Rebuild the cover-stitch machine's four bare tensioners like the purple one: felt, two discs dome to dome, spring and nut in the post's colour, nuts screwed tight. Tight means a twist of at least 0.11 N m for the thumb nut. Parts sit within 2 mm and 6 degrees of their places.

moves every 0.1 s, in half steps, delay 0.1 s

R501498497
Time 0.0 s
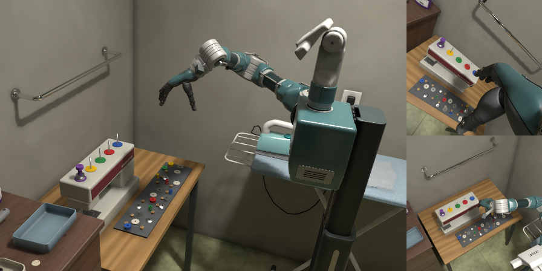C528 R492645576500600501403500524096t515488623i521606624m504606625r487607622l472604602e559626635

B503501500
R503500497 B511502501
B523505501
B534507502
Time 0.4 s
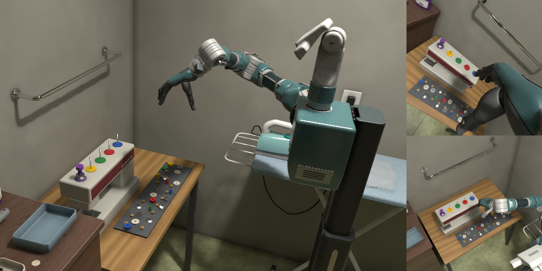C528 R489644576500600501403499524096t515488623i521606624m504606625r487607622l472604602e555626635

B543509502
B547510502
B548510502
B545509502
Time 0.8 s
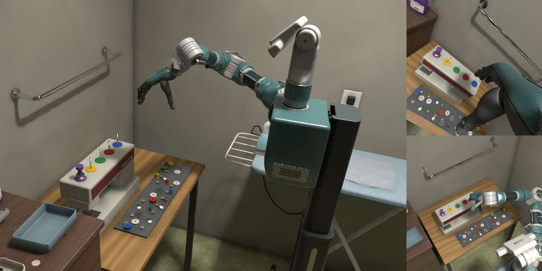C528 R468645576500600501403500523096t515488623i521606624m504606625r487607622l472604602e535626635

B540508502
B532506501
B522504501
B510502500
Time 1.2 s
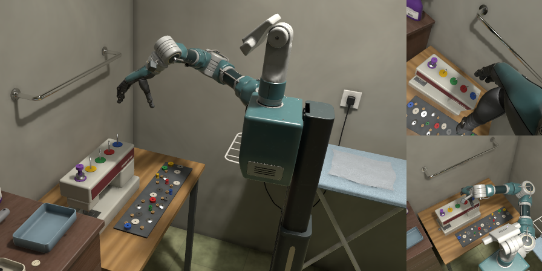C528 R453645576500600501403500523096t515488623i521606624m504606625r487607622l472604602e520626636

hold
hold
hold
hold
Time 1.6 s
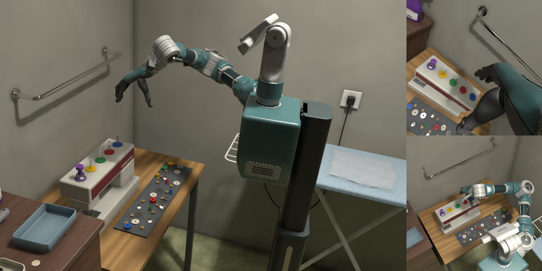C528 R455644576500600501403499523096t515488623i521606624m504606625r487607622l472604602e520626636

hold
R498500496
hold
hold
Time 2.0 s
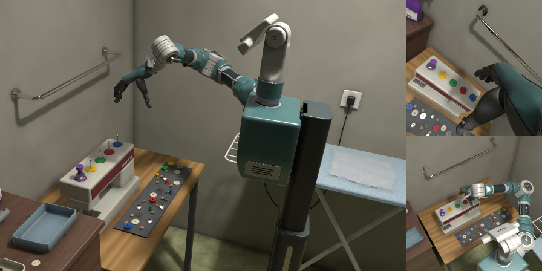C528 R453645576500600501403500523096t515488623i521606624m504606625r487607622l472604602e520626636

hold
hold
hold
Ri498500500m500487500r500495501
Ri496500500m500461491r500472499l501485506
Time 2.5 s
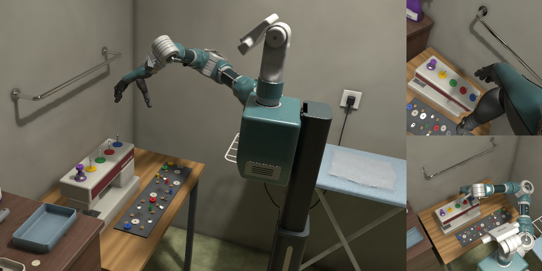C528 R453645576500600501403500523096t515488623i521606624m504603625r487606622l472604602e520626636

Ri495500500m501444468r501440477l505454502
Rm502454454r502442452l507437477
Ri498500500m502477460r505467448l506453454
Rm501494479r502492471l504483460
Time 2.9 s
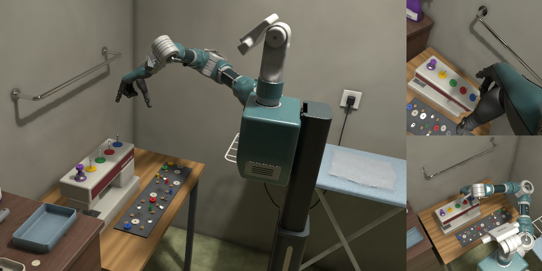C528 R453645576500600501403500523071t515488623i516604624m506544581r490540578l478539582e520626636

Rr500500489l500499479
Rl501500496
Rr500500497l501500496
R501502493498500501500r500500498l501500498
R501506487493500499500
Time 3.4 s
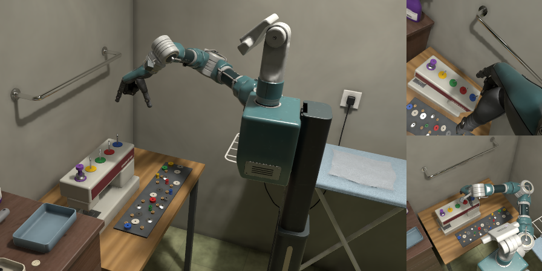C528 R453645576500600501403500523072t515488623i515605624m506543575r490540567l479538561e520626636

R501510478487500499500l500500499
R500516470480500498500e503512503
R501520461475500498500e507510506
R501522452468502496500e503516503
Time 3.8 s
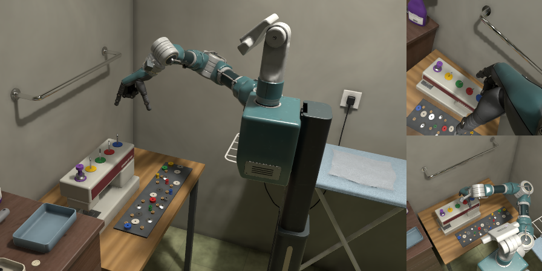C528 R453648571501599489403504522072t515488623i515606624m506543575r490540566l479539560e520628636

R504524442460502493500e504526505
R505524435452504490500e508530508
R507522430447506488500e507528506
R512518425441510484500e509528505
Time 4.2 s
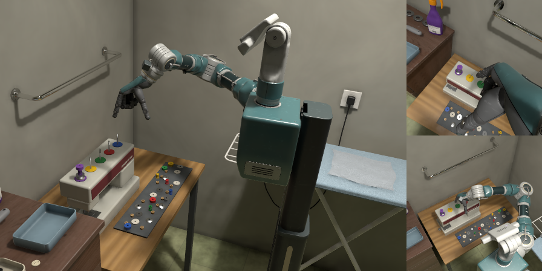C528 R454652558506592461404516522072t515488623i515606624m506543575r490540566l479539560e520633636

R515512422435512480500e511534506
R515504422429516476500e514536507
R512496425424520469500e513542505
R510486431420522464500e516544506
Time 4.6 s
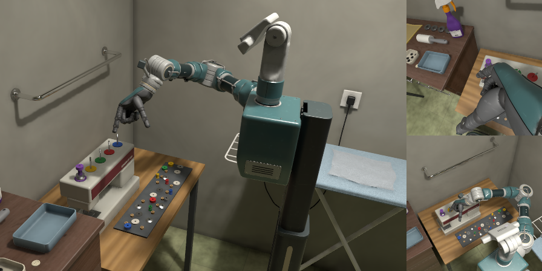C528 R457654540513562422410541517072t515488623i515606624m506543575r490540566l479539560e522640637

R507476439415526458500e518542506
R501468452412528450500e519542505
R491464469409530445500e521544504
R479464487408534441500e523546503
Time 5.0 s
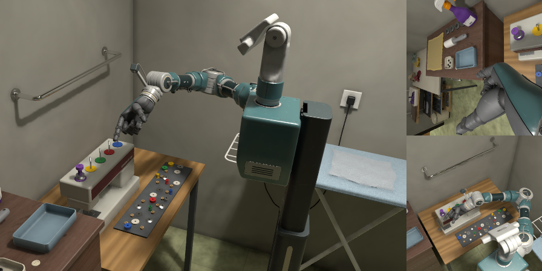C528 R457646528506502400431572497072t515488623i515606624m506543575r490540566l479539560e525648638

R470470506406536436500e525546502
R462478527404536432500e527546502
R452494546402538428500
R447512566402540427500
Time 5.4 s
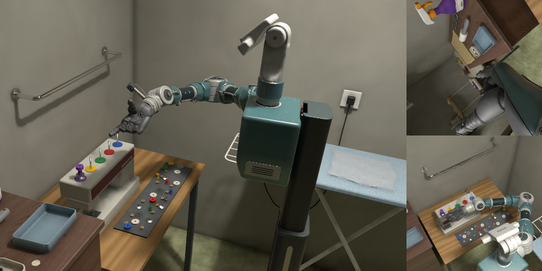C528 R448638532468445423464582456072t515488623i515606624m506543575r490540566l479539560e530657638

R447532581402542427500
R451556590402544428500e533546497
R461586588403546430500e528544495
R474614578405546429500e522542491
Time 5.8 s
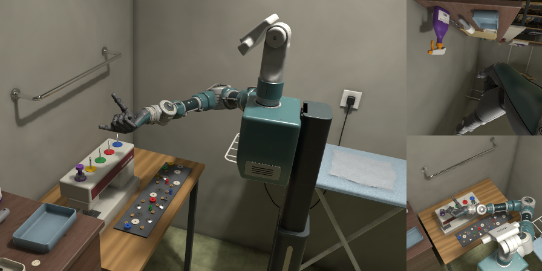C528 R435646551420442484482549415072t515488623i515606624m506543575r490540566l479539560e536665638

R490638565409546430500e515538489
R504652555407548429500e509536485
R514650538404546432500e501534482
R518634516404544438500e494532481
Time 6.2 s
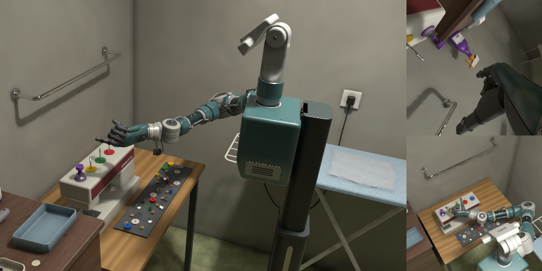C528 R432677567407498536464499407072t515488623i515606624m506543575r490540566l479539560e538672635

R522618501409542445500e487526479
R527606493416542451500e488522481
R534600488422544455500e490522481
R541594485430546458500e490522481
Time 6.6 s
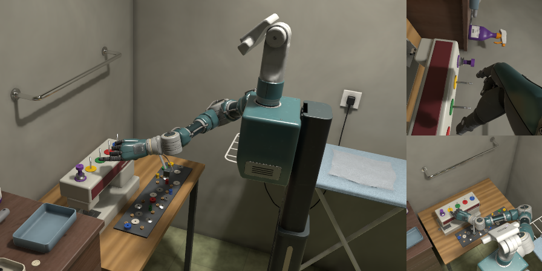C528 R437704568431559542433467434072t515488623i515606624m506543575r490540566l479539560e536678631

R544584481438546461500e490520482
R548576480447546462500e490518482
R549576482454544463500e493518483
R551580481460542463500i506483509e493518483
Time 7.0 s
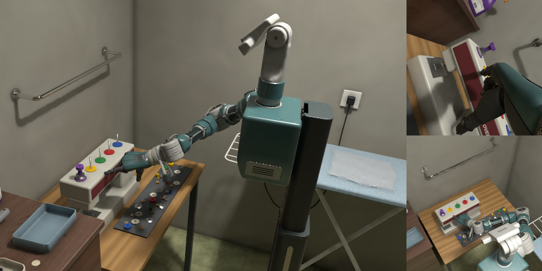C528 R447719564460588525409466475081t515488623i509625612m506543575r490540566l479539560e534682628

R551584483468538459500i507470517e493518483
R555584486475532456500i508459525e494514485
R534542488479530470500i502487506e486506488
R532526484484526477500i500502499e490504491
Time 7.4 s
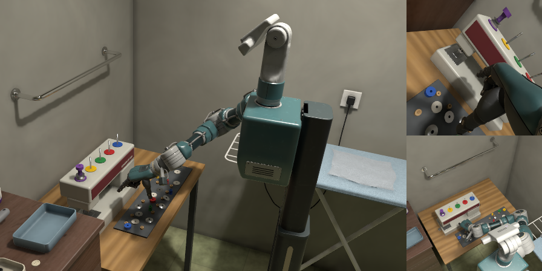C528 R457734560487599509401486506069t515488623i516600626m506543574r490540566l479539560e534685625

R529520486489522483500i499506498e494506492
R521514489491516489500i499506498e498504494
R515510494494512492500e499502498
R509506496
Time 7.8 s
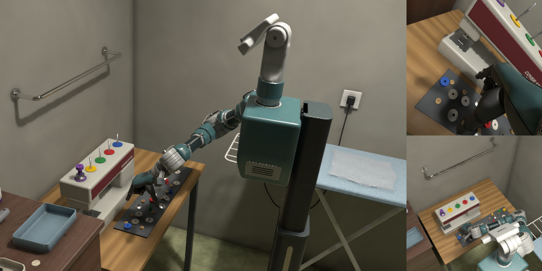C528 R462738558498600501402498521071t515488623i516604624m506543574r490540566l479539560e533686623

R503502497499502498500
R501500497
hold
hold
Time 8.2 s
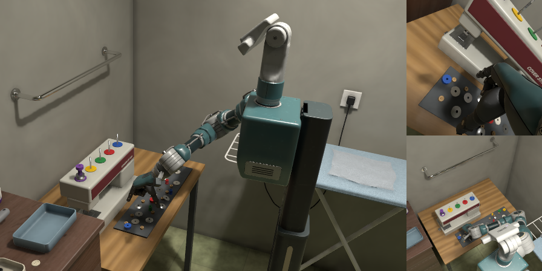C528 R463739558500600500403500522072t515488623i515605624m506543574r490540566l479539560e533686623

hold
hold
R503498497
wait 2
R501502497
R497510497t500506501i500494501
R492522497t500511501i500489501
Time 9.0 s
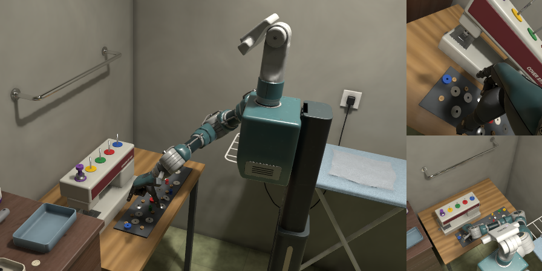C528 R463739557500600500403500522071t515488623i515605624m506543574r490540566l479539560e533687623

R488534497t500512501i500488501
R486540497t500511499i500488495
R484540498t500511493i500486487
R487536499t500513485i500487483
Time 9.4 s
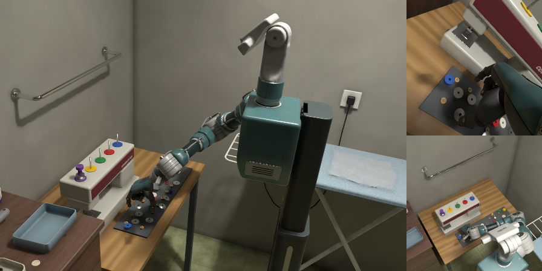C528 R460746557500600500403500523047t515503624i515588623m506543574r490540566l479539560e533689620

R490534498t501511484i501490488
R492532497t501509489i501497495
R492528497501500502500t500504495i500497499e495504493
R493524499t500503498
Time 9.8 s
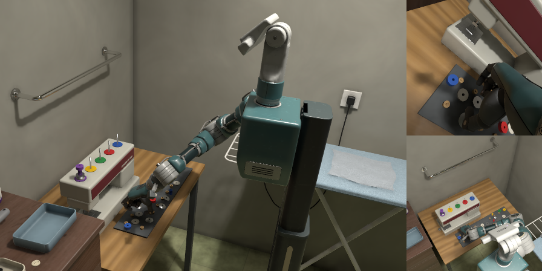C528 R458753557500600500403500523027t516517607i516576608m506543574r490540566l479539560e532691618

R493520499i500498499
R497518497t501505499i501495498m500500498r500500498l500501499
R497514497t500501500i500499500m500500499r500501500l500501500
R497512499t500503500i500496500m500500499r500500499l500500499
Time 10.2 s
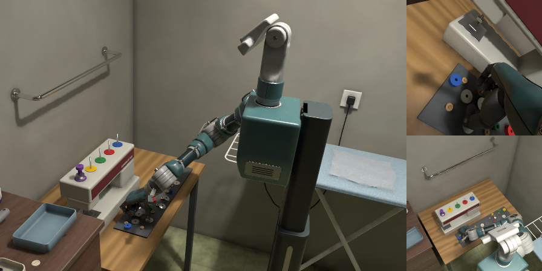C528 R456758557500600500403500523022t517521606i517572607m506543573r490540565l479539559e532692616

Rt500499500i500502501m500500501r500500501l500500501
Rt500499500
hold
hold
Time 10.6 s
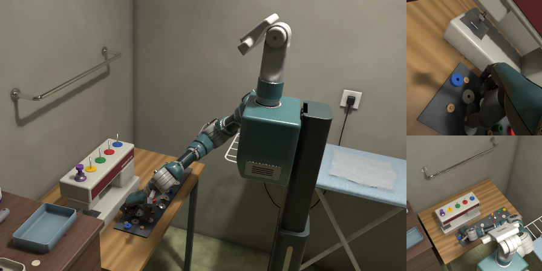C528 R456759557500600500403500523023t517521606i517573608m506543574r490540566l478539560e532692616

R501516497
R500532500
R502534499
R501522497
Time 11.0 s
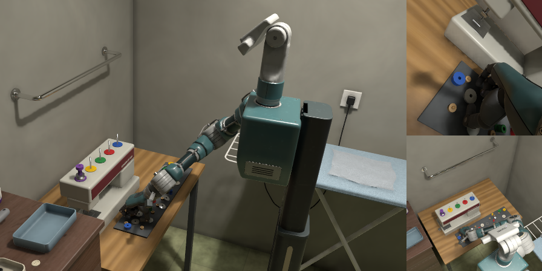C528 R455763557500600500403500523023t516520606i517574608m506543574r490540566l478539560e532694614

R501510497
R503508497
Ri499502502
hold
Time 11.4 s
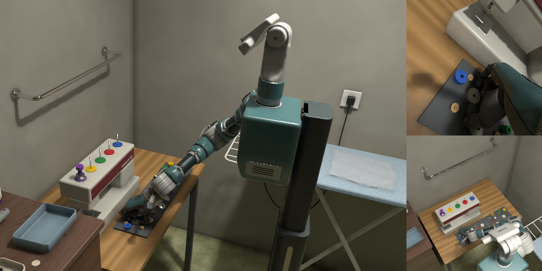C528 R455764557499600500403499523023t516520606i517573606m506543574r490540566l478539560e532694614

Rt501502501i500499502
R503506497t501505501i500496502
R503504497
Ri501496501
Rt500503500i500495501
hold
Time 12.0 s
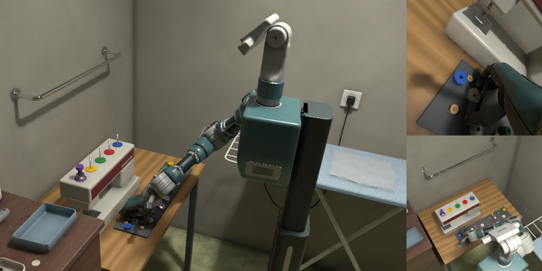C528 R455764557499600500403499523018t517524607i517570607m506543574r490540566l478539560e532694614

Rt500502500i500495501
Rt501502499i501495500
Rt501502500i501495500
Ri500497500
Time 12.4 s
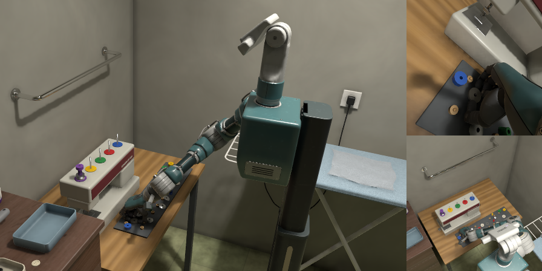C528 R455764557499600500403499523014t517527606i517568608m506543574r490540566l478539560e532694614

Rt499500499i500498499l501500499
Rt500502498i501496498m500500497r500500498l501500498
Rt500504498i501494498r500500497l501500497
Rm500500497
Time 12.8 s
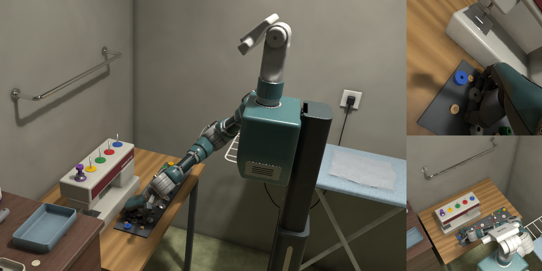C528 R455764557499600500403499523013t517527606i518567606m506543573r490540565l479539558e532694614

R506502498t501505499m500500497r500500497l500500497
R506496498500500500500i501494499m500500497r500500497
R504486498m500500497l500500498
R502468499t501506498i501494499m500500497r500500497l501501498
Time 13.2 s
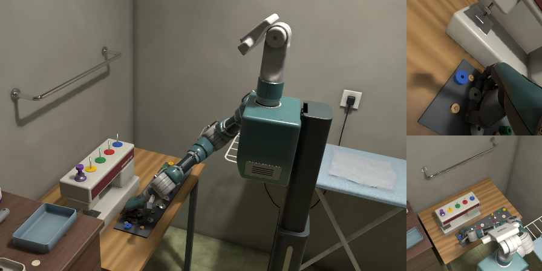C528 R456764557499600500403499523013t517527606i518566607m506543569r490540561l479539555e533694615

R499456498e491482515
R501466497m500500497r500501497l500501498
hold
hold
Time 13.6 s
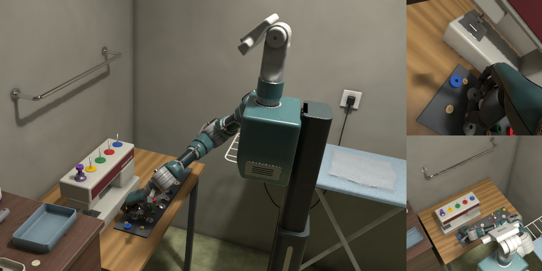C528 R456757557499600500403499523013t517527607i518566608m506544565r491540558l479541553e532692617

Rm500501498r499501499l500501498
R499496498
R499474498499496498500
R499450498499492498500m500501499r500501499
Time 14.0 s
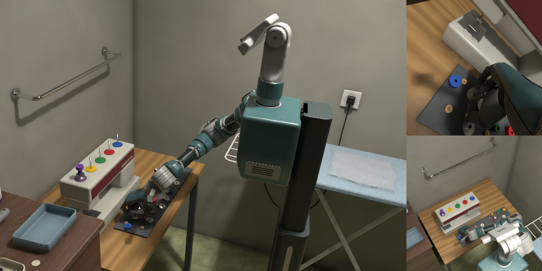C528 R455756557499600500402500522013t517527607i518566608m506544563r490541557l478542551e531691617

R497422497498490496500
R494406496498490496500e480460526
R490396498498490496500e474452526
R488394497498490496500
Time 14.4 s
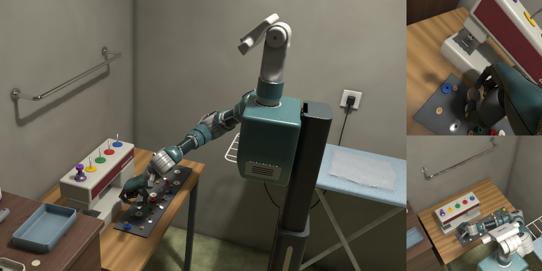C528 R454737557501600499401501515013t517527607i518566608m506545562r490542556l478542551e528683622

R484394498498488496500
R481396497498488496500
R474400500498490496500
R464402502498490494500e461448506
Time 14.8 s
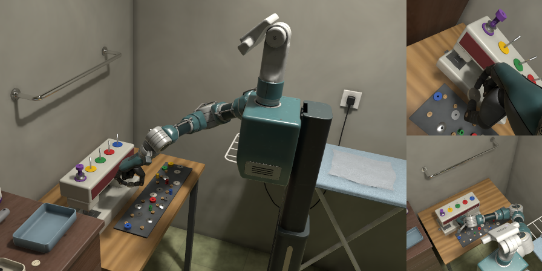C528 R450716557504600498400504507013t517527607i518566608m506545562r490542556l478542551e522675625

R450408506498488494500
R439416510498488496500
R428432515498490496500
R419444519498490496500
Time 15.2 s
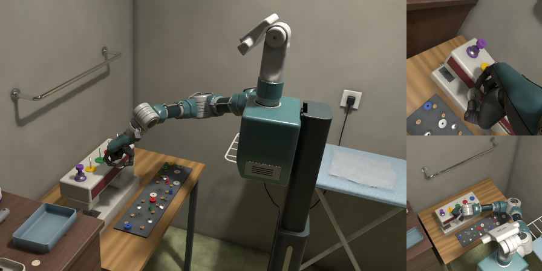C528 R438699560507600498400507498013t517527607i518566608m506545562r490542556l478542551e514665624

R411460520498490496500
R407474522499490498500
R418492522499488498500
R433502517497490499500
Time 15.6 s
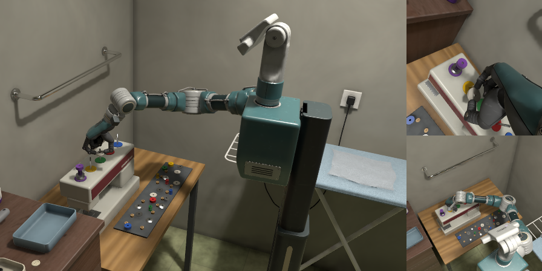C528 R420693564510599498401510490013t517527607i518566608m506545562r490542556l478542551e505660618

R461512510
R484518503500498500500e492498492
R498514501
R500504500
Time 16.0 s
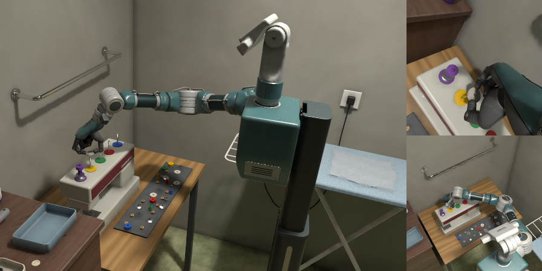C528 R414695566511599497401510488013t517527607i518566608m506545562r490542556l478542551e503659615

hold
hold
R502508495t501507498i501493498r500501500
R501516493
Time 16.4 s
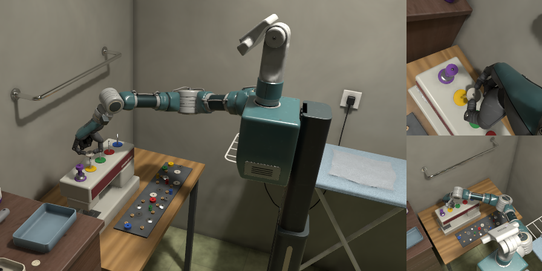C528 R414696566510599497401510488013t518527606i518566608m506545562r490542556l478542551e503660615

R500518496
R499514498
R502510499
R501506497
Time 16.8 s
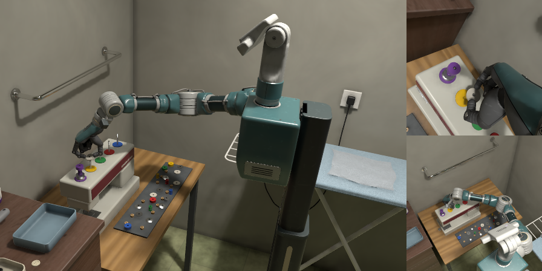C528 R414699566510599497401510488013t518527607i518565608m506545562r490543556l478542551e503661615

R501502497
hold
hold
R501506497
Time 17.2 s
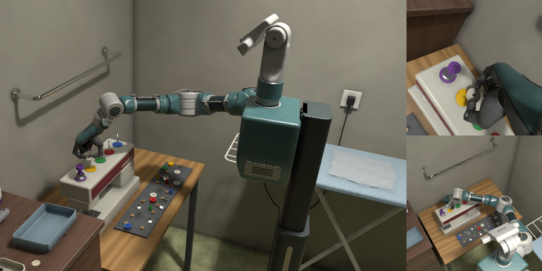C528 R414699566510599497401510488013t518527607i518565608m506545562r490543556l478542551e503661615

R501512497
R501520497
R501524497501500502500
R504538498501500513500
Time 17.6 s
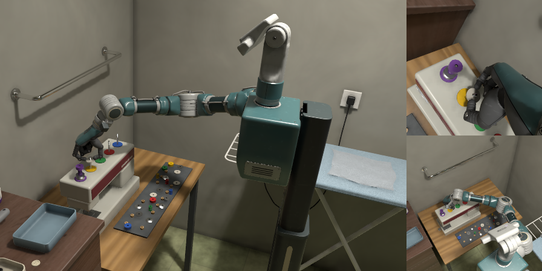C528 R413703566510599497401509488013t518527607i518565608m506545562r490543556l478542551e503663615

R506546500498502520500
R506536500498500516500
R504516498499500507500
R503504497
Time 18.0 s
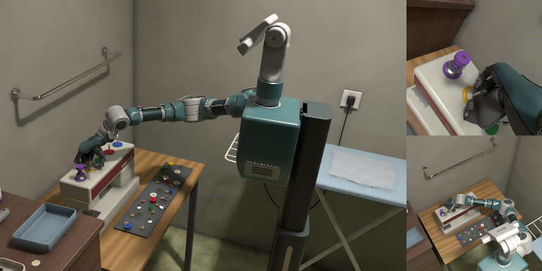C528 R413710566500600496401499488013t518527607i518565608m506545562r490543556l478542551e508668617

hold
hold
Rt499506498i500495498
R501500497t500502499i500498499
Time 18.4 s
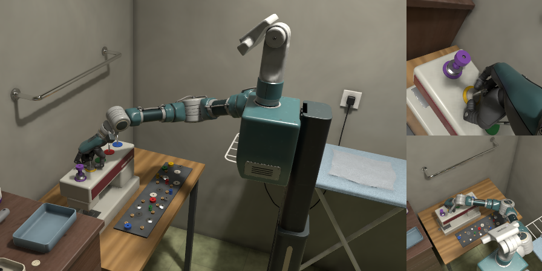C528 R414710566500600496401499488013t518527607i518565608m506545562r490543556l478542551e508668617

R502498499t500499500i500501500
R502496499t500498500
R502490499t500497500i500503500
R501484497t500496500i500505500m500499502r500499501l500499501
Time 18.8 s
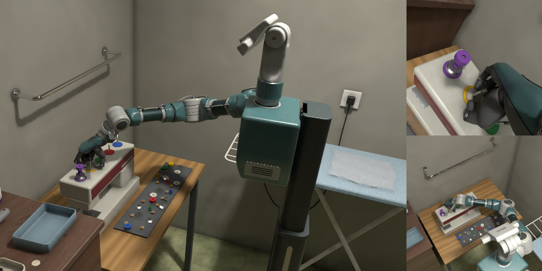C528 R414709566500600496401499488016t518525607i517566608m506545562r490543556l478542551e508668617

R501470497t499494500i499508500m500499505r500498504
R503456497m500499506r500499503l500499504
R513434495t498498499m500500506r500499507l500499503
R528428490m500500506l501499506
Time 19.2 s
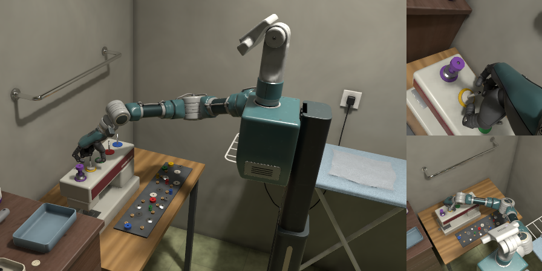C528 R415701566500600496401499488024t517520607i517574608m506544569r490541560l478540554e508665618

R557448485m500500505e519482529
R583482480500500500500r500500502l501499504e537498536
R598508480m500500502r500500502l500500502e549512538
R600518479500500500500e552518535
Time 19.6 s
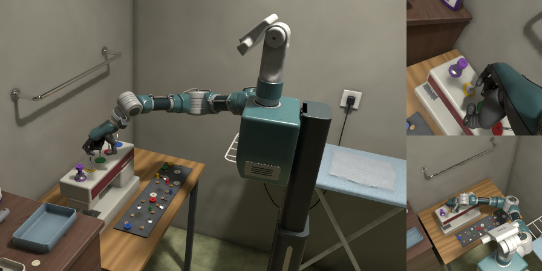C528 R430695563499600496401499488024t516520606i517574608m506544574r490541565l479539559e514664625

R596530481e552520530
R590540482498500501500e552522526
R585552486
R578562489
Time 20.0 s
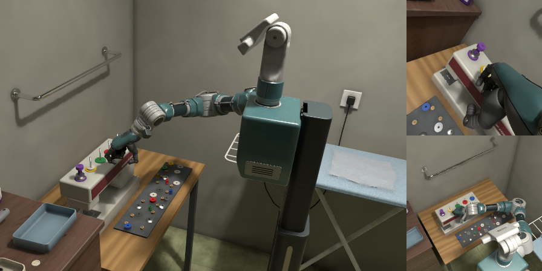C528 R448703560498600495401498489024t516520606i517574608m506544574r490541566l479539559e525668631

R568574491
R559582495
R549588499
R541592500
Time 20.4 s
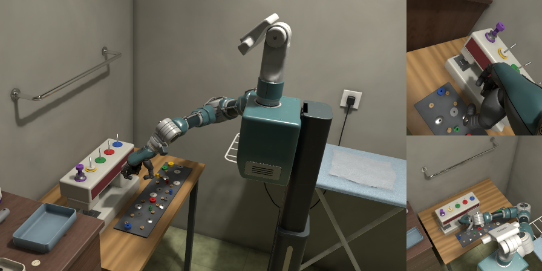C528 R461720559499600494401498488024t516520606i517574608m506544574r490541566l479539559e536675633

R536596502498500501500
R530598505e537524500
R526598504
R520596502500498500500
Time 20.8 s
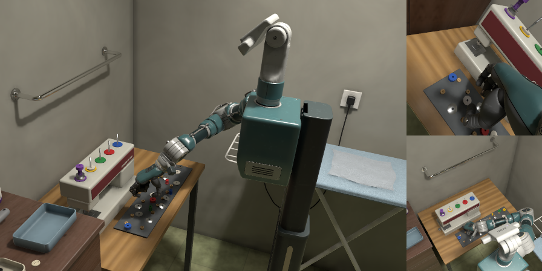C528 R467740560499600493401498489024t516520606i517574608m506544574r490541566l479539559e543681632

R515588500
R509574501
R504554500
R502536499
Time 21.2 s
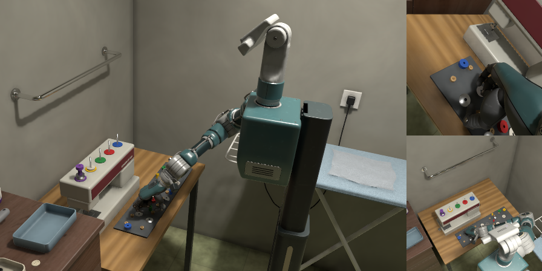C528 R469756561499600493401498488024t516520606i517574608m506544574r490541566l479539559e546687629

R502518499
R501506497
hold
hold
R502512499
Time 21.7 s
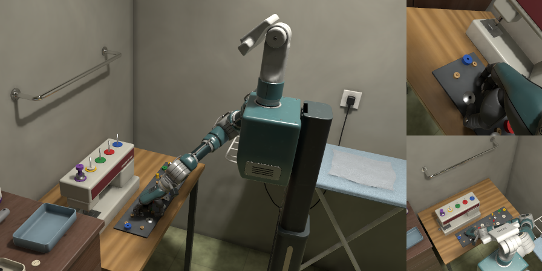C528 R469759561499600493401498488024t516520606i517574608m506544574r490541566l479539559e547688628

R502526499
R502530499
R501522497498500501500
hold
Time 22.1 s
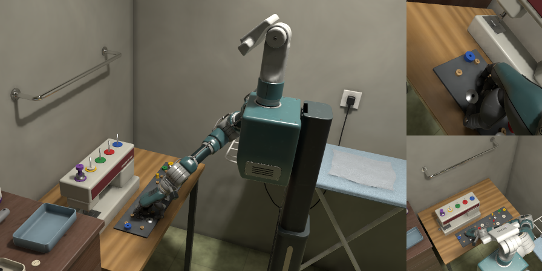C528 R468764561499600493401498488024t516520606i517574608m506544574r490541566l479539559e547690626

hold
R504504498
hold
Rt501503500i500497500
Rt501505500i500495500
hold
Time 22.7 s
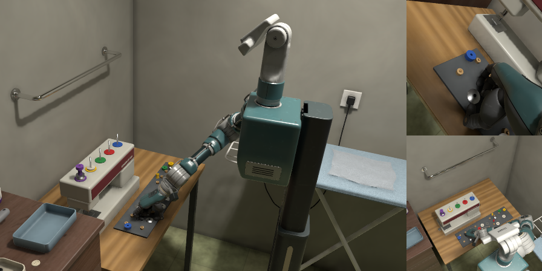C528 R468764561498600492401497488023t516521606i516574607m506544574r490541566l479539559e548690626

Ri501495500
Ri501496500
Rt501503500i501496500
Ri500496501
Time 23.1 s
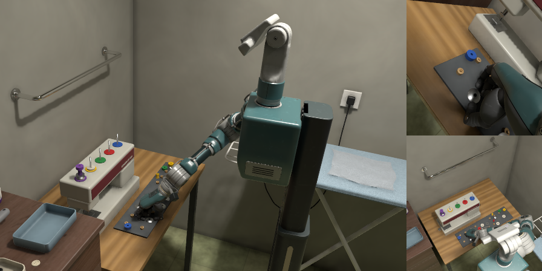C528 R469764561499600492401498488017t516523606i518568607m506544574r490541566l479539559e548690626

Rt501504501i500496501
Rt501504500i500496500
Rt500501500i500499500
Rt500503499i500498499m500500499r500500499l500500499
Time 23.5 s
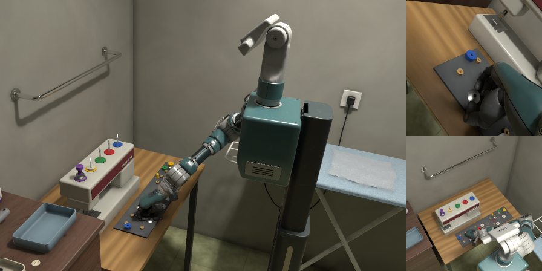C528 R468764561499600492401498488015t517525607i518566608m506544574r490541566l479539559e547690626

Ri500496498m500500497r500500497l501500497
R502502499t501504499
R502496499m500500497r500500497
R502486499t500503499m500500497r500500497l500500498
R501468497e497482512
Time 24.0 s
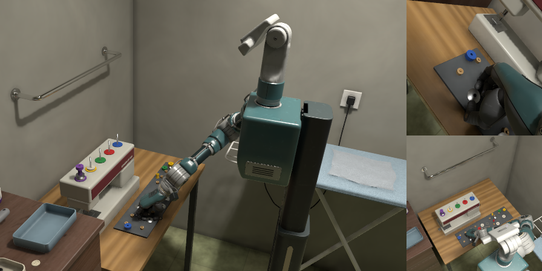C528 R469763561499600492401498488014t518526607i517566608m506544570r490541562l479539556e548690626

R499456498i501495498m500500497r500500497l500500498e494478516
R501468497t500502498i501496499m500500497l500501498
R501486497r499501498
Rr499501500l500501500
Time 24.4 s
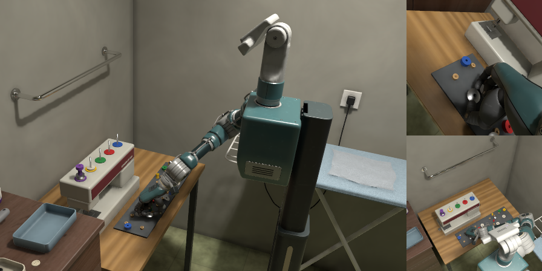C528 R469757561499600492401498488014t517526607i518566608m506544567r490541559l479540554e547687628

Rm500500501
R502496499t499501499r500500501
R502476499502500499500
R499450498
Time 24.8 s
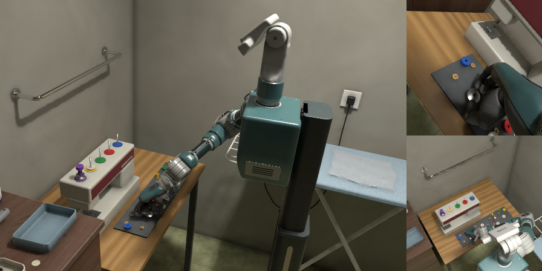C528 R469755561499600493401498488014t517526607i518566608m506544567r490541560l478541554e547686629

R493424494501500497500
R487408495500500496500
R482402493e468462516
R477402492501500497500e464462513
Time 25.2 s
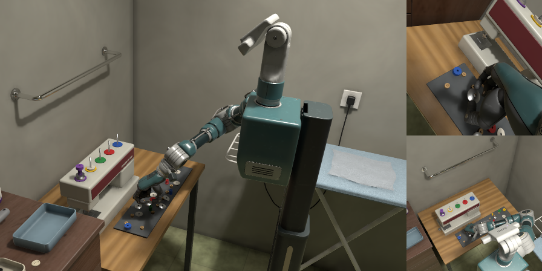C528 R466738560501600493401500488014t517526607i518566608m506544567r490541560l478541554e542680632

R475402491500502496500e460464508
R470402491
R465406493500500496500
R457410496
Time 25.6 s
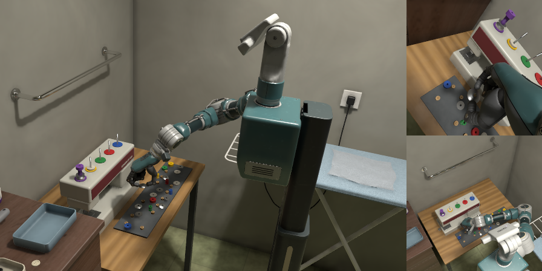C528 R460718559503600494401503489014t517526607i518566608m506544567r490541560l478541554e533673633

R445416499501500497500
R437422500501500497500
R428432504500500496500
R421444507e446466480
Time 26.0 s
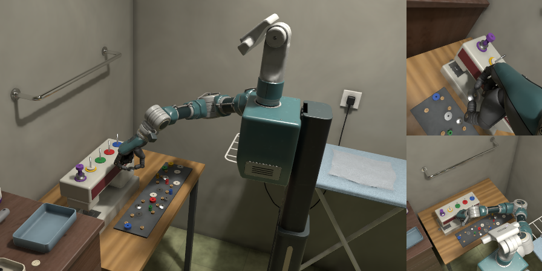C528 R448702560506600494401505488014t517526607i518566608m506544567r490541560l478541554e522667629

R413456511501500497500
R410466514501500497500
R409478515501500497500
R409488515501500497500
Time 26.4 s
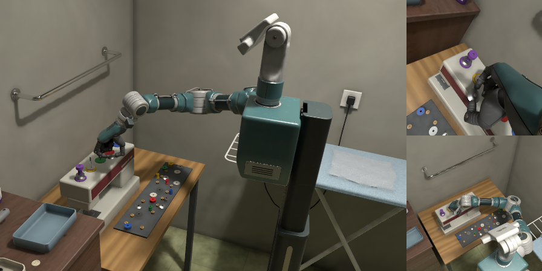C528 R429694563508600495401508488014t517526607i518566608m506544567r490541560l478541554e511662623

R419496515
R434504513502500499500t500502499
R460512508
R482518503t500503499i500495498m500500499r500501499
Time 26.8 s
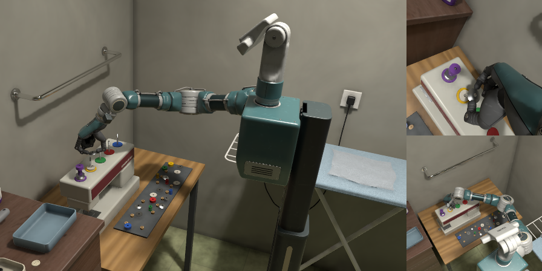C528 R414695566510599495401510488014t517526607i518566608m506544567r490541560l478541554e503660616

R496514500t500502499l500500499
Ri500496498
Rl501500500
Rm500500501r500500501
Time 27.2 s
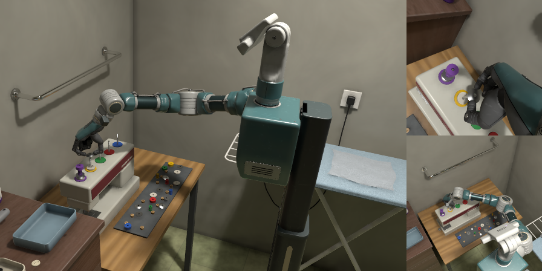C528 R414697566510599496401509488014t517526607i517566608m506544567r490542559l479541554e503661615

Rl501500501
R503502497
R502508495
R502510495
R501510497
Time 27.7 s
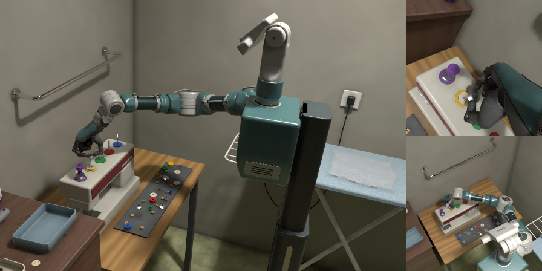C528 R414698566510599496401509488014t517526607i517566608m506544567r490542560l479541554e503662615

R502508499
R502506499
R501502497
hold
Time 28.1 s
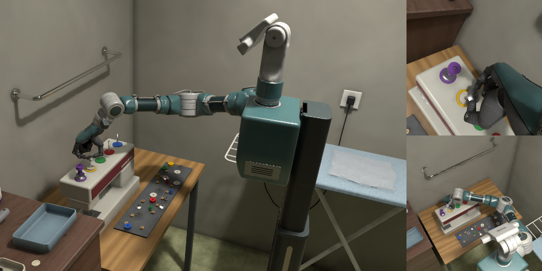C528 R413699566510599496401509488014t517526607i517566608m506544567r490542560l479541554e504662615

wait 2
R501506497
R501514497
R501522497
R501526497499500503500
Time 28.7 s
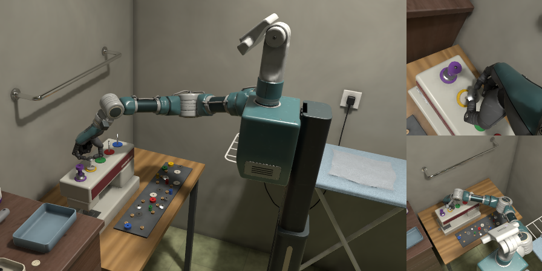C528 R413701566509599496401509488014t517526607i517566608m506544567r490542560l479541554e504663615

R503534497498500512500e518516512
R504536498498502520500e527524519
R504528498498502516500
R503514497
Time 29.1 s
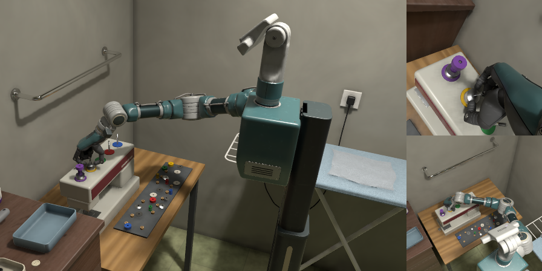C528 R413708566501600494401500489014t517526607i517565608m506544567r490542560l479541554e508668617

hold
hold
hold
R503498497i500497500
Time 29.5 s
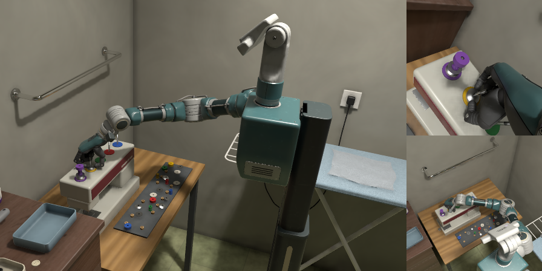C528 R413710566499600494401499489014t517526607i517565608m506544567r490542560l479541554e508668617

Rt500501500i500499500
R501496497t500499500i500500499
R501494497i500501499
R501490497t500497500i500502500
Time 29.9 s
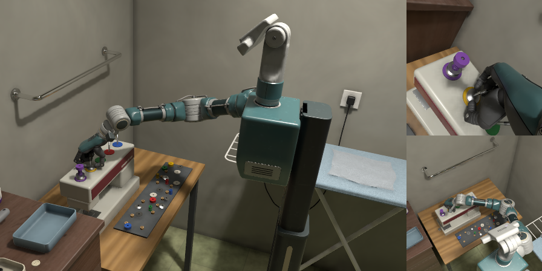C528 R413709566499600494401499489014t516526607i517566607m506544568r490542560l479541554e508668617

R502486499t500497500i500503500
R502472499t499496500i499504500
R504456498t500496500i499506500m500500503r500500502l500500502
R515436500503506501500i499505500m500499505r500498503l500498503
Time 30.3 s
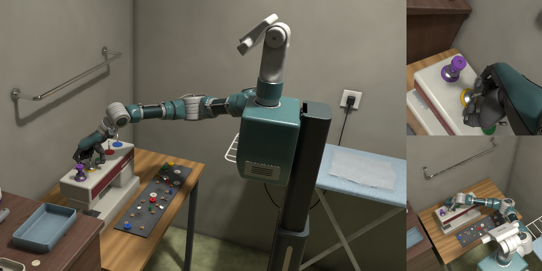C528 R413704566499600494401499489021t516521607i517570607m506544568r490542561l479541555e508666618

R533430501503514501500t500499499m500500505r500498503
R565448505503524501500r500499503l500499503
R593480509503534501500m500500502
R605502512505538502500r500500502
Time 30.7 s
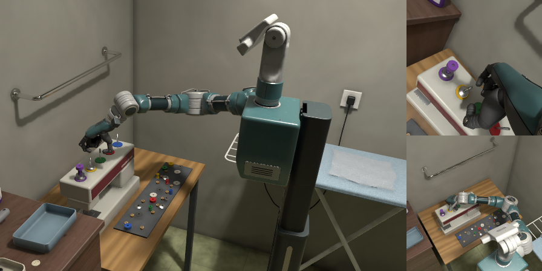C528 R426694567498600495400498505024t516520606i516573607m506544573r490540565l478539559e513664624

R606508514505538502500e546510533
R604518515504538500500e545510529
R601526518504540500500
R597538524504540500500
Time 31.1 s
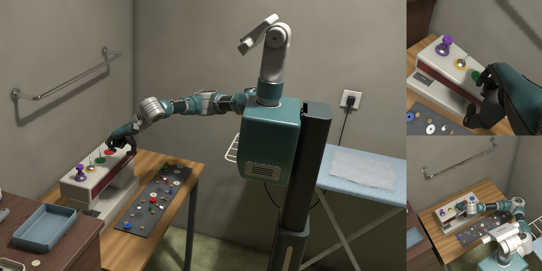C528 R447697571495600498405496532023t516520606i516573607m506543574r490540566l478539559e522667630

R592548526504538500500
R586558529504538500500
R579564532504538500500
R569572536504538500500
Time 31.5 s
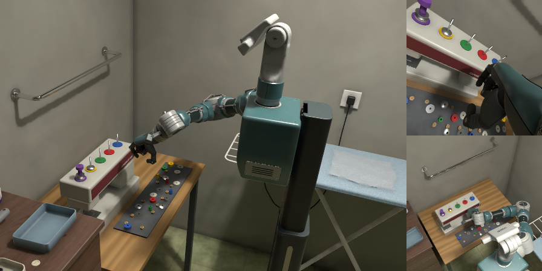C528 R464709578494600502418494557023t516520606i516573607m506543574r490540566l478539559e533673633

R560578535504538500500e543524504
R552584537504538500500
R544586538505538502500
R542588539505538502500
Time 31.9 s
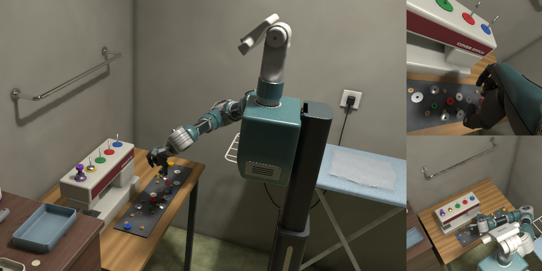C528 R475726587495600505437493577023t516520606i516573607m506543574r490540566l478539559e542679633

R540588537505538502500
R536590535505538502500e524530485
R532590530505536502500e516530480
R523582518504532500500e508532477
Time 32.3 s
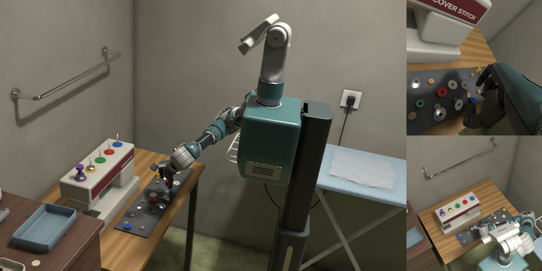C528 R482745595496600509460490591023t516520606i516573607m506543574r490540566l478539559e547685630

R515570509503524501500
R507552501503514501500
R503536501
R499518498
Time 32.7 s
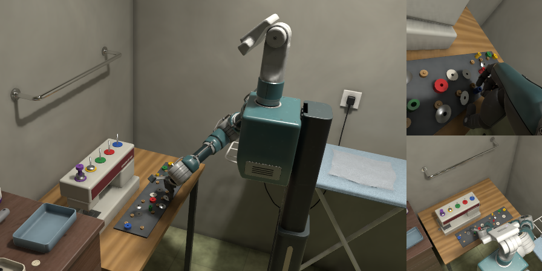C528 R483757596497599511471489595023t516520606i516573607m506543574r490540566l478539559e548691625

R501506497
hold
hold
R502500499497504512500
R502502499496506526500
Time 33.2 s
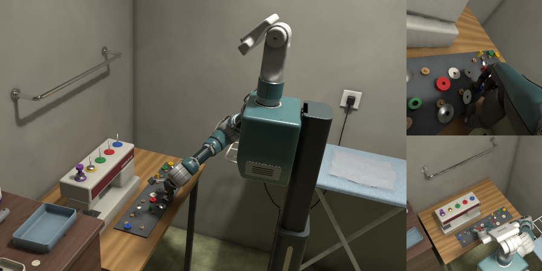C528 R483758596496599511471489595023t516520606i516573607m506543574r490540566l478539559e549691625

R503504501496508532500
R503504501496508532500
R502504499
R501502497499502507500
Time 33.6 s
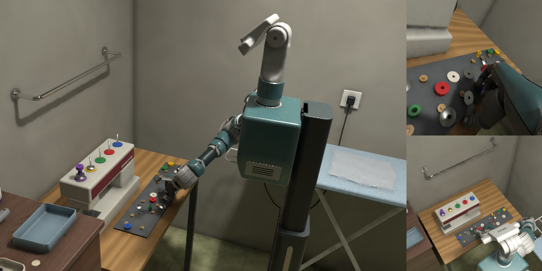C528 R483759596476597508480487597023t516520606i516573607m506543574r490540566l478539559e554692626

hold
hold
R499508498
R499518498503500501500
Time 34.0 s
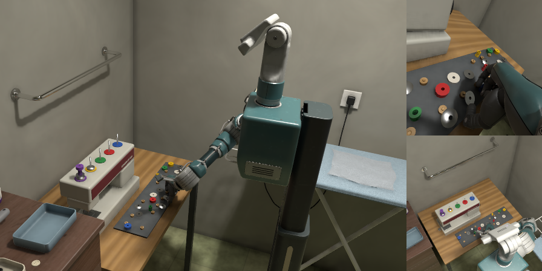C528 R483759596475596508480487597023t516520606i516573607m506543574r490540566l478539559e554692626

R499524498e493504494
R501520497
hold
R502502499
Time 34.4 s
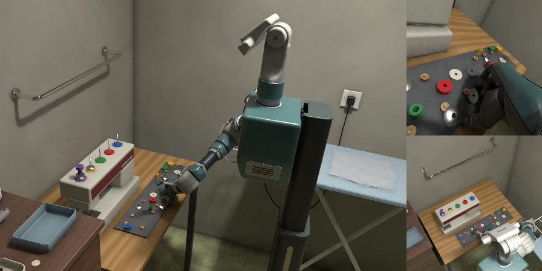C528 R482764596474596508480486597023t516520606i516573607m506543574r490540566l478539559e553693625

hold
hold
Rt501504500i501495500
hold
Ri501495500
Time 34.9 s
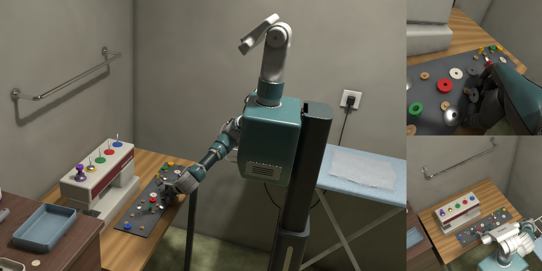C528 R482764596475596508480486597019t517523606i517570607m506543574r490540566l478539559e553693625

Rt500503500i500495500
Ri500495500
Rt500502500i500495500
Rt500500501i500499500
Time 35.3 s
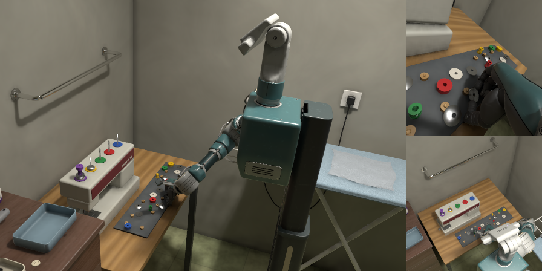C528 R482764597474596509480486597014t517525606i517565608m506543574r490540566l478539559e553693625

Rt500501500i500498499m500500499
Rt500502499i500497498m500500497r500500497l501500498
hold
R501496497t501504499i501495499m500500497r500500497l501501497
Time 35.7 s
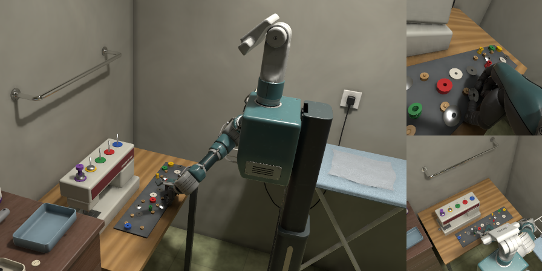C528 R482764597474596508480486597013t517526606i517565607m506543571r490540564l479539558e553693625

R501488497m500500497r500500497
R499474498m500500497l500500498
R499460498m500500497r500500497l500500498
R501462497m500500497l500500498
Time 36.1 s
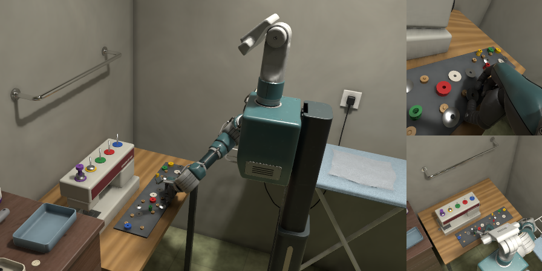C528 R482759597474596509480486597012t518527607i518564608m506543568r490540561l479540555e553692626

R501478497
Rt499502498m500501498r500501498l500501498
hold
hold
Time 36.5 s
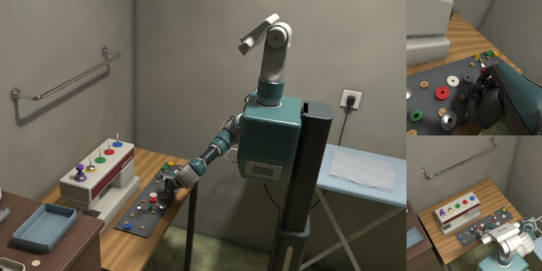C528 R482756596474596509480486597012t518527607i518565608m506544565r490541558l478541553e553691627

R501476497500486496500m500500499r499502499
R498448496501474493500
R490422491501466491500e497450538
R481410480500464489500e487450536
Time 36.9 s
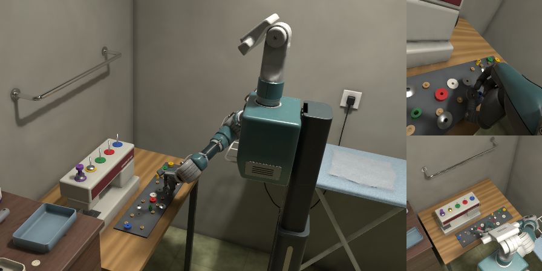C528 R482747596477597505465487593012t518527606i518565608m506544564r490542557l478541552e554685631

R472406469502462488500e477456527
R467408462502462488500e470466517
R462410457500464489500e463468511
R461410458500464489500
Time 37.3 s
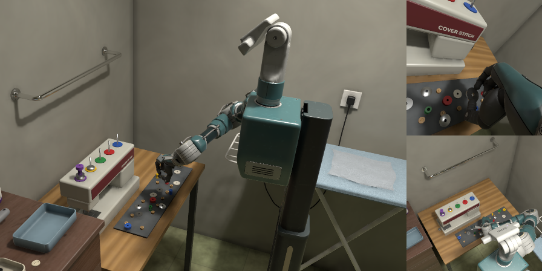C528 R475728589484599501441489580012t518527606i518565609m506544564r490542557l478541552e547678635

R456412458501462491500
R452416459501462491500
R445420458500462489500
R437426459502464488500e435466490
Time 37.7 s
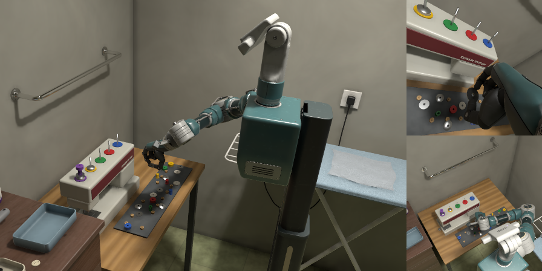C528 R466710580491600499421493560012t518527606i518565609m506544564r490542557l478541552e537672635

R427434461502462488500
R420440464501462491500
R415450469501462491500
R410460471501464491500
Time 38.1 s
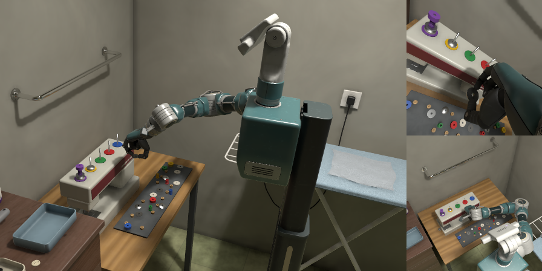C528 R450698573498600499407499536012t518527606i518565609m506544564r490542557l478541552e523666631

R402470474500464489500
R399478477500462489500
R398488480501462491500e442474461
R402496483501462491500
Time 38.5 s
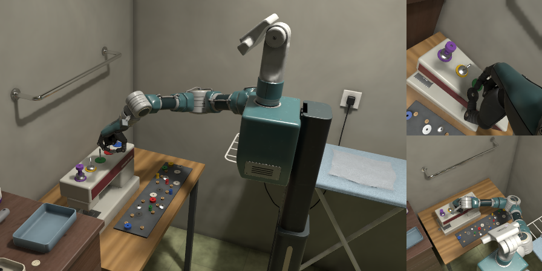C528 R429693568506600501401506510012t518527606i518565609m506544564r490542557l478541552e510661623

R414504486501464491500
R431508490500466494500
R458514494501478497500
R482520499
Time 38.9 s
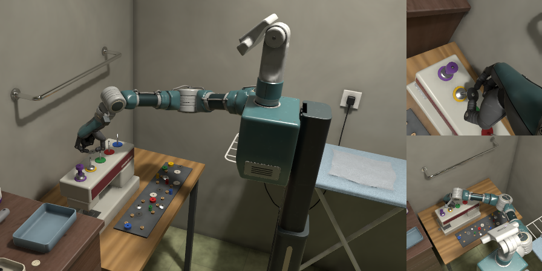C528 R414694566511599504401511488012t518527606i518565609m506544564r490542557l478541552e501658615

R497516499500500500500
hold
hold
R503506497
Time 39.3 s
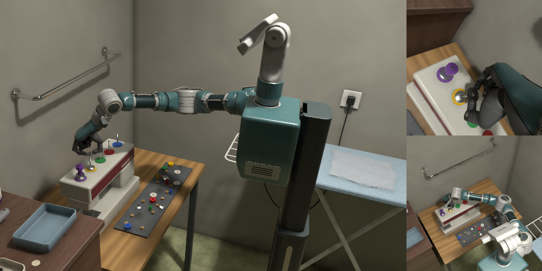C528 R413696567511599503401511488012t518527606i518565609m506544564r490542557l478541552e501659614

R503510497
R502512499
R500510500
R502508499
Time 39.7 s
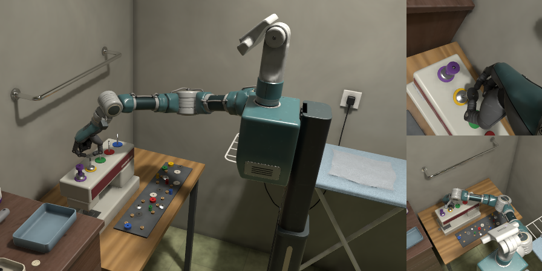C528 R413698567511599503401511488012t518527606i518565609m506544564r490542557l478541552e502660614

R501506497
hold
hold
hold
R501508497500500506500
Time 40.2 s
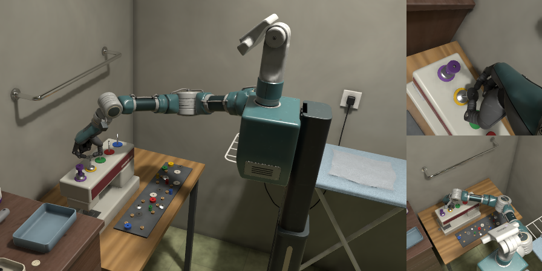C528 R413699567511599503401511488012t518527606i518565608m506544564r490542557l478541552e502660614

R501516497499500513500
R502524499
R501526497500500506500
R504528498499500513500
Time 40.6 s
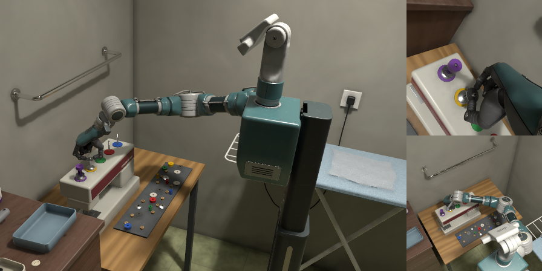C528 R413703567505600503401505488012t518527607i518564608m506544564r490542557l478541552e504664615

R506528498498500520500
R504520500498500516500
R504512498
hold
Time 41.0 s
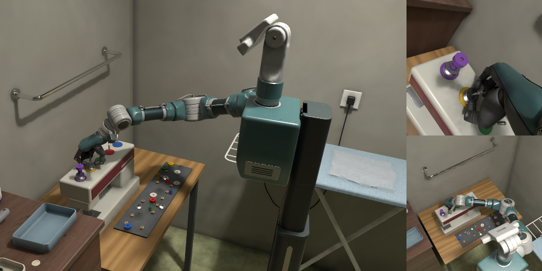C528 R413708567494600502401495488012t518527607i518564608m506544564r490542557l478541552e509668618

hold
Rt499501500i500497499
R501500497t500500501i500499500
R501498497t500499500i500501500
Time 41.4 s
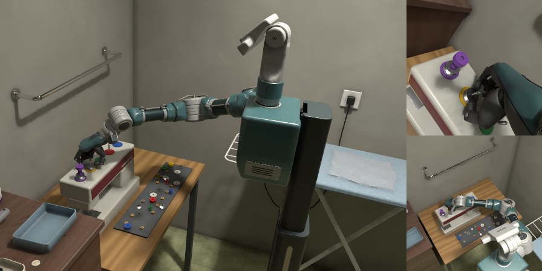C528 R413708567494600502401494488012t517527607i517565608m506544564r490542557l478541552e509668618

R501498497t500498500i500502500
R501492497t500497501i500503500
R503484497t500496500i500503500
R503470497t499493500i499508499m500499504r500500502l500499502
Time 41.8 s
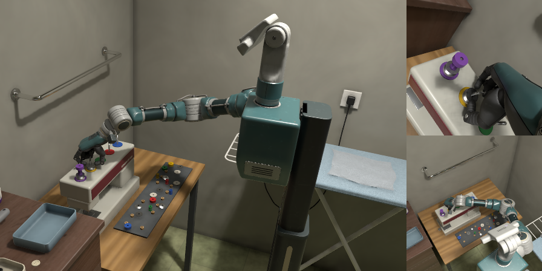C528 R413706567494600502401495488017t517524607i518567608m506544564r490542557l478541552e508667618

R506458498500498500500t499496499m500500506l500499504e495476509
R522444506500494500500m500500506r501497504l500499503
R544442516500488500500m500500506r500498504
R571458529500480500500r500499503l501500502
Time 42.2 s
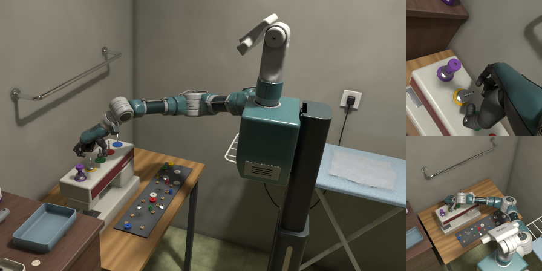C528 R417696568494600501402494484024t516520606i517574607m506544571r490540561l478540555e510662623

R589482536499476498500r500500502
R600496540499474498500m500500501r500500502
R601500540497474499500r500500502l500500502
R597506546497474499500r500500502
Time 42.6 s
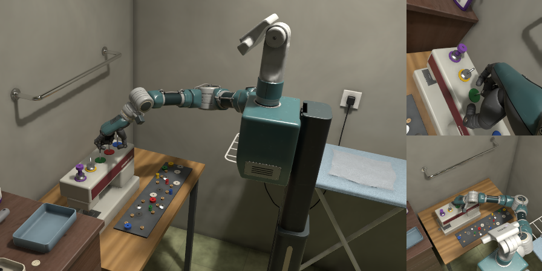C528 R437694577494600500406494467024t516520606i517574607m506543574r490540564l479540558e528660636

R593516550499474498500r500500502
R585526557499472498500l501500501
R578538562498472496500
R566548568498474496500
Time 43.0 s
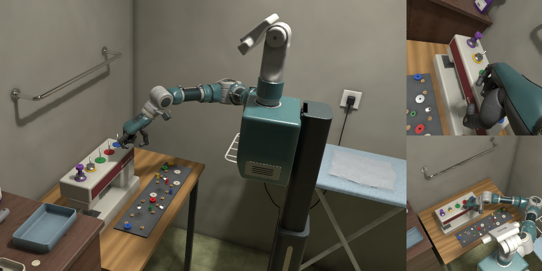C528 R454699589494600499414495449024t516520606i517574607m506543574r490540566l479539559e548656645

R553558569499474498500
R539566571497474499500
R528572571497472499500
R521574571499472498500
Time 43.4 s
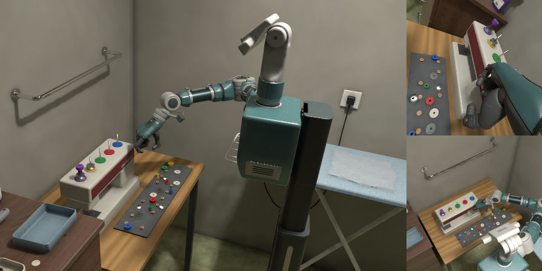C528 R463713605495600497425495435024t516520606i517574607m506543574r490540566l479539559e559654647

R518574568500472500500e503514497
R516574569498474501500e493520494
R516574569498474501500
R516574569500472500500
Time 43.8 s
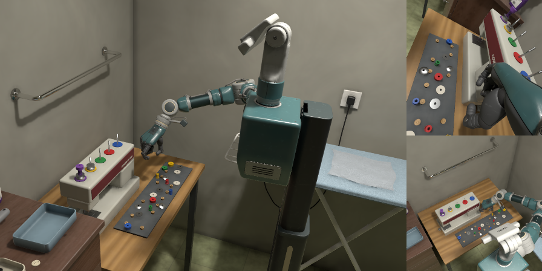C528 R465729620496600496438494422024t516520606i517574607m506543574r490540566l479540559e558658646

R517576567500472500500
R514582559500474500500
R512586549500474500500
R509582531500478500500
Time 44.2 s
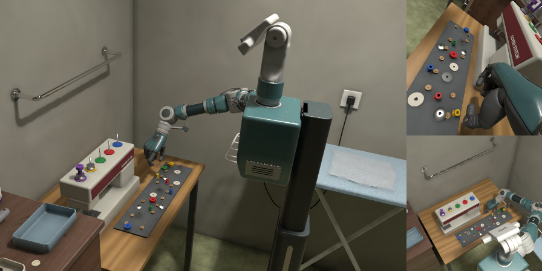C528 R468746633497600495453494412024t516520606i517574607m506543574r490540566l479539559e551668641

R506570515500482500500
R504552505
R503536501
R502518499
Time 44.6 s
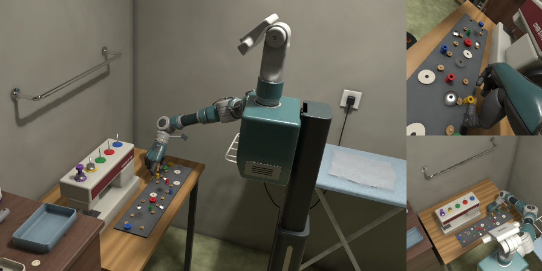C528 R468759636498600495461494408024t516520606i517574607m506543574r490540566l479539559e544675636

hold
hold
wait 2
R502498504t500503500i500497500
R500498506t501505500i501495500
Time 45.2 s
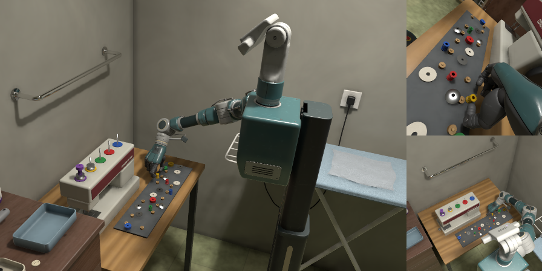C528 R468760636498600495461495408024t516520606i517574607m506543574r490540566l479540559e543676635

R500506504
R500512500i500496500
R501516497t500502500
R503514497t500498500
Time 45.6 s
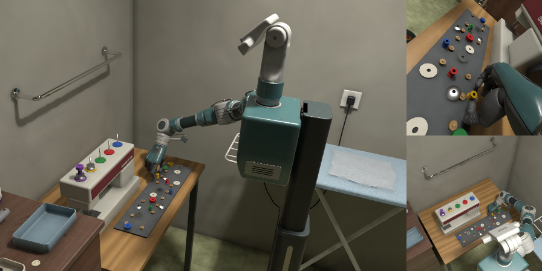C528 R468761637498600495460495408016t517525606i517569607m506543574r490540566l479539559e541677634

R503508497t500501499i501496499m500500497r500500497l500500498
Rt500499500i500499500m500500501r499500500l500499500
Rt500502499i500498499m500500499r500500499
Rt500501501i500502501m500500502r500500502
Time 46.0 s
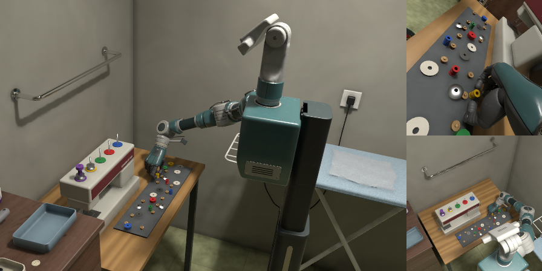C528 R468763637498600495460495408014t517526606i517566607m506543573r490540565l479539559e541678633

Rt500502501i500498501l500500501
Rt500504501i500496501r500500501
Rt500505500i500495500
Ri501495500
Ri501495500
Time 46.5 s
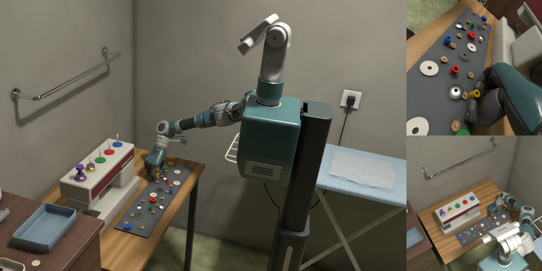C528 R468763637498600495461495408008t517530607i518563608m506543574r490540566l478539560e541678633

Rt500502500i500495500
Rt500502500i500495500
Rt500501500i500499500
Rt501501498i501498498m500500499r500500499l500500499
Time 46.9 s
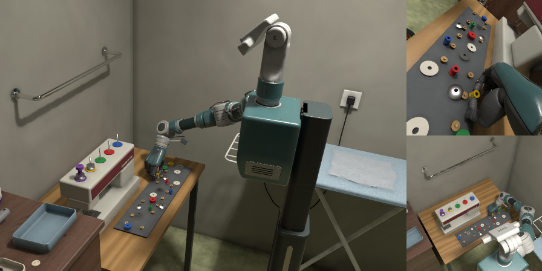C528 R468763637498600495460495408004t517532607i518558609m506543574r490540566l478539560e541678633

Rt501503498i501496497m500500497r500500497l501500497
hold
R501490497t500503499i501495499m500500497r500500497l501501497
R501480497m500500497r500500497l501501497
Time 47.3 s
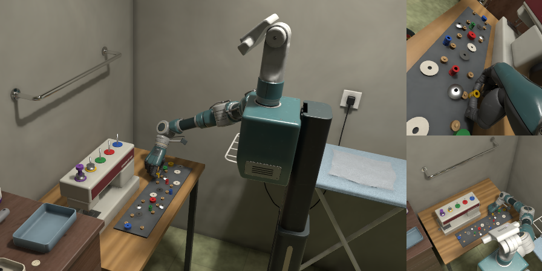C528 R468763637498600495460495408003t518533606i519558608m506543572r490540564l479539557e541678633

R502464499i501495498m500500497r500500497e509478516
R504456498m500500497r500500497l500500498
R501466497
Rm500500497r500501498l500501498
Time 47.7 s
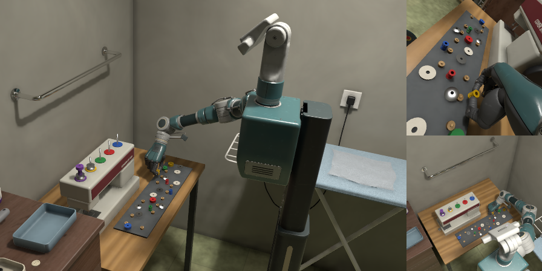C528 R468756637498600495461495408002t518533606i519558609m506543568r490540560l479540554e544673637

hold
hold
R501474497500508500500m500501499r500501499l500501499
R500448494502516499500
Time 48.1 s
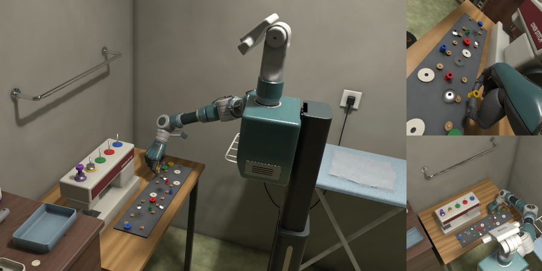C528 R468756637498600495460495408002t518533606i519558609m506544565r490541559l479541553e545672638

R498424479502522499500
R493412462502524499500
R486410445502524499500
R483416433502524499500
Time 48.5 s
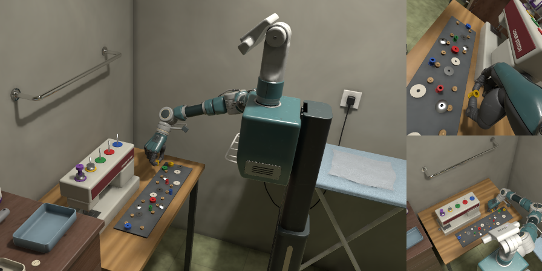C528 R467739632498600496446496416003t518533606i519558609m506544565r490541558l478541552e555663644

R482422427502524499500e518458516
R482424427502526499500
R482424427501526502500
R482422427500526500500
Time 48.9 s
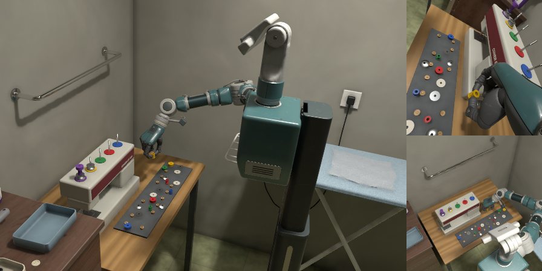C528 R463723617497600498432497426003t518533606i519558609m506544565r490541558l478542552e558655647

R479422429502526499500
R473426427502526499500
R466432425500526500500
R458436427500526500500
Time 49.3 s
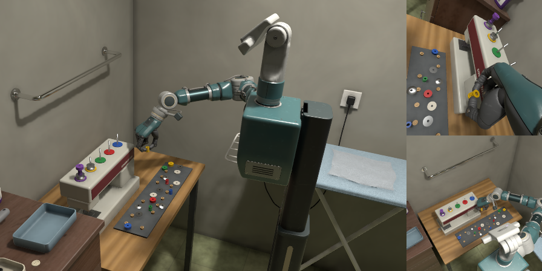C528 R458707602497600499421497439003t518533606i519558609m506544565r490541558l478542552e554653647

R448442424502526499500
R440448425503526501500
R431458429503526501500e411508470
R424468432501526502500
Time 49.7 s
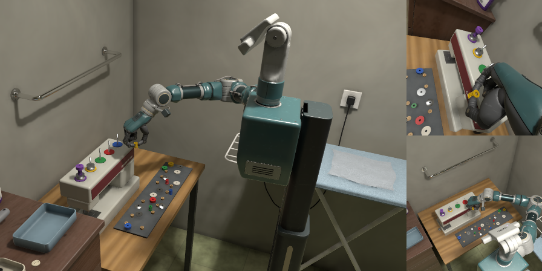C528 R447696587497600499411497454003t518533606i519558609m506544565r490541558l478542552e537656642

R417478437500526500500
R412488442500524500500
R410494447503524501500
R412498450503524501500
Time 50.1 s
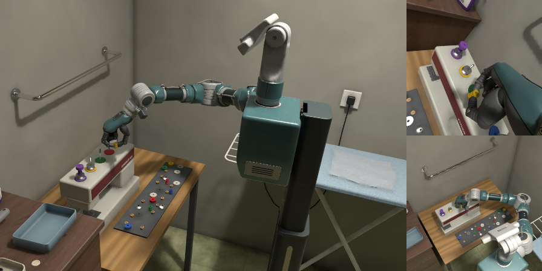C528 R430692575498600500404498471003t518533606i519558609m506544565r490541558l478542552e517658630

R423502457503524501500
R438508467503522501500
R463514479501514502500
R485518489
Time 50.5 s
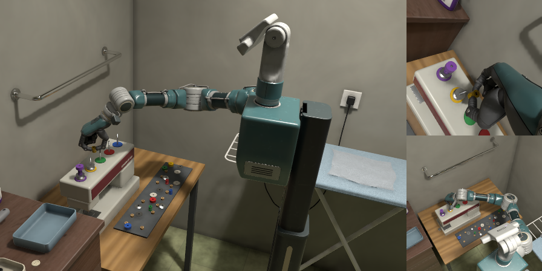C528 R414693567498600501401499486003t518533606i519558609m506544565r490541558l478542552e505659619

R497512497
hold
hold
hold
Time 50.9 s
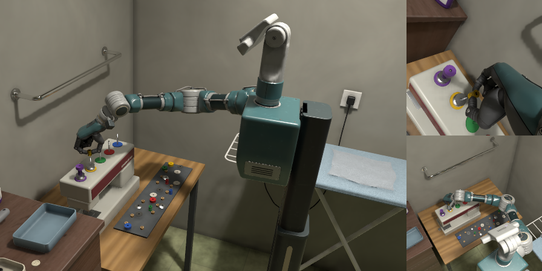C528 R413695566498600501401498487003t518533606i519558609m506544565r490541558l478542552e505660619

R503500497
hold
R503500497
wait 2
R503502497
R504506498
R502510499
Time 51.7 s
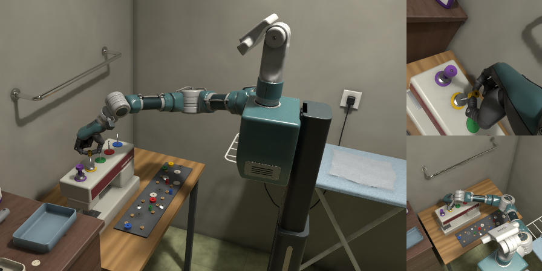C528 R413696566498600501401498487003t518533606i519558609m506544565r490541558l478542552e506660619

R502510499
R501508497
R501506497
hold
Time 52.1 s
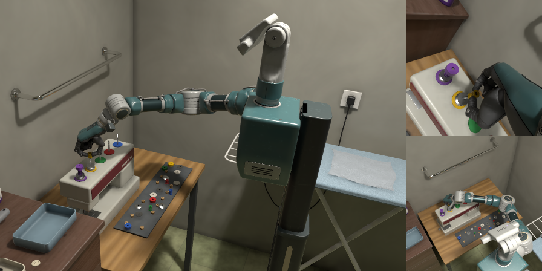C528 R413698566498600501401498487003t518533606i519558609m506544565r490541558l478542552e506661618

hold
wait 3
R502496499
hold
Rt499502499i500495496r499501499
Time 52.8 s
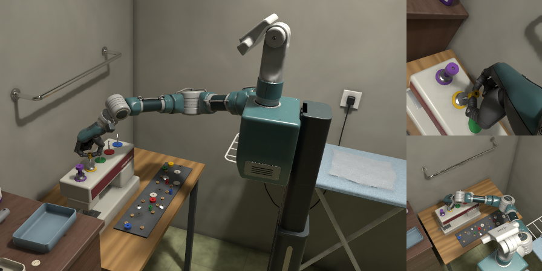C528 R413698567498600501401498487003t518533606i519558609m506544565r490541558l478542552e506661619

hold
hold
R500506496
R498516496
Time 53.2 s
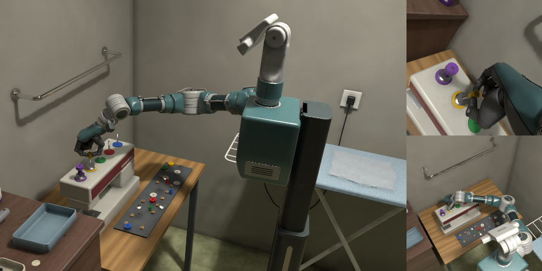C528 R413698567498600501401498487003t518533607i518558608m506544565r490542557l478542552e506661618

R501524497
R501524497
R502524499502500504500e505508502
R504520498501500508500e512508508
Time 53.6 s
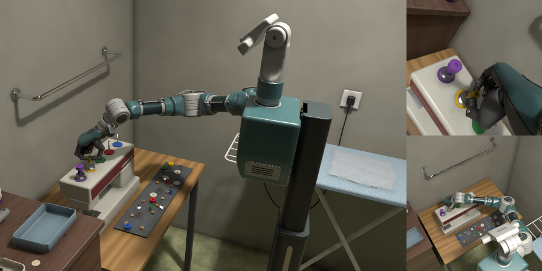C528 R413703566497600501401497487003t517533607i518557607m506544565r490542557l478542552e507663618

R504514498
R504508498499500503500
R503504497
hold
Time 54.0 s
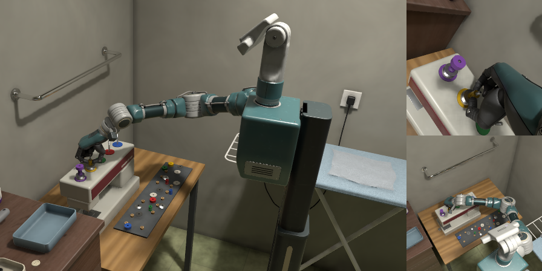C528 R413705567494600501401494487003t517533607i518558607m506544565r490542557l478542552e508664619

hold
R501498497t500502499i501496499
R501496497t500501500i500499500
Rt500499500i500501500
R501494497t500498500i500501499
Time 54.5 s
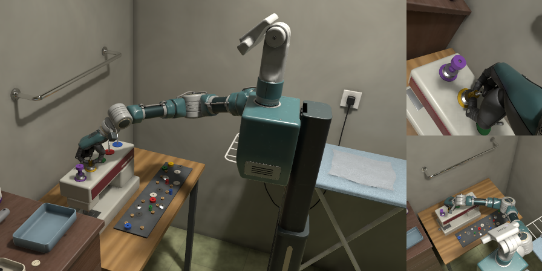C528 R413705566494600501401494487004t517533607i518558608m506544565r490542557l478542552e508664619

R501490497t500497500i500502499
R501484497t500497501i500502500
R501472497t500495500i499507500m500500501r500499501l500499501
R506460500t499491499i498512500m500499505r500500502l500498503
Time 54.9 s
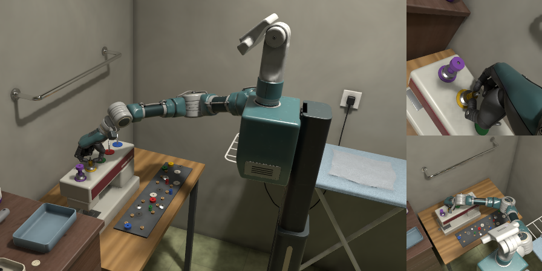C528 R413703566494600501401494487008t517529608i518561608m506544565r490542557l478542552e508663619

R530454505501502502500i498512500m500500506r500498506l500499503
R559458510500502500500t499494500m500500506l501498503
R585476516499502498500t500498500m500500505r500500504l501498503
R596496522499502498500t500499500r500500502l501499503e561496552
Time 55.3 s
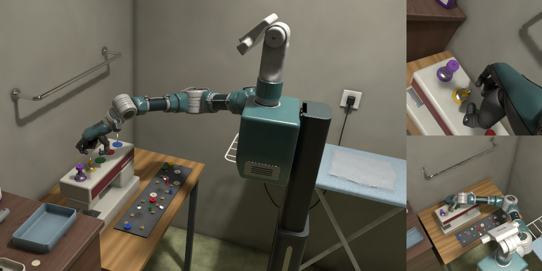C528 R421695568493600501401494488023t516520607i516573608m506544571r490540563l478539556e514661626

R600516525501504497500r500500502e573500554
R597528529r500500502e577502550
R589538532499502498500l500500501
R583546537499502498500r500500501l500500501
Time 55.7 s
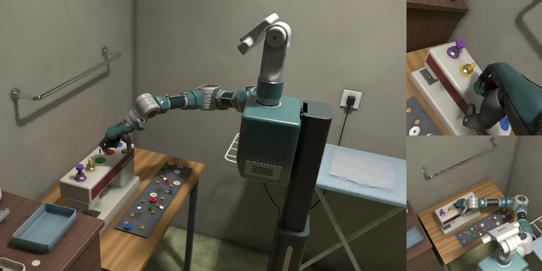C528 R441698574494600501401494490024t517520607i516574608m506544574r490540565l479539558e530661637

R575556540501502497500
R567566541501502497500l500501501
R557576543499502498500
R547580545499504498500
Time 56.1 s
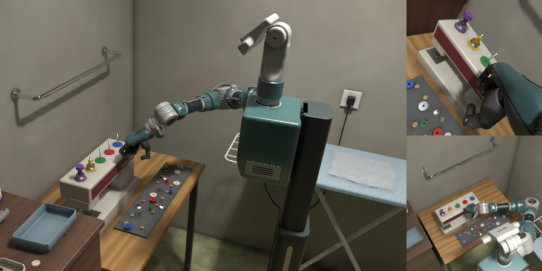C528 R456711583495600501400495492024t517520607i516574608m506544574r490540566l478539559e546662642

R538584545
R531586543l501500500
R528588545502502499500
R526590546502504499500
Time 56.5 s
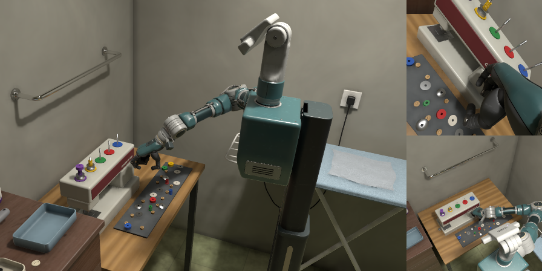C528 R463729593496600500400496494024t517520607i516574608m506544574r490540566l479539560e555663644

R524592542e519512499
R521592535499502498500
R514582522
R509572511500502500500
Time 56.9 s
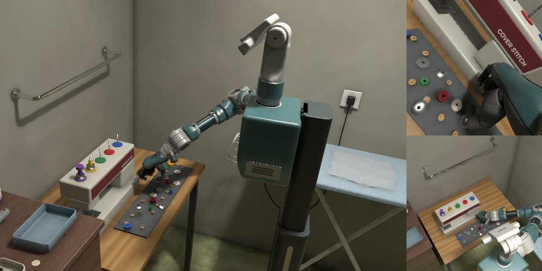C528 R467748601498600500400498496024t517520607i516574608m506544574r490540566l479539560e558667643

R506554504
R504536498
R501516497
hold
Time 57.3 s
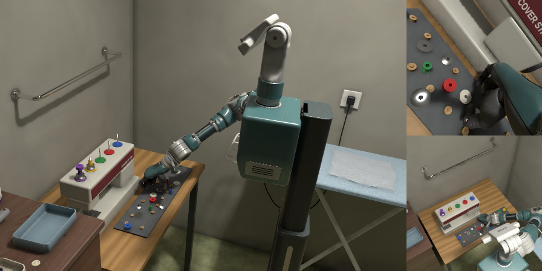C528 R468759602498600500400498496024t517520607i516574608m506544574r490540566l479539560e557672640

hold
hold
R501498493
R503502488
R504514490
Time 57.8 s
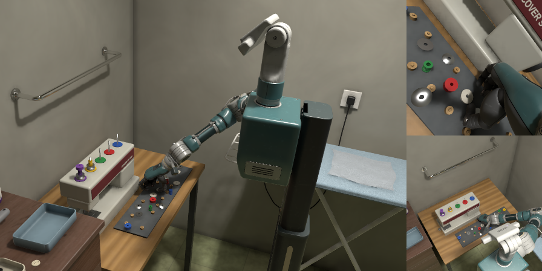C528 R468759602497600500400497496024t517520607i516574608m506544574r490540566l479539560e557673640

R502526495
R502526499
R502520499
R502510499
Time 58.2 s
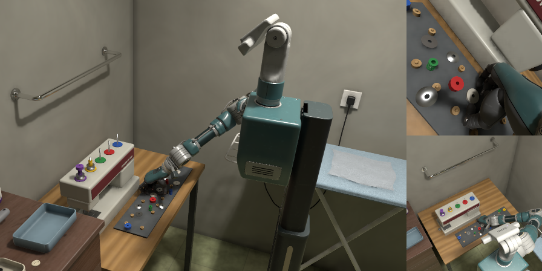C528 R468764601498600500400498496024t517520607i516574608m506544574r490540566l479539560e557675639

hold
hold
Rt500505500i500496501
hold
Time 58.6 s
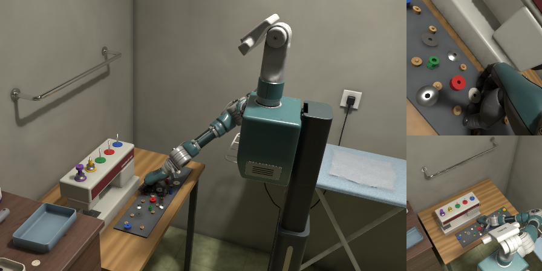C528 R468764601497600500400497496023t517521607i517573607m506544574r490540566l479539560e557676638

Ri501495501
Rt501503500i501495500
Ri501495500
Ri500495500
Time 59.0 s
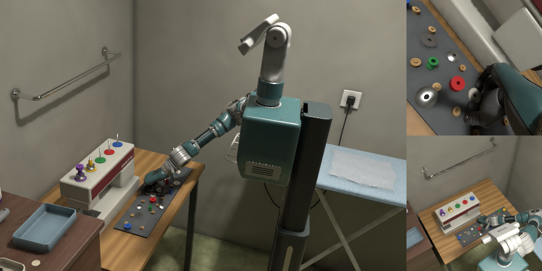C528 R467764601497600500400497497015t517526607i517569608m506544574r490540566l479539560e557676638

Rt500502500i500495500
Rt500502500i500495500
Rt499499500i500499500
Rt500502499i501497499m500500499r500500499l500500499
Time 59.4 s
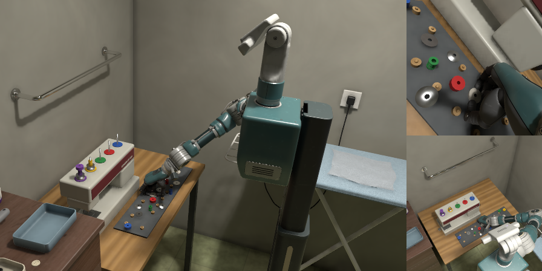C528 R467764601497600500400497497013t517526607i517566608m506544574r490540566l479539560e557676638

R504498498m500500497r500500497l500500497
R504490498t501504499i501496499
R501476497i500496499m500500497r500500497
R501458497t500505498i500495498m500500497r500500497l501501498
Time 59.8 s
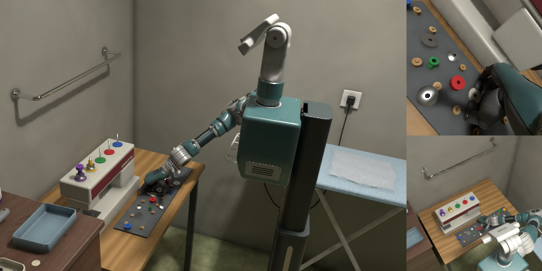C528 R468762601498600500400498497013t517527607i518565608m506544571r490540563l479539557e557674639

R501460497t500506498i500494498m500500497l501501498
R501478497t500507497i501493498m500500497r500500497l501501498
R501494497m500500497l500500498
Ri501493497m500500497r500501497l500500498
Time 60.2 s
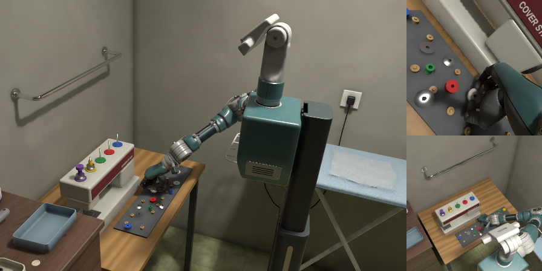C528 R468757601498600500400498497012t517527607i517565608m506544567r490540560l479540554e558672641

hold
R501486497m500501497r500501498l500501498
R501462497499500498500
R495434493498498496500e494460518
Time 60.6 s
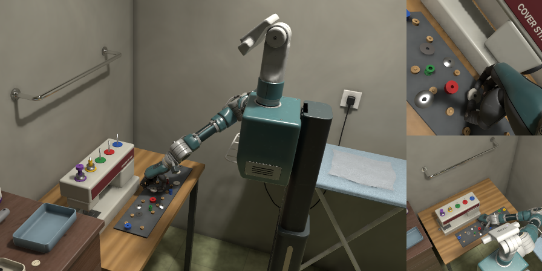C528 R468754601498600500400498496013t517527607i517565608m506545563r490541557l478541552e558670641

R492410486498498494500r500501499l500501499e491452519
R486396478500498494500e487454516
R482392468500498494500
R476394464498496494500r499501499
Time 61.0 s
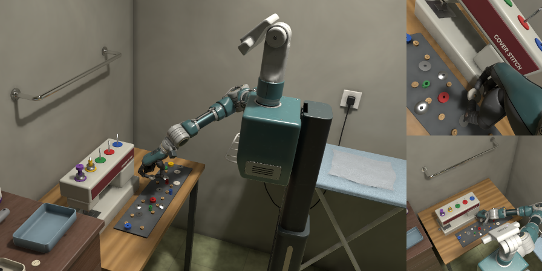C528 R465734597502600499400502495013t517527607i517565608m507545563r490542556l478542551e555661645

R474396463498496494500
R467398464498498494500
R458400463498498494500
R446408464
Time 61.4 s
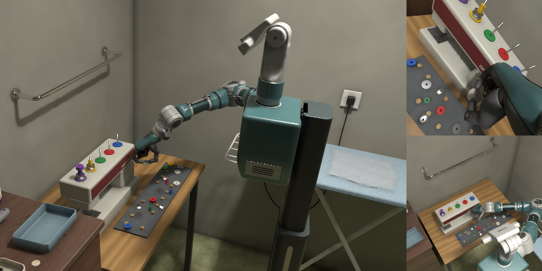C528 R459713590505600498400505493013t517527607i517565608m507545563r489543556l478542551e547658644

R432416468498498496500
R420428471498498494500e415486473
R411440475498496494500
R402456479500496496500
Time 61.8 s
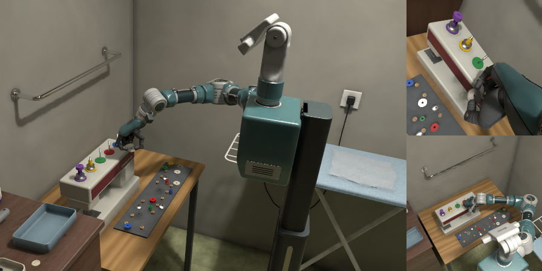C528 R443697584509600497401509490013t517527607i517565608m507545563r489543556l478542551e530656638

R395470483498498496500
R403484487498498496500
R420496490498498496500
R446508495
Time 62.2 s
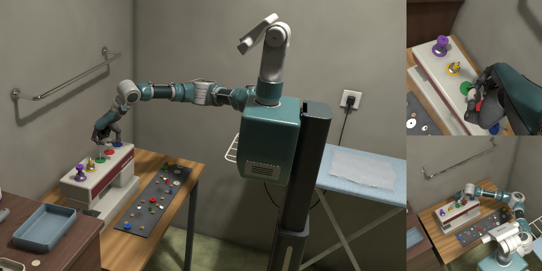C528 R423693582513599496401512488013t517527607i517565608m507545563r489543556l478542551e513655628

R471518497
R491518499
hold
hold
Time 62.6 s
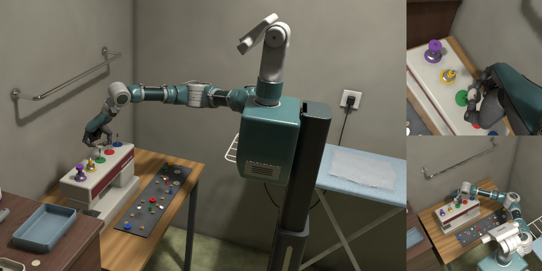C528 R419696582513599496401512488013t517527607i517565608m507545563r489543556l478542551e511656625

hold
R500504496
R500508496
R501510497
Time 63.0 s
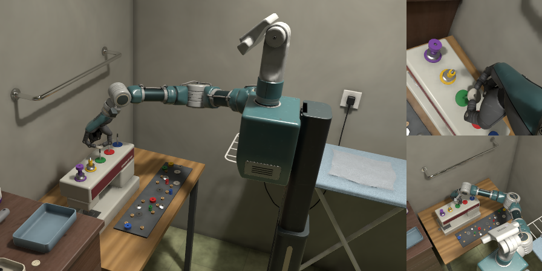C528 R419697582513599496401512489013t517527607i517565608m507545563r489543556l478542551e511656625

R502510499
R502508499
R501506497
hold
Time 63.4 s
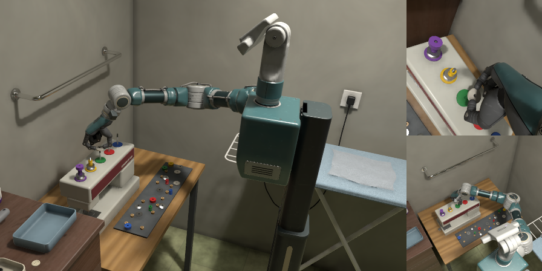C528 R419699582512599496401512489013t517527607i517565608m507545563r489543556l478542551e511657625

hold
hold
R501506497
R501516497
R501524497
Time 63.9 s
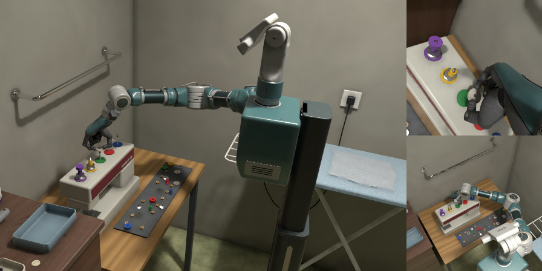C528 R419700582512599496401512489013t517527607i517565608m507545563r489543556l478542551e511658625

R501528497
R503536497500500511500e517516508
R506544498498500520500e531524517
R506536498499500518500
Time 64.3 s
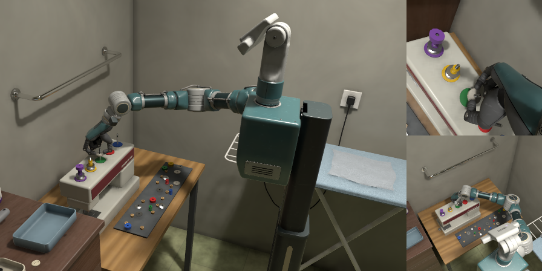C528 R418707582508600496401507489013t517527607i517565608m506545562r489543556l478542551e514661626

R503520497
hold
hold
R503500497
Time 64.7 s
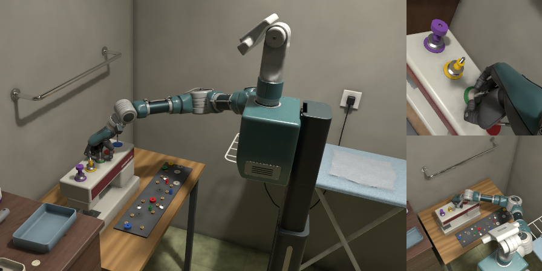C528 R419710582502600495401502489013t518527607i517565608m506545563r489543556l478542551e516663627

hold
Rt501505498i501494498
R503498497t500502499i500498499
Rt500499500i500501500
R501496497t500498500
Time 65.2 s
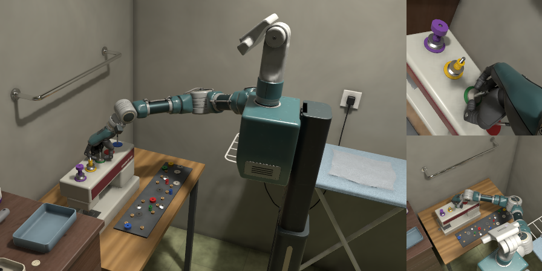C528 R419710582502600495401502489013t518527607i517566608m506545563r489543556l478542551e516663627

R501494497t500497500i500502500
R501490497t500497500i500503500
R501484497t499495500i499507500m500500502r500499501l500499501
R501470497t499495500i499507500m500499506r501497503l501498504
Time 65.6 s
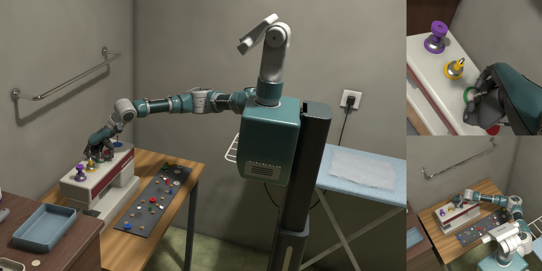C528 R419709582502600495401502489019t517523607i517569608m506545564r490542556l478542551e516662627

R503454497m500499505r500498506l500499503
R513434495501496502500m500498508l501498505
R529426492503490503500m500500508r500500503l500500503
R559446490504478505500m500500505r500500502l500500503
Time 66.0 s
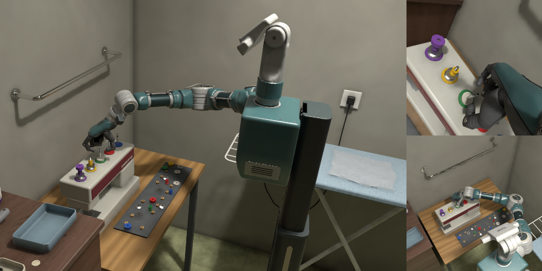C528 R421697581501600496401500485024t517519607i516574608m506543573r490540562l478540556e516658630

R588480487507470506500r500500502l500500502
R604506484507466506500t500501500r500500502e574494547
R606516483508464508500r500500502
R603528487508464508500r500500502l501500501
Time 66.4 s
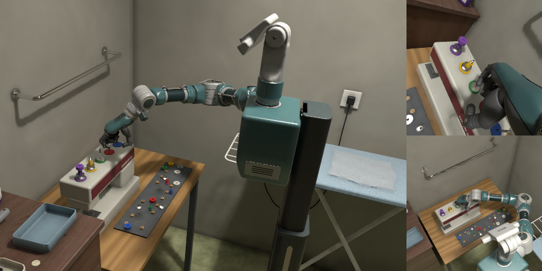C528 R441696579496600501407496463024t517520607i516574608m506543575r490540564l478540558e530656639

R599538488507464506500r500500502
R593550493507464506500
R587562496508464508500l500499501
R578574500508464508500
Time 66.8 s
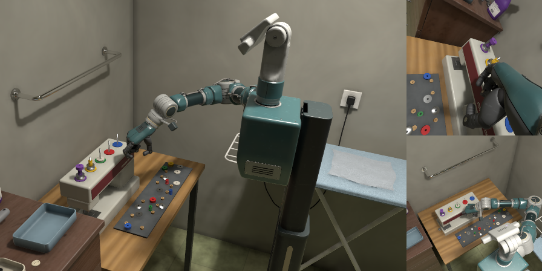C528 R460706578489599505420494441024t517520607i516574608m506543575r490540566l479540559e547656644

R568582502508464508500
R556590504507464506500
R549594508507464506500
R543596508508464508500
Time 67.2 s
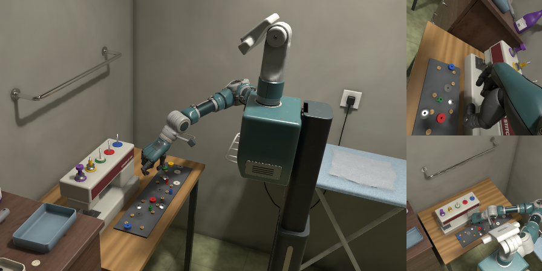C528 R471724580482598507438494422024t517520607i516574608m506543575r490540566l478539560e556658646

R539598510508464508500
R534600509508462508500e496514495
R529598507506464508500e486516493
R519588505505470507500
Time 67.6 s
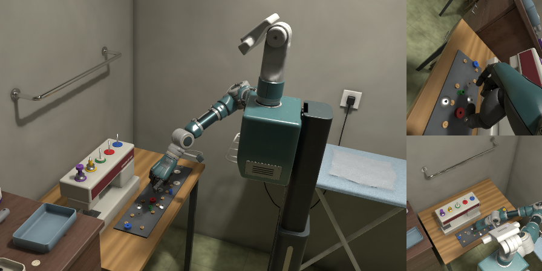C528 R477745582474596507459495409024t517520607i516574608m506543575r490540566l478539560e556661645

R513574499504476505500
R507554497503484503500
R505536496
R503518497
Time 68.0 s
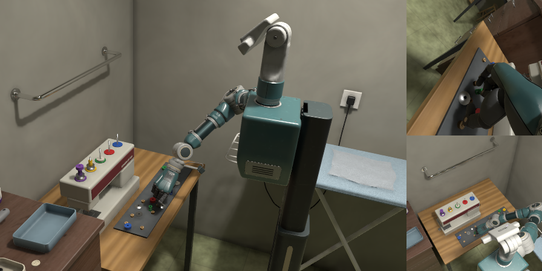C528 R478757582471596506470497405024t517520607i516574608m506543575r490540566l478539560e553666643

hold
hold
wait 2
R504500498505502507500
R506502498508502514500
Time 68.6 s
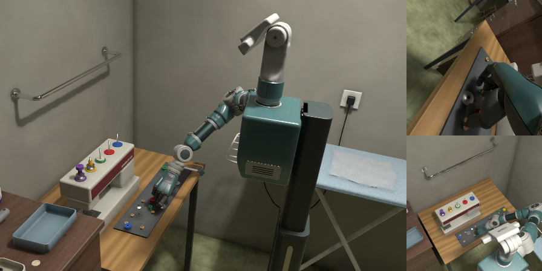C528 R479758583471595506470497405024t517520607i516574608m506543575r490540566l478539560e553666642

R507510497505500511500
R505520496
R503524497
R500518496
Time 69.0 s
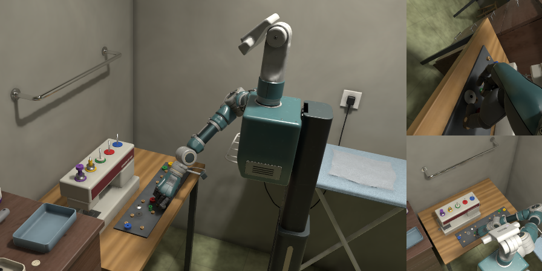C528 R479761583465593509470498405024t517520607i516574608m506543575r490540566l478539560e554668642

R501508497
hold
hold
hold
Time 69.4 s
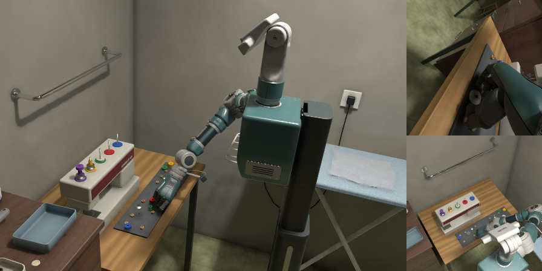C528 R479763583465593509470498405024t517520607i516574608m506543575r490540566l478539560e553668641

R504494494502500499500
R506492493503500497500
R505492496
R499496498
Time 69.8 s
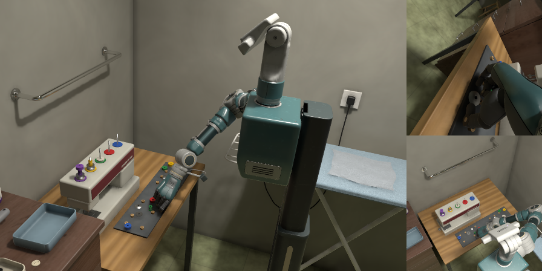C528 R480762582467594510470499405024t517520607i516574608m506543575r490540566l478539560e554668642

R497500499
R499506498
R501506497
hold
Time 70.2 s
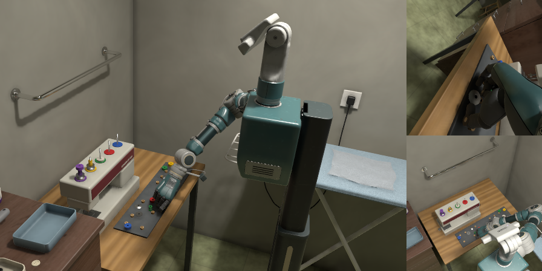C528 R479763583467594510470499405024t517520607i516574608m506543575r490540566l478539560e553669641

hold
hold
R504494494499500498500
R506492493
R503492497
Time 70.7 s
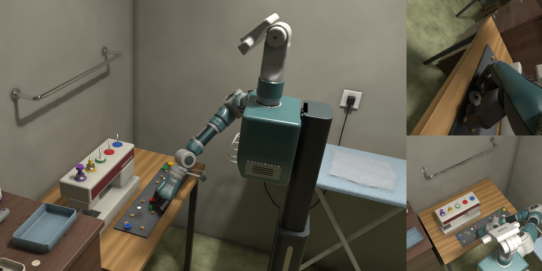C528 R480762582467594509470499405024t517520607i516574608m506543575r490540566l478539560e553668641

R500496500
R497502499
R499508498
hold
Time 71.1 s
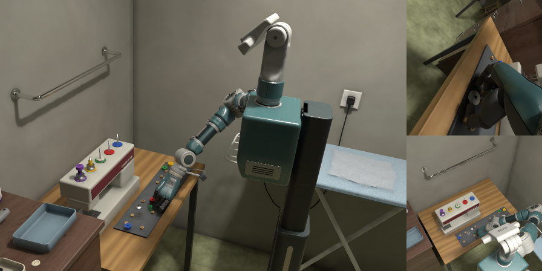C528 R479763582468594509470499405024t517520607i516574608m506543575r490540566l478539560e553668641

hold
hold
Rt500505500i500495500
hold
Ri501495500
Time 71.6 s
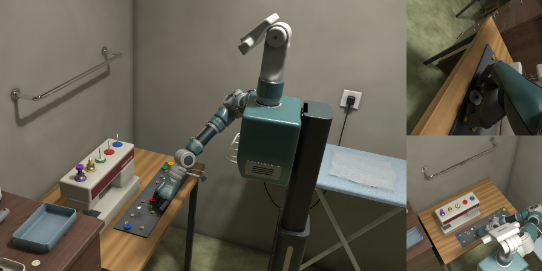C528 R479763582468594509470499405018t517524607i517571608m506543575r490540566l478539560e553669641

Ri501494500
Ri501495500
Rt501501500i501495500
Rt501503500i501495500
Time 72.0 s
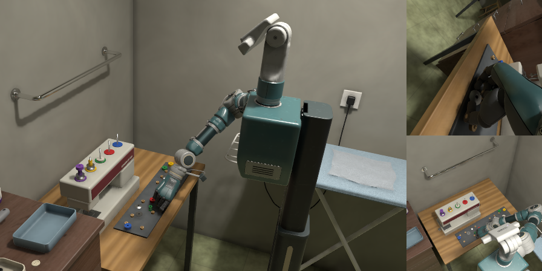C528 R479763583468594509470499405013t517526607i518565608m506543575r490540566l478539560e553669641

Rt500504500i500495500
Rt500501499i500498499m500500499
Rt499502498i500497498m500500497r500500497l501500497
R501496497t500502498
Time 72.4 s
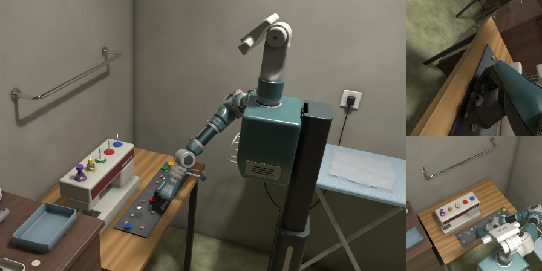C528 R479763583468594509470499405012t517526607i518563608m506543573r490540565l479539559e553668641

R500488496t500504499m500500497r500500497
R500474496t500503499i501496499m500500497r500500497l500501498
R501458497m500500497r500501498
R501460497t500501500i500498500l500501498
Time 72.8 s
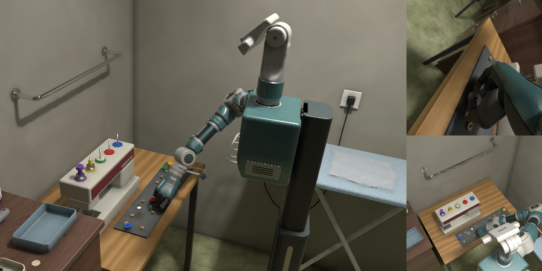C528 R479758582467594509470499405007t517530606i518560607m506543569r490540562l479540556e554666642

R501478497m500500505r500500505l500499504
Rt500504501i500496501r500500505
Rt500505500
Ri500495500
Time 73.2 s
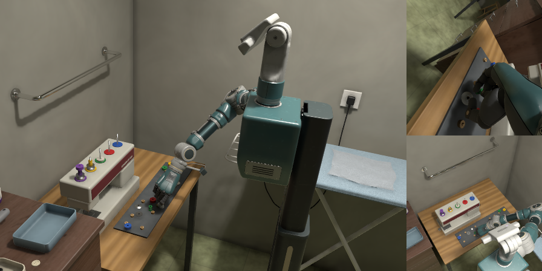C528 R479756582468594509470499405002t517533607i518557608m507543574r490540566l478539560e555665643

Rt500504500i501495500
Rt500499500i499504500
Rt500492501i499512500
Rt499486500i498518499
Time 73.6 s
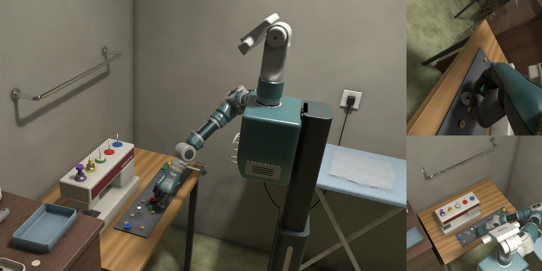C528 R479756582468594509470499405003t517533607i518559608m507543574r490540566l478539560e555665643

Rt499487500i498515499
hold
hold
hold
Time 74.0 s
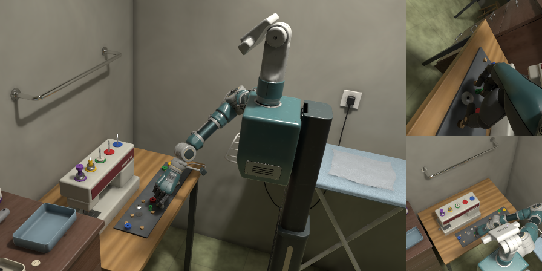C528 R479756582468594509470499405023t516520607i516574607m507543574r490540566l478539560e555665643

hold
R494510500504500509500
R488520503508500518500
R492528501508500518500
R497526499505498513500
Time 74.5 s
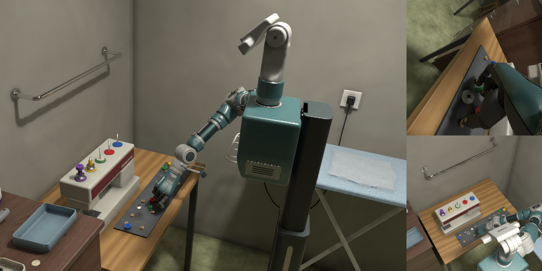C528 R477758583460591512470500405023t516520607i516574607m507543574r490540566l478539560e556668642

R499522498
R497516499
hold
hold
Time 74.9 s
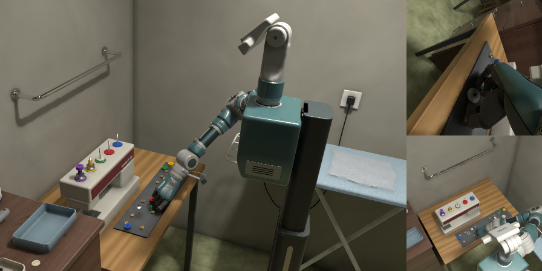C528 R476763583457589513470500404023t516520607i516574607m507543574r490540566l478539560e556671641

hold
Rt500503500i500498500
Rt501505500i501495500
hold
Ri501495501
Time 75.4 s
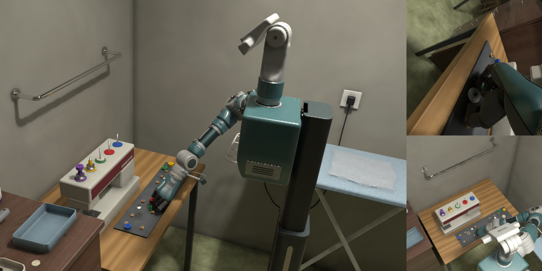C528 R476763583457589513470500404018t517524607i517571607m507543574r490540566l478539560e556671641

Rt500502500i500495501
Ri500495500
Rt500502500i500494500
Rt500500499i501498499
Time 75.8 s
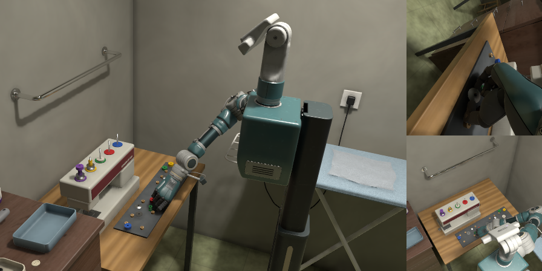C528 R476763583457589513470500404014t517526607i517566608m507543574r490540566l478539560e556671641

Rt500502499i501497498m500500497r500500497l501501498
hold
Rt500504499i500496499m500500497r500500497l501500497
R501494497m500500497r500500497l500500497
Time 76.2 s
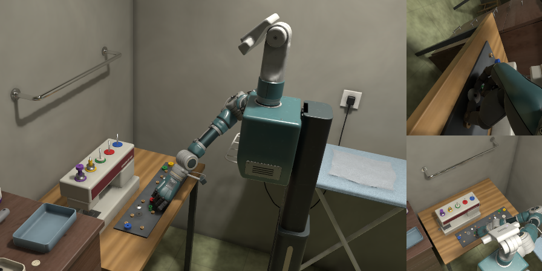C528 R477762583457589513470500404013t517526606i518565607m507543572r490540564l479540558e556670641

R500484496m500500497r500500497
R500466496m500500497r500500497l500500498
R502456495i501495498m500500497r500500497l500501498
R501466497
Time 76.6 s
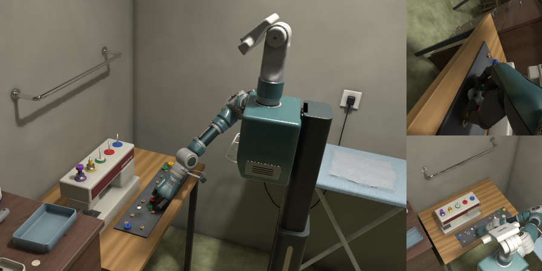C528 R476758583457589513471500404012t517527607i517565608m507543568r490540560l479540555e557668642

Rm500500497r500501498l500501498
hold
hold
Rm500501499r499501499
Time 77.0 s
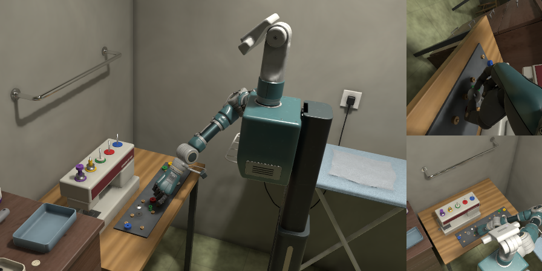C528 R476755583457589513471500404012t517527607i518565608m507543565r490541558l478541553e557667643

R501494497500502500500
R500474496498512496500
R498450496495524493500
R493424494492530491500
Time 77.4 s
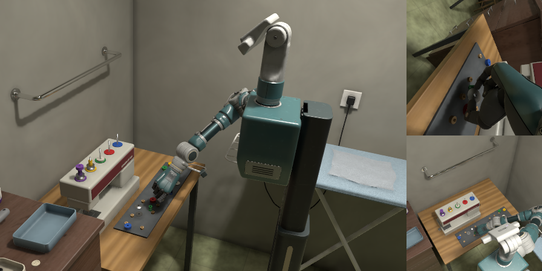C528 R476750583460591515463499407012t517527607i518565608m507544564r490542557l478541553e560667643

R485408491492532491500
R476400489492534491500
R472402486489534489500
R468402485489534489500
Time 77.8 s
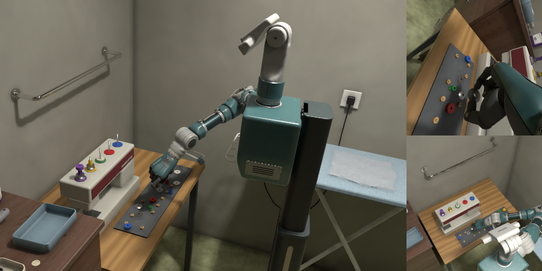C528 R473731582471594516442496418012t517527607i518565608m507544564r490542557l478541553e561664644

R463404485489532489500
R455408486492532491500
R450412489492532491500
R441418490489534489500
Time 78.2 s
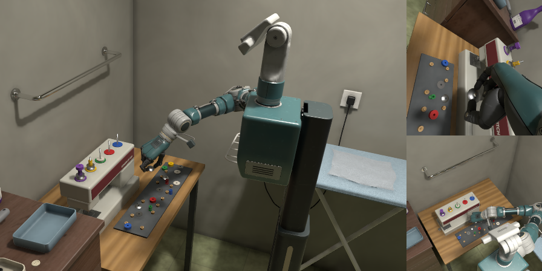C528 R464712579482597514425496434012t517527607i518565608m507544564r490542557l478541553e553664643

R432426494489534489500
R420436497491532489500
R415446499492532491500
R410458503492532491500
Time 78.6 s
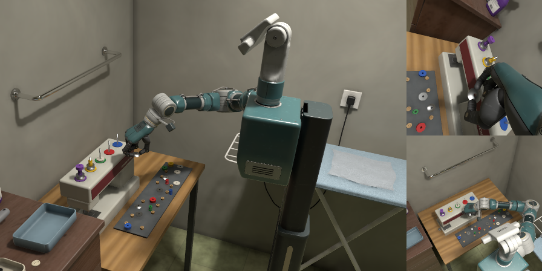C528 R449698579493599509412498453012t517527607i518565608m507544564r490542557l478541553e536666638

R407468507490532491500
R404480508490532491500
R404490510492532491500
R415498510492532491500
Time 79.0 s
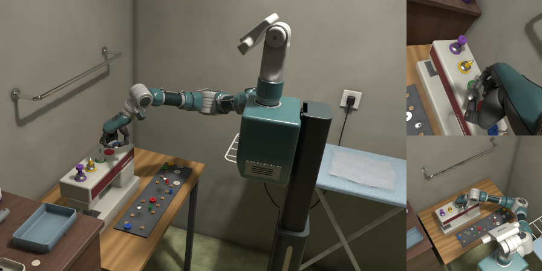C528 R429694580502600501403503475012t517527607i518565608m507544564r490542557l478541553e520666629

R434504508492530492500
R461514506496518495500
R482518503
R496514500
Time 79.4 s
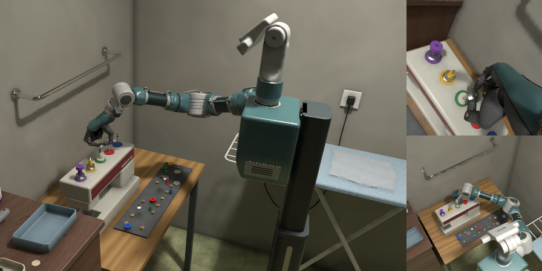C528 R419696582507600496401507488012t517527607i518565608m507544564r490542557l478541553e513666623

hold
hold
hold
R501504497
R502510499e502496504
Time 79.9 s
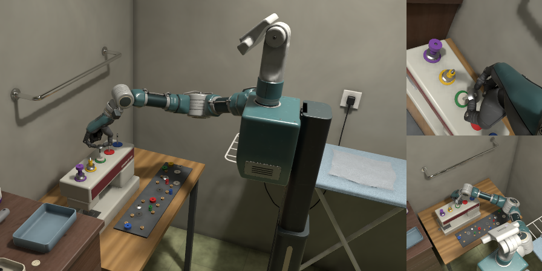C528 R419697582507600497401506488012t517527607i518565608m507544564r490542557l478541553e513666623

R502512499e502496504
R500508500e502504499
R502508499500502500500e501506497
R503506497
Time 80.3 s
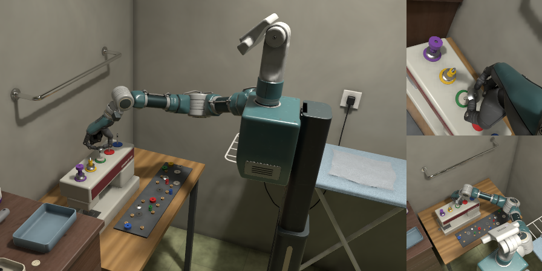C528 R419699582507600497401506488012t517527607i518565608m507544564r490542557l478541553e513666623

hold
hold
hold
R501506497
R499512498
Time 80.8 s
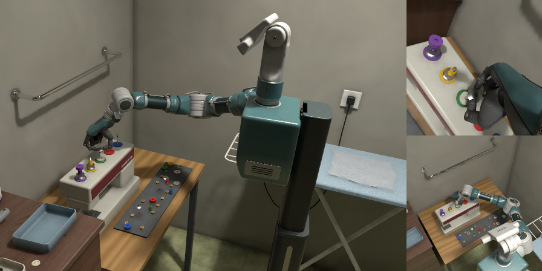C528 R419700582507600497401506489012t517527607i518565608m507544564r490542557l478541553e513667623

R501520497
R501524497501500502500
R503534497498500512500
R506536498498500520500
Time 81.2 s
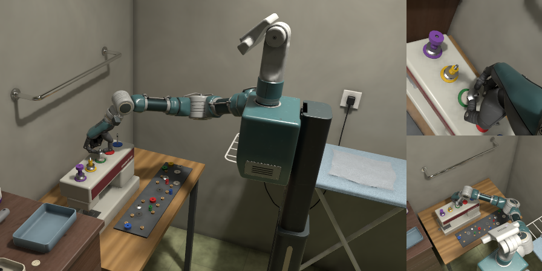C528 R418704582506600497401505489012t517527607i518565608m507544564r490542557l478541553e515670623

R506528498499500518500
R503514497t500502498i500497499r500501500
R501506497m500500501r500500501
Rt500501498i500497499m500500502l501500501
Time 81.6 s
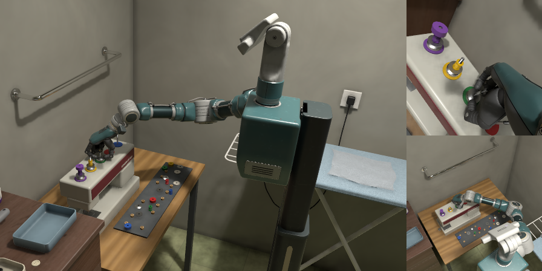C528 R418709582496600495401495489012t517527607i517565608m507544564r490542558l478541553e519673624

Rm500500503r500499502
Rl500500502
Rr500500501
hold
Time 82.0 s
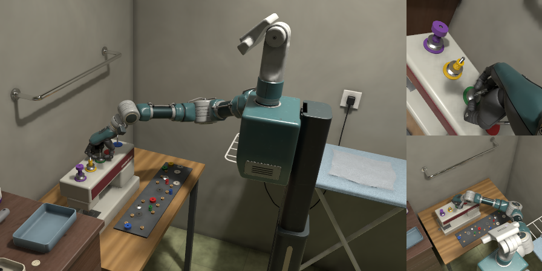C528 R418710582496600495401496489012t517527606i517565608m507544567r490541560l478541554e519673624

Rt500501500i500498500
R503496497t500501500i500499500l500500499
Rt500499500i500501500
R501496497t500498500i500502499
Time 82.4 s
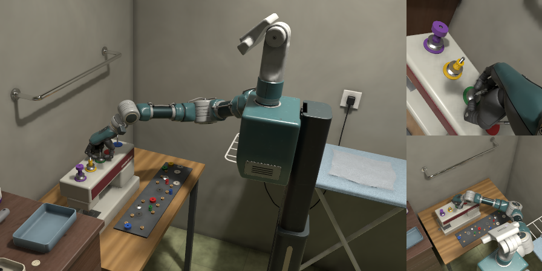C528 R419709582496600495401496489013t517527606i517565609m507544567r490541560l478541554e519673624

R501494497t500497501i500503500
R501488497t500497500i500503500
R501480497t499493500i499508500m500500502r500499502l501500502
R501466497t499495500m500500503r500498503l501499504
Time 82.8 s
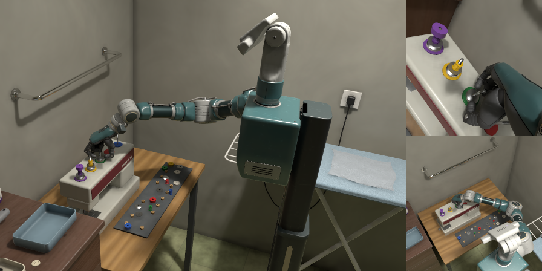C528 R419707582496600495401496489019t517523607i517570608m507544568r490541560l478541554e519672624

R507450495t499497500i499504499m500500503r500499505
R517432493500504500500m500500504l501499503
R536436487502508499500m500499505r500500502l500500502
R565464475502510499500m500499503r500500502
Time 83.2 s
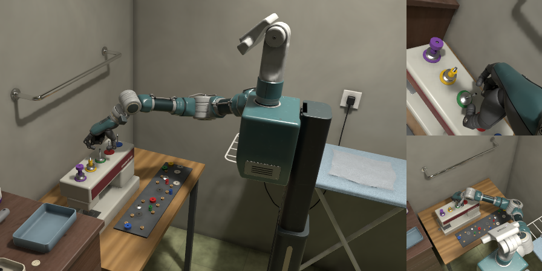C528 R422696581496600496400496491024t516520607i516574608m506544573r490540565l479539558e519668626

R588498467502514499500r500500501l500500501
R594522467502516499500e546516522
R588538467502516499500e544520516
R578556469502514499500
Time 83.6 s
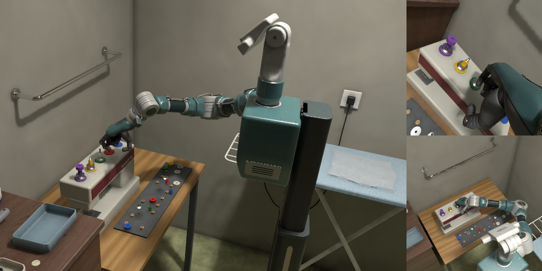C528 R440699575496600497400496502024t516520607i516574608m507543574r490540566l479539559e528671631

R569570473502514499500
R558582478504514498500
R546588481502514499500
R534594483502514499500
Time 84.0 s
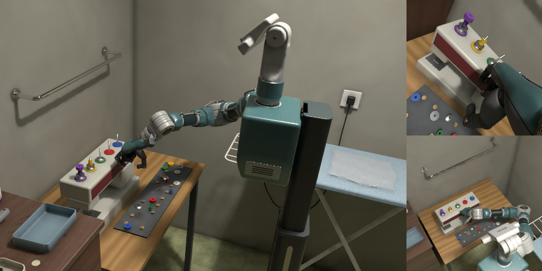C528 R452715571496600498401496512024t516520607i516574608m507543574r490540566l479539559e535680630

R526598489502516499500
R518602492502516499500e519538479
R513600495502514499500
R511600495504514498500
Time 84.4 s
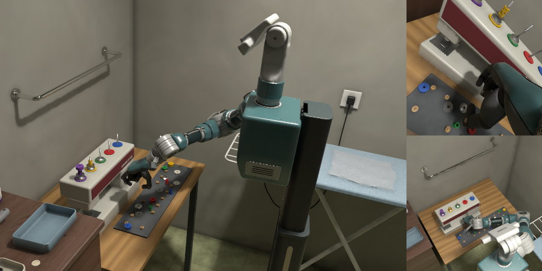C528 R456736569497600499403497523024t516520607i516574608m507543574r490540566l479539559e540688625

R508596494503514501500
R507586495503512501500
R506568498503508501500
R504548498
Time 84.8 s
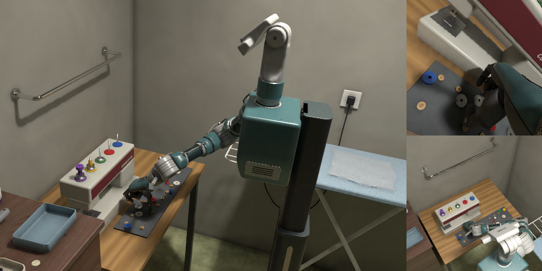C528 R457754569497600501405497531024t516520607i516574608m507543574r490540566l479539559e542695619

R502530499
R501514497
hold
hold
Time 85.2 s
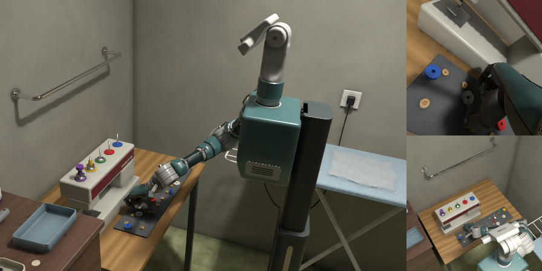C528 R457758569497600501405497531024t516520607i516574608m507543574r490540566l479539559e543697617

R501514497e498498501
R503530497
R503532497497500499500
R503522497
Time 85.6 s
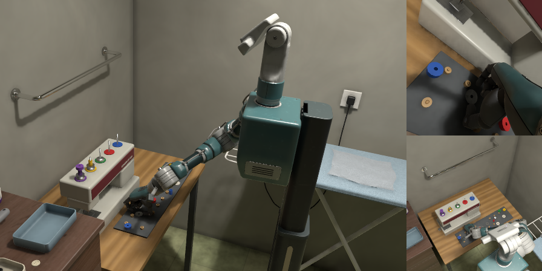C528 R457763568498600501405498531024t516520607i516574608m507543574r490540566l479539559e543698616

R502510499500500500500
hold
hold
Rt501504500i501496501
hold
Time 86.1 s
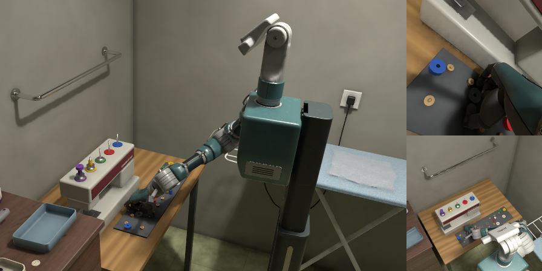C528 R457764568497600500405497531024t516520606i516574607m507543574r490540566l479539559e543698616

Ri501495500
Rt500503500i500495500
Ri500495500
Rt500502500i500496500
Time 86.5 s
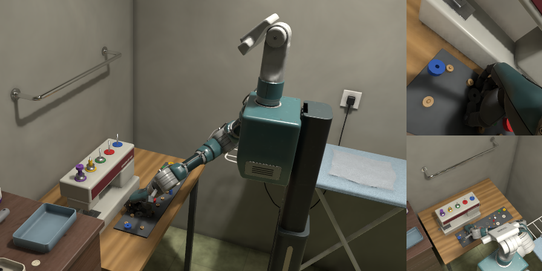C528 R457764568497600500405497531017t517524606i517569607m507543574r490540566l479539559e543698616

Rt500502500i500496500
Rt501503500i501496500
Rt500501500i500500501
Ri500499500r500500499
Rt500503499i500497499m500500497r500500497l500500497
Rl501500497
R502498499t501504499i501496499m500500497r500500497
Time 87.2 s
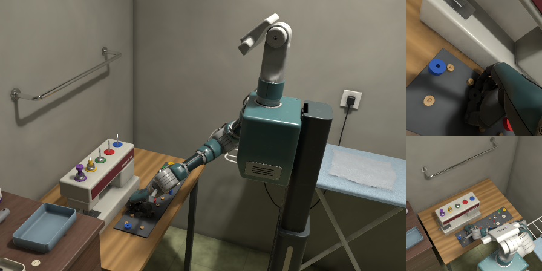C528 R457764568497600500405497531014t517526606i517567607m507543572r490540564l478539558e543698616

R502490499m500500497r500500497l501501498
R501476497
R501460497t500502500i500498500m500500497r500501497l500500498
R501460497t500501500l500500498
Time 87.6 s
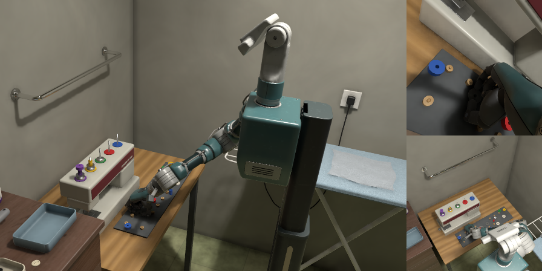C528 R457761568498600500405498531012t518527606i518565607m507543569r490540561l479540555e543697617

R502476499m500501499r500501499l500500499
hold
Rt499501499r500501501l500500501
hold
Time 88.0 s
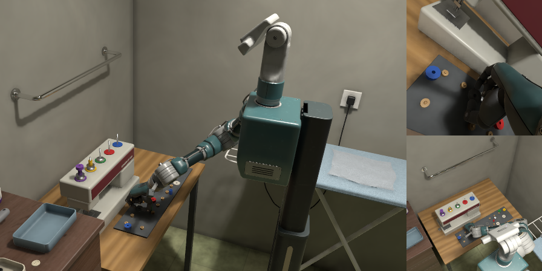C528 R457757568498600501405498531012t518527606i518565608m507544567r490541560l479540554e543696618

hold
R501500497
R499500498
hold
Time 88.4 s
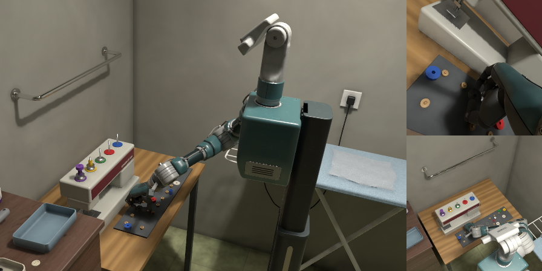C528 R457757568498600501405498531012t517527606i518565608m507544567r490541560l478540555e543696618

R499500498
hold
hold
R501474497498496501500
R499448498497490499500e494474526
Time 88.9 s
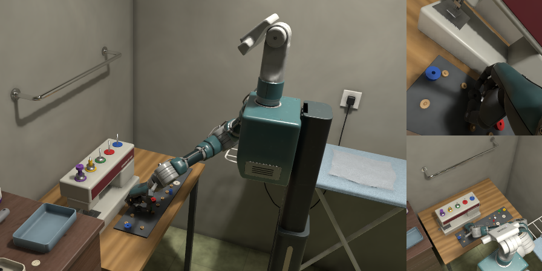C528 R457757568498600500405498531012t517527606i518565608m507544567r490541560l478540555e543696618

R498420501497488497500e489462535
R496406502495488498500e487458536
R494398500495486498500e486456534
R492398501494486496500e483456531
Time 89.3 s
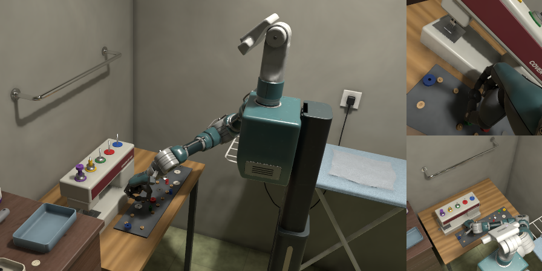C528 R457740569498600497403499523012t517527606i518565608m507544567r490541560l478540555e540688625

R488396503494486496500e479454528
R484398504495486498500e478454525
R476400506495486498500e474456520
R469404509494488496500e469456515
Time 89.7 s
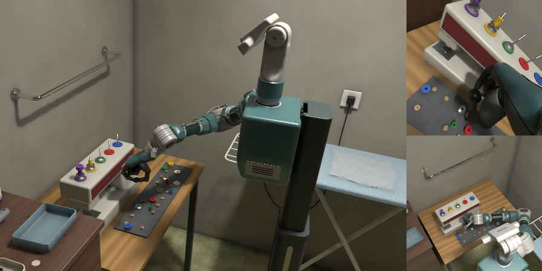C528 R454719570501600494401501512012t517527606i518565608m507544567r490541560l478540555e536678630

R458410513494488496500
R447416518495486498500
R433430522495486498500
R421442525495486498500
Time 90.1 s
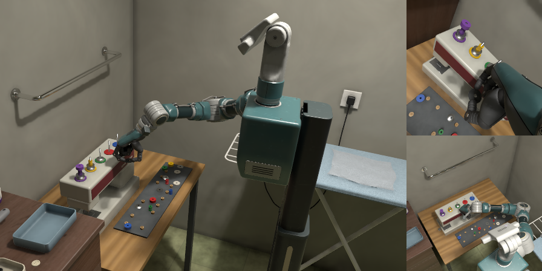C528 R444701573503599490400504503012t517527606i518565608m507544567r490541560l478540555e527670631

R414460528495486498500
R412474528495486498500
R422490526495488498500
R437500520496488500500i500497499
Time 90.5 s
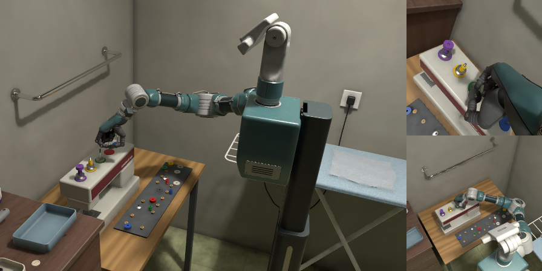C528 R426693579507599487400506492012t517527606i518565608m507544567r490541560l478540555e517666626

R462512512r500500499
R483516505t500502499m500500499l501500499
R497514499t500501499r500500498
Rr500500499
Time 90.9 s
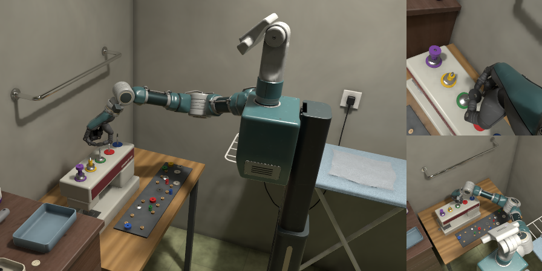C528 R419695582507599486401506488012t517528606i517565608m507544567r490541560l479540554e514667624

Rm500500501r499500500
Rr500500501l500500501
hold
R501502497
R501506497
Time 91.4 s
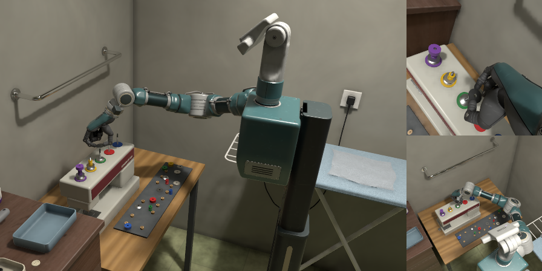C528 R419696582507599486401505488012t517527606i517565608m507544568r490541560l479540555e514667624

R501510497
R501510497
R501508497
R502506499
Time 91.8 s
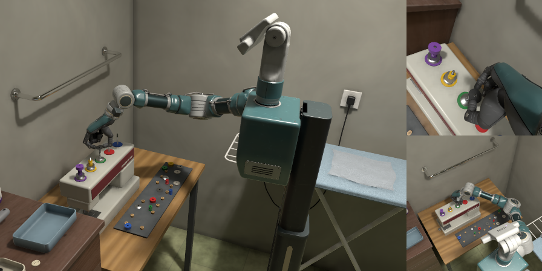C528 R419698582507599486401505488012t517527606i517565608m507544568r490541560l479540555e515668623

hold
hold
hold
Rt500500501
hold
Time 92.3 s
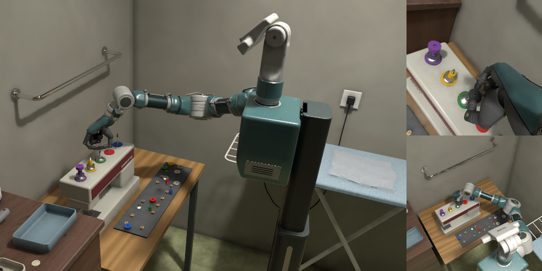C528 R419699582507599486401506488012t517527606i517565608m507544568r490541560l479540555e515668623

R501502497
R501510497
R501518497
R501524497
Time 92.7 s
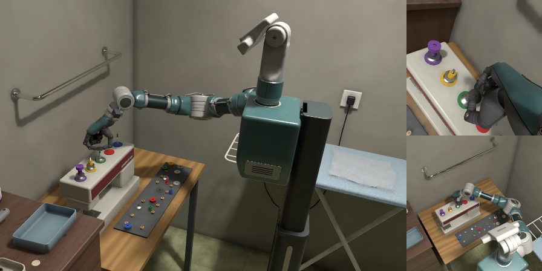C528 R418700582507599486401506488013t517527607i518564608m507544568r490541560l479540555e515669623

R503526497500500506500t500501499
R506530498498502516500
R506524498498502520500
R506516498
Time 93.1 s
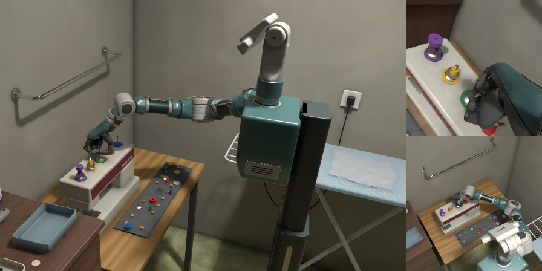C528 R418706582500599485401499489013t517527607i518565608m507544568r490541560l479540555e520673624

R503508497
hold
hold
hold
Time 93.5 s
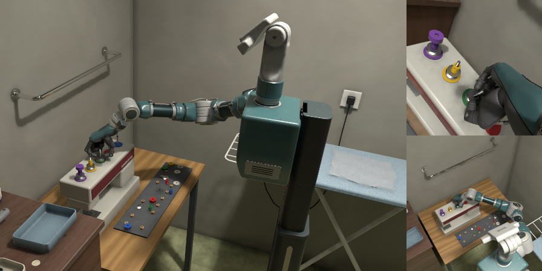C528 R419708582497599485401495489013t517527607i517565608m507544568r490541560l479540555e520674624

R502498499i500499499
Ri500499500
R502496499t500499500i500501500
R503494497t500498500i500502500
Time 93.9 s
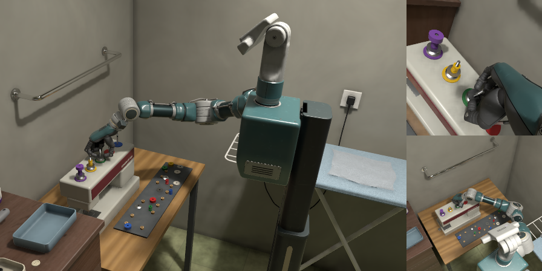C528 R419707582497599485401495489013t517527607i517565608m507544568r490541560l479540555e520674624

R501490497t500497500i500503500
R501484497t499496500i499503500e495488504
R501470497t499494501i499507500m500500503r500500502l500500502
R505456496t499496500m500499504r500498503l500499503
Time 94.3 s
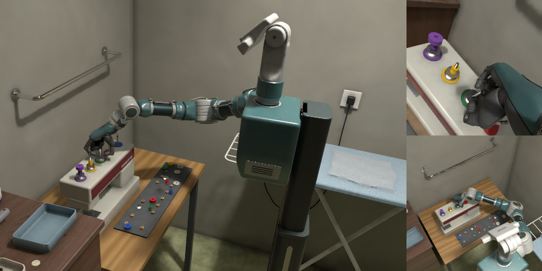C528 R419704582497599485401495489020t517522607i517570608m507544568r490541560l479540555e520672625

R523446492m500499505r500498503l500499504
R545444488503500501500r500499503
R573464482504500500500m500500502
R593494478504500500500m500500501
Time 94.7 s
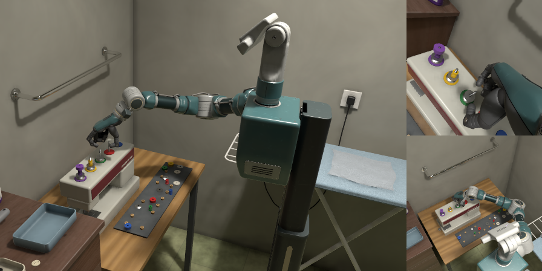C528 R427695580496599487401495489023t516520607i516574608m507543573r490540564l478539559e524669630

R602518479504500500500r500501502
R600532479506500500500
R593548483506500500500m500500501
R584562484504498500500
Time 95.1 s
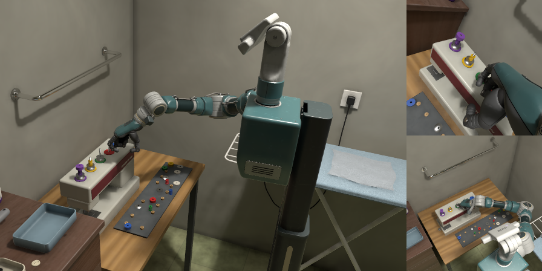C528 R447701577496599490401495490024t516520607i516574608m507543574r490541566l478539559e538671636

R573574489504498500500
R562584493504500500500e555512512
R550594496506500500500
R541598500
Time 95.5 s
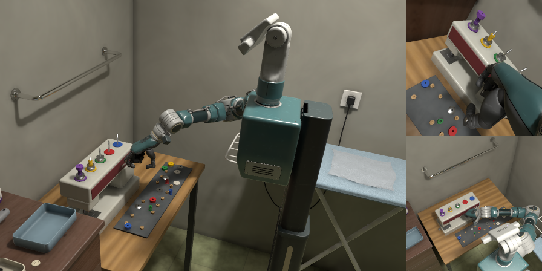C528 R460718575496600494401495489024t516520607i516574608m506543575r490541566l478539559e549675638

R531600502504498500500
R526602504505498502500
R522602501507500501500
R520602500
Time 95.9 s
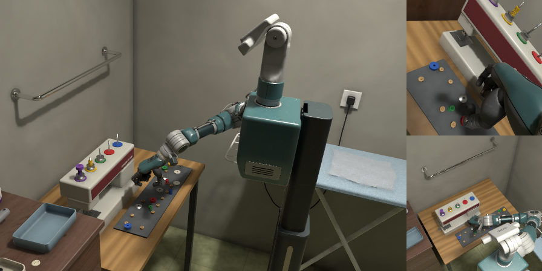C528 R466740577495600497401495488024t516520607i516574608m506543575r490541566l478539559e556681635

R513590501504500500500
R509576501
R504554498
R502536499
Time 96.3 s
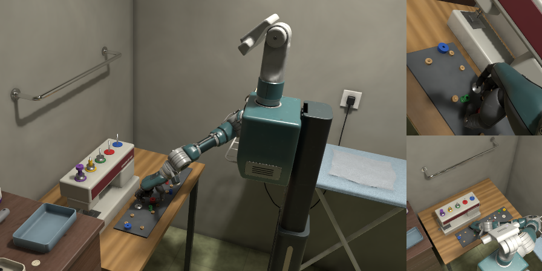C528 R467756577495600499401495488024t516520607i516574608m506543575r490541566l478539559e558687630

R499516498501500502500
R502506499
hold
hold
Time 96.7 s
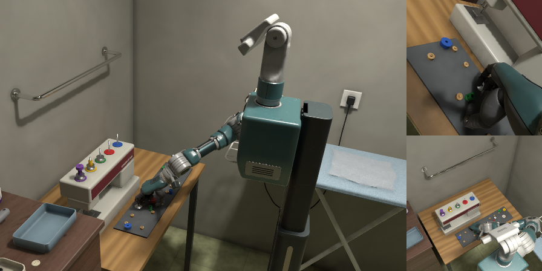C528 R467758577495600499401495488024t516520607i516574608m506543575r490541566l478539559e558688630

R501506497t500503500i500497500
R502514499t501506500i501495500
R504518498i501495500
R502516499
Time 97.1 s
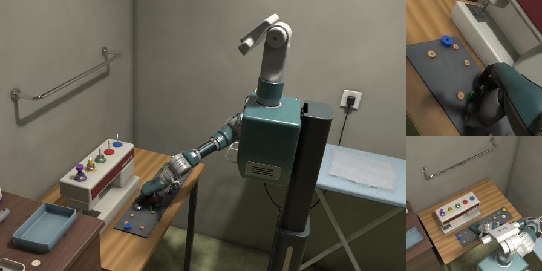C528 R467761577495600499401495488017t517525607i517570608m506543575r490541566l478539559e558689629

R501510497t500498499
Rt500500499i500497499m500500498r500500498l501500499
Ri500499500m500501500r499500500l501500501
Ri500498500m500500499r500500499l501500500
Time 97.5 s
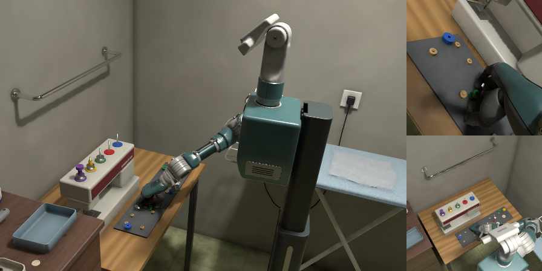C528 R467762577495600499401495488015t517526606i517567607m506544574r490541566l479539559e558690628

Rt500502500i500498500m500500501r500500501l500500501
Rt500504500i500495500
Rt500504500
Rt500504500i500495500
Ri500495500
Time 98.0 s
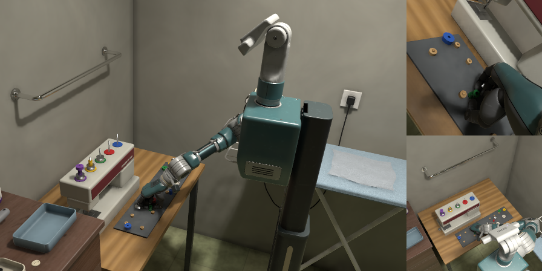C528 R467762577495600499401495488008t517530606i518562608m507543574r490541566l479539560e558690628

Rt500503500i500495500
Rt500503500i500495500
Rt501503500i501495500
Rt501500499i501498499m500500499r500500499
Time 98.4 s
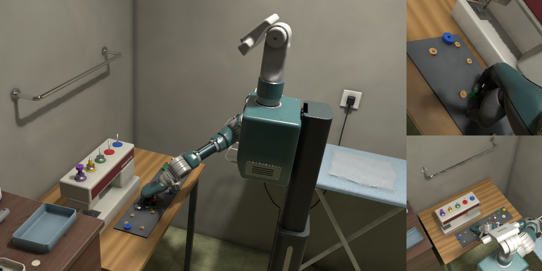C528 R467762577495600499401495488003t517532607i518558609m507543574r490541566l479539560e558690628

Rt501502498i501497497m500500497r500500497l500500497
hold
R501492497t500504498i500496498m500500497r500500497l501500497
R501482497t500503499m500500497r500500497l501501498
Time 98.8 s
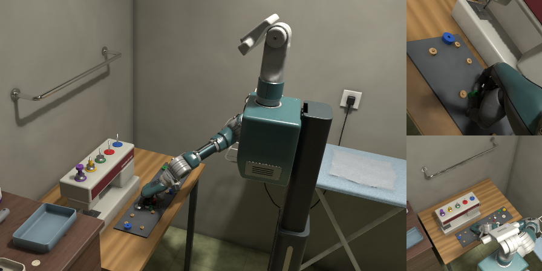C528 R467762577495600499401495488003t518533606i519558607m507543571r490540563l479539557e558690628

R499464498m500500497r500500497l501501498e495480515
R499456498i501495498m500500497r500500497l500500498
R501468497m500500497r500500497l500500498
hold
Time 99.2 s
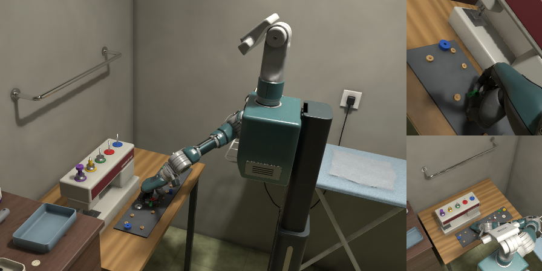C528 R467755577495600499401495488002t518533606i518558608m507543567r490540560l479540554e558687631

Rm500501498r500501498l500501498
hold
R499494498
R499474498m500500499r499501499
R499448498502500499500
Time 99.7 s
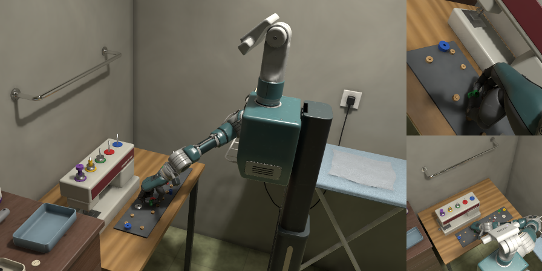C528 R467754577495600499401495488003t518533606i518558608m507544565r490541558l479541552e558686632

R497422497
R491402495501500497500
R484392494
R479390491e467462518
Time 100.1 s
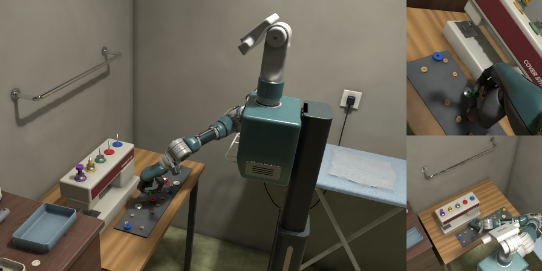C528 R466737577496600500401496488003t518533606i518558608m507544565r490542557l479541552e555680635

R475394491501500497500
R469396494
R459400496
R450404499499500498500
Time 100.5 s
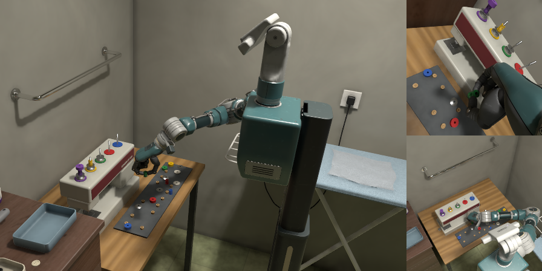C528 R461715576497600501401497488003t518533606i518558608m507544565r490542557l479541552e545674637

R437414505501500497500
R424424506
R413438511
R406452514499500498500
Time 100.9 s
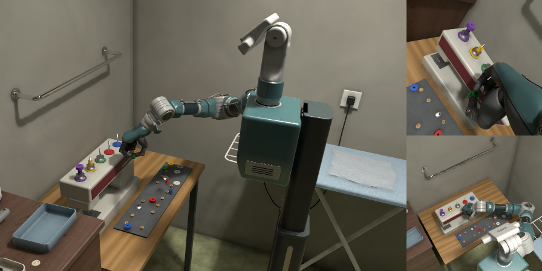C528 R446698577498600501401498488003t518533606i518558608m507544565r490542557l479541552e531670633

R401468518e431478471
R401480518502500499500
R416492516502500499500
R434502513
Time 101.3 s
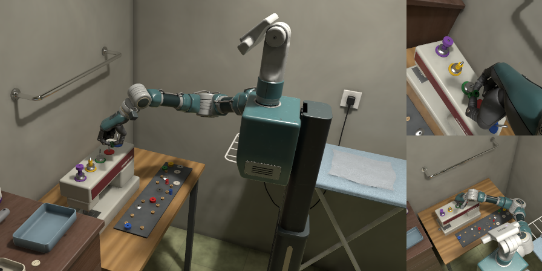C528 R426692581500600501401500488003t518533606i518558608m507544565r490542557l479541552e517666626

R460514508
R482518503
R496514500
hold
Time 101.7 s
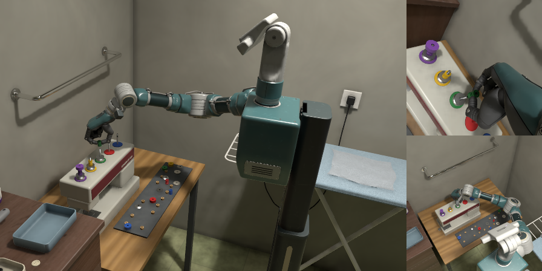C528 R418694583500600501401500488003t518533606i518558608m507544565r490542557l479541552e514667623

hold
Rt499502499
hold
R503504497
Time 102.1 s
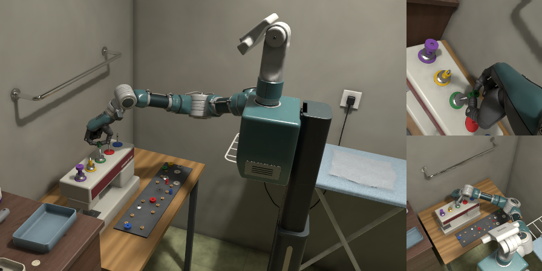C528 R418695583499600501401500488003t518533606i518558608m507544565r490542557l479541552e514667623

R505508496
R505510496
R502510499
R502508499
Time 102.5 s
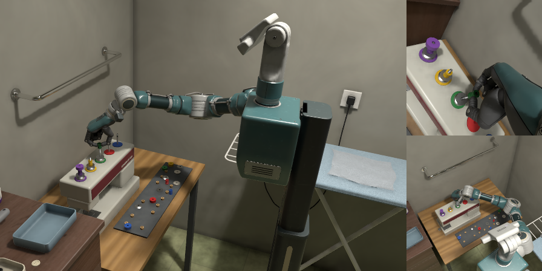C528 R418697583499600502401500488003t517533606i518558608m507544565r490542557l479541552e515668623

R501506497
hold
hold
hold
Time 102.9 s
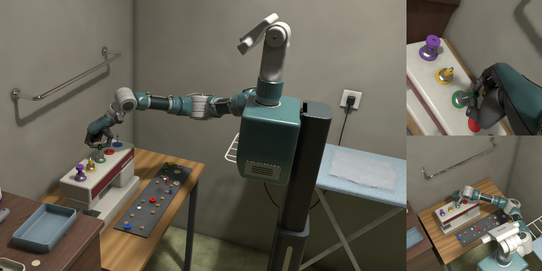C528 R418698583499600501401500488003t517533606i518558608m507544565r490542557l479541552e515668623

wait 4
R501506497
R501514497
R501522497
R501524497
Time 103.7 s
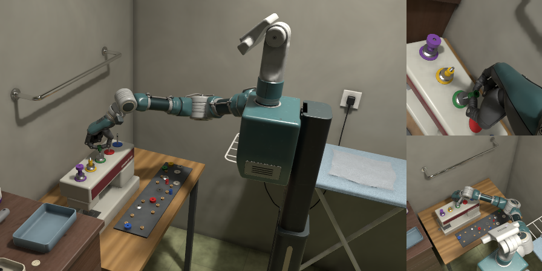C528 R418700583499600501401500488003t517533606i518558608m507544565r490542557l479541552e515669623

R502524499500500504500
R504520498499500509500
R504514498
R504510498
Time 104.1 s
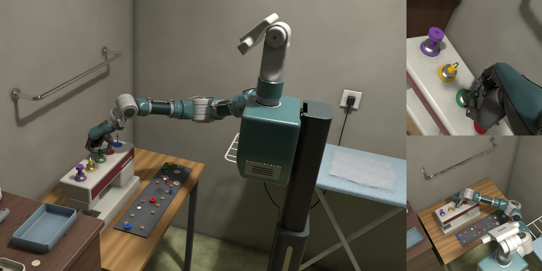C528 R418704583496600501401496488003t517533607i518558608m507544565r490542557l479541552e518672624

hold
hold
hold
R501498497t500501499i501497498
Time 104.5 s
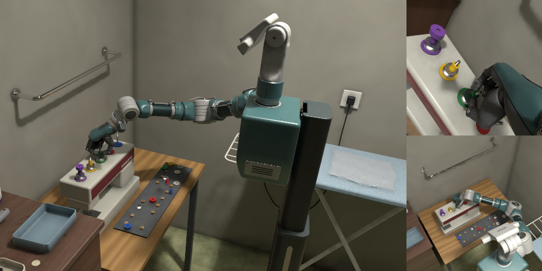C528 R418705583496600501401496488003t517533607i518558608m507544565r490542557l479541552e518672623

R501496497t500499500i500499500
Ri500501500
R503494497t500498500i500502500
R503490497t500498500i500503500
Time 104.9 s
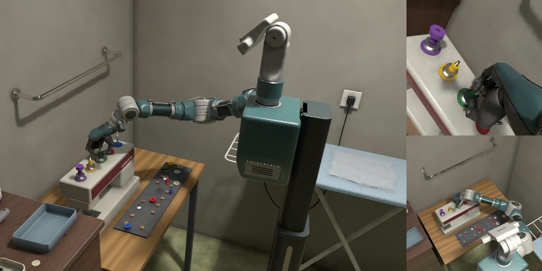C528 R418705583496600501401496488005t517532607i519559608m507544565r490542557l479541552e518672624

R501484497t500497500i500503500
R501472497t500492501i499509499m500499504r500499502l500499502
R506458500t499488500i498513499m500500506r500499504l500499504
R530452509500496500500t499492499m500499507l500499503
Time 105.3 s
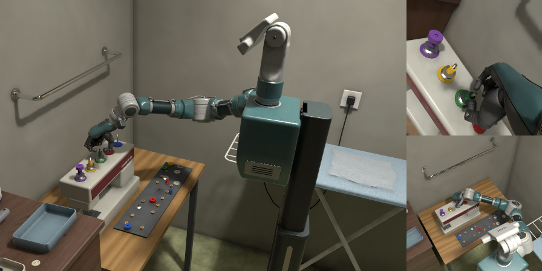C528 R419700583496600501401496488017t517523607i518568608m507544568r490541559l478540554e517670624

R559456521500494500500m500500505
R583472532500494500500m500500503r500500502l500500502e567480556
R596488538500492500500m500500502r500500502
R600500540499490498500r500500502
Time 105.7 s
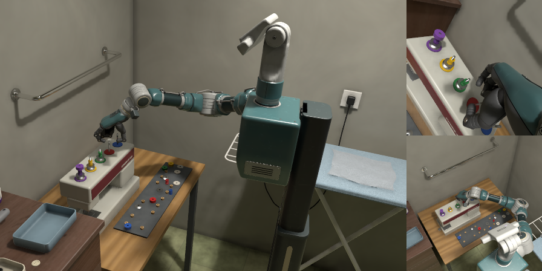C528 R434694590495600501402495483024t516520606i517574608m507543573r490541562l478540557e530666635

R598506541499490498500r500500502l501500502
R595514545499492498500r500500502
R593520550499492498500r500500502
R588528554499492498500l500500501
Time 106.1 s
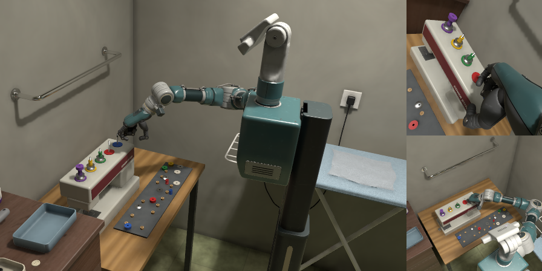C528 R453697600495600500403496477024t516520606i517574608m507543574r490541565l479539559e552661644

R582536556499492498500r500499501
R577546559499490498500
R571552559499490498500
R563558562499492498500
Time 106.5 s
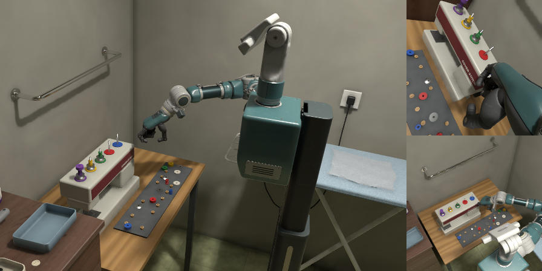C528 R469706612496600500404496471024t516520606i517574608m507543574r490540566l478539559e571649648

R557562563499492498500
R549568564499490498500
R544572562500490500500
R539576562500490500500
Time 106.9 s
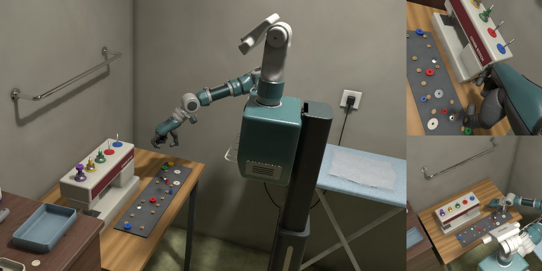C528 R479720626497600499406497465024t516520606i517574608m507543574r490540566l478539559e578642649

R539574562500490500500
R536574561498490501500
R536574561500490500500
R535578557500490500500
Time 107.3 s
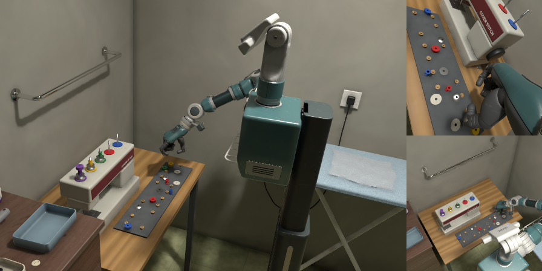C528 R486737640497600499409497460024t516520606i517574608m507543574r490540566l478539559e578645648

R529580548500490500500
R520576533500492500500
R511568517500494500500
R507552506
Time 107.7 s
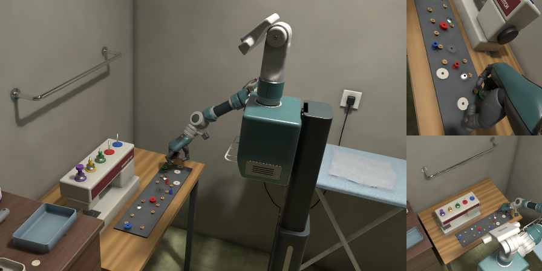C528 R491753649498600499411497455024t516520606i517574608m507543574r490540566l478539559e576656646

R502536499
R501518497
hold
hold
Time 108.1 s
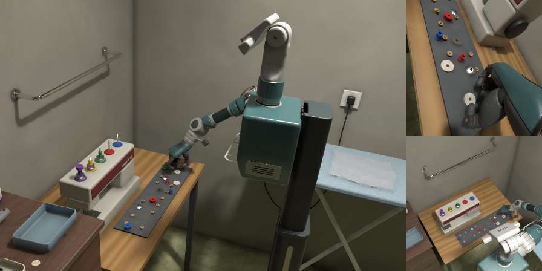C528 R491758649498600499411497455024t516520606i517574608m507543574r490540566l478539559e575660645

hold
R499504503
R497512508
R498524505
R500528500
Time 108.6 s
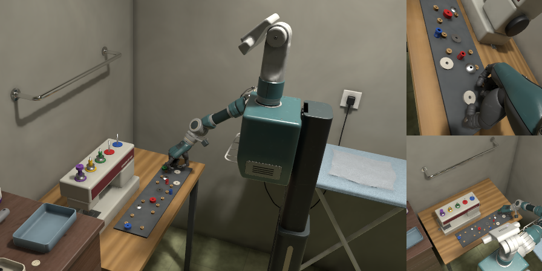C528 R490761650498600499411497455024t516520606i517574608m507543574r490540566l478539559e574663644

R501526497
R502518499
hold
R501502497
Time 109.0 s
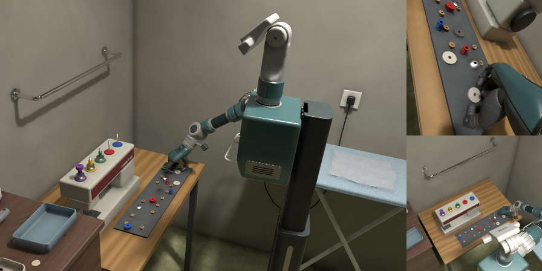C528 R490765650498600499411497455024t516520606i517574607m507543574r490540566l478539559e573667643

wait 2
Rt500502501i500498501
R501502497499500503500t500504501i500496501
hold
Rt501505500i501495500
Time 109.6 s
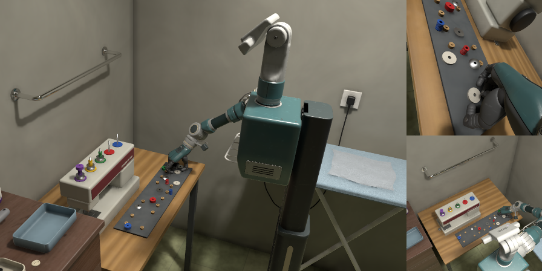C528 R490765650496600498411496455021t516521606i517572608m507543574r490540566l478539559e573667643

Ri501495500
Ri501495500
Ri500495500
Rt500504500i500495500
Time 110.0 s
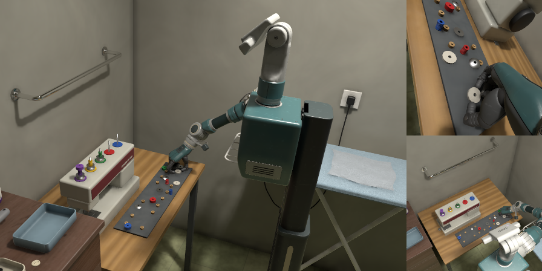C528 R491765651497600499411496455017t517523606i518566608m507543574r490540566l478539559e573667643

Rt500501500i500499500
Rt500503499i500498499m500500499r500501499l501500499
Rt500505498i501496497m500500497r500500497l501500497
Ri501495497
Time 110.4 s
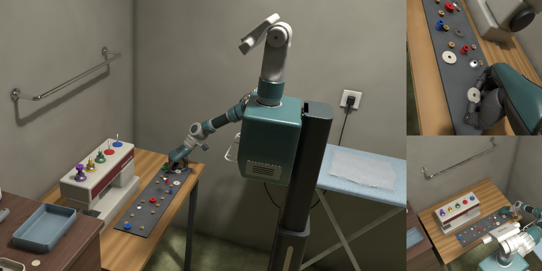C528 R491765651497600499411496455015t517524606i517565608m507543573r490540565l479539559e573667643

R500502496t500506499i501493498m500500497r500500497
R500500496m500500497r500500497l501500498e494500500
R500494496m500500497l501501498
R498486496t501505498m500500497r500500497l500501498
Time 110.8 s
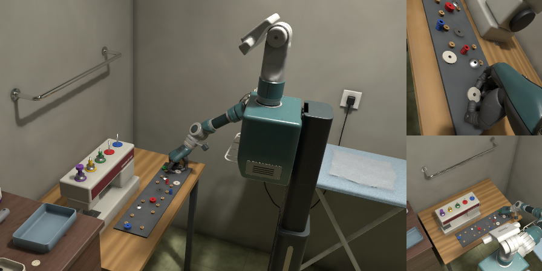C528 R491765651497600499411496455013t516526607i518565608m507543569r490540561l479540556e573666643

R500468496
R501456497m500500497r500501497l500500498
R502466499
R501486497m500500497r500501498l500501498
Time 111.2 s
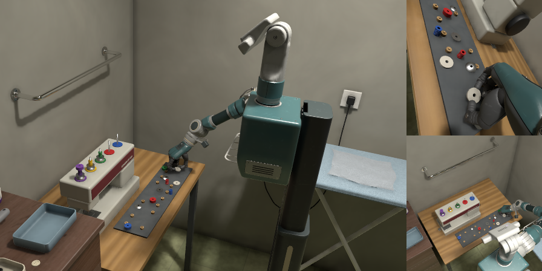C528 R490759650496600499411496455012t517526607i518564607m507543566r490540558l479540553e575661645

hold
hold
Rm500501499r500501499l500501499
hold
R501484497500502500500
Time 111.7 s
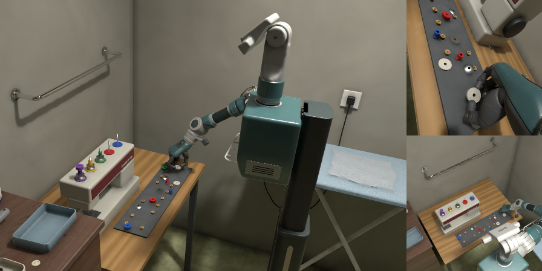C528 R490758650496600498411496455013t517526608i518564607m507544563r490542556l478542551e575661645

R501462497501504497500m500501500r499501499
R496436491500506496500
R489418479500508496500
R481410465500510496500
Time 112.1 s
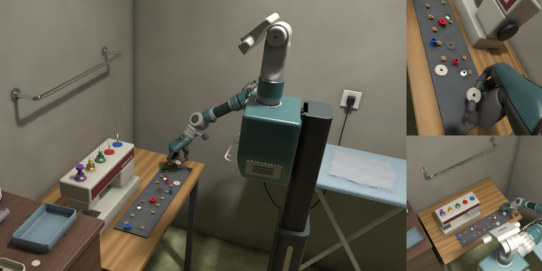C528 R490747649499600498409498458013t517526608i518564607m507545563r490542556l478542551e577652647

R474414454502510495500
R469418448500508496500
R468420444500508496500
R468420444500510496500
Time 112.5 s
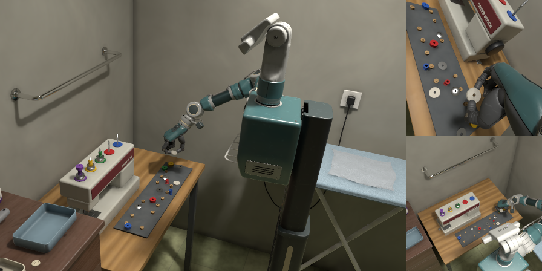C528 R484729638501600499407501463013t517526608i518564607m507545563r490542556l478542551e578643648

R465420443500510496500
R463422444500510496500
R459426444500510496500
R450430443498510496500
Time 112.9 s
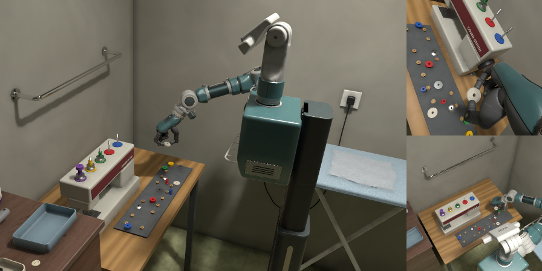C528 R476713627504600499405504469013t517526608i518564607m507545563r490542556l478542551e575643649

R444434444498510496500
R437442444500508496500e433542496
R431448445500508496500
R424456448500508496500
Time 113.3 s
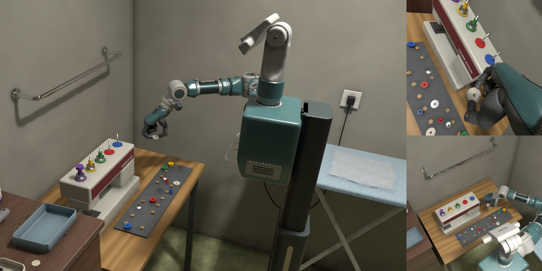C528 R464700616507600498403507475013t517526608i518564607m507545563r490542556l478542551e562652648

R419464452500508496500t500505496i501495499r500501500
R415472453500508496500
R412478457501508497500
R409486460501508497500
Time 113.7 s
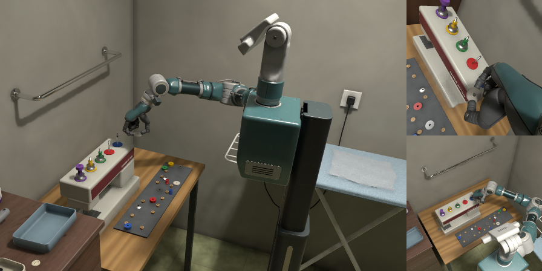C528 R446694606511599497402510481013t517527607i518565608m507545563r490543556l478542551e541660642

R406494464501508497500
R412500468501508497500
R426504473501510497500
R448508481501508497500
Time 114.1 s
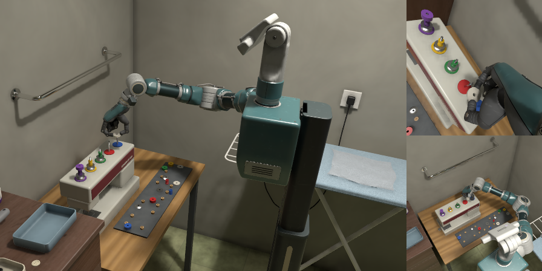C528 R428694600514599496402513487013t517527607i518565608m507545563r490543556l478542551e522662632

R474516489
R491516495
hold
hold
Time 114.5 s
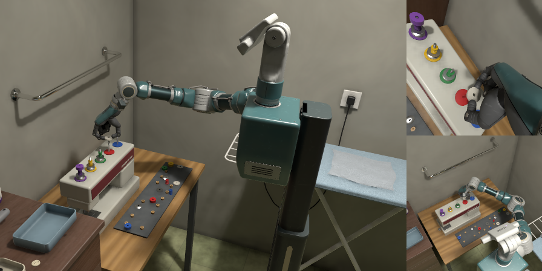C528 R424696599514599496402514488013t517527607i518565608m507545563r490543556l478542551e518663629

hold
R503504497
R504510498
R502512499
R502510499
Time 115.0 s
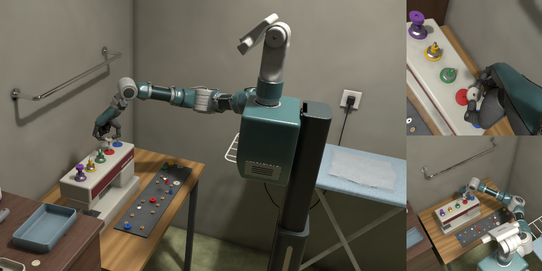C528 R424698599514599496402513488013t517527607i518565608m507545563r490543556l478542551e519664629

R501508497
R501506497
hold
hold
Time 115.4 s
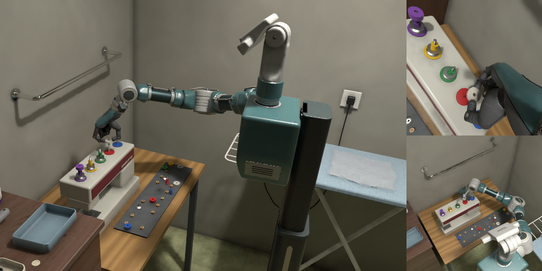C528 R424700599514599496402513488013t517527607i518565608m507545563r490543556l478542551e519664629

hold
R501506497501500491500
R500514496502498484500
R498522496502498488500e482494488
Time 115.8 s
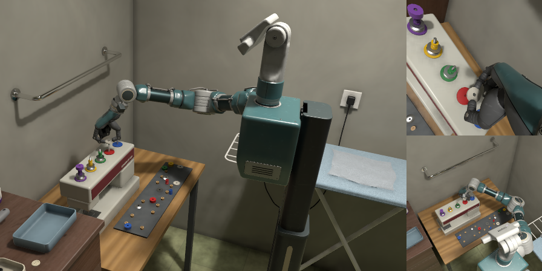C528 R424701599519598496403519488013t517527607i518565608m507545563r490543556l478542551e517664627

R501526497501500497500
R504536498498502516500
R506546498496502528500
R506536498499500522500
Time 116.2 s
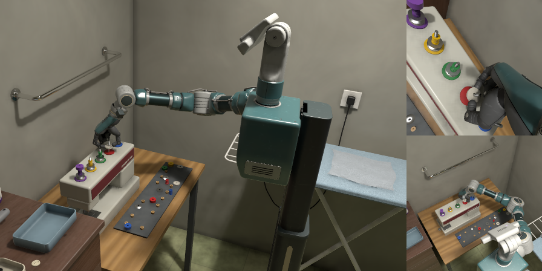C528 R424709599512599495401511488013t517527607i518565608m507545563r490543556l478542551e521667629

R504516498500500511500
hold
R503504497
hold
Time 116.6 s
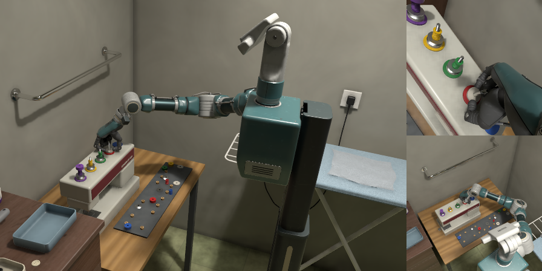C528 R424711599507600495401506488013t517527607i518565608m507545563r490543556l478542551e524669629

hold
R503502497t500502498i500497499
R503500497t499500500i500499500
Rt500499500i500501500
R501496497t500498500i500502501
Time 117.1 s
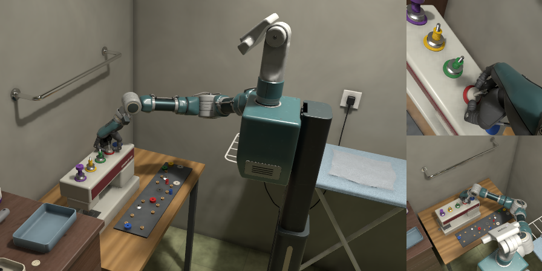C528 R424711599507600495401506488013t517527607i518565608m507545563r490543556l478542551e524669629

R502492499t500497500i500503500
R504486498t500497500i500503500
R503470497t499494500i499507500m500499504r500498503l501498502
R501454497t500496500i499506500m500500506r500497504l500499502
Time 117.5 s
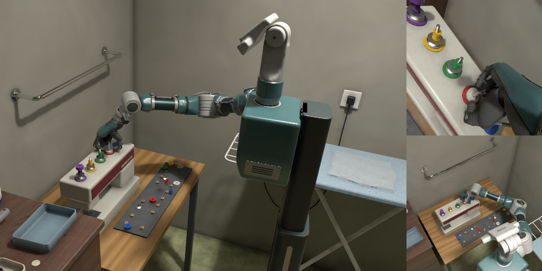C528 R424709599507600495401507488019t517523607i518569608m507545563r490543556l478542551e523668630

R501436497500502500500m500500506r500498507l500499504
R508430494500506500500t500500499m500500506l500499503
R532446484501518502500m499499505r500499503l501498504
R559472475503530503500r500500502l501499504
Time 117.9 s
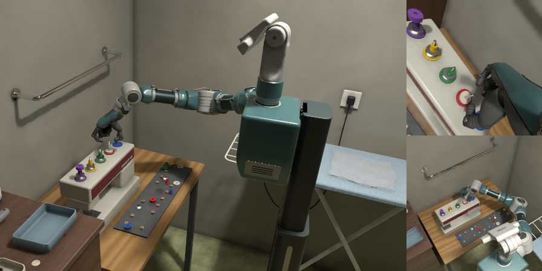C528 R425696598507600495401506491024t516520607i517574608m507544571r490540563l478540555e524664632

R576498470503536503500m500499502r500500502l501499503
R577510467502536504500m500500501r500500502
R573522467502538504500r500500502l500500501e536512513
R567532468503538501500
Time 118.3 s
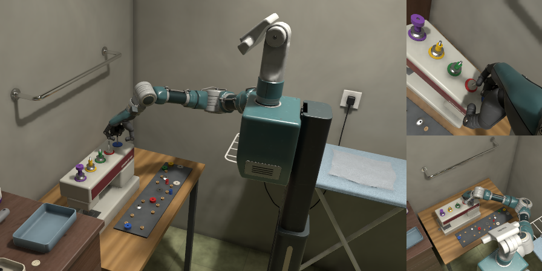C528 R440696593503600494401504516024t516520606i517574608m506543574r490540565l479539559e533666636

R559546471503538501500
R554556473502536504500
R542566476502536504500
R533572480503538503500
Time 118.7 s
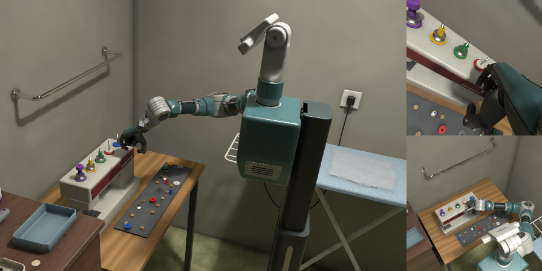C528 R452707587499600494409502542024t516520606i517574608m506544574r490540566l478539559e537673634

R522578484503538501500
R514580487503536503500
R507580491503536503500
R504580490503536503500e493542462
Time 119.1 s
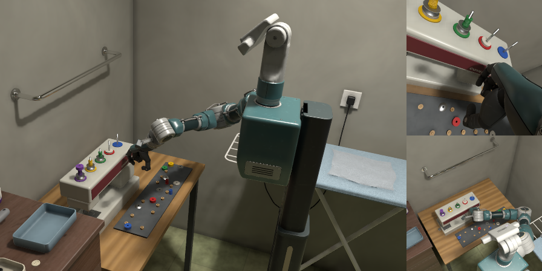C528 R455723584497600496424500565024t516520606i517574608m506544574r490540566l478539559e537683627

R501580491502538504500e492540460
R501580493502538504500e493542457
R501580493503536503500e493544453
R501580493503534503500e492540451
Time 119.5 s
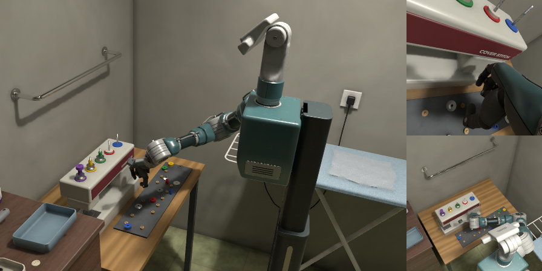C528 R455740583494600497444499583024t516520606i517574608m506544574r490540566l478539559e535692618

R502576495503530503500e496534454
R503570497502524504500e497528462
R503554497501514502500
R501536497
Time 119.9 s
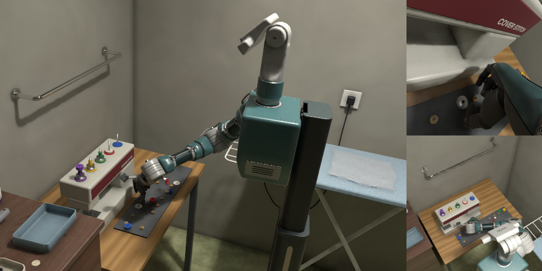C528 R455756583492600500462497592024t516520606i517574608m506544574r490540566l478539559e534698610

R501516497
R502506499
hold
hold
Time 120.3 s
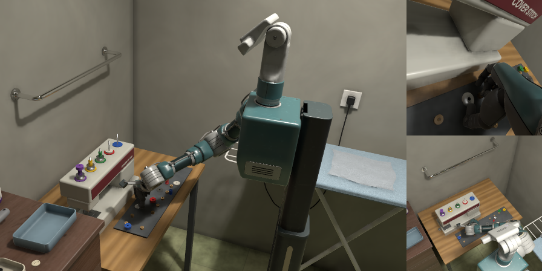C528 R455760583492600500463497593024t516520606i517574608m506544574r490540566l478539559e534699609

R501498497
hold
R500498496
R502498488
R502506488
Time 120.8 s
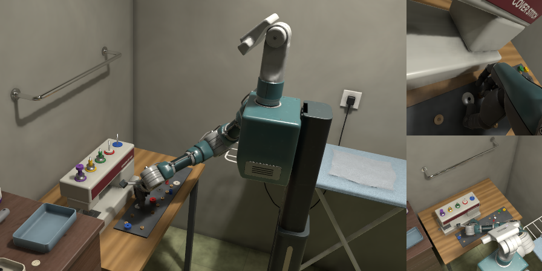C528 R455759582492600500463497593024t516520606i517574608m506544574r490540566l478539559e534699609

R503518492
R501526497
R501522497
R502514499
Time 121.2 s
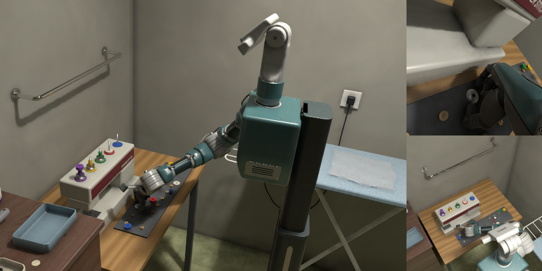C528 R455764581493600500463498593024t516520606i517574608m506544574r490540566l478539559e534700607

hold
hold
Rt500501501i500497500
R502502499t500504501i500495500
Ri500495500
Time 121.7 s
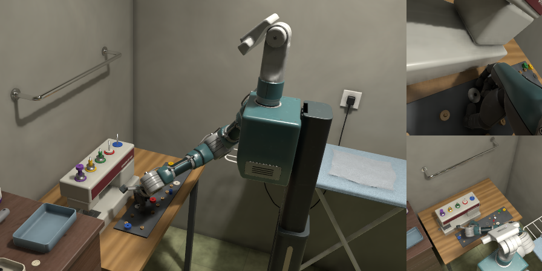C528 R455764581492600499463498593022t516521606i517571608m506544574r490540566l478539559e535701607

Rt501505500i501495500
R500504500i501495500
Ri501495500
Rt501504500i499500500
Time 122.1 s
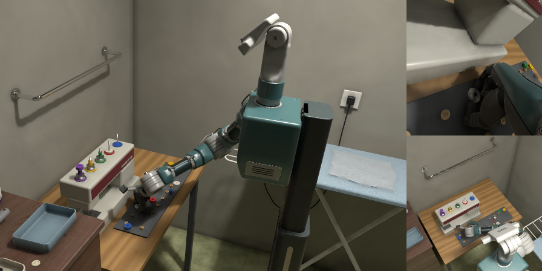C528 R455764581492600499463498593016t516523606i518566608m506544574r490540566l478539559e534701607

hold
Rt501504500i500502500
Rt501505501i500501500
hold
Rt501505500
hold
R501502502
R501494502
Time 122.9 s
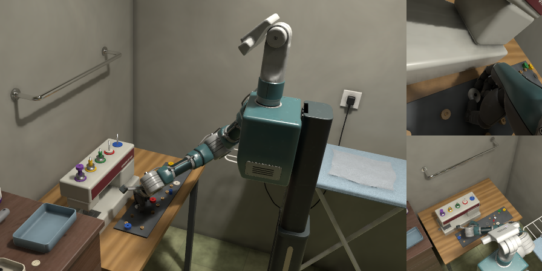C528 R455764581493600499462498593013t517528606i517567608m506544574r490540566l478539559e534701607

R501484502t500499500i500499500
R500466500t500500499i501496498m500500499r500500499l500500499
R501456497t500502499i501495498m500500497r500500497l501500497
R501468497i500496499m500500497e494490511
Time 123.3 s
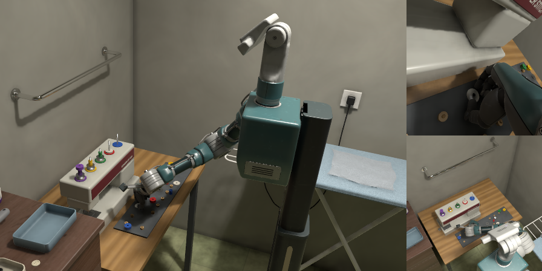C528 R455760582492600500463497593011t517528606i518566607m506544573r490540566l478539559e535700609

Rt500501501i499499501m500500502r500500501l500500501
R501498497t500503501i500497501m500500503
Ri500496501
Rt500503500i500495500
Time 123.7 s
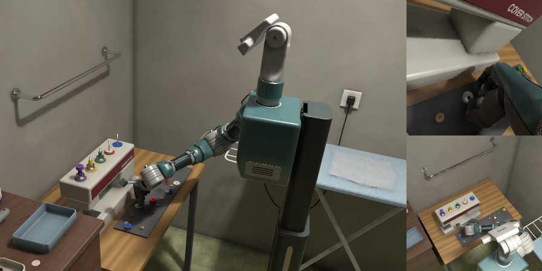C528 R455757581492600500462497593007t517531607i518563608m506543574r490540566l478539559e534699609

Rt500503500i500495500
Rt500494500i499506500
Rt499488500i498513499
Rt499488501i498514500
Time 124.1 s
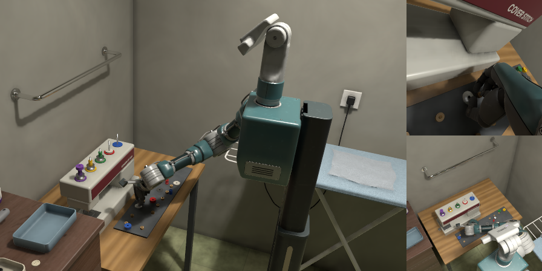C528 R455757581492600500462497593007t517531607i518562608m506544574r490540566l478539559e534699609

Rt499492501
Rt500496500
hold
hold
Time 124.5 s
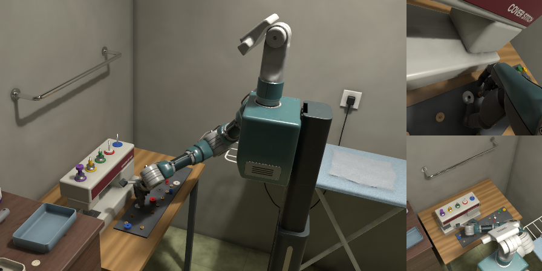C528 R455757581492600500462497593024t517520607i516574608m506544574r490540566l478539559e534699609

hold
R503506501
R506514504
R506526504
R503530501
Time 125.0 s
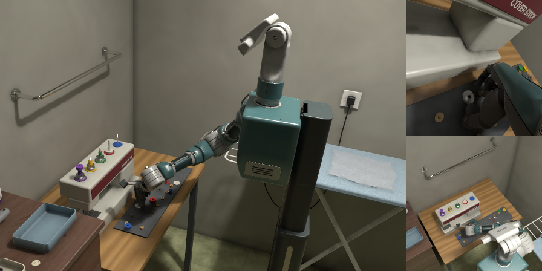C528 R455760582492600500463497593024t517520607i516574608m506544574r490540566l478539559e535699609

R501526497
R501518497
R502510499
hold
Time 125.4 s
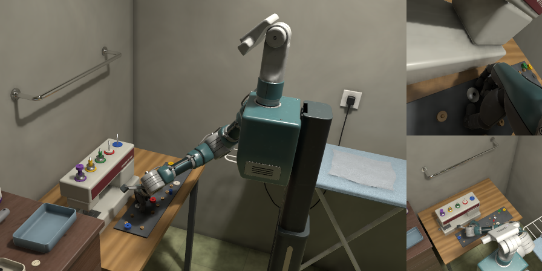C528 R455764582492600500463498593024t516520606i516574608m506544574r490540566l478539559e535700608

hold
R502504499500500500500t501505500i501495500
R502504499497500499500
Rt501505500i501495499
Ri501495500
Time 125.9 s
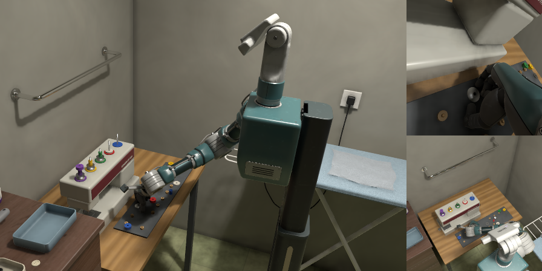C528 R455764582493600498463499593019t517522606i517570608m506544574r490540566l478539559e535700608

Ri500495500
Rt500503500i500495500
Rt500504500i500495500
R502502499t501505500i501495500
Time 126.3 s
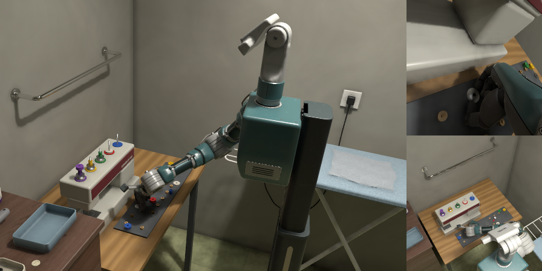C528 R455764582493600498462499593015t517524606i518565608m506544574r490540566l478539559e535700608

Rt500502500i500499500
Ri500497498m500500499r500500499
Rt500504499i500496498m500500497r500500497l501500497
Ri501495498
Rm500500497r500500497
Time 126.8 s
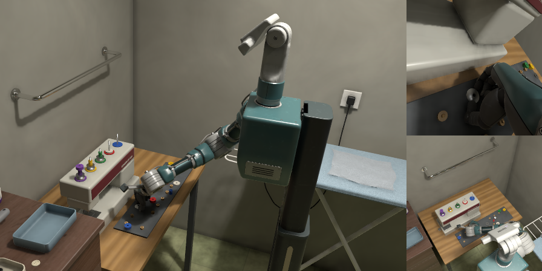C528 R455764582493600498462499593013t517526607i517565608m506544572r490540564l479539557e535700608

R503502501i501495498m500500497r500500497l501501498
R503496501
R502486499t500502498m500500497r500500497l500500498
R501468497m500500497l500500498
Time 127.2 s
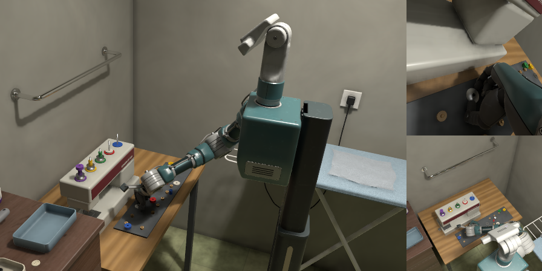C528 R455763582493600498463499593013t517526607i518565608m506544569r490540561l479540555e535700608

R501456497e493486514
R502466499m500500497r500501498l500501498
hold
R501498497
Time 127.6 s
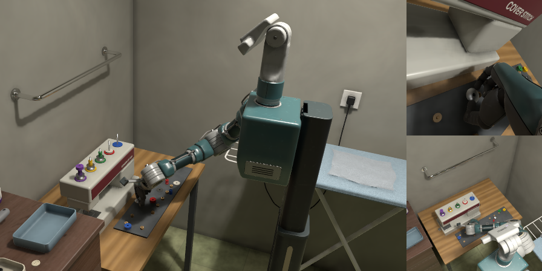C528 R455757582493600498462499593013t517526607i518565608m506544565r490541558l478541552e535698610

Rm500501499r500502499l500501500
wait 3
R499500498
hold
hold
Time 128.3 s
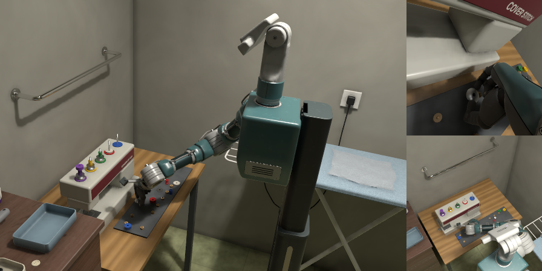C528 R455757582493600498462499593014t517526607i518565608m506545564r490542557l478541552e534698610

R502500499
hold
R502486499500494500500
R499464498499480498500
R500438500498468496500
R501422502498464496500
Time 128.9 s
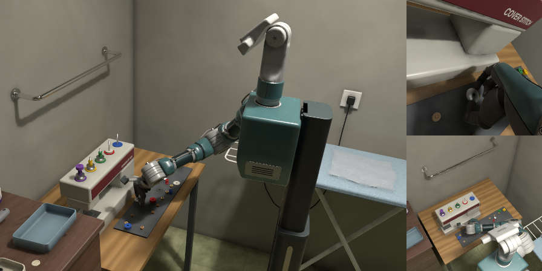C528 R455753582494600497454500589014t517526607i518565608m506545564r490542557l478541552e535695615

R501412502498464496500e505454552
R501412502498464496500e502450551
R499412503498464496500
R502412504497464497500
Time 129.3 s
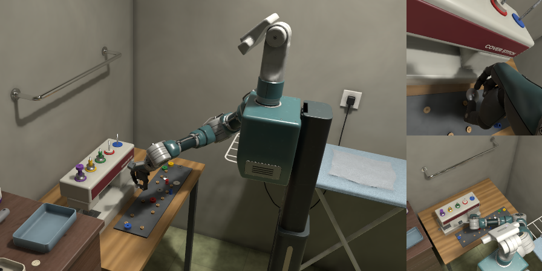C528 R455735583497600496433501574014t517526607i518565608m506545564r490542557l478541552e536686625

R500410504497464497500
R496412506498464496500
R488414507498464496500e498446536
R481416512498464496500
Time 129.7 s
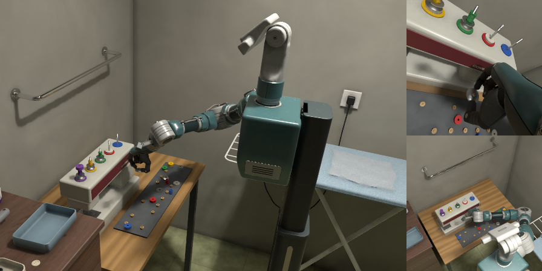C528 R455717584500600495416503554014t517526607i518565608m506545564r490542557l478541552e537676632

R470420517497464497500
R458428520497464497500
R447438524497464497500
R438450528498464496500
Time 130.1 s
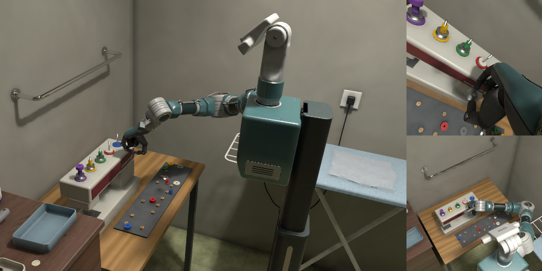C528 R448701588503600494405505530014t517526607i518565608m506545564r490542557l478541552e534667636

R430464530498464496500
R424476530497462497500
R426488529497462499500
R433498526499464498500
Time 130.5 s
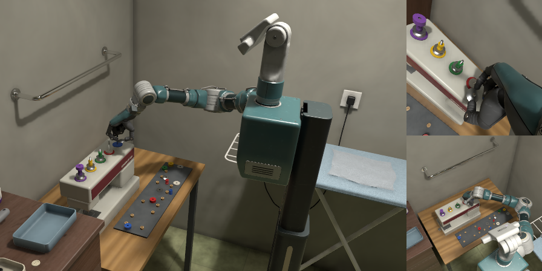C528 R433694595508600494400508504014t517526607i518565608m506545564r490542557l478541552e526663634

R451508518499472498500
R473516509
R492516501
R502508499
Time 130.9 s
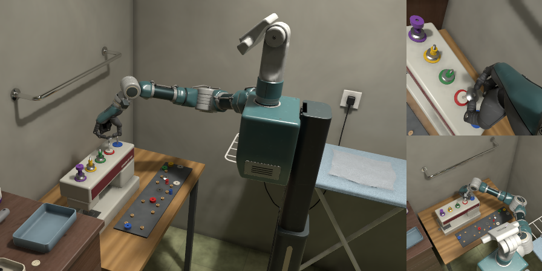C528 R424696599509599495401509488014t517526607i518565608m506545564r490542557l478541552e521663630

hold
hold
hold
R501504497
R500508496
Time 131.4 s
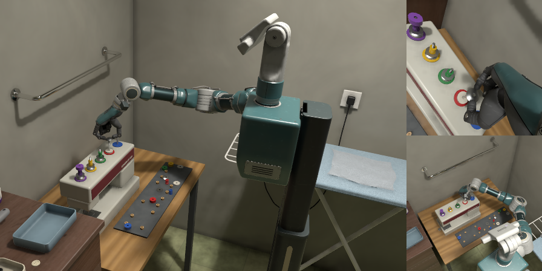C528 R424697599509599495401508488014t517526607i518565608m506545564r490542557l478541552e521663631

R500510496
R501508497
R502508499
R502506499
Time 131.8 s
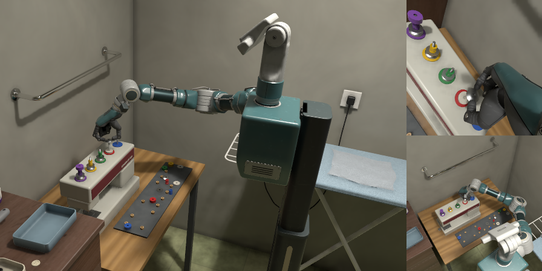C528 R423699599509599495401508488014t517526607i518565608m506545564r490542557l478541552e521664630

hold
Rt498502499
hold
hold
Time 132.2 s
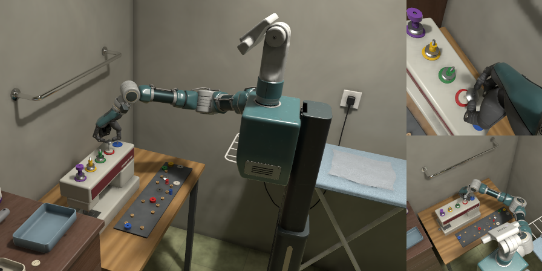C528 R423700599509599495401508488014t517526607i518565608m506545564r490542557l478541552e521665630

R501506497
R500514496
R500522496
R501526497501500502500
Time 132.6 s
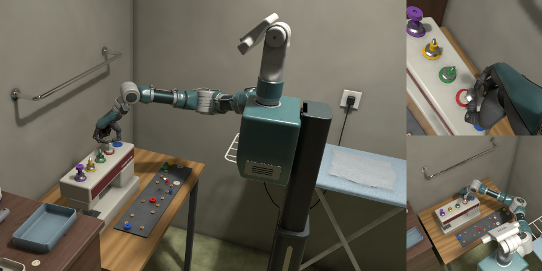C528 R423702599509599495401508489014t516526607i518565608m506545564r490542557l478541552e521666630

R502532499499500513500e521514509
R504536498498500520500
R506528500498500516500
R504514498
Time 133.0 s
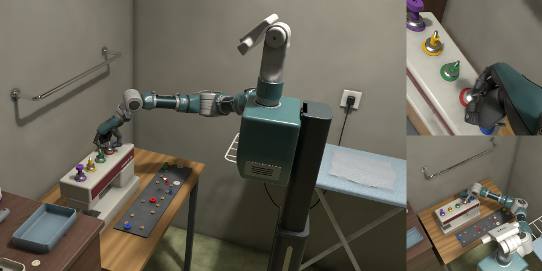C528 R423709599500600494401499488014t516526607i518565608m506545564r490542557l478541552e527669631

hold
R501502497
hold
hold
R503500497t500501499i500497499
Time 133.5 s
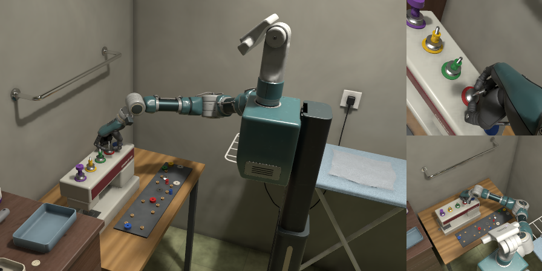C528 R423710599499600494401498489014t516526607i518565608m506545564r490542557l478541552e527669631

R503498497t500500501i500499500
Rt500499500i500501500
R501494497t500498500i500502500
R501490497t500497500i500503500
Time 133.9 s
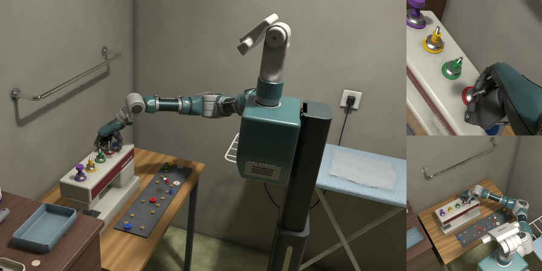C528 R423709599499600494401498489015t516525607i518566608m506545564r490542557l478541552e527669631

R501484497t500493500i499509500m500499505r500499504l500499502
R501472497t500496499i499507499m500499507l501498505
R504456498m500499507
R518436497m500500505r500500502l500500503
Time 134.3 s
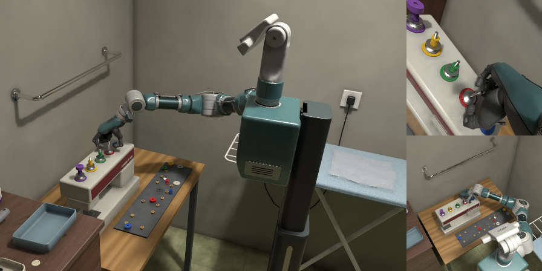C528 R423704599499600494401498489024t516520607i517573608m506543570r490541561l479540556e526667632

R538430497m500500503r500500502l500500502
R568454497503498501500m500500502l500500502
R594488497r500500502
R608516498502496499500m500500501r500500502
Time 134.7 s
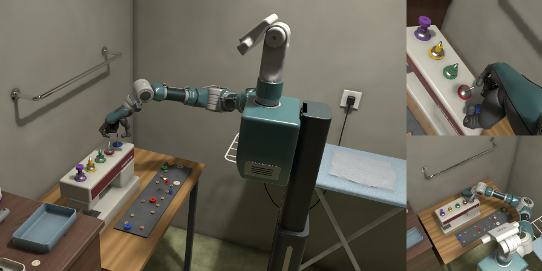C528 R436695599498600495401497488024t516520606i516574607m506543574r490541563l478540559e536664639

R607530501502496499500
R598548506502496499500t501500500r500499501l500499501
R589560510r500499501e589472525
R578574515502496499500
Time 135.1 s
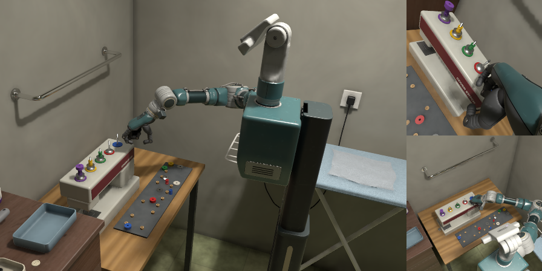C528 R457705601498600497401498485024t516520606i516574607m506543574r490541565l478539560e555660645

R568584517
R554592520503496501500
R543598521503496501500
R534600523502496499500
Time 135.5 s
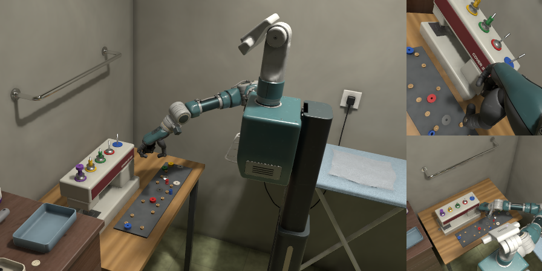C528 R468723605498600498402497483024t517520606i516574607m506543574r490540565l478539560e566658646

R527604523502496499500
R523604523503496501500
R521602519503496501500
R515590511
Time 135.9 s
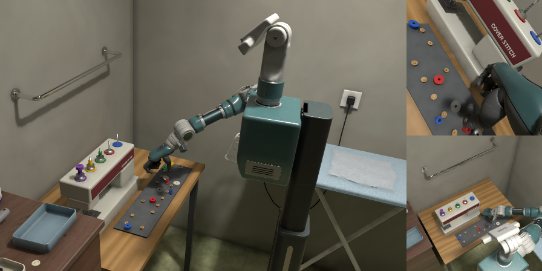C528 R473745610498600499402498480024t517520606i516574607m506543574r490540565l478539560e568664644

R509576505503498501500
R504554500
R502536499
R501516497
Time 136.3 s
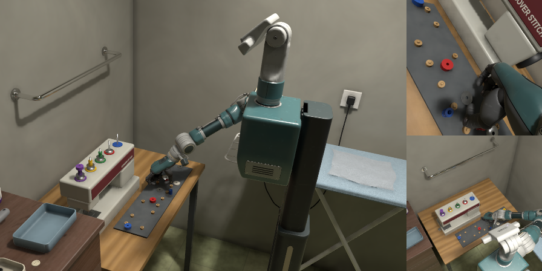C528 R473758611497600500402497479024t517520606i516574607m506543574r490540565l478539560e567670642

R501504497
hold
hold
R502514499
R502530499
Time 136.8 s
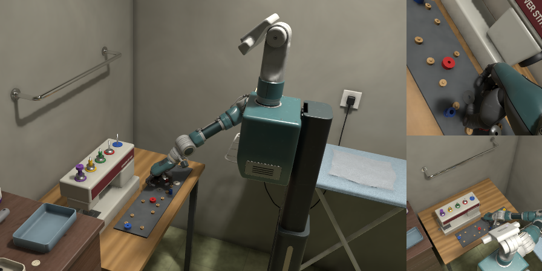C528 R473759611497600500402497479024t517520606i516574607m506543574r490540565l478539560e566671641

R504532498
R501520497500500500500
R503510497
hold
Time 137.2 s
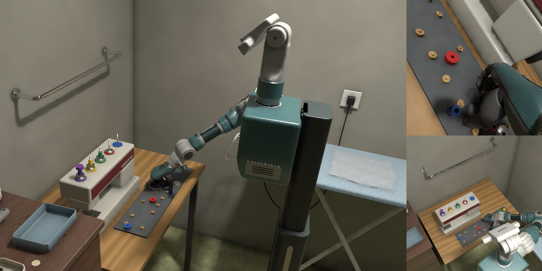C528 R473764611497600500402497479023t517520606i517573607m506543574r490540565l478539560e565674640

Ri500501501
hold
Rt500503500i500498501
Rt500505500i500496501
hold
Rt500504500i500495501
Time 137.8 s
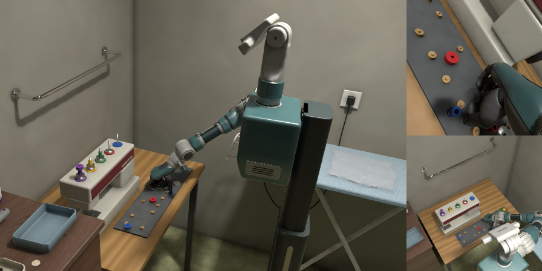C528 R473764611497600500402497479019t517524606i517571607m506543574r490540565l478539560e565674640

hold
Ri500495500
Rt501501500i501495500
Rt501502500i501495500
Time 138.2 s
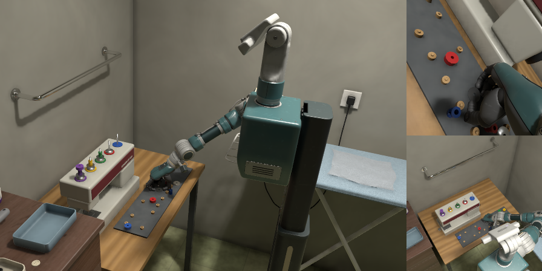C528 R473764611497600500402497479014t517526606i517568607m506543574r490540565l478539560e565674640

Rt501503500i501495500
Rt500500499i500499499
R506504498t499502499i500497499m500500497r500500498l501501498
Rr500500497
Rt500503499i500496499m500500497l501501497
R504494498m500500497r500500497
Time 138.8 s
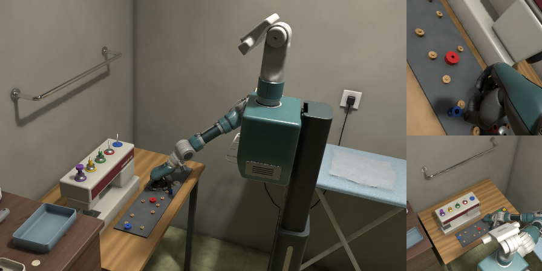C528 R473764611497600500402497479013t517527606i517566607m506543572r490540563l479540558e565674640

R504484498m500500497r500500497l500500498
R502468499t500503499m500500497l500500498
R501456497m500500497r500500497l500500498
R500466496
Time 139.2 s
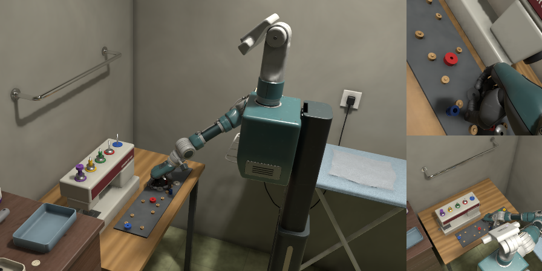C528 R473760612498600500402498479012t517528606i518565607m506543568r490540560l479540555e567671641

Rm500500497r499501498l500501498
R501498497
hold
R501494497m500501499r500501499l500501499
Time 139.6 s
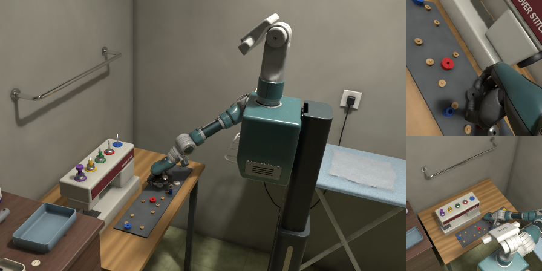C528 R473757611498600500402498479012t517528606i517566607m506543565r490541558l478541553e567670642

R501474497499502498500
R498448496
R492420492500502496500
R489400485500502496500
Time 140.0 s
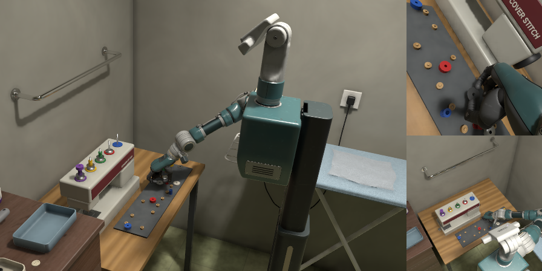C528 R473750611499600499402498480012t517528606i517566607m506544564r490542557l478542553e567665644

R483390479500504496500
R480392474500504496500
R474394470e479476507
R469396472498502496500e472482505
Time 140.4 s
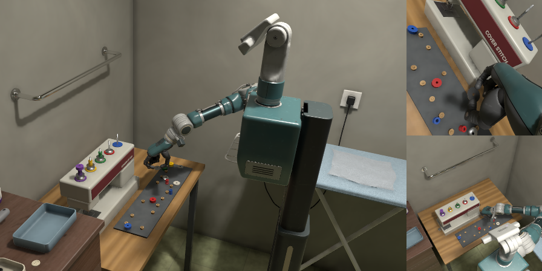C528 R470728607502600500402502482012t517528606i517566607m506544564r490542557l478542552e565659646

R460400473500504494500e459496500
R452404473e446506495
R437410474500502496500e428508489
R426422479498502496500e416512481
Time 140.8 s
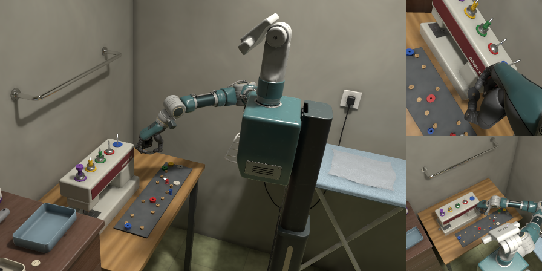C528 R461708602505600499401505484012t517528606i517566607m506544564r490542557l478542552e554659645

R412436483498504496500
R404450488500504496500
R397464492500502496500
R398478495500502496500
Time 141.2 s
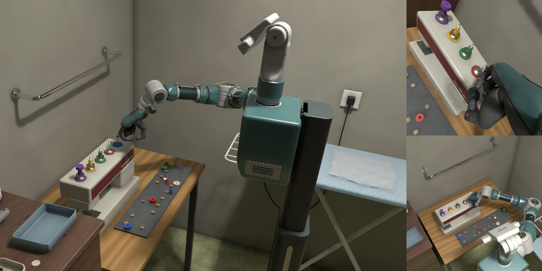C528 R442695599508600499401508486012t517528606i517566607m506544564r490542557l478542552e533662638

R412492496
R432502498502504499500
R459512500502502499500
R483518501
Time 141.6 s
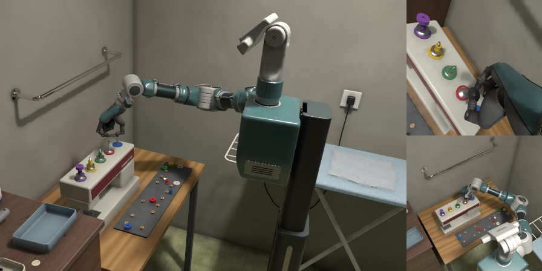C528 R425694599511599499401511488012t517528606i517566607m506544564r490542557l478542552e520662630

R496514500
hold
hold
hold
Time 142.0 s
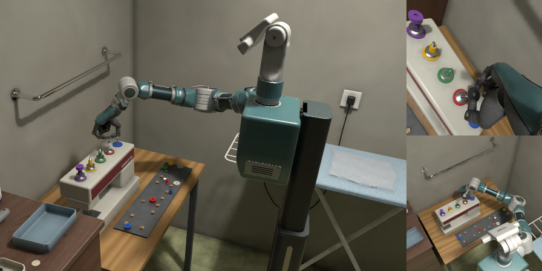C528 R423696599511599499401511488012t517528606i517566607m506544564r490542557l478542552e519662630

R503504497
R505508496
R505512496
R501510497
R501508497
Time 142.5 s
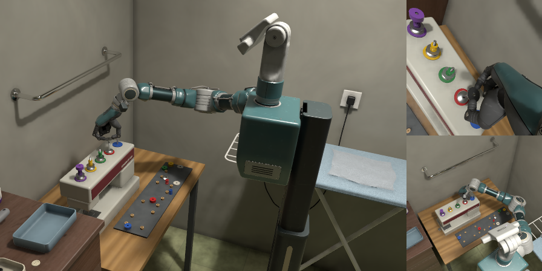C528 R424698599511599499401511488012t517528606i517566607m506544564r490542557l478542552e520664630

R501504497
hold
hold
R501506497
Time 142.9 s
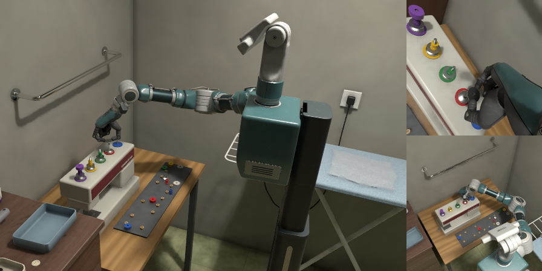C528 R424699599511599499401511488012t517528606i517566607m506544564r490542557l478542552e520664629

R501516497
R501524497
R501526497499500503500
R503528497498500512500
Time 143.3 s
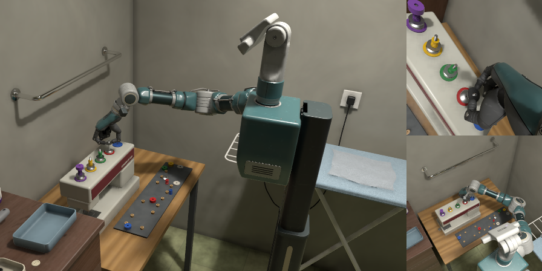C528 R424704599511599498401510488012t517528606i517566607m506544564r490542557l478542552e521666629

R504526498498502520500
R504520498499502518500
R504510498
R503504497
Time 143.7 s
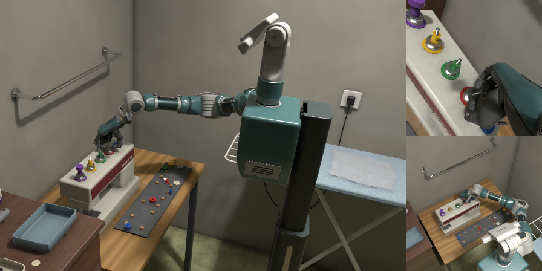C528 R424708599500600497401500489012t517528606i517566607m506544564r490542557l478542552e526669631

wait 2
R501500497t500501500i500498500
R501498497t500500501i500499500
R501496497t500499500i500501500
R501496497t500498500i500502500
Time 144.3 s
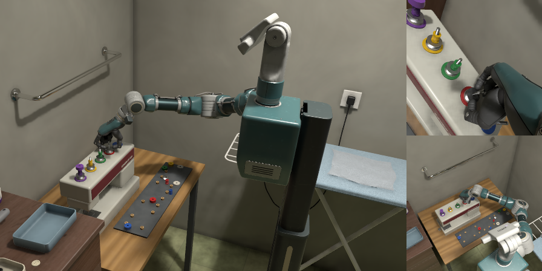C528 R424708599500600497401500489013t517527607i517566607m506544564r490542557l478542552e526669631

R501492497t500497500i500503500
R501484497t499495500i499506500m500499503r500500502l500500501e496486506
R501470497t499494500i499506500m500499506l500498503e494482507
R506456498m500499507r500499506l500499503
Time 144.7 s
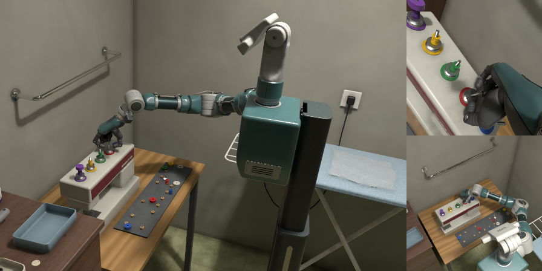C528 R423705599500600497401500488020t516522607i517572607m506543567r490542559l478541554e525667632

R522444500500496500500m500500506r500500504l501498505
R545440503500494500500m500500504r500500504
R572460506501490502500r500500502
R593488510501488502500m500500502r500500502l500500502
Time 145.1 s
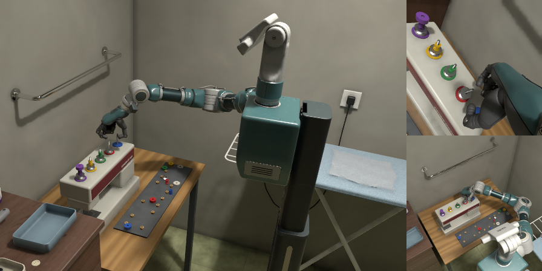C528 R432695600500600498401499484023t516520607i517573607m506543573r490541564l479539558e532663637

R601512514500486500500
R600522516500486500500r500499501
R595534519498486501500r500499501
R590542523498486501500
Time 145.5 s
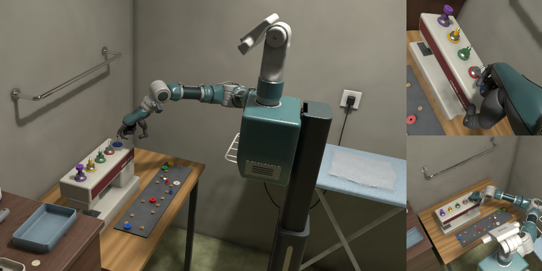C528 R452699604499600498403498475023t516520607i517573607m506543574r490540565l478539560e552659645

R583554528500486500500
R575564529501486502500
R563574532501486502500
R555580533498486501500
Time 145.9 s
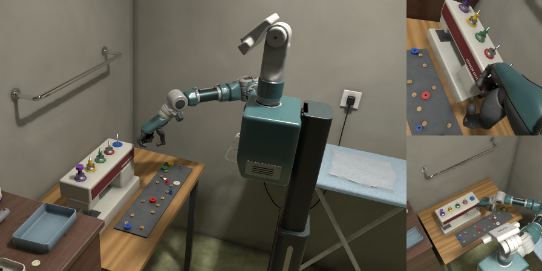C528 R468712611497600498406497466023t516520607i517573607m506543574r490540566l478539560e568652648

R545584535498486501500
R539588536501488502500
R532590534501486502500
R529592533498486501500
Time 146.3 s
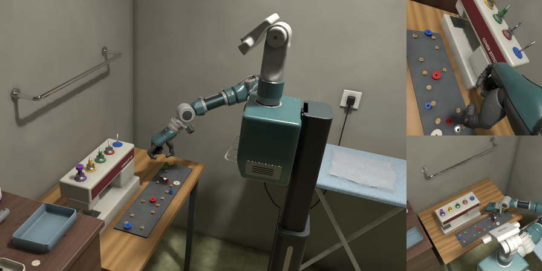C528 R475731619497600498410496457023t516520607i517573607m506543574r490540566l478539560e572652648

R526592530499486503500
R524592525501486502500
R517584515501488502500
R509572507501490502500e487544486
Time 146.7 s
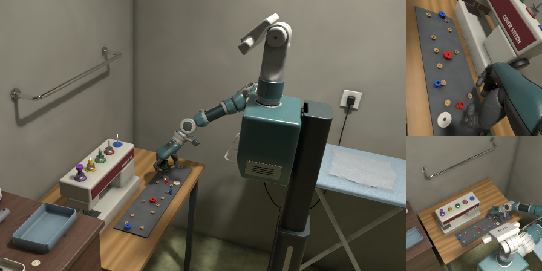C528 R479750625496600497414495450023t516520607i517573607m506543574r490540566l478539560e571661645

R505552502501494502500
R502534499
R503518497
hold
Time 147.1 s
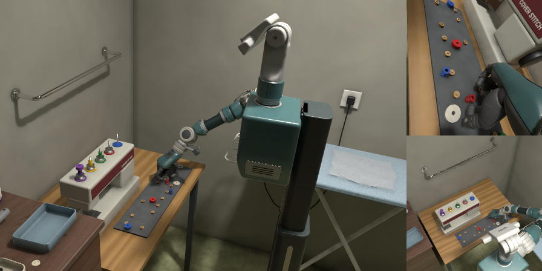C528 R480759625495600497415494447023t516520607i517573607m506543574r490540566l478539560e570666643

hold
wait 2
R499498503t500503500i500498500
R498500505t501505500i501495501
R499508503t501505500
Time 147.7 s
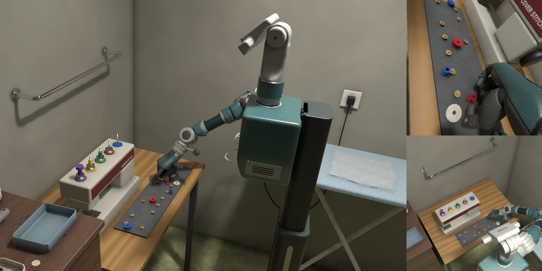C528 R480759626495600497415494447021t516521607i517572607m506543574r490540566l478539560e570667643

R500516500
R502518499t500499499i500499499
R501514497t500501499i500496498m500500497r500500498l501500498
R501508497t500501500i500499500m500501500r500500501l501500500
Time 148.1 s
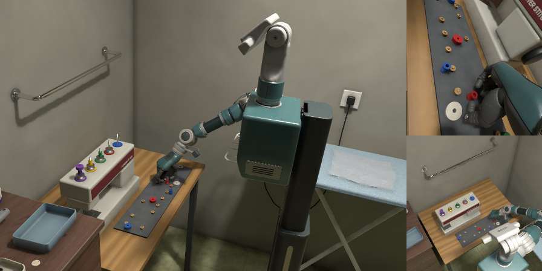C528 R479762627495600497415495447016t517524606i517568608m506543574r490540566l478539560e569669642

R501502497t500501500i500498500m500500499r499500500l501500500
Ri500501501m500500502r500500501l500500501
Rm500500501
Rt500502500i500497500
Rt500504500i500495500
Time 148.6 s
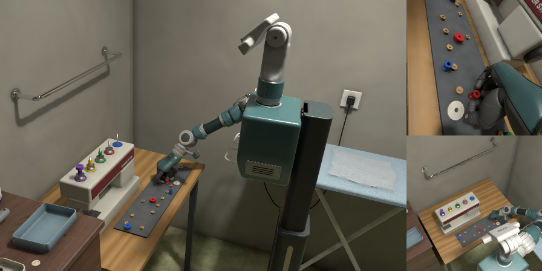C528 R479763626495600497415495447014t517526606i517567608m506543574r490540566l479539560e569670642

Rt501504500
Rt501504500i501495500
Ri501495500
Rt500502500i501495500
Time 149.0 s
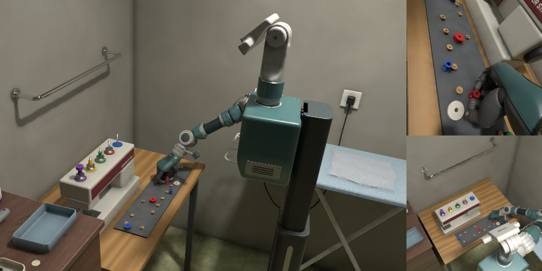C528 R479763626495600497415495447006t518531606i518560608m506543574r490540566l479539560e569670642

Rt500503500i501495500
Ri500497500
Rt500501499i500498498m500500499l500500499
Rt500502498i500497497m500500497r500500497l500500497
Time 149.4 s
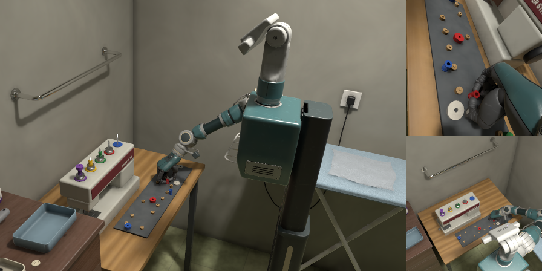C528 R479763626495600497415495447004t518532607i519558608m506544574r490540566l479539560e569670642

R501498497l501500497
R501490497t500504499i501495499m500500497r500500497
R501480497i501495498m500500497r500500497l501501498
R501466497t500503499m500500497l500500498
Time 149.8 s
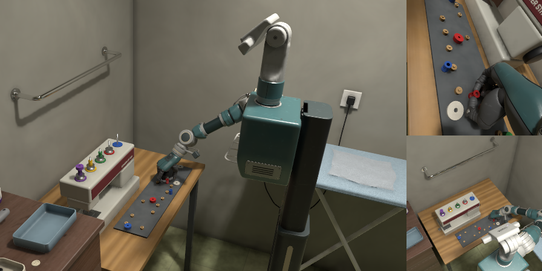C528 R479761627495600497415495448003t518533606i519558608m506544570r490540562l479539556e569668642

R501458497m500500497r500500497l500500498
R501468497m500500497r500500497l500500498
hold
Rm500500497r500501498l500501498
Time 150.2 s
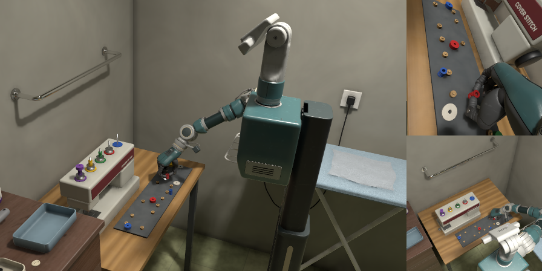C528 R480755626495600497415495447002t518533606i518558608m506544566r490540559l479540553e570665644

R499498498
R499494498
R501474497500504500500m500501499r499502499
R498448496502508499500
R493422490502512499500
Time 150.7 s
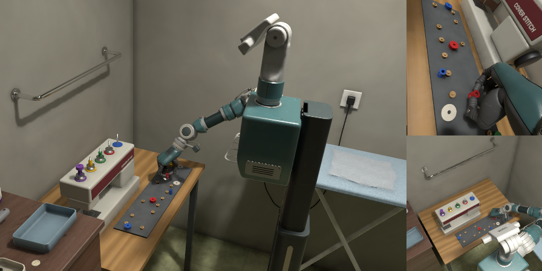C528 R479752626495600497414494449003t518533606i518558608m506544564r490542557l478541552e571661645

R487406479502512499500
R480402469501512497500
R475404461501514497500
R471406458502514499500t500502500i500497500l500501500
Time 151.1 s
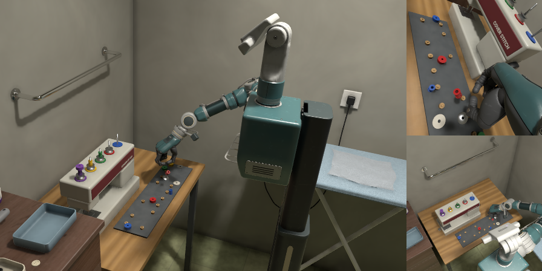C528 R476733622496600498410496456000t518535605i519554606m506545564r490542557l478541552e573651648

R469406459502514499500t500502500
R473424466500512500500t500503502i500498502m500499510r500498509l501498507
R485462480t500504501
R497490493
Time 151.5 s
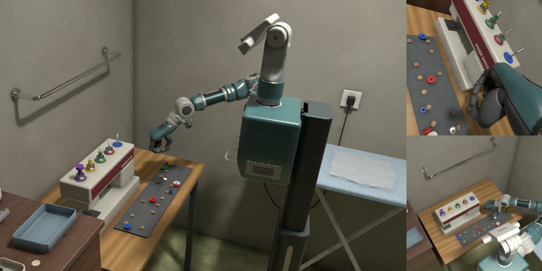C528 R471716615496600499407496464000t518538606i519552607m506543569r490541562l479540556e571650648

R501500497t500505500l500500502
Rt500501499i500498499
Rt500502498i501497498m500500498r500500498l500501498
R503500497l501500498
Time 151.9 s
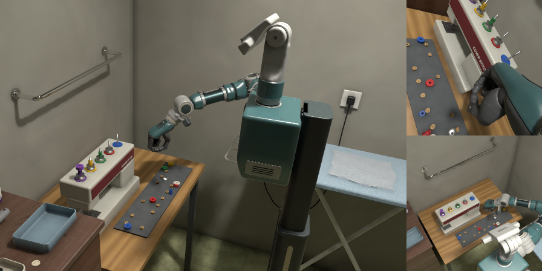C528 R471716615496600498407496464000t518540606i519552608m506543573r490541566l478539559e571650648

R519508503500502500500t500498500i500501499
R537522510t499491502i498512501m500500501r500500501l500500501
R553536519502504499500t499484501i498520500m500500502r500500502l500500502
R560544523t499483500i498516500
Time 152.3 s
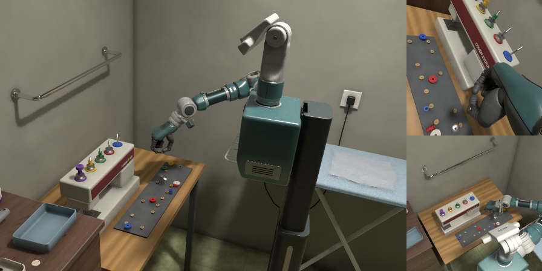C528 R477721617497600499406496465006t517532607i518562608m506543573r490540565l478539559e575646648

R560552524500504500500i498512499
R558556523500504500500m500500501
R549562523
R540568522502502499500i500501500
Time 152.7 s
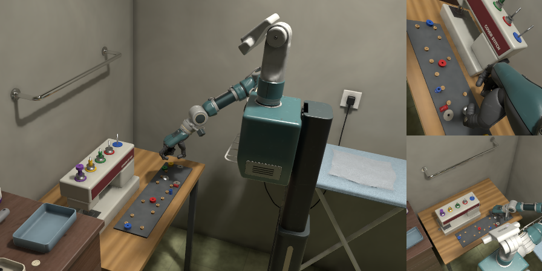C528 R488732623497600499405496468023t516520607i516574607m506543574r490540566l479539560e580641648

R527576517501504497500
R515580511
R506578504500504500500
R504572500
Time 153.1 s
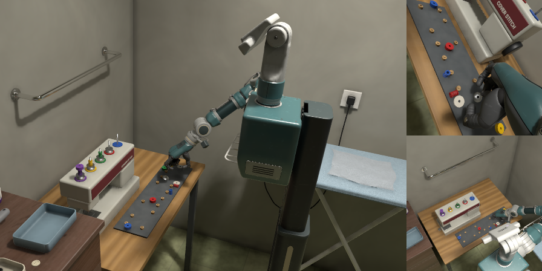C528 R491749626498600499405497470023t516520606i517574607m506543574r490540566l479539560e578649648

R503558497
R503540497
R500520496
hold
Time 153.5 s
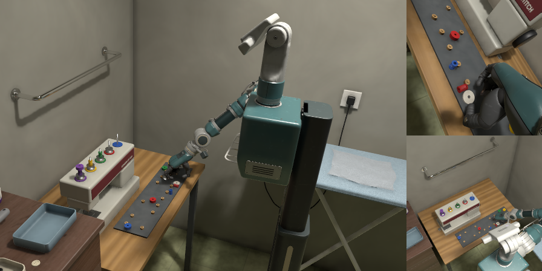C528 R492758626497600499404497471023t516520606i517574607m506543574r490540566l479539560e576656646

hold
hold
hold
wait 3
R500514494
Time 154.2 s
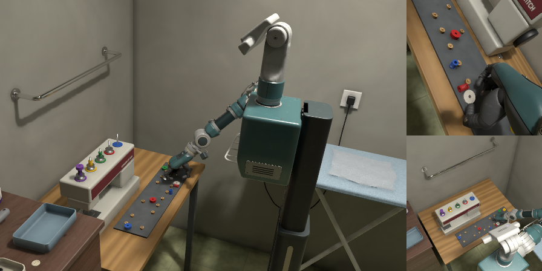C528 R491758626497600499404497471023t516520606i517574607m506543574r490540566l479539560e576656646

R498530494
R498534496
R498522496
R500510496
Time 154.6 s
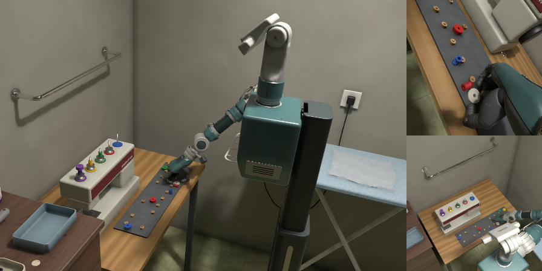C528 R491764626498600499404497471023t516520606i517574607m506543574r490540566l479539560e574661645

hold
hold
Rt501505500i501496501
R502502495
R503502497500500500500i500496501
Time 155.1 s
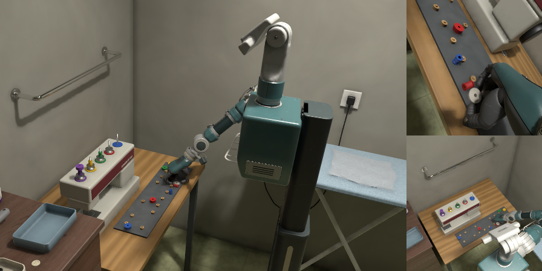C528 R491764626497600499404497471021t517522607i517572607m506543574r490540566l479539560e574661645

R505502496t500502500i500495501
Rt500502500
Ri501495500
Rt500502500i501495500
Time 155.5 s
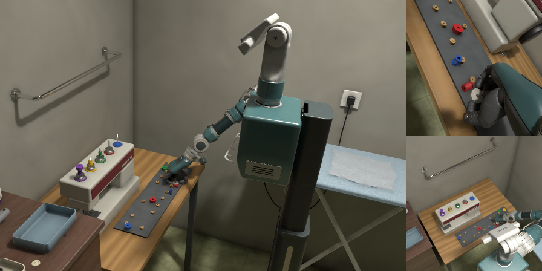C528 R490764626496600499404496471015t517526607i517569608m506543574r490540566l479539560e574661645

Rt500502500i500495500
Rt500503500i500495500
Ri500495500
Rt500503500
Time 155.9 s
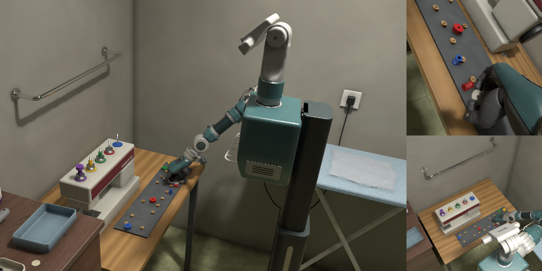C528 R490764626497600499404496471011t517528607i518564608m506543574r490540566l479539560e574661645

Rt500500499i500498499
Rt501503498i501496498m500500497r500500498l500500498
Rt501505498i501494498r500500497l501500497
R503494497t501505498m500500497
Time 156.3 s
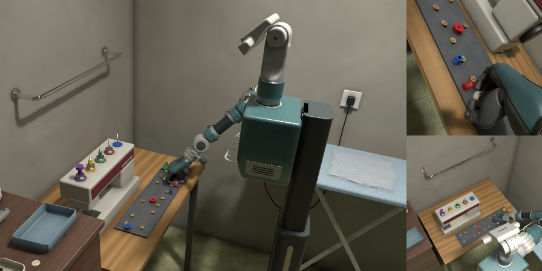C528 R491765626497600499404497471007t518530605i518561606m507543573r490540565l478539559e574661645

R502482495t500504499i500496499m500500497r500500497l501501497
R500464496t500504499i500497499m500500497r500500497
R500460496t499497502i499502502m500500499r500500499l500500499
Rt500501502i500498502m500500505r500500504l500499504
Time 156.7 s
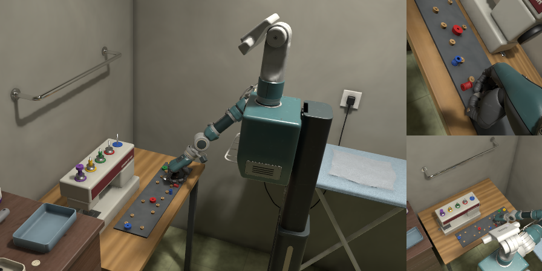C528 R491760627497600499404497471000t518536604i519556605m507543569r490540561l479540555e576657646

Rt500502502i500498502r500500505
Ri500496501
Rt500503500i501496500
Rt499496500i499507500
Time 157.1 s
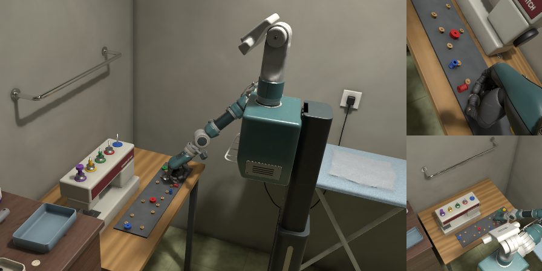C528 R491759627497600499404497471000t518537606i519554608m507543574r490540566l479539559e576657646

Rt499490501i498513500
Rt499484500i498515500
Rt499487500i498514500
Rt499492500
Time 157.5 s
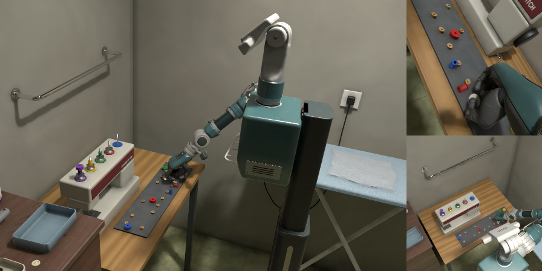C528 R491759626497600499404497471015t517525607i517567608m507543574r490540566l479539559e576657646

hold
hold
hold
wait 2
R496496510
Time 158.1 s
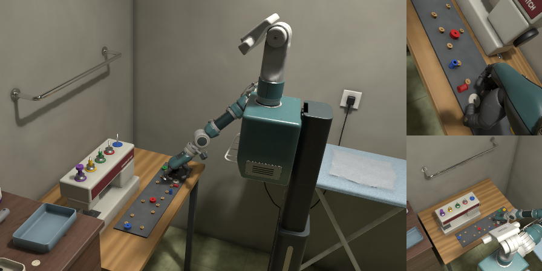C528 R491759627497600499404497471023t516520607i516574608m507543574r490540566l479539559e576657646

R492496523
R493498518
hold
hold
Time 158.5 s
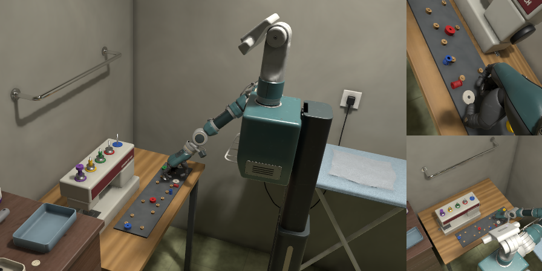C528 R490759631497600499404497471023t516520607i516574608m507543574r490540566l479539559e575657646

hold
R501514497
R501530497
R502532495
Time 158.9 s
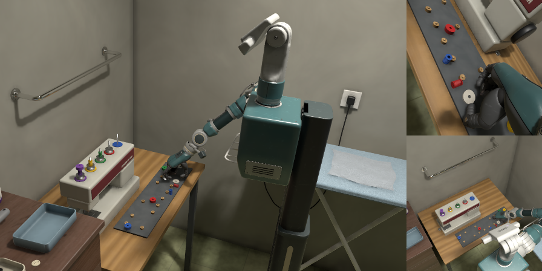C528 R490762631497600499404497471023t516520607i516574608m507543574r490540566l479539559e574659646

R502520495
R500510496
R500502496500498500500
R503502497
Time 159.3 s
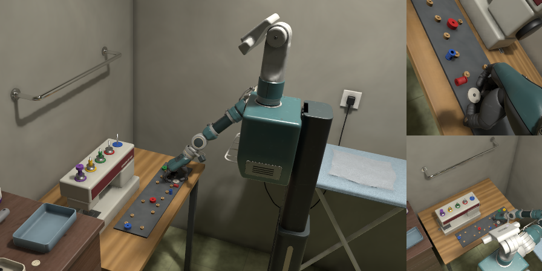C528 R489765631497600499404497471023t516520607i516574607m507543574r490540566l479539559e574661645

Rt500499500
hold
Rt500503500i500498501
Rt501505500i501496501
hold
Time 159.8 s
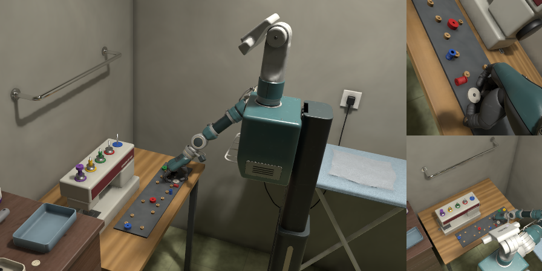C528 R489765631497600499404497471021t517522607i517573607m507543574r490540566l479539559e574662645

Ri501495500
R505502496t500502500i500495500
Ri500495500
Rt500502500i500495500
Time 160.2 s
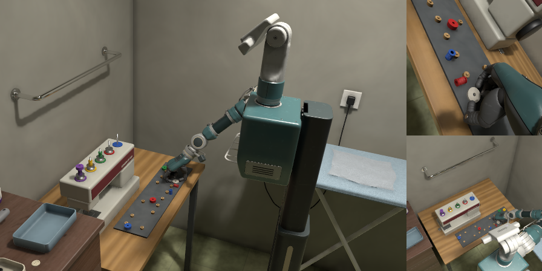C528 R489765631497600499404497471015t517526606i517568607m507543574r490540566l479539559e574662645

Rt500502500i500495501
Rt501503500
Rt500500499i500499500
Rt500502498i500497498m500500498r500500498l500500499
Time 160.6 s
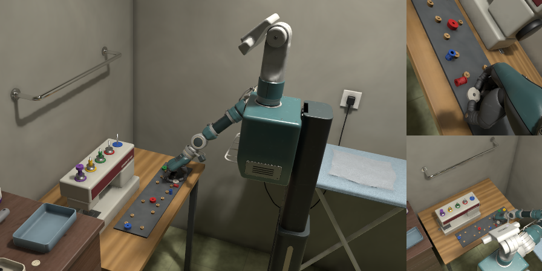C528 R489764631497600499404497471013t517527607i517566608m507543574r490540566l479539559e574662645

Rt500505498i501495498m500500497r500500497l501500497
R503500497t500502499i500497499m500500497
R503494497t500502499m500500497r500500497l501500497
R503484497t500504499i501494498m500500497r500500497
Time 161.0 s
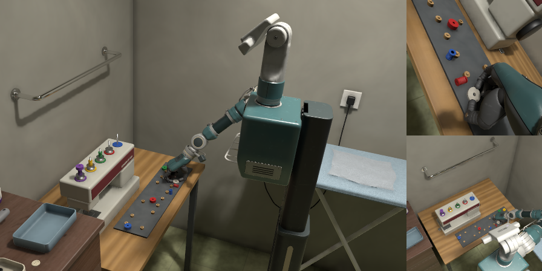C528 R490764631497600499404497471013t517527606i517566607m507544571r490540563l479539556e574661645

R501466497t500505499i501493498m500500497l500500498
R498454496m500500497r500500497l500501498
R498466496t500506498i501493497m500500497l500501498
R500486496m500500497r500501497l500501498
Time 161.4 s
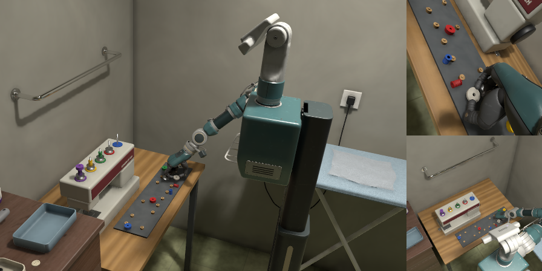C528 R490758631497600499405497470012t518527607i517566608m507544567r490540559l479540554e575656646

Rm500500497l500501498
hold
R500494496m500501498r500501498l500501499
R500474496502504499500
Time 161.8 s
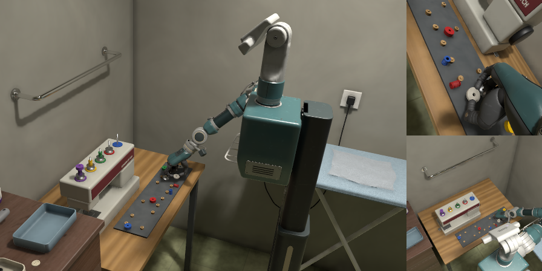C528 R490757631497600499405497470013t518527607i517566608m507544564r490541557l478541552e576656646

R498448494501506497500
R491422489500506496500r499501499l500501499
R484404483500504496500
R476396475501506497500
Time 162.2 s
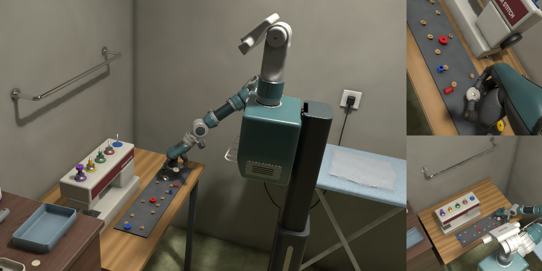C528 R488743629499600499404499474013t518527607i517566608m507545563r490542556l478542551e578647648

R472398470501506497500
R467402468500506496500
R463404468500506496500
R456406469498506496500
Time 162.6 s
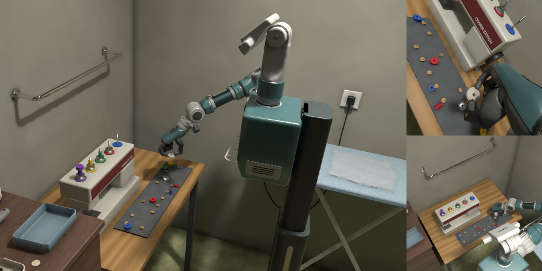C528 R482722624502600499403502478013t518527607i517566608m507545563r490542556l478542551e578642649

R451410471498504496500
R441416473498504496500
R429422476501506497500e443544498
R419432478501506497500e422548494
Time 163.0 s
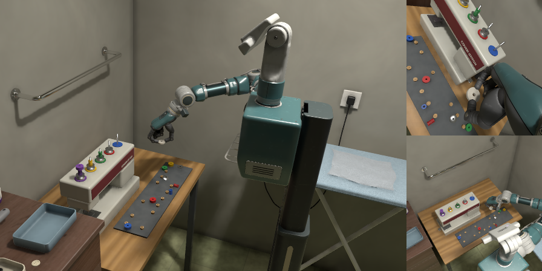C528 R470705618505600499402504481013t518527607i517566608m507545563r490542556l478542551e570648649

R412444481500506496500e406548488
R406458483
R401468487498504496500
R398480491501506497500
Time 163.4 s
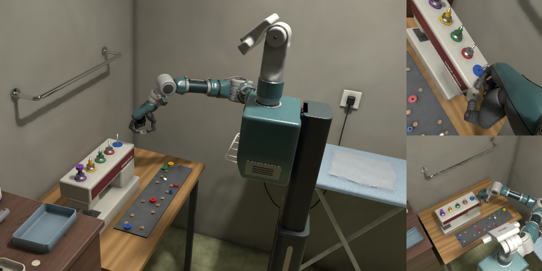C528 R450695615508600498402507484013t518527607i517566608m507545563r490542556l478542551e549658645

R397488493501506497500
R412498496501506497500
R432504498501504497500
R461514499
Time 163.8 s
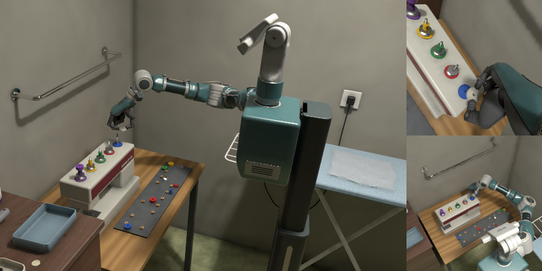C528 R431694615511599498401510488013t518527607i517566608m507545563r490542556l478542551e530661637

R482516499
R497514497
hold
R501500497
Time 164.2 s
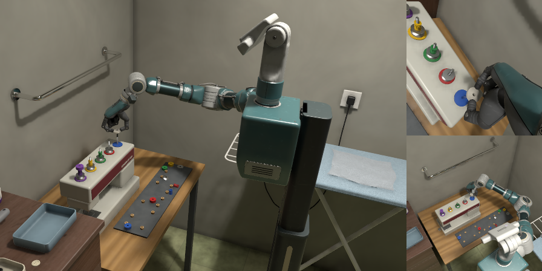C528 R429696615510599498401510488013t518527607i517566608m507545563r490542556l478542551e528662635

hold
hold
R502504499
R502508499
R503510501
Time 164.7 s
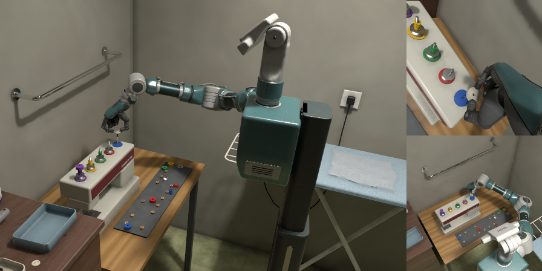C528 R429698615510599498401510488013t518527607i517566608m507545563r490542556l478542551e528662635

R502508499
R502508499
R501506497
Rt499506498i502492496r500501500
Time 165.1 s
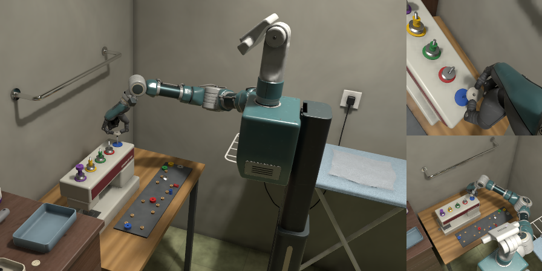C528 R429699615510599498401510488013t518527607i517566608m507545563r490542556l478542551e528663635

hold
hold
hold
hold
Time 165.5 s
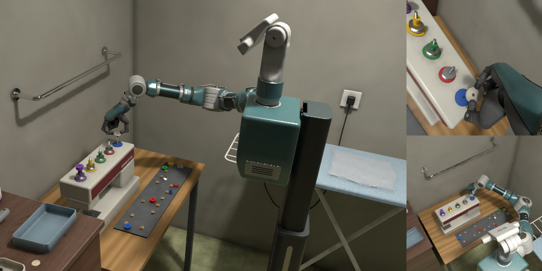C528 R429699615510599498401510488013t517527607i518565607m507545563r490543556l478542551e528663635

R504500498
hold
hold
hold
R501504497
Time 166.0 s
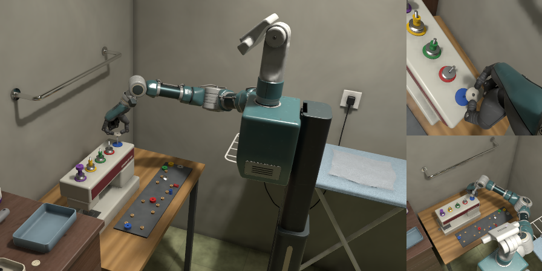C528 R429700616510599498401510488013t517527607i518565607m507545563r490543556l478542551e528663635

R499510498
R501518497
R501524497501500502500
R504536498498500512500
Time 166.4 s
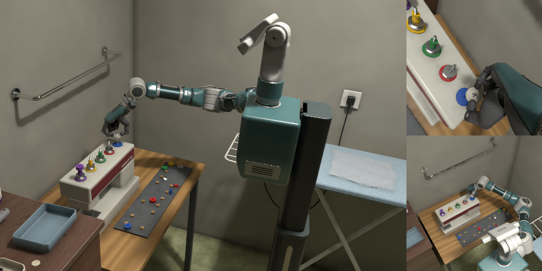C528 R428703616510599498401510488013t517527607i518565607m507545563r490543556l478542551e529664635

R506544500498502520500
R508534499499502518500e533514510
R506516498
R504506498
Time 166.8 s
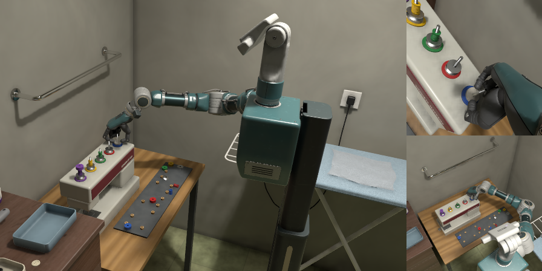C528 R429710616499600497401499489013t517527607i518565607m507545563r490543556l478542551e535667636

hold
hold
hold
R503498497t500503499i500496499
R503496497t500499500i500499500
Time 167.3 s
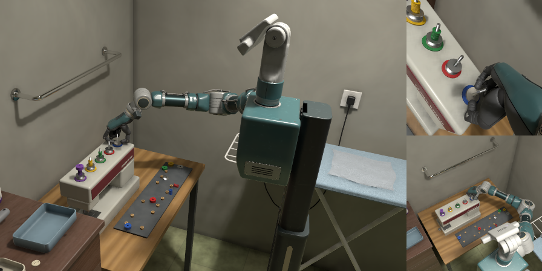C528 R429710616499600497401499489013t517527607i518565608m507545563r490543556l478542551e535667636

Ri500501500
R501494497t500498500i500502500
R501490497t500497500i500503500
R501484497t500497500i500503500
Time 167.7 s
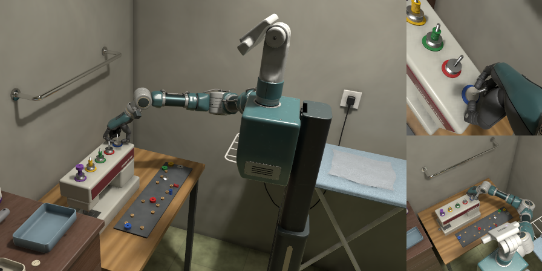C528 R429710616500600497401499489016t517525607i518568608m507545563r490543556l478542551e535667636

R501470497t499494500i499506499m500499504r500498504l501498503
R503454497500498500500i499505500m500498507r500499503l500499503
R512436497500494500500t500497500m500499508r500498507l501498506
R525428498503490501500i499501500m500500506r500500504l500499503
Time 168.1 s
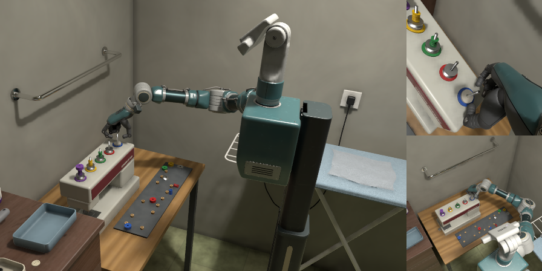C528 R430701616500600497401499487023t516520607i517573608m507543569r490541560l478540554e535664638

R555448503504480505500m500501504r500500504
R584482504507470506500r500500502l500500502
R599510508507466506500m500500502r500500502
R599522508507464506500r500500502
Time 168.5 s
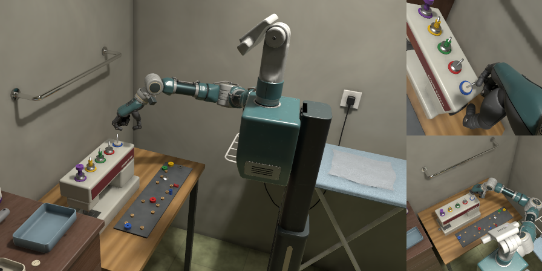C528 R444696617496600501405496469024t517520607i516573607m507544573r490541564l478540557e549659644

R592534511505464507500l501500502
R587544515505464507500r500499501
R578556519506464504500
R570564522507464506500r500499501
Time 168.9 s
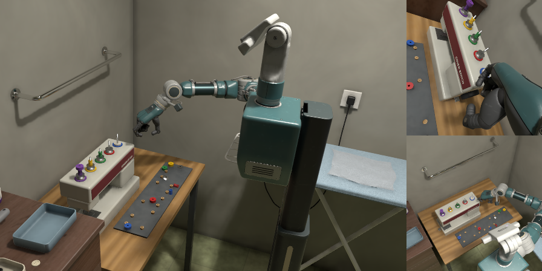C528 R462705621490599505416494446024t517520607i516573607m507543574r490541566l479540559e566653648

R560574523505462507500
R550580525505462507500
R540586527507464506500
R531588528508464508500
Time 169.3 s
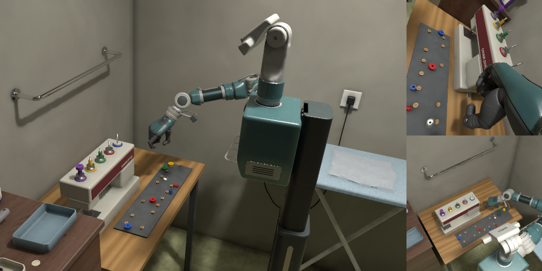C528 R472721627484598506433494426024t517520607i516573607m507543574r490540566l479540559e572652648

R527590528508464508500
R524590527507464506500
R521592524507462506500e478554483
R517590521508464508500
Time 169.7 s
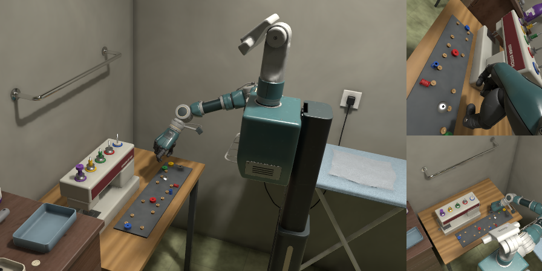C528 R476741633478597507453495412024t517520607i516573607m507543574r490540566l479540559e570662645

R513582514508470508500
R509572505504476505500
R504554500503486503500
R502536499
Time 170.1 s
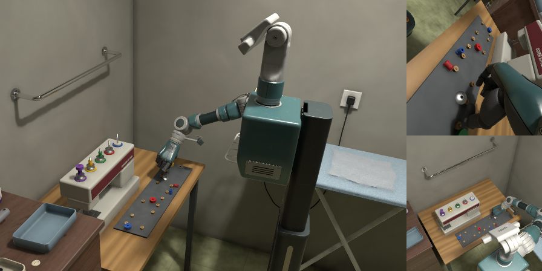C528 R477756636473596506469497405024t517520607i516573607m507543574r490540566l479540559e565672641

R502516499
hold
hold
hold
R502510499502500504500
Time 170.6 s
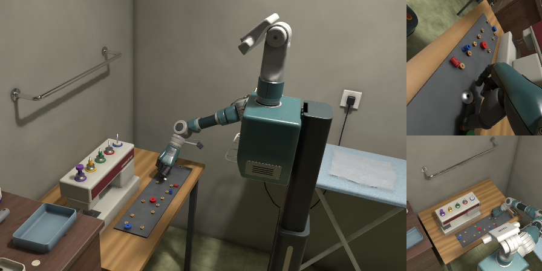C528 R478759636473596507469498405024t517520607i516573607m507543574r490540566l479540559e565673640

R502522499503498507500
R504526498
R501520497502500504500
hold
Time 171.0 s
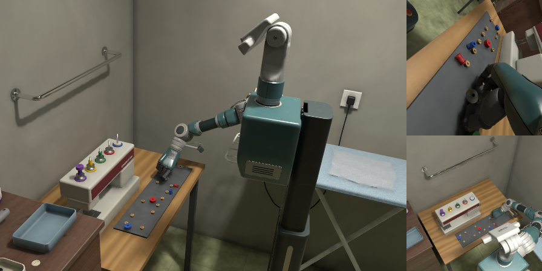C528 R478763636469595508470498405024t517520607i516573607m507543574r490540566l479540559e565676638

hold
hold
hold
Rt500504499i500497500
Rt500506499i500495500
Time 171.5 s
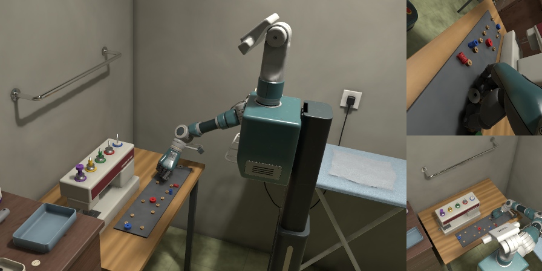C528 R477764636469595508470498405023t517520607i517573607m507543574r490540566l479540559e565677638

hold
Ri501495500
Ri501495500
Rt501501500i501495500
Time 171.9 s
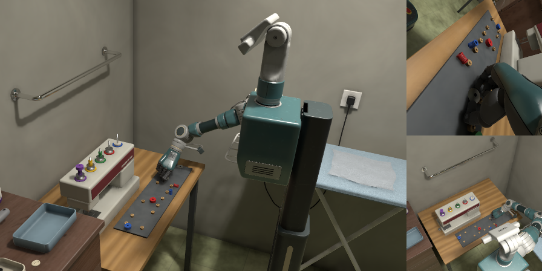C528 R477764636469595508470498405014t517526606i518566607m507543574r490540566l479540559e565676638

Ri500498500
Rt500501500i500498499m500500499r500500499
Rt500503499i500497498m500500497r500500497l500500497
R502492499
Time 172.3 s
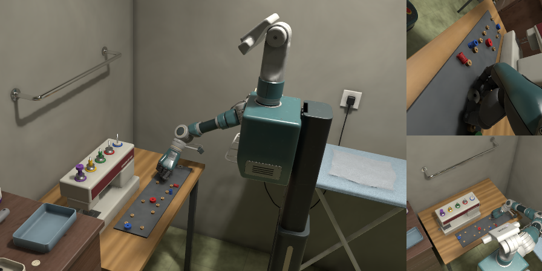C528 R477764636469595508470498405013t517526606i517565608m507543573r490540565l479540559e565676638

R501482497t500504499i501495499m500500497r500500497
R501466497m500500497r500500497l501501498
R501456497t499503499m500500497l501501498
R502466499i501495498m500500497r500500497l501501498
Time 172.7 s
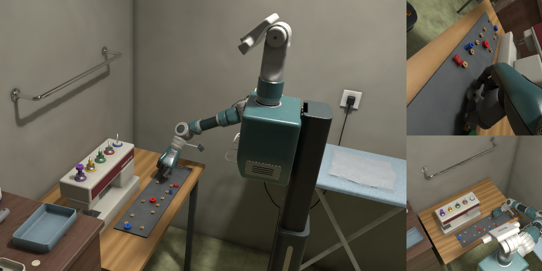C528 R478758636469595508470498405013t518527607i518565608m507543569r490540561l479540555e567673640

Rm500500497r500500497l500500498
hold
Rm500501498r500501498l500501498
hold
hold
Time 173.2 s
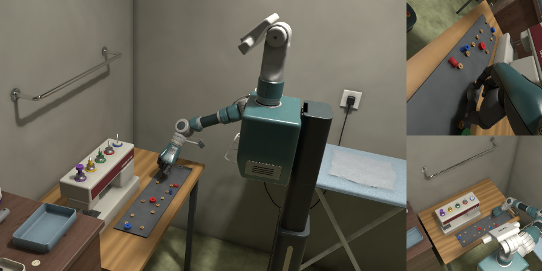C528 R478756636469595508470498405013t517527607i518565608m507544566r490541558l478541552e567672641

R499474498498512496500m500500499r500502499
R498448496497524493500e513456521
R493418490498532490500
R488400481496536491500
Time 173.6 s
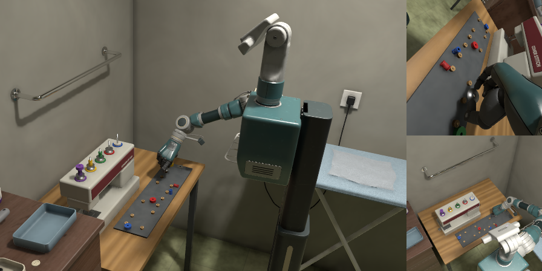C528 R477747636475596510457498410013t517527607i518565608m507544565r490542557l479542552e570664644

R481392471496538491500
R479396465495538489500
R473398462495538489500
R467398462493538490500
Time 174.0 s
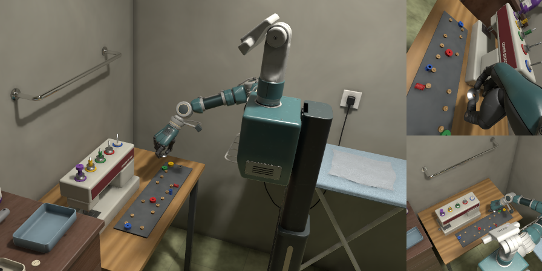C528 R473725629484598512435498424013t517527607i518565608m507544565r490543557l479542552e572652648

R458402463493538490500
R448406465495538489500
R435414464496538491500
R425424467496540491500
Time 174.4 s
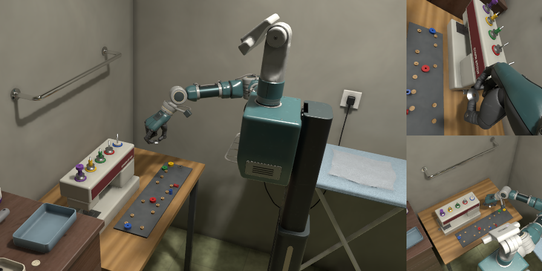C528 R463706622494599510417501444013t517527607i518565608m507544565r490543557l479542552e565653648

R413438469493540490500
R405452475493538490500e392528476
R398466480496536491500
R397478483496536491500
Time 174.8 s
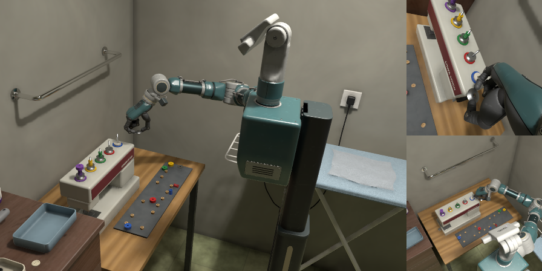C528 R444695617504600505406506467013t517527607i518565608m507544565r490543557l479542552e543659643

R410492488496536491500
R431502492497532493500
R459512496498520496500
R481518497
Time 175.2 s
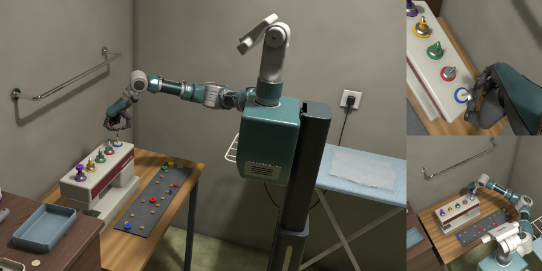C528 R429695615511599500401511488013t517527607i518565608m507544565r490543557l479542552e527661635

R497514499
hold
hold
hold
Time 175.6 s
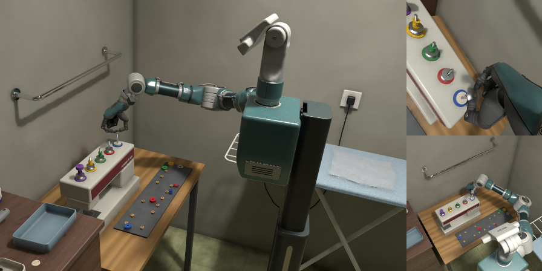C528 R428697615511599500401510488013t517527607i518565608m507544565r490543557l479542552e527662635

R505504496
R507508497
R506510498
R502508499
R499508498
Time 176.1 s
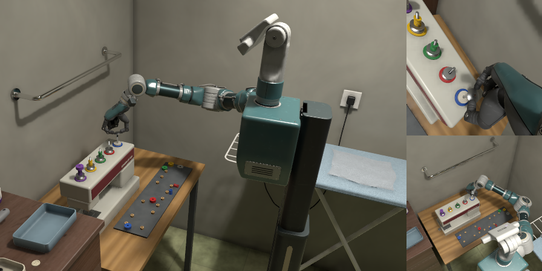C528 R429699615510599500401510488013t517527607i518565608m507544565r490543557l479542552e528663635

R501506497
hold
hold
hold
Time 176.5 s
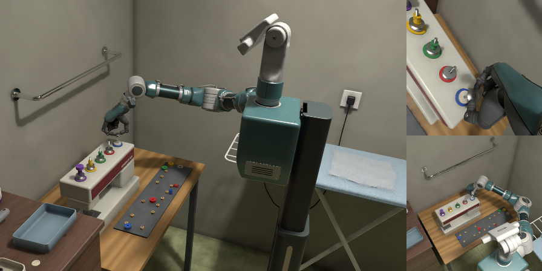C528 R429700615510599500401510488013t517527607i518565608m507544565r490543557l479542552e528663635

R500506496
R500514496
R500522496
R501526497501500502500
R503532497500500511500
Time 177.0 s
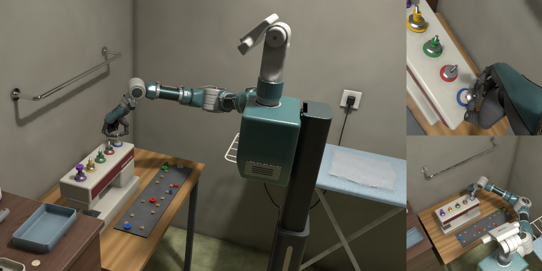C528 R428703615510599500401510488013t517527607i518564608m507544565r490543557l479542552e528665634

R504534498498500520500
R504526498499500518500
R504514498
hold
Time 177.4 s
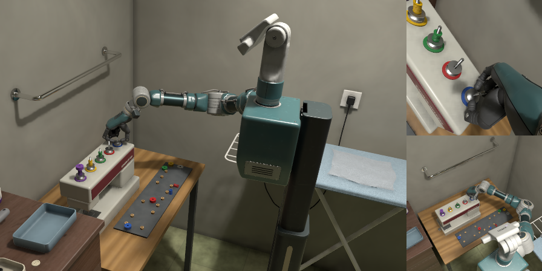C528 R428710615500600499401500488012t517527607i518564608m507544565r490543557l479542552e534668635

hold
hold
Rt499501499i500498499
Rt500499500i500499500
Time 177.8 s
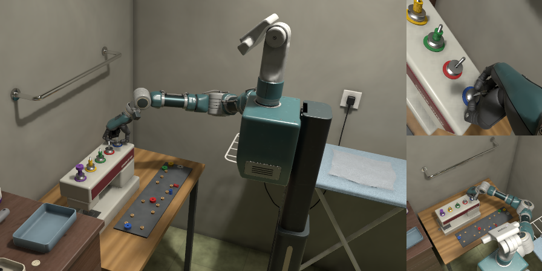C528 R428710615500600500401500488012t517527607i518565608m507544564r490543557l479542552e534668635

R503496497i500501500
R501494497t500498500i500502500
R501490497t500497500i500503500
R501484497t500497500i500503500
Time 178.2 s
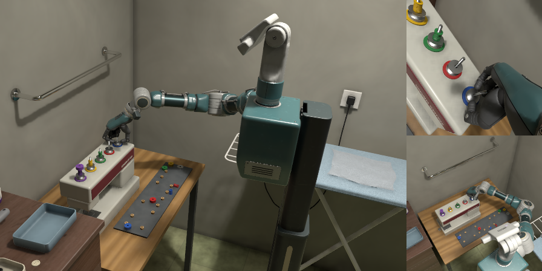C528 R428709615500600500401500488016t517525607i518566608m507544565r490543557l479542552e534668636

R501470497500500500500t499494500i499508500m500499503r500498502l500499502
R504454498t500496500m500498505r500498504l501497503
R516436502m500500508r500497504l501498504
R535430507500498500500r500500506l500499502
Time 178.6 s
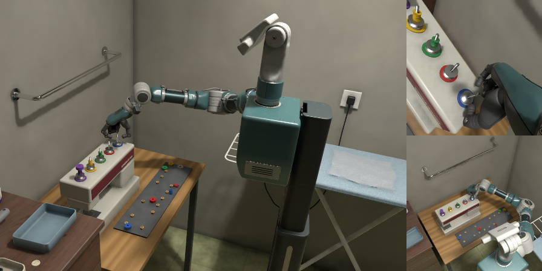C528 R429701615500600500401500488024t516520607i517574608m507543570r490540561l479539555e534665637

R565450516500494500500m500501504r500500504l500500502e558468534
R593480524500492500500r500501503l500500502e589468541
R606502529500492500500r500500502e605468538
R605510532498492501500l500500502e609460532
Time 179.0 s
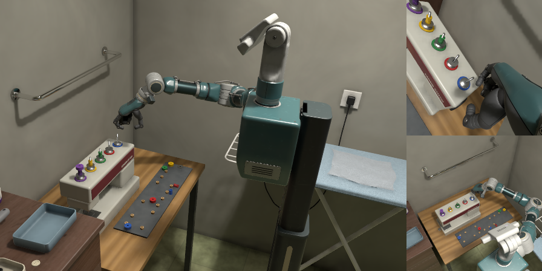C528 R446695620499600500401499483025t517519607i517574608m507544574r491540565l479539558e550658645

R599520534498492501500t500500499l500500502
R594528538500492500500
R590538542500492500500
R583546547500492500500
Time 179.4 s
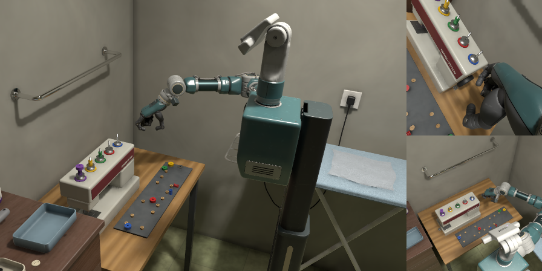C528 R466701629499600500402498478024t517520606i517574608m507544574r491540566l479539559e571647649

R575556549498494501500
R567564552498494501500
R559572551500492500500
R550576553500492500500
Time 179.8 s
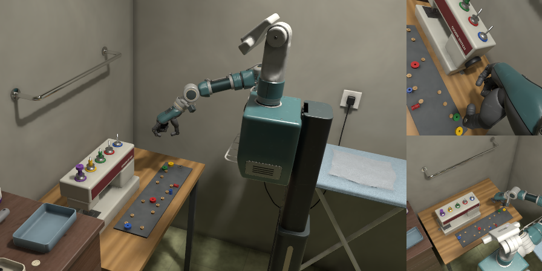C528 R480714640498600499404498474024t517520606i517574608m507544574r491540566l479539560e580637649

R543580551500492500500
R539584551500492500500
R534584549498490501500
R534584549499490503500
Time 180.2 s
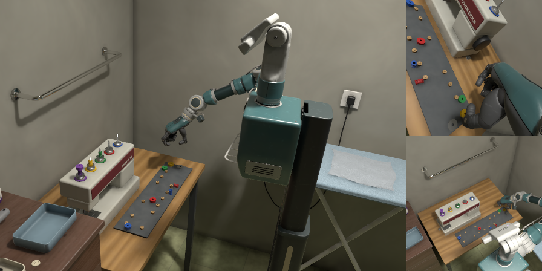C528 R487732652498600499405498469024t517520606i517574608m507544574r491540566l479539560e579641648

R531586548501492502500
R528588540501492502500
R518582527501494502500
R510572513501494502500
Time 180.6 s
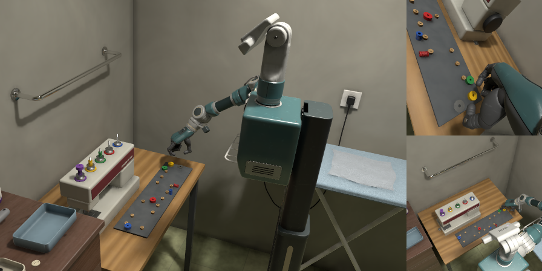C528 R493751661497600498407497464024t517520606i517574608m507544574r491540566l479539560e576654647

R506552504
R504534498
R501516497
hold
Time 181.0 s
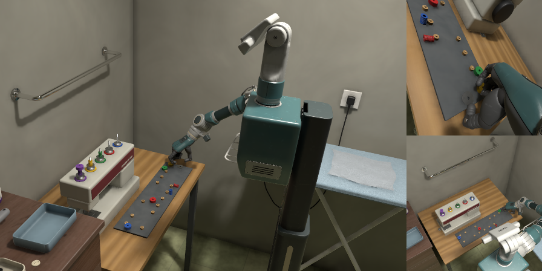C528 R493759662497600499407497462024t517520606i517574608m507544574r491540566l479539560e574662645

hold
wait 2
R502514499
R504528498
R503530497
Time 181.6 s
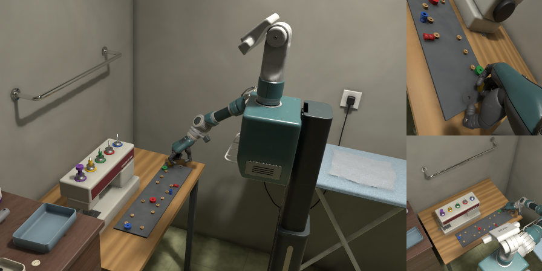C528 R493761662497600499407497462024t517520606i517574608m507544574r491540566l479539560e573665644

R502520499
R502510499
hold
R503500497
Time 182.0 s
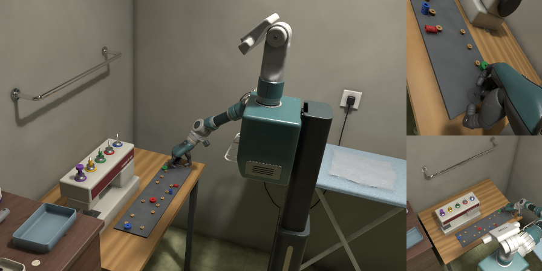C528 R493765662497600499407497463024t517520606i517574608m507544574r491540566l479539560e572667643

hold
Rt500502500i500497500
R503502497t500504500i500495500
hold
R504502498500500500500i500495500
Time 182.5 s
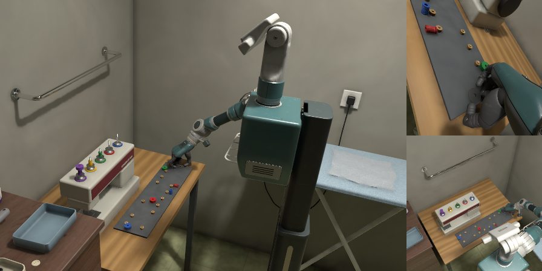C528 R493765662497600499407497463020t517523606i517571607m507544574r491540566l479539560e572667643

Rt500503500i500495500
hold
Rt500503500i500495500
R501502497i501495500
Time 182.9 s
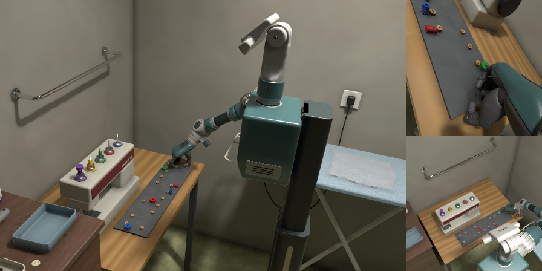C528 R493765662497600499407496463016t517525606i517567607m507544574r491540566l479539560e573667643

Rt500499500i500500501
Rt500501499i500499499m500500499r500500499l500500499
Rt500503499i500498499m500500497r500500497l501500497
hold
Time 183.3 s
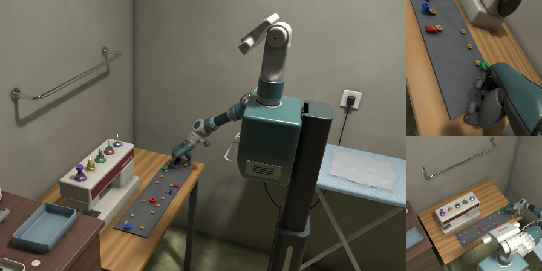C528 R493765662497600499407497463015t517525606i517566607m507544572r491540565l479539558e572667643

Ri500496499m500500497r500500497
Rt501502500m500500497r499500497l500500498
R501500497m500500497l500500498
R501494497m500500497r500500497l500500498
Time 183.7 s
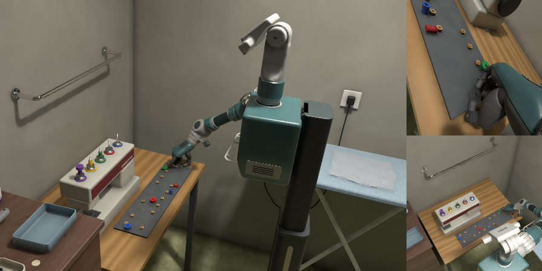C528 R493765662497600499407497463013t517527606i517566607m507544569r490540561l479539555e572667643

R501484497m500500497r500501497l500501498e500486506
R501468497t499501499e507472510
R499454498t499502499i500497500l500501499e509466511
R501464497t499501499i500498500r500501500
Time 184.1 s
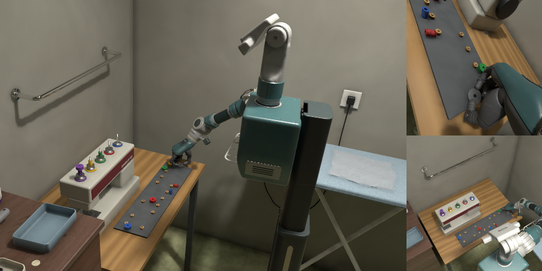C528 R493760662497600499407497463012t517527606i518565607m507544566r490541559l478540553e574662645

Rm500500501r500501501l500500501
Rm500500502
hold
hold
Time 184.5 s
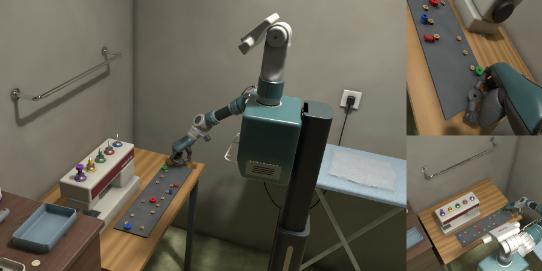C528 R493758662497600499407497463012t517527606i517565608m507544567r490542560l478540554e574661645

hold
hold
R500498500
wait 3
R500474496500502500500
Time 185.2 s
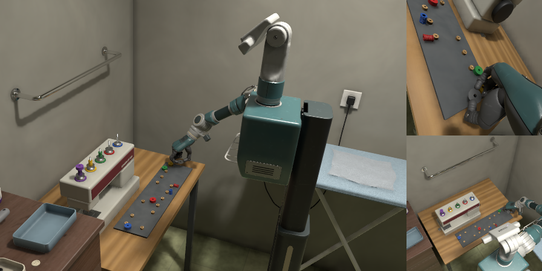C528 R493758662497600499407497463012t517527606i517565608m507544568r490542560l478540554e574661645

R499446492499506498500
R493418483501506497500
R485406469500506496500
R476402458500508496500
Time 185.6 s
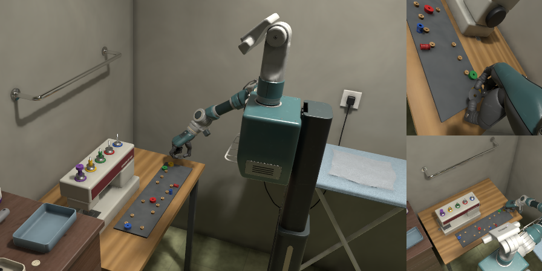C528 R492746660498600499406498466012t517527606i517565608m507544568r490542560l478540554e578648648

R470408450498508496500
R468412444498508496500
R467412442498508494500
R464412441498508494500
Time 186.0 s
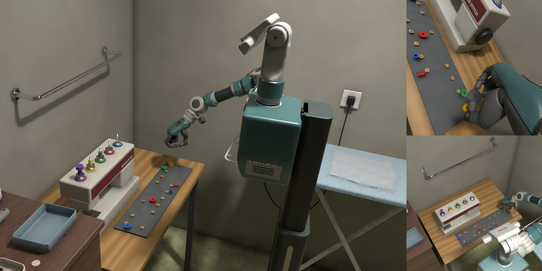C528 R486727650500600498404500470012t517527606i517565608m507544568r490542560l478540554e580639649

R460414441498508496500
R454418441500508496500
R445424443500508496500
R435432443498508496500
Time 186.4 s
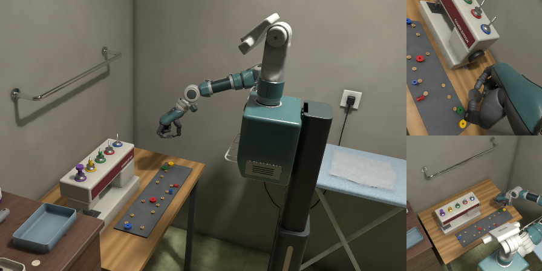C528 R478709638504600497403503475012t517527606i517565608m507544568r490542560l478540554e577640649

R428438443498508496500e439552500
R420448445498508496500
R413456448498508496500
R406468453498506496500
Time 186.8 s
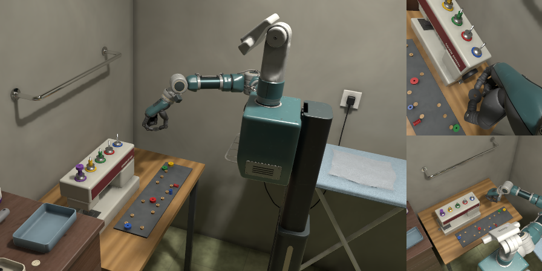C528 R462697627506600495402505480012t517527606i517565608m507544568r490542560l478540554e561652648

R401476457499506498500
R400486460499508498500
R402494463499508498500
R414500471501506497500
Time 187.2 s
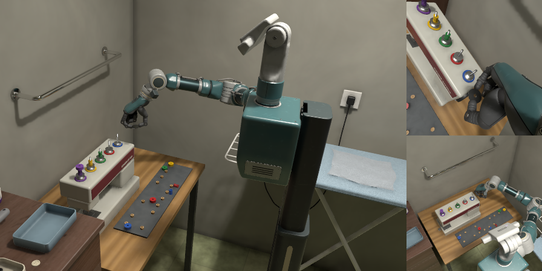C528 R441693618508599493401507485012t517527606i517565608m507544568r490542560l478540554e538660641

R434506478501506497500t500501500i500496498
R461512486i501496498m500500499
R483516492r500500499l501500499
R497512497i500498499l501500500
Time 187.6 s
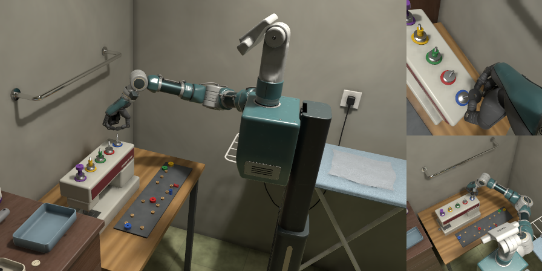C528 R429695614510599493401509488012t517527607i518565607m507544567r490542560l478540554e528662636

R501506497t500501499m500500501r500500501
R501500497
hold
hold
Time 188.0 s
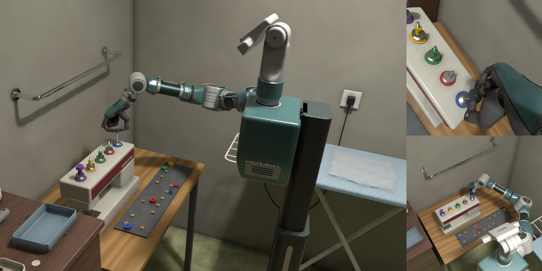C528 R429696614510599493401509488012t517527607i518565607m507544568r490542560l479540554e528662635

R503502497
R503508497
R504512498
R502510499
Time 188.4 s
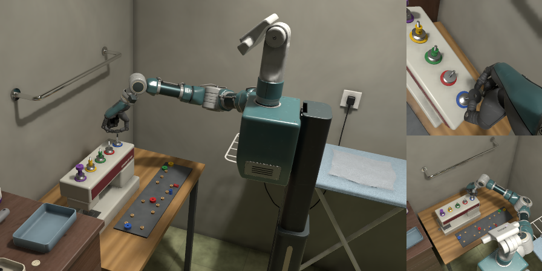C528 R429698614510599493401509488012t517527606i518565607m507544568r490542560l479540554e528663635

R502508499
R501506497
hold
hold
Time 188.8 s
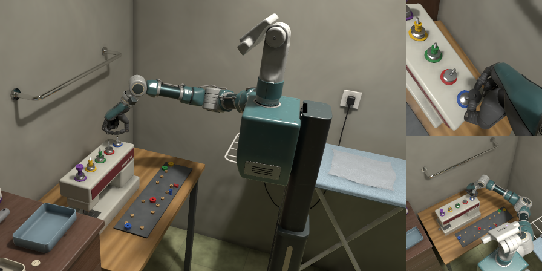C528 R429699614510599493401509488012t517527606i518565607m507544568r490542560l479540554e529663635

R503498497
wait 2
R501506497
R499514498
R499522498
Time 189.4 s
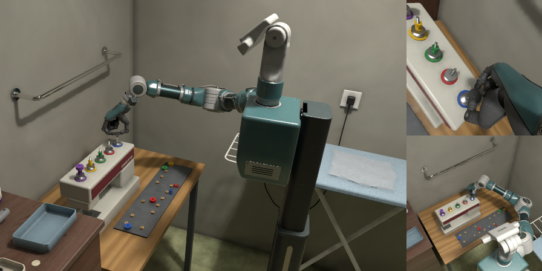C528 R429701614510599493401509488012t517527606i518565607m507544568r490542560l479540554e529664635

R501524497
R503526497498500512500
R505526496498502520500e538514512
R506520498499502518500
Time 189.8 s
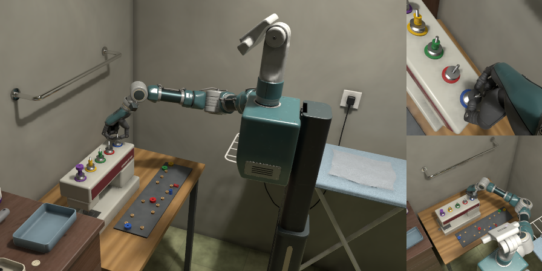C528 R428706614503600492401502489012t517527607i518564607m507544568r490542560l479540554e533667636

R503512497
hold
R501500497
hold
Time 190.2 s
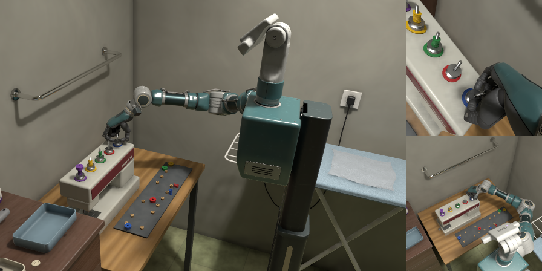C528 R428708614499600492401499489012t517527607i518565607m507544568r490542560l479540554e534667636

R503498497r500500499
hold
Ri500499500r499500500
R503496497t500499500i500501500r500500501
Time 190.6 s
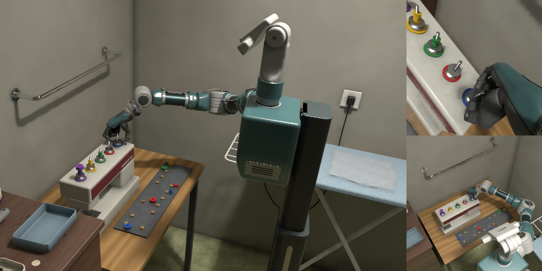C528 R429708614499600492401499489012t517527606i518565607m507544568r490542560l479540554e535667636

Rt500498500i500502500
R501494497t500497501i500502500
R501490497t500497500i500503500
R501484497t499494500i499506500m500500501r500500501l500500501
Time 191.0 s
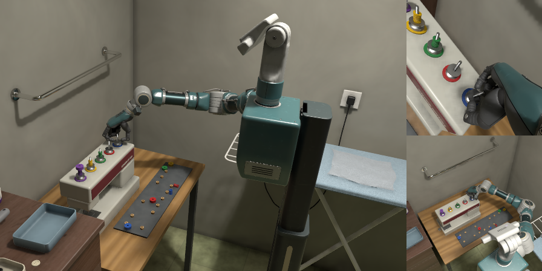C528 R429707614499600492401499489016t517524607i518567607m507544568r490542561l479540554e534667636

R501470497i499506500m500500503r500500502l500499502
R505456496t499497500i499505500r500498503l500499504
R521444493500496500500m499500505r500498503l501499503
R543444488500490500500r500499503l500500502
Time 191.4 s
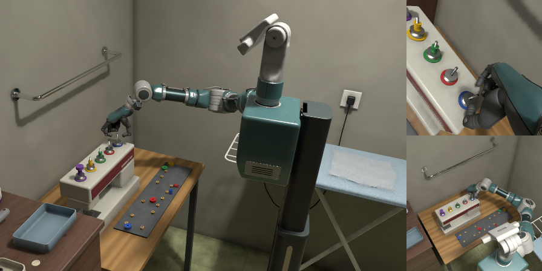C528 R430699614500600492401499488024t516520607i516574607m506544572r491540564l479539558e535664638

R569462484501486502500l500500502
R589488480503484501500m500500501
R598508480503482501500
R598518480501480502500
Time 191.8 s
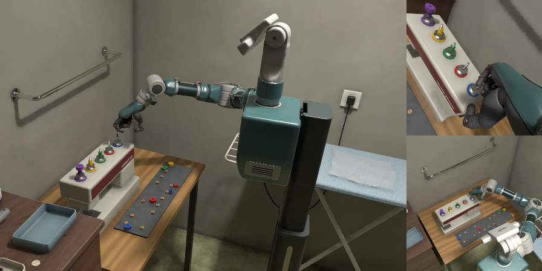C528 R447695611499600494403497477024t516520607i516574607m506544574r490540565l479539560e549660644

R594532480501480502500
R590542482501480502500
R584554484500482500500
R578564489500482500500
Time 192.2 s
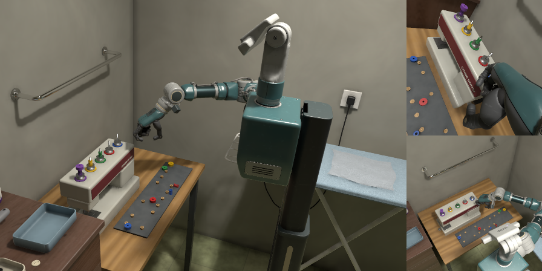C528 R465704607498600494407496464024t516520607i516574607m506544574r490540565l479539560e566654647

R567574494501480502500
R559580495501480502500
R549588497501480502500
R540592498503480501500
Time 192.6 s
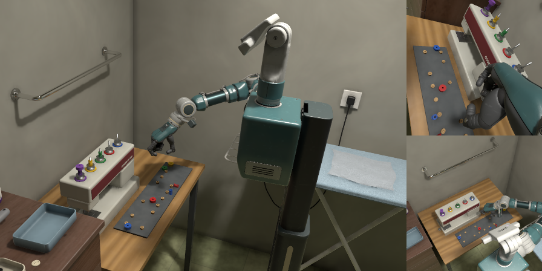C528 R477721607497600495413495451024t516520607i516574607m506544574r490540565l479539560e574650648

R534596499501482502500
R530596500501482502500
R527596502501480502500e492536491
R523594499501480502500
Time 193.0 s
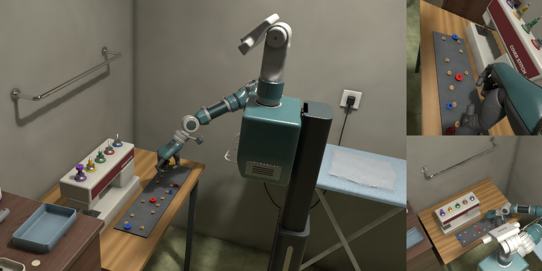C528 R483741608497600495420495440024t516520607i516574607m506544574r490540565l479539560e573657646

R516584497501484502500
R512574497501488502500
R506554498503492501500
R501536497
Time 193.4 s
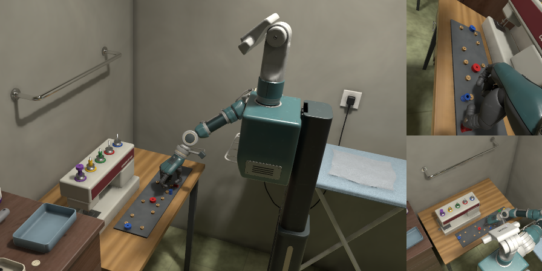C528 R485757608496600496426494434024t516520607i516574607m506544574r490540565l479539560e571666643

R501518497
hold
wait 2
R500502496t501506500i501495500
R500508496
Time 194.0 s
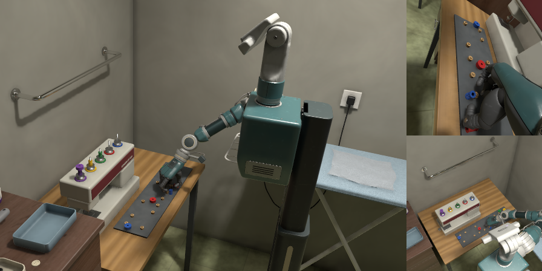C528 R485759608496600497426495433024t516520607i516574607m506544574r490540565l479539560e571668642

R500514496i501495500
R500516496
R500510496498500501500t500499500i499500500
Rt500499499i500497499m500500499r500500499l500500499
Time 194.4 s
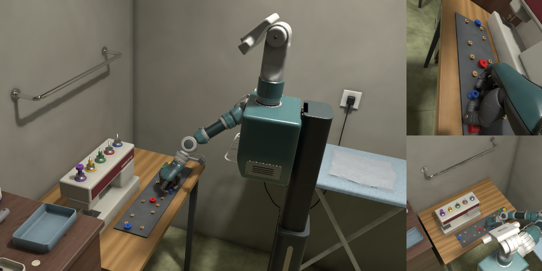C528 R485763607496600497426495433015t517526607i518568607m506544574r490540565l479539560e570670641

Ri500499500m501500500r500500501l501500500
Rt500501500i500499500
Ri500499501m500500501
Rt500504500i500496500
Rt500505500i500495500
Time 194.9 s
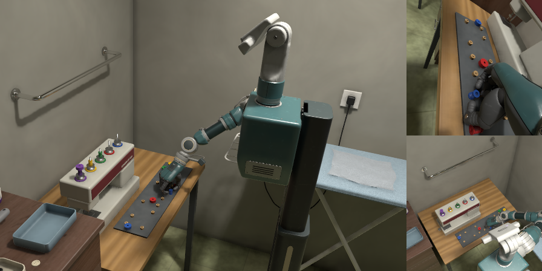C528 R485763608496600496426494433014t517526606i517567608m506544574r491540566l479539560e570670641

Ri500495500
Rt500503500i500495500
Rt500502500i500495500
Rt500502500i500495500
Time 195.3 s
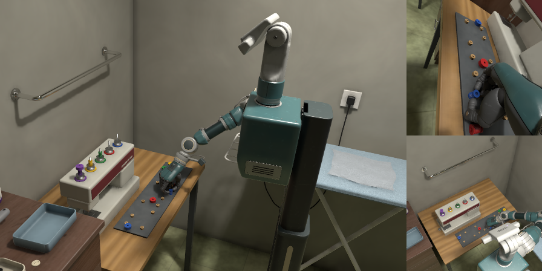C528 R485763608496600496426494433006t517531606i518561608m506543574r491540566l479539560e570670641

Rt500503500i500495500
Rt501500500i500499500
Rt501501499i501498498m500500499r500500499l500500499
Rt501503498i501497497m500500497r500500497l500500497
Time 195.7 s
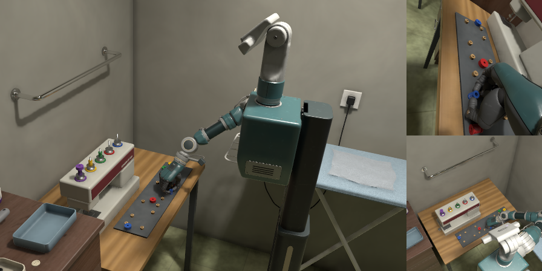C528 R485763608496600496426494433004t517531607i518558609m506543574r491540566l479539560e570670641

R501492497
R501482497t500504499i500496499m500500497r500500497l500500497
R501466497m500500497r500500497l500500498
R501456497m500500497l500500498
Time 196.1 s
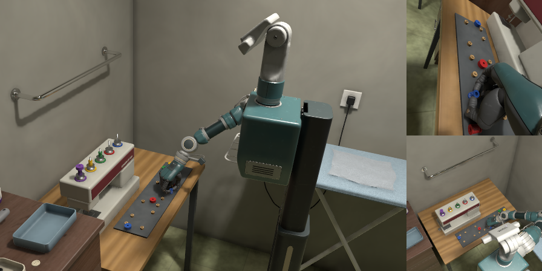C528 R485760608496600496426494433003t518533606i518558608m506544571r491540563l479539556e571668642

R501466497m500500497r500500497l500501498
hold
Rt500503498m500500497r499501498l500501498
hold
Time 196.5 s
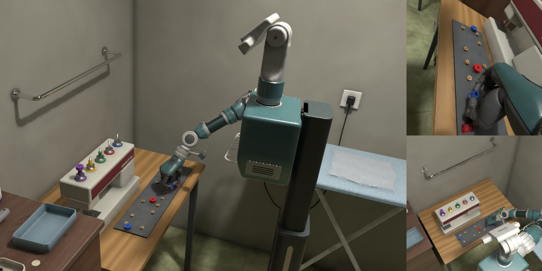C528 R485755608496600496426494433003t518533607i518558608m506544567r491540559l479540554e572665643

hold
Ri501495497m500501498r500501499l500501499
R499486498502504499500
R499462498502510499500
R495436498502514499500r500501499
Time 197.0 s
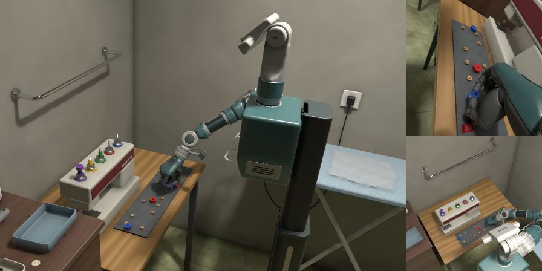C528 R485753608496600496424495435003t518533606i518558608m506545564r490541558l478542552e572663644

R492414497502516499500
R485402495502518499500
R478400494502518499500
R472400495500518500500
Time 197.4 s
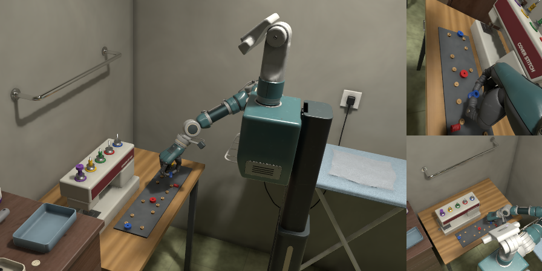C528 R483736607496600497417495444003t518533606i518558608m506545564r490542557l478542552e574653647

R470402495499518498500
R464404496501518497500
R455406497502518499500
R446412501502518499500
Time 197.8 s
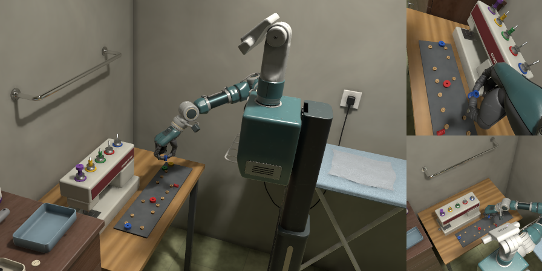C528 R476715607497600498411497454003t518533606i518558608m506545564r490542557l478542552e573649648

R438420502500518500500
R429430506500518500500e444528496
R421440509502518499500e431530492
R414452512502516499500
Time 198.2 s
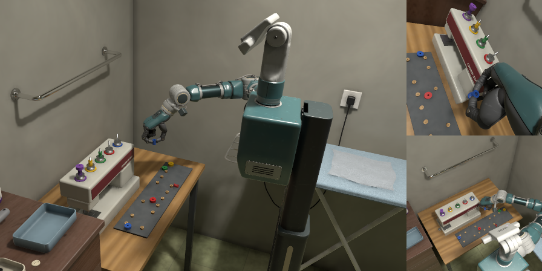C528 R463699608497600498406497466003t518533606i518558608m506545564r490542557l478542552e561655647

R409464515500516500500
R405476516500518500500
R406484518502518499500
R412494518502518499500
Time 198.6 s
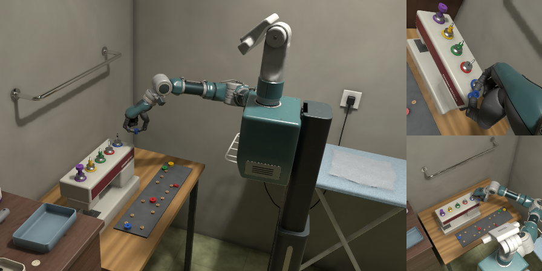C528 R443692612498600498403498478003t518533606i518558608m506545564r490542557l478542552e543661642

R424502515502516499500
R447510509503512501500
R472516505503506501500
R492516501
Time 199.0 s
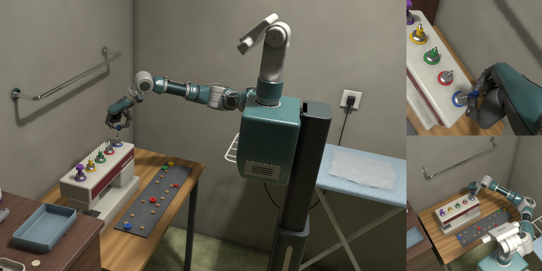C528 R429693615499600499401499487003t518533606i518558608m506545564r490542557l478542552e532663637

hold
hold
hold
R501504497
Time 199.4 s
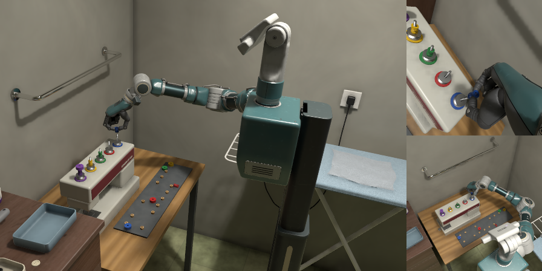C528 R428695615499600499401499488003t518533606i518558608m506545564r490542557l478542552e532664637

R504508498
R504510498
R502510499
R501508497
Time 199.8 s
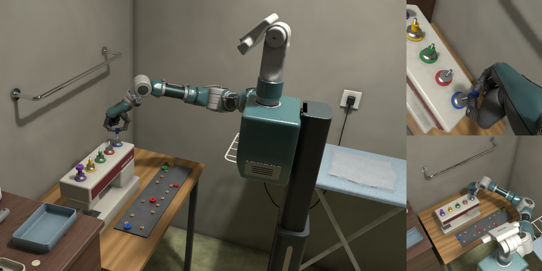C528 R428697616499600499401499488003t518533606i518558608m506545564r490542557l478542552e533664637

R501506497
R501502497
hold
hold
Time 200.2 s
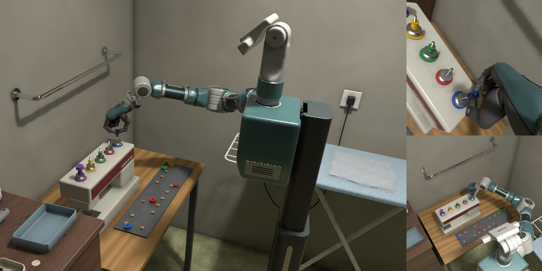C528 R428698616499600499401499488003t518533606i518558608m506545564r490542557l478542552e533665637

hold
R501506497
R498512496
R498520496
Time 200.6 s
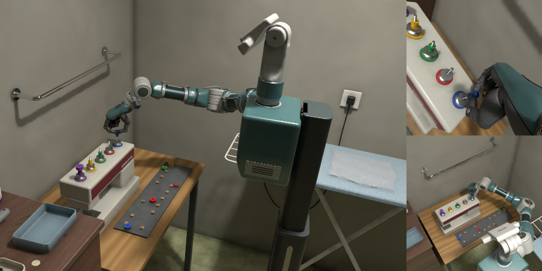C528 R428699616499600499401499488003t518533607i518557608m506545564r490542557l478542552e533665636

R498522496
R501522497500500506500
R504522498499500509500
R504524498
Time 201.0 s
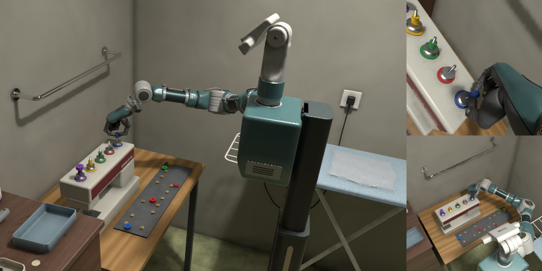C528 R428704616496600499401496488003t518533606i518558608m506545564r490542557l478542552e535667636

R501510497499500503500
hold
hold
hold
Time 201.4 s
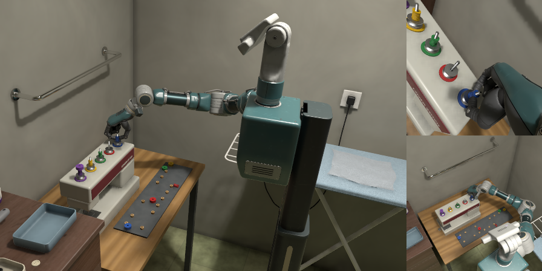C528 R428705616495600499401495488003t518533607i518557608m506545564r490542557l478542552e536668636

R501496497t499501499i500498499
Rt500500499i500499500
R501494497t500499500i500501500
R501492497t500498500i500502500
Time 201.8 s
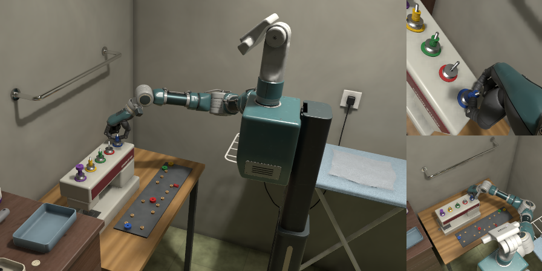C528 R428705615495600499401495488004t518532607i518558608m506545564r490542557l478542552e536668636

R501490497t500497501i500503500
R501486497t500497501
R501472497t500492500i499509499m500499504r500499502l500499502
R507458497t499490500i498513499m500500506r500499504l501498505
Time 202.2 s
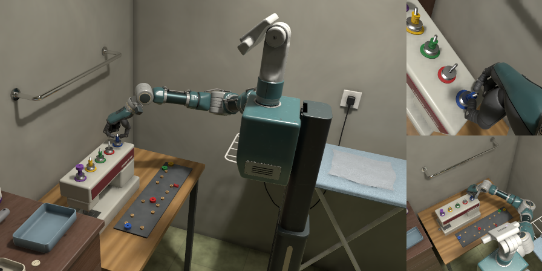C528 R428702615495600499401495488011t518528608i518563608m506544565r490542558l478541553e535667637

R533454495497490499500m500500506e519474518
R561460491493480494500t499496499i499506500m500500506l500500503
R587476491491474493500r500500502l500500502
R597496489490470491500r500500502
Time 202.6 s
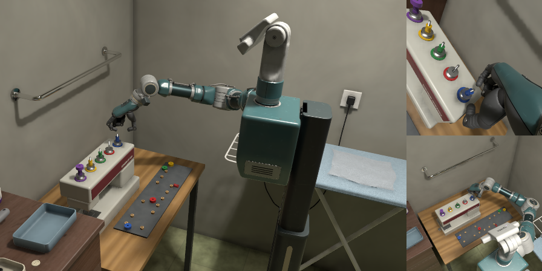C528 R439694614498600495403496477024t517520606i516574607m506544573r490541562l478540557e543662642

R602510489489468489500m500500501r500500502l501499502
R600520490489468489500r500500502l500500501
R597532494489468489500r500500502l500500501
R594542495489468489500r500500502l500500501
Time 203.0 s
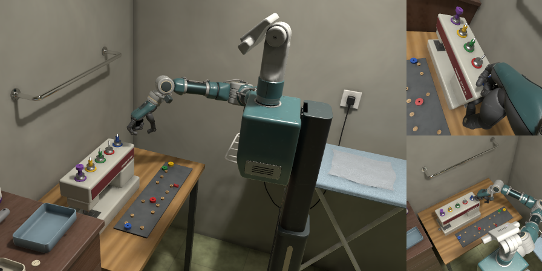C528 R459699613506599489410500456024t517520606i516574607m506544574r490541564l478539559e558657646

R587554500489468489500
R580564503490470491500r500499501
R570572507488470492500
R562578508487470490500
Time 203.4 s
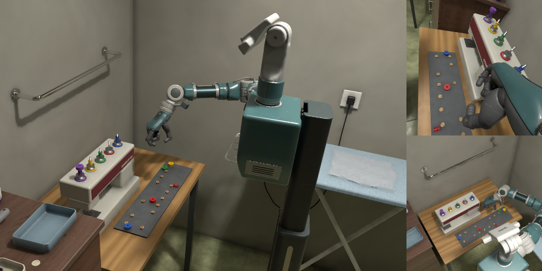C528 R476712614515598484422502437024t517520606i516574607m506544574r490540566l478539560e567656647

R550586511489468489500
R543590510490468491500
R538592512490468491500
R534594514492470491500e465550480
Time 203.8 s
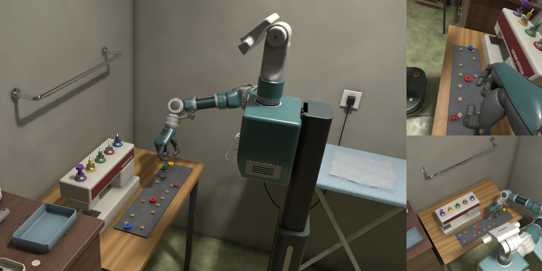C528 R486731617525595482438501421024t517520606i516574607m506544574r490540566l479539560e565664644

R529596512492470491500
R524594511491470493500
R518586506491474493500
R510570502495480493500
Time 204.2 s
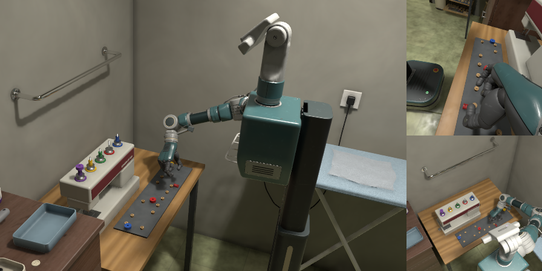C528 R491750620534592481456498410024t517520606i516574607m506544574r490540566l479539560e556676638

R506552500498488496500
R504536498
R502518499
hold
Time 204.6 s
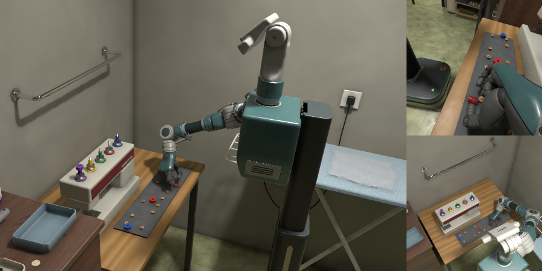C528 R491759620537591482460498408024t517520606i516574607m506544574r490540566l479539560e551680634

hold
hold
R502512499500498500500t500504500i500495500
R502526499500496500500
R501528497
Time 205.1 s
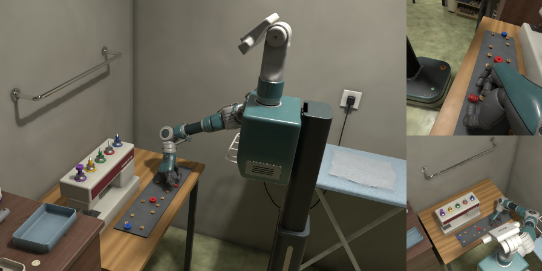C528 R491762620537591483462499408020t517522606i517570607m506544574r490540566l479539560e549682633

R501518497t500499500i500499500
R504508498t500501499i500498499m500500499r500501499l500500499
Rt501500500i500500501m500500501r500501500l501500500
R501500497t500499500i500499500
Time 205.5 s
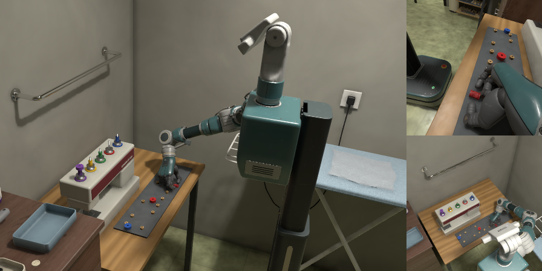C528 R491765620537591483462499407018t517523606i517568608m506544574r490541566l479539560e548683631

Rt500502500i500497499m500500499r500500499l500500499
Rt499500500i500500499m500500501r500499500l500499500
R501498497501498502500t500503500i500498500m500500499r500500499l500500499
R501498497503498507500t501505499i501496499m500500497r500500497l500500497
R501500497505498513500t501506499i501494499l501500497
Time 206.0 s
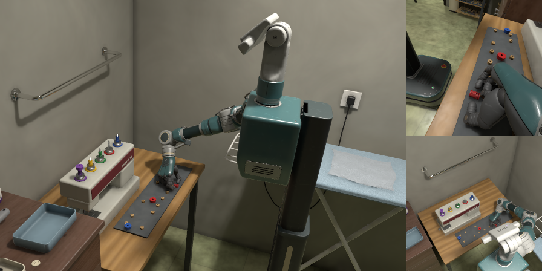C528 R491765620536592484463498407016t517525606i517567607m506544573r490540565l479539559e549683632

Rt501506499i501495499m500500497r500500497l501501497
Rt500499501i500500502m500500503r500500503l500500503
R501498497501500502500t500501501i500497502
Rt500502501
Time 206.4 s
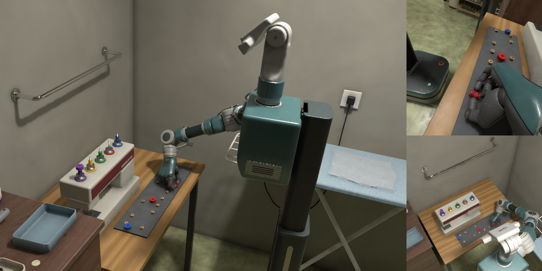C528 R491765620532594486463499407009t518529606i518562607m506543572r490540564l479539558e551682633

Rt500504500i500495500
Rt500504500i500495500
Rt500504500i501495500
Rt500501499i500498498
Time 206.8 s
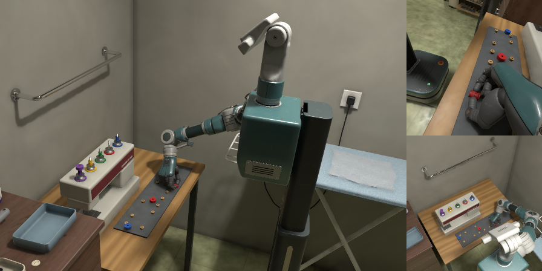C528 R491765620531594486463499407004t518532607i518558609m506544574r490540566l479539560e551682633

Rt501503498i501497497m500500498r500500498l500500498
Rt501506497i501495496m500500497r500500497l501500497
R501494497m500500497
R501486497i501493497m500500497r500500497l501501497
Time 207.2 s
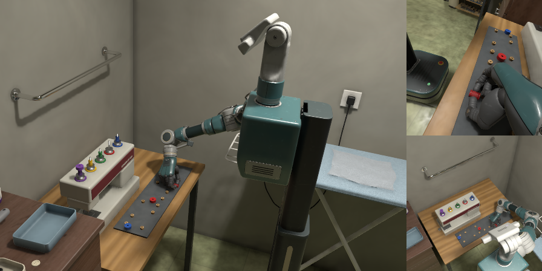C528 R491765620531594486463499407002t518533606i519558608m507544571r490540564l479539557e551682633

R502476499m500500497r500500497
R502472499m500500497l500500498
R502480499t500506497m500500497r500500497l500500498
R501490497
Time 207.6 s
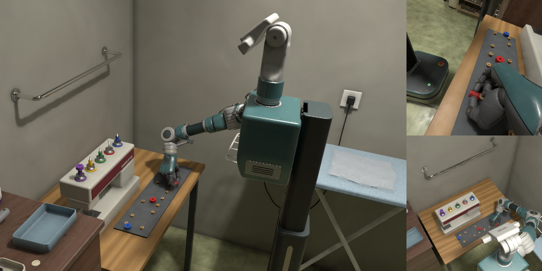C528 R491760620531594486463499407002t518533606i518557608m507544568r491540561l479540555e553680635

Rm500500497r499501497l500501498
R501498497
R501498497503502501500
R501492497512508508500m500501498r500501499l500501498e525482518
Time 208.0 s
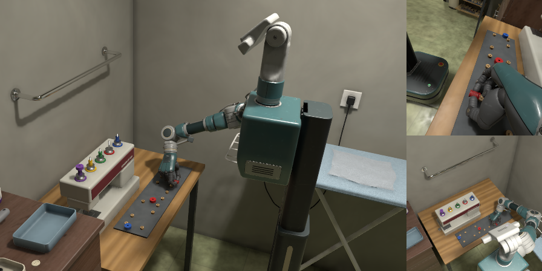C528 R491760620531594486463499407002t518534606i518557608m507544565r490541558l478541553e553680635

R504486498522514517500e551466528
R506482498526518521500e561458531
R504482498526520521500r500501499
R501482502526520521500
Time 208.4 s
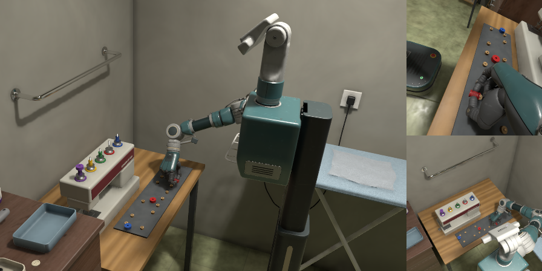C528 R491757621519598498453507412002t518534606i518557608m507545563r490542557l478542551e564672641

R498484505526520521500
R497486508527520523500
R498490510526520521500
R498492512528520521500
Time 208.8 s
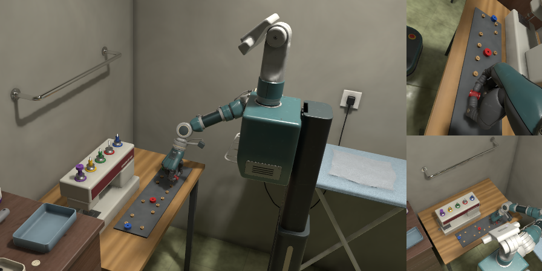C528 R490754623505599515439514422002t518534606i518557608m507545563r490542556l478542551e572663644

R498496512528520521500
R497496512529520522500
R497498514529518522500
R495498513527518523500
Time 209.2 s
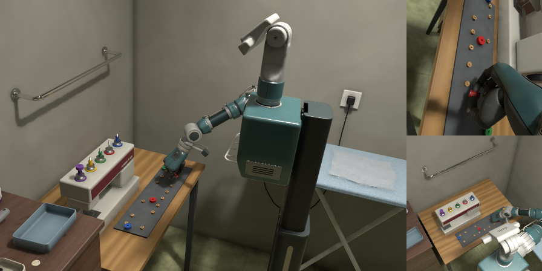C528 R489753626494594533426518435002t518534606i518557608m507545563r490542556l478542551e576660645

R495498513527520523500
R494498511527520523500
R495498513529520522500e534552473
R495500513529520522500
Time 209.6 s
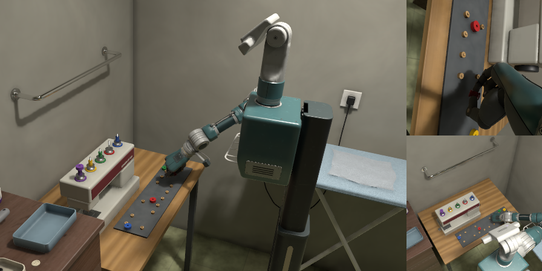C528 R487753630486585550416516449002t518534606i518557608m507545563r490542556l478542551e582667641

R497504512529520522500
R496506510529520522500
R497510508529520522500
R498512505529520522500
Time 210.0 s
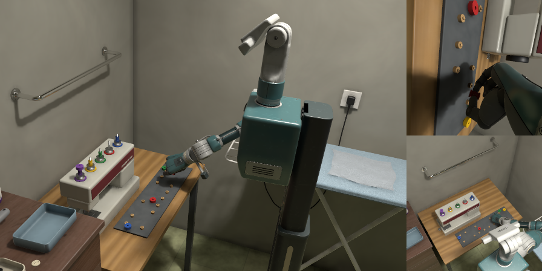C528 R486754633483571568407511465002t518534606i518557608m507545563r490542556l478542551e589682631

R499514503529518522500
R499516498529518522500
R499518498528518521500
R500518496523516518500
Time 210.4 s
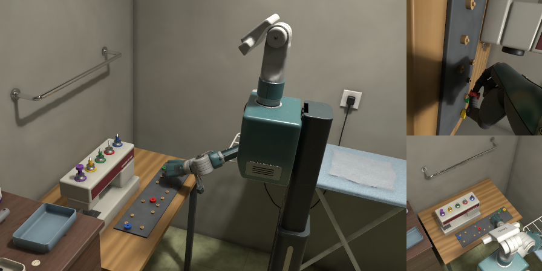C528 R486756635484554582402501480002t518534606i518557608m507545563r490542556l478542551e592697616

R500516496519512514500
R500516496512506508500
R501514497
R500508500
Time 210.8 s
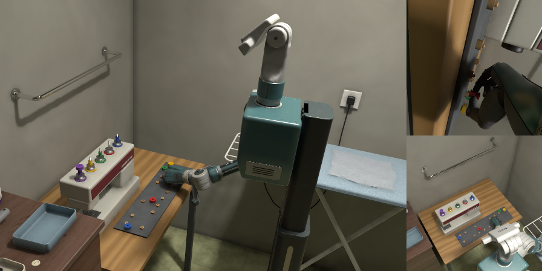C528 R486760635487544589401495488002t518534606i518557608m507545563r490542556l478542551e591702609

hold
hold
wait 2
R501500497
R501502497
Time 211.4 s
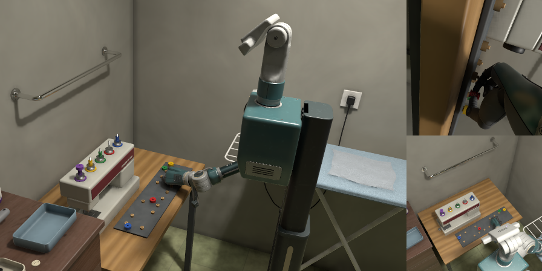C528 R486761635486544589401495488002t518534606i518557608m507545563r490542556l478542551e591703609

R501504497
hold
R500502500
R500502500
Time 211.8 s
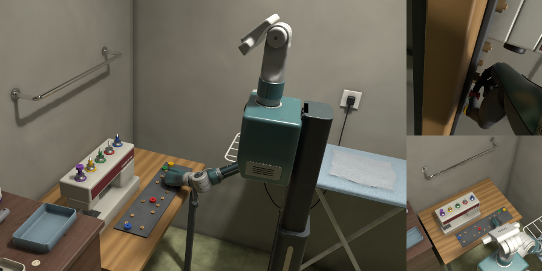C528 R486762635487544589401495488002t518534606i518557608m507545563r490542556l478542551e590703608

R501504497
R501504497
hold
R501498497
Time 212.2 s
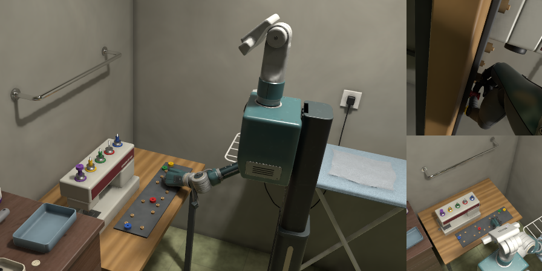C528 R486762635487544589401495488002t517534606i518557608m507545563r490542556l478542551e590703608

hold
hold
R500500500
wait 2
Rt500504498i501494497r500501500
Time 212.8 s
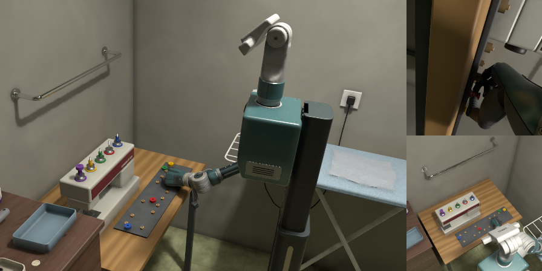C528 R486762635486544589401495488002t517534606i518557608m507545563r490542556l478542551e590703608

Rt500502499i500497499
Rt500499500i500501500r500499500
Rr500499500
Rt500498500i500501499
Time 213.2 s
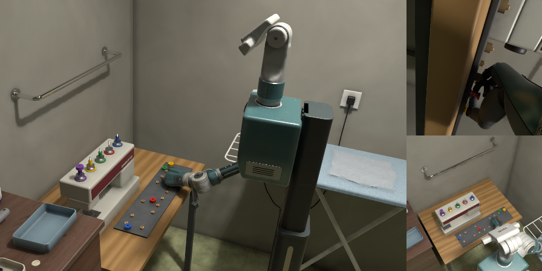C528 R486762635487544589401495488004t517533606i518559608m507545563r490542556l478542551e590703608

Rt500497500i500502500
Rt500495501i499504500
Rt500491501i499510500m500499505r500500503l500499503
Rt499490501i498513500m500498507r500499504
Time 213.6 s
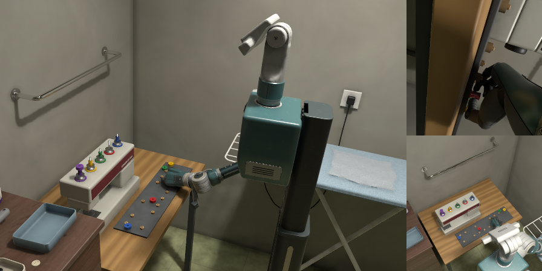C528 R486762635487544589401495488012t517527607i518564608m507544564r490542557l478541551e590703608

Ri499510499m500498508r500498507l501498506
Rt499497499m500500506l500499503
Rt500499499r500499504
Rm500501502l500500502
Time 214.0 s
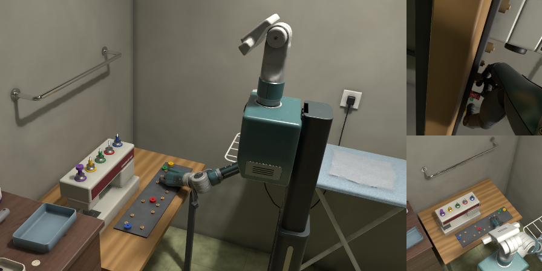C528 R486762635487544589401495488023t516520606i517574607m507543573r490540564l478540556e590703608

Rr500500502
R501498497m500500501
R501496497l501500502
hold
R501494502488500498500
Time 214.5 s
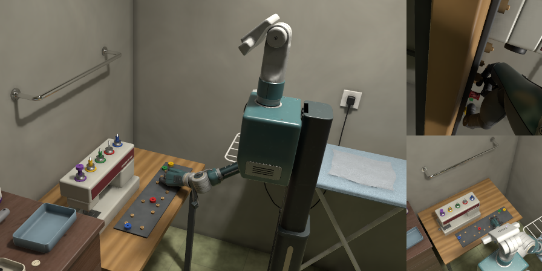C528 R486762635486544589401495488024t517520606i517574607m507543574r490540566l479539559e590703608

R501494502475500498500
R501492502464500496500
R501494502461500495500
R501492502461498495500
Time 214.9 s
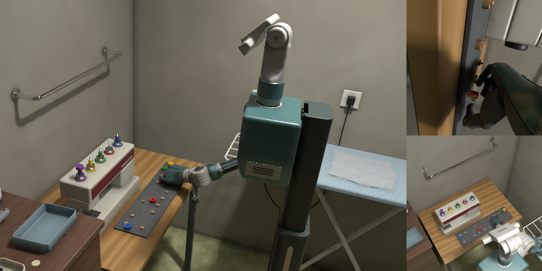C528 R486761635487560579401495488024t517520606i517574607m507543574r490540566l479539559e592698615

R501492502462498497500
R501492502462498497500
R501494502461498495500
R499494503461498495500e484440559
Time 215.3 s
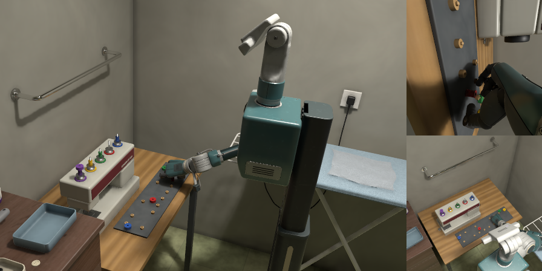C528 R486761635488579560401494488024t517520606i517574607m507543574r490540566l479539559e591689625

R501494502461500495500
R501494502461500495500
R500494500461498495500
R501494502461498495500
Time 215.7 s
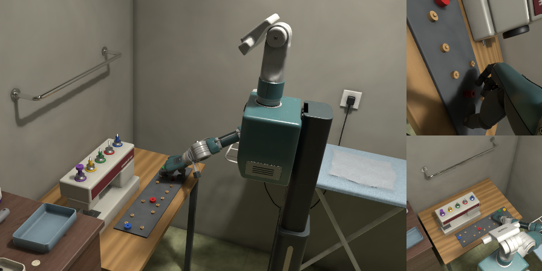C528 R486760634491593535401495488024t517520606i517574607m507543574r490540566l479539559e587677635

R501494502461500495500
R502496499464500496500
R500496496466498497500
R501496497471500497500
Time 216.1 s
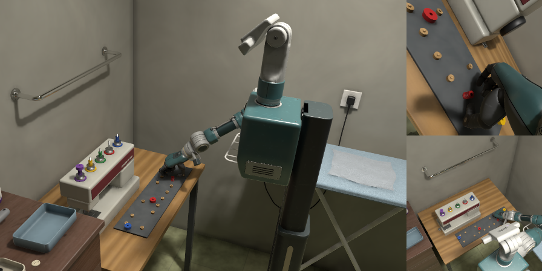C528 R486760634493599509401495488024t517520606i517574607m507543574r490540566l479539559e580665643

R503496501e470466517
R504498498e486482508
Re494494502
hold
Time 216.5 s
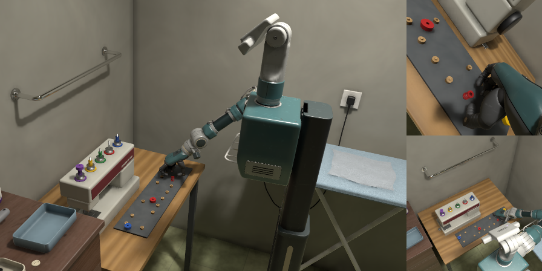C528 R485759634494600500401494488024t517520606i517574607m507543574r490540566l479539559e576660645

hold
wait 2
R501498493
R503500492
hold
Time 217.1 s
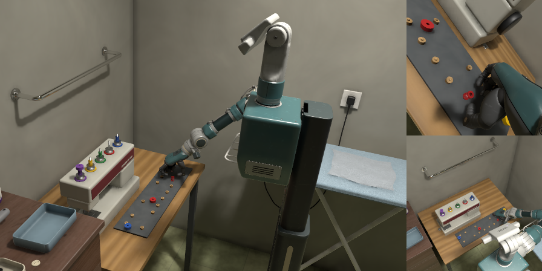C528 R486759634494600500401494488024t517520606i517574607m507543574r490540566l479539559e576661645

hold
R500496496
R501494493
R502492490499500498500
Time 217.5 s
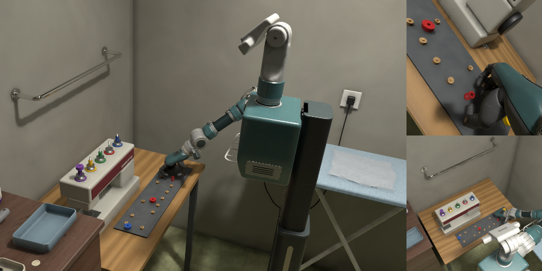C528 R486759633494600500401494488024t517520606i517574607m507543574r490540566l479539559e576661645

hold
hold
hold
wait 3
R502498499
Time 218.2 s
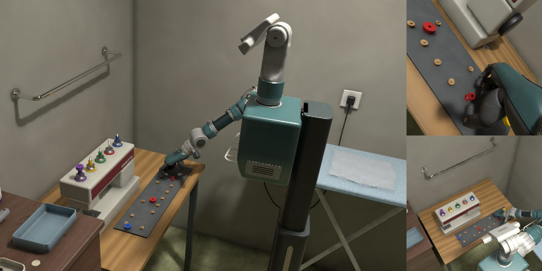C528 R486759633495600499401495488024t517520606i517574607m507543574r490540566l479539559e576660645

hold
R503498497
hold
R502500495t500502500i500498500
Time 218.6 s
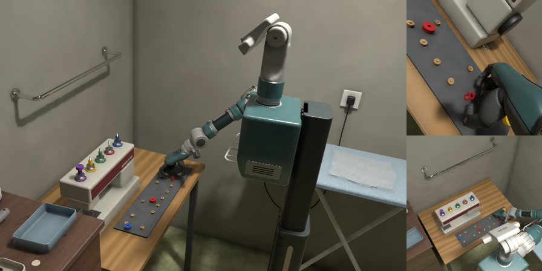C528 R486759633495600499401495488024t517520606i517574607m507543574r490540566l479539559e576660645

R502508495501498502500t500504500i500495500
R502516495t500505500
R502518495i500496500
R502516495
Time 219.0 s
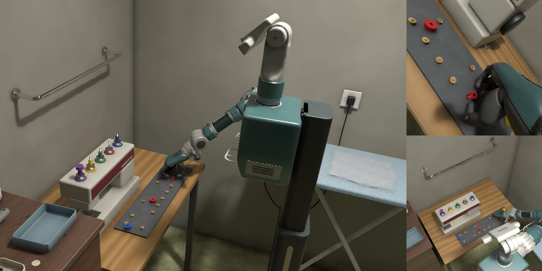C528 R486761633494600499401494487017t517524606i517569607m507543574r490540566l479539559e576662644

R503510497t500498500i500499500
Rt500501499i500497499m500500498r500501499l500500499
Rt500501500i500500501m499500500r500500501l500499500
Rt500501500i500498500r499500500
Rt500501501i500498501m500500501r500500501l500500501
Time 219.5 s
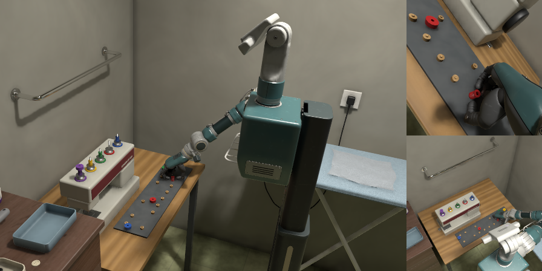C528 R486763633494600499401494487015t517526606i517567608m506543574r490540566l479539559e575663644

Rt501504500i501495500
Ri501495500
Rt501504500i501495500
Rt500503500i500495500
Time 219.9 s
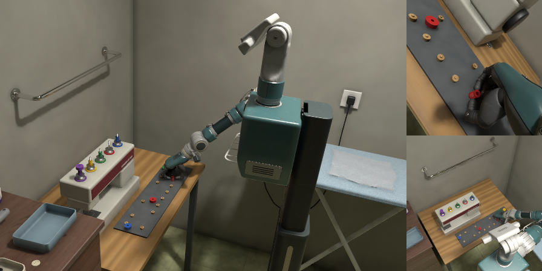C528 R486763633494600499401494487008t517529606i518562608m506543574r490540566l479539560e575663644

Ri500495500
Rt500503500i500495500
Rt500503500i500497500
Rt500501499i500498499r500500499l500500499
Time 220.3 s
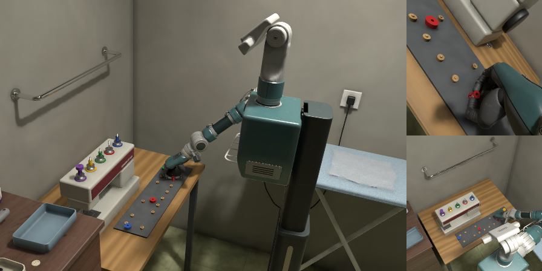C528 R486763633494600499401494487004t517532607i518558609m506543574r490540566l479539560e575663644

Rt501502498i501497497m500500497r500500497l500500497
R502498495l501500497
R502490495t501504498i501495498m500500497r500500497
R500480496t500503499m500500497r500500497l501501498
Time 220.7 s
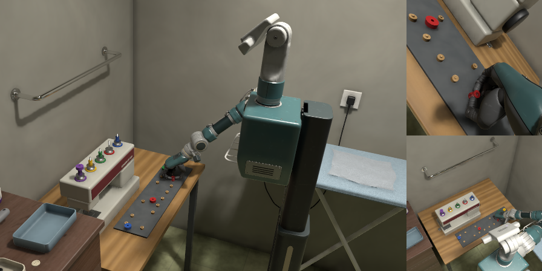C528 R486762633494600499401494487003t518533606i519558608m507543571r491540563l479539557e576663644

R501466497m500500497l500500498
R501456497m500500497r500500497l500500498
R503466497m500500497r500500497l500500498
R502486495
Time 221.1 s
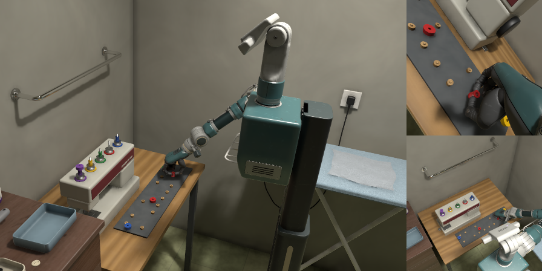C528 R486755633494600499401494487003t518533606i519558608m507544567r491540560l479540554e577657646

Rm500501498r499501498l500501498
hold
R501494497
R500474496m500500499r500502499l500501499
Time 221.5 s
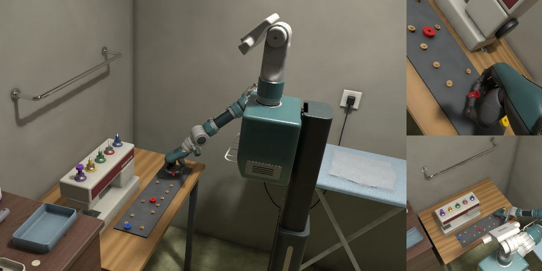C528 R486755633494600499401494487003t518533607i519558608m507545565r490541558l479541553e577657646

R500450494
R494424485
R487410475
R479406465501502497500
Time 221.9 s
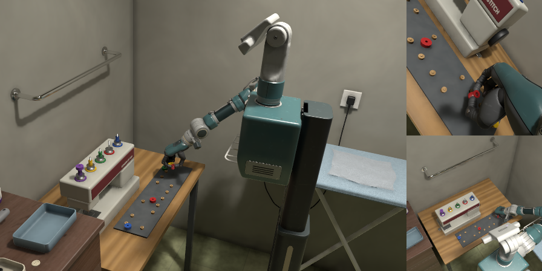C528 R485741630494600499401494487003t518533607i519558608m507544564r490543557l478541552e579649648

R474410459
R470412454
R468414455
R465416454
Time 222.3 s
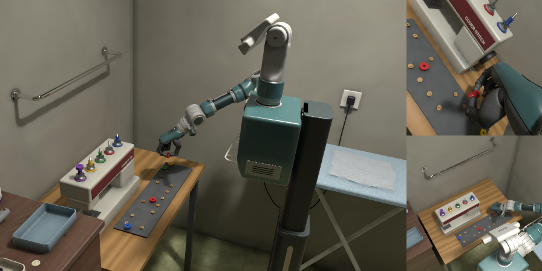C528 R479723622496600500401496488003t518533607i519558608m507544564r490543557l478541552e578645648

R461418454
R453422455
R445426456501500497500
R436432457
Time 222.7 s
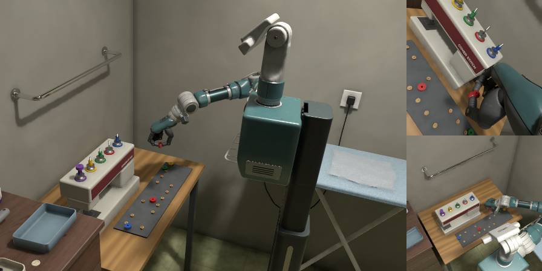C528 R469707613496600500401497488003t518533607i519558608m507544564r490543557l478541552e572652648

R430440458
R423450461
R416458466
R411468470499502498500
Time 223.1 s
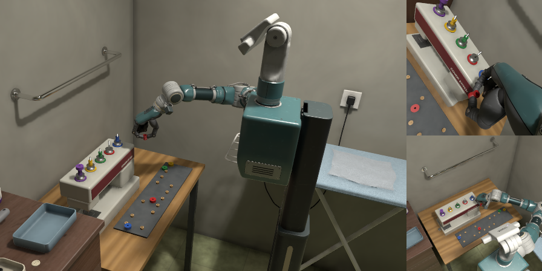C528 R453696606497600500401497487003t518533607i519558608m507544564r490543557l478541552e553664643

R406476472
R405486475502500499500
R406492479
R419500482
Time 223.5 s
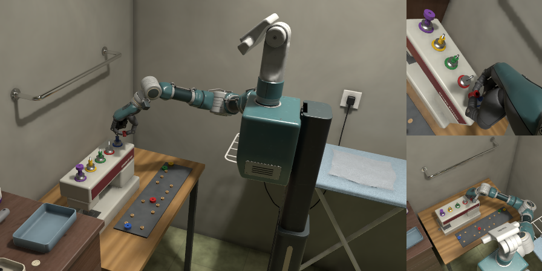C528 R433692601499600501401499488003t518533607i519558608m507544564r490543557l478541552e532668634

R434506487500500500500
R460514493
R481516497
R497512497
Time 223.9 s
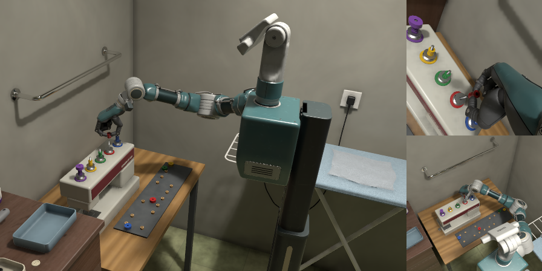C528 R423694599499600500401499488003t518533607i519558608m507544564r490543557l478541552e523669629

hold
hold
hold
R501504497
R503510497
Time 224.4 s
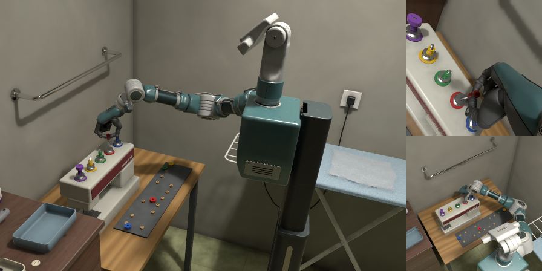C528 R423695599499600501401499488003t518533607i519558608m507544564r490543557l478541552e523670629

R503512497
R501510497
R499506498
R501504497
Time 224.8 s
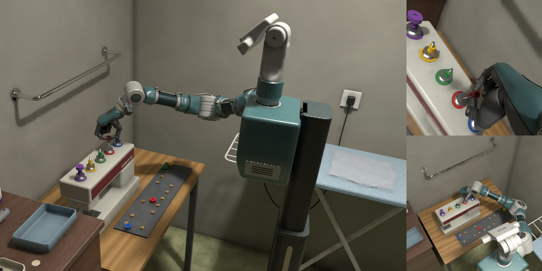C528 R423698599499600501401499488003t518533607i519558608m507544564r490543557l478541552e524671629

Rt499502499
hold
hold
R501508497
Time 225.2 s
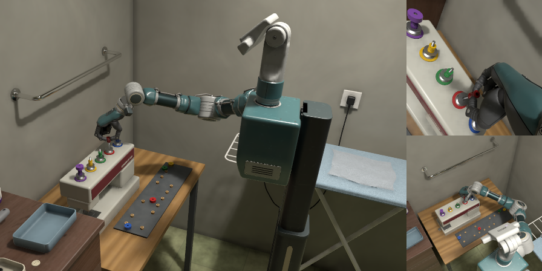C528 R423698599499600501401499488003t518533607i519557608m507544564r490543557l478541552e524671629

R499516498
R499522498
R499524498
R502526499502500506500
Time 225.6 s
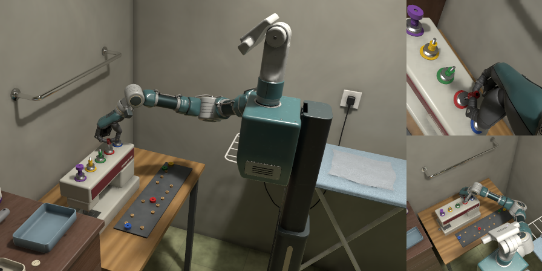C528 R423701599499600500401499488003t518533607i519557608m507544564r490543557l478541552e525672628

R504520498501500508500
R504512498499500507500
R502508499
R501504497501500502500
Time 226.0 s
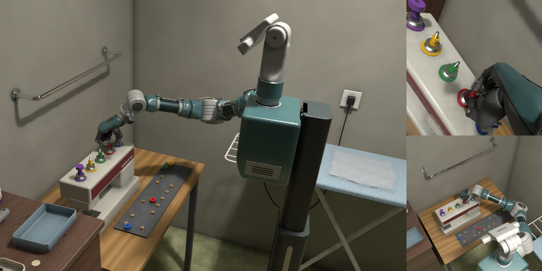C528 R423705599495600500401495488003t518533607i519557608m507544564r490543557l478541552e527674629

R501502497
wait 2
Rt499502499i500497499
R501498497t500500501i500499500
Rt500499500i500501500
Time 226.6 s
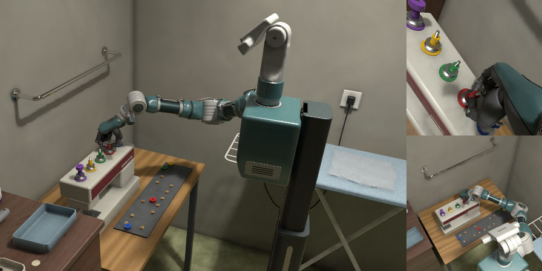C528 R423705599494600501401494488004t518532608i518557609m507544564r490543557l478541552e527675629

R502496499t500498500i500502500
R502492499t500497500i500503500
R501482497t500497500i500503500
R500462496t500493500i499509499m500499504r500500502l500499502
R501440497t499489500i498514499m500500506l500500503
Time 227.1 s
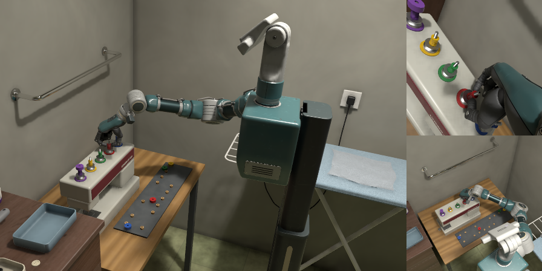C528 R423703599494600501401495488009t518529607i518561609m507544564r490543557l478541552e527673629

R501428497t499492500m500500506r500497504l500499504
R501434497t499496499m500500505r500498504
R501458497m500500504r500499503
Rr500500502l500500502
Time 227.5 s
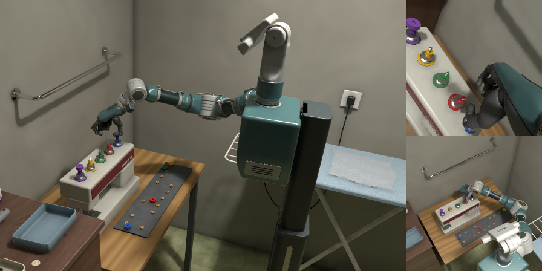C528 R423690599494600501401494488024t517520607i516574608m507544572r490540562l478540556e524669630

R503498497r500500502
Rr500500502
Rl501500501
Rt500499504i499503506r500500501
Rt501491513i498513514
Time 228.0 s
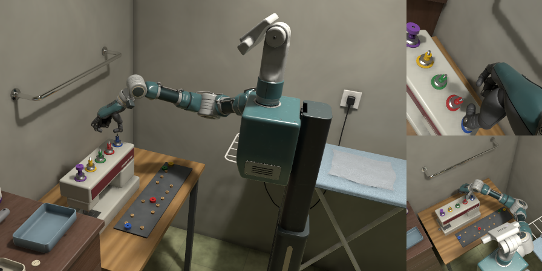C528 R423690599494600501401494488025t516519607i516575609m507544574r490540565l479540558e524669630

Rt502480517i498524516r500500501l500499501
Rt498473512i500526509
Rt499478504r500500501
Rt498488499
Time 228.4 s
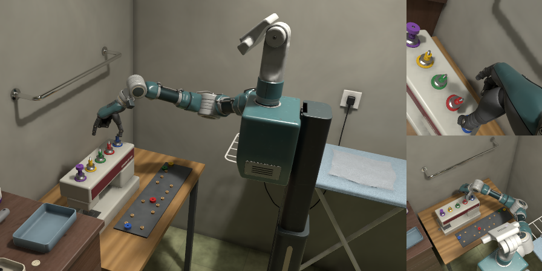C528 R423690599494600501401494488067t516492624i515605624m507544574r490540566l478539559e524669630

Rt499495499
hold
hold
R523498508t500504501i500496501
R549496518t500510501i500491501e543492530
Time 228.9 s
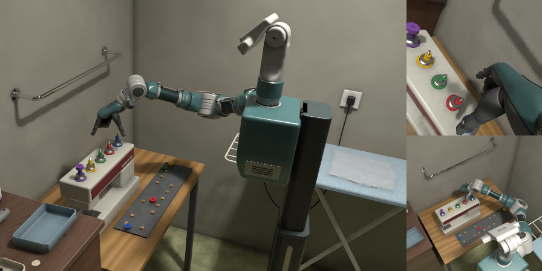C528 R424690600494600501401494488069t515489623i515602625m507544574r490540566l478539559e525669631

R577498533t500513501i500488500e571488544
R593498541499500498500t500513500i500493499
R598506547t500512500
R595512551t500513500i500494499
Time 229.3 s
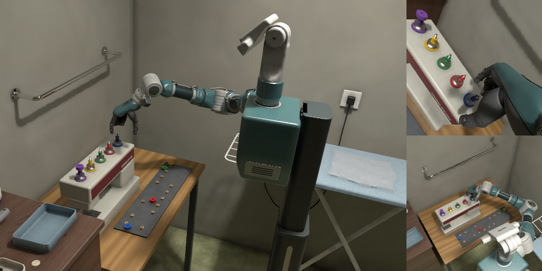C528 R442690609495600500401495488047t515505624i515590626m507544574r490540566l478539559e543666640

R591522555499500498500t500513500i500489500
R588530558t500511500i500488500
R580540562t500499500i500499500
R572548563t500503500i500495500m500500499r500500499l501500499
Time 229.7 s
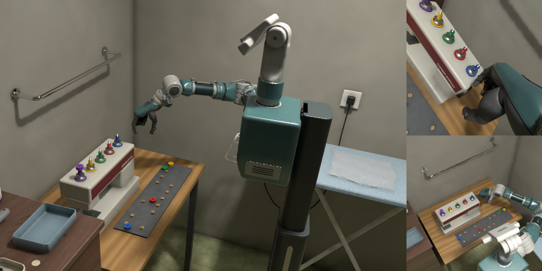C528 R460697621495600500401495488029t515517624i515579625m507544574r490540566l478539559e566656647

R564558564499500498500t500499500i500497500m500500501r500500501l501500501
R556564565t500503500i500495500r500500501
R548572567m500500501r500500501l500500501
R541576567499500498500t500507499i500494499m500500498r500500498l500500498
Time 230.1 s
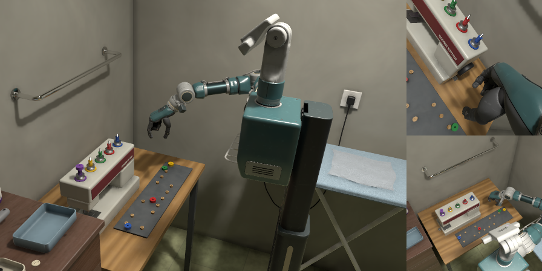C528 R471710635496600500401496488027t515518624i515575625m507544574r490540567l479539560e577644648

R536578565t500501500i500499500m499500500r500500499l500500499
R532580565499498498500t500504499i500495499m500500499r500500499
R528582562t500499500i500501500m500500501r500500501l500500501
R528582562
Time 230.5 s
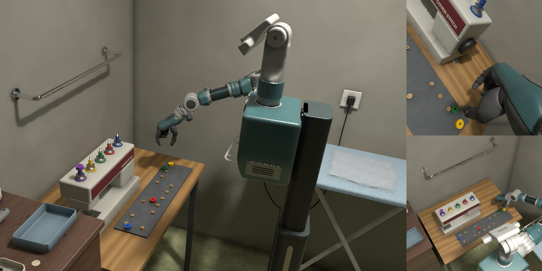C528 R477727650497600499401497488021t515522624i515571625m506544573r490540565l479539559e578647648

R527584558
R524586551
R517582534
R511572517
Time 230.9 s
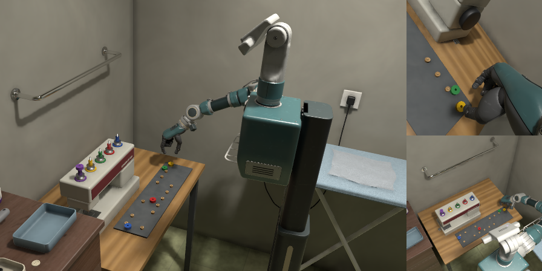C528 R482746661497600499401497489023t515520624i515573625m506544574r490540566l479539559e576658646

R504550505
R503534497
R501516497500500500500
hold
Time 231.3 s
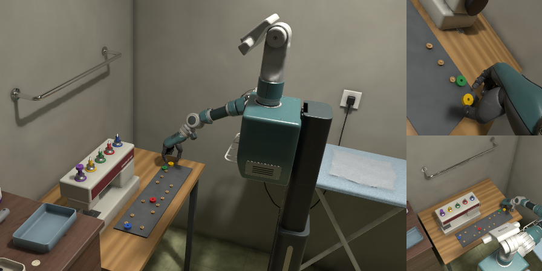C528 R482754662498600500401497489023t515520624i515573625m506544574r490540566l479539559e575665643

R501498497
hold
R501498497
R499498503
R499502507501498497500
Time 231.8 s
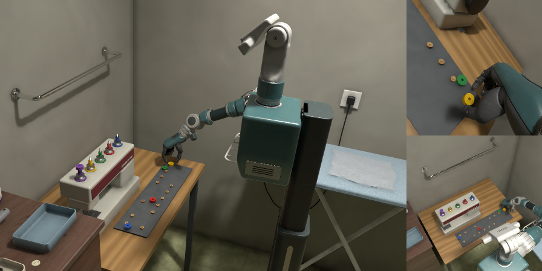C528 R482754663498600499401497488023t515520624i515573625m506544574r490540566l479539559e574666643

R500512504
R500524500500500500500
R501526497
R501518497
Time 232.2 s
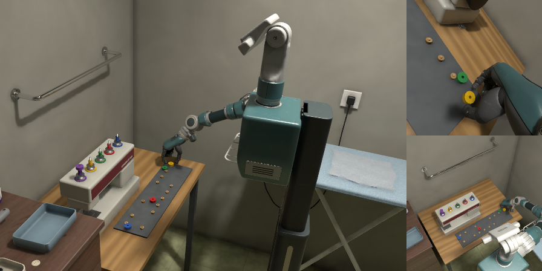C528 R482759664498600499401498488023t515520624i515573625m506544574r490540566l479539559e573669642

R501508497
hold
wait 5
R500496500
hold
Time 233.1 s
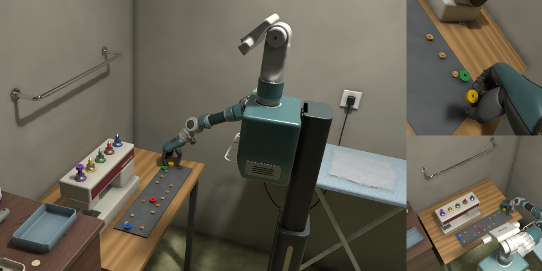C528 R482760664498600500401498488023t515520624i515573625m506544574r490540566l479539559e572671641

hold
hold
Rt500504500i500496500
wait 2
Rt500503500i500497500
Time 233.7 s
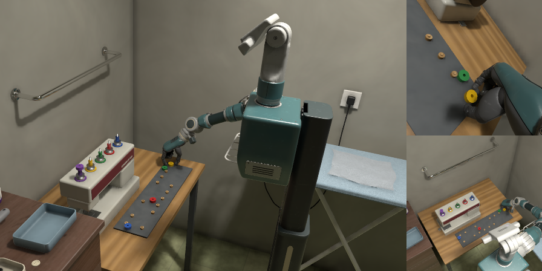C528 R482760664498600500401498488018t515524624i515570625m506544574r490540566l479539559e572671641

Rt500503500i500497500
Ri500497500
Rt500503500i500497500
Rt500503500i500497500
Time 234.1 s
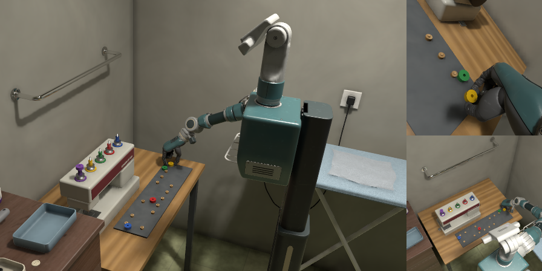C528 R482760664498600500401498488014t515527624i516567625m506544574r490540566l479539559e572671641

Rt500503500i500497500
Rt500499500i499500500
Rt500504499i500496499m500500499r500500499l500500499
Rt500508498i501492498m500500497r500500497l500500497
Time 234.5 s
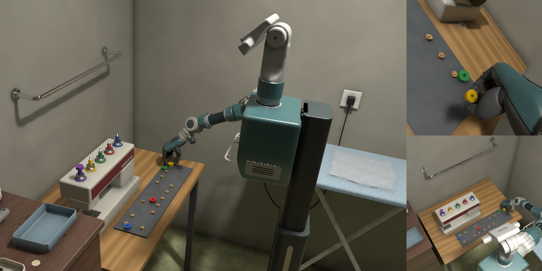C528 R482760664498600500401498488013t515527624i515566625m506544574r490540566l479539559e572671641

Rt501511497i502490497l501500497
Rm500500497r500500497
R501494497t501510498i501490498m500500497r500500497l501501498
R500486496m500500497l501500498e500488504
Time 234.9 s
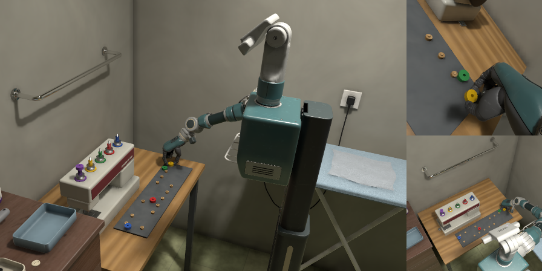C528 R482759664498600499401498488010t515529624i516565625m507544570r490540562l479539556e572670641

R501472497m500500497r500500497l500500498
R501458497i501490497m500500497r500500497l500500498
R501460497
R501476497m500500497r500501497l500501498
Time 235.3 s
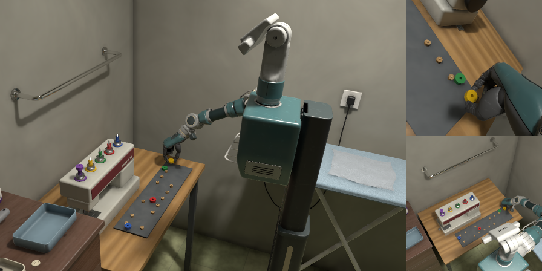C528 R482753664498600500401498488010t515529624i515564625m507544566r491540559l479540553e574664644

hold
hold
Rt501511497m500501498r499501499l500501499
R500486496
R500462496
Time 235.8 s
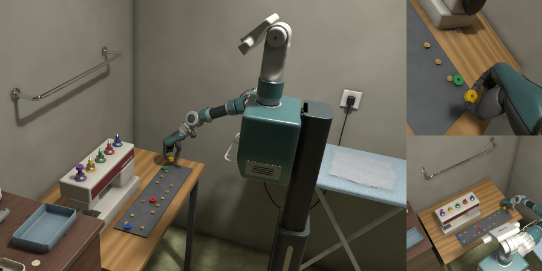C528 R482752664498600499401498488011t515529624i515564625m507545563r490541557l478541552e574663644

R496436486r500502499
R489418468
R482416447
R475422430
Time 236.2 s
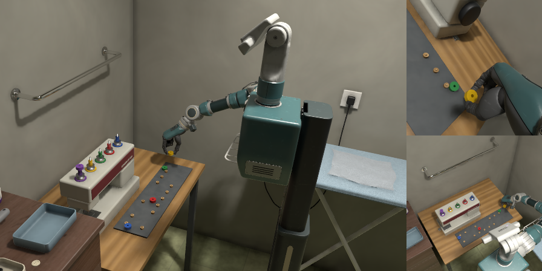C528 R480739660498600499401498488011t515529624i515564625m507545563r490543556l478541551e577652647

R471432421
R470434419500502500500
R470434419
R470434419
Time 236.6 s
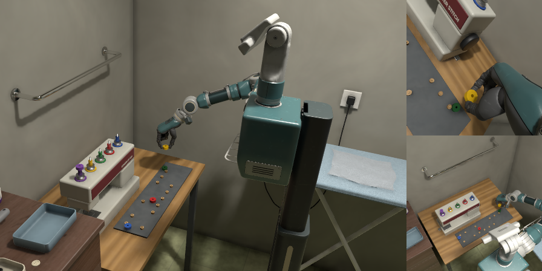C528 R475724644498600499401498488011t515529624i515564625m507545563r490543556l478541551e577647648

R470434419
R469434417
R468436418
R465436417
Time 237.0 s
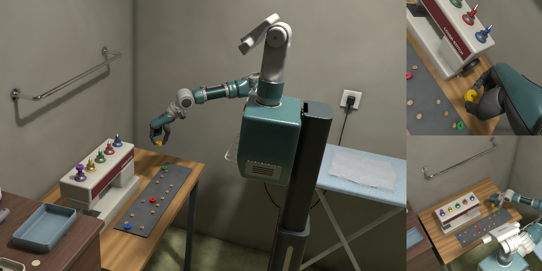C528 R468710627498600499401498488011t515529624i515564625m507545563r490543556l478541551e573651648

R460440417
R456446417e432544488
R450452417
R445456417
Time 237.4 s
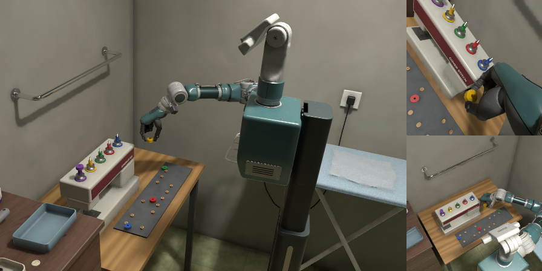C528 R460698610498600499401498487011t515529624i515564625m507545563r490543556l478541551e559661645

R440462419
R436466421500502500500
R431474423
R426480423
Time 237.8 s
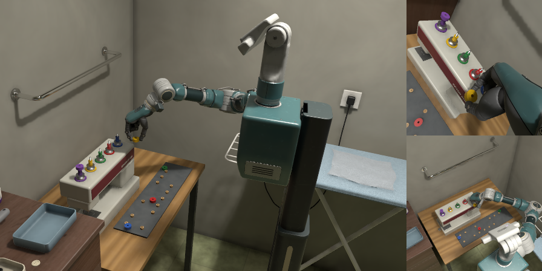C528 R447691594499600498401498488011t515529624i515564625m507545563r490543556l478541551e538669637

R423486426
R420492429
R417496433
R417500433
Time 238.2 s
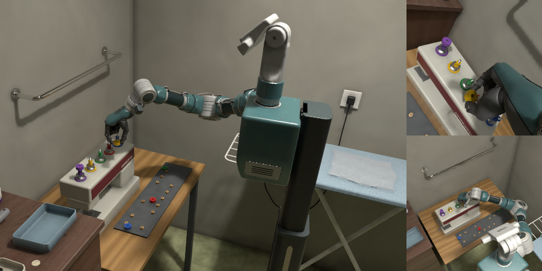C528 R430688579499600498401499488011t515529624i515564625m507545563r490543556l478541551e518671624

R424502439
R435504449
R456510467
R477516482
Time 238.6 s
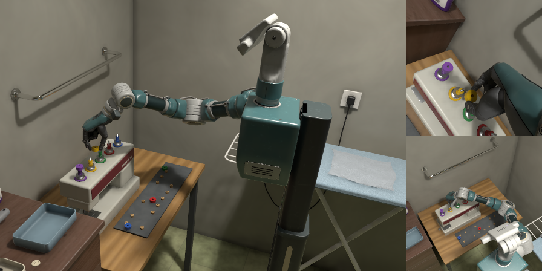C528 R415689567499600498401499488011t515529624i515564625m507545563r490543556l478541551e506670613

R492516492
R500508496
hold
hold
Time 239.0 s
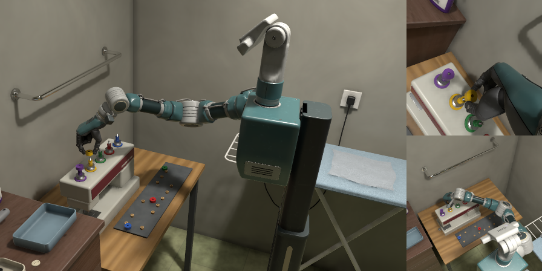C528 R413691566499600498401498488011t515529624i515564625m507545563r490543556l478541551e506671612

hold
hold
R503500497
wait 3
R506502498
R507506497
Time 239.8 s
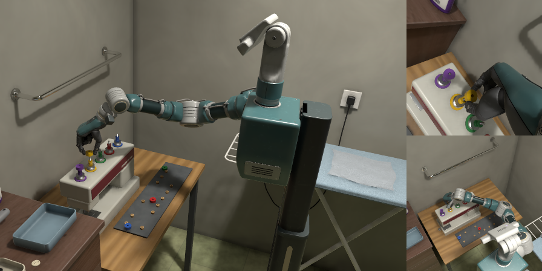C528 R413692566498600498401498488011t515529624i515564625m507545563r490543556l478541551e506671612

R506508498
R502508499
R501508497
R501506497
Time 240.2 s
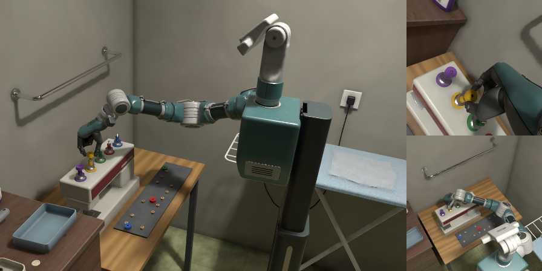C528 R414694566498600498401498488011t515529624i515564625m507545563r490543556l478541551e507672612

hold
hold
hold
R501504497
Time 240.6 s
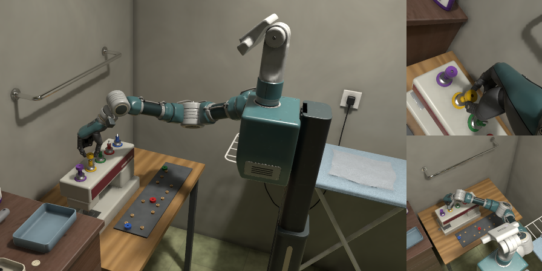C528 R414694566498600498401498488011t515529624i515564625m507545563r490543556l478541551e507672612

R501508497e502498504
R501510497
R502506499
hold
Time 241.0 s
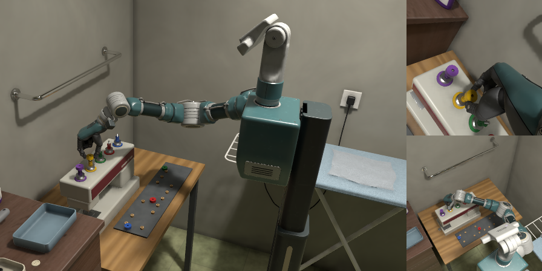C528 R414696566498600498401498488011t515529624i515564625m507545563r490543556l478541551e507672613

hold
R510496498501500497500t501507498i501492498
R517494499503500497500t500502499i500497499
R521494509t500498500i500499500
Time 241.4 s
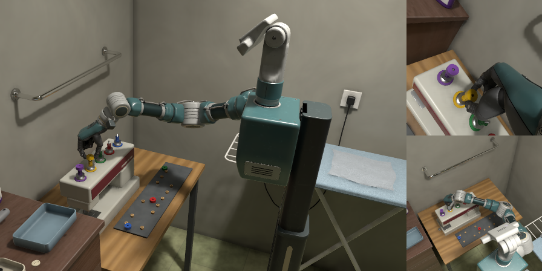C528 R415696566499600499401499488010t515531623i515568626m507545563r490543556l478541551e507672613

R523496518t500496501i501498500
R526496521502500499500t500495501i501496499
R528498514t500496501i501494499
R529498501t500494500i501496498m500499502r500499501l500499501
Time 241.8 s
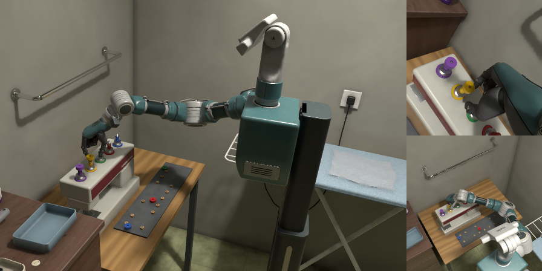C528 R419695571500600500401500488018t515527624i514573626m507545563r490543556l478541551e511672617

R528500490t500495500m500499505r500499502l500499504
R523500484t500496500i501500499m500498507r500498506l500499503
R520498474m500499507r500499504l501499506
R508500466i501501500m500500506r500499507
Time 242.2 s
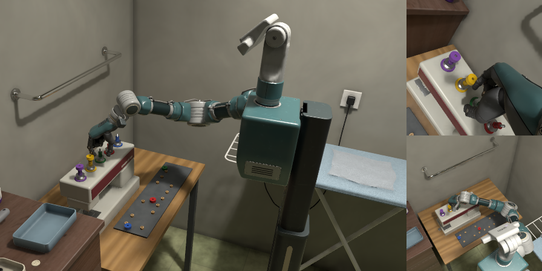C528 R424695569500600500401500489020t515522624i514570624m507543570r490541561l478540555e513673618

R494500466i501503501r500499505l501499504
R483502475i501505501r500499503l500500502
R476502484m499500501r500500501l500500501
R474500496i500509502r500500501
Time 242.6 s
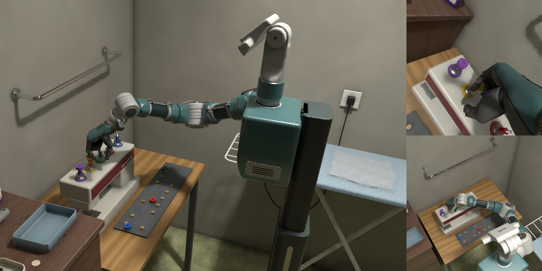C528 R421695563500600500401500488019t515521624i517567624m507543573r490540565l479539559e509673614

R474500506i499510502
R480500515i498509501
R486500523i498507501
R496498526
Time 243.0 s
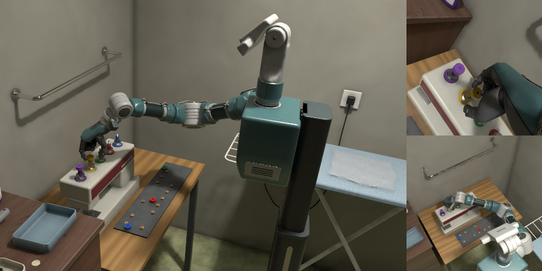C528 R417696565500600500401500488024t515521624i516578626m506543574r490540566l479539559e508672613

R506498524i499499500
R515498515i499496499
R522500510i500494499
R527500502i500493499
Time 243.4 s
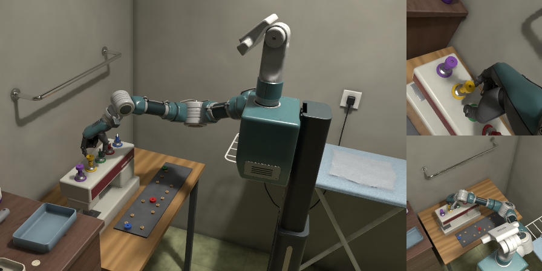C528 R419696570500600500401500488025t515521624i514578626m506543574r490540566l479539559e511673616

R528498495i501492499
R527498482i501491499
R521498474
R509500464i502495500
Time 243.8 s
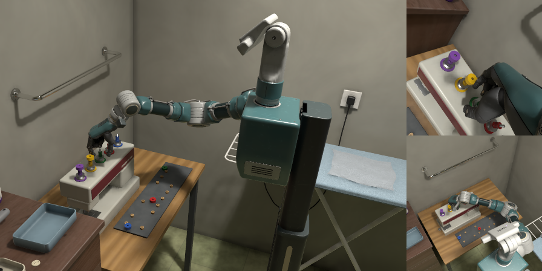C528 R424696569500600500401500489021t515521624i514570625m506543573r490540566l479539559e513674618

R493500464
R482500473
R476502484i500504501
R476502495i499506501
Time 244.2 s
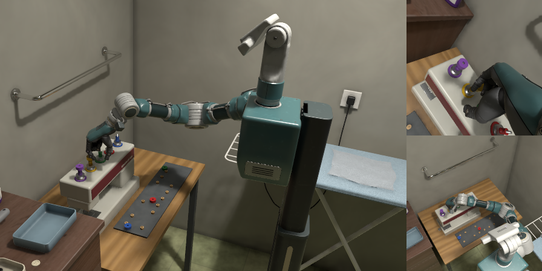C528 R421696563500600500401500488018t515521624i517565624m506543574r490540566l479539559e509674614

R476500506i499509501
R478500516i498509501
R485498526i498510501
R496500532
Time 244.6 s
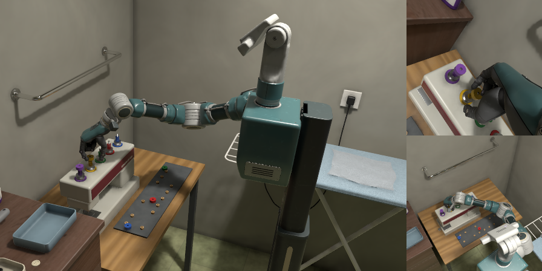C528 R417696565500600500401500487023t515521624i516575626m506543574r490540566l479539559e508673613

R507498527i498501500
R517498519e512494519
R522498510i499497500
R525498502i500495500
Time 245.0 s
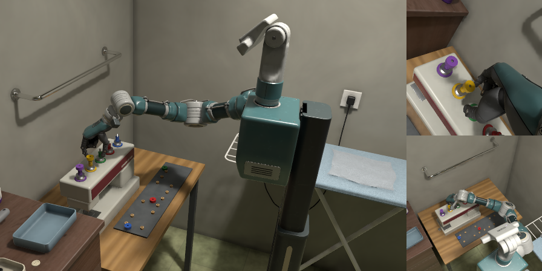C528 R419696570500600500401500488025t515521624i514579626m506543574r490540566l479539559e511672617

R528500495i500494499m500500501
R525500483i501492499
R521498472i502491499
R509500464i502492499
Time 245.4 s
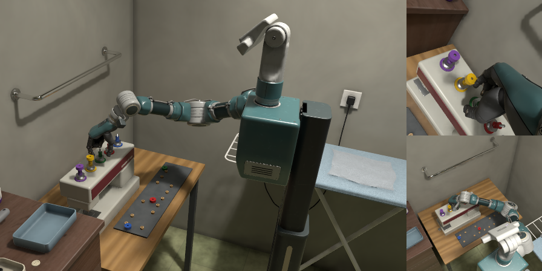C528 R424696570500600500401500489022t515521624i514572625m506543574r490540566l479539559e513673618

R494500461i501496500
R483502470
R478502483i500503501
R476500495i500506501
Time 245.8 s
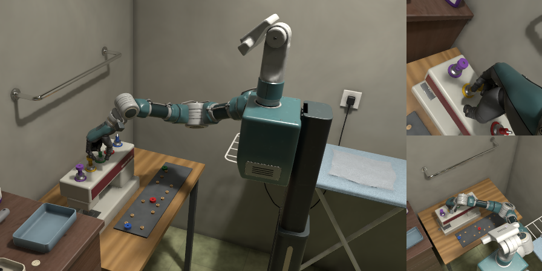C528 R421696563500600500401500488017t515521624i516564624m506543574r490540566l479539559e509673614

R476500506i499509502
R478500516i498510502
R484500524i497511502
R492500523i497509501
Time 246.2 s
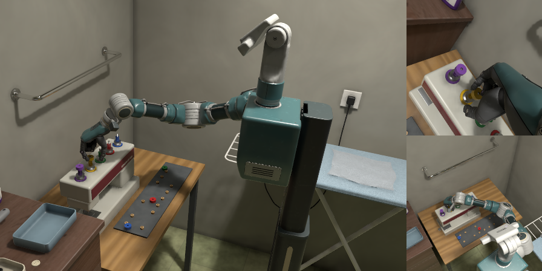C528 R417696564500600500401500487023t515521624i516575626m506543575r490540566l479539559e508672613

hold
Ri499499499
R502498495i500497499
R501500497i500496499
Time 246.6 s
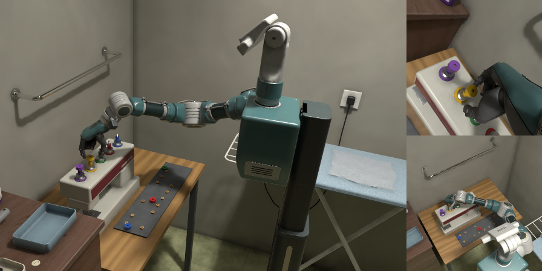C528 R417696567500600500401500488025t515521624i514578626m506543575r490540566l479539559e508672614

R505498507i500495499
R510498518i501495499
R517498519i501494499
R523498514i501494500
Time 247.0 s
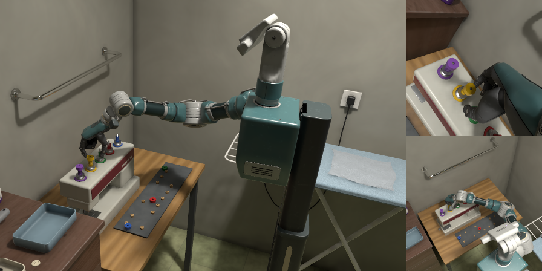C528 R418696569500600500401500488024t515521624i514577625m506543575r490540566l479539559e510672616

R528498504i501493500
R529498492i501492500
R526500480
R520500474i501494499
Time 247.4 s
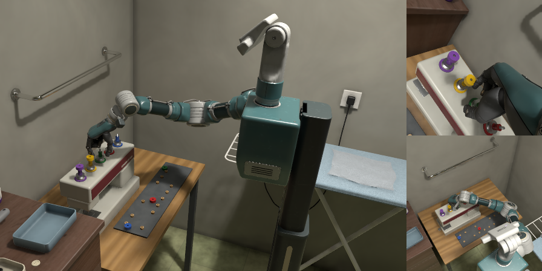C528 R423696570500600500401500489021t515521624i515571625m506543574r490540566l479539559e513673618

R508500466
R495500467i501500500
R484500477i500502501
R479500487i500504501
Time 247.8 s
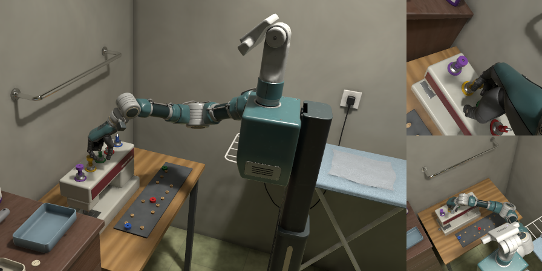C528 R423696564500600500401500488018t515521624i516565624m506543574r490540566l479539559e510674615

R476500495i499507501
R476500504i498510502
R478500516i498513502
R484500529500500500500i497513502
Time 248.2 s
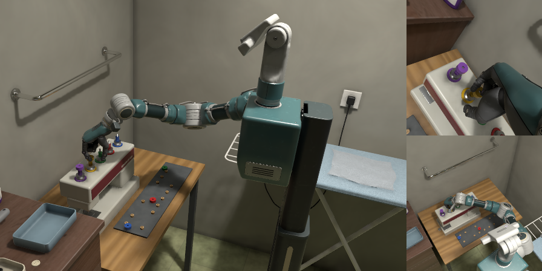C528 R418696563500600499401500487019t515521624i517567625m506543575r490540566l479539559e508673613

R492504547500492500500i497512501
R496506547500484500500
R469504524500486500500i499499499
R440500493i500495499
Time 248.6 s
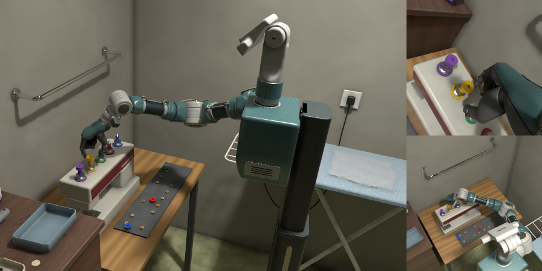C528 R414697572500600499402500480025t515521624i514579626m506543575r490540566l479539559e509672615

R455500465i501494499
R491498454e483496481
R512496451e493500490
R518498449t508503500
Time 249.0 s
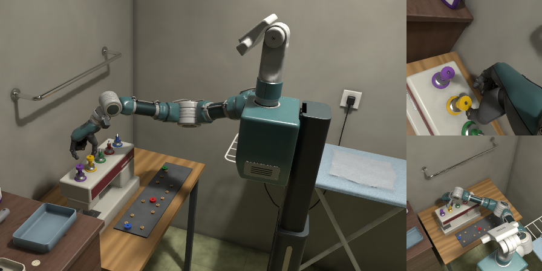C528 R409697566501600500402501479028t507515624i515574625m506543574r490540566l479539559e503670610

R541498463t511507500
R563498495501502502500t509510500
R547498530t502503500
R512498543t499500500
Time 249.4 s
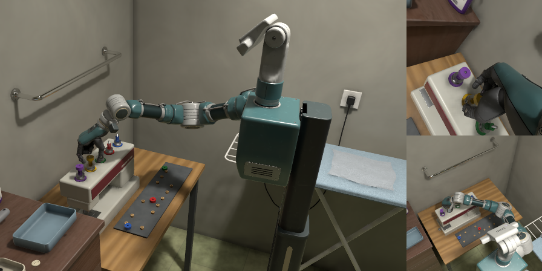C528 R418697563500600500402500479021t518523624i515574625m506543574r490540566l479539559e508673614

R493500544t497498500
R490502548i499495500
R467502525i499493500
R441500494
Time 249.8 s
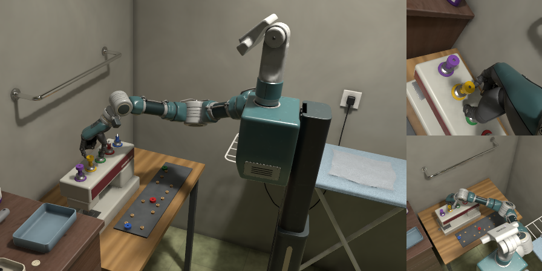C528 R414697572500600500402500480022t515521624i515573625m506543574r490540566l479539559e509671615

R455498465i500499500
R489498455
R509496450
R515498448t506503500
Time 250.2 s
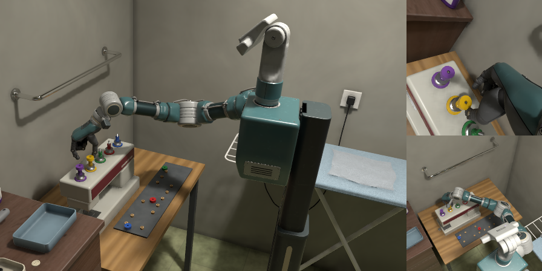C528 R409697565500600500402500480028t509515624i515572626m506543574r490540566l479539559e504671610

R540498466t509508500
R563498495t507510500
R547498528t502503500
R512498543t499500500
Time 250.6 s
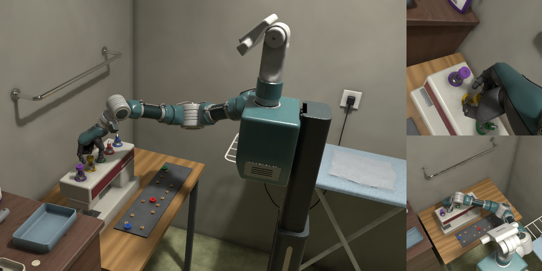C528 R418697563500600500402499479020t517523624i515573626m506543574r490540566l479539559e508673613

R493500546t498498500e509486520
R493500551
R486502534
R480500498i498494499
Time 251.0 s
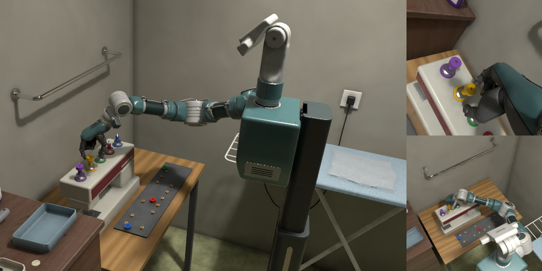C528 R416697571500600500402500479023t516521624i515574626m506543575r490540566l479539559e510671616

R483498470i499498500
R494498466i500499500
R501498478
R503498492
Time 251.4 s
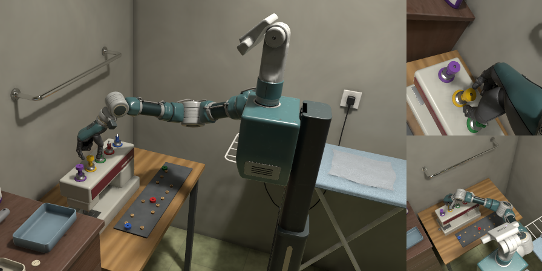C528 R414697566500600500402500479022t515521624i515573626m506543574r490540566l479539559e507671613

hold
hold
Rt500503500i500497500
Rt500505500i500494500
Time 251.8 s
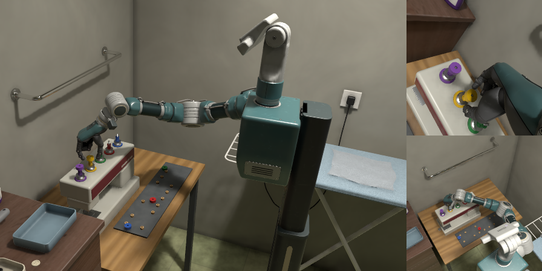C528 R414697566500600500402500479022t516521624i515572626m506543574r490540566l479539559e507671613

hold
Rt500505500i500494500
Rt499504500i500494500
Rt499504500i500494500
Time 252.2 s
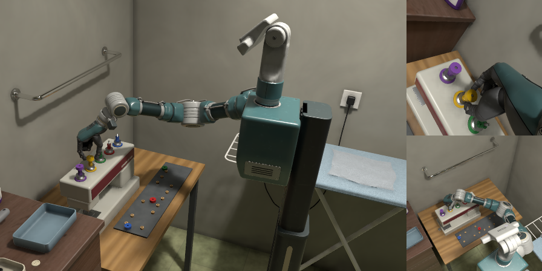C528 R414697566500600500402500479012t515527624i515566626m506543574r490540566l479539559e507671613

Rt500504500i500499499
Rt500506499i501491498m500500499
Rt501517494i503480493m500500497r500500497l500500498
Rt503527489i505470488
Rt503530488i506468486m500500497r500500497l501500497
R503498497500510500500m500500497r500500497
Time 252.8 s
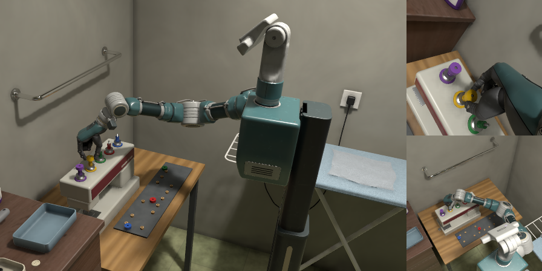C528 R414697566500600500402500480009t516530624i516564626m506543572r490540564l478539558e507671613

R503498497500520500500m500500497r500500497l501501498
R503498497502532499500m500500497r500500497l501500498
R503498497503542501500m500500497r500500497l500500498
R504498498503548501500
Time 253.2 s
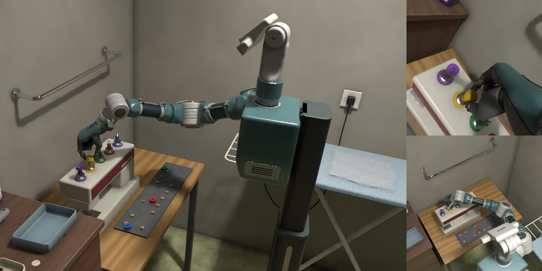C528 R414697566500600500400500496009t513530624i516563626m506543568r490540560l479540555e506672611

R504498498503550501500t507530488m500500497r500501497l500500498
R502498499502550499500
R504496500502548499500t511529488m500500497l500501498
R504496500502536499500
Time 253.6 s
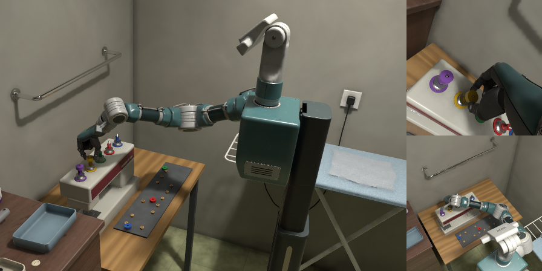C528 R413697566500600499405500530008t509530624i516563626m506544565r491541557l479540553e503674605

R504496500502526499500t513529488m500501498r499501499
R504496500502520499500
R504498498500500500500t514529488m500501499r499501499l500501499
hold
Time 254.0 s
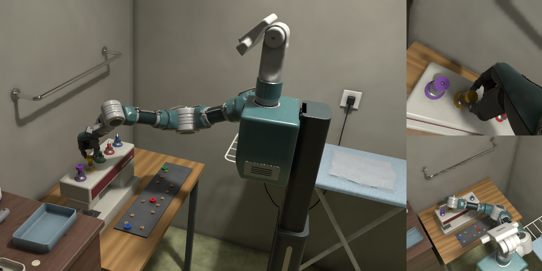C528 R413697566500600500411500546008t510530624i517563626m506544563r490541556l478541552e502674603

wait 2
Rt513530488r500501500
Rt513529489i504471487
Rt507514496i501486495
R503496497t499500500i500500501r500499500
Rt500499500i500501500
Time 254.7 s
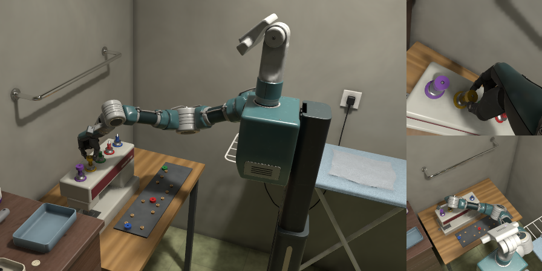C528 R413697566499600499410500543009t511530624i517564626m506545562r490542556l478542551e502674603

R502494499t501498500i500501500
R502492499t501498500i500501499
R502488499t501497500i500502500
R503478497t502492500i500508499m500499505r500499504l500499501
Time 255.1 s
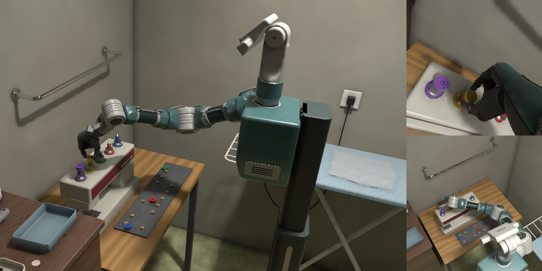C528 R414696566500600499410500543013t511527624i517567626m506545562r490541556l478542551e501674603

R504464498t503492500i499508499m500498507r500499503l501498505
R526462515500496500500t503495500i499505499m500498508r500499507l500499504
R561474537500490500500i499501500m500500506l500500504
R587488557500486500500m500501505r500500503l500499504
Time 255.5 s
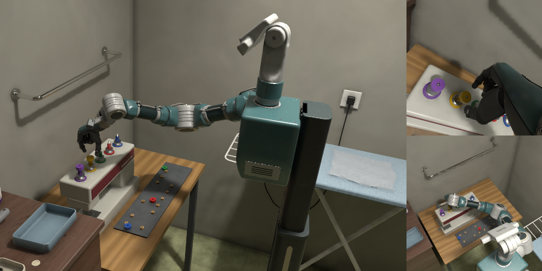C528 R417690568500600499409500541023t514520624i516574625m506542570r490540561l478540555e504673609

R594496564500486500500r500500502l501499504e579510584
R591502566500486500500t501500500r500500502e586504581
R586510566500486500500r500500502e594500578
R583516567499486498500
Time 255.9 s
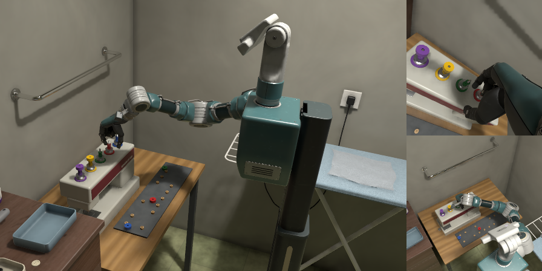C528 R436690582499600500405499532024t515520624i515574625m506544574r490540565l479539559e522674626

R581524572499488498500r500500501
R575530575500488500500
R569538577500486500500
R563544578502486499500
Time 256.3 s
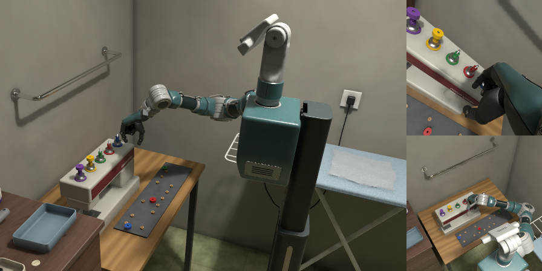C528 R451695598499600499403499523024t515520624i515574625m506544574r490540566l479539559e546671639

R555550579502486499500
R548558577500486500500
R542564580500486500500
R536566580500488500500
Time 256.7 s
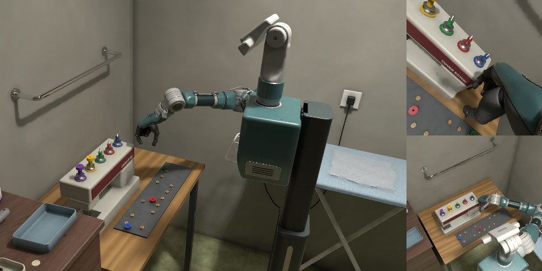C528 R462707615499600500401499513024t515520624i515574625m506544574r490540566l479539559e566662645

R533568577500488500500
R530572576500486500500
R530572576500486500500
R530572576498486501500
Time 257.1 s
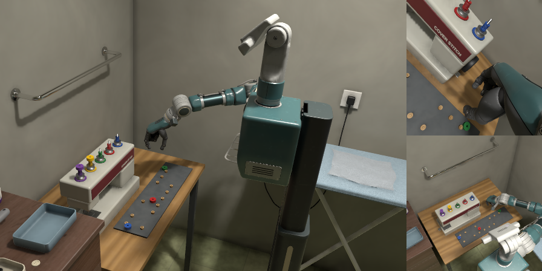C528 R468722631499600500400499503024t515520624i515574625m506544574r490540566l479539559e573655647

R529572574498486501500
R530574570500486500500
R526576567500486500500
R521578550500488500500
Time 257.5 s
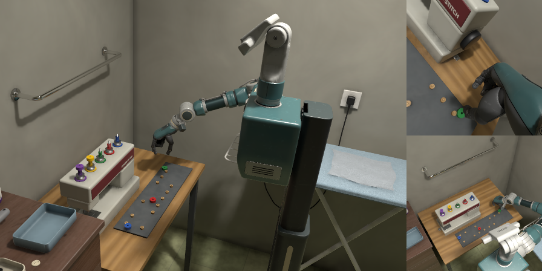C528 R474737648499600500400499494024t515520624i515574625m506544574r490540566l479539559e574658646

R514572529501490502500
R508558509501492502500
R504542500
R501524497
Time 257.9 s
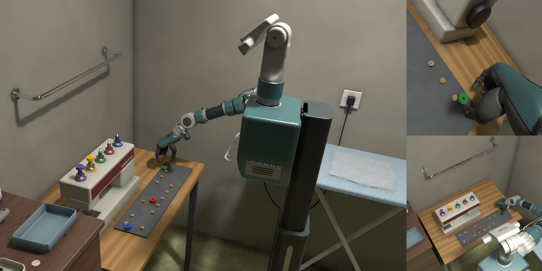C528 R476752654498600499401498488024t515520624i515574625m506544574r490540566l479539559e572666643

hold
R500500496
hold
hold
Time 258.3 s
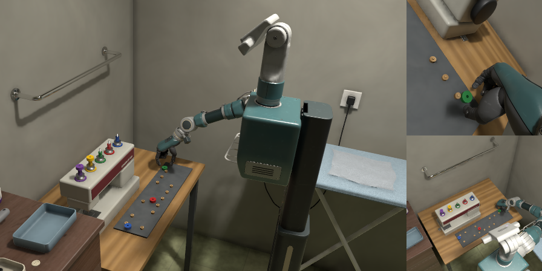C528 R476754654498600500401498488024t515520624i515574625m506544574r490540566l479539559e572667643

hold
hold
R499496498
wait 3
R500512496
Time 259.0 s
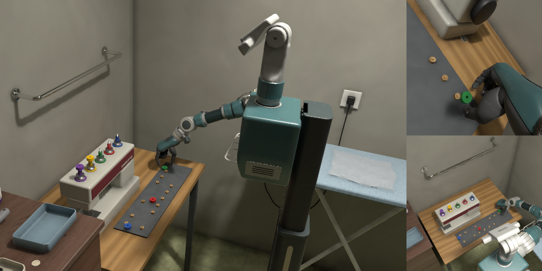C528 R476754654498600500401498488024t515520624i515574625m506544574r490540566l479539559e571667643

R498526496
R500528496
R500518496
R501510497
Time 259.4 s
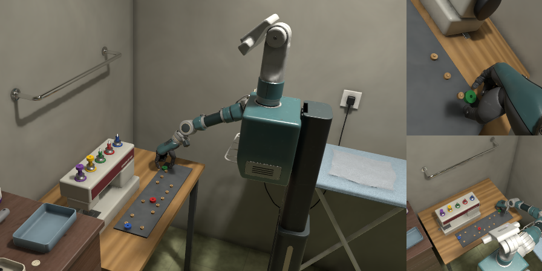C528 R475759654498600500401498488024t515520624i515574625m506544574r490540566l479539559e570671641

hold
R501498497
hold
Rt500502500i499498500
Rt500504500i499496500
Ri500495500
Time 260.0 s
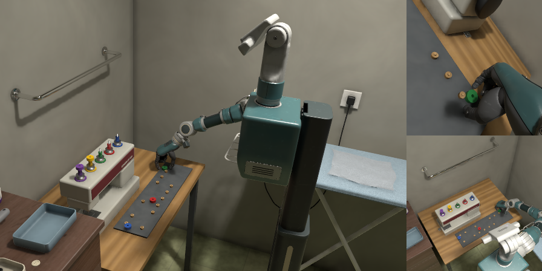C528 R475760654498600500401498488023t515521624i515573625m506544574r490540566l479539559e570672641

Rt500503500i500495500
Rt500503500i500495500
Ri500495500
Rt500503500i500495500
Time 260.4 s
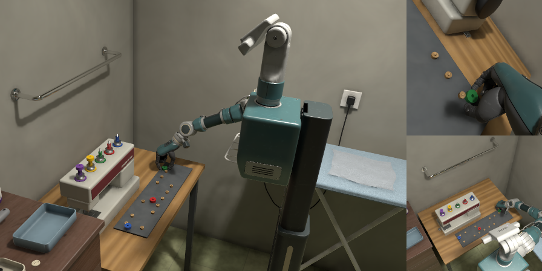C528 R475760654498600500401498488016t515525624i515567625m506544574r490540566l479539559e570672641

Rt500503500i500494500
Rt500500501i500499500
Rt500503499i501495498
Rt501508498i502491497m500500497r500501498l500500498
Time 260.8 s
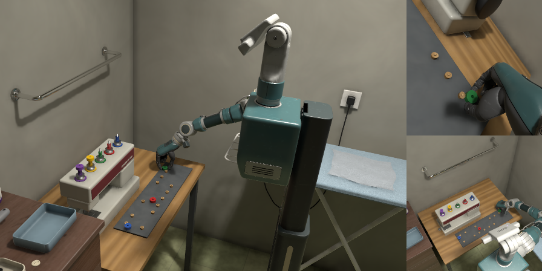C528 R475759654498600500401498488014t515525625i515565626m506544574r490540566l479539559e570672641

Rt501511497i502488497r500500497
Ri501490497m500500497r500500497l501500497
R500490496t501511498i501489497m500500497r500500497
R500480496m500500497r500500497l501501498e500484506
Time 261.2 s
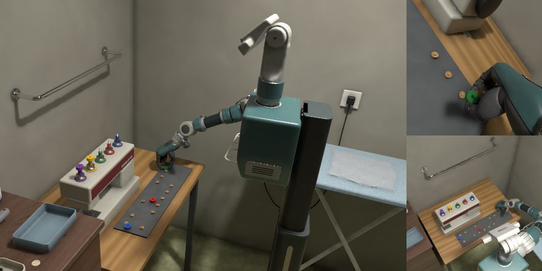C528 R475759654498600500401498488012t514527624i515563625m506544570r490540562l479539556e570671641

R501464497m500500497r500500497l501500498
R501456497t502511497m500500497r500500497l500500498
R501466497
Rm500500497r500501497l500500498
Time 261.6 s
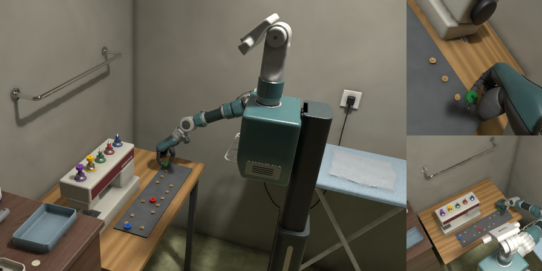C528 R475752654498600500401498488012t515527624i515563625m506544567r490540559l479539554e571666643

hold
Rm500500497l500501498
R501494497
R501474497m500501498r499501499l500501499
R500450494
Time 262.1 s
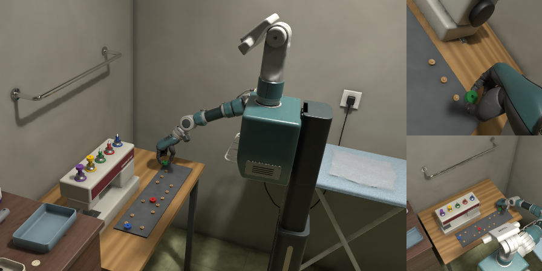C528 R475751654498600500401498488012t515527624i515563625m507544563r490541557l479540552e572664644

R494424481
R489412463r500502499l500501499
R482412447
R477420436
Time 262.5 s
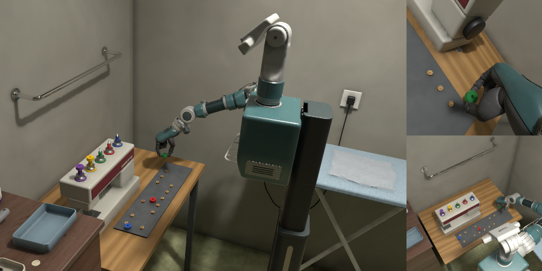C528 R474736649498600500401498488012t515527624i515563625m507545562r490543556l478541551e574655647

R475422430
R476424428
R476424428500502500500
R474424428
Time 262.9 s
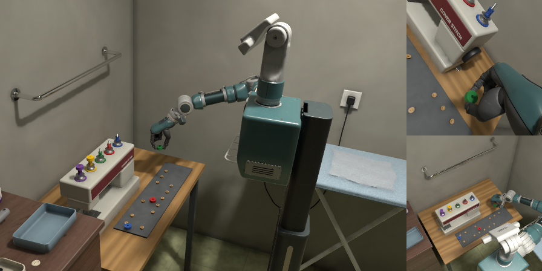C528 R469720635498600499401498488012t515527624i515563625m507545562r490543556l478542551e573652648

R471426427
R466430425
R460436426
R454438426
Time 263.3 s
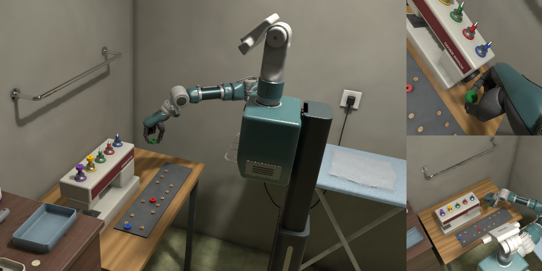C528 R462705620498600499401498488012t515527624i515563625m507545562r490543556l478542551e565657647

R447444427
R441452427e410532477
R433460428
R427466431
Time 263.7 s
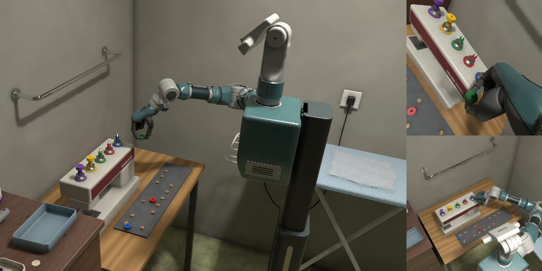C528 R451694605498600499401498488012t515527624i515563625m507545562r490543556l478542551e547665642

R424474432
R420482434
R415490438
R415496443
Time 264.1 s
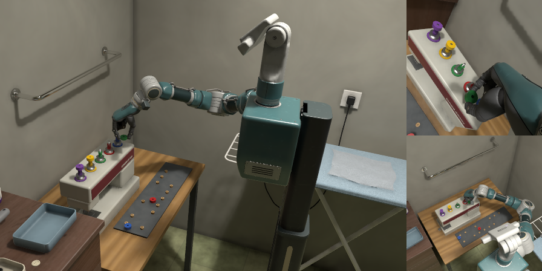C528 R434689592499600499401499487012t515527624i515563625m507545562r490543556l478542551e526669631

R426500453
R442504461t503511497i501490497
R466512475
R484518487
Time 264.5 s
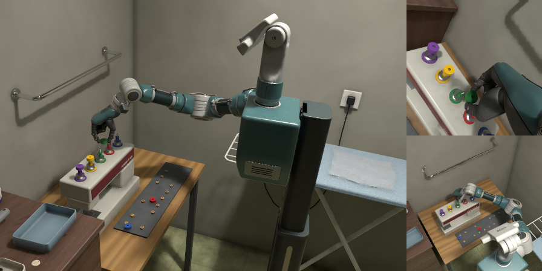C528 R420689582499600499401499487012t516527624i515563625m507545562r490543556l478542551e514669622

R497512497
hold
hold
hold
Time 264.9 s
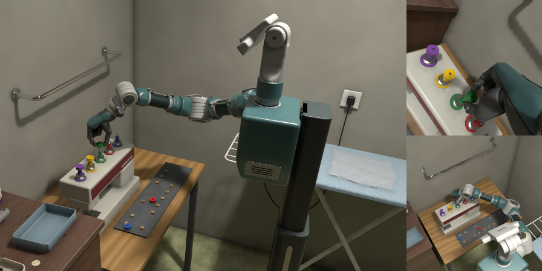C528 R418692582498600499401498487012t516527624i515563625m507545562r490543556l478542551e514670622

hold
R501500497
R503500497
R503500497t500511497
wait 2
R502504499
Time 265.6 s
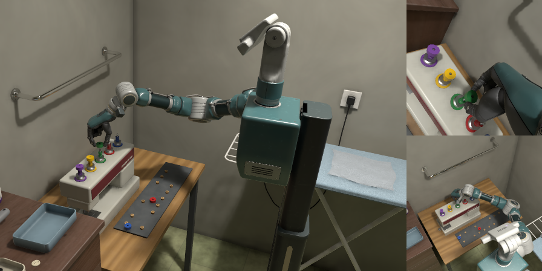C528 R419692582498600499401498487012t515527624i515563625m507545562r490543556l478542551e514670622

R502508499
R502510499
R500508500
R500506500
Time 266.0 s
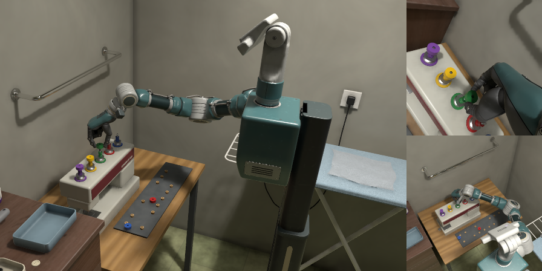C528 R418694582498600499401498487012t515527624i515563625m507545562r490543556l478542551e515671622

R501504497
R503504497
hold
hold
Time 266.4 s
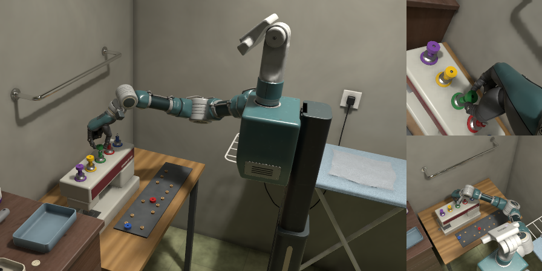C528 R418695582498600499401498487012t515527624i515563625m507545562r490543556l478542551e515671622

hold
R501502497
R501508497
R501510497
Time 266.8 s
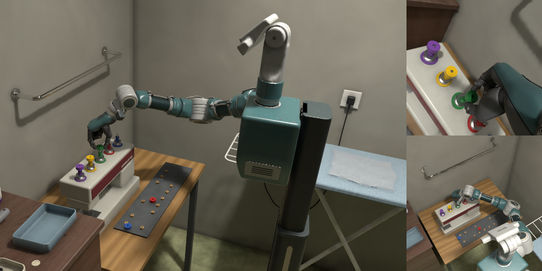C528 R418695582498600499401498488012t515527624i515563625m507545562r490543556l478542551e515671622

R501506497
R502502499
hold
hold
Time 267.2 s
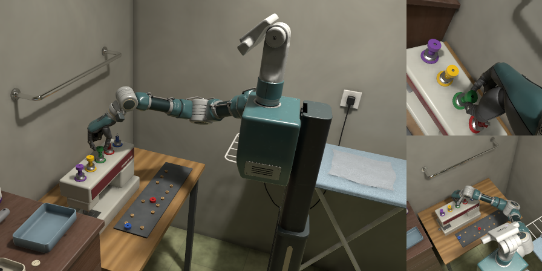C528 R418696582498600499401498487012t515527624i515563625m507545562r490543556l478542551e516672622

R511496500501500497500t501508498i501493498
R520490502503500497500t500503500i500497500
R524490510t500498500i500499500
R525494518t500495500i501497499
R526496521t500495500i501495498
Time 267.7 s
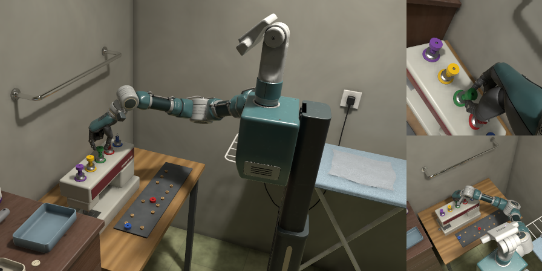C528 R421696584499600500401499487015t515528623i514572627m507545562r490543556l478542551e518671624

R528498514t500496500i501494498
R529498501t500495501i502498499m500499502r500499501l500499501
R528498490t500496501i501501500m500499506r500499502l501497503
R523498482i501502500m500498507r500498506l500499504
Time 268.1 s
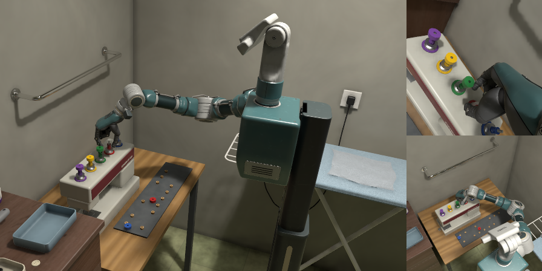C528 R426695587499600500401499488020t515523624i515571625m507544564r490543556l478541551e522672627

R518498475m500499507r500499504l501499503
R508500466i501502500m500500506r500499507l501500505
R494500466r500499505
R484500472i501505500r500499503l500500504
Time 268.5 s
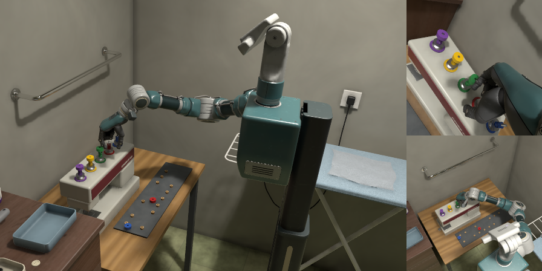C528 R429695583500600500401500488020t515521624i515568625m507543572r490541563l479539557e521673626

R475500482i500507501r500500502
R472500495i500510501m500500501r500500501
R474500505i499511502
R481500517i498510501
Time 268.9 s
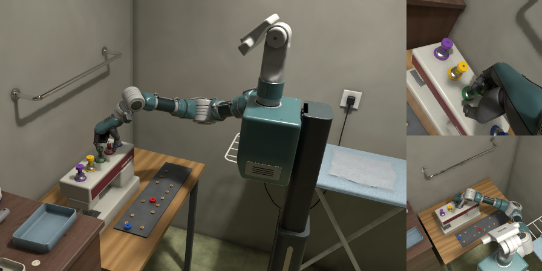C528 R424696579500600500401500487021t515521624i517571625m507543574r490540566l478539559e517672623

R486498523
R496498526i498502500
R506498524i499498500
R515498515i500495500e516492517
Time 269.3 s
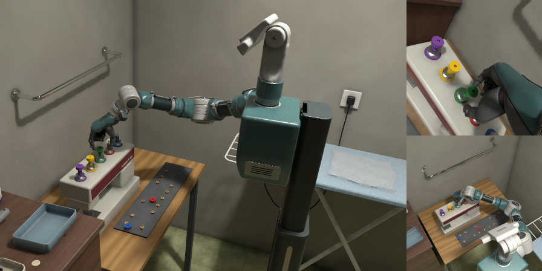C528 R422696584500600500401500487025t515521624i515579626m507543574r490540566l478539559e518672624

R521496509500500500500i500494500
R527498502i501493500
R528500495i501493499
R525500483i502492499
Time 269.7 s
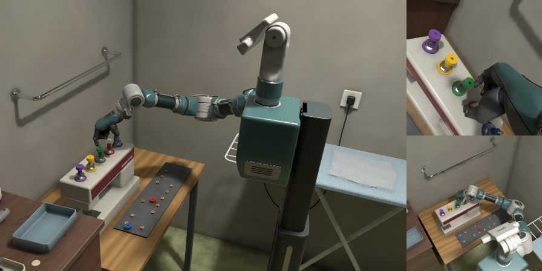C528 R426696587500600500401500488025t515521624i514577626m507543574r490540566l478539559e522671627

R521500472i502492499
R509500464
R494502466
R484502472i500502501
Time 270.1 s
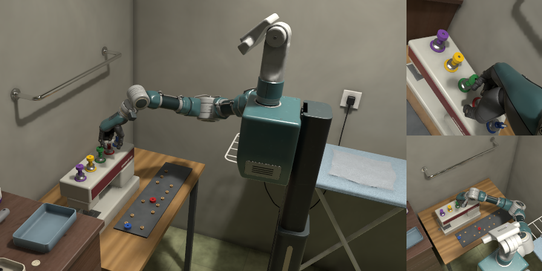C528 R429695583500600500401500488019t515521624i516567624m507543574r490540566l478539559e521672626

R478502483i500504501
R476500495i499507501
R476500506i499510502
R478500516i498512502
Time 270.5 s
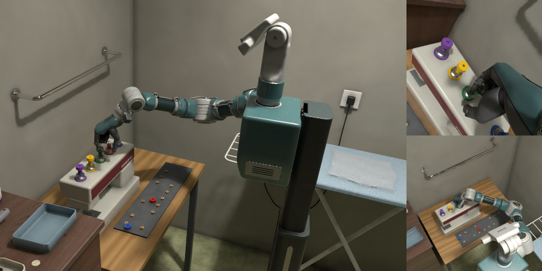C528 R425696579500600500401500487018t515521624i517564624m507543574r490540566l478539559e517672623

R483500527i497513502
R493500535i497511501
R506500530
R517498519i499499499
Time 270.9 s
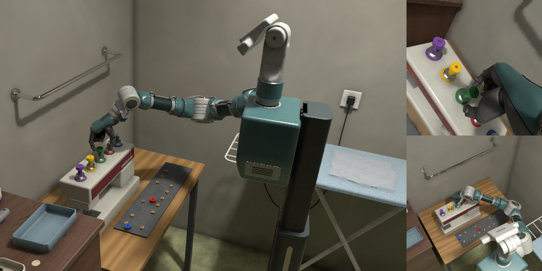C528 R422696584500600500401500487025t515521624i514578626m507543574r490540566l478539559e518671625

R523496508i501495499
R524498501i501494499
R526498494i501494500
R525500483i502492500
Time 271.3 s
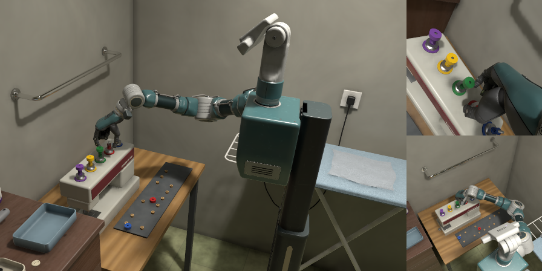C528 R426696587500600500401500488025t515521624i514578625m507543574r490540566l478539559e522671627

R521498474i502493500
R509500466
R494500466i501498500
R482500473i501501500
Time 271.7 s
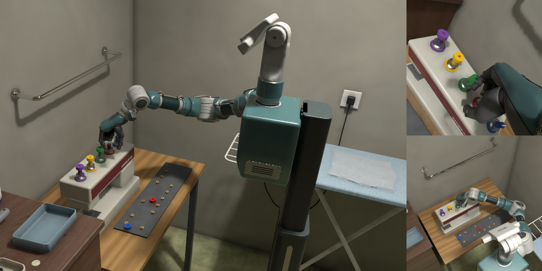C528 R429696583500600500401500488020t515521624i516567625m507543574r490540566l478539559e521672626

R478500483i500504500
R475502493i500507501
R476500504i499510501
R478500516i498512502
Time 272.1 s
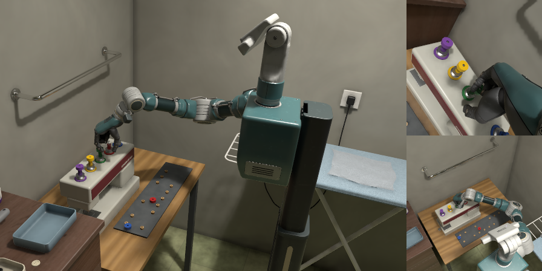C528 R425696579500600500401500487018t515521624i517565624m507543574r490540566l478539559e517672623

R483500527i498512501
R494500533i497508501
R505500528i497502500
R517498519i498499500
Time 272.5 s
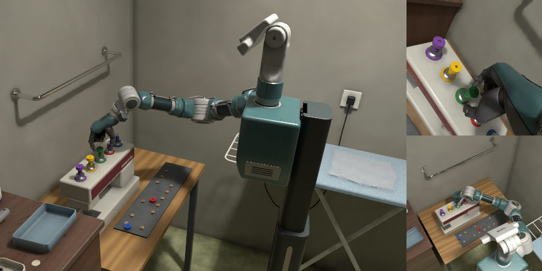C528 R422696584500600500401500487025t515521624i515579626m507543574r490540566l478539559e518671624

R521496509i500496500
R525498502i501494500
R527500493i502493499
R526500485i502492499
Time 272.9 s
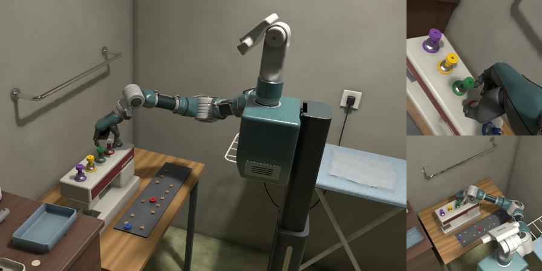C528 R426696587500600500401500488025t515521624i513578626m507543574r490540566l478539559e522672627

R521500474i502492499
R509500464i502494500
R494502466
R482502473i501501501
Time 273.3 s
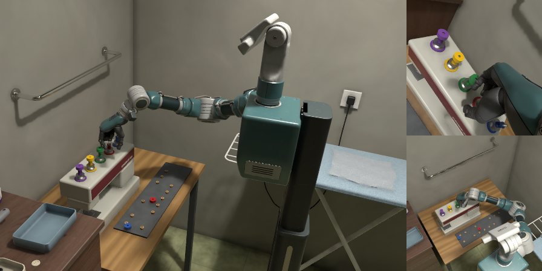C528 R429696583500600500401500488019t515521624i516567625m507543574r490540566l478539559e521673626

R478500483i500505501
R476500495i500508501
R474500505i499510501
R478500516i498512501
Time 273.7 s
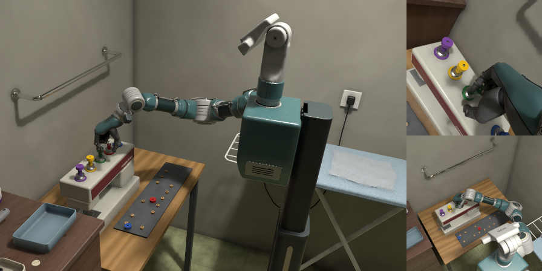C528 R425696579500600500401500487018t515521624i517565624m507543574r490540566l478539559e517673623

R484500524i498512501
R492500523i498507501
Ri498502500
Ri498499500
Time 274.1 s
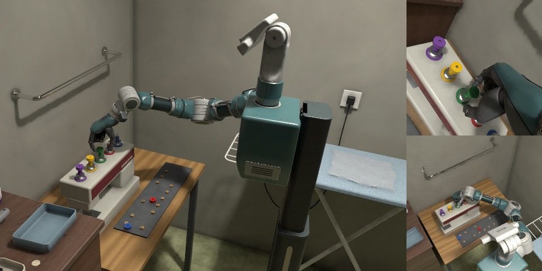C528 R421696583500600500401500487025t515521624i515578626m507543574r490540566l478539559e517672623

Ri500496500
Ri501495500
Ri501494500
Ri501494499
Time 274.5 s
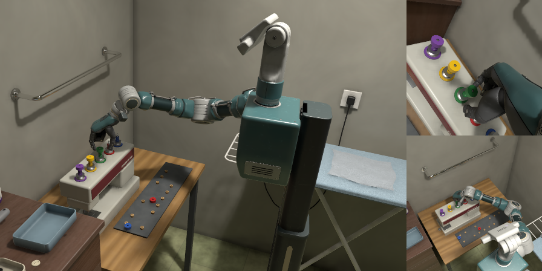C528 R421696583500600500401500488024t515521624i515576626m507543574r490540566l478539559e517672623

Ri501494499
Ri501493499
hold
R504498494i501493499
Ri501492499
R507500506
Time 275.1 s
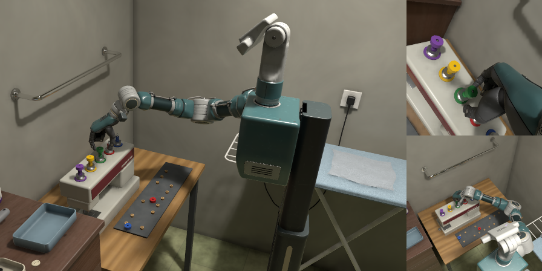C528 R421696583500600500401500488024t515521624i515575625m507543574r490540566l478539559e517672623

R509502527i501491499
R491504530
R453504513i501490499e465486480
R442502486i500498500
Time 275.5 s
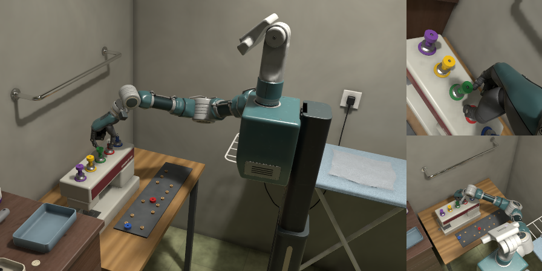C528 R418697587500600500401500488019t515521624i516567625m507543574r490540566l478539559e516671623

R469500463i500504501
R499500452i499506501
R508498447
R524498453t509506500
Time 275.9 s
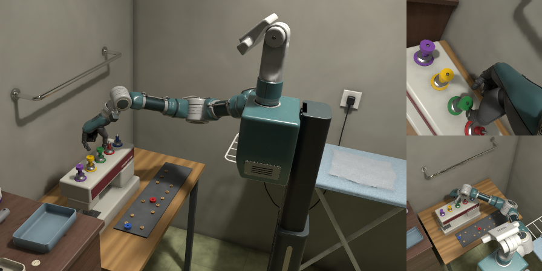C528 R415697581500600500401500488030t508513624i515572626m507543574r490540566l478539559e511671618

R554498473t510511500
R560500507
R532498534t500501500
R504498546
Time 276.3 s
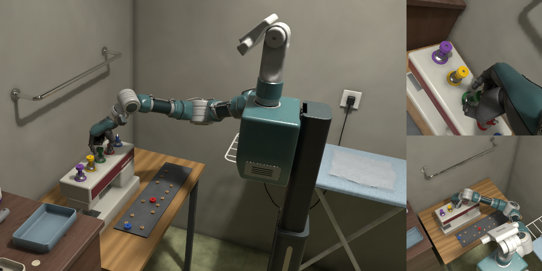C528 R423697579500600500401500487021t517523624i515574626m507543574r490540566l478539559e517672623

R497500549t498498500
R484500539
R452500514i500494499
R441498484i500498499
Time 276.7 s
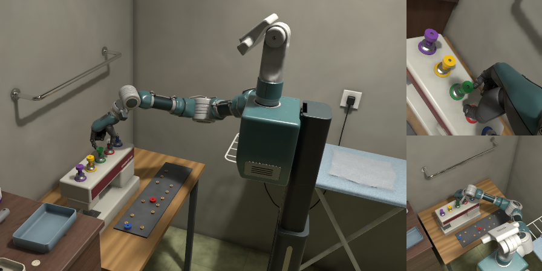C528 R418697588500600500401500488022t515521624i515573626m507543574r490540566l478539559e516671623

R470500460
R499498452i500501500
R508498447
R522498454t508506500
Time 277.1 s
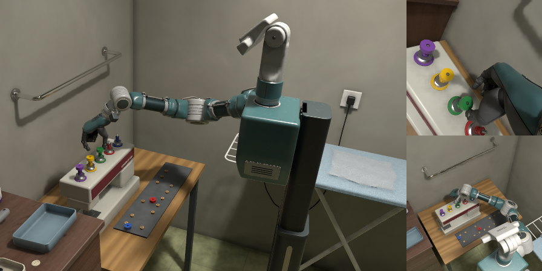C528 R415697581500600500401500488030t508513624i515572625m507543574r490540566l478539559e511671618

R554498473t510510500e530508524
R560500507t505507500
R534498534t500501500
R506500545t498499500
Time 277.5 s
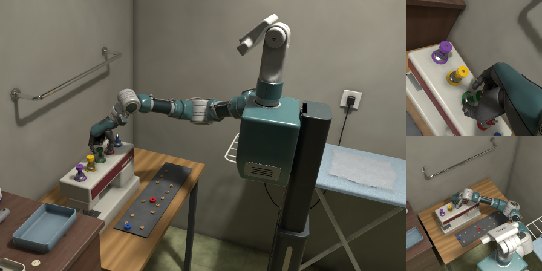C528 R423697579499600500401499487021t517523624i516574625m507543574r490540566l478539559e517672623

R497500549
R482500540i499494500
R451500517i499493499
R441498484i500498500
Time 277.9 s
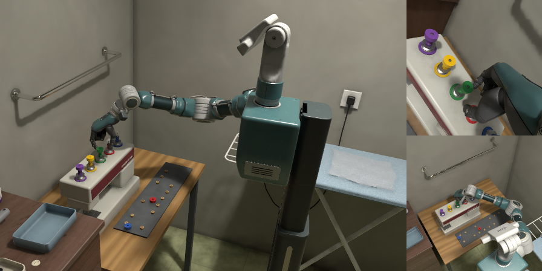C528 R418697588500600500401500488022t515521624i515572625m507543574r490540566l478539559e516671623

R470500460
R499498452i500501500
R508498447
R514498455t510503501
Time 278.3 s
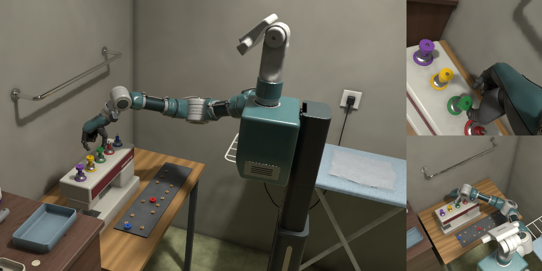C528 R414697582500600501401500488025t503518623i515573625m507543574r490540566l478539559e511671619

R532496473t514504501
R535496496t517508501
R519498520t509505500
R505500526t500501500
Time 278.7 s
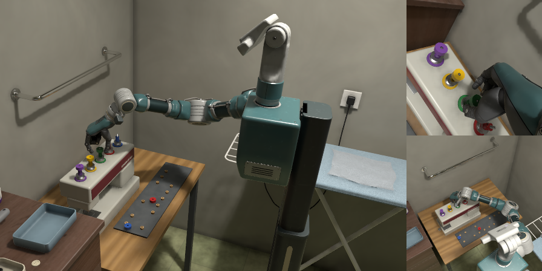C528 R419697580500600500401500487021t518522624i515573625m507543574r490540566l478539559e514672621

Rt497499500
R501500502
Rt498499500
hold
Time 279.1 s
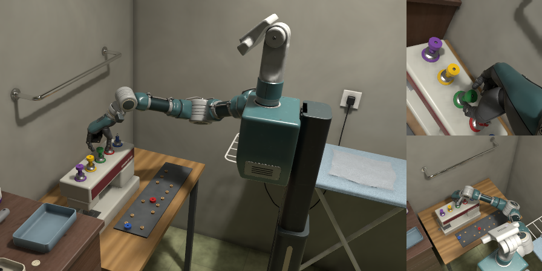C528 R419697582500600500401500487021t515522624i515573625m507543574r490540566l478539559e515672621

hold
hold
R502500499
hold
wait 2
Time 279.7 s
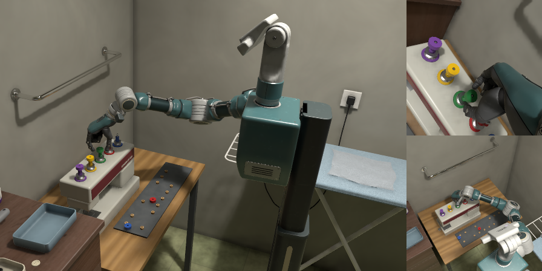C528 R419697582500600500401500488021t515522624i515573625m507543574r490540566l478539559e515672621

Rt500505500i500496500
hold
R502500499t500505500i500496500
Rt500504500i500496500
Rt500504500i500496500
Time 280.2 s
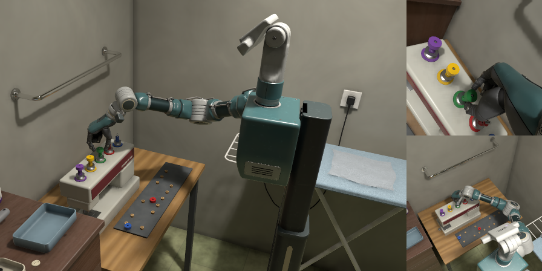C528 R419697583500600500401500488014t515527624i515568625m507543574r490540566l478539559e515672622

R503498497t500504500i500496500
Rt500499500i500495500
Rt500505499i501495499
Rt501517495i502484495m500500498r500500498l501500498
Rt503528490i505475490m500500497r500500497
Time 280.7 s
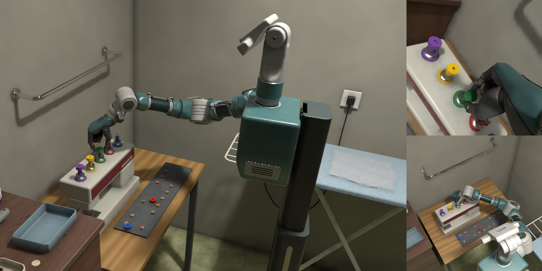C528 R419697583500600500401500488011t515529625i515565626m507543574r490540566l478539559e515672622

R503498497500506500500t503531487i505472487m500500497l501500497
R501498497500514500500t503531487i504471487m500500497r500500497
R502498495500526500500t503530488i502471487m500500497r500500497l500500498
R502496495503538501500m500500497r500500497l500500498
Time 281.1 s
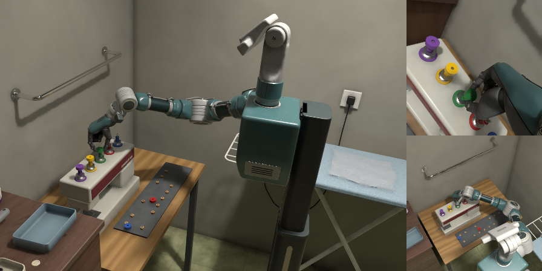C528 R419697583500600500400500494008t515531624i519564625m507543570r490540562l479539556e515672621

R503496497503546501500m500500497r500500497l500501498
R502496499503550501500t507530488m500500497l501501498e484500483
R502496499503550501500t509530488m500500497r500501497l500501498
R502496499503548501500t511530488m500500497l500501498
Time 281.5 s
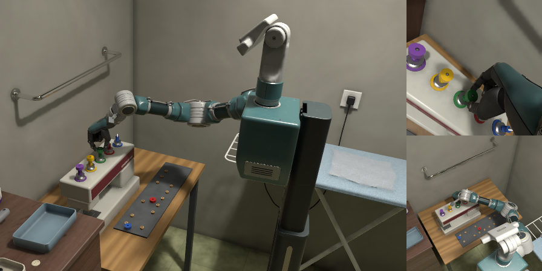C528 R419698582500600500404500527008t510531624i516564625m507543566r490540559l479540553e512673617

R502496499503542501500
R502496499500530500500t512530487i504472488m500501498r499501499l500501499
R502496499500522500500
R503498497500492500500
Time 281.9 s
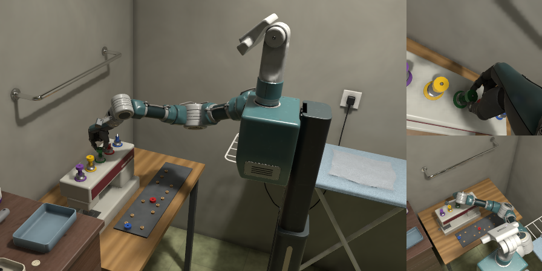C528 R419698582500600500414500550008t511531624i516564625m507544563r490541557l478541552e509674613

Rt512531487m500501499r500501499l500500499
hold
R501498497
hold
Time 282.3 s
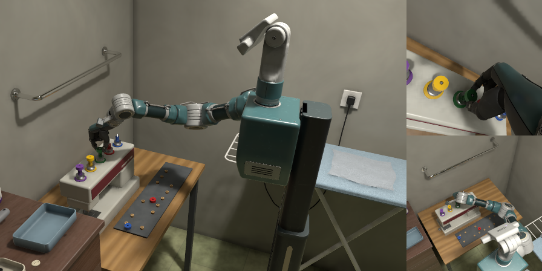C528 R419698582500600500411500546009t513531624i516564625m507545562r490542556l478542551e510674614

Rt507518495i502484495
Rt501502500i500498500
R501496497t500499500i500501500
R501494497t500499500i500501500
R503492497t501499499i500502499
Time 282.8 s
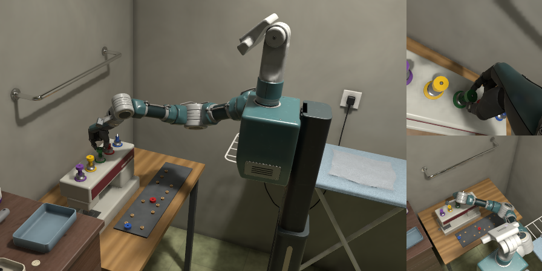C528 R419697582500600500411500546012t512528624i516566625m507545562r490542556l478542551e510674614

R503488497t501498500i500502500
R503480497t502491500i500509500m500499504r500498502l500500502
R503468497500498500500i499509500m500499506r500498506l500499503
R520464496500488500500t502494500i499505500l501498506
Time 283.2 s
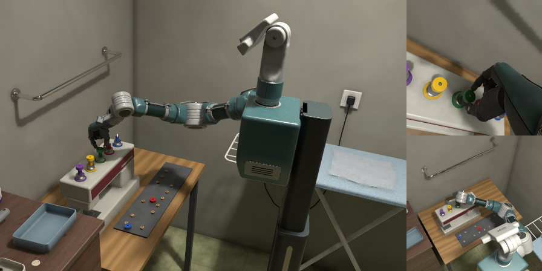C528 R419694582500600500411500546020t513523624i516572625m507545564r490541557l478542552e509673614

R552474493500476500500i499500500m500500506l501499504
R578490495500466500500t501500500m499500506r500500502
R589502495500460500500m499499505r500500502l500500502e572508558
R589514495500460500500r500500502e579504558
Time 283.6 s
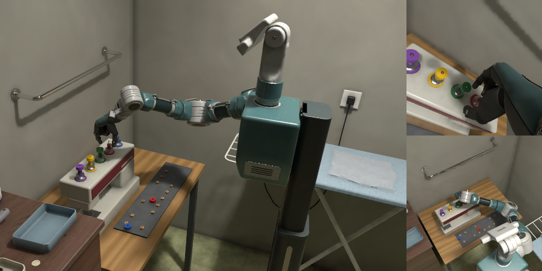C528 R430690582499600500404499529024t515520624i515574625m506544572r490540563l479540556e519673623

R585526496500460500500m500500501r500500502l500500502
R580536499499460498500r500500502
R577544502497460499500r500500502l500500501
R570554505497460499500
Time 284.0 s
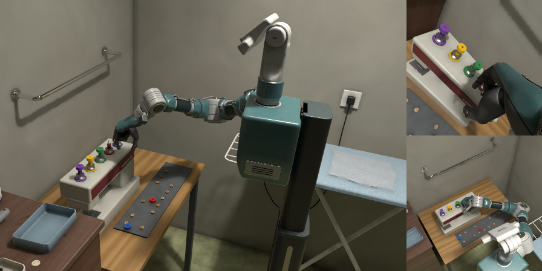C528 R447696582499600501400499500024t515520624i515574625m506543574r490540565l478540559e537674634

R562562508499460498500
R552570511499460498500l501499501
R544576512500462500500
R539580514498462501500
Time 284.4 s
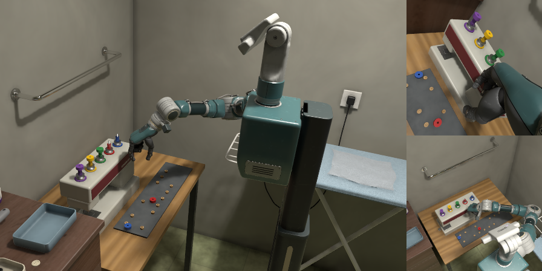C528 R459710584499600500404499472024t515520624i515574625m506543574r490540566l479539560e552672639

R532582515497460499500
R527584517497460499500
R521584515500460500500
R521584515500460500500
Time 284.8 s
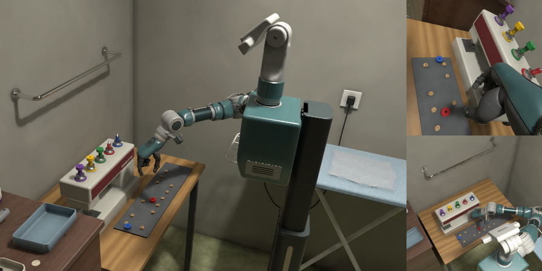C528 R465727588499600499415498447024t515520624i515574625m506543574r490540566l479539560e558671641

R518584512498460501500
R515582509498462501500
R510578504500468500500
R506564500500478500500
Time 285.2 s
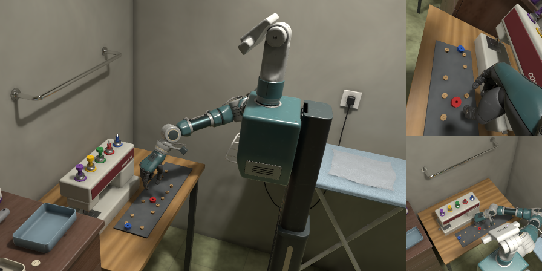C528 R468745591499600499432498426024t515520624i515574625m506543574r490540566l479539560e557676638

R504548498500488500500
R502528499
hold
hold
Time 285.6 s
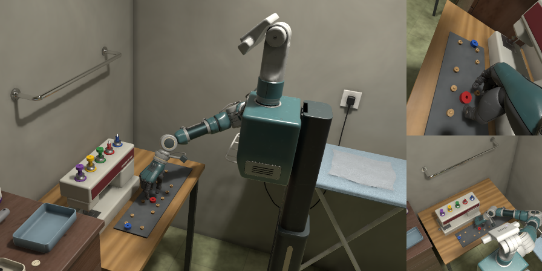C528 R468754591499600499438498422024t515520624i515574625m506543574r490540566l479539560e555679636

hold
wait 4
R500510496
R500522496
R502526495
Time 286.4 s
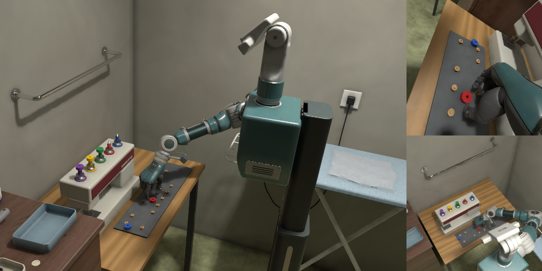C528 R468755591499600499438498422024t515520624i515574625m506543574r490540566l479539560e555680635

R502520495
R501510497
hold
hold
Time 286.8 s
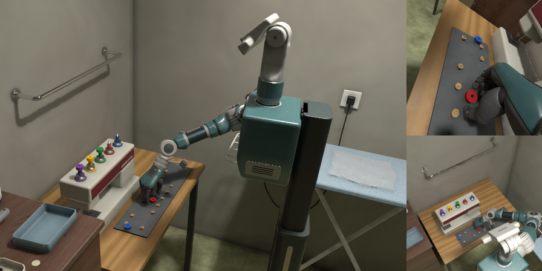C528 R468759591499600499438498422024t515520624i515574625m506543574r490540566l479539560e555682634

hold
Rt500505500i500495500
hold
Rt500505500i500495500
Rt500504500i500495500
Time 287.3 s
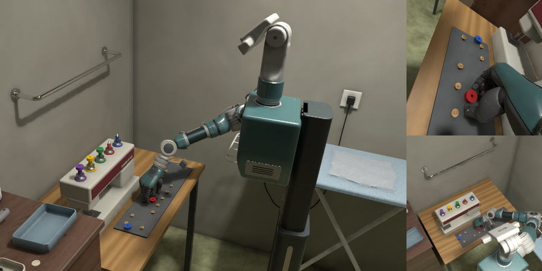C528 R468759591499600499438498422017t515524624i515570625m506543574r490540566l479539560e555682634

Rt500504500i500495500
Rt500504500i500495500
Rt500504500i500495500
Rt500501499i500498499
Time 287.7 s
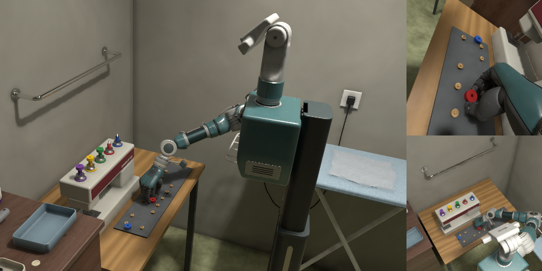C528 R468759591499600499438498422012t515527625i515566626m506543574r490540566l479539560e555682634

Rt501506498i501494498m500500499r500500498l500500499
Rt501510497i501490497m500500497r500500497l500500497
R501496497t501511497i501490497l501500497
R501488497i501490497m500500497r500500497
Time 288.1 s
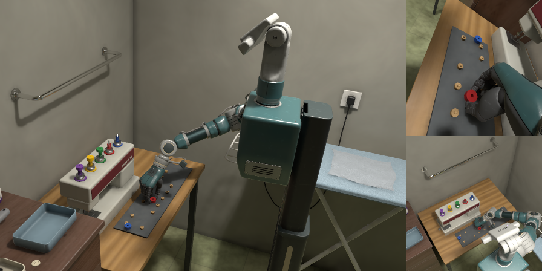C528 R468759591499600499438498422011t515528624i515564625m506544572r490540564l479539557e555682634

R501474497m500500497r500500497l501501497
R502458499m500500497e503476516
R502460499m500500497r500500497l500500498
R501478497m500500497r500500497l500500498
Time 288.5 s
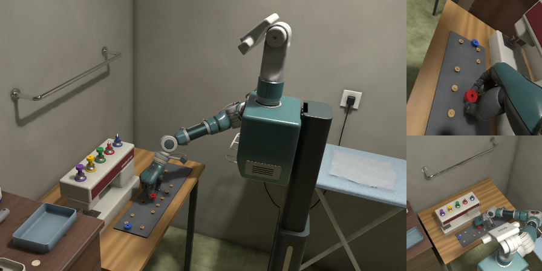C528 R468752591499600499438498422010t515528624i515564625m506544568r490540561l479540555e555678637

hold
Rm500500497r500501498l500501498
hold
hold
R501474497500508500500m500501498r500501499l500501499
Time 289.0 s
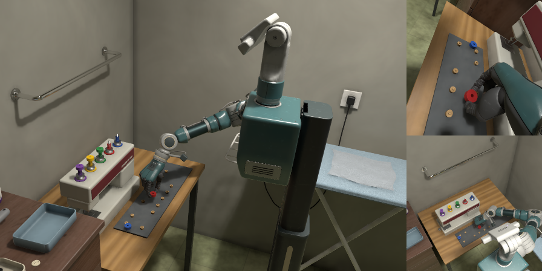C528 R468752591499600499438498422010t515528624i515564625m506544564r490541558l479541552e555678637

R499448498500518500500
R496420500500524500500
R493404499500524500500r499501499
R488396497500524500500
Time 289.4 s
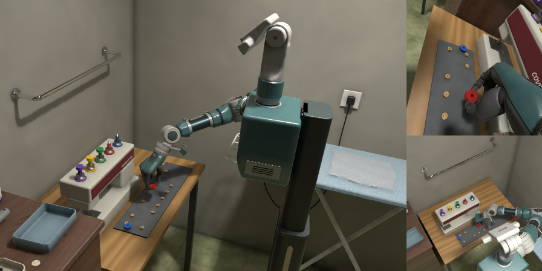C528 R467737591499600498427498431011t515528624i515564625m506545563r490542557l478541551e558671641

R485396495500526500500
R481398495500526500500
R475398498500526500500
R468402501500524500500
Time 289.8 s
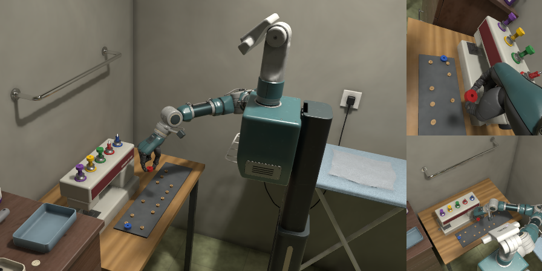C528 R464716590498600498416497445011t515528624i515564625m506545563r490542556l478541551e557665643

R458406503500524500500
R446412506500524500500
R436422508500526500500
R423434513500526500500
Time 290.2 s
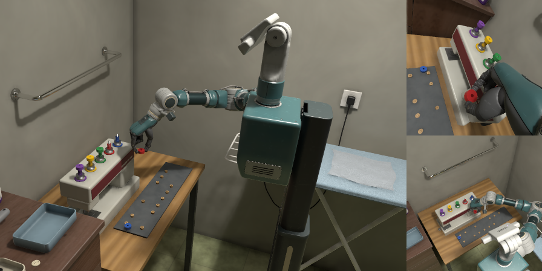C528 R453697592498600497408497461011t515528624i515564625m506545563r490542556l478541551e547664642

R416448516500524500500e423496478
R408464519500524500500
R408478519500524500500
R418492517500524500500
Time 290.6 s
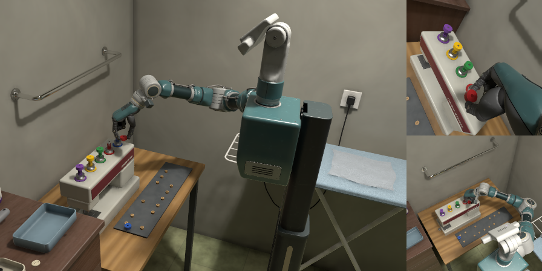C528 R434689596499600497403498477011t515528624i515564625m506545563r490542556l478541551e531664636

R435502515501522502500
R460512508501514502500
R484518503
R497514499
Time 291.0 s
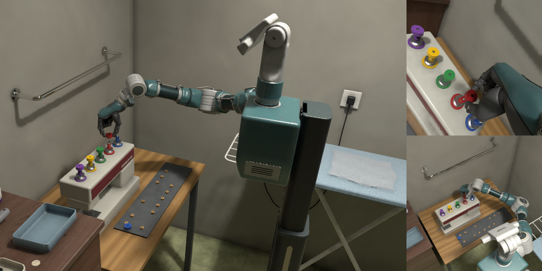C528 R424691598498600496401498488011t515528624i515564625m506545563r490542556l478541551e524665632

hold
hold
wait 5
R503502497
R504506498
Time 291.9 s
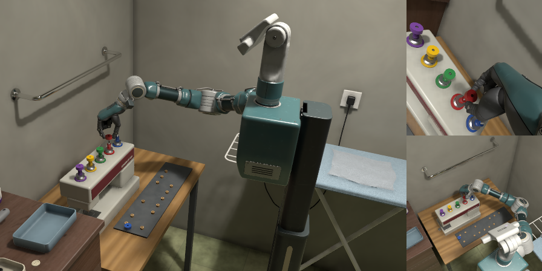C528 R424692598498600497401498488011t515528624i515564625m506545563r490542556l478541551e524666632

R502510499
R500510500
R501508497
R501504497
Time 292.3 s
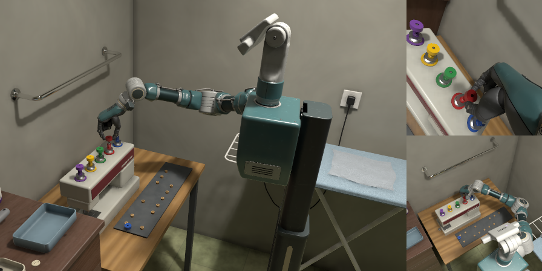C528 R424694599498600497401498488011t515528624i515564625m506545563r490542556l478541551e525666632

hold
hold
R503500497
hold
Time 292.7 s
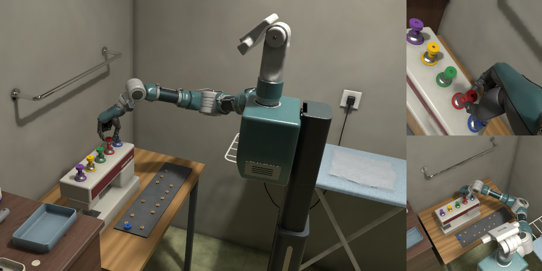C528 R424695599498600497401498488011t515528624i515564625m506545563r490542556l478541551e525666632

hold
hold
R501504497
R501508497
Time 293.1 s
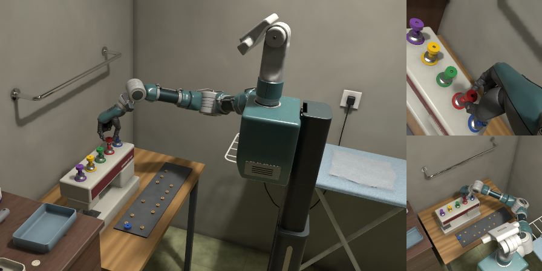C528 R424695599498600497401498488011t515529624i515564625m506545563r490542556l478541551e525667632

R503508497
R503506497
hold
hold
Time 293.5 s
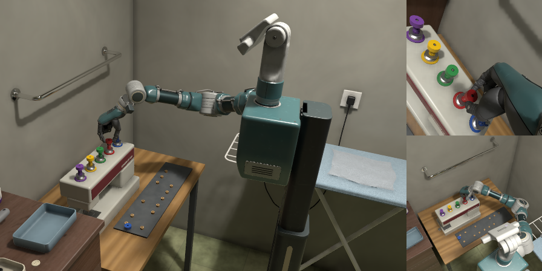C528 R424696599498600497401498488011t515529624i515564625m506545563r490542556l478541551e525667632

hold
R510496498506500498500t501505499i501495499
R517490499507500497500t501500500i500499500
R521490509t500498500i500499500
R523494518t499496500i500498499
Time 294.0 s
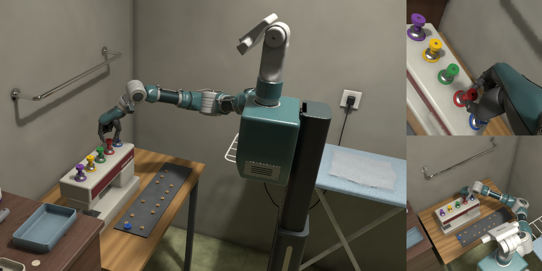C528 R426696599499600500401499487013t515530623i514571626m506545563r490542556l478541551e526666632

R524496520t500496500i501496498
R528498514501500497500t500496500i502495498
R529498503t500495501i502495499m500499504r500500503l500499502
R529498492m500499506r500499504l500498505
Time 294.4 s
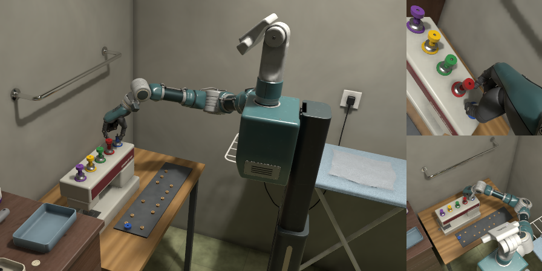C528 R431696603500600500401500488019t515525624i515572625m506545563r490542557l478541552e531666635

R523498484t500497501m500500507r501497504l500499504
R518498475m500500506r500499505
R506498469i501500500m500500502r500500504l501500502
R495500467m500500502r500501503
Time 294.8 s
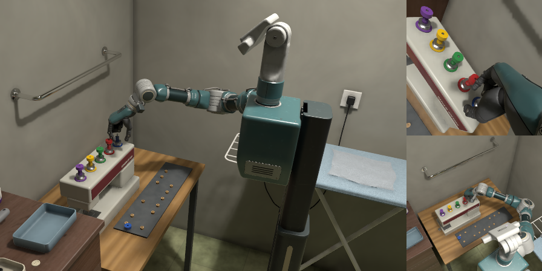C528 R434695600500600500401500488020t514522624i515569625m506544571r490540563l478540556e532666636

R484500472i501504501m500500502r500500502l500500502
R477500482i500506501r500500502l500500502
R472500496i499508501m500500502
R474500506i499509501m500500502
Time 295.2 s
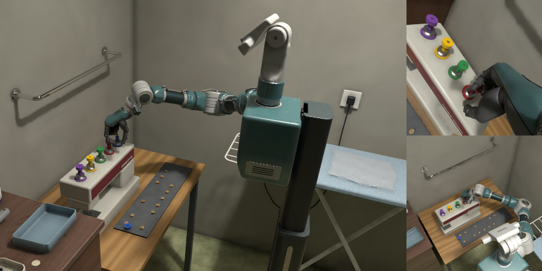C528 R430696595501600500401501487020t514521625i517569625m506544573r490540566l478540559e528667633

R479498517i498508501l501499501
R487498525501502502500
R496498528
R506498524i499499500
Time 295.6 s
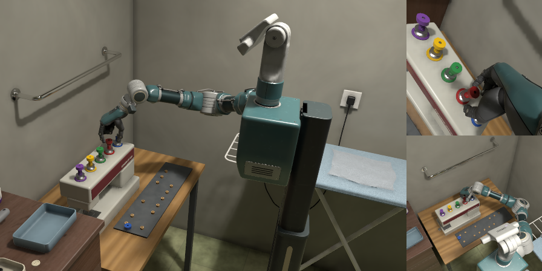C528 R427696599500600500401500488025t514521625i515578626m506544574r490540566l479539560e527667633

R516498517i499497500
R522498510i499496500
R526498504i500494500e521492515
R528498495i501492499
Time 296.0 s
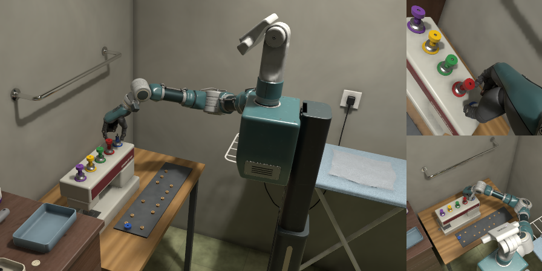C528 R430696603500600500401500488025t515521625i513579626m506544574r490540566l479539560e531666635

R525498483i502491499
R521500472i502491499
R507500465
R494500466
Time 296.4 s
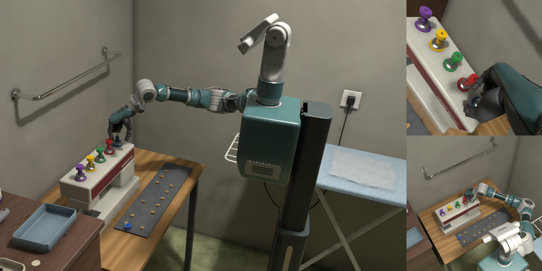C528 R434696600500600500401500488019t515521625i515568625m506544574r490540566l479539560e533666636

R482500473
R478500483i500504501
R476500495i500507501
R474500505i499510502
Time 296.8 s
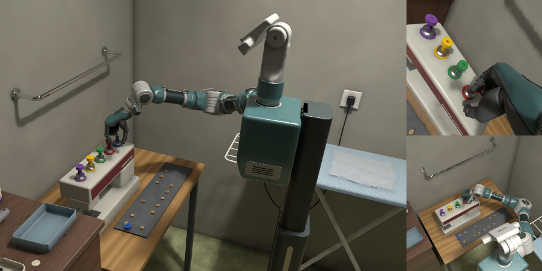C528 R431696595500600500401500487017t515522625i517564624m506544574r490540566l479539560e528667633

R477500516i498512502
R485500526t500499500i497512502
R496500532i497509500
R507498527
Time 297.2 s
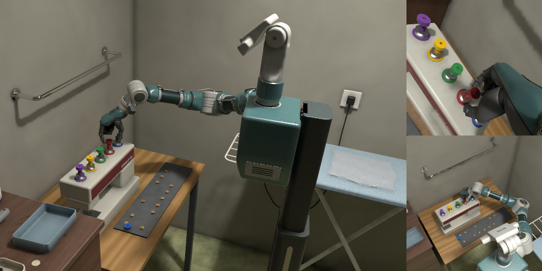C528 R427696599500600500401500487025t514521625i515578626m506544574r490540566l479539560e527666633

R517498519i499499499
R522498510i500496500
R525498502i501494500
R526498495i502492500
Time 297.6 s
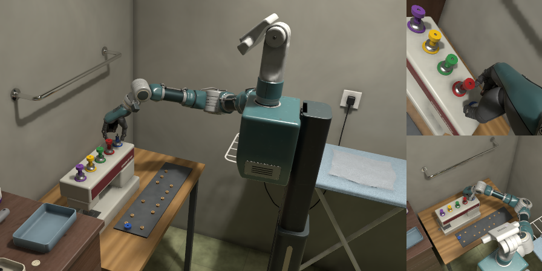C528 R430696603500600500401500488026t514521625i513579626m506544574r490540566l479539560e531666635

R525498483i502491500
R521498472i502491499
R509500464i502493499
R494500466
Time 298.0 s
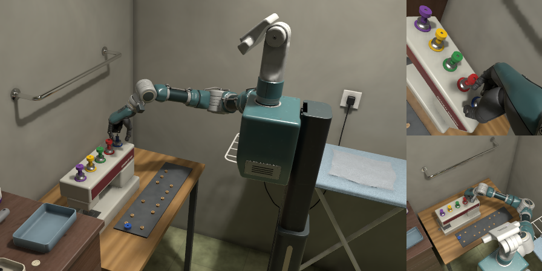C528 R434696600500600500401500488020t514521625i515568625m506544574r490540566l479539560e533666636

R482502473i501501501
R478502483i501504501
R476500495i500507501
R476500504i499510501
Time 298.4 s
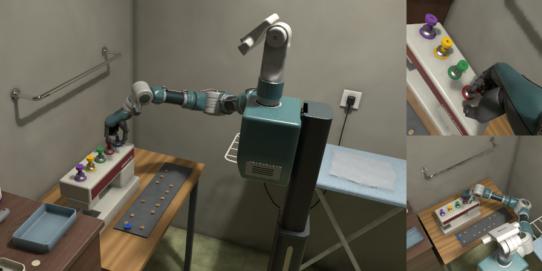C528 R430696595500600500401500487018t514521625i517564624m506544574r490540566l479539560e528667633

R478500516i498511502
R485500526i498510502
R496500532i498506501
R507498527i498502500
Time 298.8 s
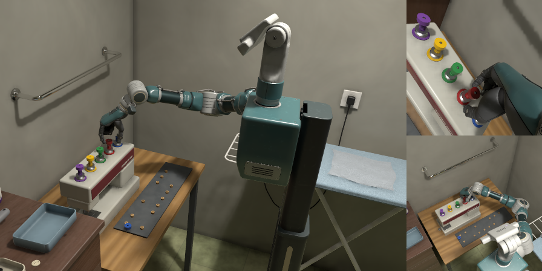C528 R427696599500600500401500488025t514521625i516577626m506544574r490540566l479539560e527667633

R517496519i498499499
R524498510i499497499
R527498502i500496499
R527498493i501494499
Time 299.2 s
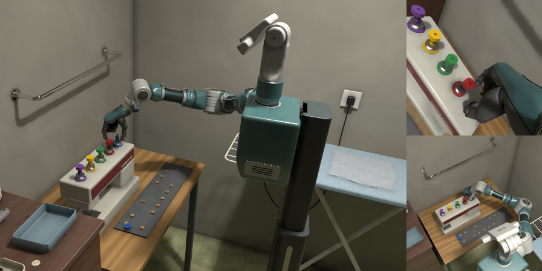C528 R430696603500600500401500488026t514521625i513579625m506544574r490540566l479539560e531666635

R525498483i502492500
R519498473i502492500
R509500464i502493500
R495500463
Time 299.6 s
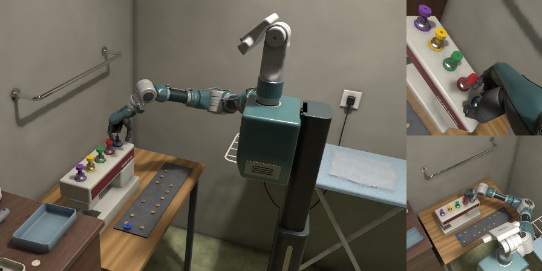C528 R434696600500600500401500489021t514521625i515569625m506544574r490540566l479539560e533667636

R482502473
R476502484i500503500e476498489
R474500496i499506501
R476500504i499510502
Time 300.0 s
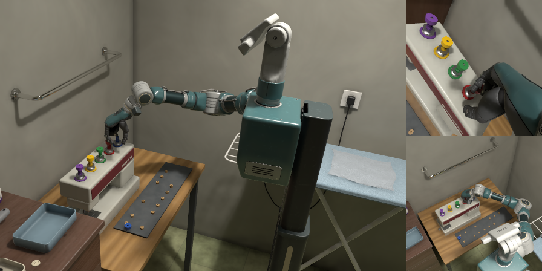C528 R430696595500600500401500487018t514521625i517563624m506544574r490540566l479539560e528667633

R478500516i498512502
R484500524i497513502
R492500523i497511501
R500498511i498504500
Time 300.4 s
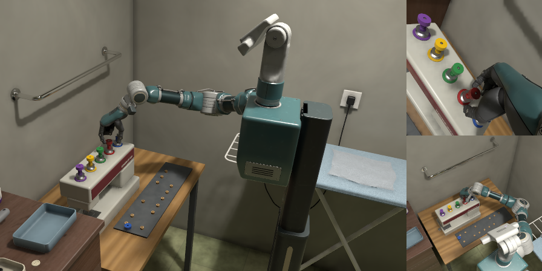C528 R427697599500600500401500488025t514521625i515578626m506544574r490540566l479539560e526667632

Ri499500500
Ri500496500
Ri501494500
Ri501494499
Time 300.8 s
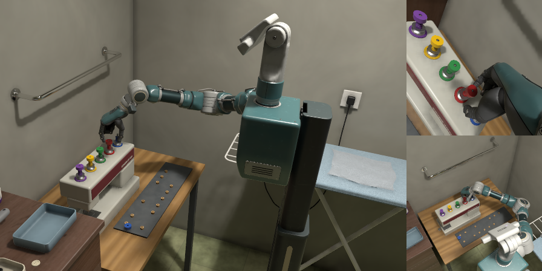C528 R427696599500600500401500488025t514521625i514577626m506544574r490540566l479539560e526666633

R502500495i502493499
R502500495
Ri501493499
Ri501493499
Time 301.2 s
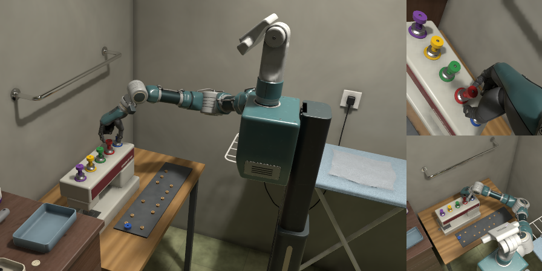C528 R426696599500600500401500488024t514521625i515576626m506544574r490540566l479539560e526666633

Ri501492499
hold
Ri501492499
Ri501492499
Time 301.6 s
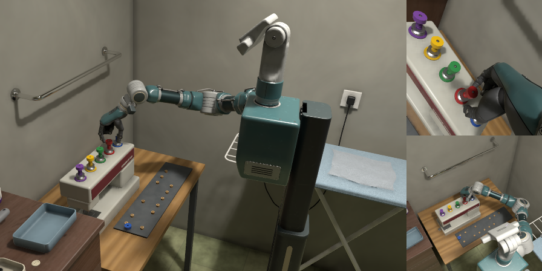C528 R426696599500600500401500488024t514520625i515575625m506544574r490540566l479539560e526666632

R508502514i501491499
R506504530
R476504525i501490499
R443504504
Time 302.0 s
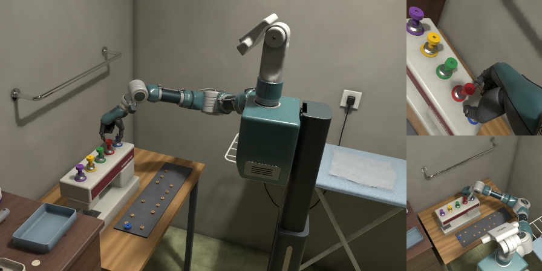C528 R425697603500600500401500488020t514521625i516568625m506544574r490540566l479539560e526666633

R450500475i500501500
R484500457i499505501
R507498449t502502500i499506501
R510498446t508504500
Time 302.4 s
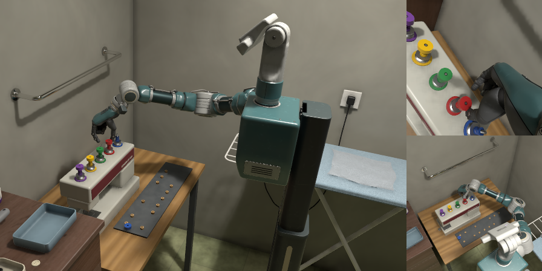C528 R419697598500600500401500488027t506515624i515570625m506544574r490540566l479539560e520667628

R533498460t511508500
R561498485t509511499
R555500522t502504500
R522498541t499500500
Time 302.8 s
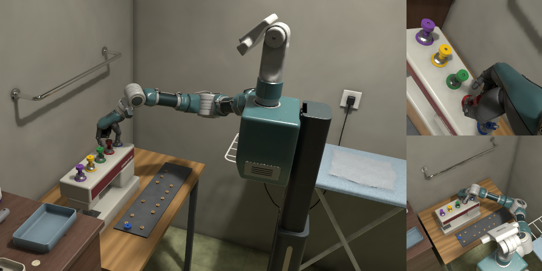C528 R428697594500600500401500488020t518523624i515572626m506544574r490540566l479539560e526668632

R498498546e512486512
R494500548t498498500
R470500532i499494499
R441498505
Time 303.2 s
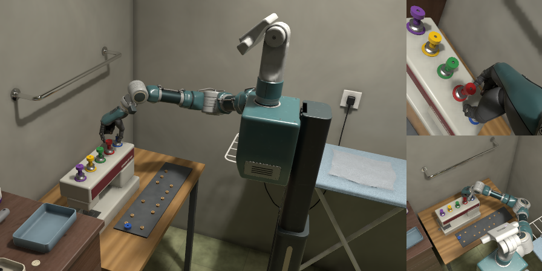C528 R425697604500600500401500488022t515521624i515573626m506544574r490540566l479539560e527666633

R449498472
R483500455i500501500
R507498449t501501500i500501500
R510498446
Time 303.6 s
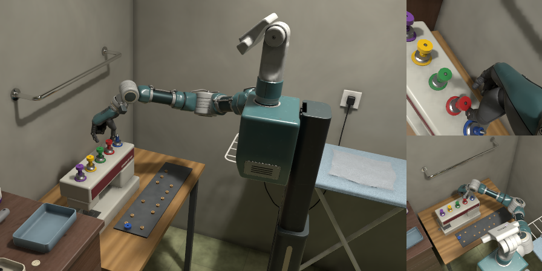C528 R419697599500600501401500488025t505518623i515573625m506544574r490540566l479539560e520667628

R520498461t512504501
R536498483t516506501
R529498507t518509500
R514498527t504503500
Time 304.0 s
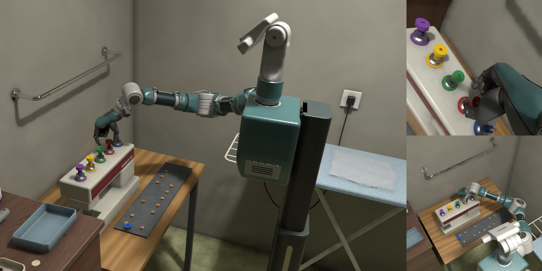C528 R424697595500600500401500487021t518522624i515573625m506544574r490540566l479539560e523667630

R500500522t498499500
hold
hold
Rt498499500
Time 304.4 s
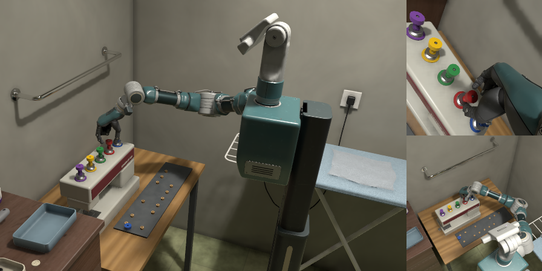C528 R424697598500600500401500488022t516521624i515573625m506544574r490540566l479539560e524667631

R503498497
hold
hold
R503500501
hold
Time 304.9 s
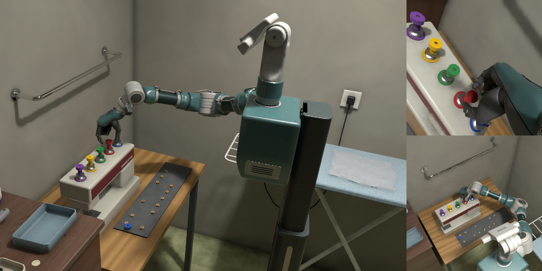C528 R424697598500600500401500488022t515521624i515573625m506544574r490540566l479539560e524667631

hold
R503498497
hold
Rt500504500i500496500
Rt500505500i500495500
Ri500495500
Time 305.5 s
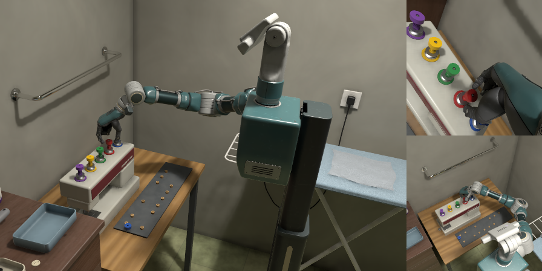C528 R424697599500600500401500488020t515523624i515571625m506544574r490540566l479539560e524667631

Rt500504500i500495500
Rt500504500i500495500
Rt500504500i500495500
Rt500504500i500500499
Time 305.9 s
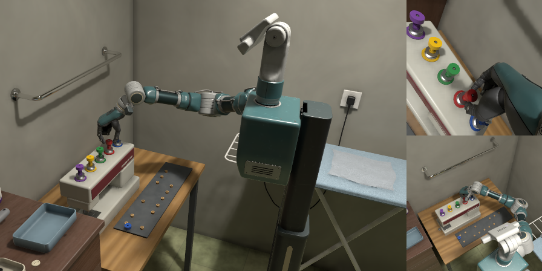C528 R424697599500600500401500488012t515528624i515566626m506544574r490540566l479539560e524667631

Rt500502499i500495499
Rt501514496i502484495m500500498r500500498l500500498
Rt503524491i505473490m500500497r500500497l500500497
R501498497500504500500t503529489i506469487m500500497l501500497
R503498497500512500500m500500497r500500497l501501497
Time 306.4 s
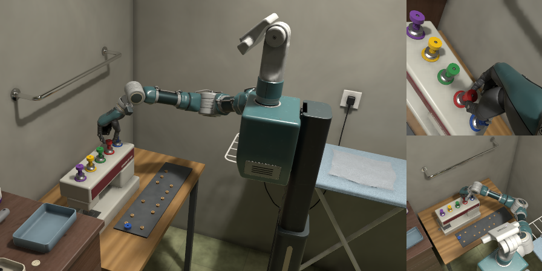C528 R424697599500600500401500488009t516530624i519564625m507544572r490540564l479539557e524667631

R502498495500524500500m500500497r500500497
R504498498503536501500t504529488i505471487m500500497l500500498
R504498500503544501500i505472488m500500497r500500497l500500498
R504498500503548501500
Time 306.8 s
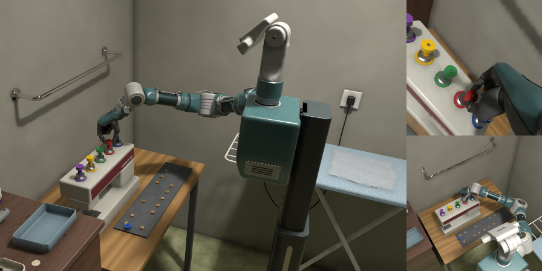C528 R424697598500600500400500507008t512530624i516564625m507544569r490540561l479540555e523669629

R502496499502550499500t508528488i504471487m500500497r500501497l500501498e479502485
R502496499502550499500
R503496501503550501500t512528489m500500497l500501498
R504496500503550501500r499501498
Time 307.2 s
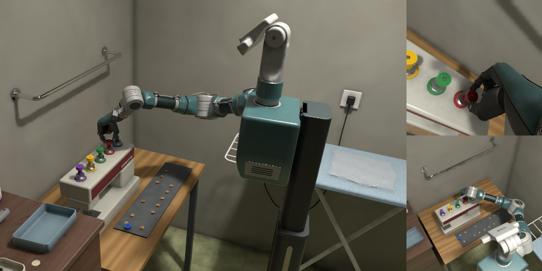C528 R424698598500600500409500541008t510531623i517563625m507544565r490541558l479540552e519670626

R504496500502546499500
R504496498502534499500t512529488m500501499r500501499l500501499
R503498497500496500500
R504498498
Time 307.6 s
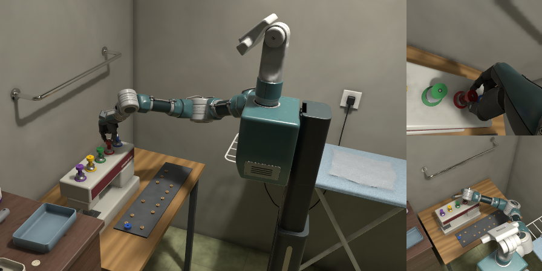C528 R424698598500600500423500563008t510531623i517563625m507544563r490542556l478542551e516671623

R504498498500490500500t514529488i504472488r500501500
hold
hold
R504496498t510523492i504478492
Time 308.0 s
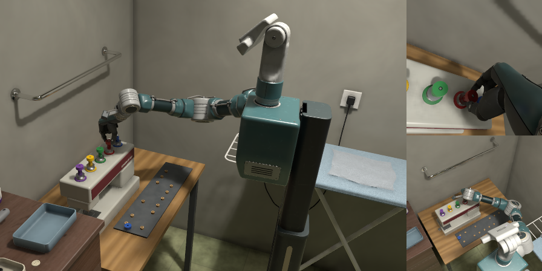C528 R424698598499600500418500557009t512530624i515564625m507545563r490543556l478542550e517671623

Rt504509498i501491498
R504494498t500499500i500501500
R504492498t500499500
R502490499t500498500i499501500
R501484497t500498500i500501500
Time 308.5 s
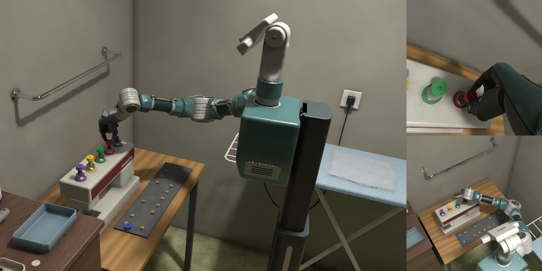C528 R424697599499600500418500557012t512528624i515567626m507545563r490543556l478542550e517670624

R502470495500498500500t500494500i500504500m500500501r500499501l500500501
R508460488500496500500t502492500i500509499m500498504r500498503l500498503
R532468467500490500500i500506499m500500506r500498506l501497504
R558486443500482500500t502496500i500503500m500500506r500500505l500499504
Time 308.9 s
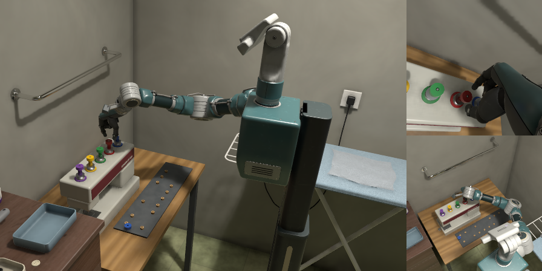C528 R426690596499600500416500555023t513521624i515574625m507544567r490541559l478540553e516669624

R572504428500476500500t502499500m500500506r500500503l500500503e529512516
R572514424500476500500m500499505r500500502l500500502
R565530423500476500500r500500502
R558542421500476500500l501500502
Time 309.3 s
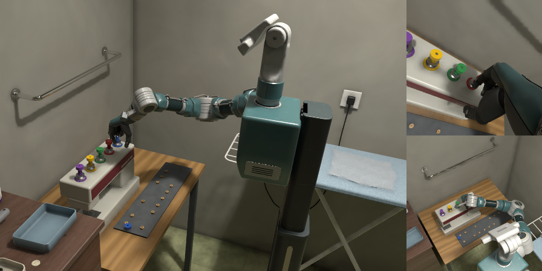C528 R441693581498600500408499540024t515520624i515574625m507543573r490541563l478539556e522672626

R549556425500476500500r500500502
R539564429500478500500l500500502
R530574433500478500500r500500502
R521582437500476500500r500499501l500500501
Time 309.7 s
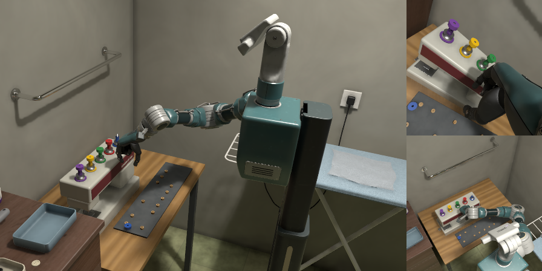C528 R449706567498600500403498524024t515520624i515574625m507543574r490541565l478539559e526680624

R513588443500476500500e515530485
R507592449500476500500l501500501e513526484
R500594454500476500500e512528482
R498596455500478500500e510530478
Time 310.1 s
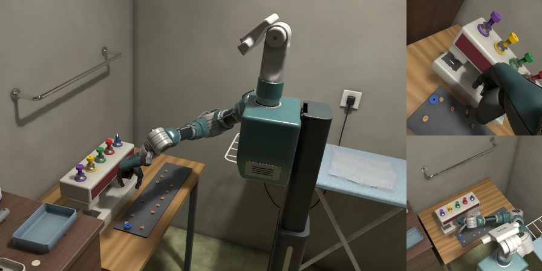C528 R451725556498600500400498507024t515520624i515574625m507543574r490540566l479539559e528686620

R498596460500478500500e508528477
R498594464498478501500e509524479
R499586477498480501500e509520485
R501574487501484502500
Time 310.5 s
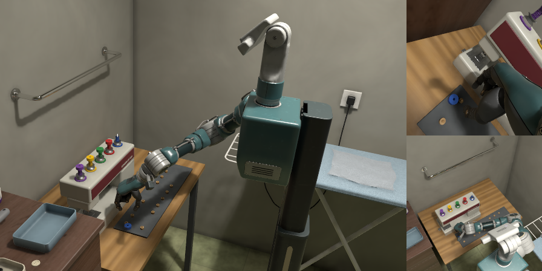C528 R450745549499600500400498492024t515520624i515574625m507543574r490540566l479539560e529692615

R501556493
R501536497
R502518499
hold
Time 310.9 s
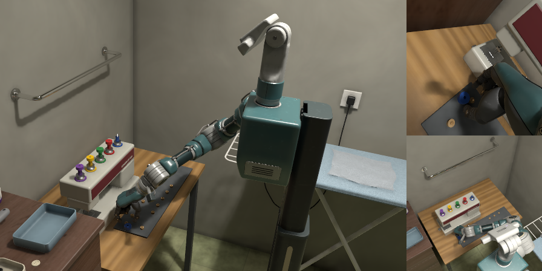C528 R450754548498600500401498488024t515520624i515574625m507543574r490540566l479539560e531694613

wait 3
R499498498
hold
R499498498
hold
hold
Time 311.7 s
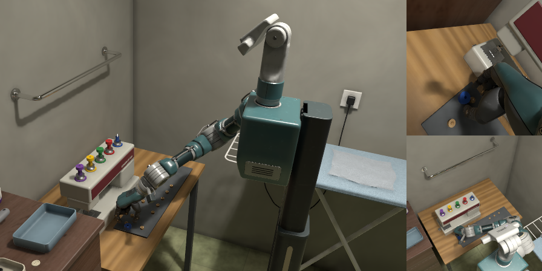C528 R449754548498600500401498489024t515520624i515574625m507543574r490540566l479539560e531694613

hold
R503498492500498500500
R506502489
R505514491
R505526496
R502526499
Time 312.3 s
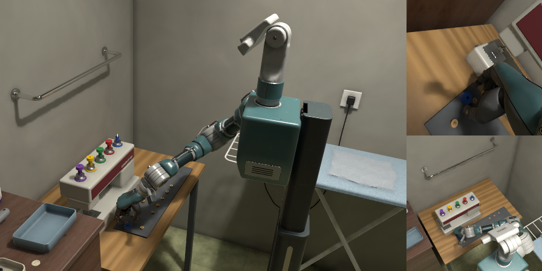C528 R450755547498600500401498488024t515520624i515574625m507543574r490540566l479539560e531695612

R502518499
R502510499
hold
hold
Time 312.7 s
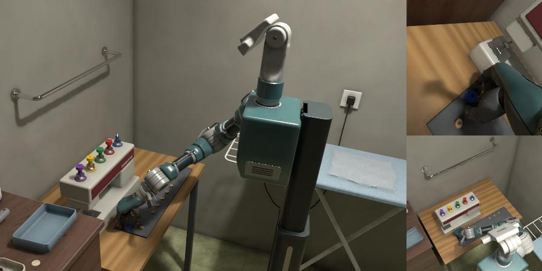C528 R450759547498600500401498488024t515520624i515574625m507543574r490540566l479539560e532696611

R501498497
Rt500502501i500497500
Rt500504501i500495500
Rt500504500i500495500
Rt500505500i500495500
Rt500505500i500495500
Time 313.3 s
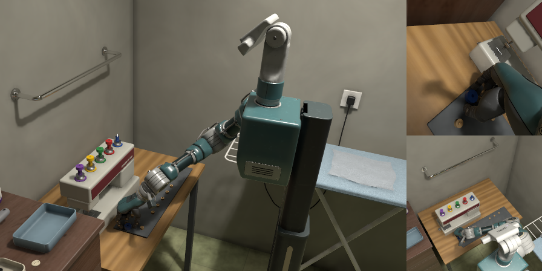C528 R450759547498600500401498488018t515524624i515569626m507543574r490540566l479539560e531696611

Rt500504500i500495500
Rt500505500i500494500
Rt500505500i501494500
Rt500504499i500496499
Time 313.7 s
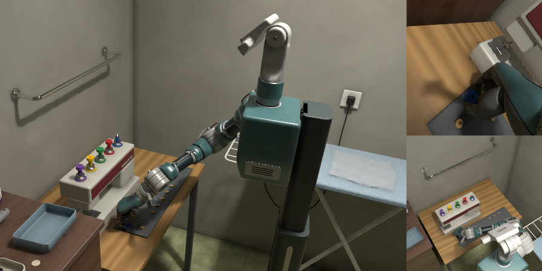C528 R450759547498600500401498488011t515527625i515565626m507543574r490540566l479539560e531696611

Rt500508497i501492497m500500498r500501498l500500498
Rt501512496i502489496m500500497r500500497
R501492497m500500497l500500497
R501482497t501512497i501489497m500500497r500500497
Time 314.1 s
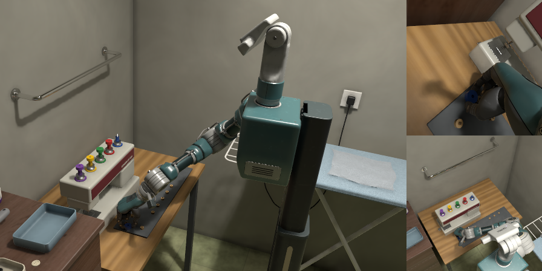C528 R450759547498600500401498488010t515528624i516564625m507543571r491540564l479539558e531696611

R499466498i501489497m500500497r500500497l501500498
R500458500m500500497l501501498
R502468499m500500497r500500497l500501498e492486512
R501486497
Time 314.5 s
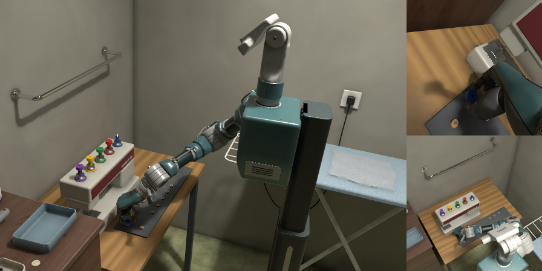C528 R450752547498600500401498488010t515529624i515564625m507543568r491540561l479540555e531694613

Rm500500497r499500497l500500498
hold
Rm500500497r500501498l500501498
hold
R502486499m500501499l500501498
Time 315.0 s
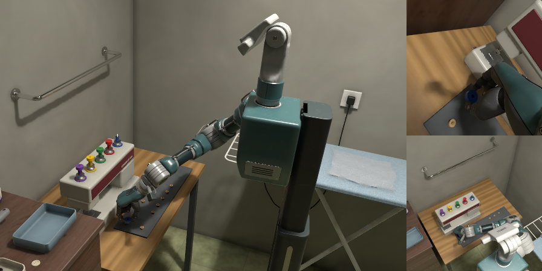C528 R450751547498600500401498488010t515529624i515564625m507544564r490540557l478541552e530694614

R502464499m500502499r499501499
R501434508
R502412521
R507400536r500502499e498454546
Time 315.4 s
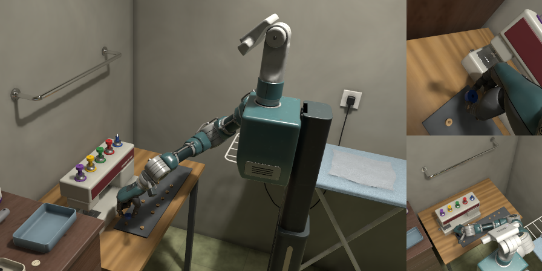C528 R450742548498600500401498488011t515529624i515564625m507545562r490541556l478542551e529690617

R509402548e505446552
R511404556503500501500e512444554
R512406558
R509408561
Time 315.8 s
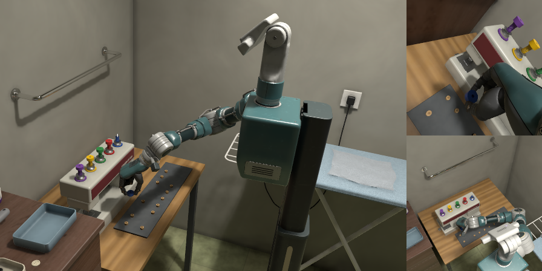C528 R452722559497600501401497487011t515529624i515564625m507545562r490543555l478542551e532679628

R504410566
R495416570
R488422575
R480430580
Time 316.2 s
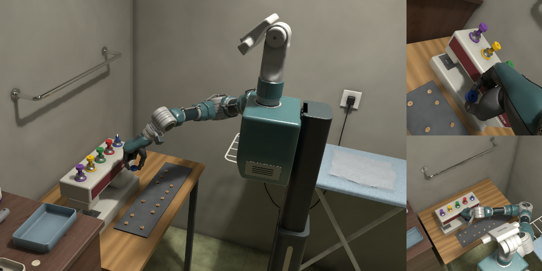C528 R452704574497600501401497487011t515529624i515564625m507545562r490543555l478542551e536667637

R471440586503502501500
R461450588
R452462587
R446474588e497474508
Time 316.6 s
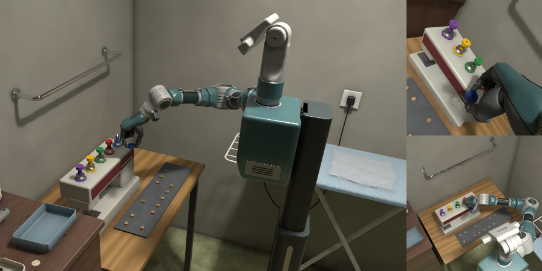C528 R445692592496600503401497488011t515529624i515564625m507545562r490543555l478542551e538660641

R441482586
R444492578
R452500561
R468508542
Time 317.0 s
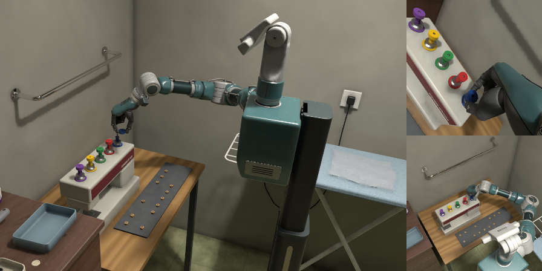C528 R433689610496600503401497488011t515529624i515564625m507545562r490543555l478542551e535657640

R483514522
R494516507
R500510500503498501500
hold
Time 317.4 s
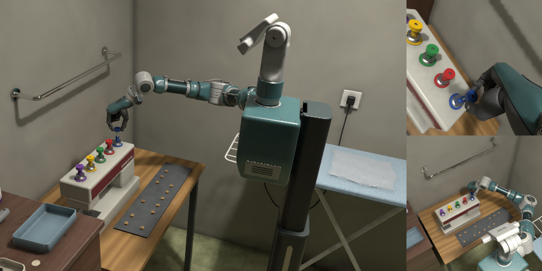C528 R429692614496600503401496488011t515529624i515564625m507545562r490543555l478542551e534658640

R503498497501500502500
R503498497
hold
R503500497
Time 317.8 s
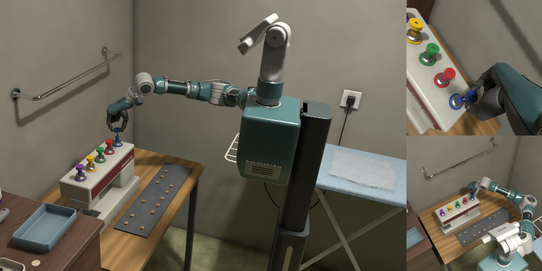C528 R429692614495600503401495488011t515529624i515564625m507545562r490543555l478542551e534658640

R503504497
R503506497
R501508497
R499508498
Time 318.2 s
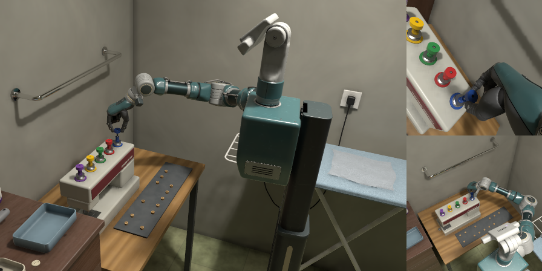C528 R429693614495600503401495488011t515529624i515564625m507545562r490543555l478542551e534659640

R501506497
R501502497
R503500497
hold
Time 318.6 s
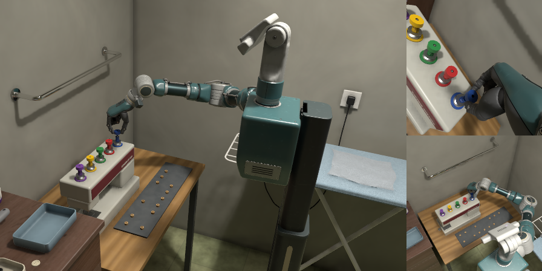C528 R429695614495600503401495488011t515529624i515564625m507545562r490543555l478542551e534659639

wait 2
R501504497
R502508499
R503510497
R503506497
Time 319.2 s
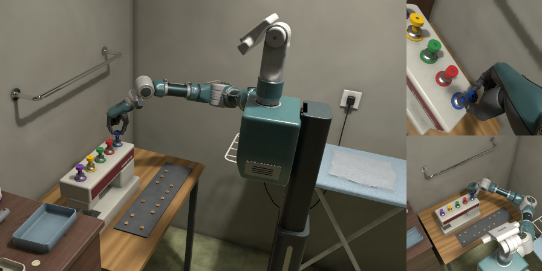C528 R429696614495600503401495488011t515529624i515564625m507545562r490543555l478542551e535660639

hold
Rt503511497i502488496
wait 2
R509496501496500495500t501506499i501494499
R517492504493500490500t499500500i500500501
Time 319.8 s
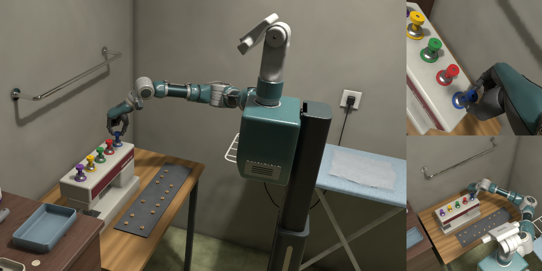C528 R429697614495600503401496488011t515529624i515564625m507545562r490543555l478542551e535660639

R521492513494500492500t500498500i500499500
R523494518t499496500i500498499
R526496521t500496500i501496498
R528498514t500496500i501494498
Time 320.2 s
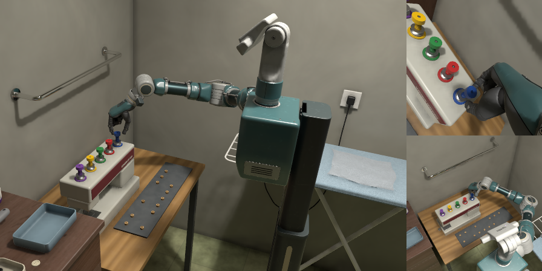C528 R432696617499600500401499488017t515528624i514575627m507545562r490543555l478542551e537659641

R529498503t500494500i502496498m500499504r500498504l500499503
R529498492i502497499m500498507r500499503
R523496484500500500500m499498507r500498507l501498506
R517498473m499499507r500499504l500499503
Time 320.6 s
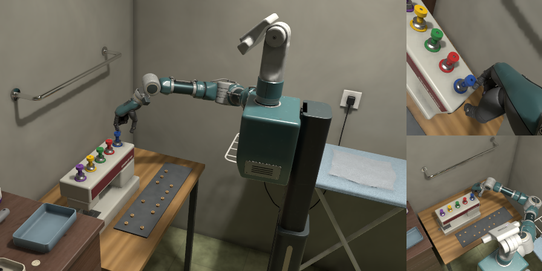C528 R438696619500600500401500488021t515522624i514573625m507544568r490542559l478541553e542658643

R506498467
R495498467m500500502r500500502l500500502
R483500475i500503501m500501502
R476500484i500505501r500500502
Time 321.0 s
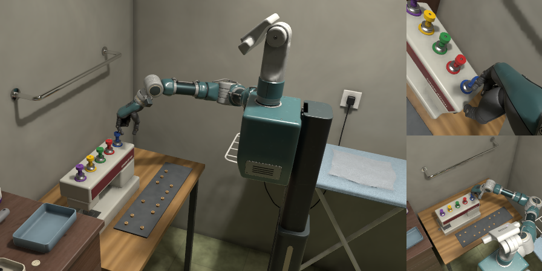C528 R439695613500600500401500488019t515522624i516568624m506543573r490541563l478540557e540659642

R474500494i499508501r500500502l501500502
R474500505i498511502r500500502
R478500516i498511501
R485500526i498510501
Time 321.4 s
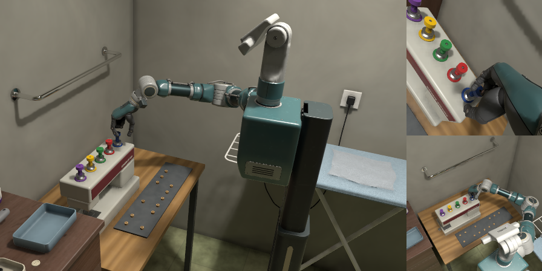C528 R433696612500600499401500487021t515521624i516572626m506544574r490541565l479539559e536660640

R496498528
R508496523i498500500
R516496517i499496500
R522498510i500494500
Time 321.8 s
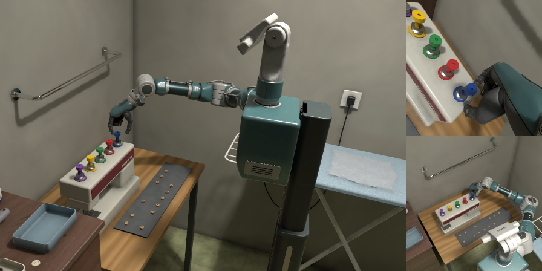C528 R433696618500600500401500488025t515521624i514580626m506544574r490541566l479539559e538659641

R525500502i501492499
R528500495i502492499
R527498482i502491499e519490509
R521498472i502493499
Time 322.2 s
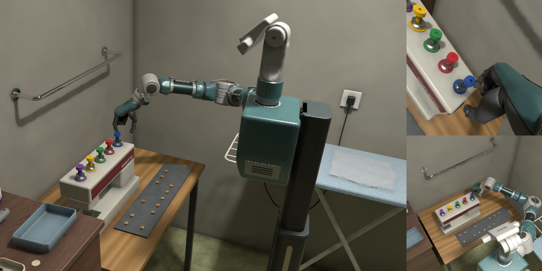C528 R438696619500600500401500489023t515521624i514575625m506544574r490541566l479539559e543658643

R505498465i502495500
R493500468
R483500475
R479500485i499504501
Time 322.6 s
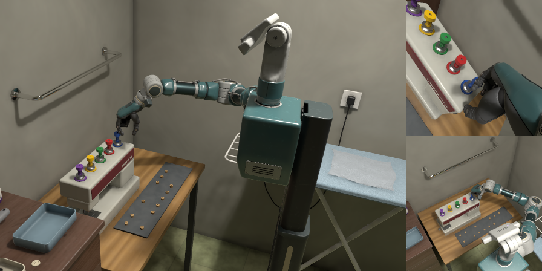C528 R438696613500600500401500488018t515521624i516566624m506544574r490541566l479539559e540658642

R476500495i499506501
R476500504i498509501
R478500516i498511501
R485500526i497513501
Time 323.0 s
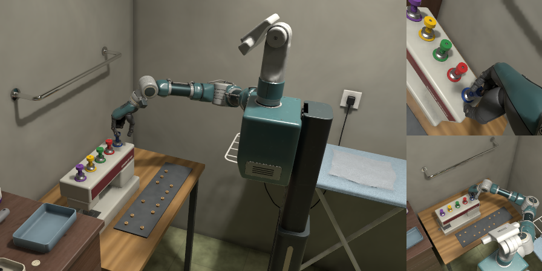C528 R434696611500600499401500487018t515521624i517565624m506544574r490541566l479539559e536659640

R495500535i497510501
R508498529
R517496521
R524496510i501496500
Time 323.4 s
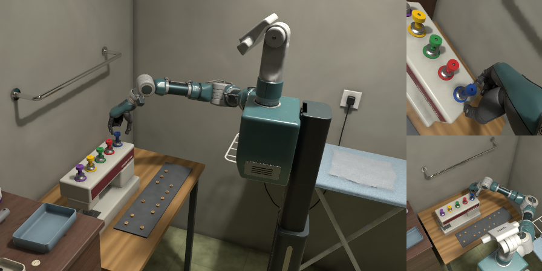C528 R433696618500600500401500488025t515521624i514579626m506544574r490541566l479539559e538658641

R526498500i501494500
R527500493i501492500
R525500481i502491499
R519498473i502492499
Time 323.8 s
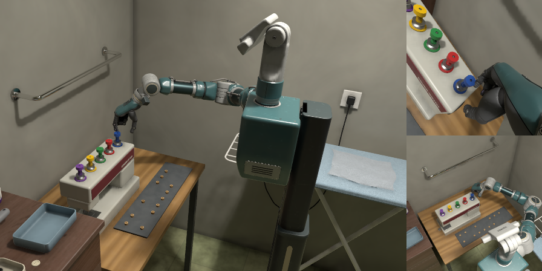C528 R438696619500600500401500489024t515521624i513576626m506544574r490541566l479539559e542658643

R507500465i502494499
R494500466
R482502473
R478500483i500504501
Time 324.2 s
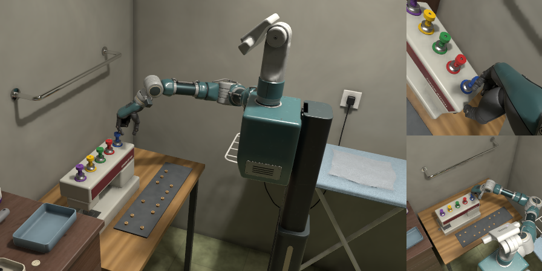C528 R439696613500600500401500488019t515521624i516566624m506544574r490541566l479539559e540659642

R476500495i500506502
R476500504i499509502
R478500516i498511502
R485500526i498512501
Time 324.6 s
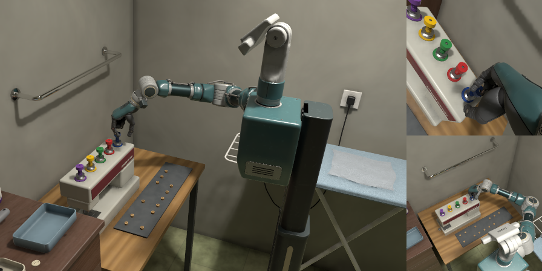C528 R434696611500600499401500487018t515521624i517566625m506544574r490541566l479539559e536660640

R494500533i497510501
R507500527i498503500
R517498519i498499500
R522496510i500496499
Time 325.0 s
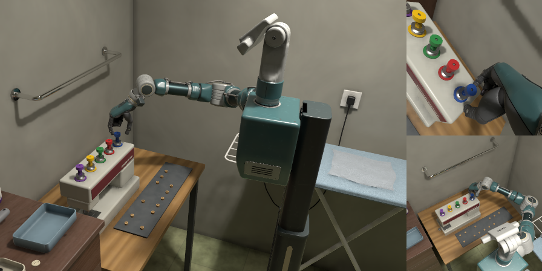C528 R433696618500600500401500488025t515521624i514579626m506544574r490541566l479539559e538659641

R525498502i500494499
R528498495i501492499
R525498483i501491499
R521498472i502492500
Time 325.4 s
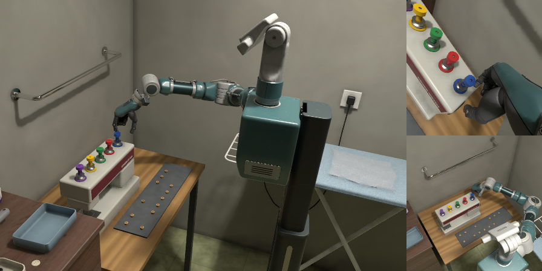C528 R438696619500600500401500489024t515521624i514576625m506544574r490541566l479539559e542658643

R507498465i502493500
R494500466
R482500473i501501500
R478500483i500504500
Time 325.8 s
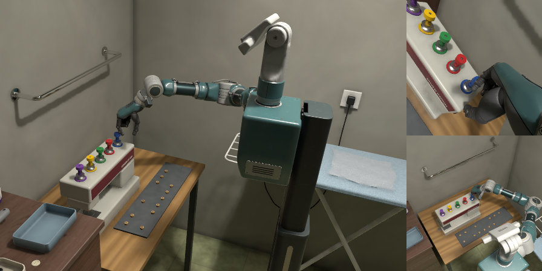C528 R439696613500600500401500488019t515521624i516566625m506544574r490541566l479539559e540659642

R474500496i499506501
R476500504i499509502
R478500516i498511502e486492497
R484500524i498512501e491492499
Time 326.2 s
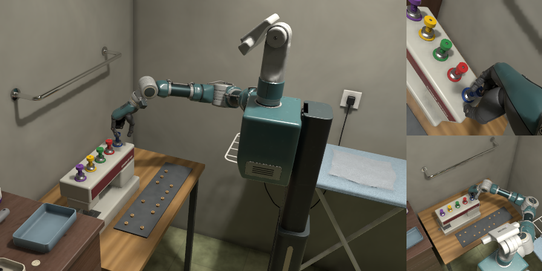C528 R434696611500600499401500487019t515521624i517567625m506544574r490541566l479539559e536660640

R492500523i497509500
hold
R504496500i499499500
Ri500496500
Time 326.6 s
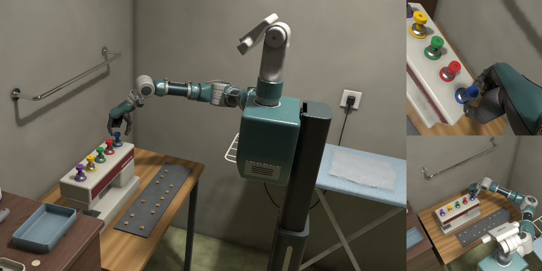C528 R432697615500600500401500488025t515521624i514578625m506544574r490541566l479539559e536659640

Ri501494500
hold
Ri501493500
R502498495i501493500
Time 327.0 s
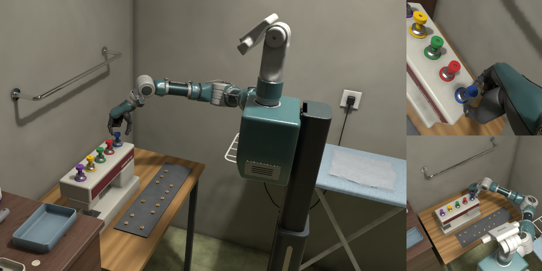C528 R432696615500600500401500488024t515521624i514577626m506544574r490541566l479539559e536659640

Ri501492499
Ri501492499
Ri501492499
R505500496i501492499
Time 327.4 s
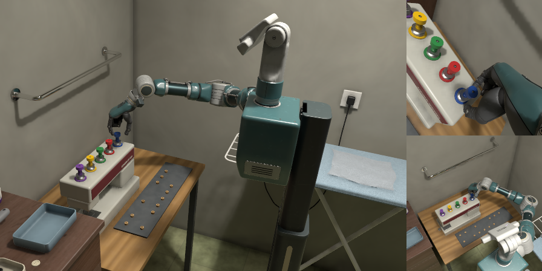C528 R431696615500600500401500488023t515521624i515575626m506544574r490541566l479539559e536659640

R507500506i501491499
R511504526i501491498
R491506530i501490498
R454504515
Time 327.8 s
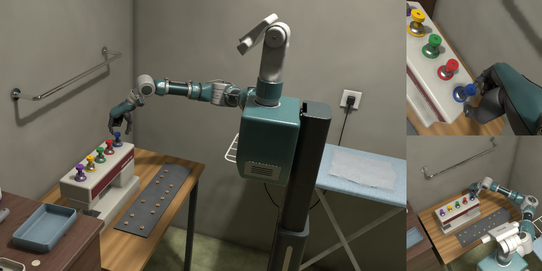C528 R431697619500600500401500488021t515521624i515570625m506544574r490541566l479539559e536659640

R442500486i500497500
R468500461i499504501
R499500452i499506501
R505498446t505503501
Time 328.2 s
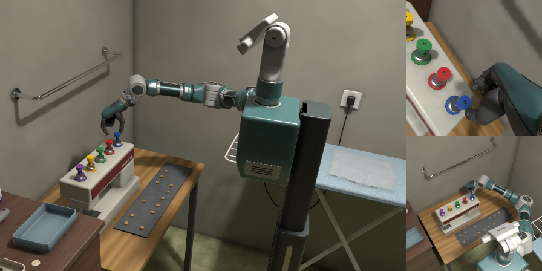C528 R424697615500600500401500488025t507517624i515570625m506544574r490541566l479539559e529660637

R521498452t510505501
R552496474t510510500
R560498509
R534498535t500501500
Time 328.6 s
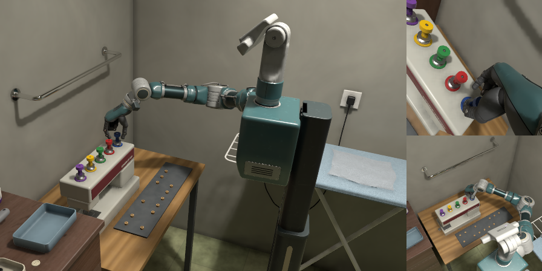C528 R432697610500600500401500488021t517522624i515572625m506544574r490541566l479539559e535661639

R505500543t498499500
R497500549
R482500540
R451500517i500494500e452500479
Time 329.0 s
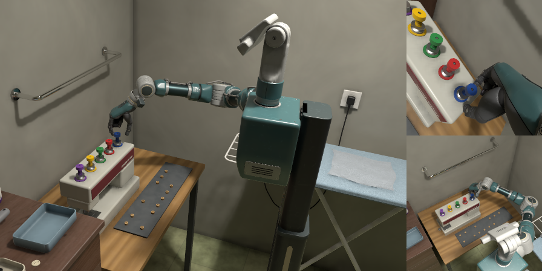C528 R431698619500600500401500488023t516521624i515574625m506544574r490541566l479539559e536660640

R443498483i500498500e441500473
R470498460
R499498452
R505498446
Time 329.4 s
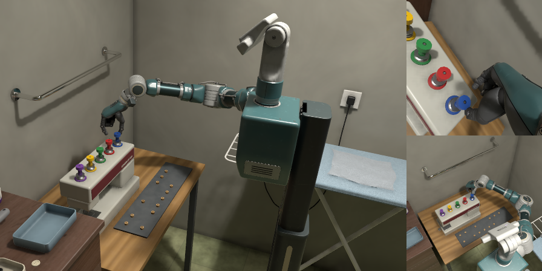C528 R424698615500600500401500488027t509516624i515572625m506544574r490541566l479539559e529660637

R521498452t508506500
R552498474t508510500
R560498509t503506500
R534498534t499501500
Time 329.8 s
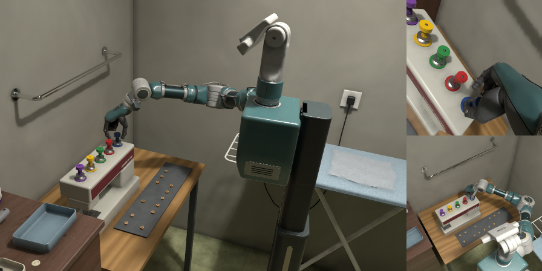C528 R432697610500600500401500488021t517522624i515572625m506544574r490541566l479539559e535660639

R505498543t498499500
R499500548
R496500536
R486500513i499494499
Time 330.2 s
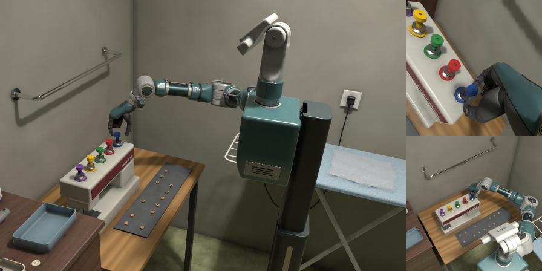C528 R432698619500600500401500488023t515521624i515575626m506544574r490541566l479539559e537659640

R477498482
R484498468i500499500
R497498473
R503498486
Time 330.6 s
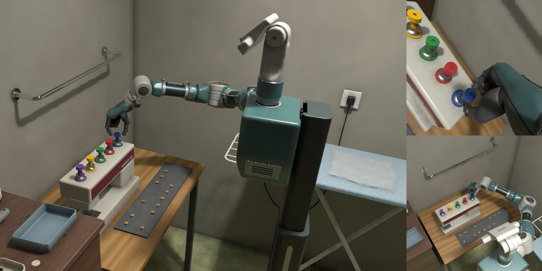C528 R429697615500600500401500488022t515521624i515572625m506544574r490541566l479539559e533660639

hold
hold
hold
Rt500505500i500495500
hold
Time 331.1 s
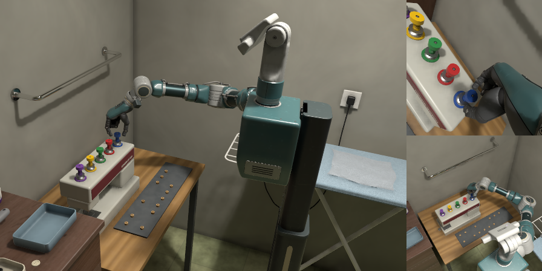C528 R429697615500600500401500488022t515521624i515572625m506544574r490541566l479539559e533660639

Rt500505500i500495500
Rt500504500i500495500
Rt500504500i500495500
Rt500499500i500497500
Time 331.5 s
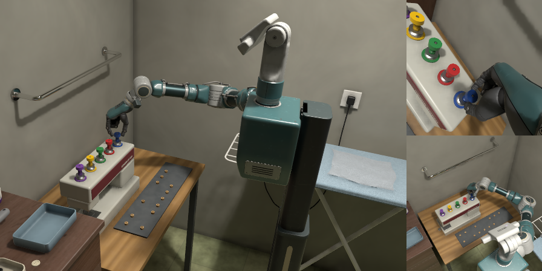C528 R429697615500600500401500488014t515527625i515567626m506544574r490541566l479539559e533660639

Rt501511497i502489497m500500499r500500499l500500499
Rt502522493i503478492m500500497r500500497l500500497
Rt503531488i505470487
Rm500500497r500500497
R504498498500506500500t504531488m500500497r500500497l501501498
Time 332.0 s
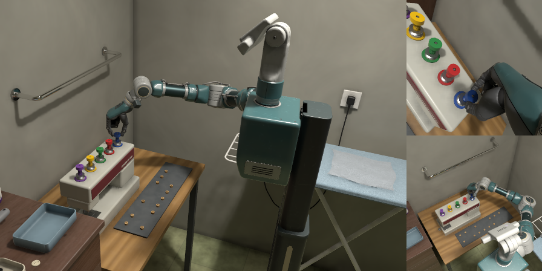C528 R429697614500600500401500488010t515529624i516564625m506544571r490541563l479539557e533660638

R502498499500516500500t503527490i504474489m500500497l501501498
R502498499502528499500t502519494i502482494m500500497r500500497l501501498
R501498497503538501500t502514497i499487496m500500497l500500498
R501498497503546501500t503517495i498483494m500500497r500501497l500500498
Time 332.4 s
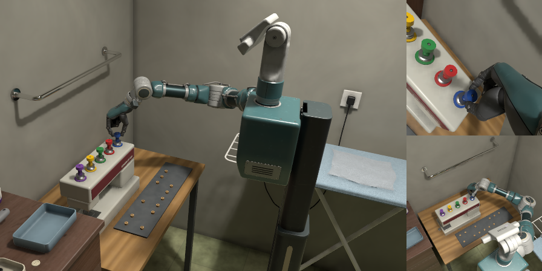C528 R429697614500600500400500506011t514528624i517565625m506544567r490541560l479541554e533661638

R502498499503550501500t504514496i500486496m500500497l500500498e487500495
R502498499502550499500m500500497r500501498l500501498
R502498499502548499500t506517495i502484495m500501498r499501498
R503498497503548501500t506520494i503481494m500501498l500501499
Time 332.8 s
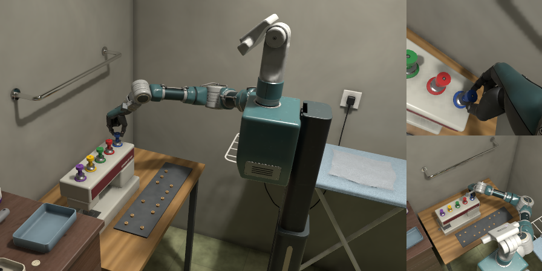C528 R429698615500600500408500539010t513529624i515564625m506544563r490542557l478541552e529662636

R503496497503550501500t507524492i504479492r499501499
R503496497500542500500t507526490i504476490
R503496497500530500500t508529489i504473488
R504496498502520499500t509530488i505472488
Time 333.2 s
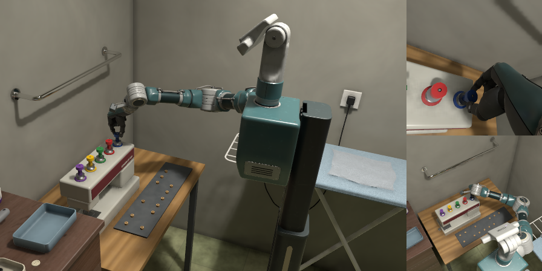C528 R429698615500600499423500564009t512530624i516563625m506545562r489542556l478542551e525663633

R504496498502516499500t510530488
R503496497500516500500
R503496497500518500500
R503496497500518500500
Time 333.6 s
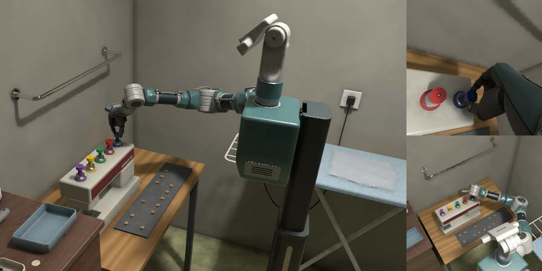C528 R429698615500600499431500573009t512530624i516563625m506545562r489542556l478542551e523664631

R503496497502516499500
R503496497502516499500
R503496497500516500500t511530488
R503498497500498500500
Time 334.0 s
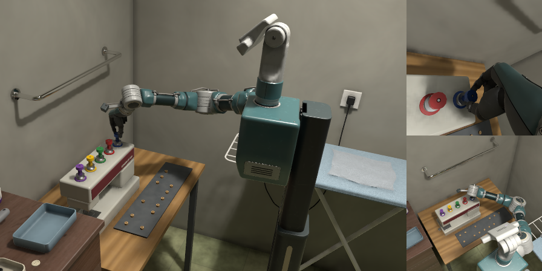C528 R429698615500600500440500580009t512530624i516563625m506545562r489542556l478542551e520665630

hold
hold
hold
Rt512530487i505473488
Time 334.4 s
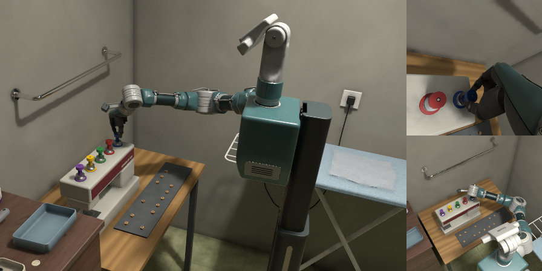C528 R429698615500600500437500577009t513530624i516563625m506545562r489542556l478542551e521665630

Rt509524491i503478491
Rt504510498i502491498
R501496497t500499500i501500500
R501494497i501501500
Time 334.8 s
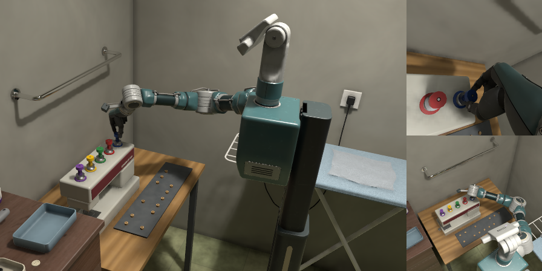C528 R429698615500600500437500577011t512529624i516565626m506545562r489542556l478542551e521665630

R501494497t500498500i500501500
R501490497t501498500i500501500
R501486497t501494500i500504500m500500501r500500501l500500501
R501472497t501490500i499511500m500499505r500500503l501498503
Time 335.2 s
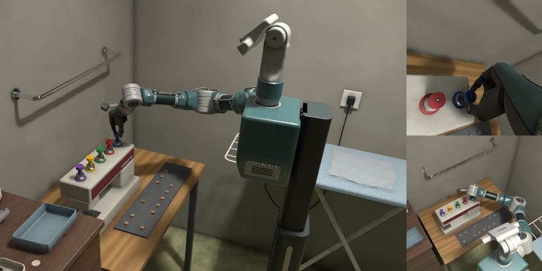C528 R429696615500600500437500578015t513526624i516567626m506545562r489542556l478542551e520664630

R505458496500498500500t501486500i499515500m500498507r500499503l500499503
R524440490500488500500t501489500m500498508r500498507l501498505
R549432482500478500500t501494500m500500506
R576444474500470500500t501498500m500501505r500500504l500500503
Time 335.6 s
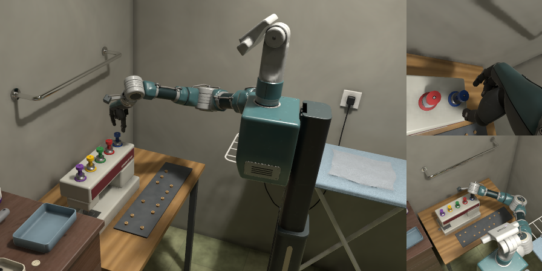C528 R433685613500600500431500572035t514512624i515581626m506543571r490540563l479539557e523660633

R594468467500468500500r500500502l500500502e574482547
R604482463499466498500r500500502
R605484462499466498500
R605484462499466498500l501500501
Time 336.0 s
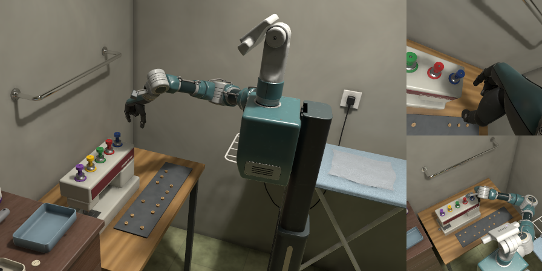C528 R454680607499600501416499554036t515512624i515582626m506544574r490540565l478539559e539657642

R604486463497466499500
R588488467497468499500
R567490474499472498500
R537494484499482498500
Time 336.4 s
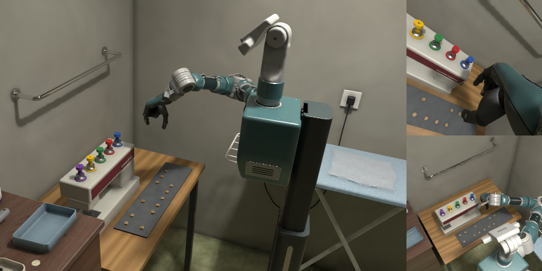C528 R472677601499600501406499534036t515512624i515582626m506544574r490540566l479539559e555651647

R514498492
hold
hold
hold
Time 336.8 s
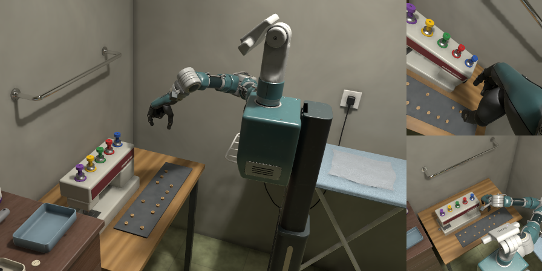C528 R474677600500600500405500531036t515512624i515582626m506544574r490540566l479539559e557650648

hold
hold
R502498499
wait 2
R501500497
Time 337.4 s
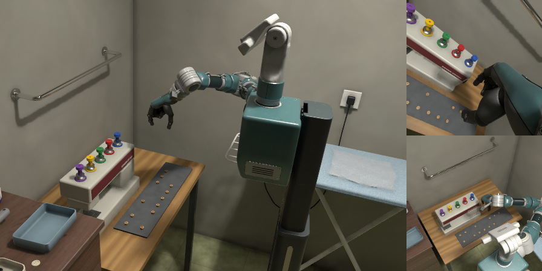C528 R474677600500600500405500531036t515512624i515582626m506544574r490540566l479539559e557650648

hold
hold
hold
hold
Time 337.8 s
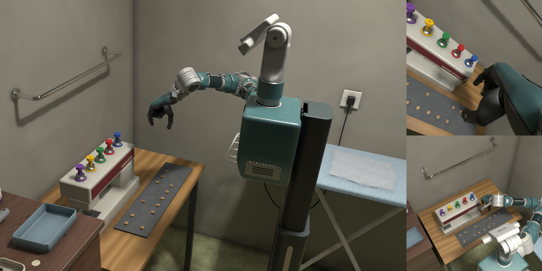C528 R474677600500600500405500531036t515512624i515582626m506544574r490540566l479539559e557650648

hold
hold
hold
hold
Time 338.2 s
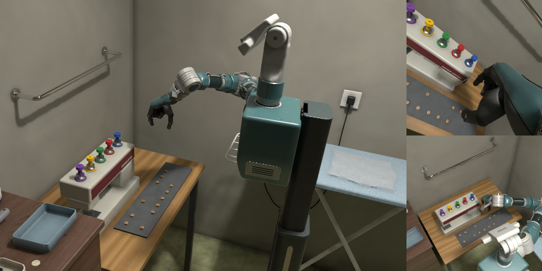C528 R474677600500600500405500531036t515512624i515582626m506544574r490540566l479539559e557650648

done
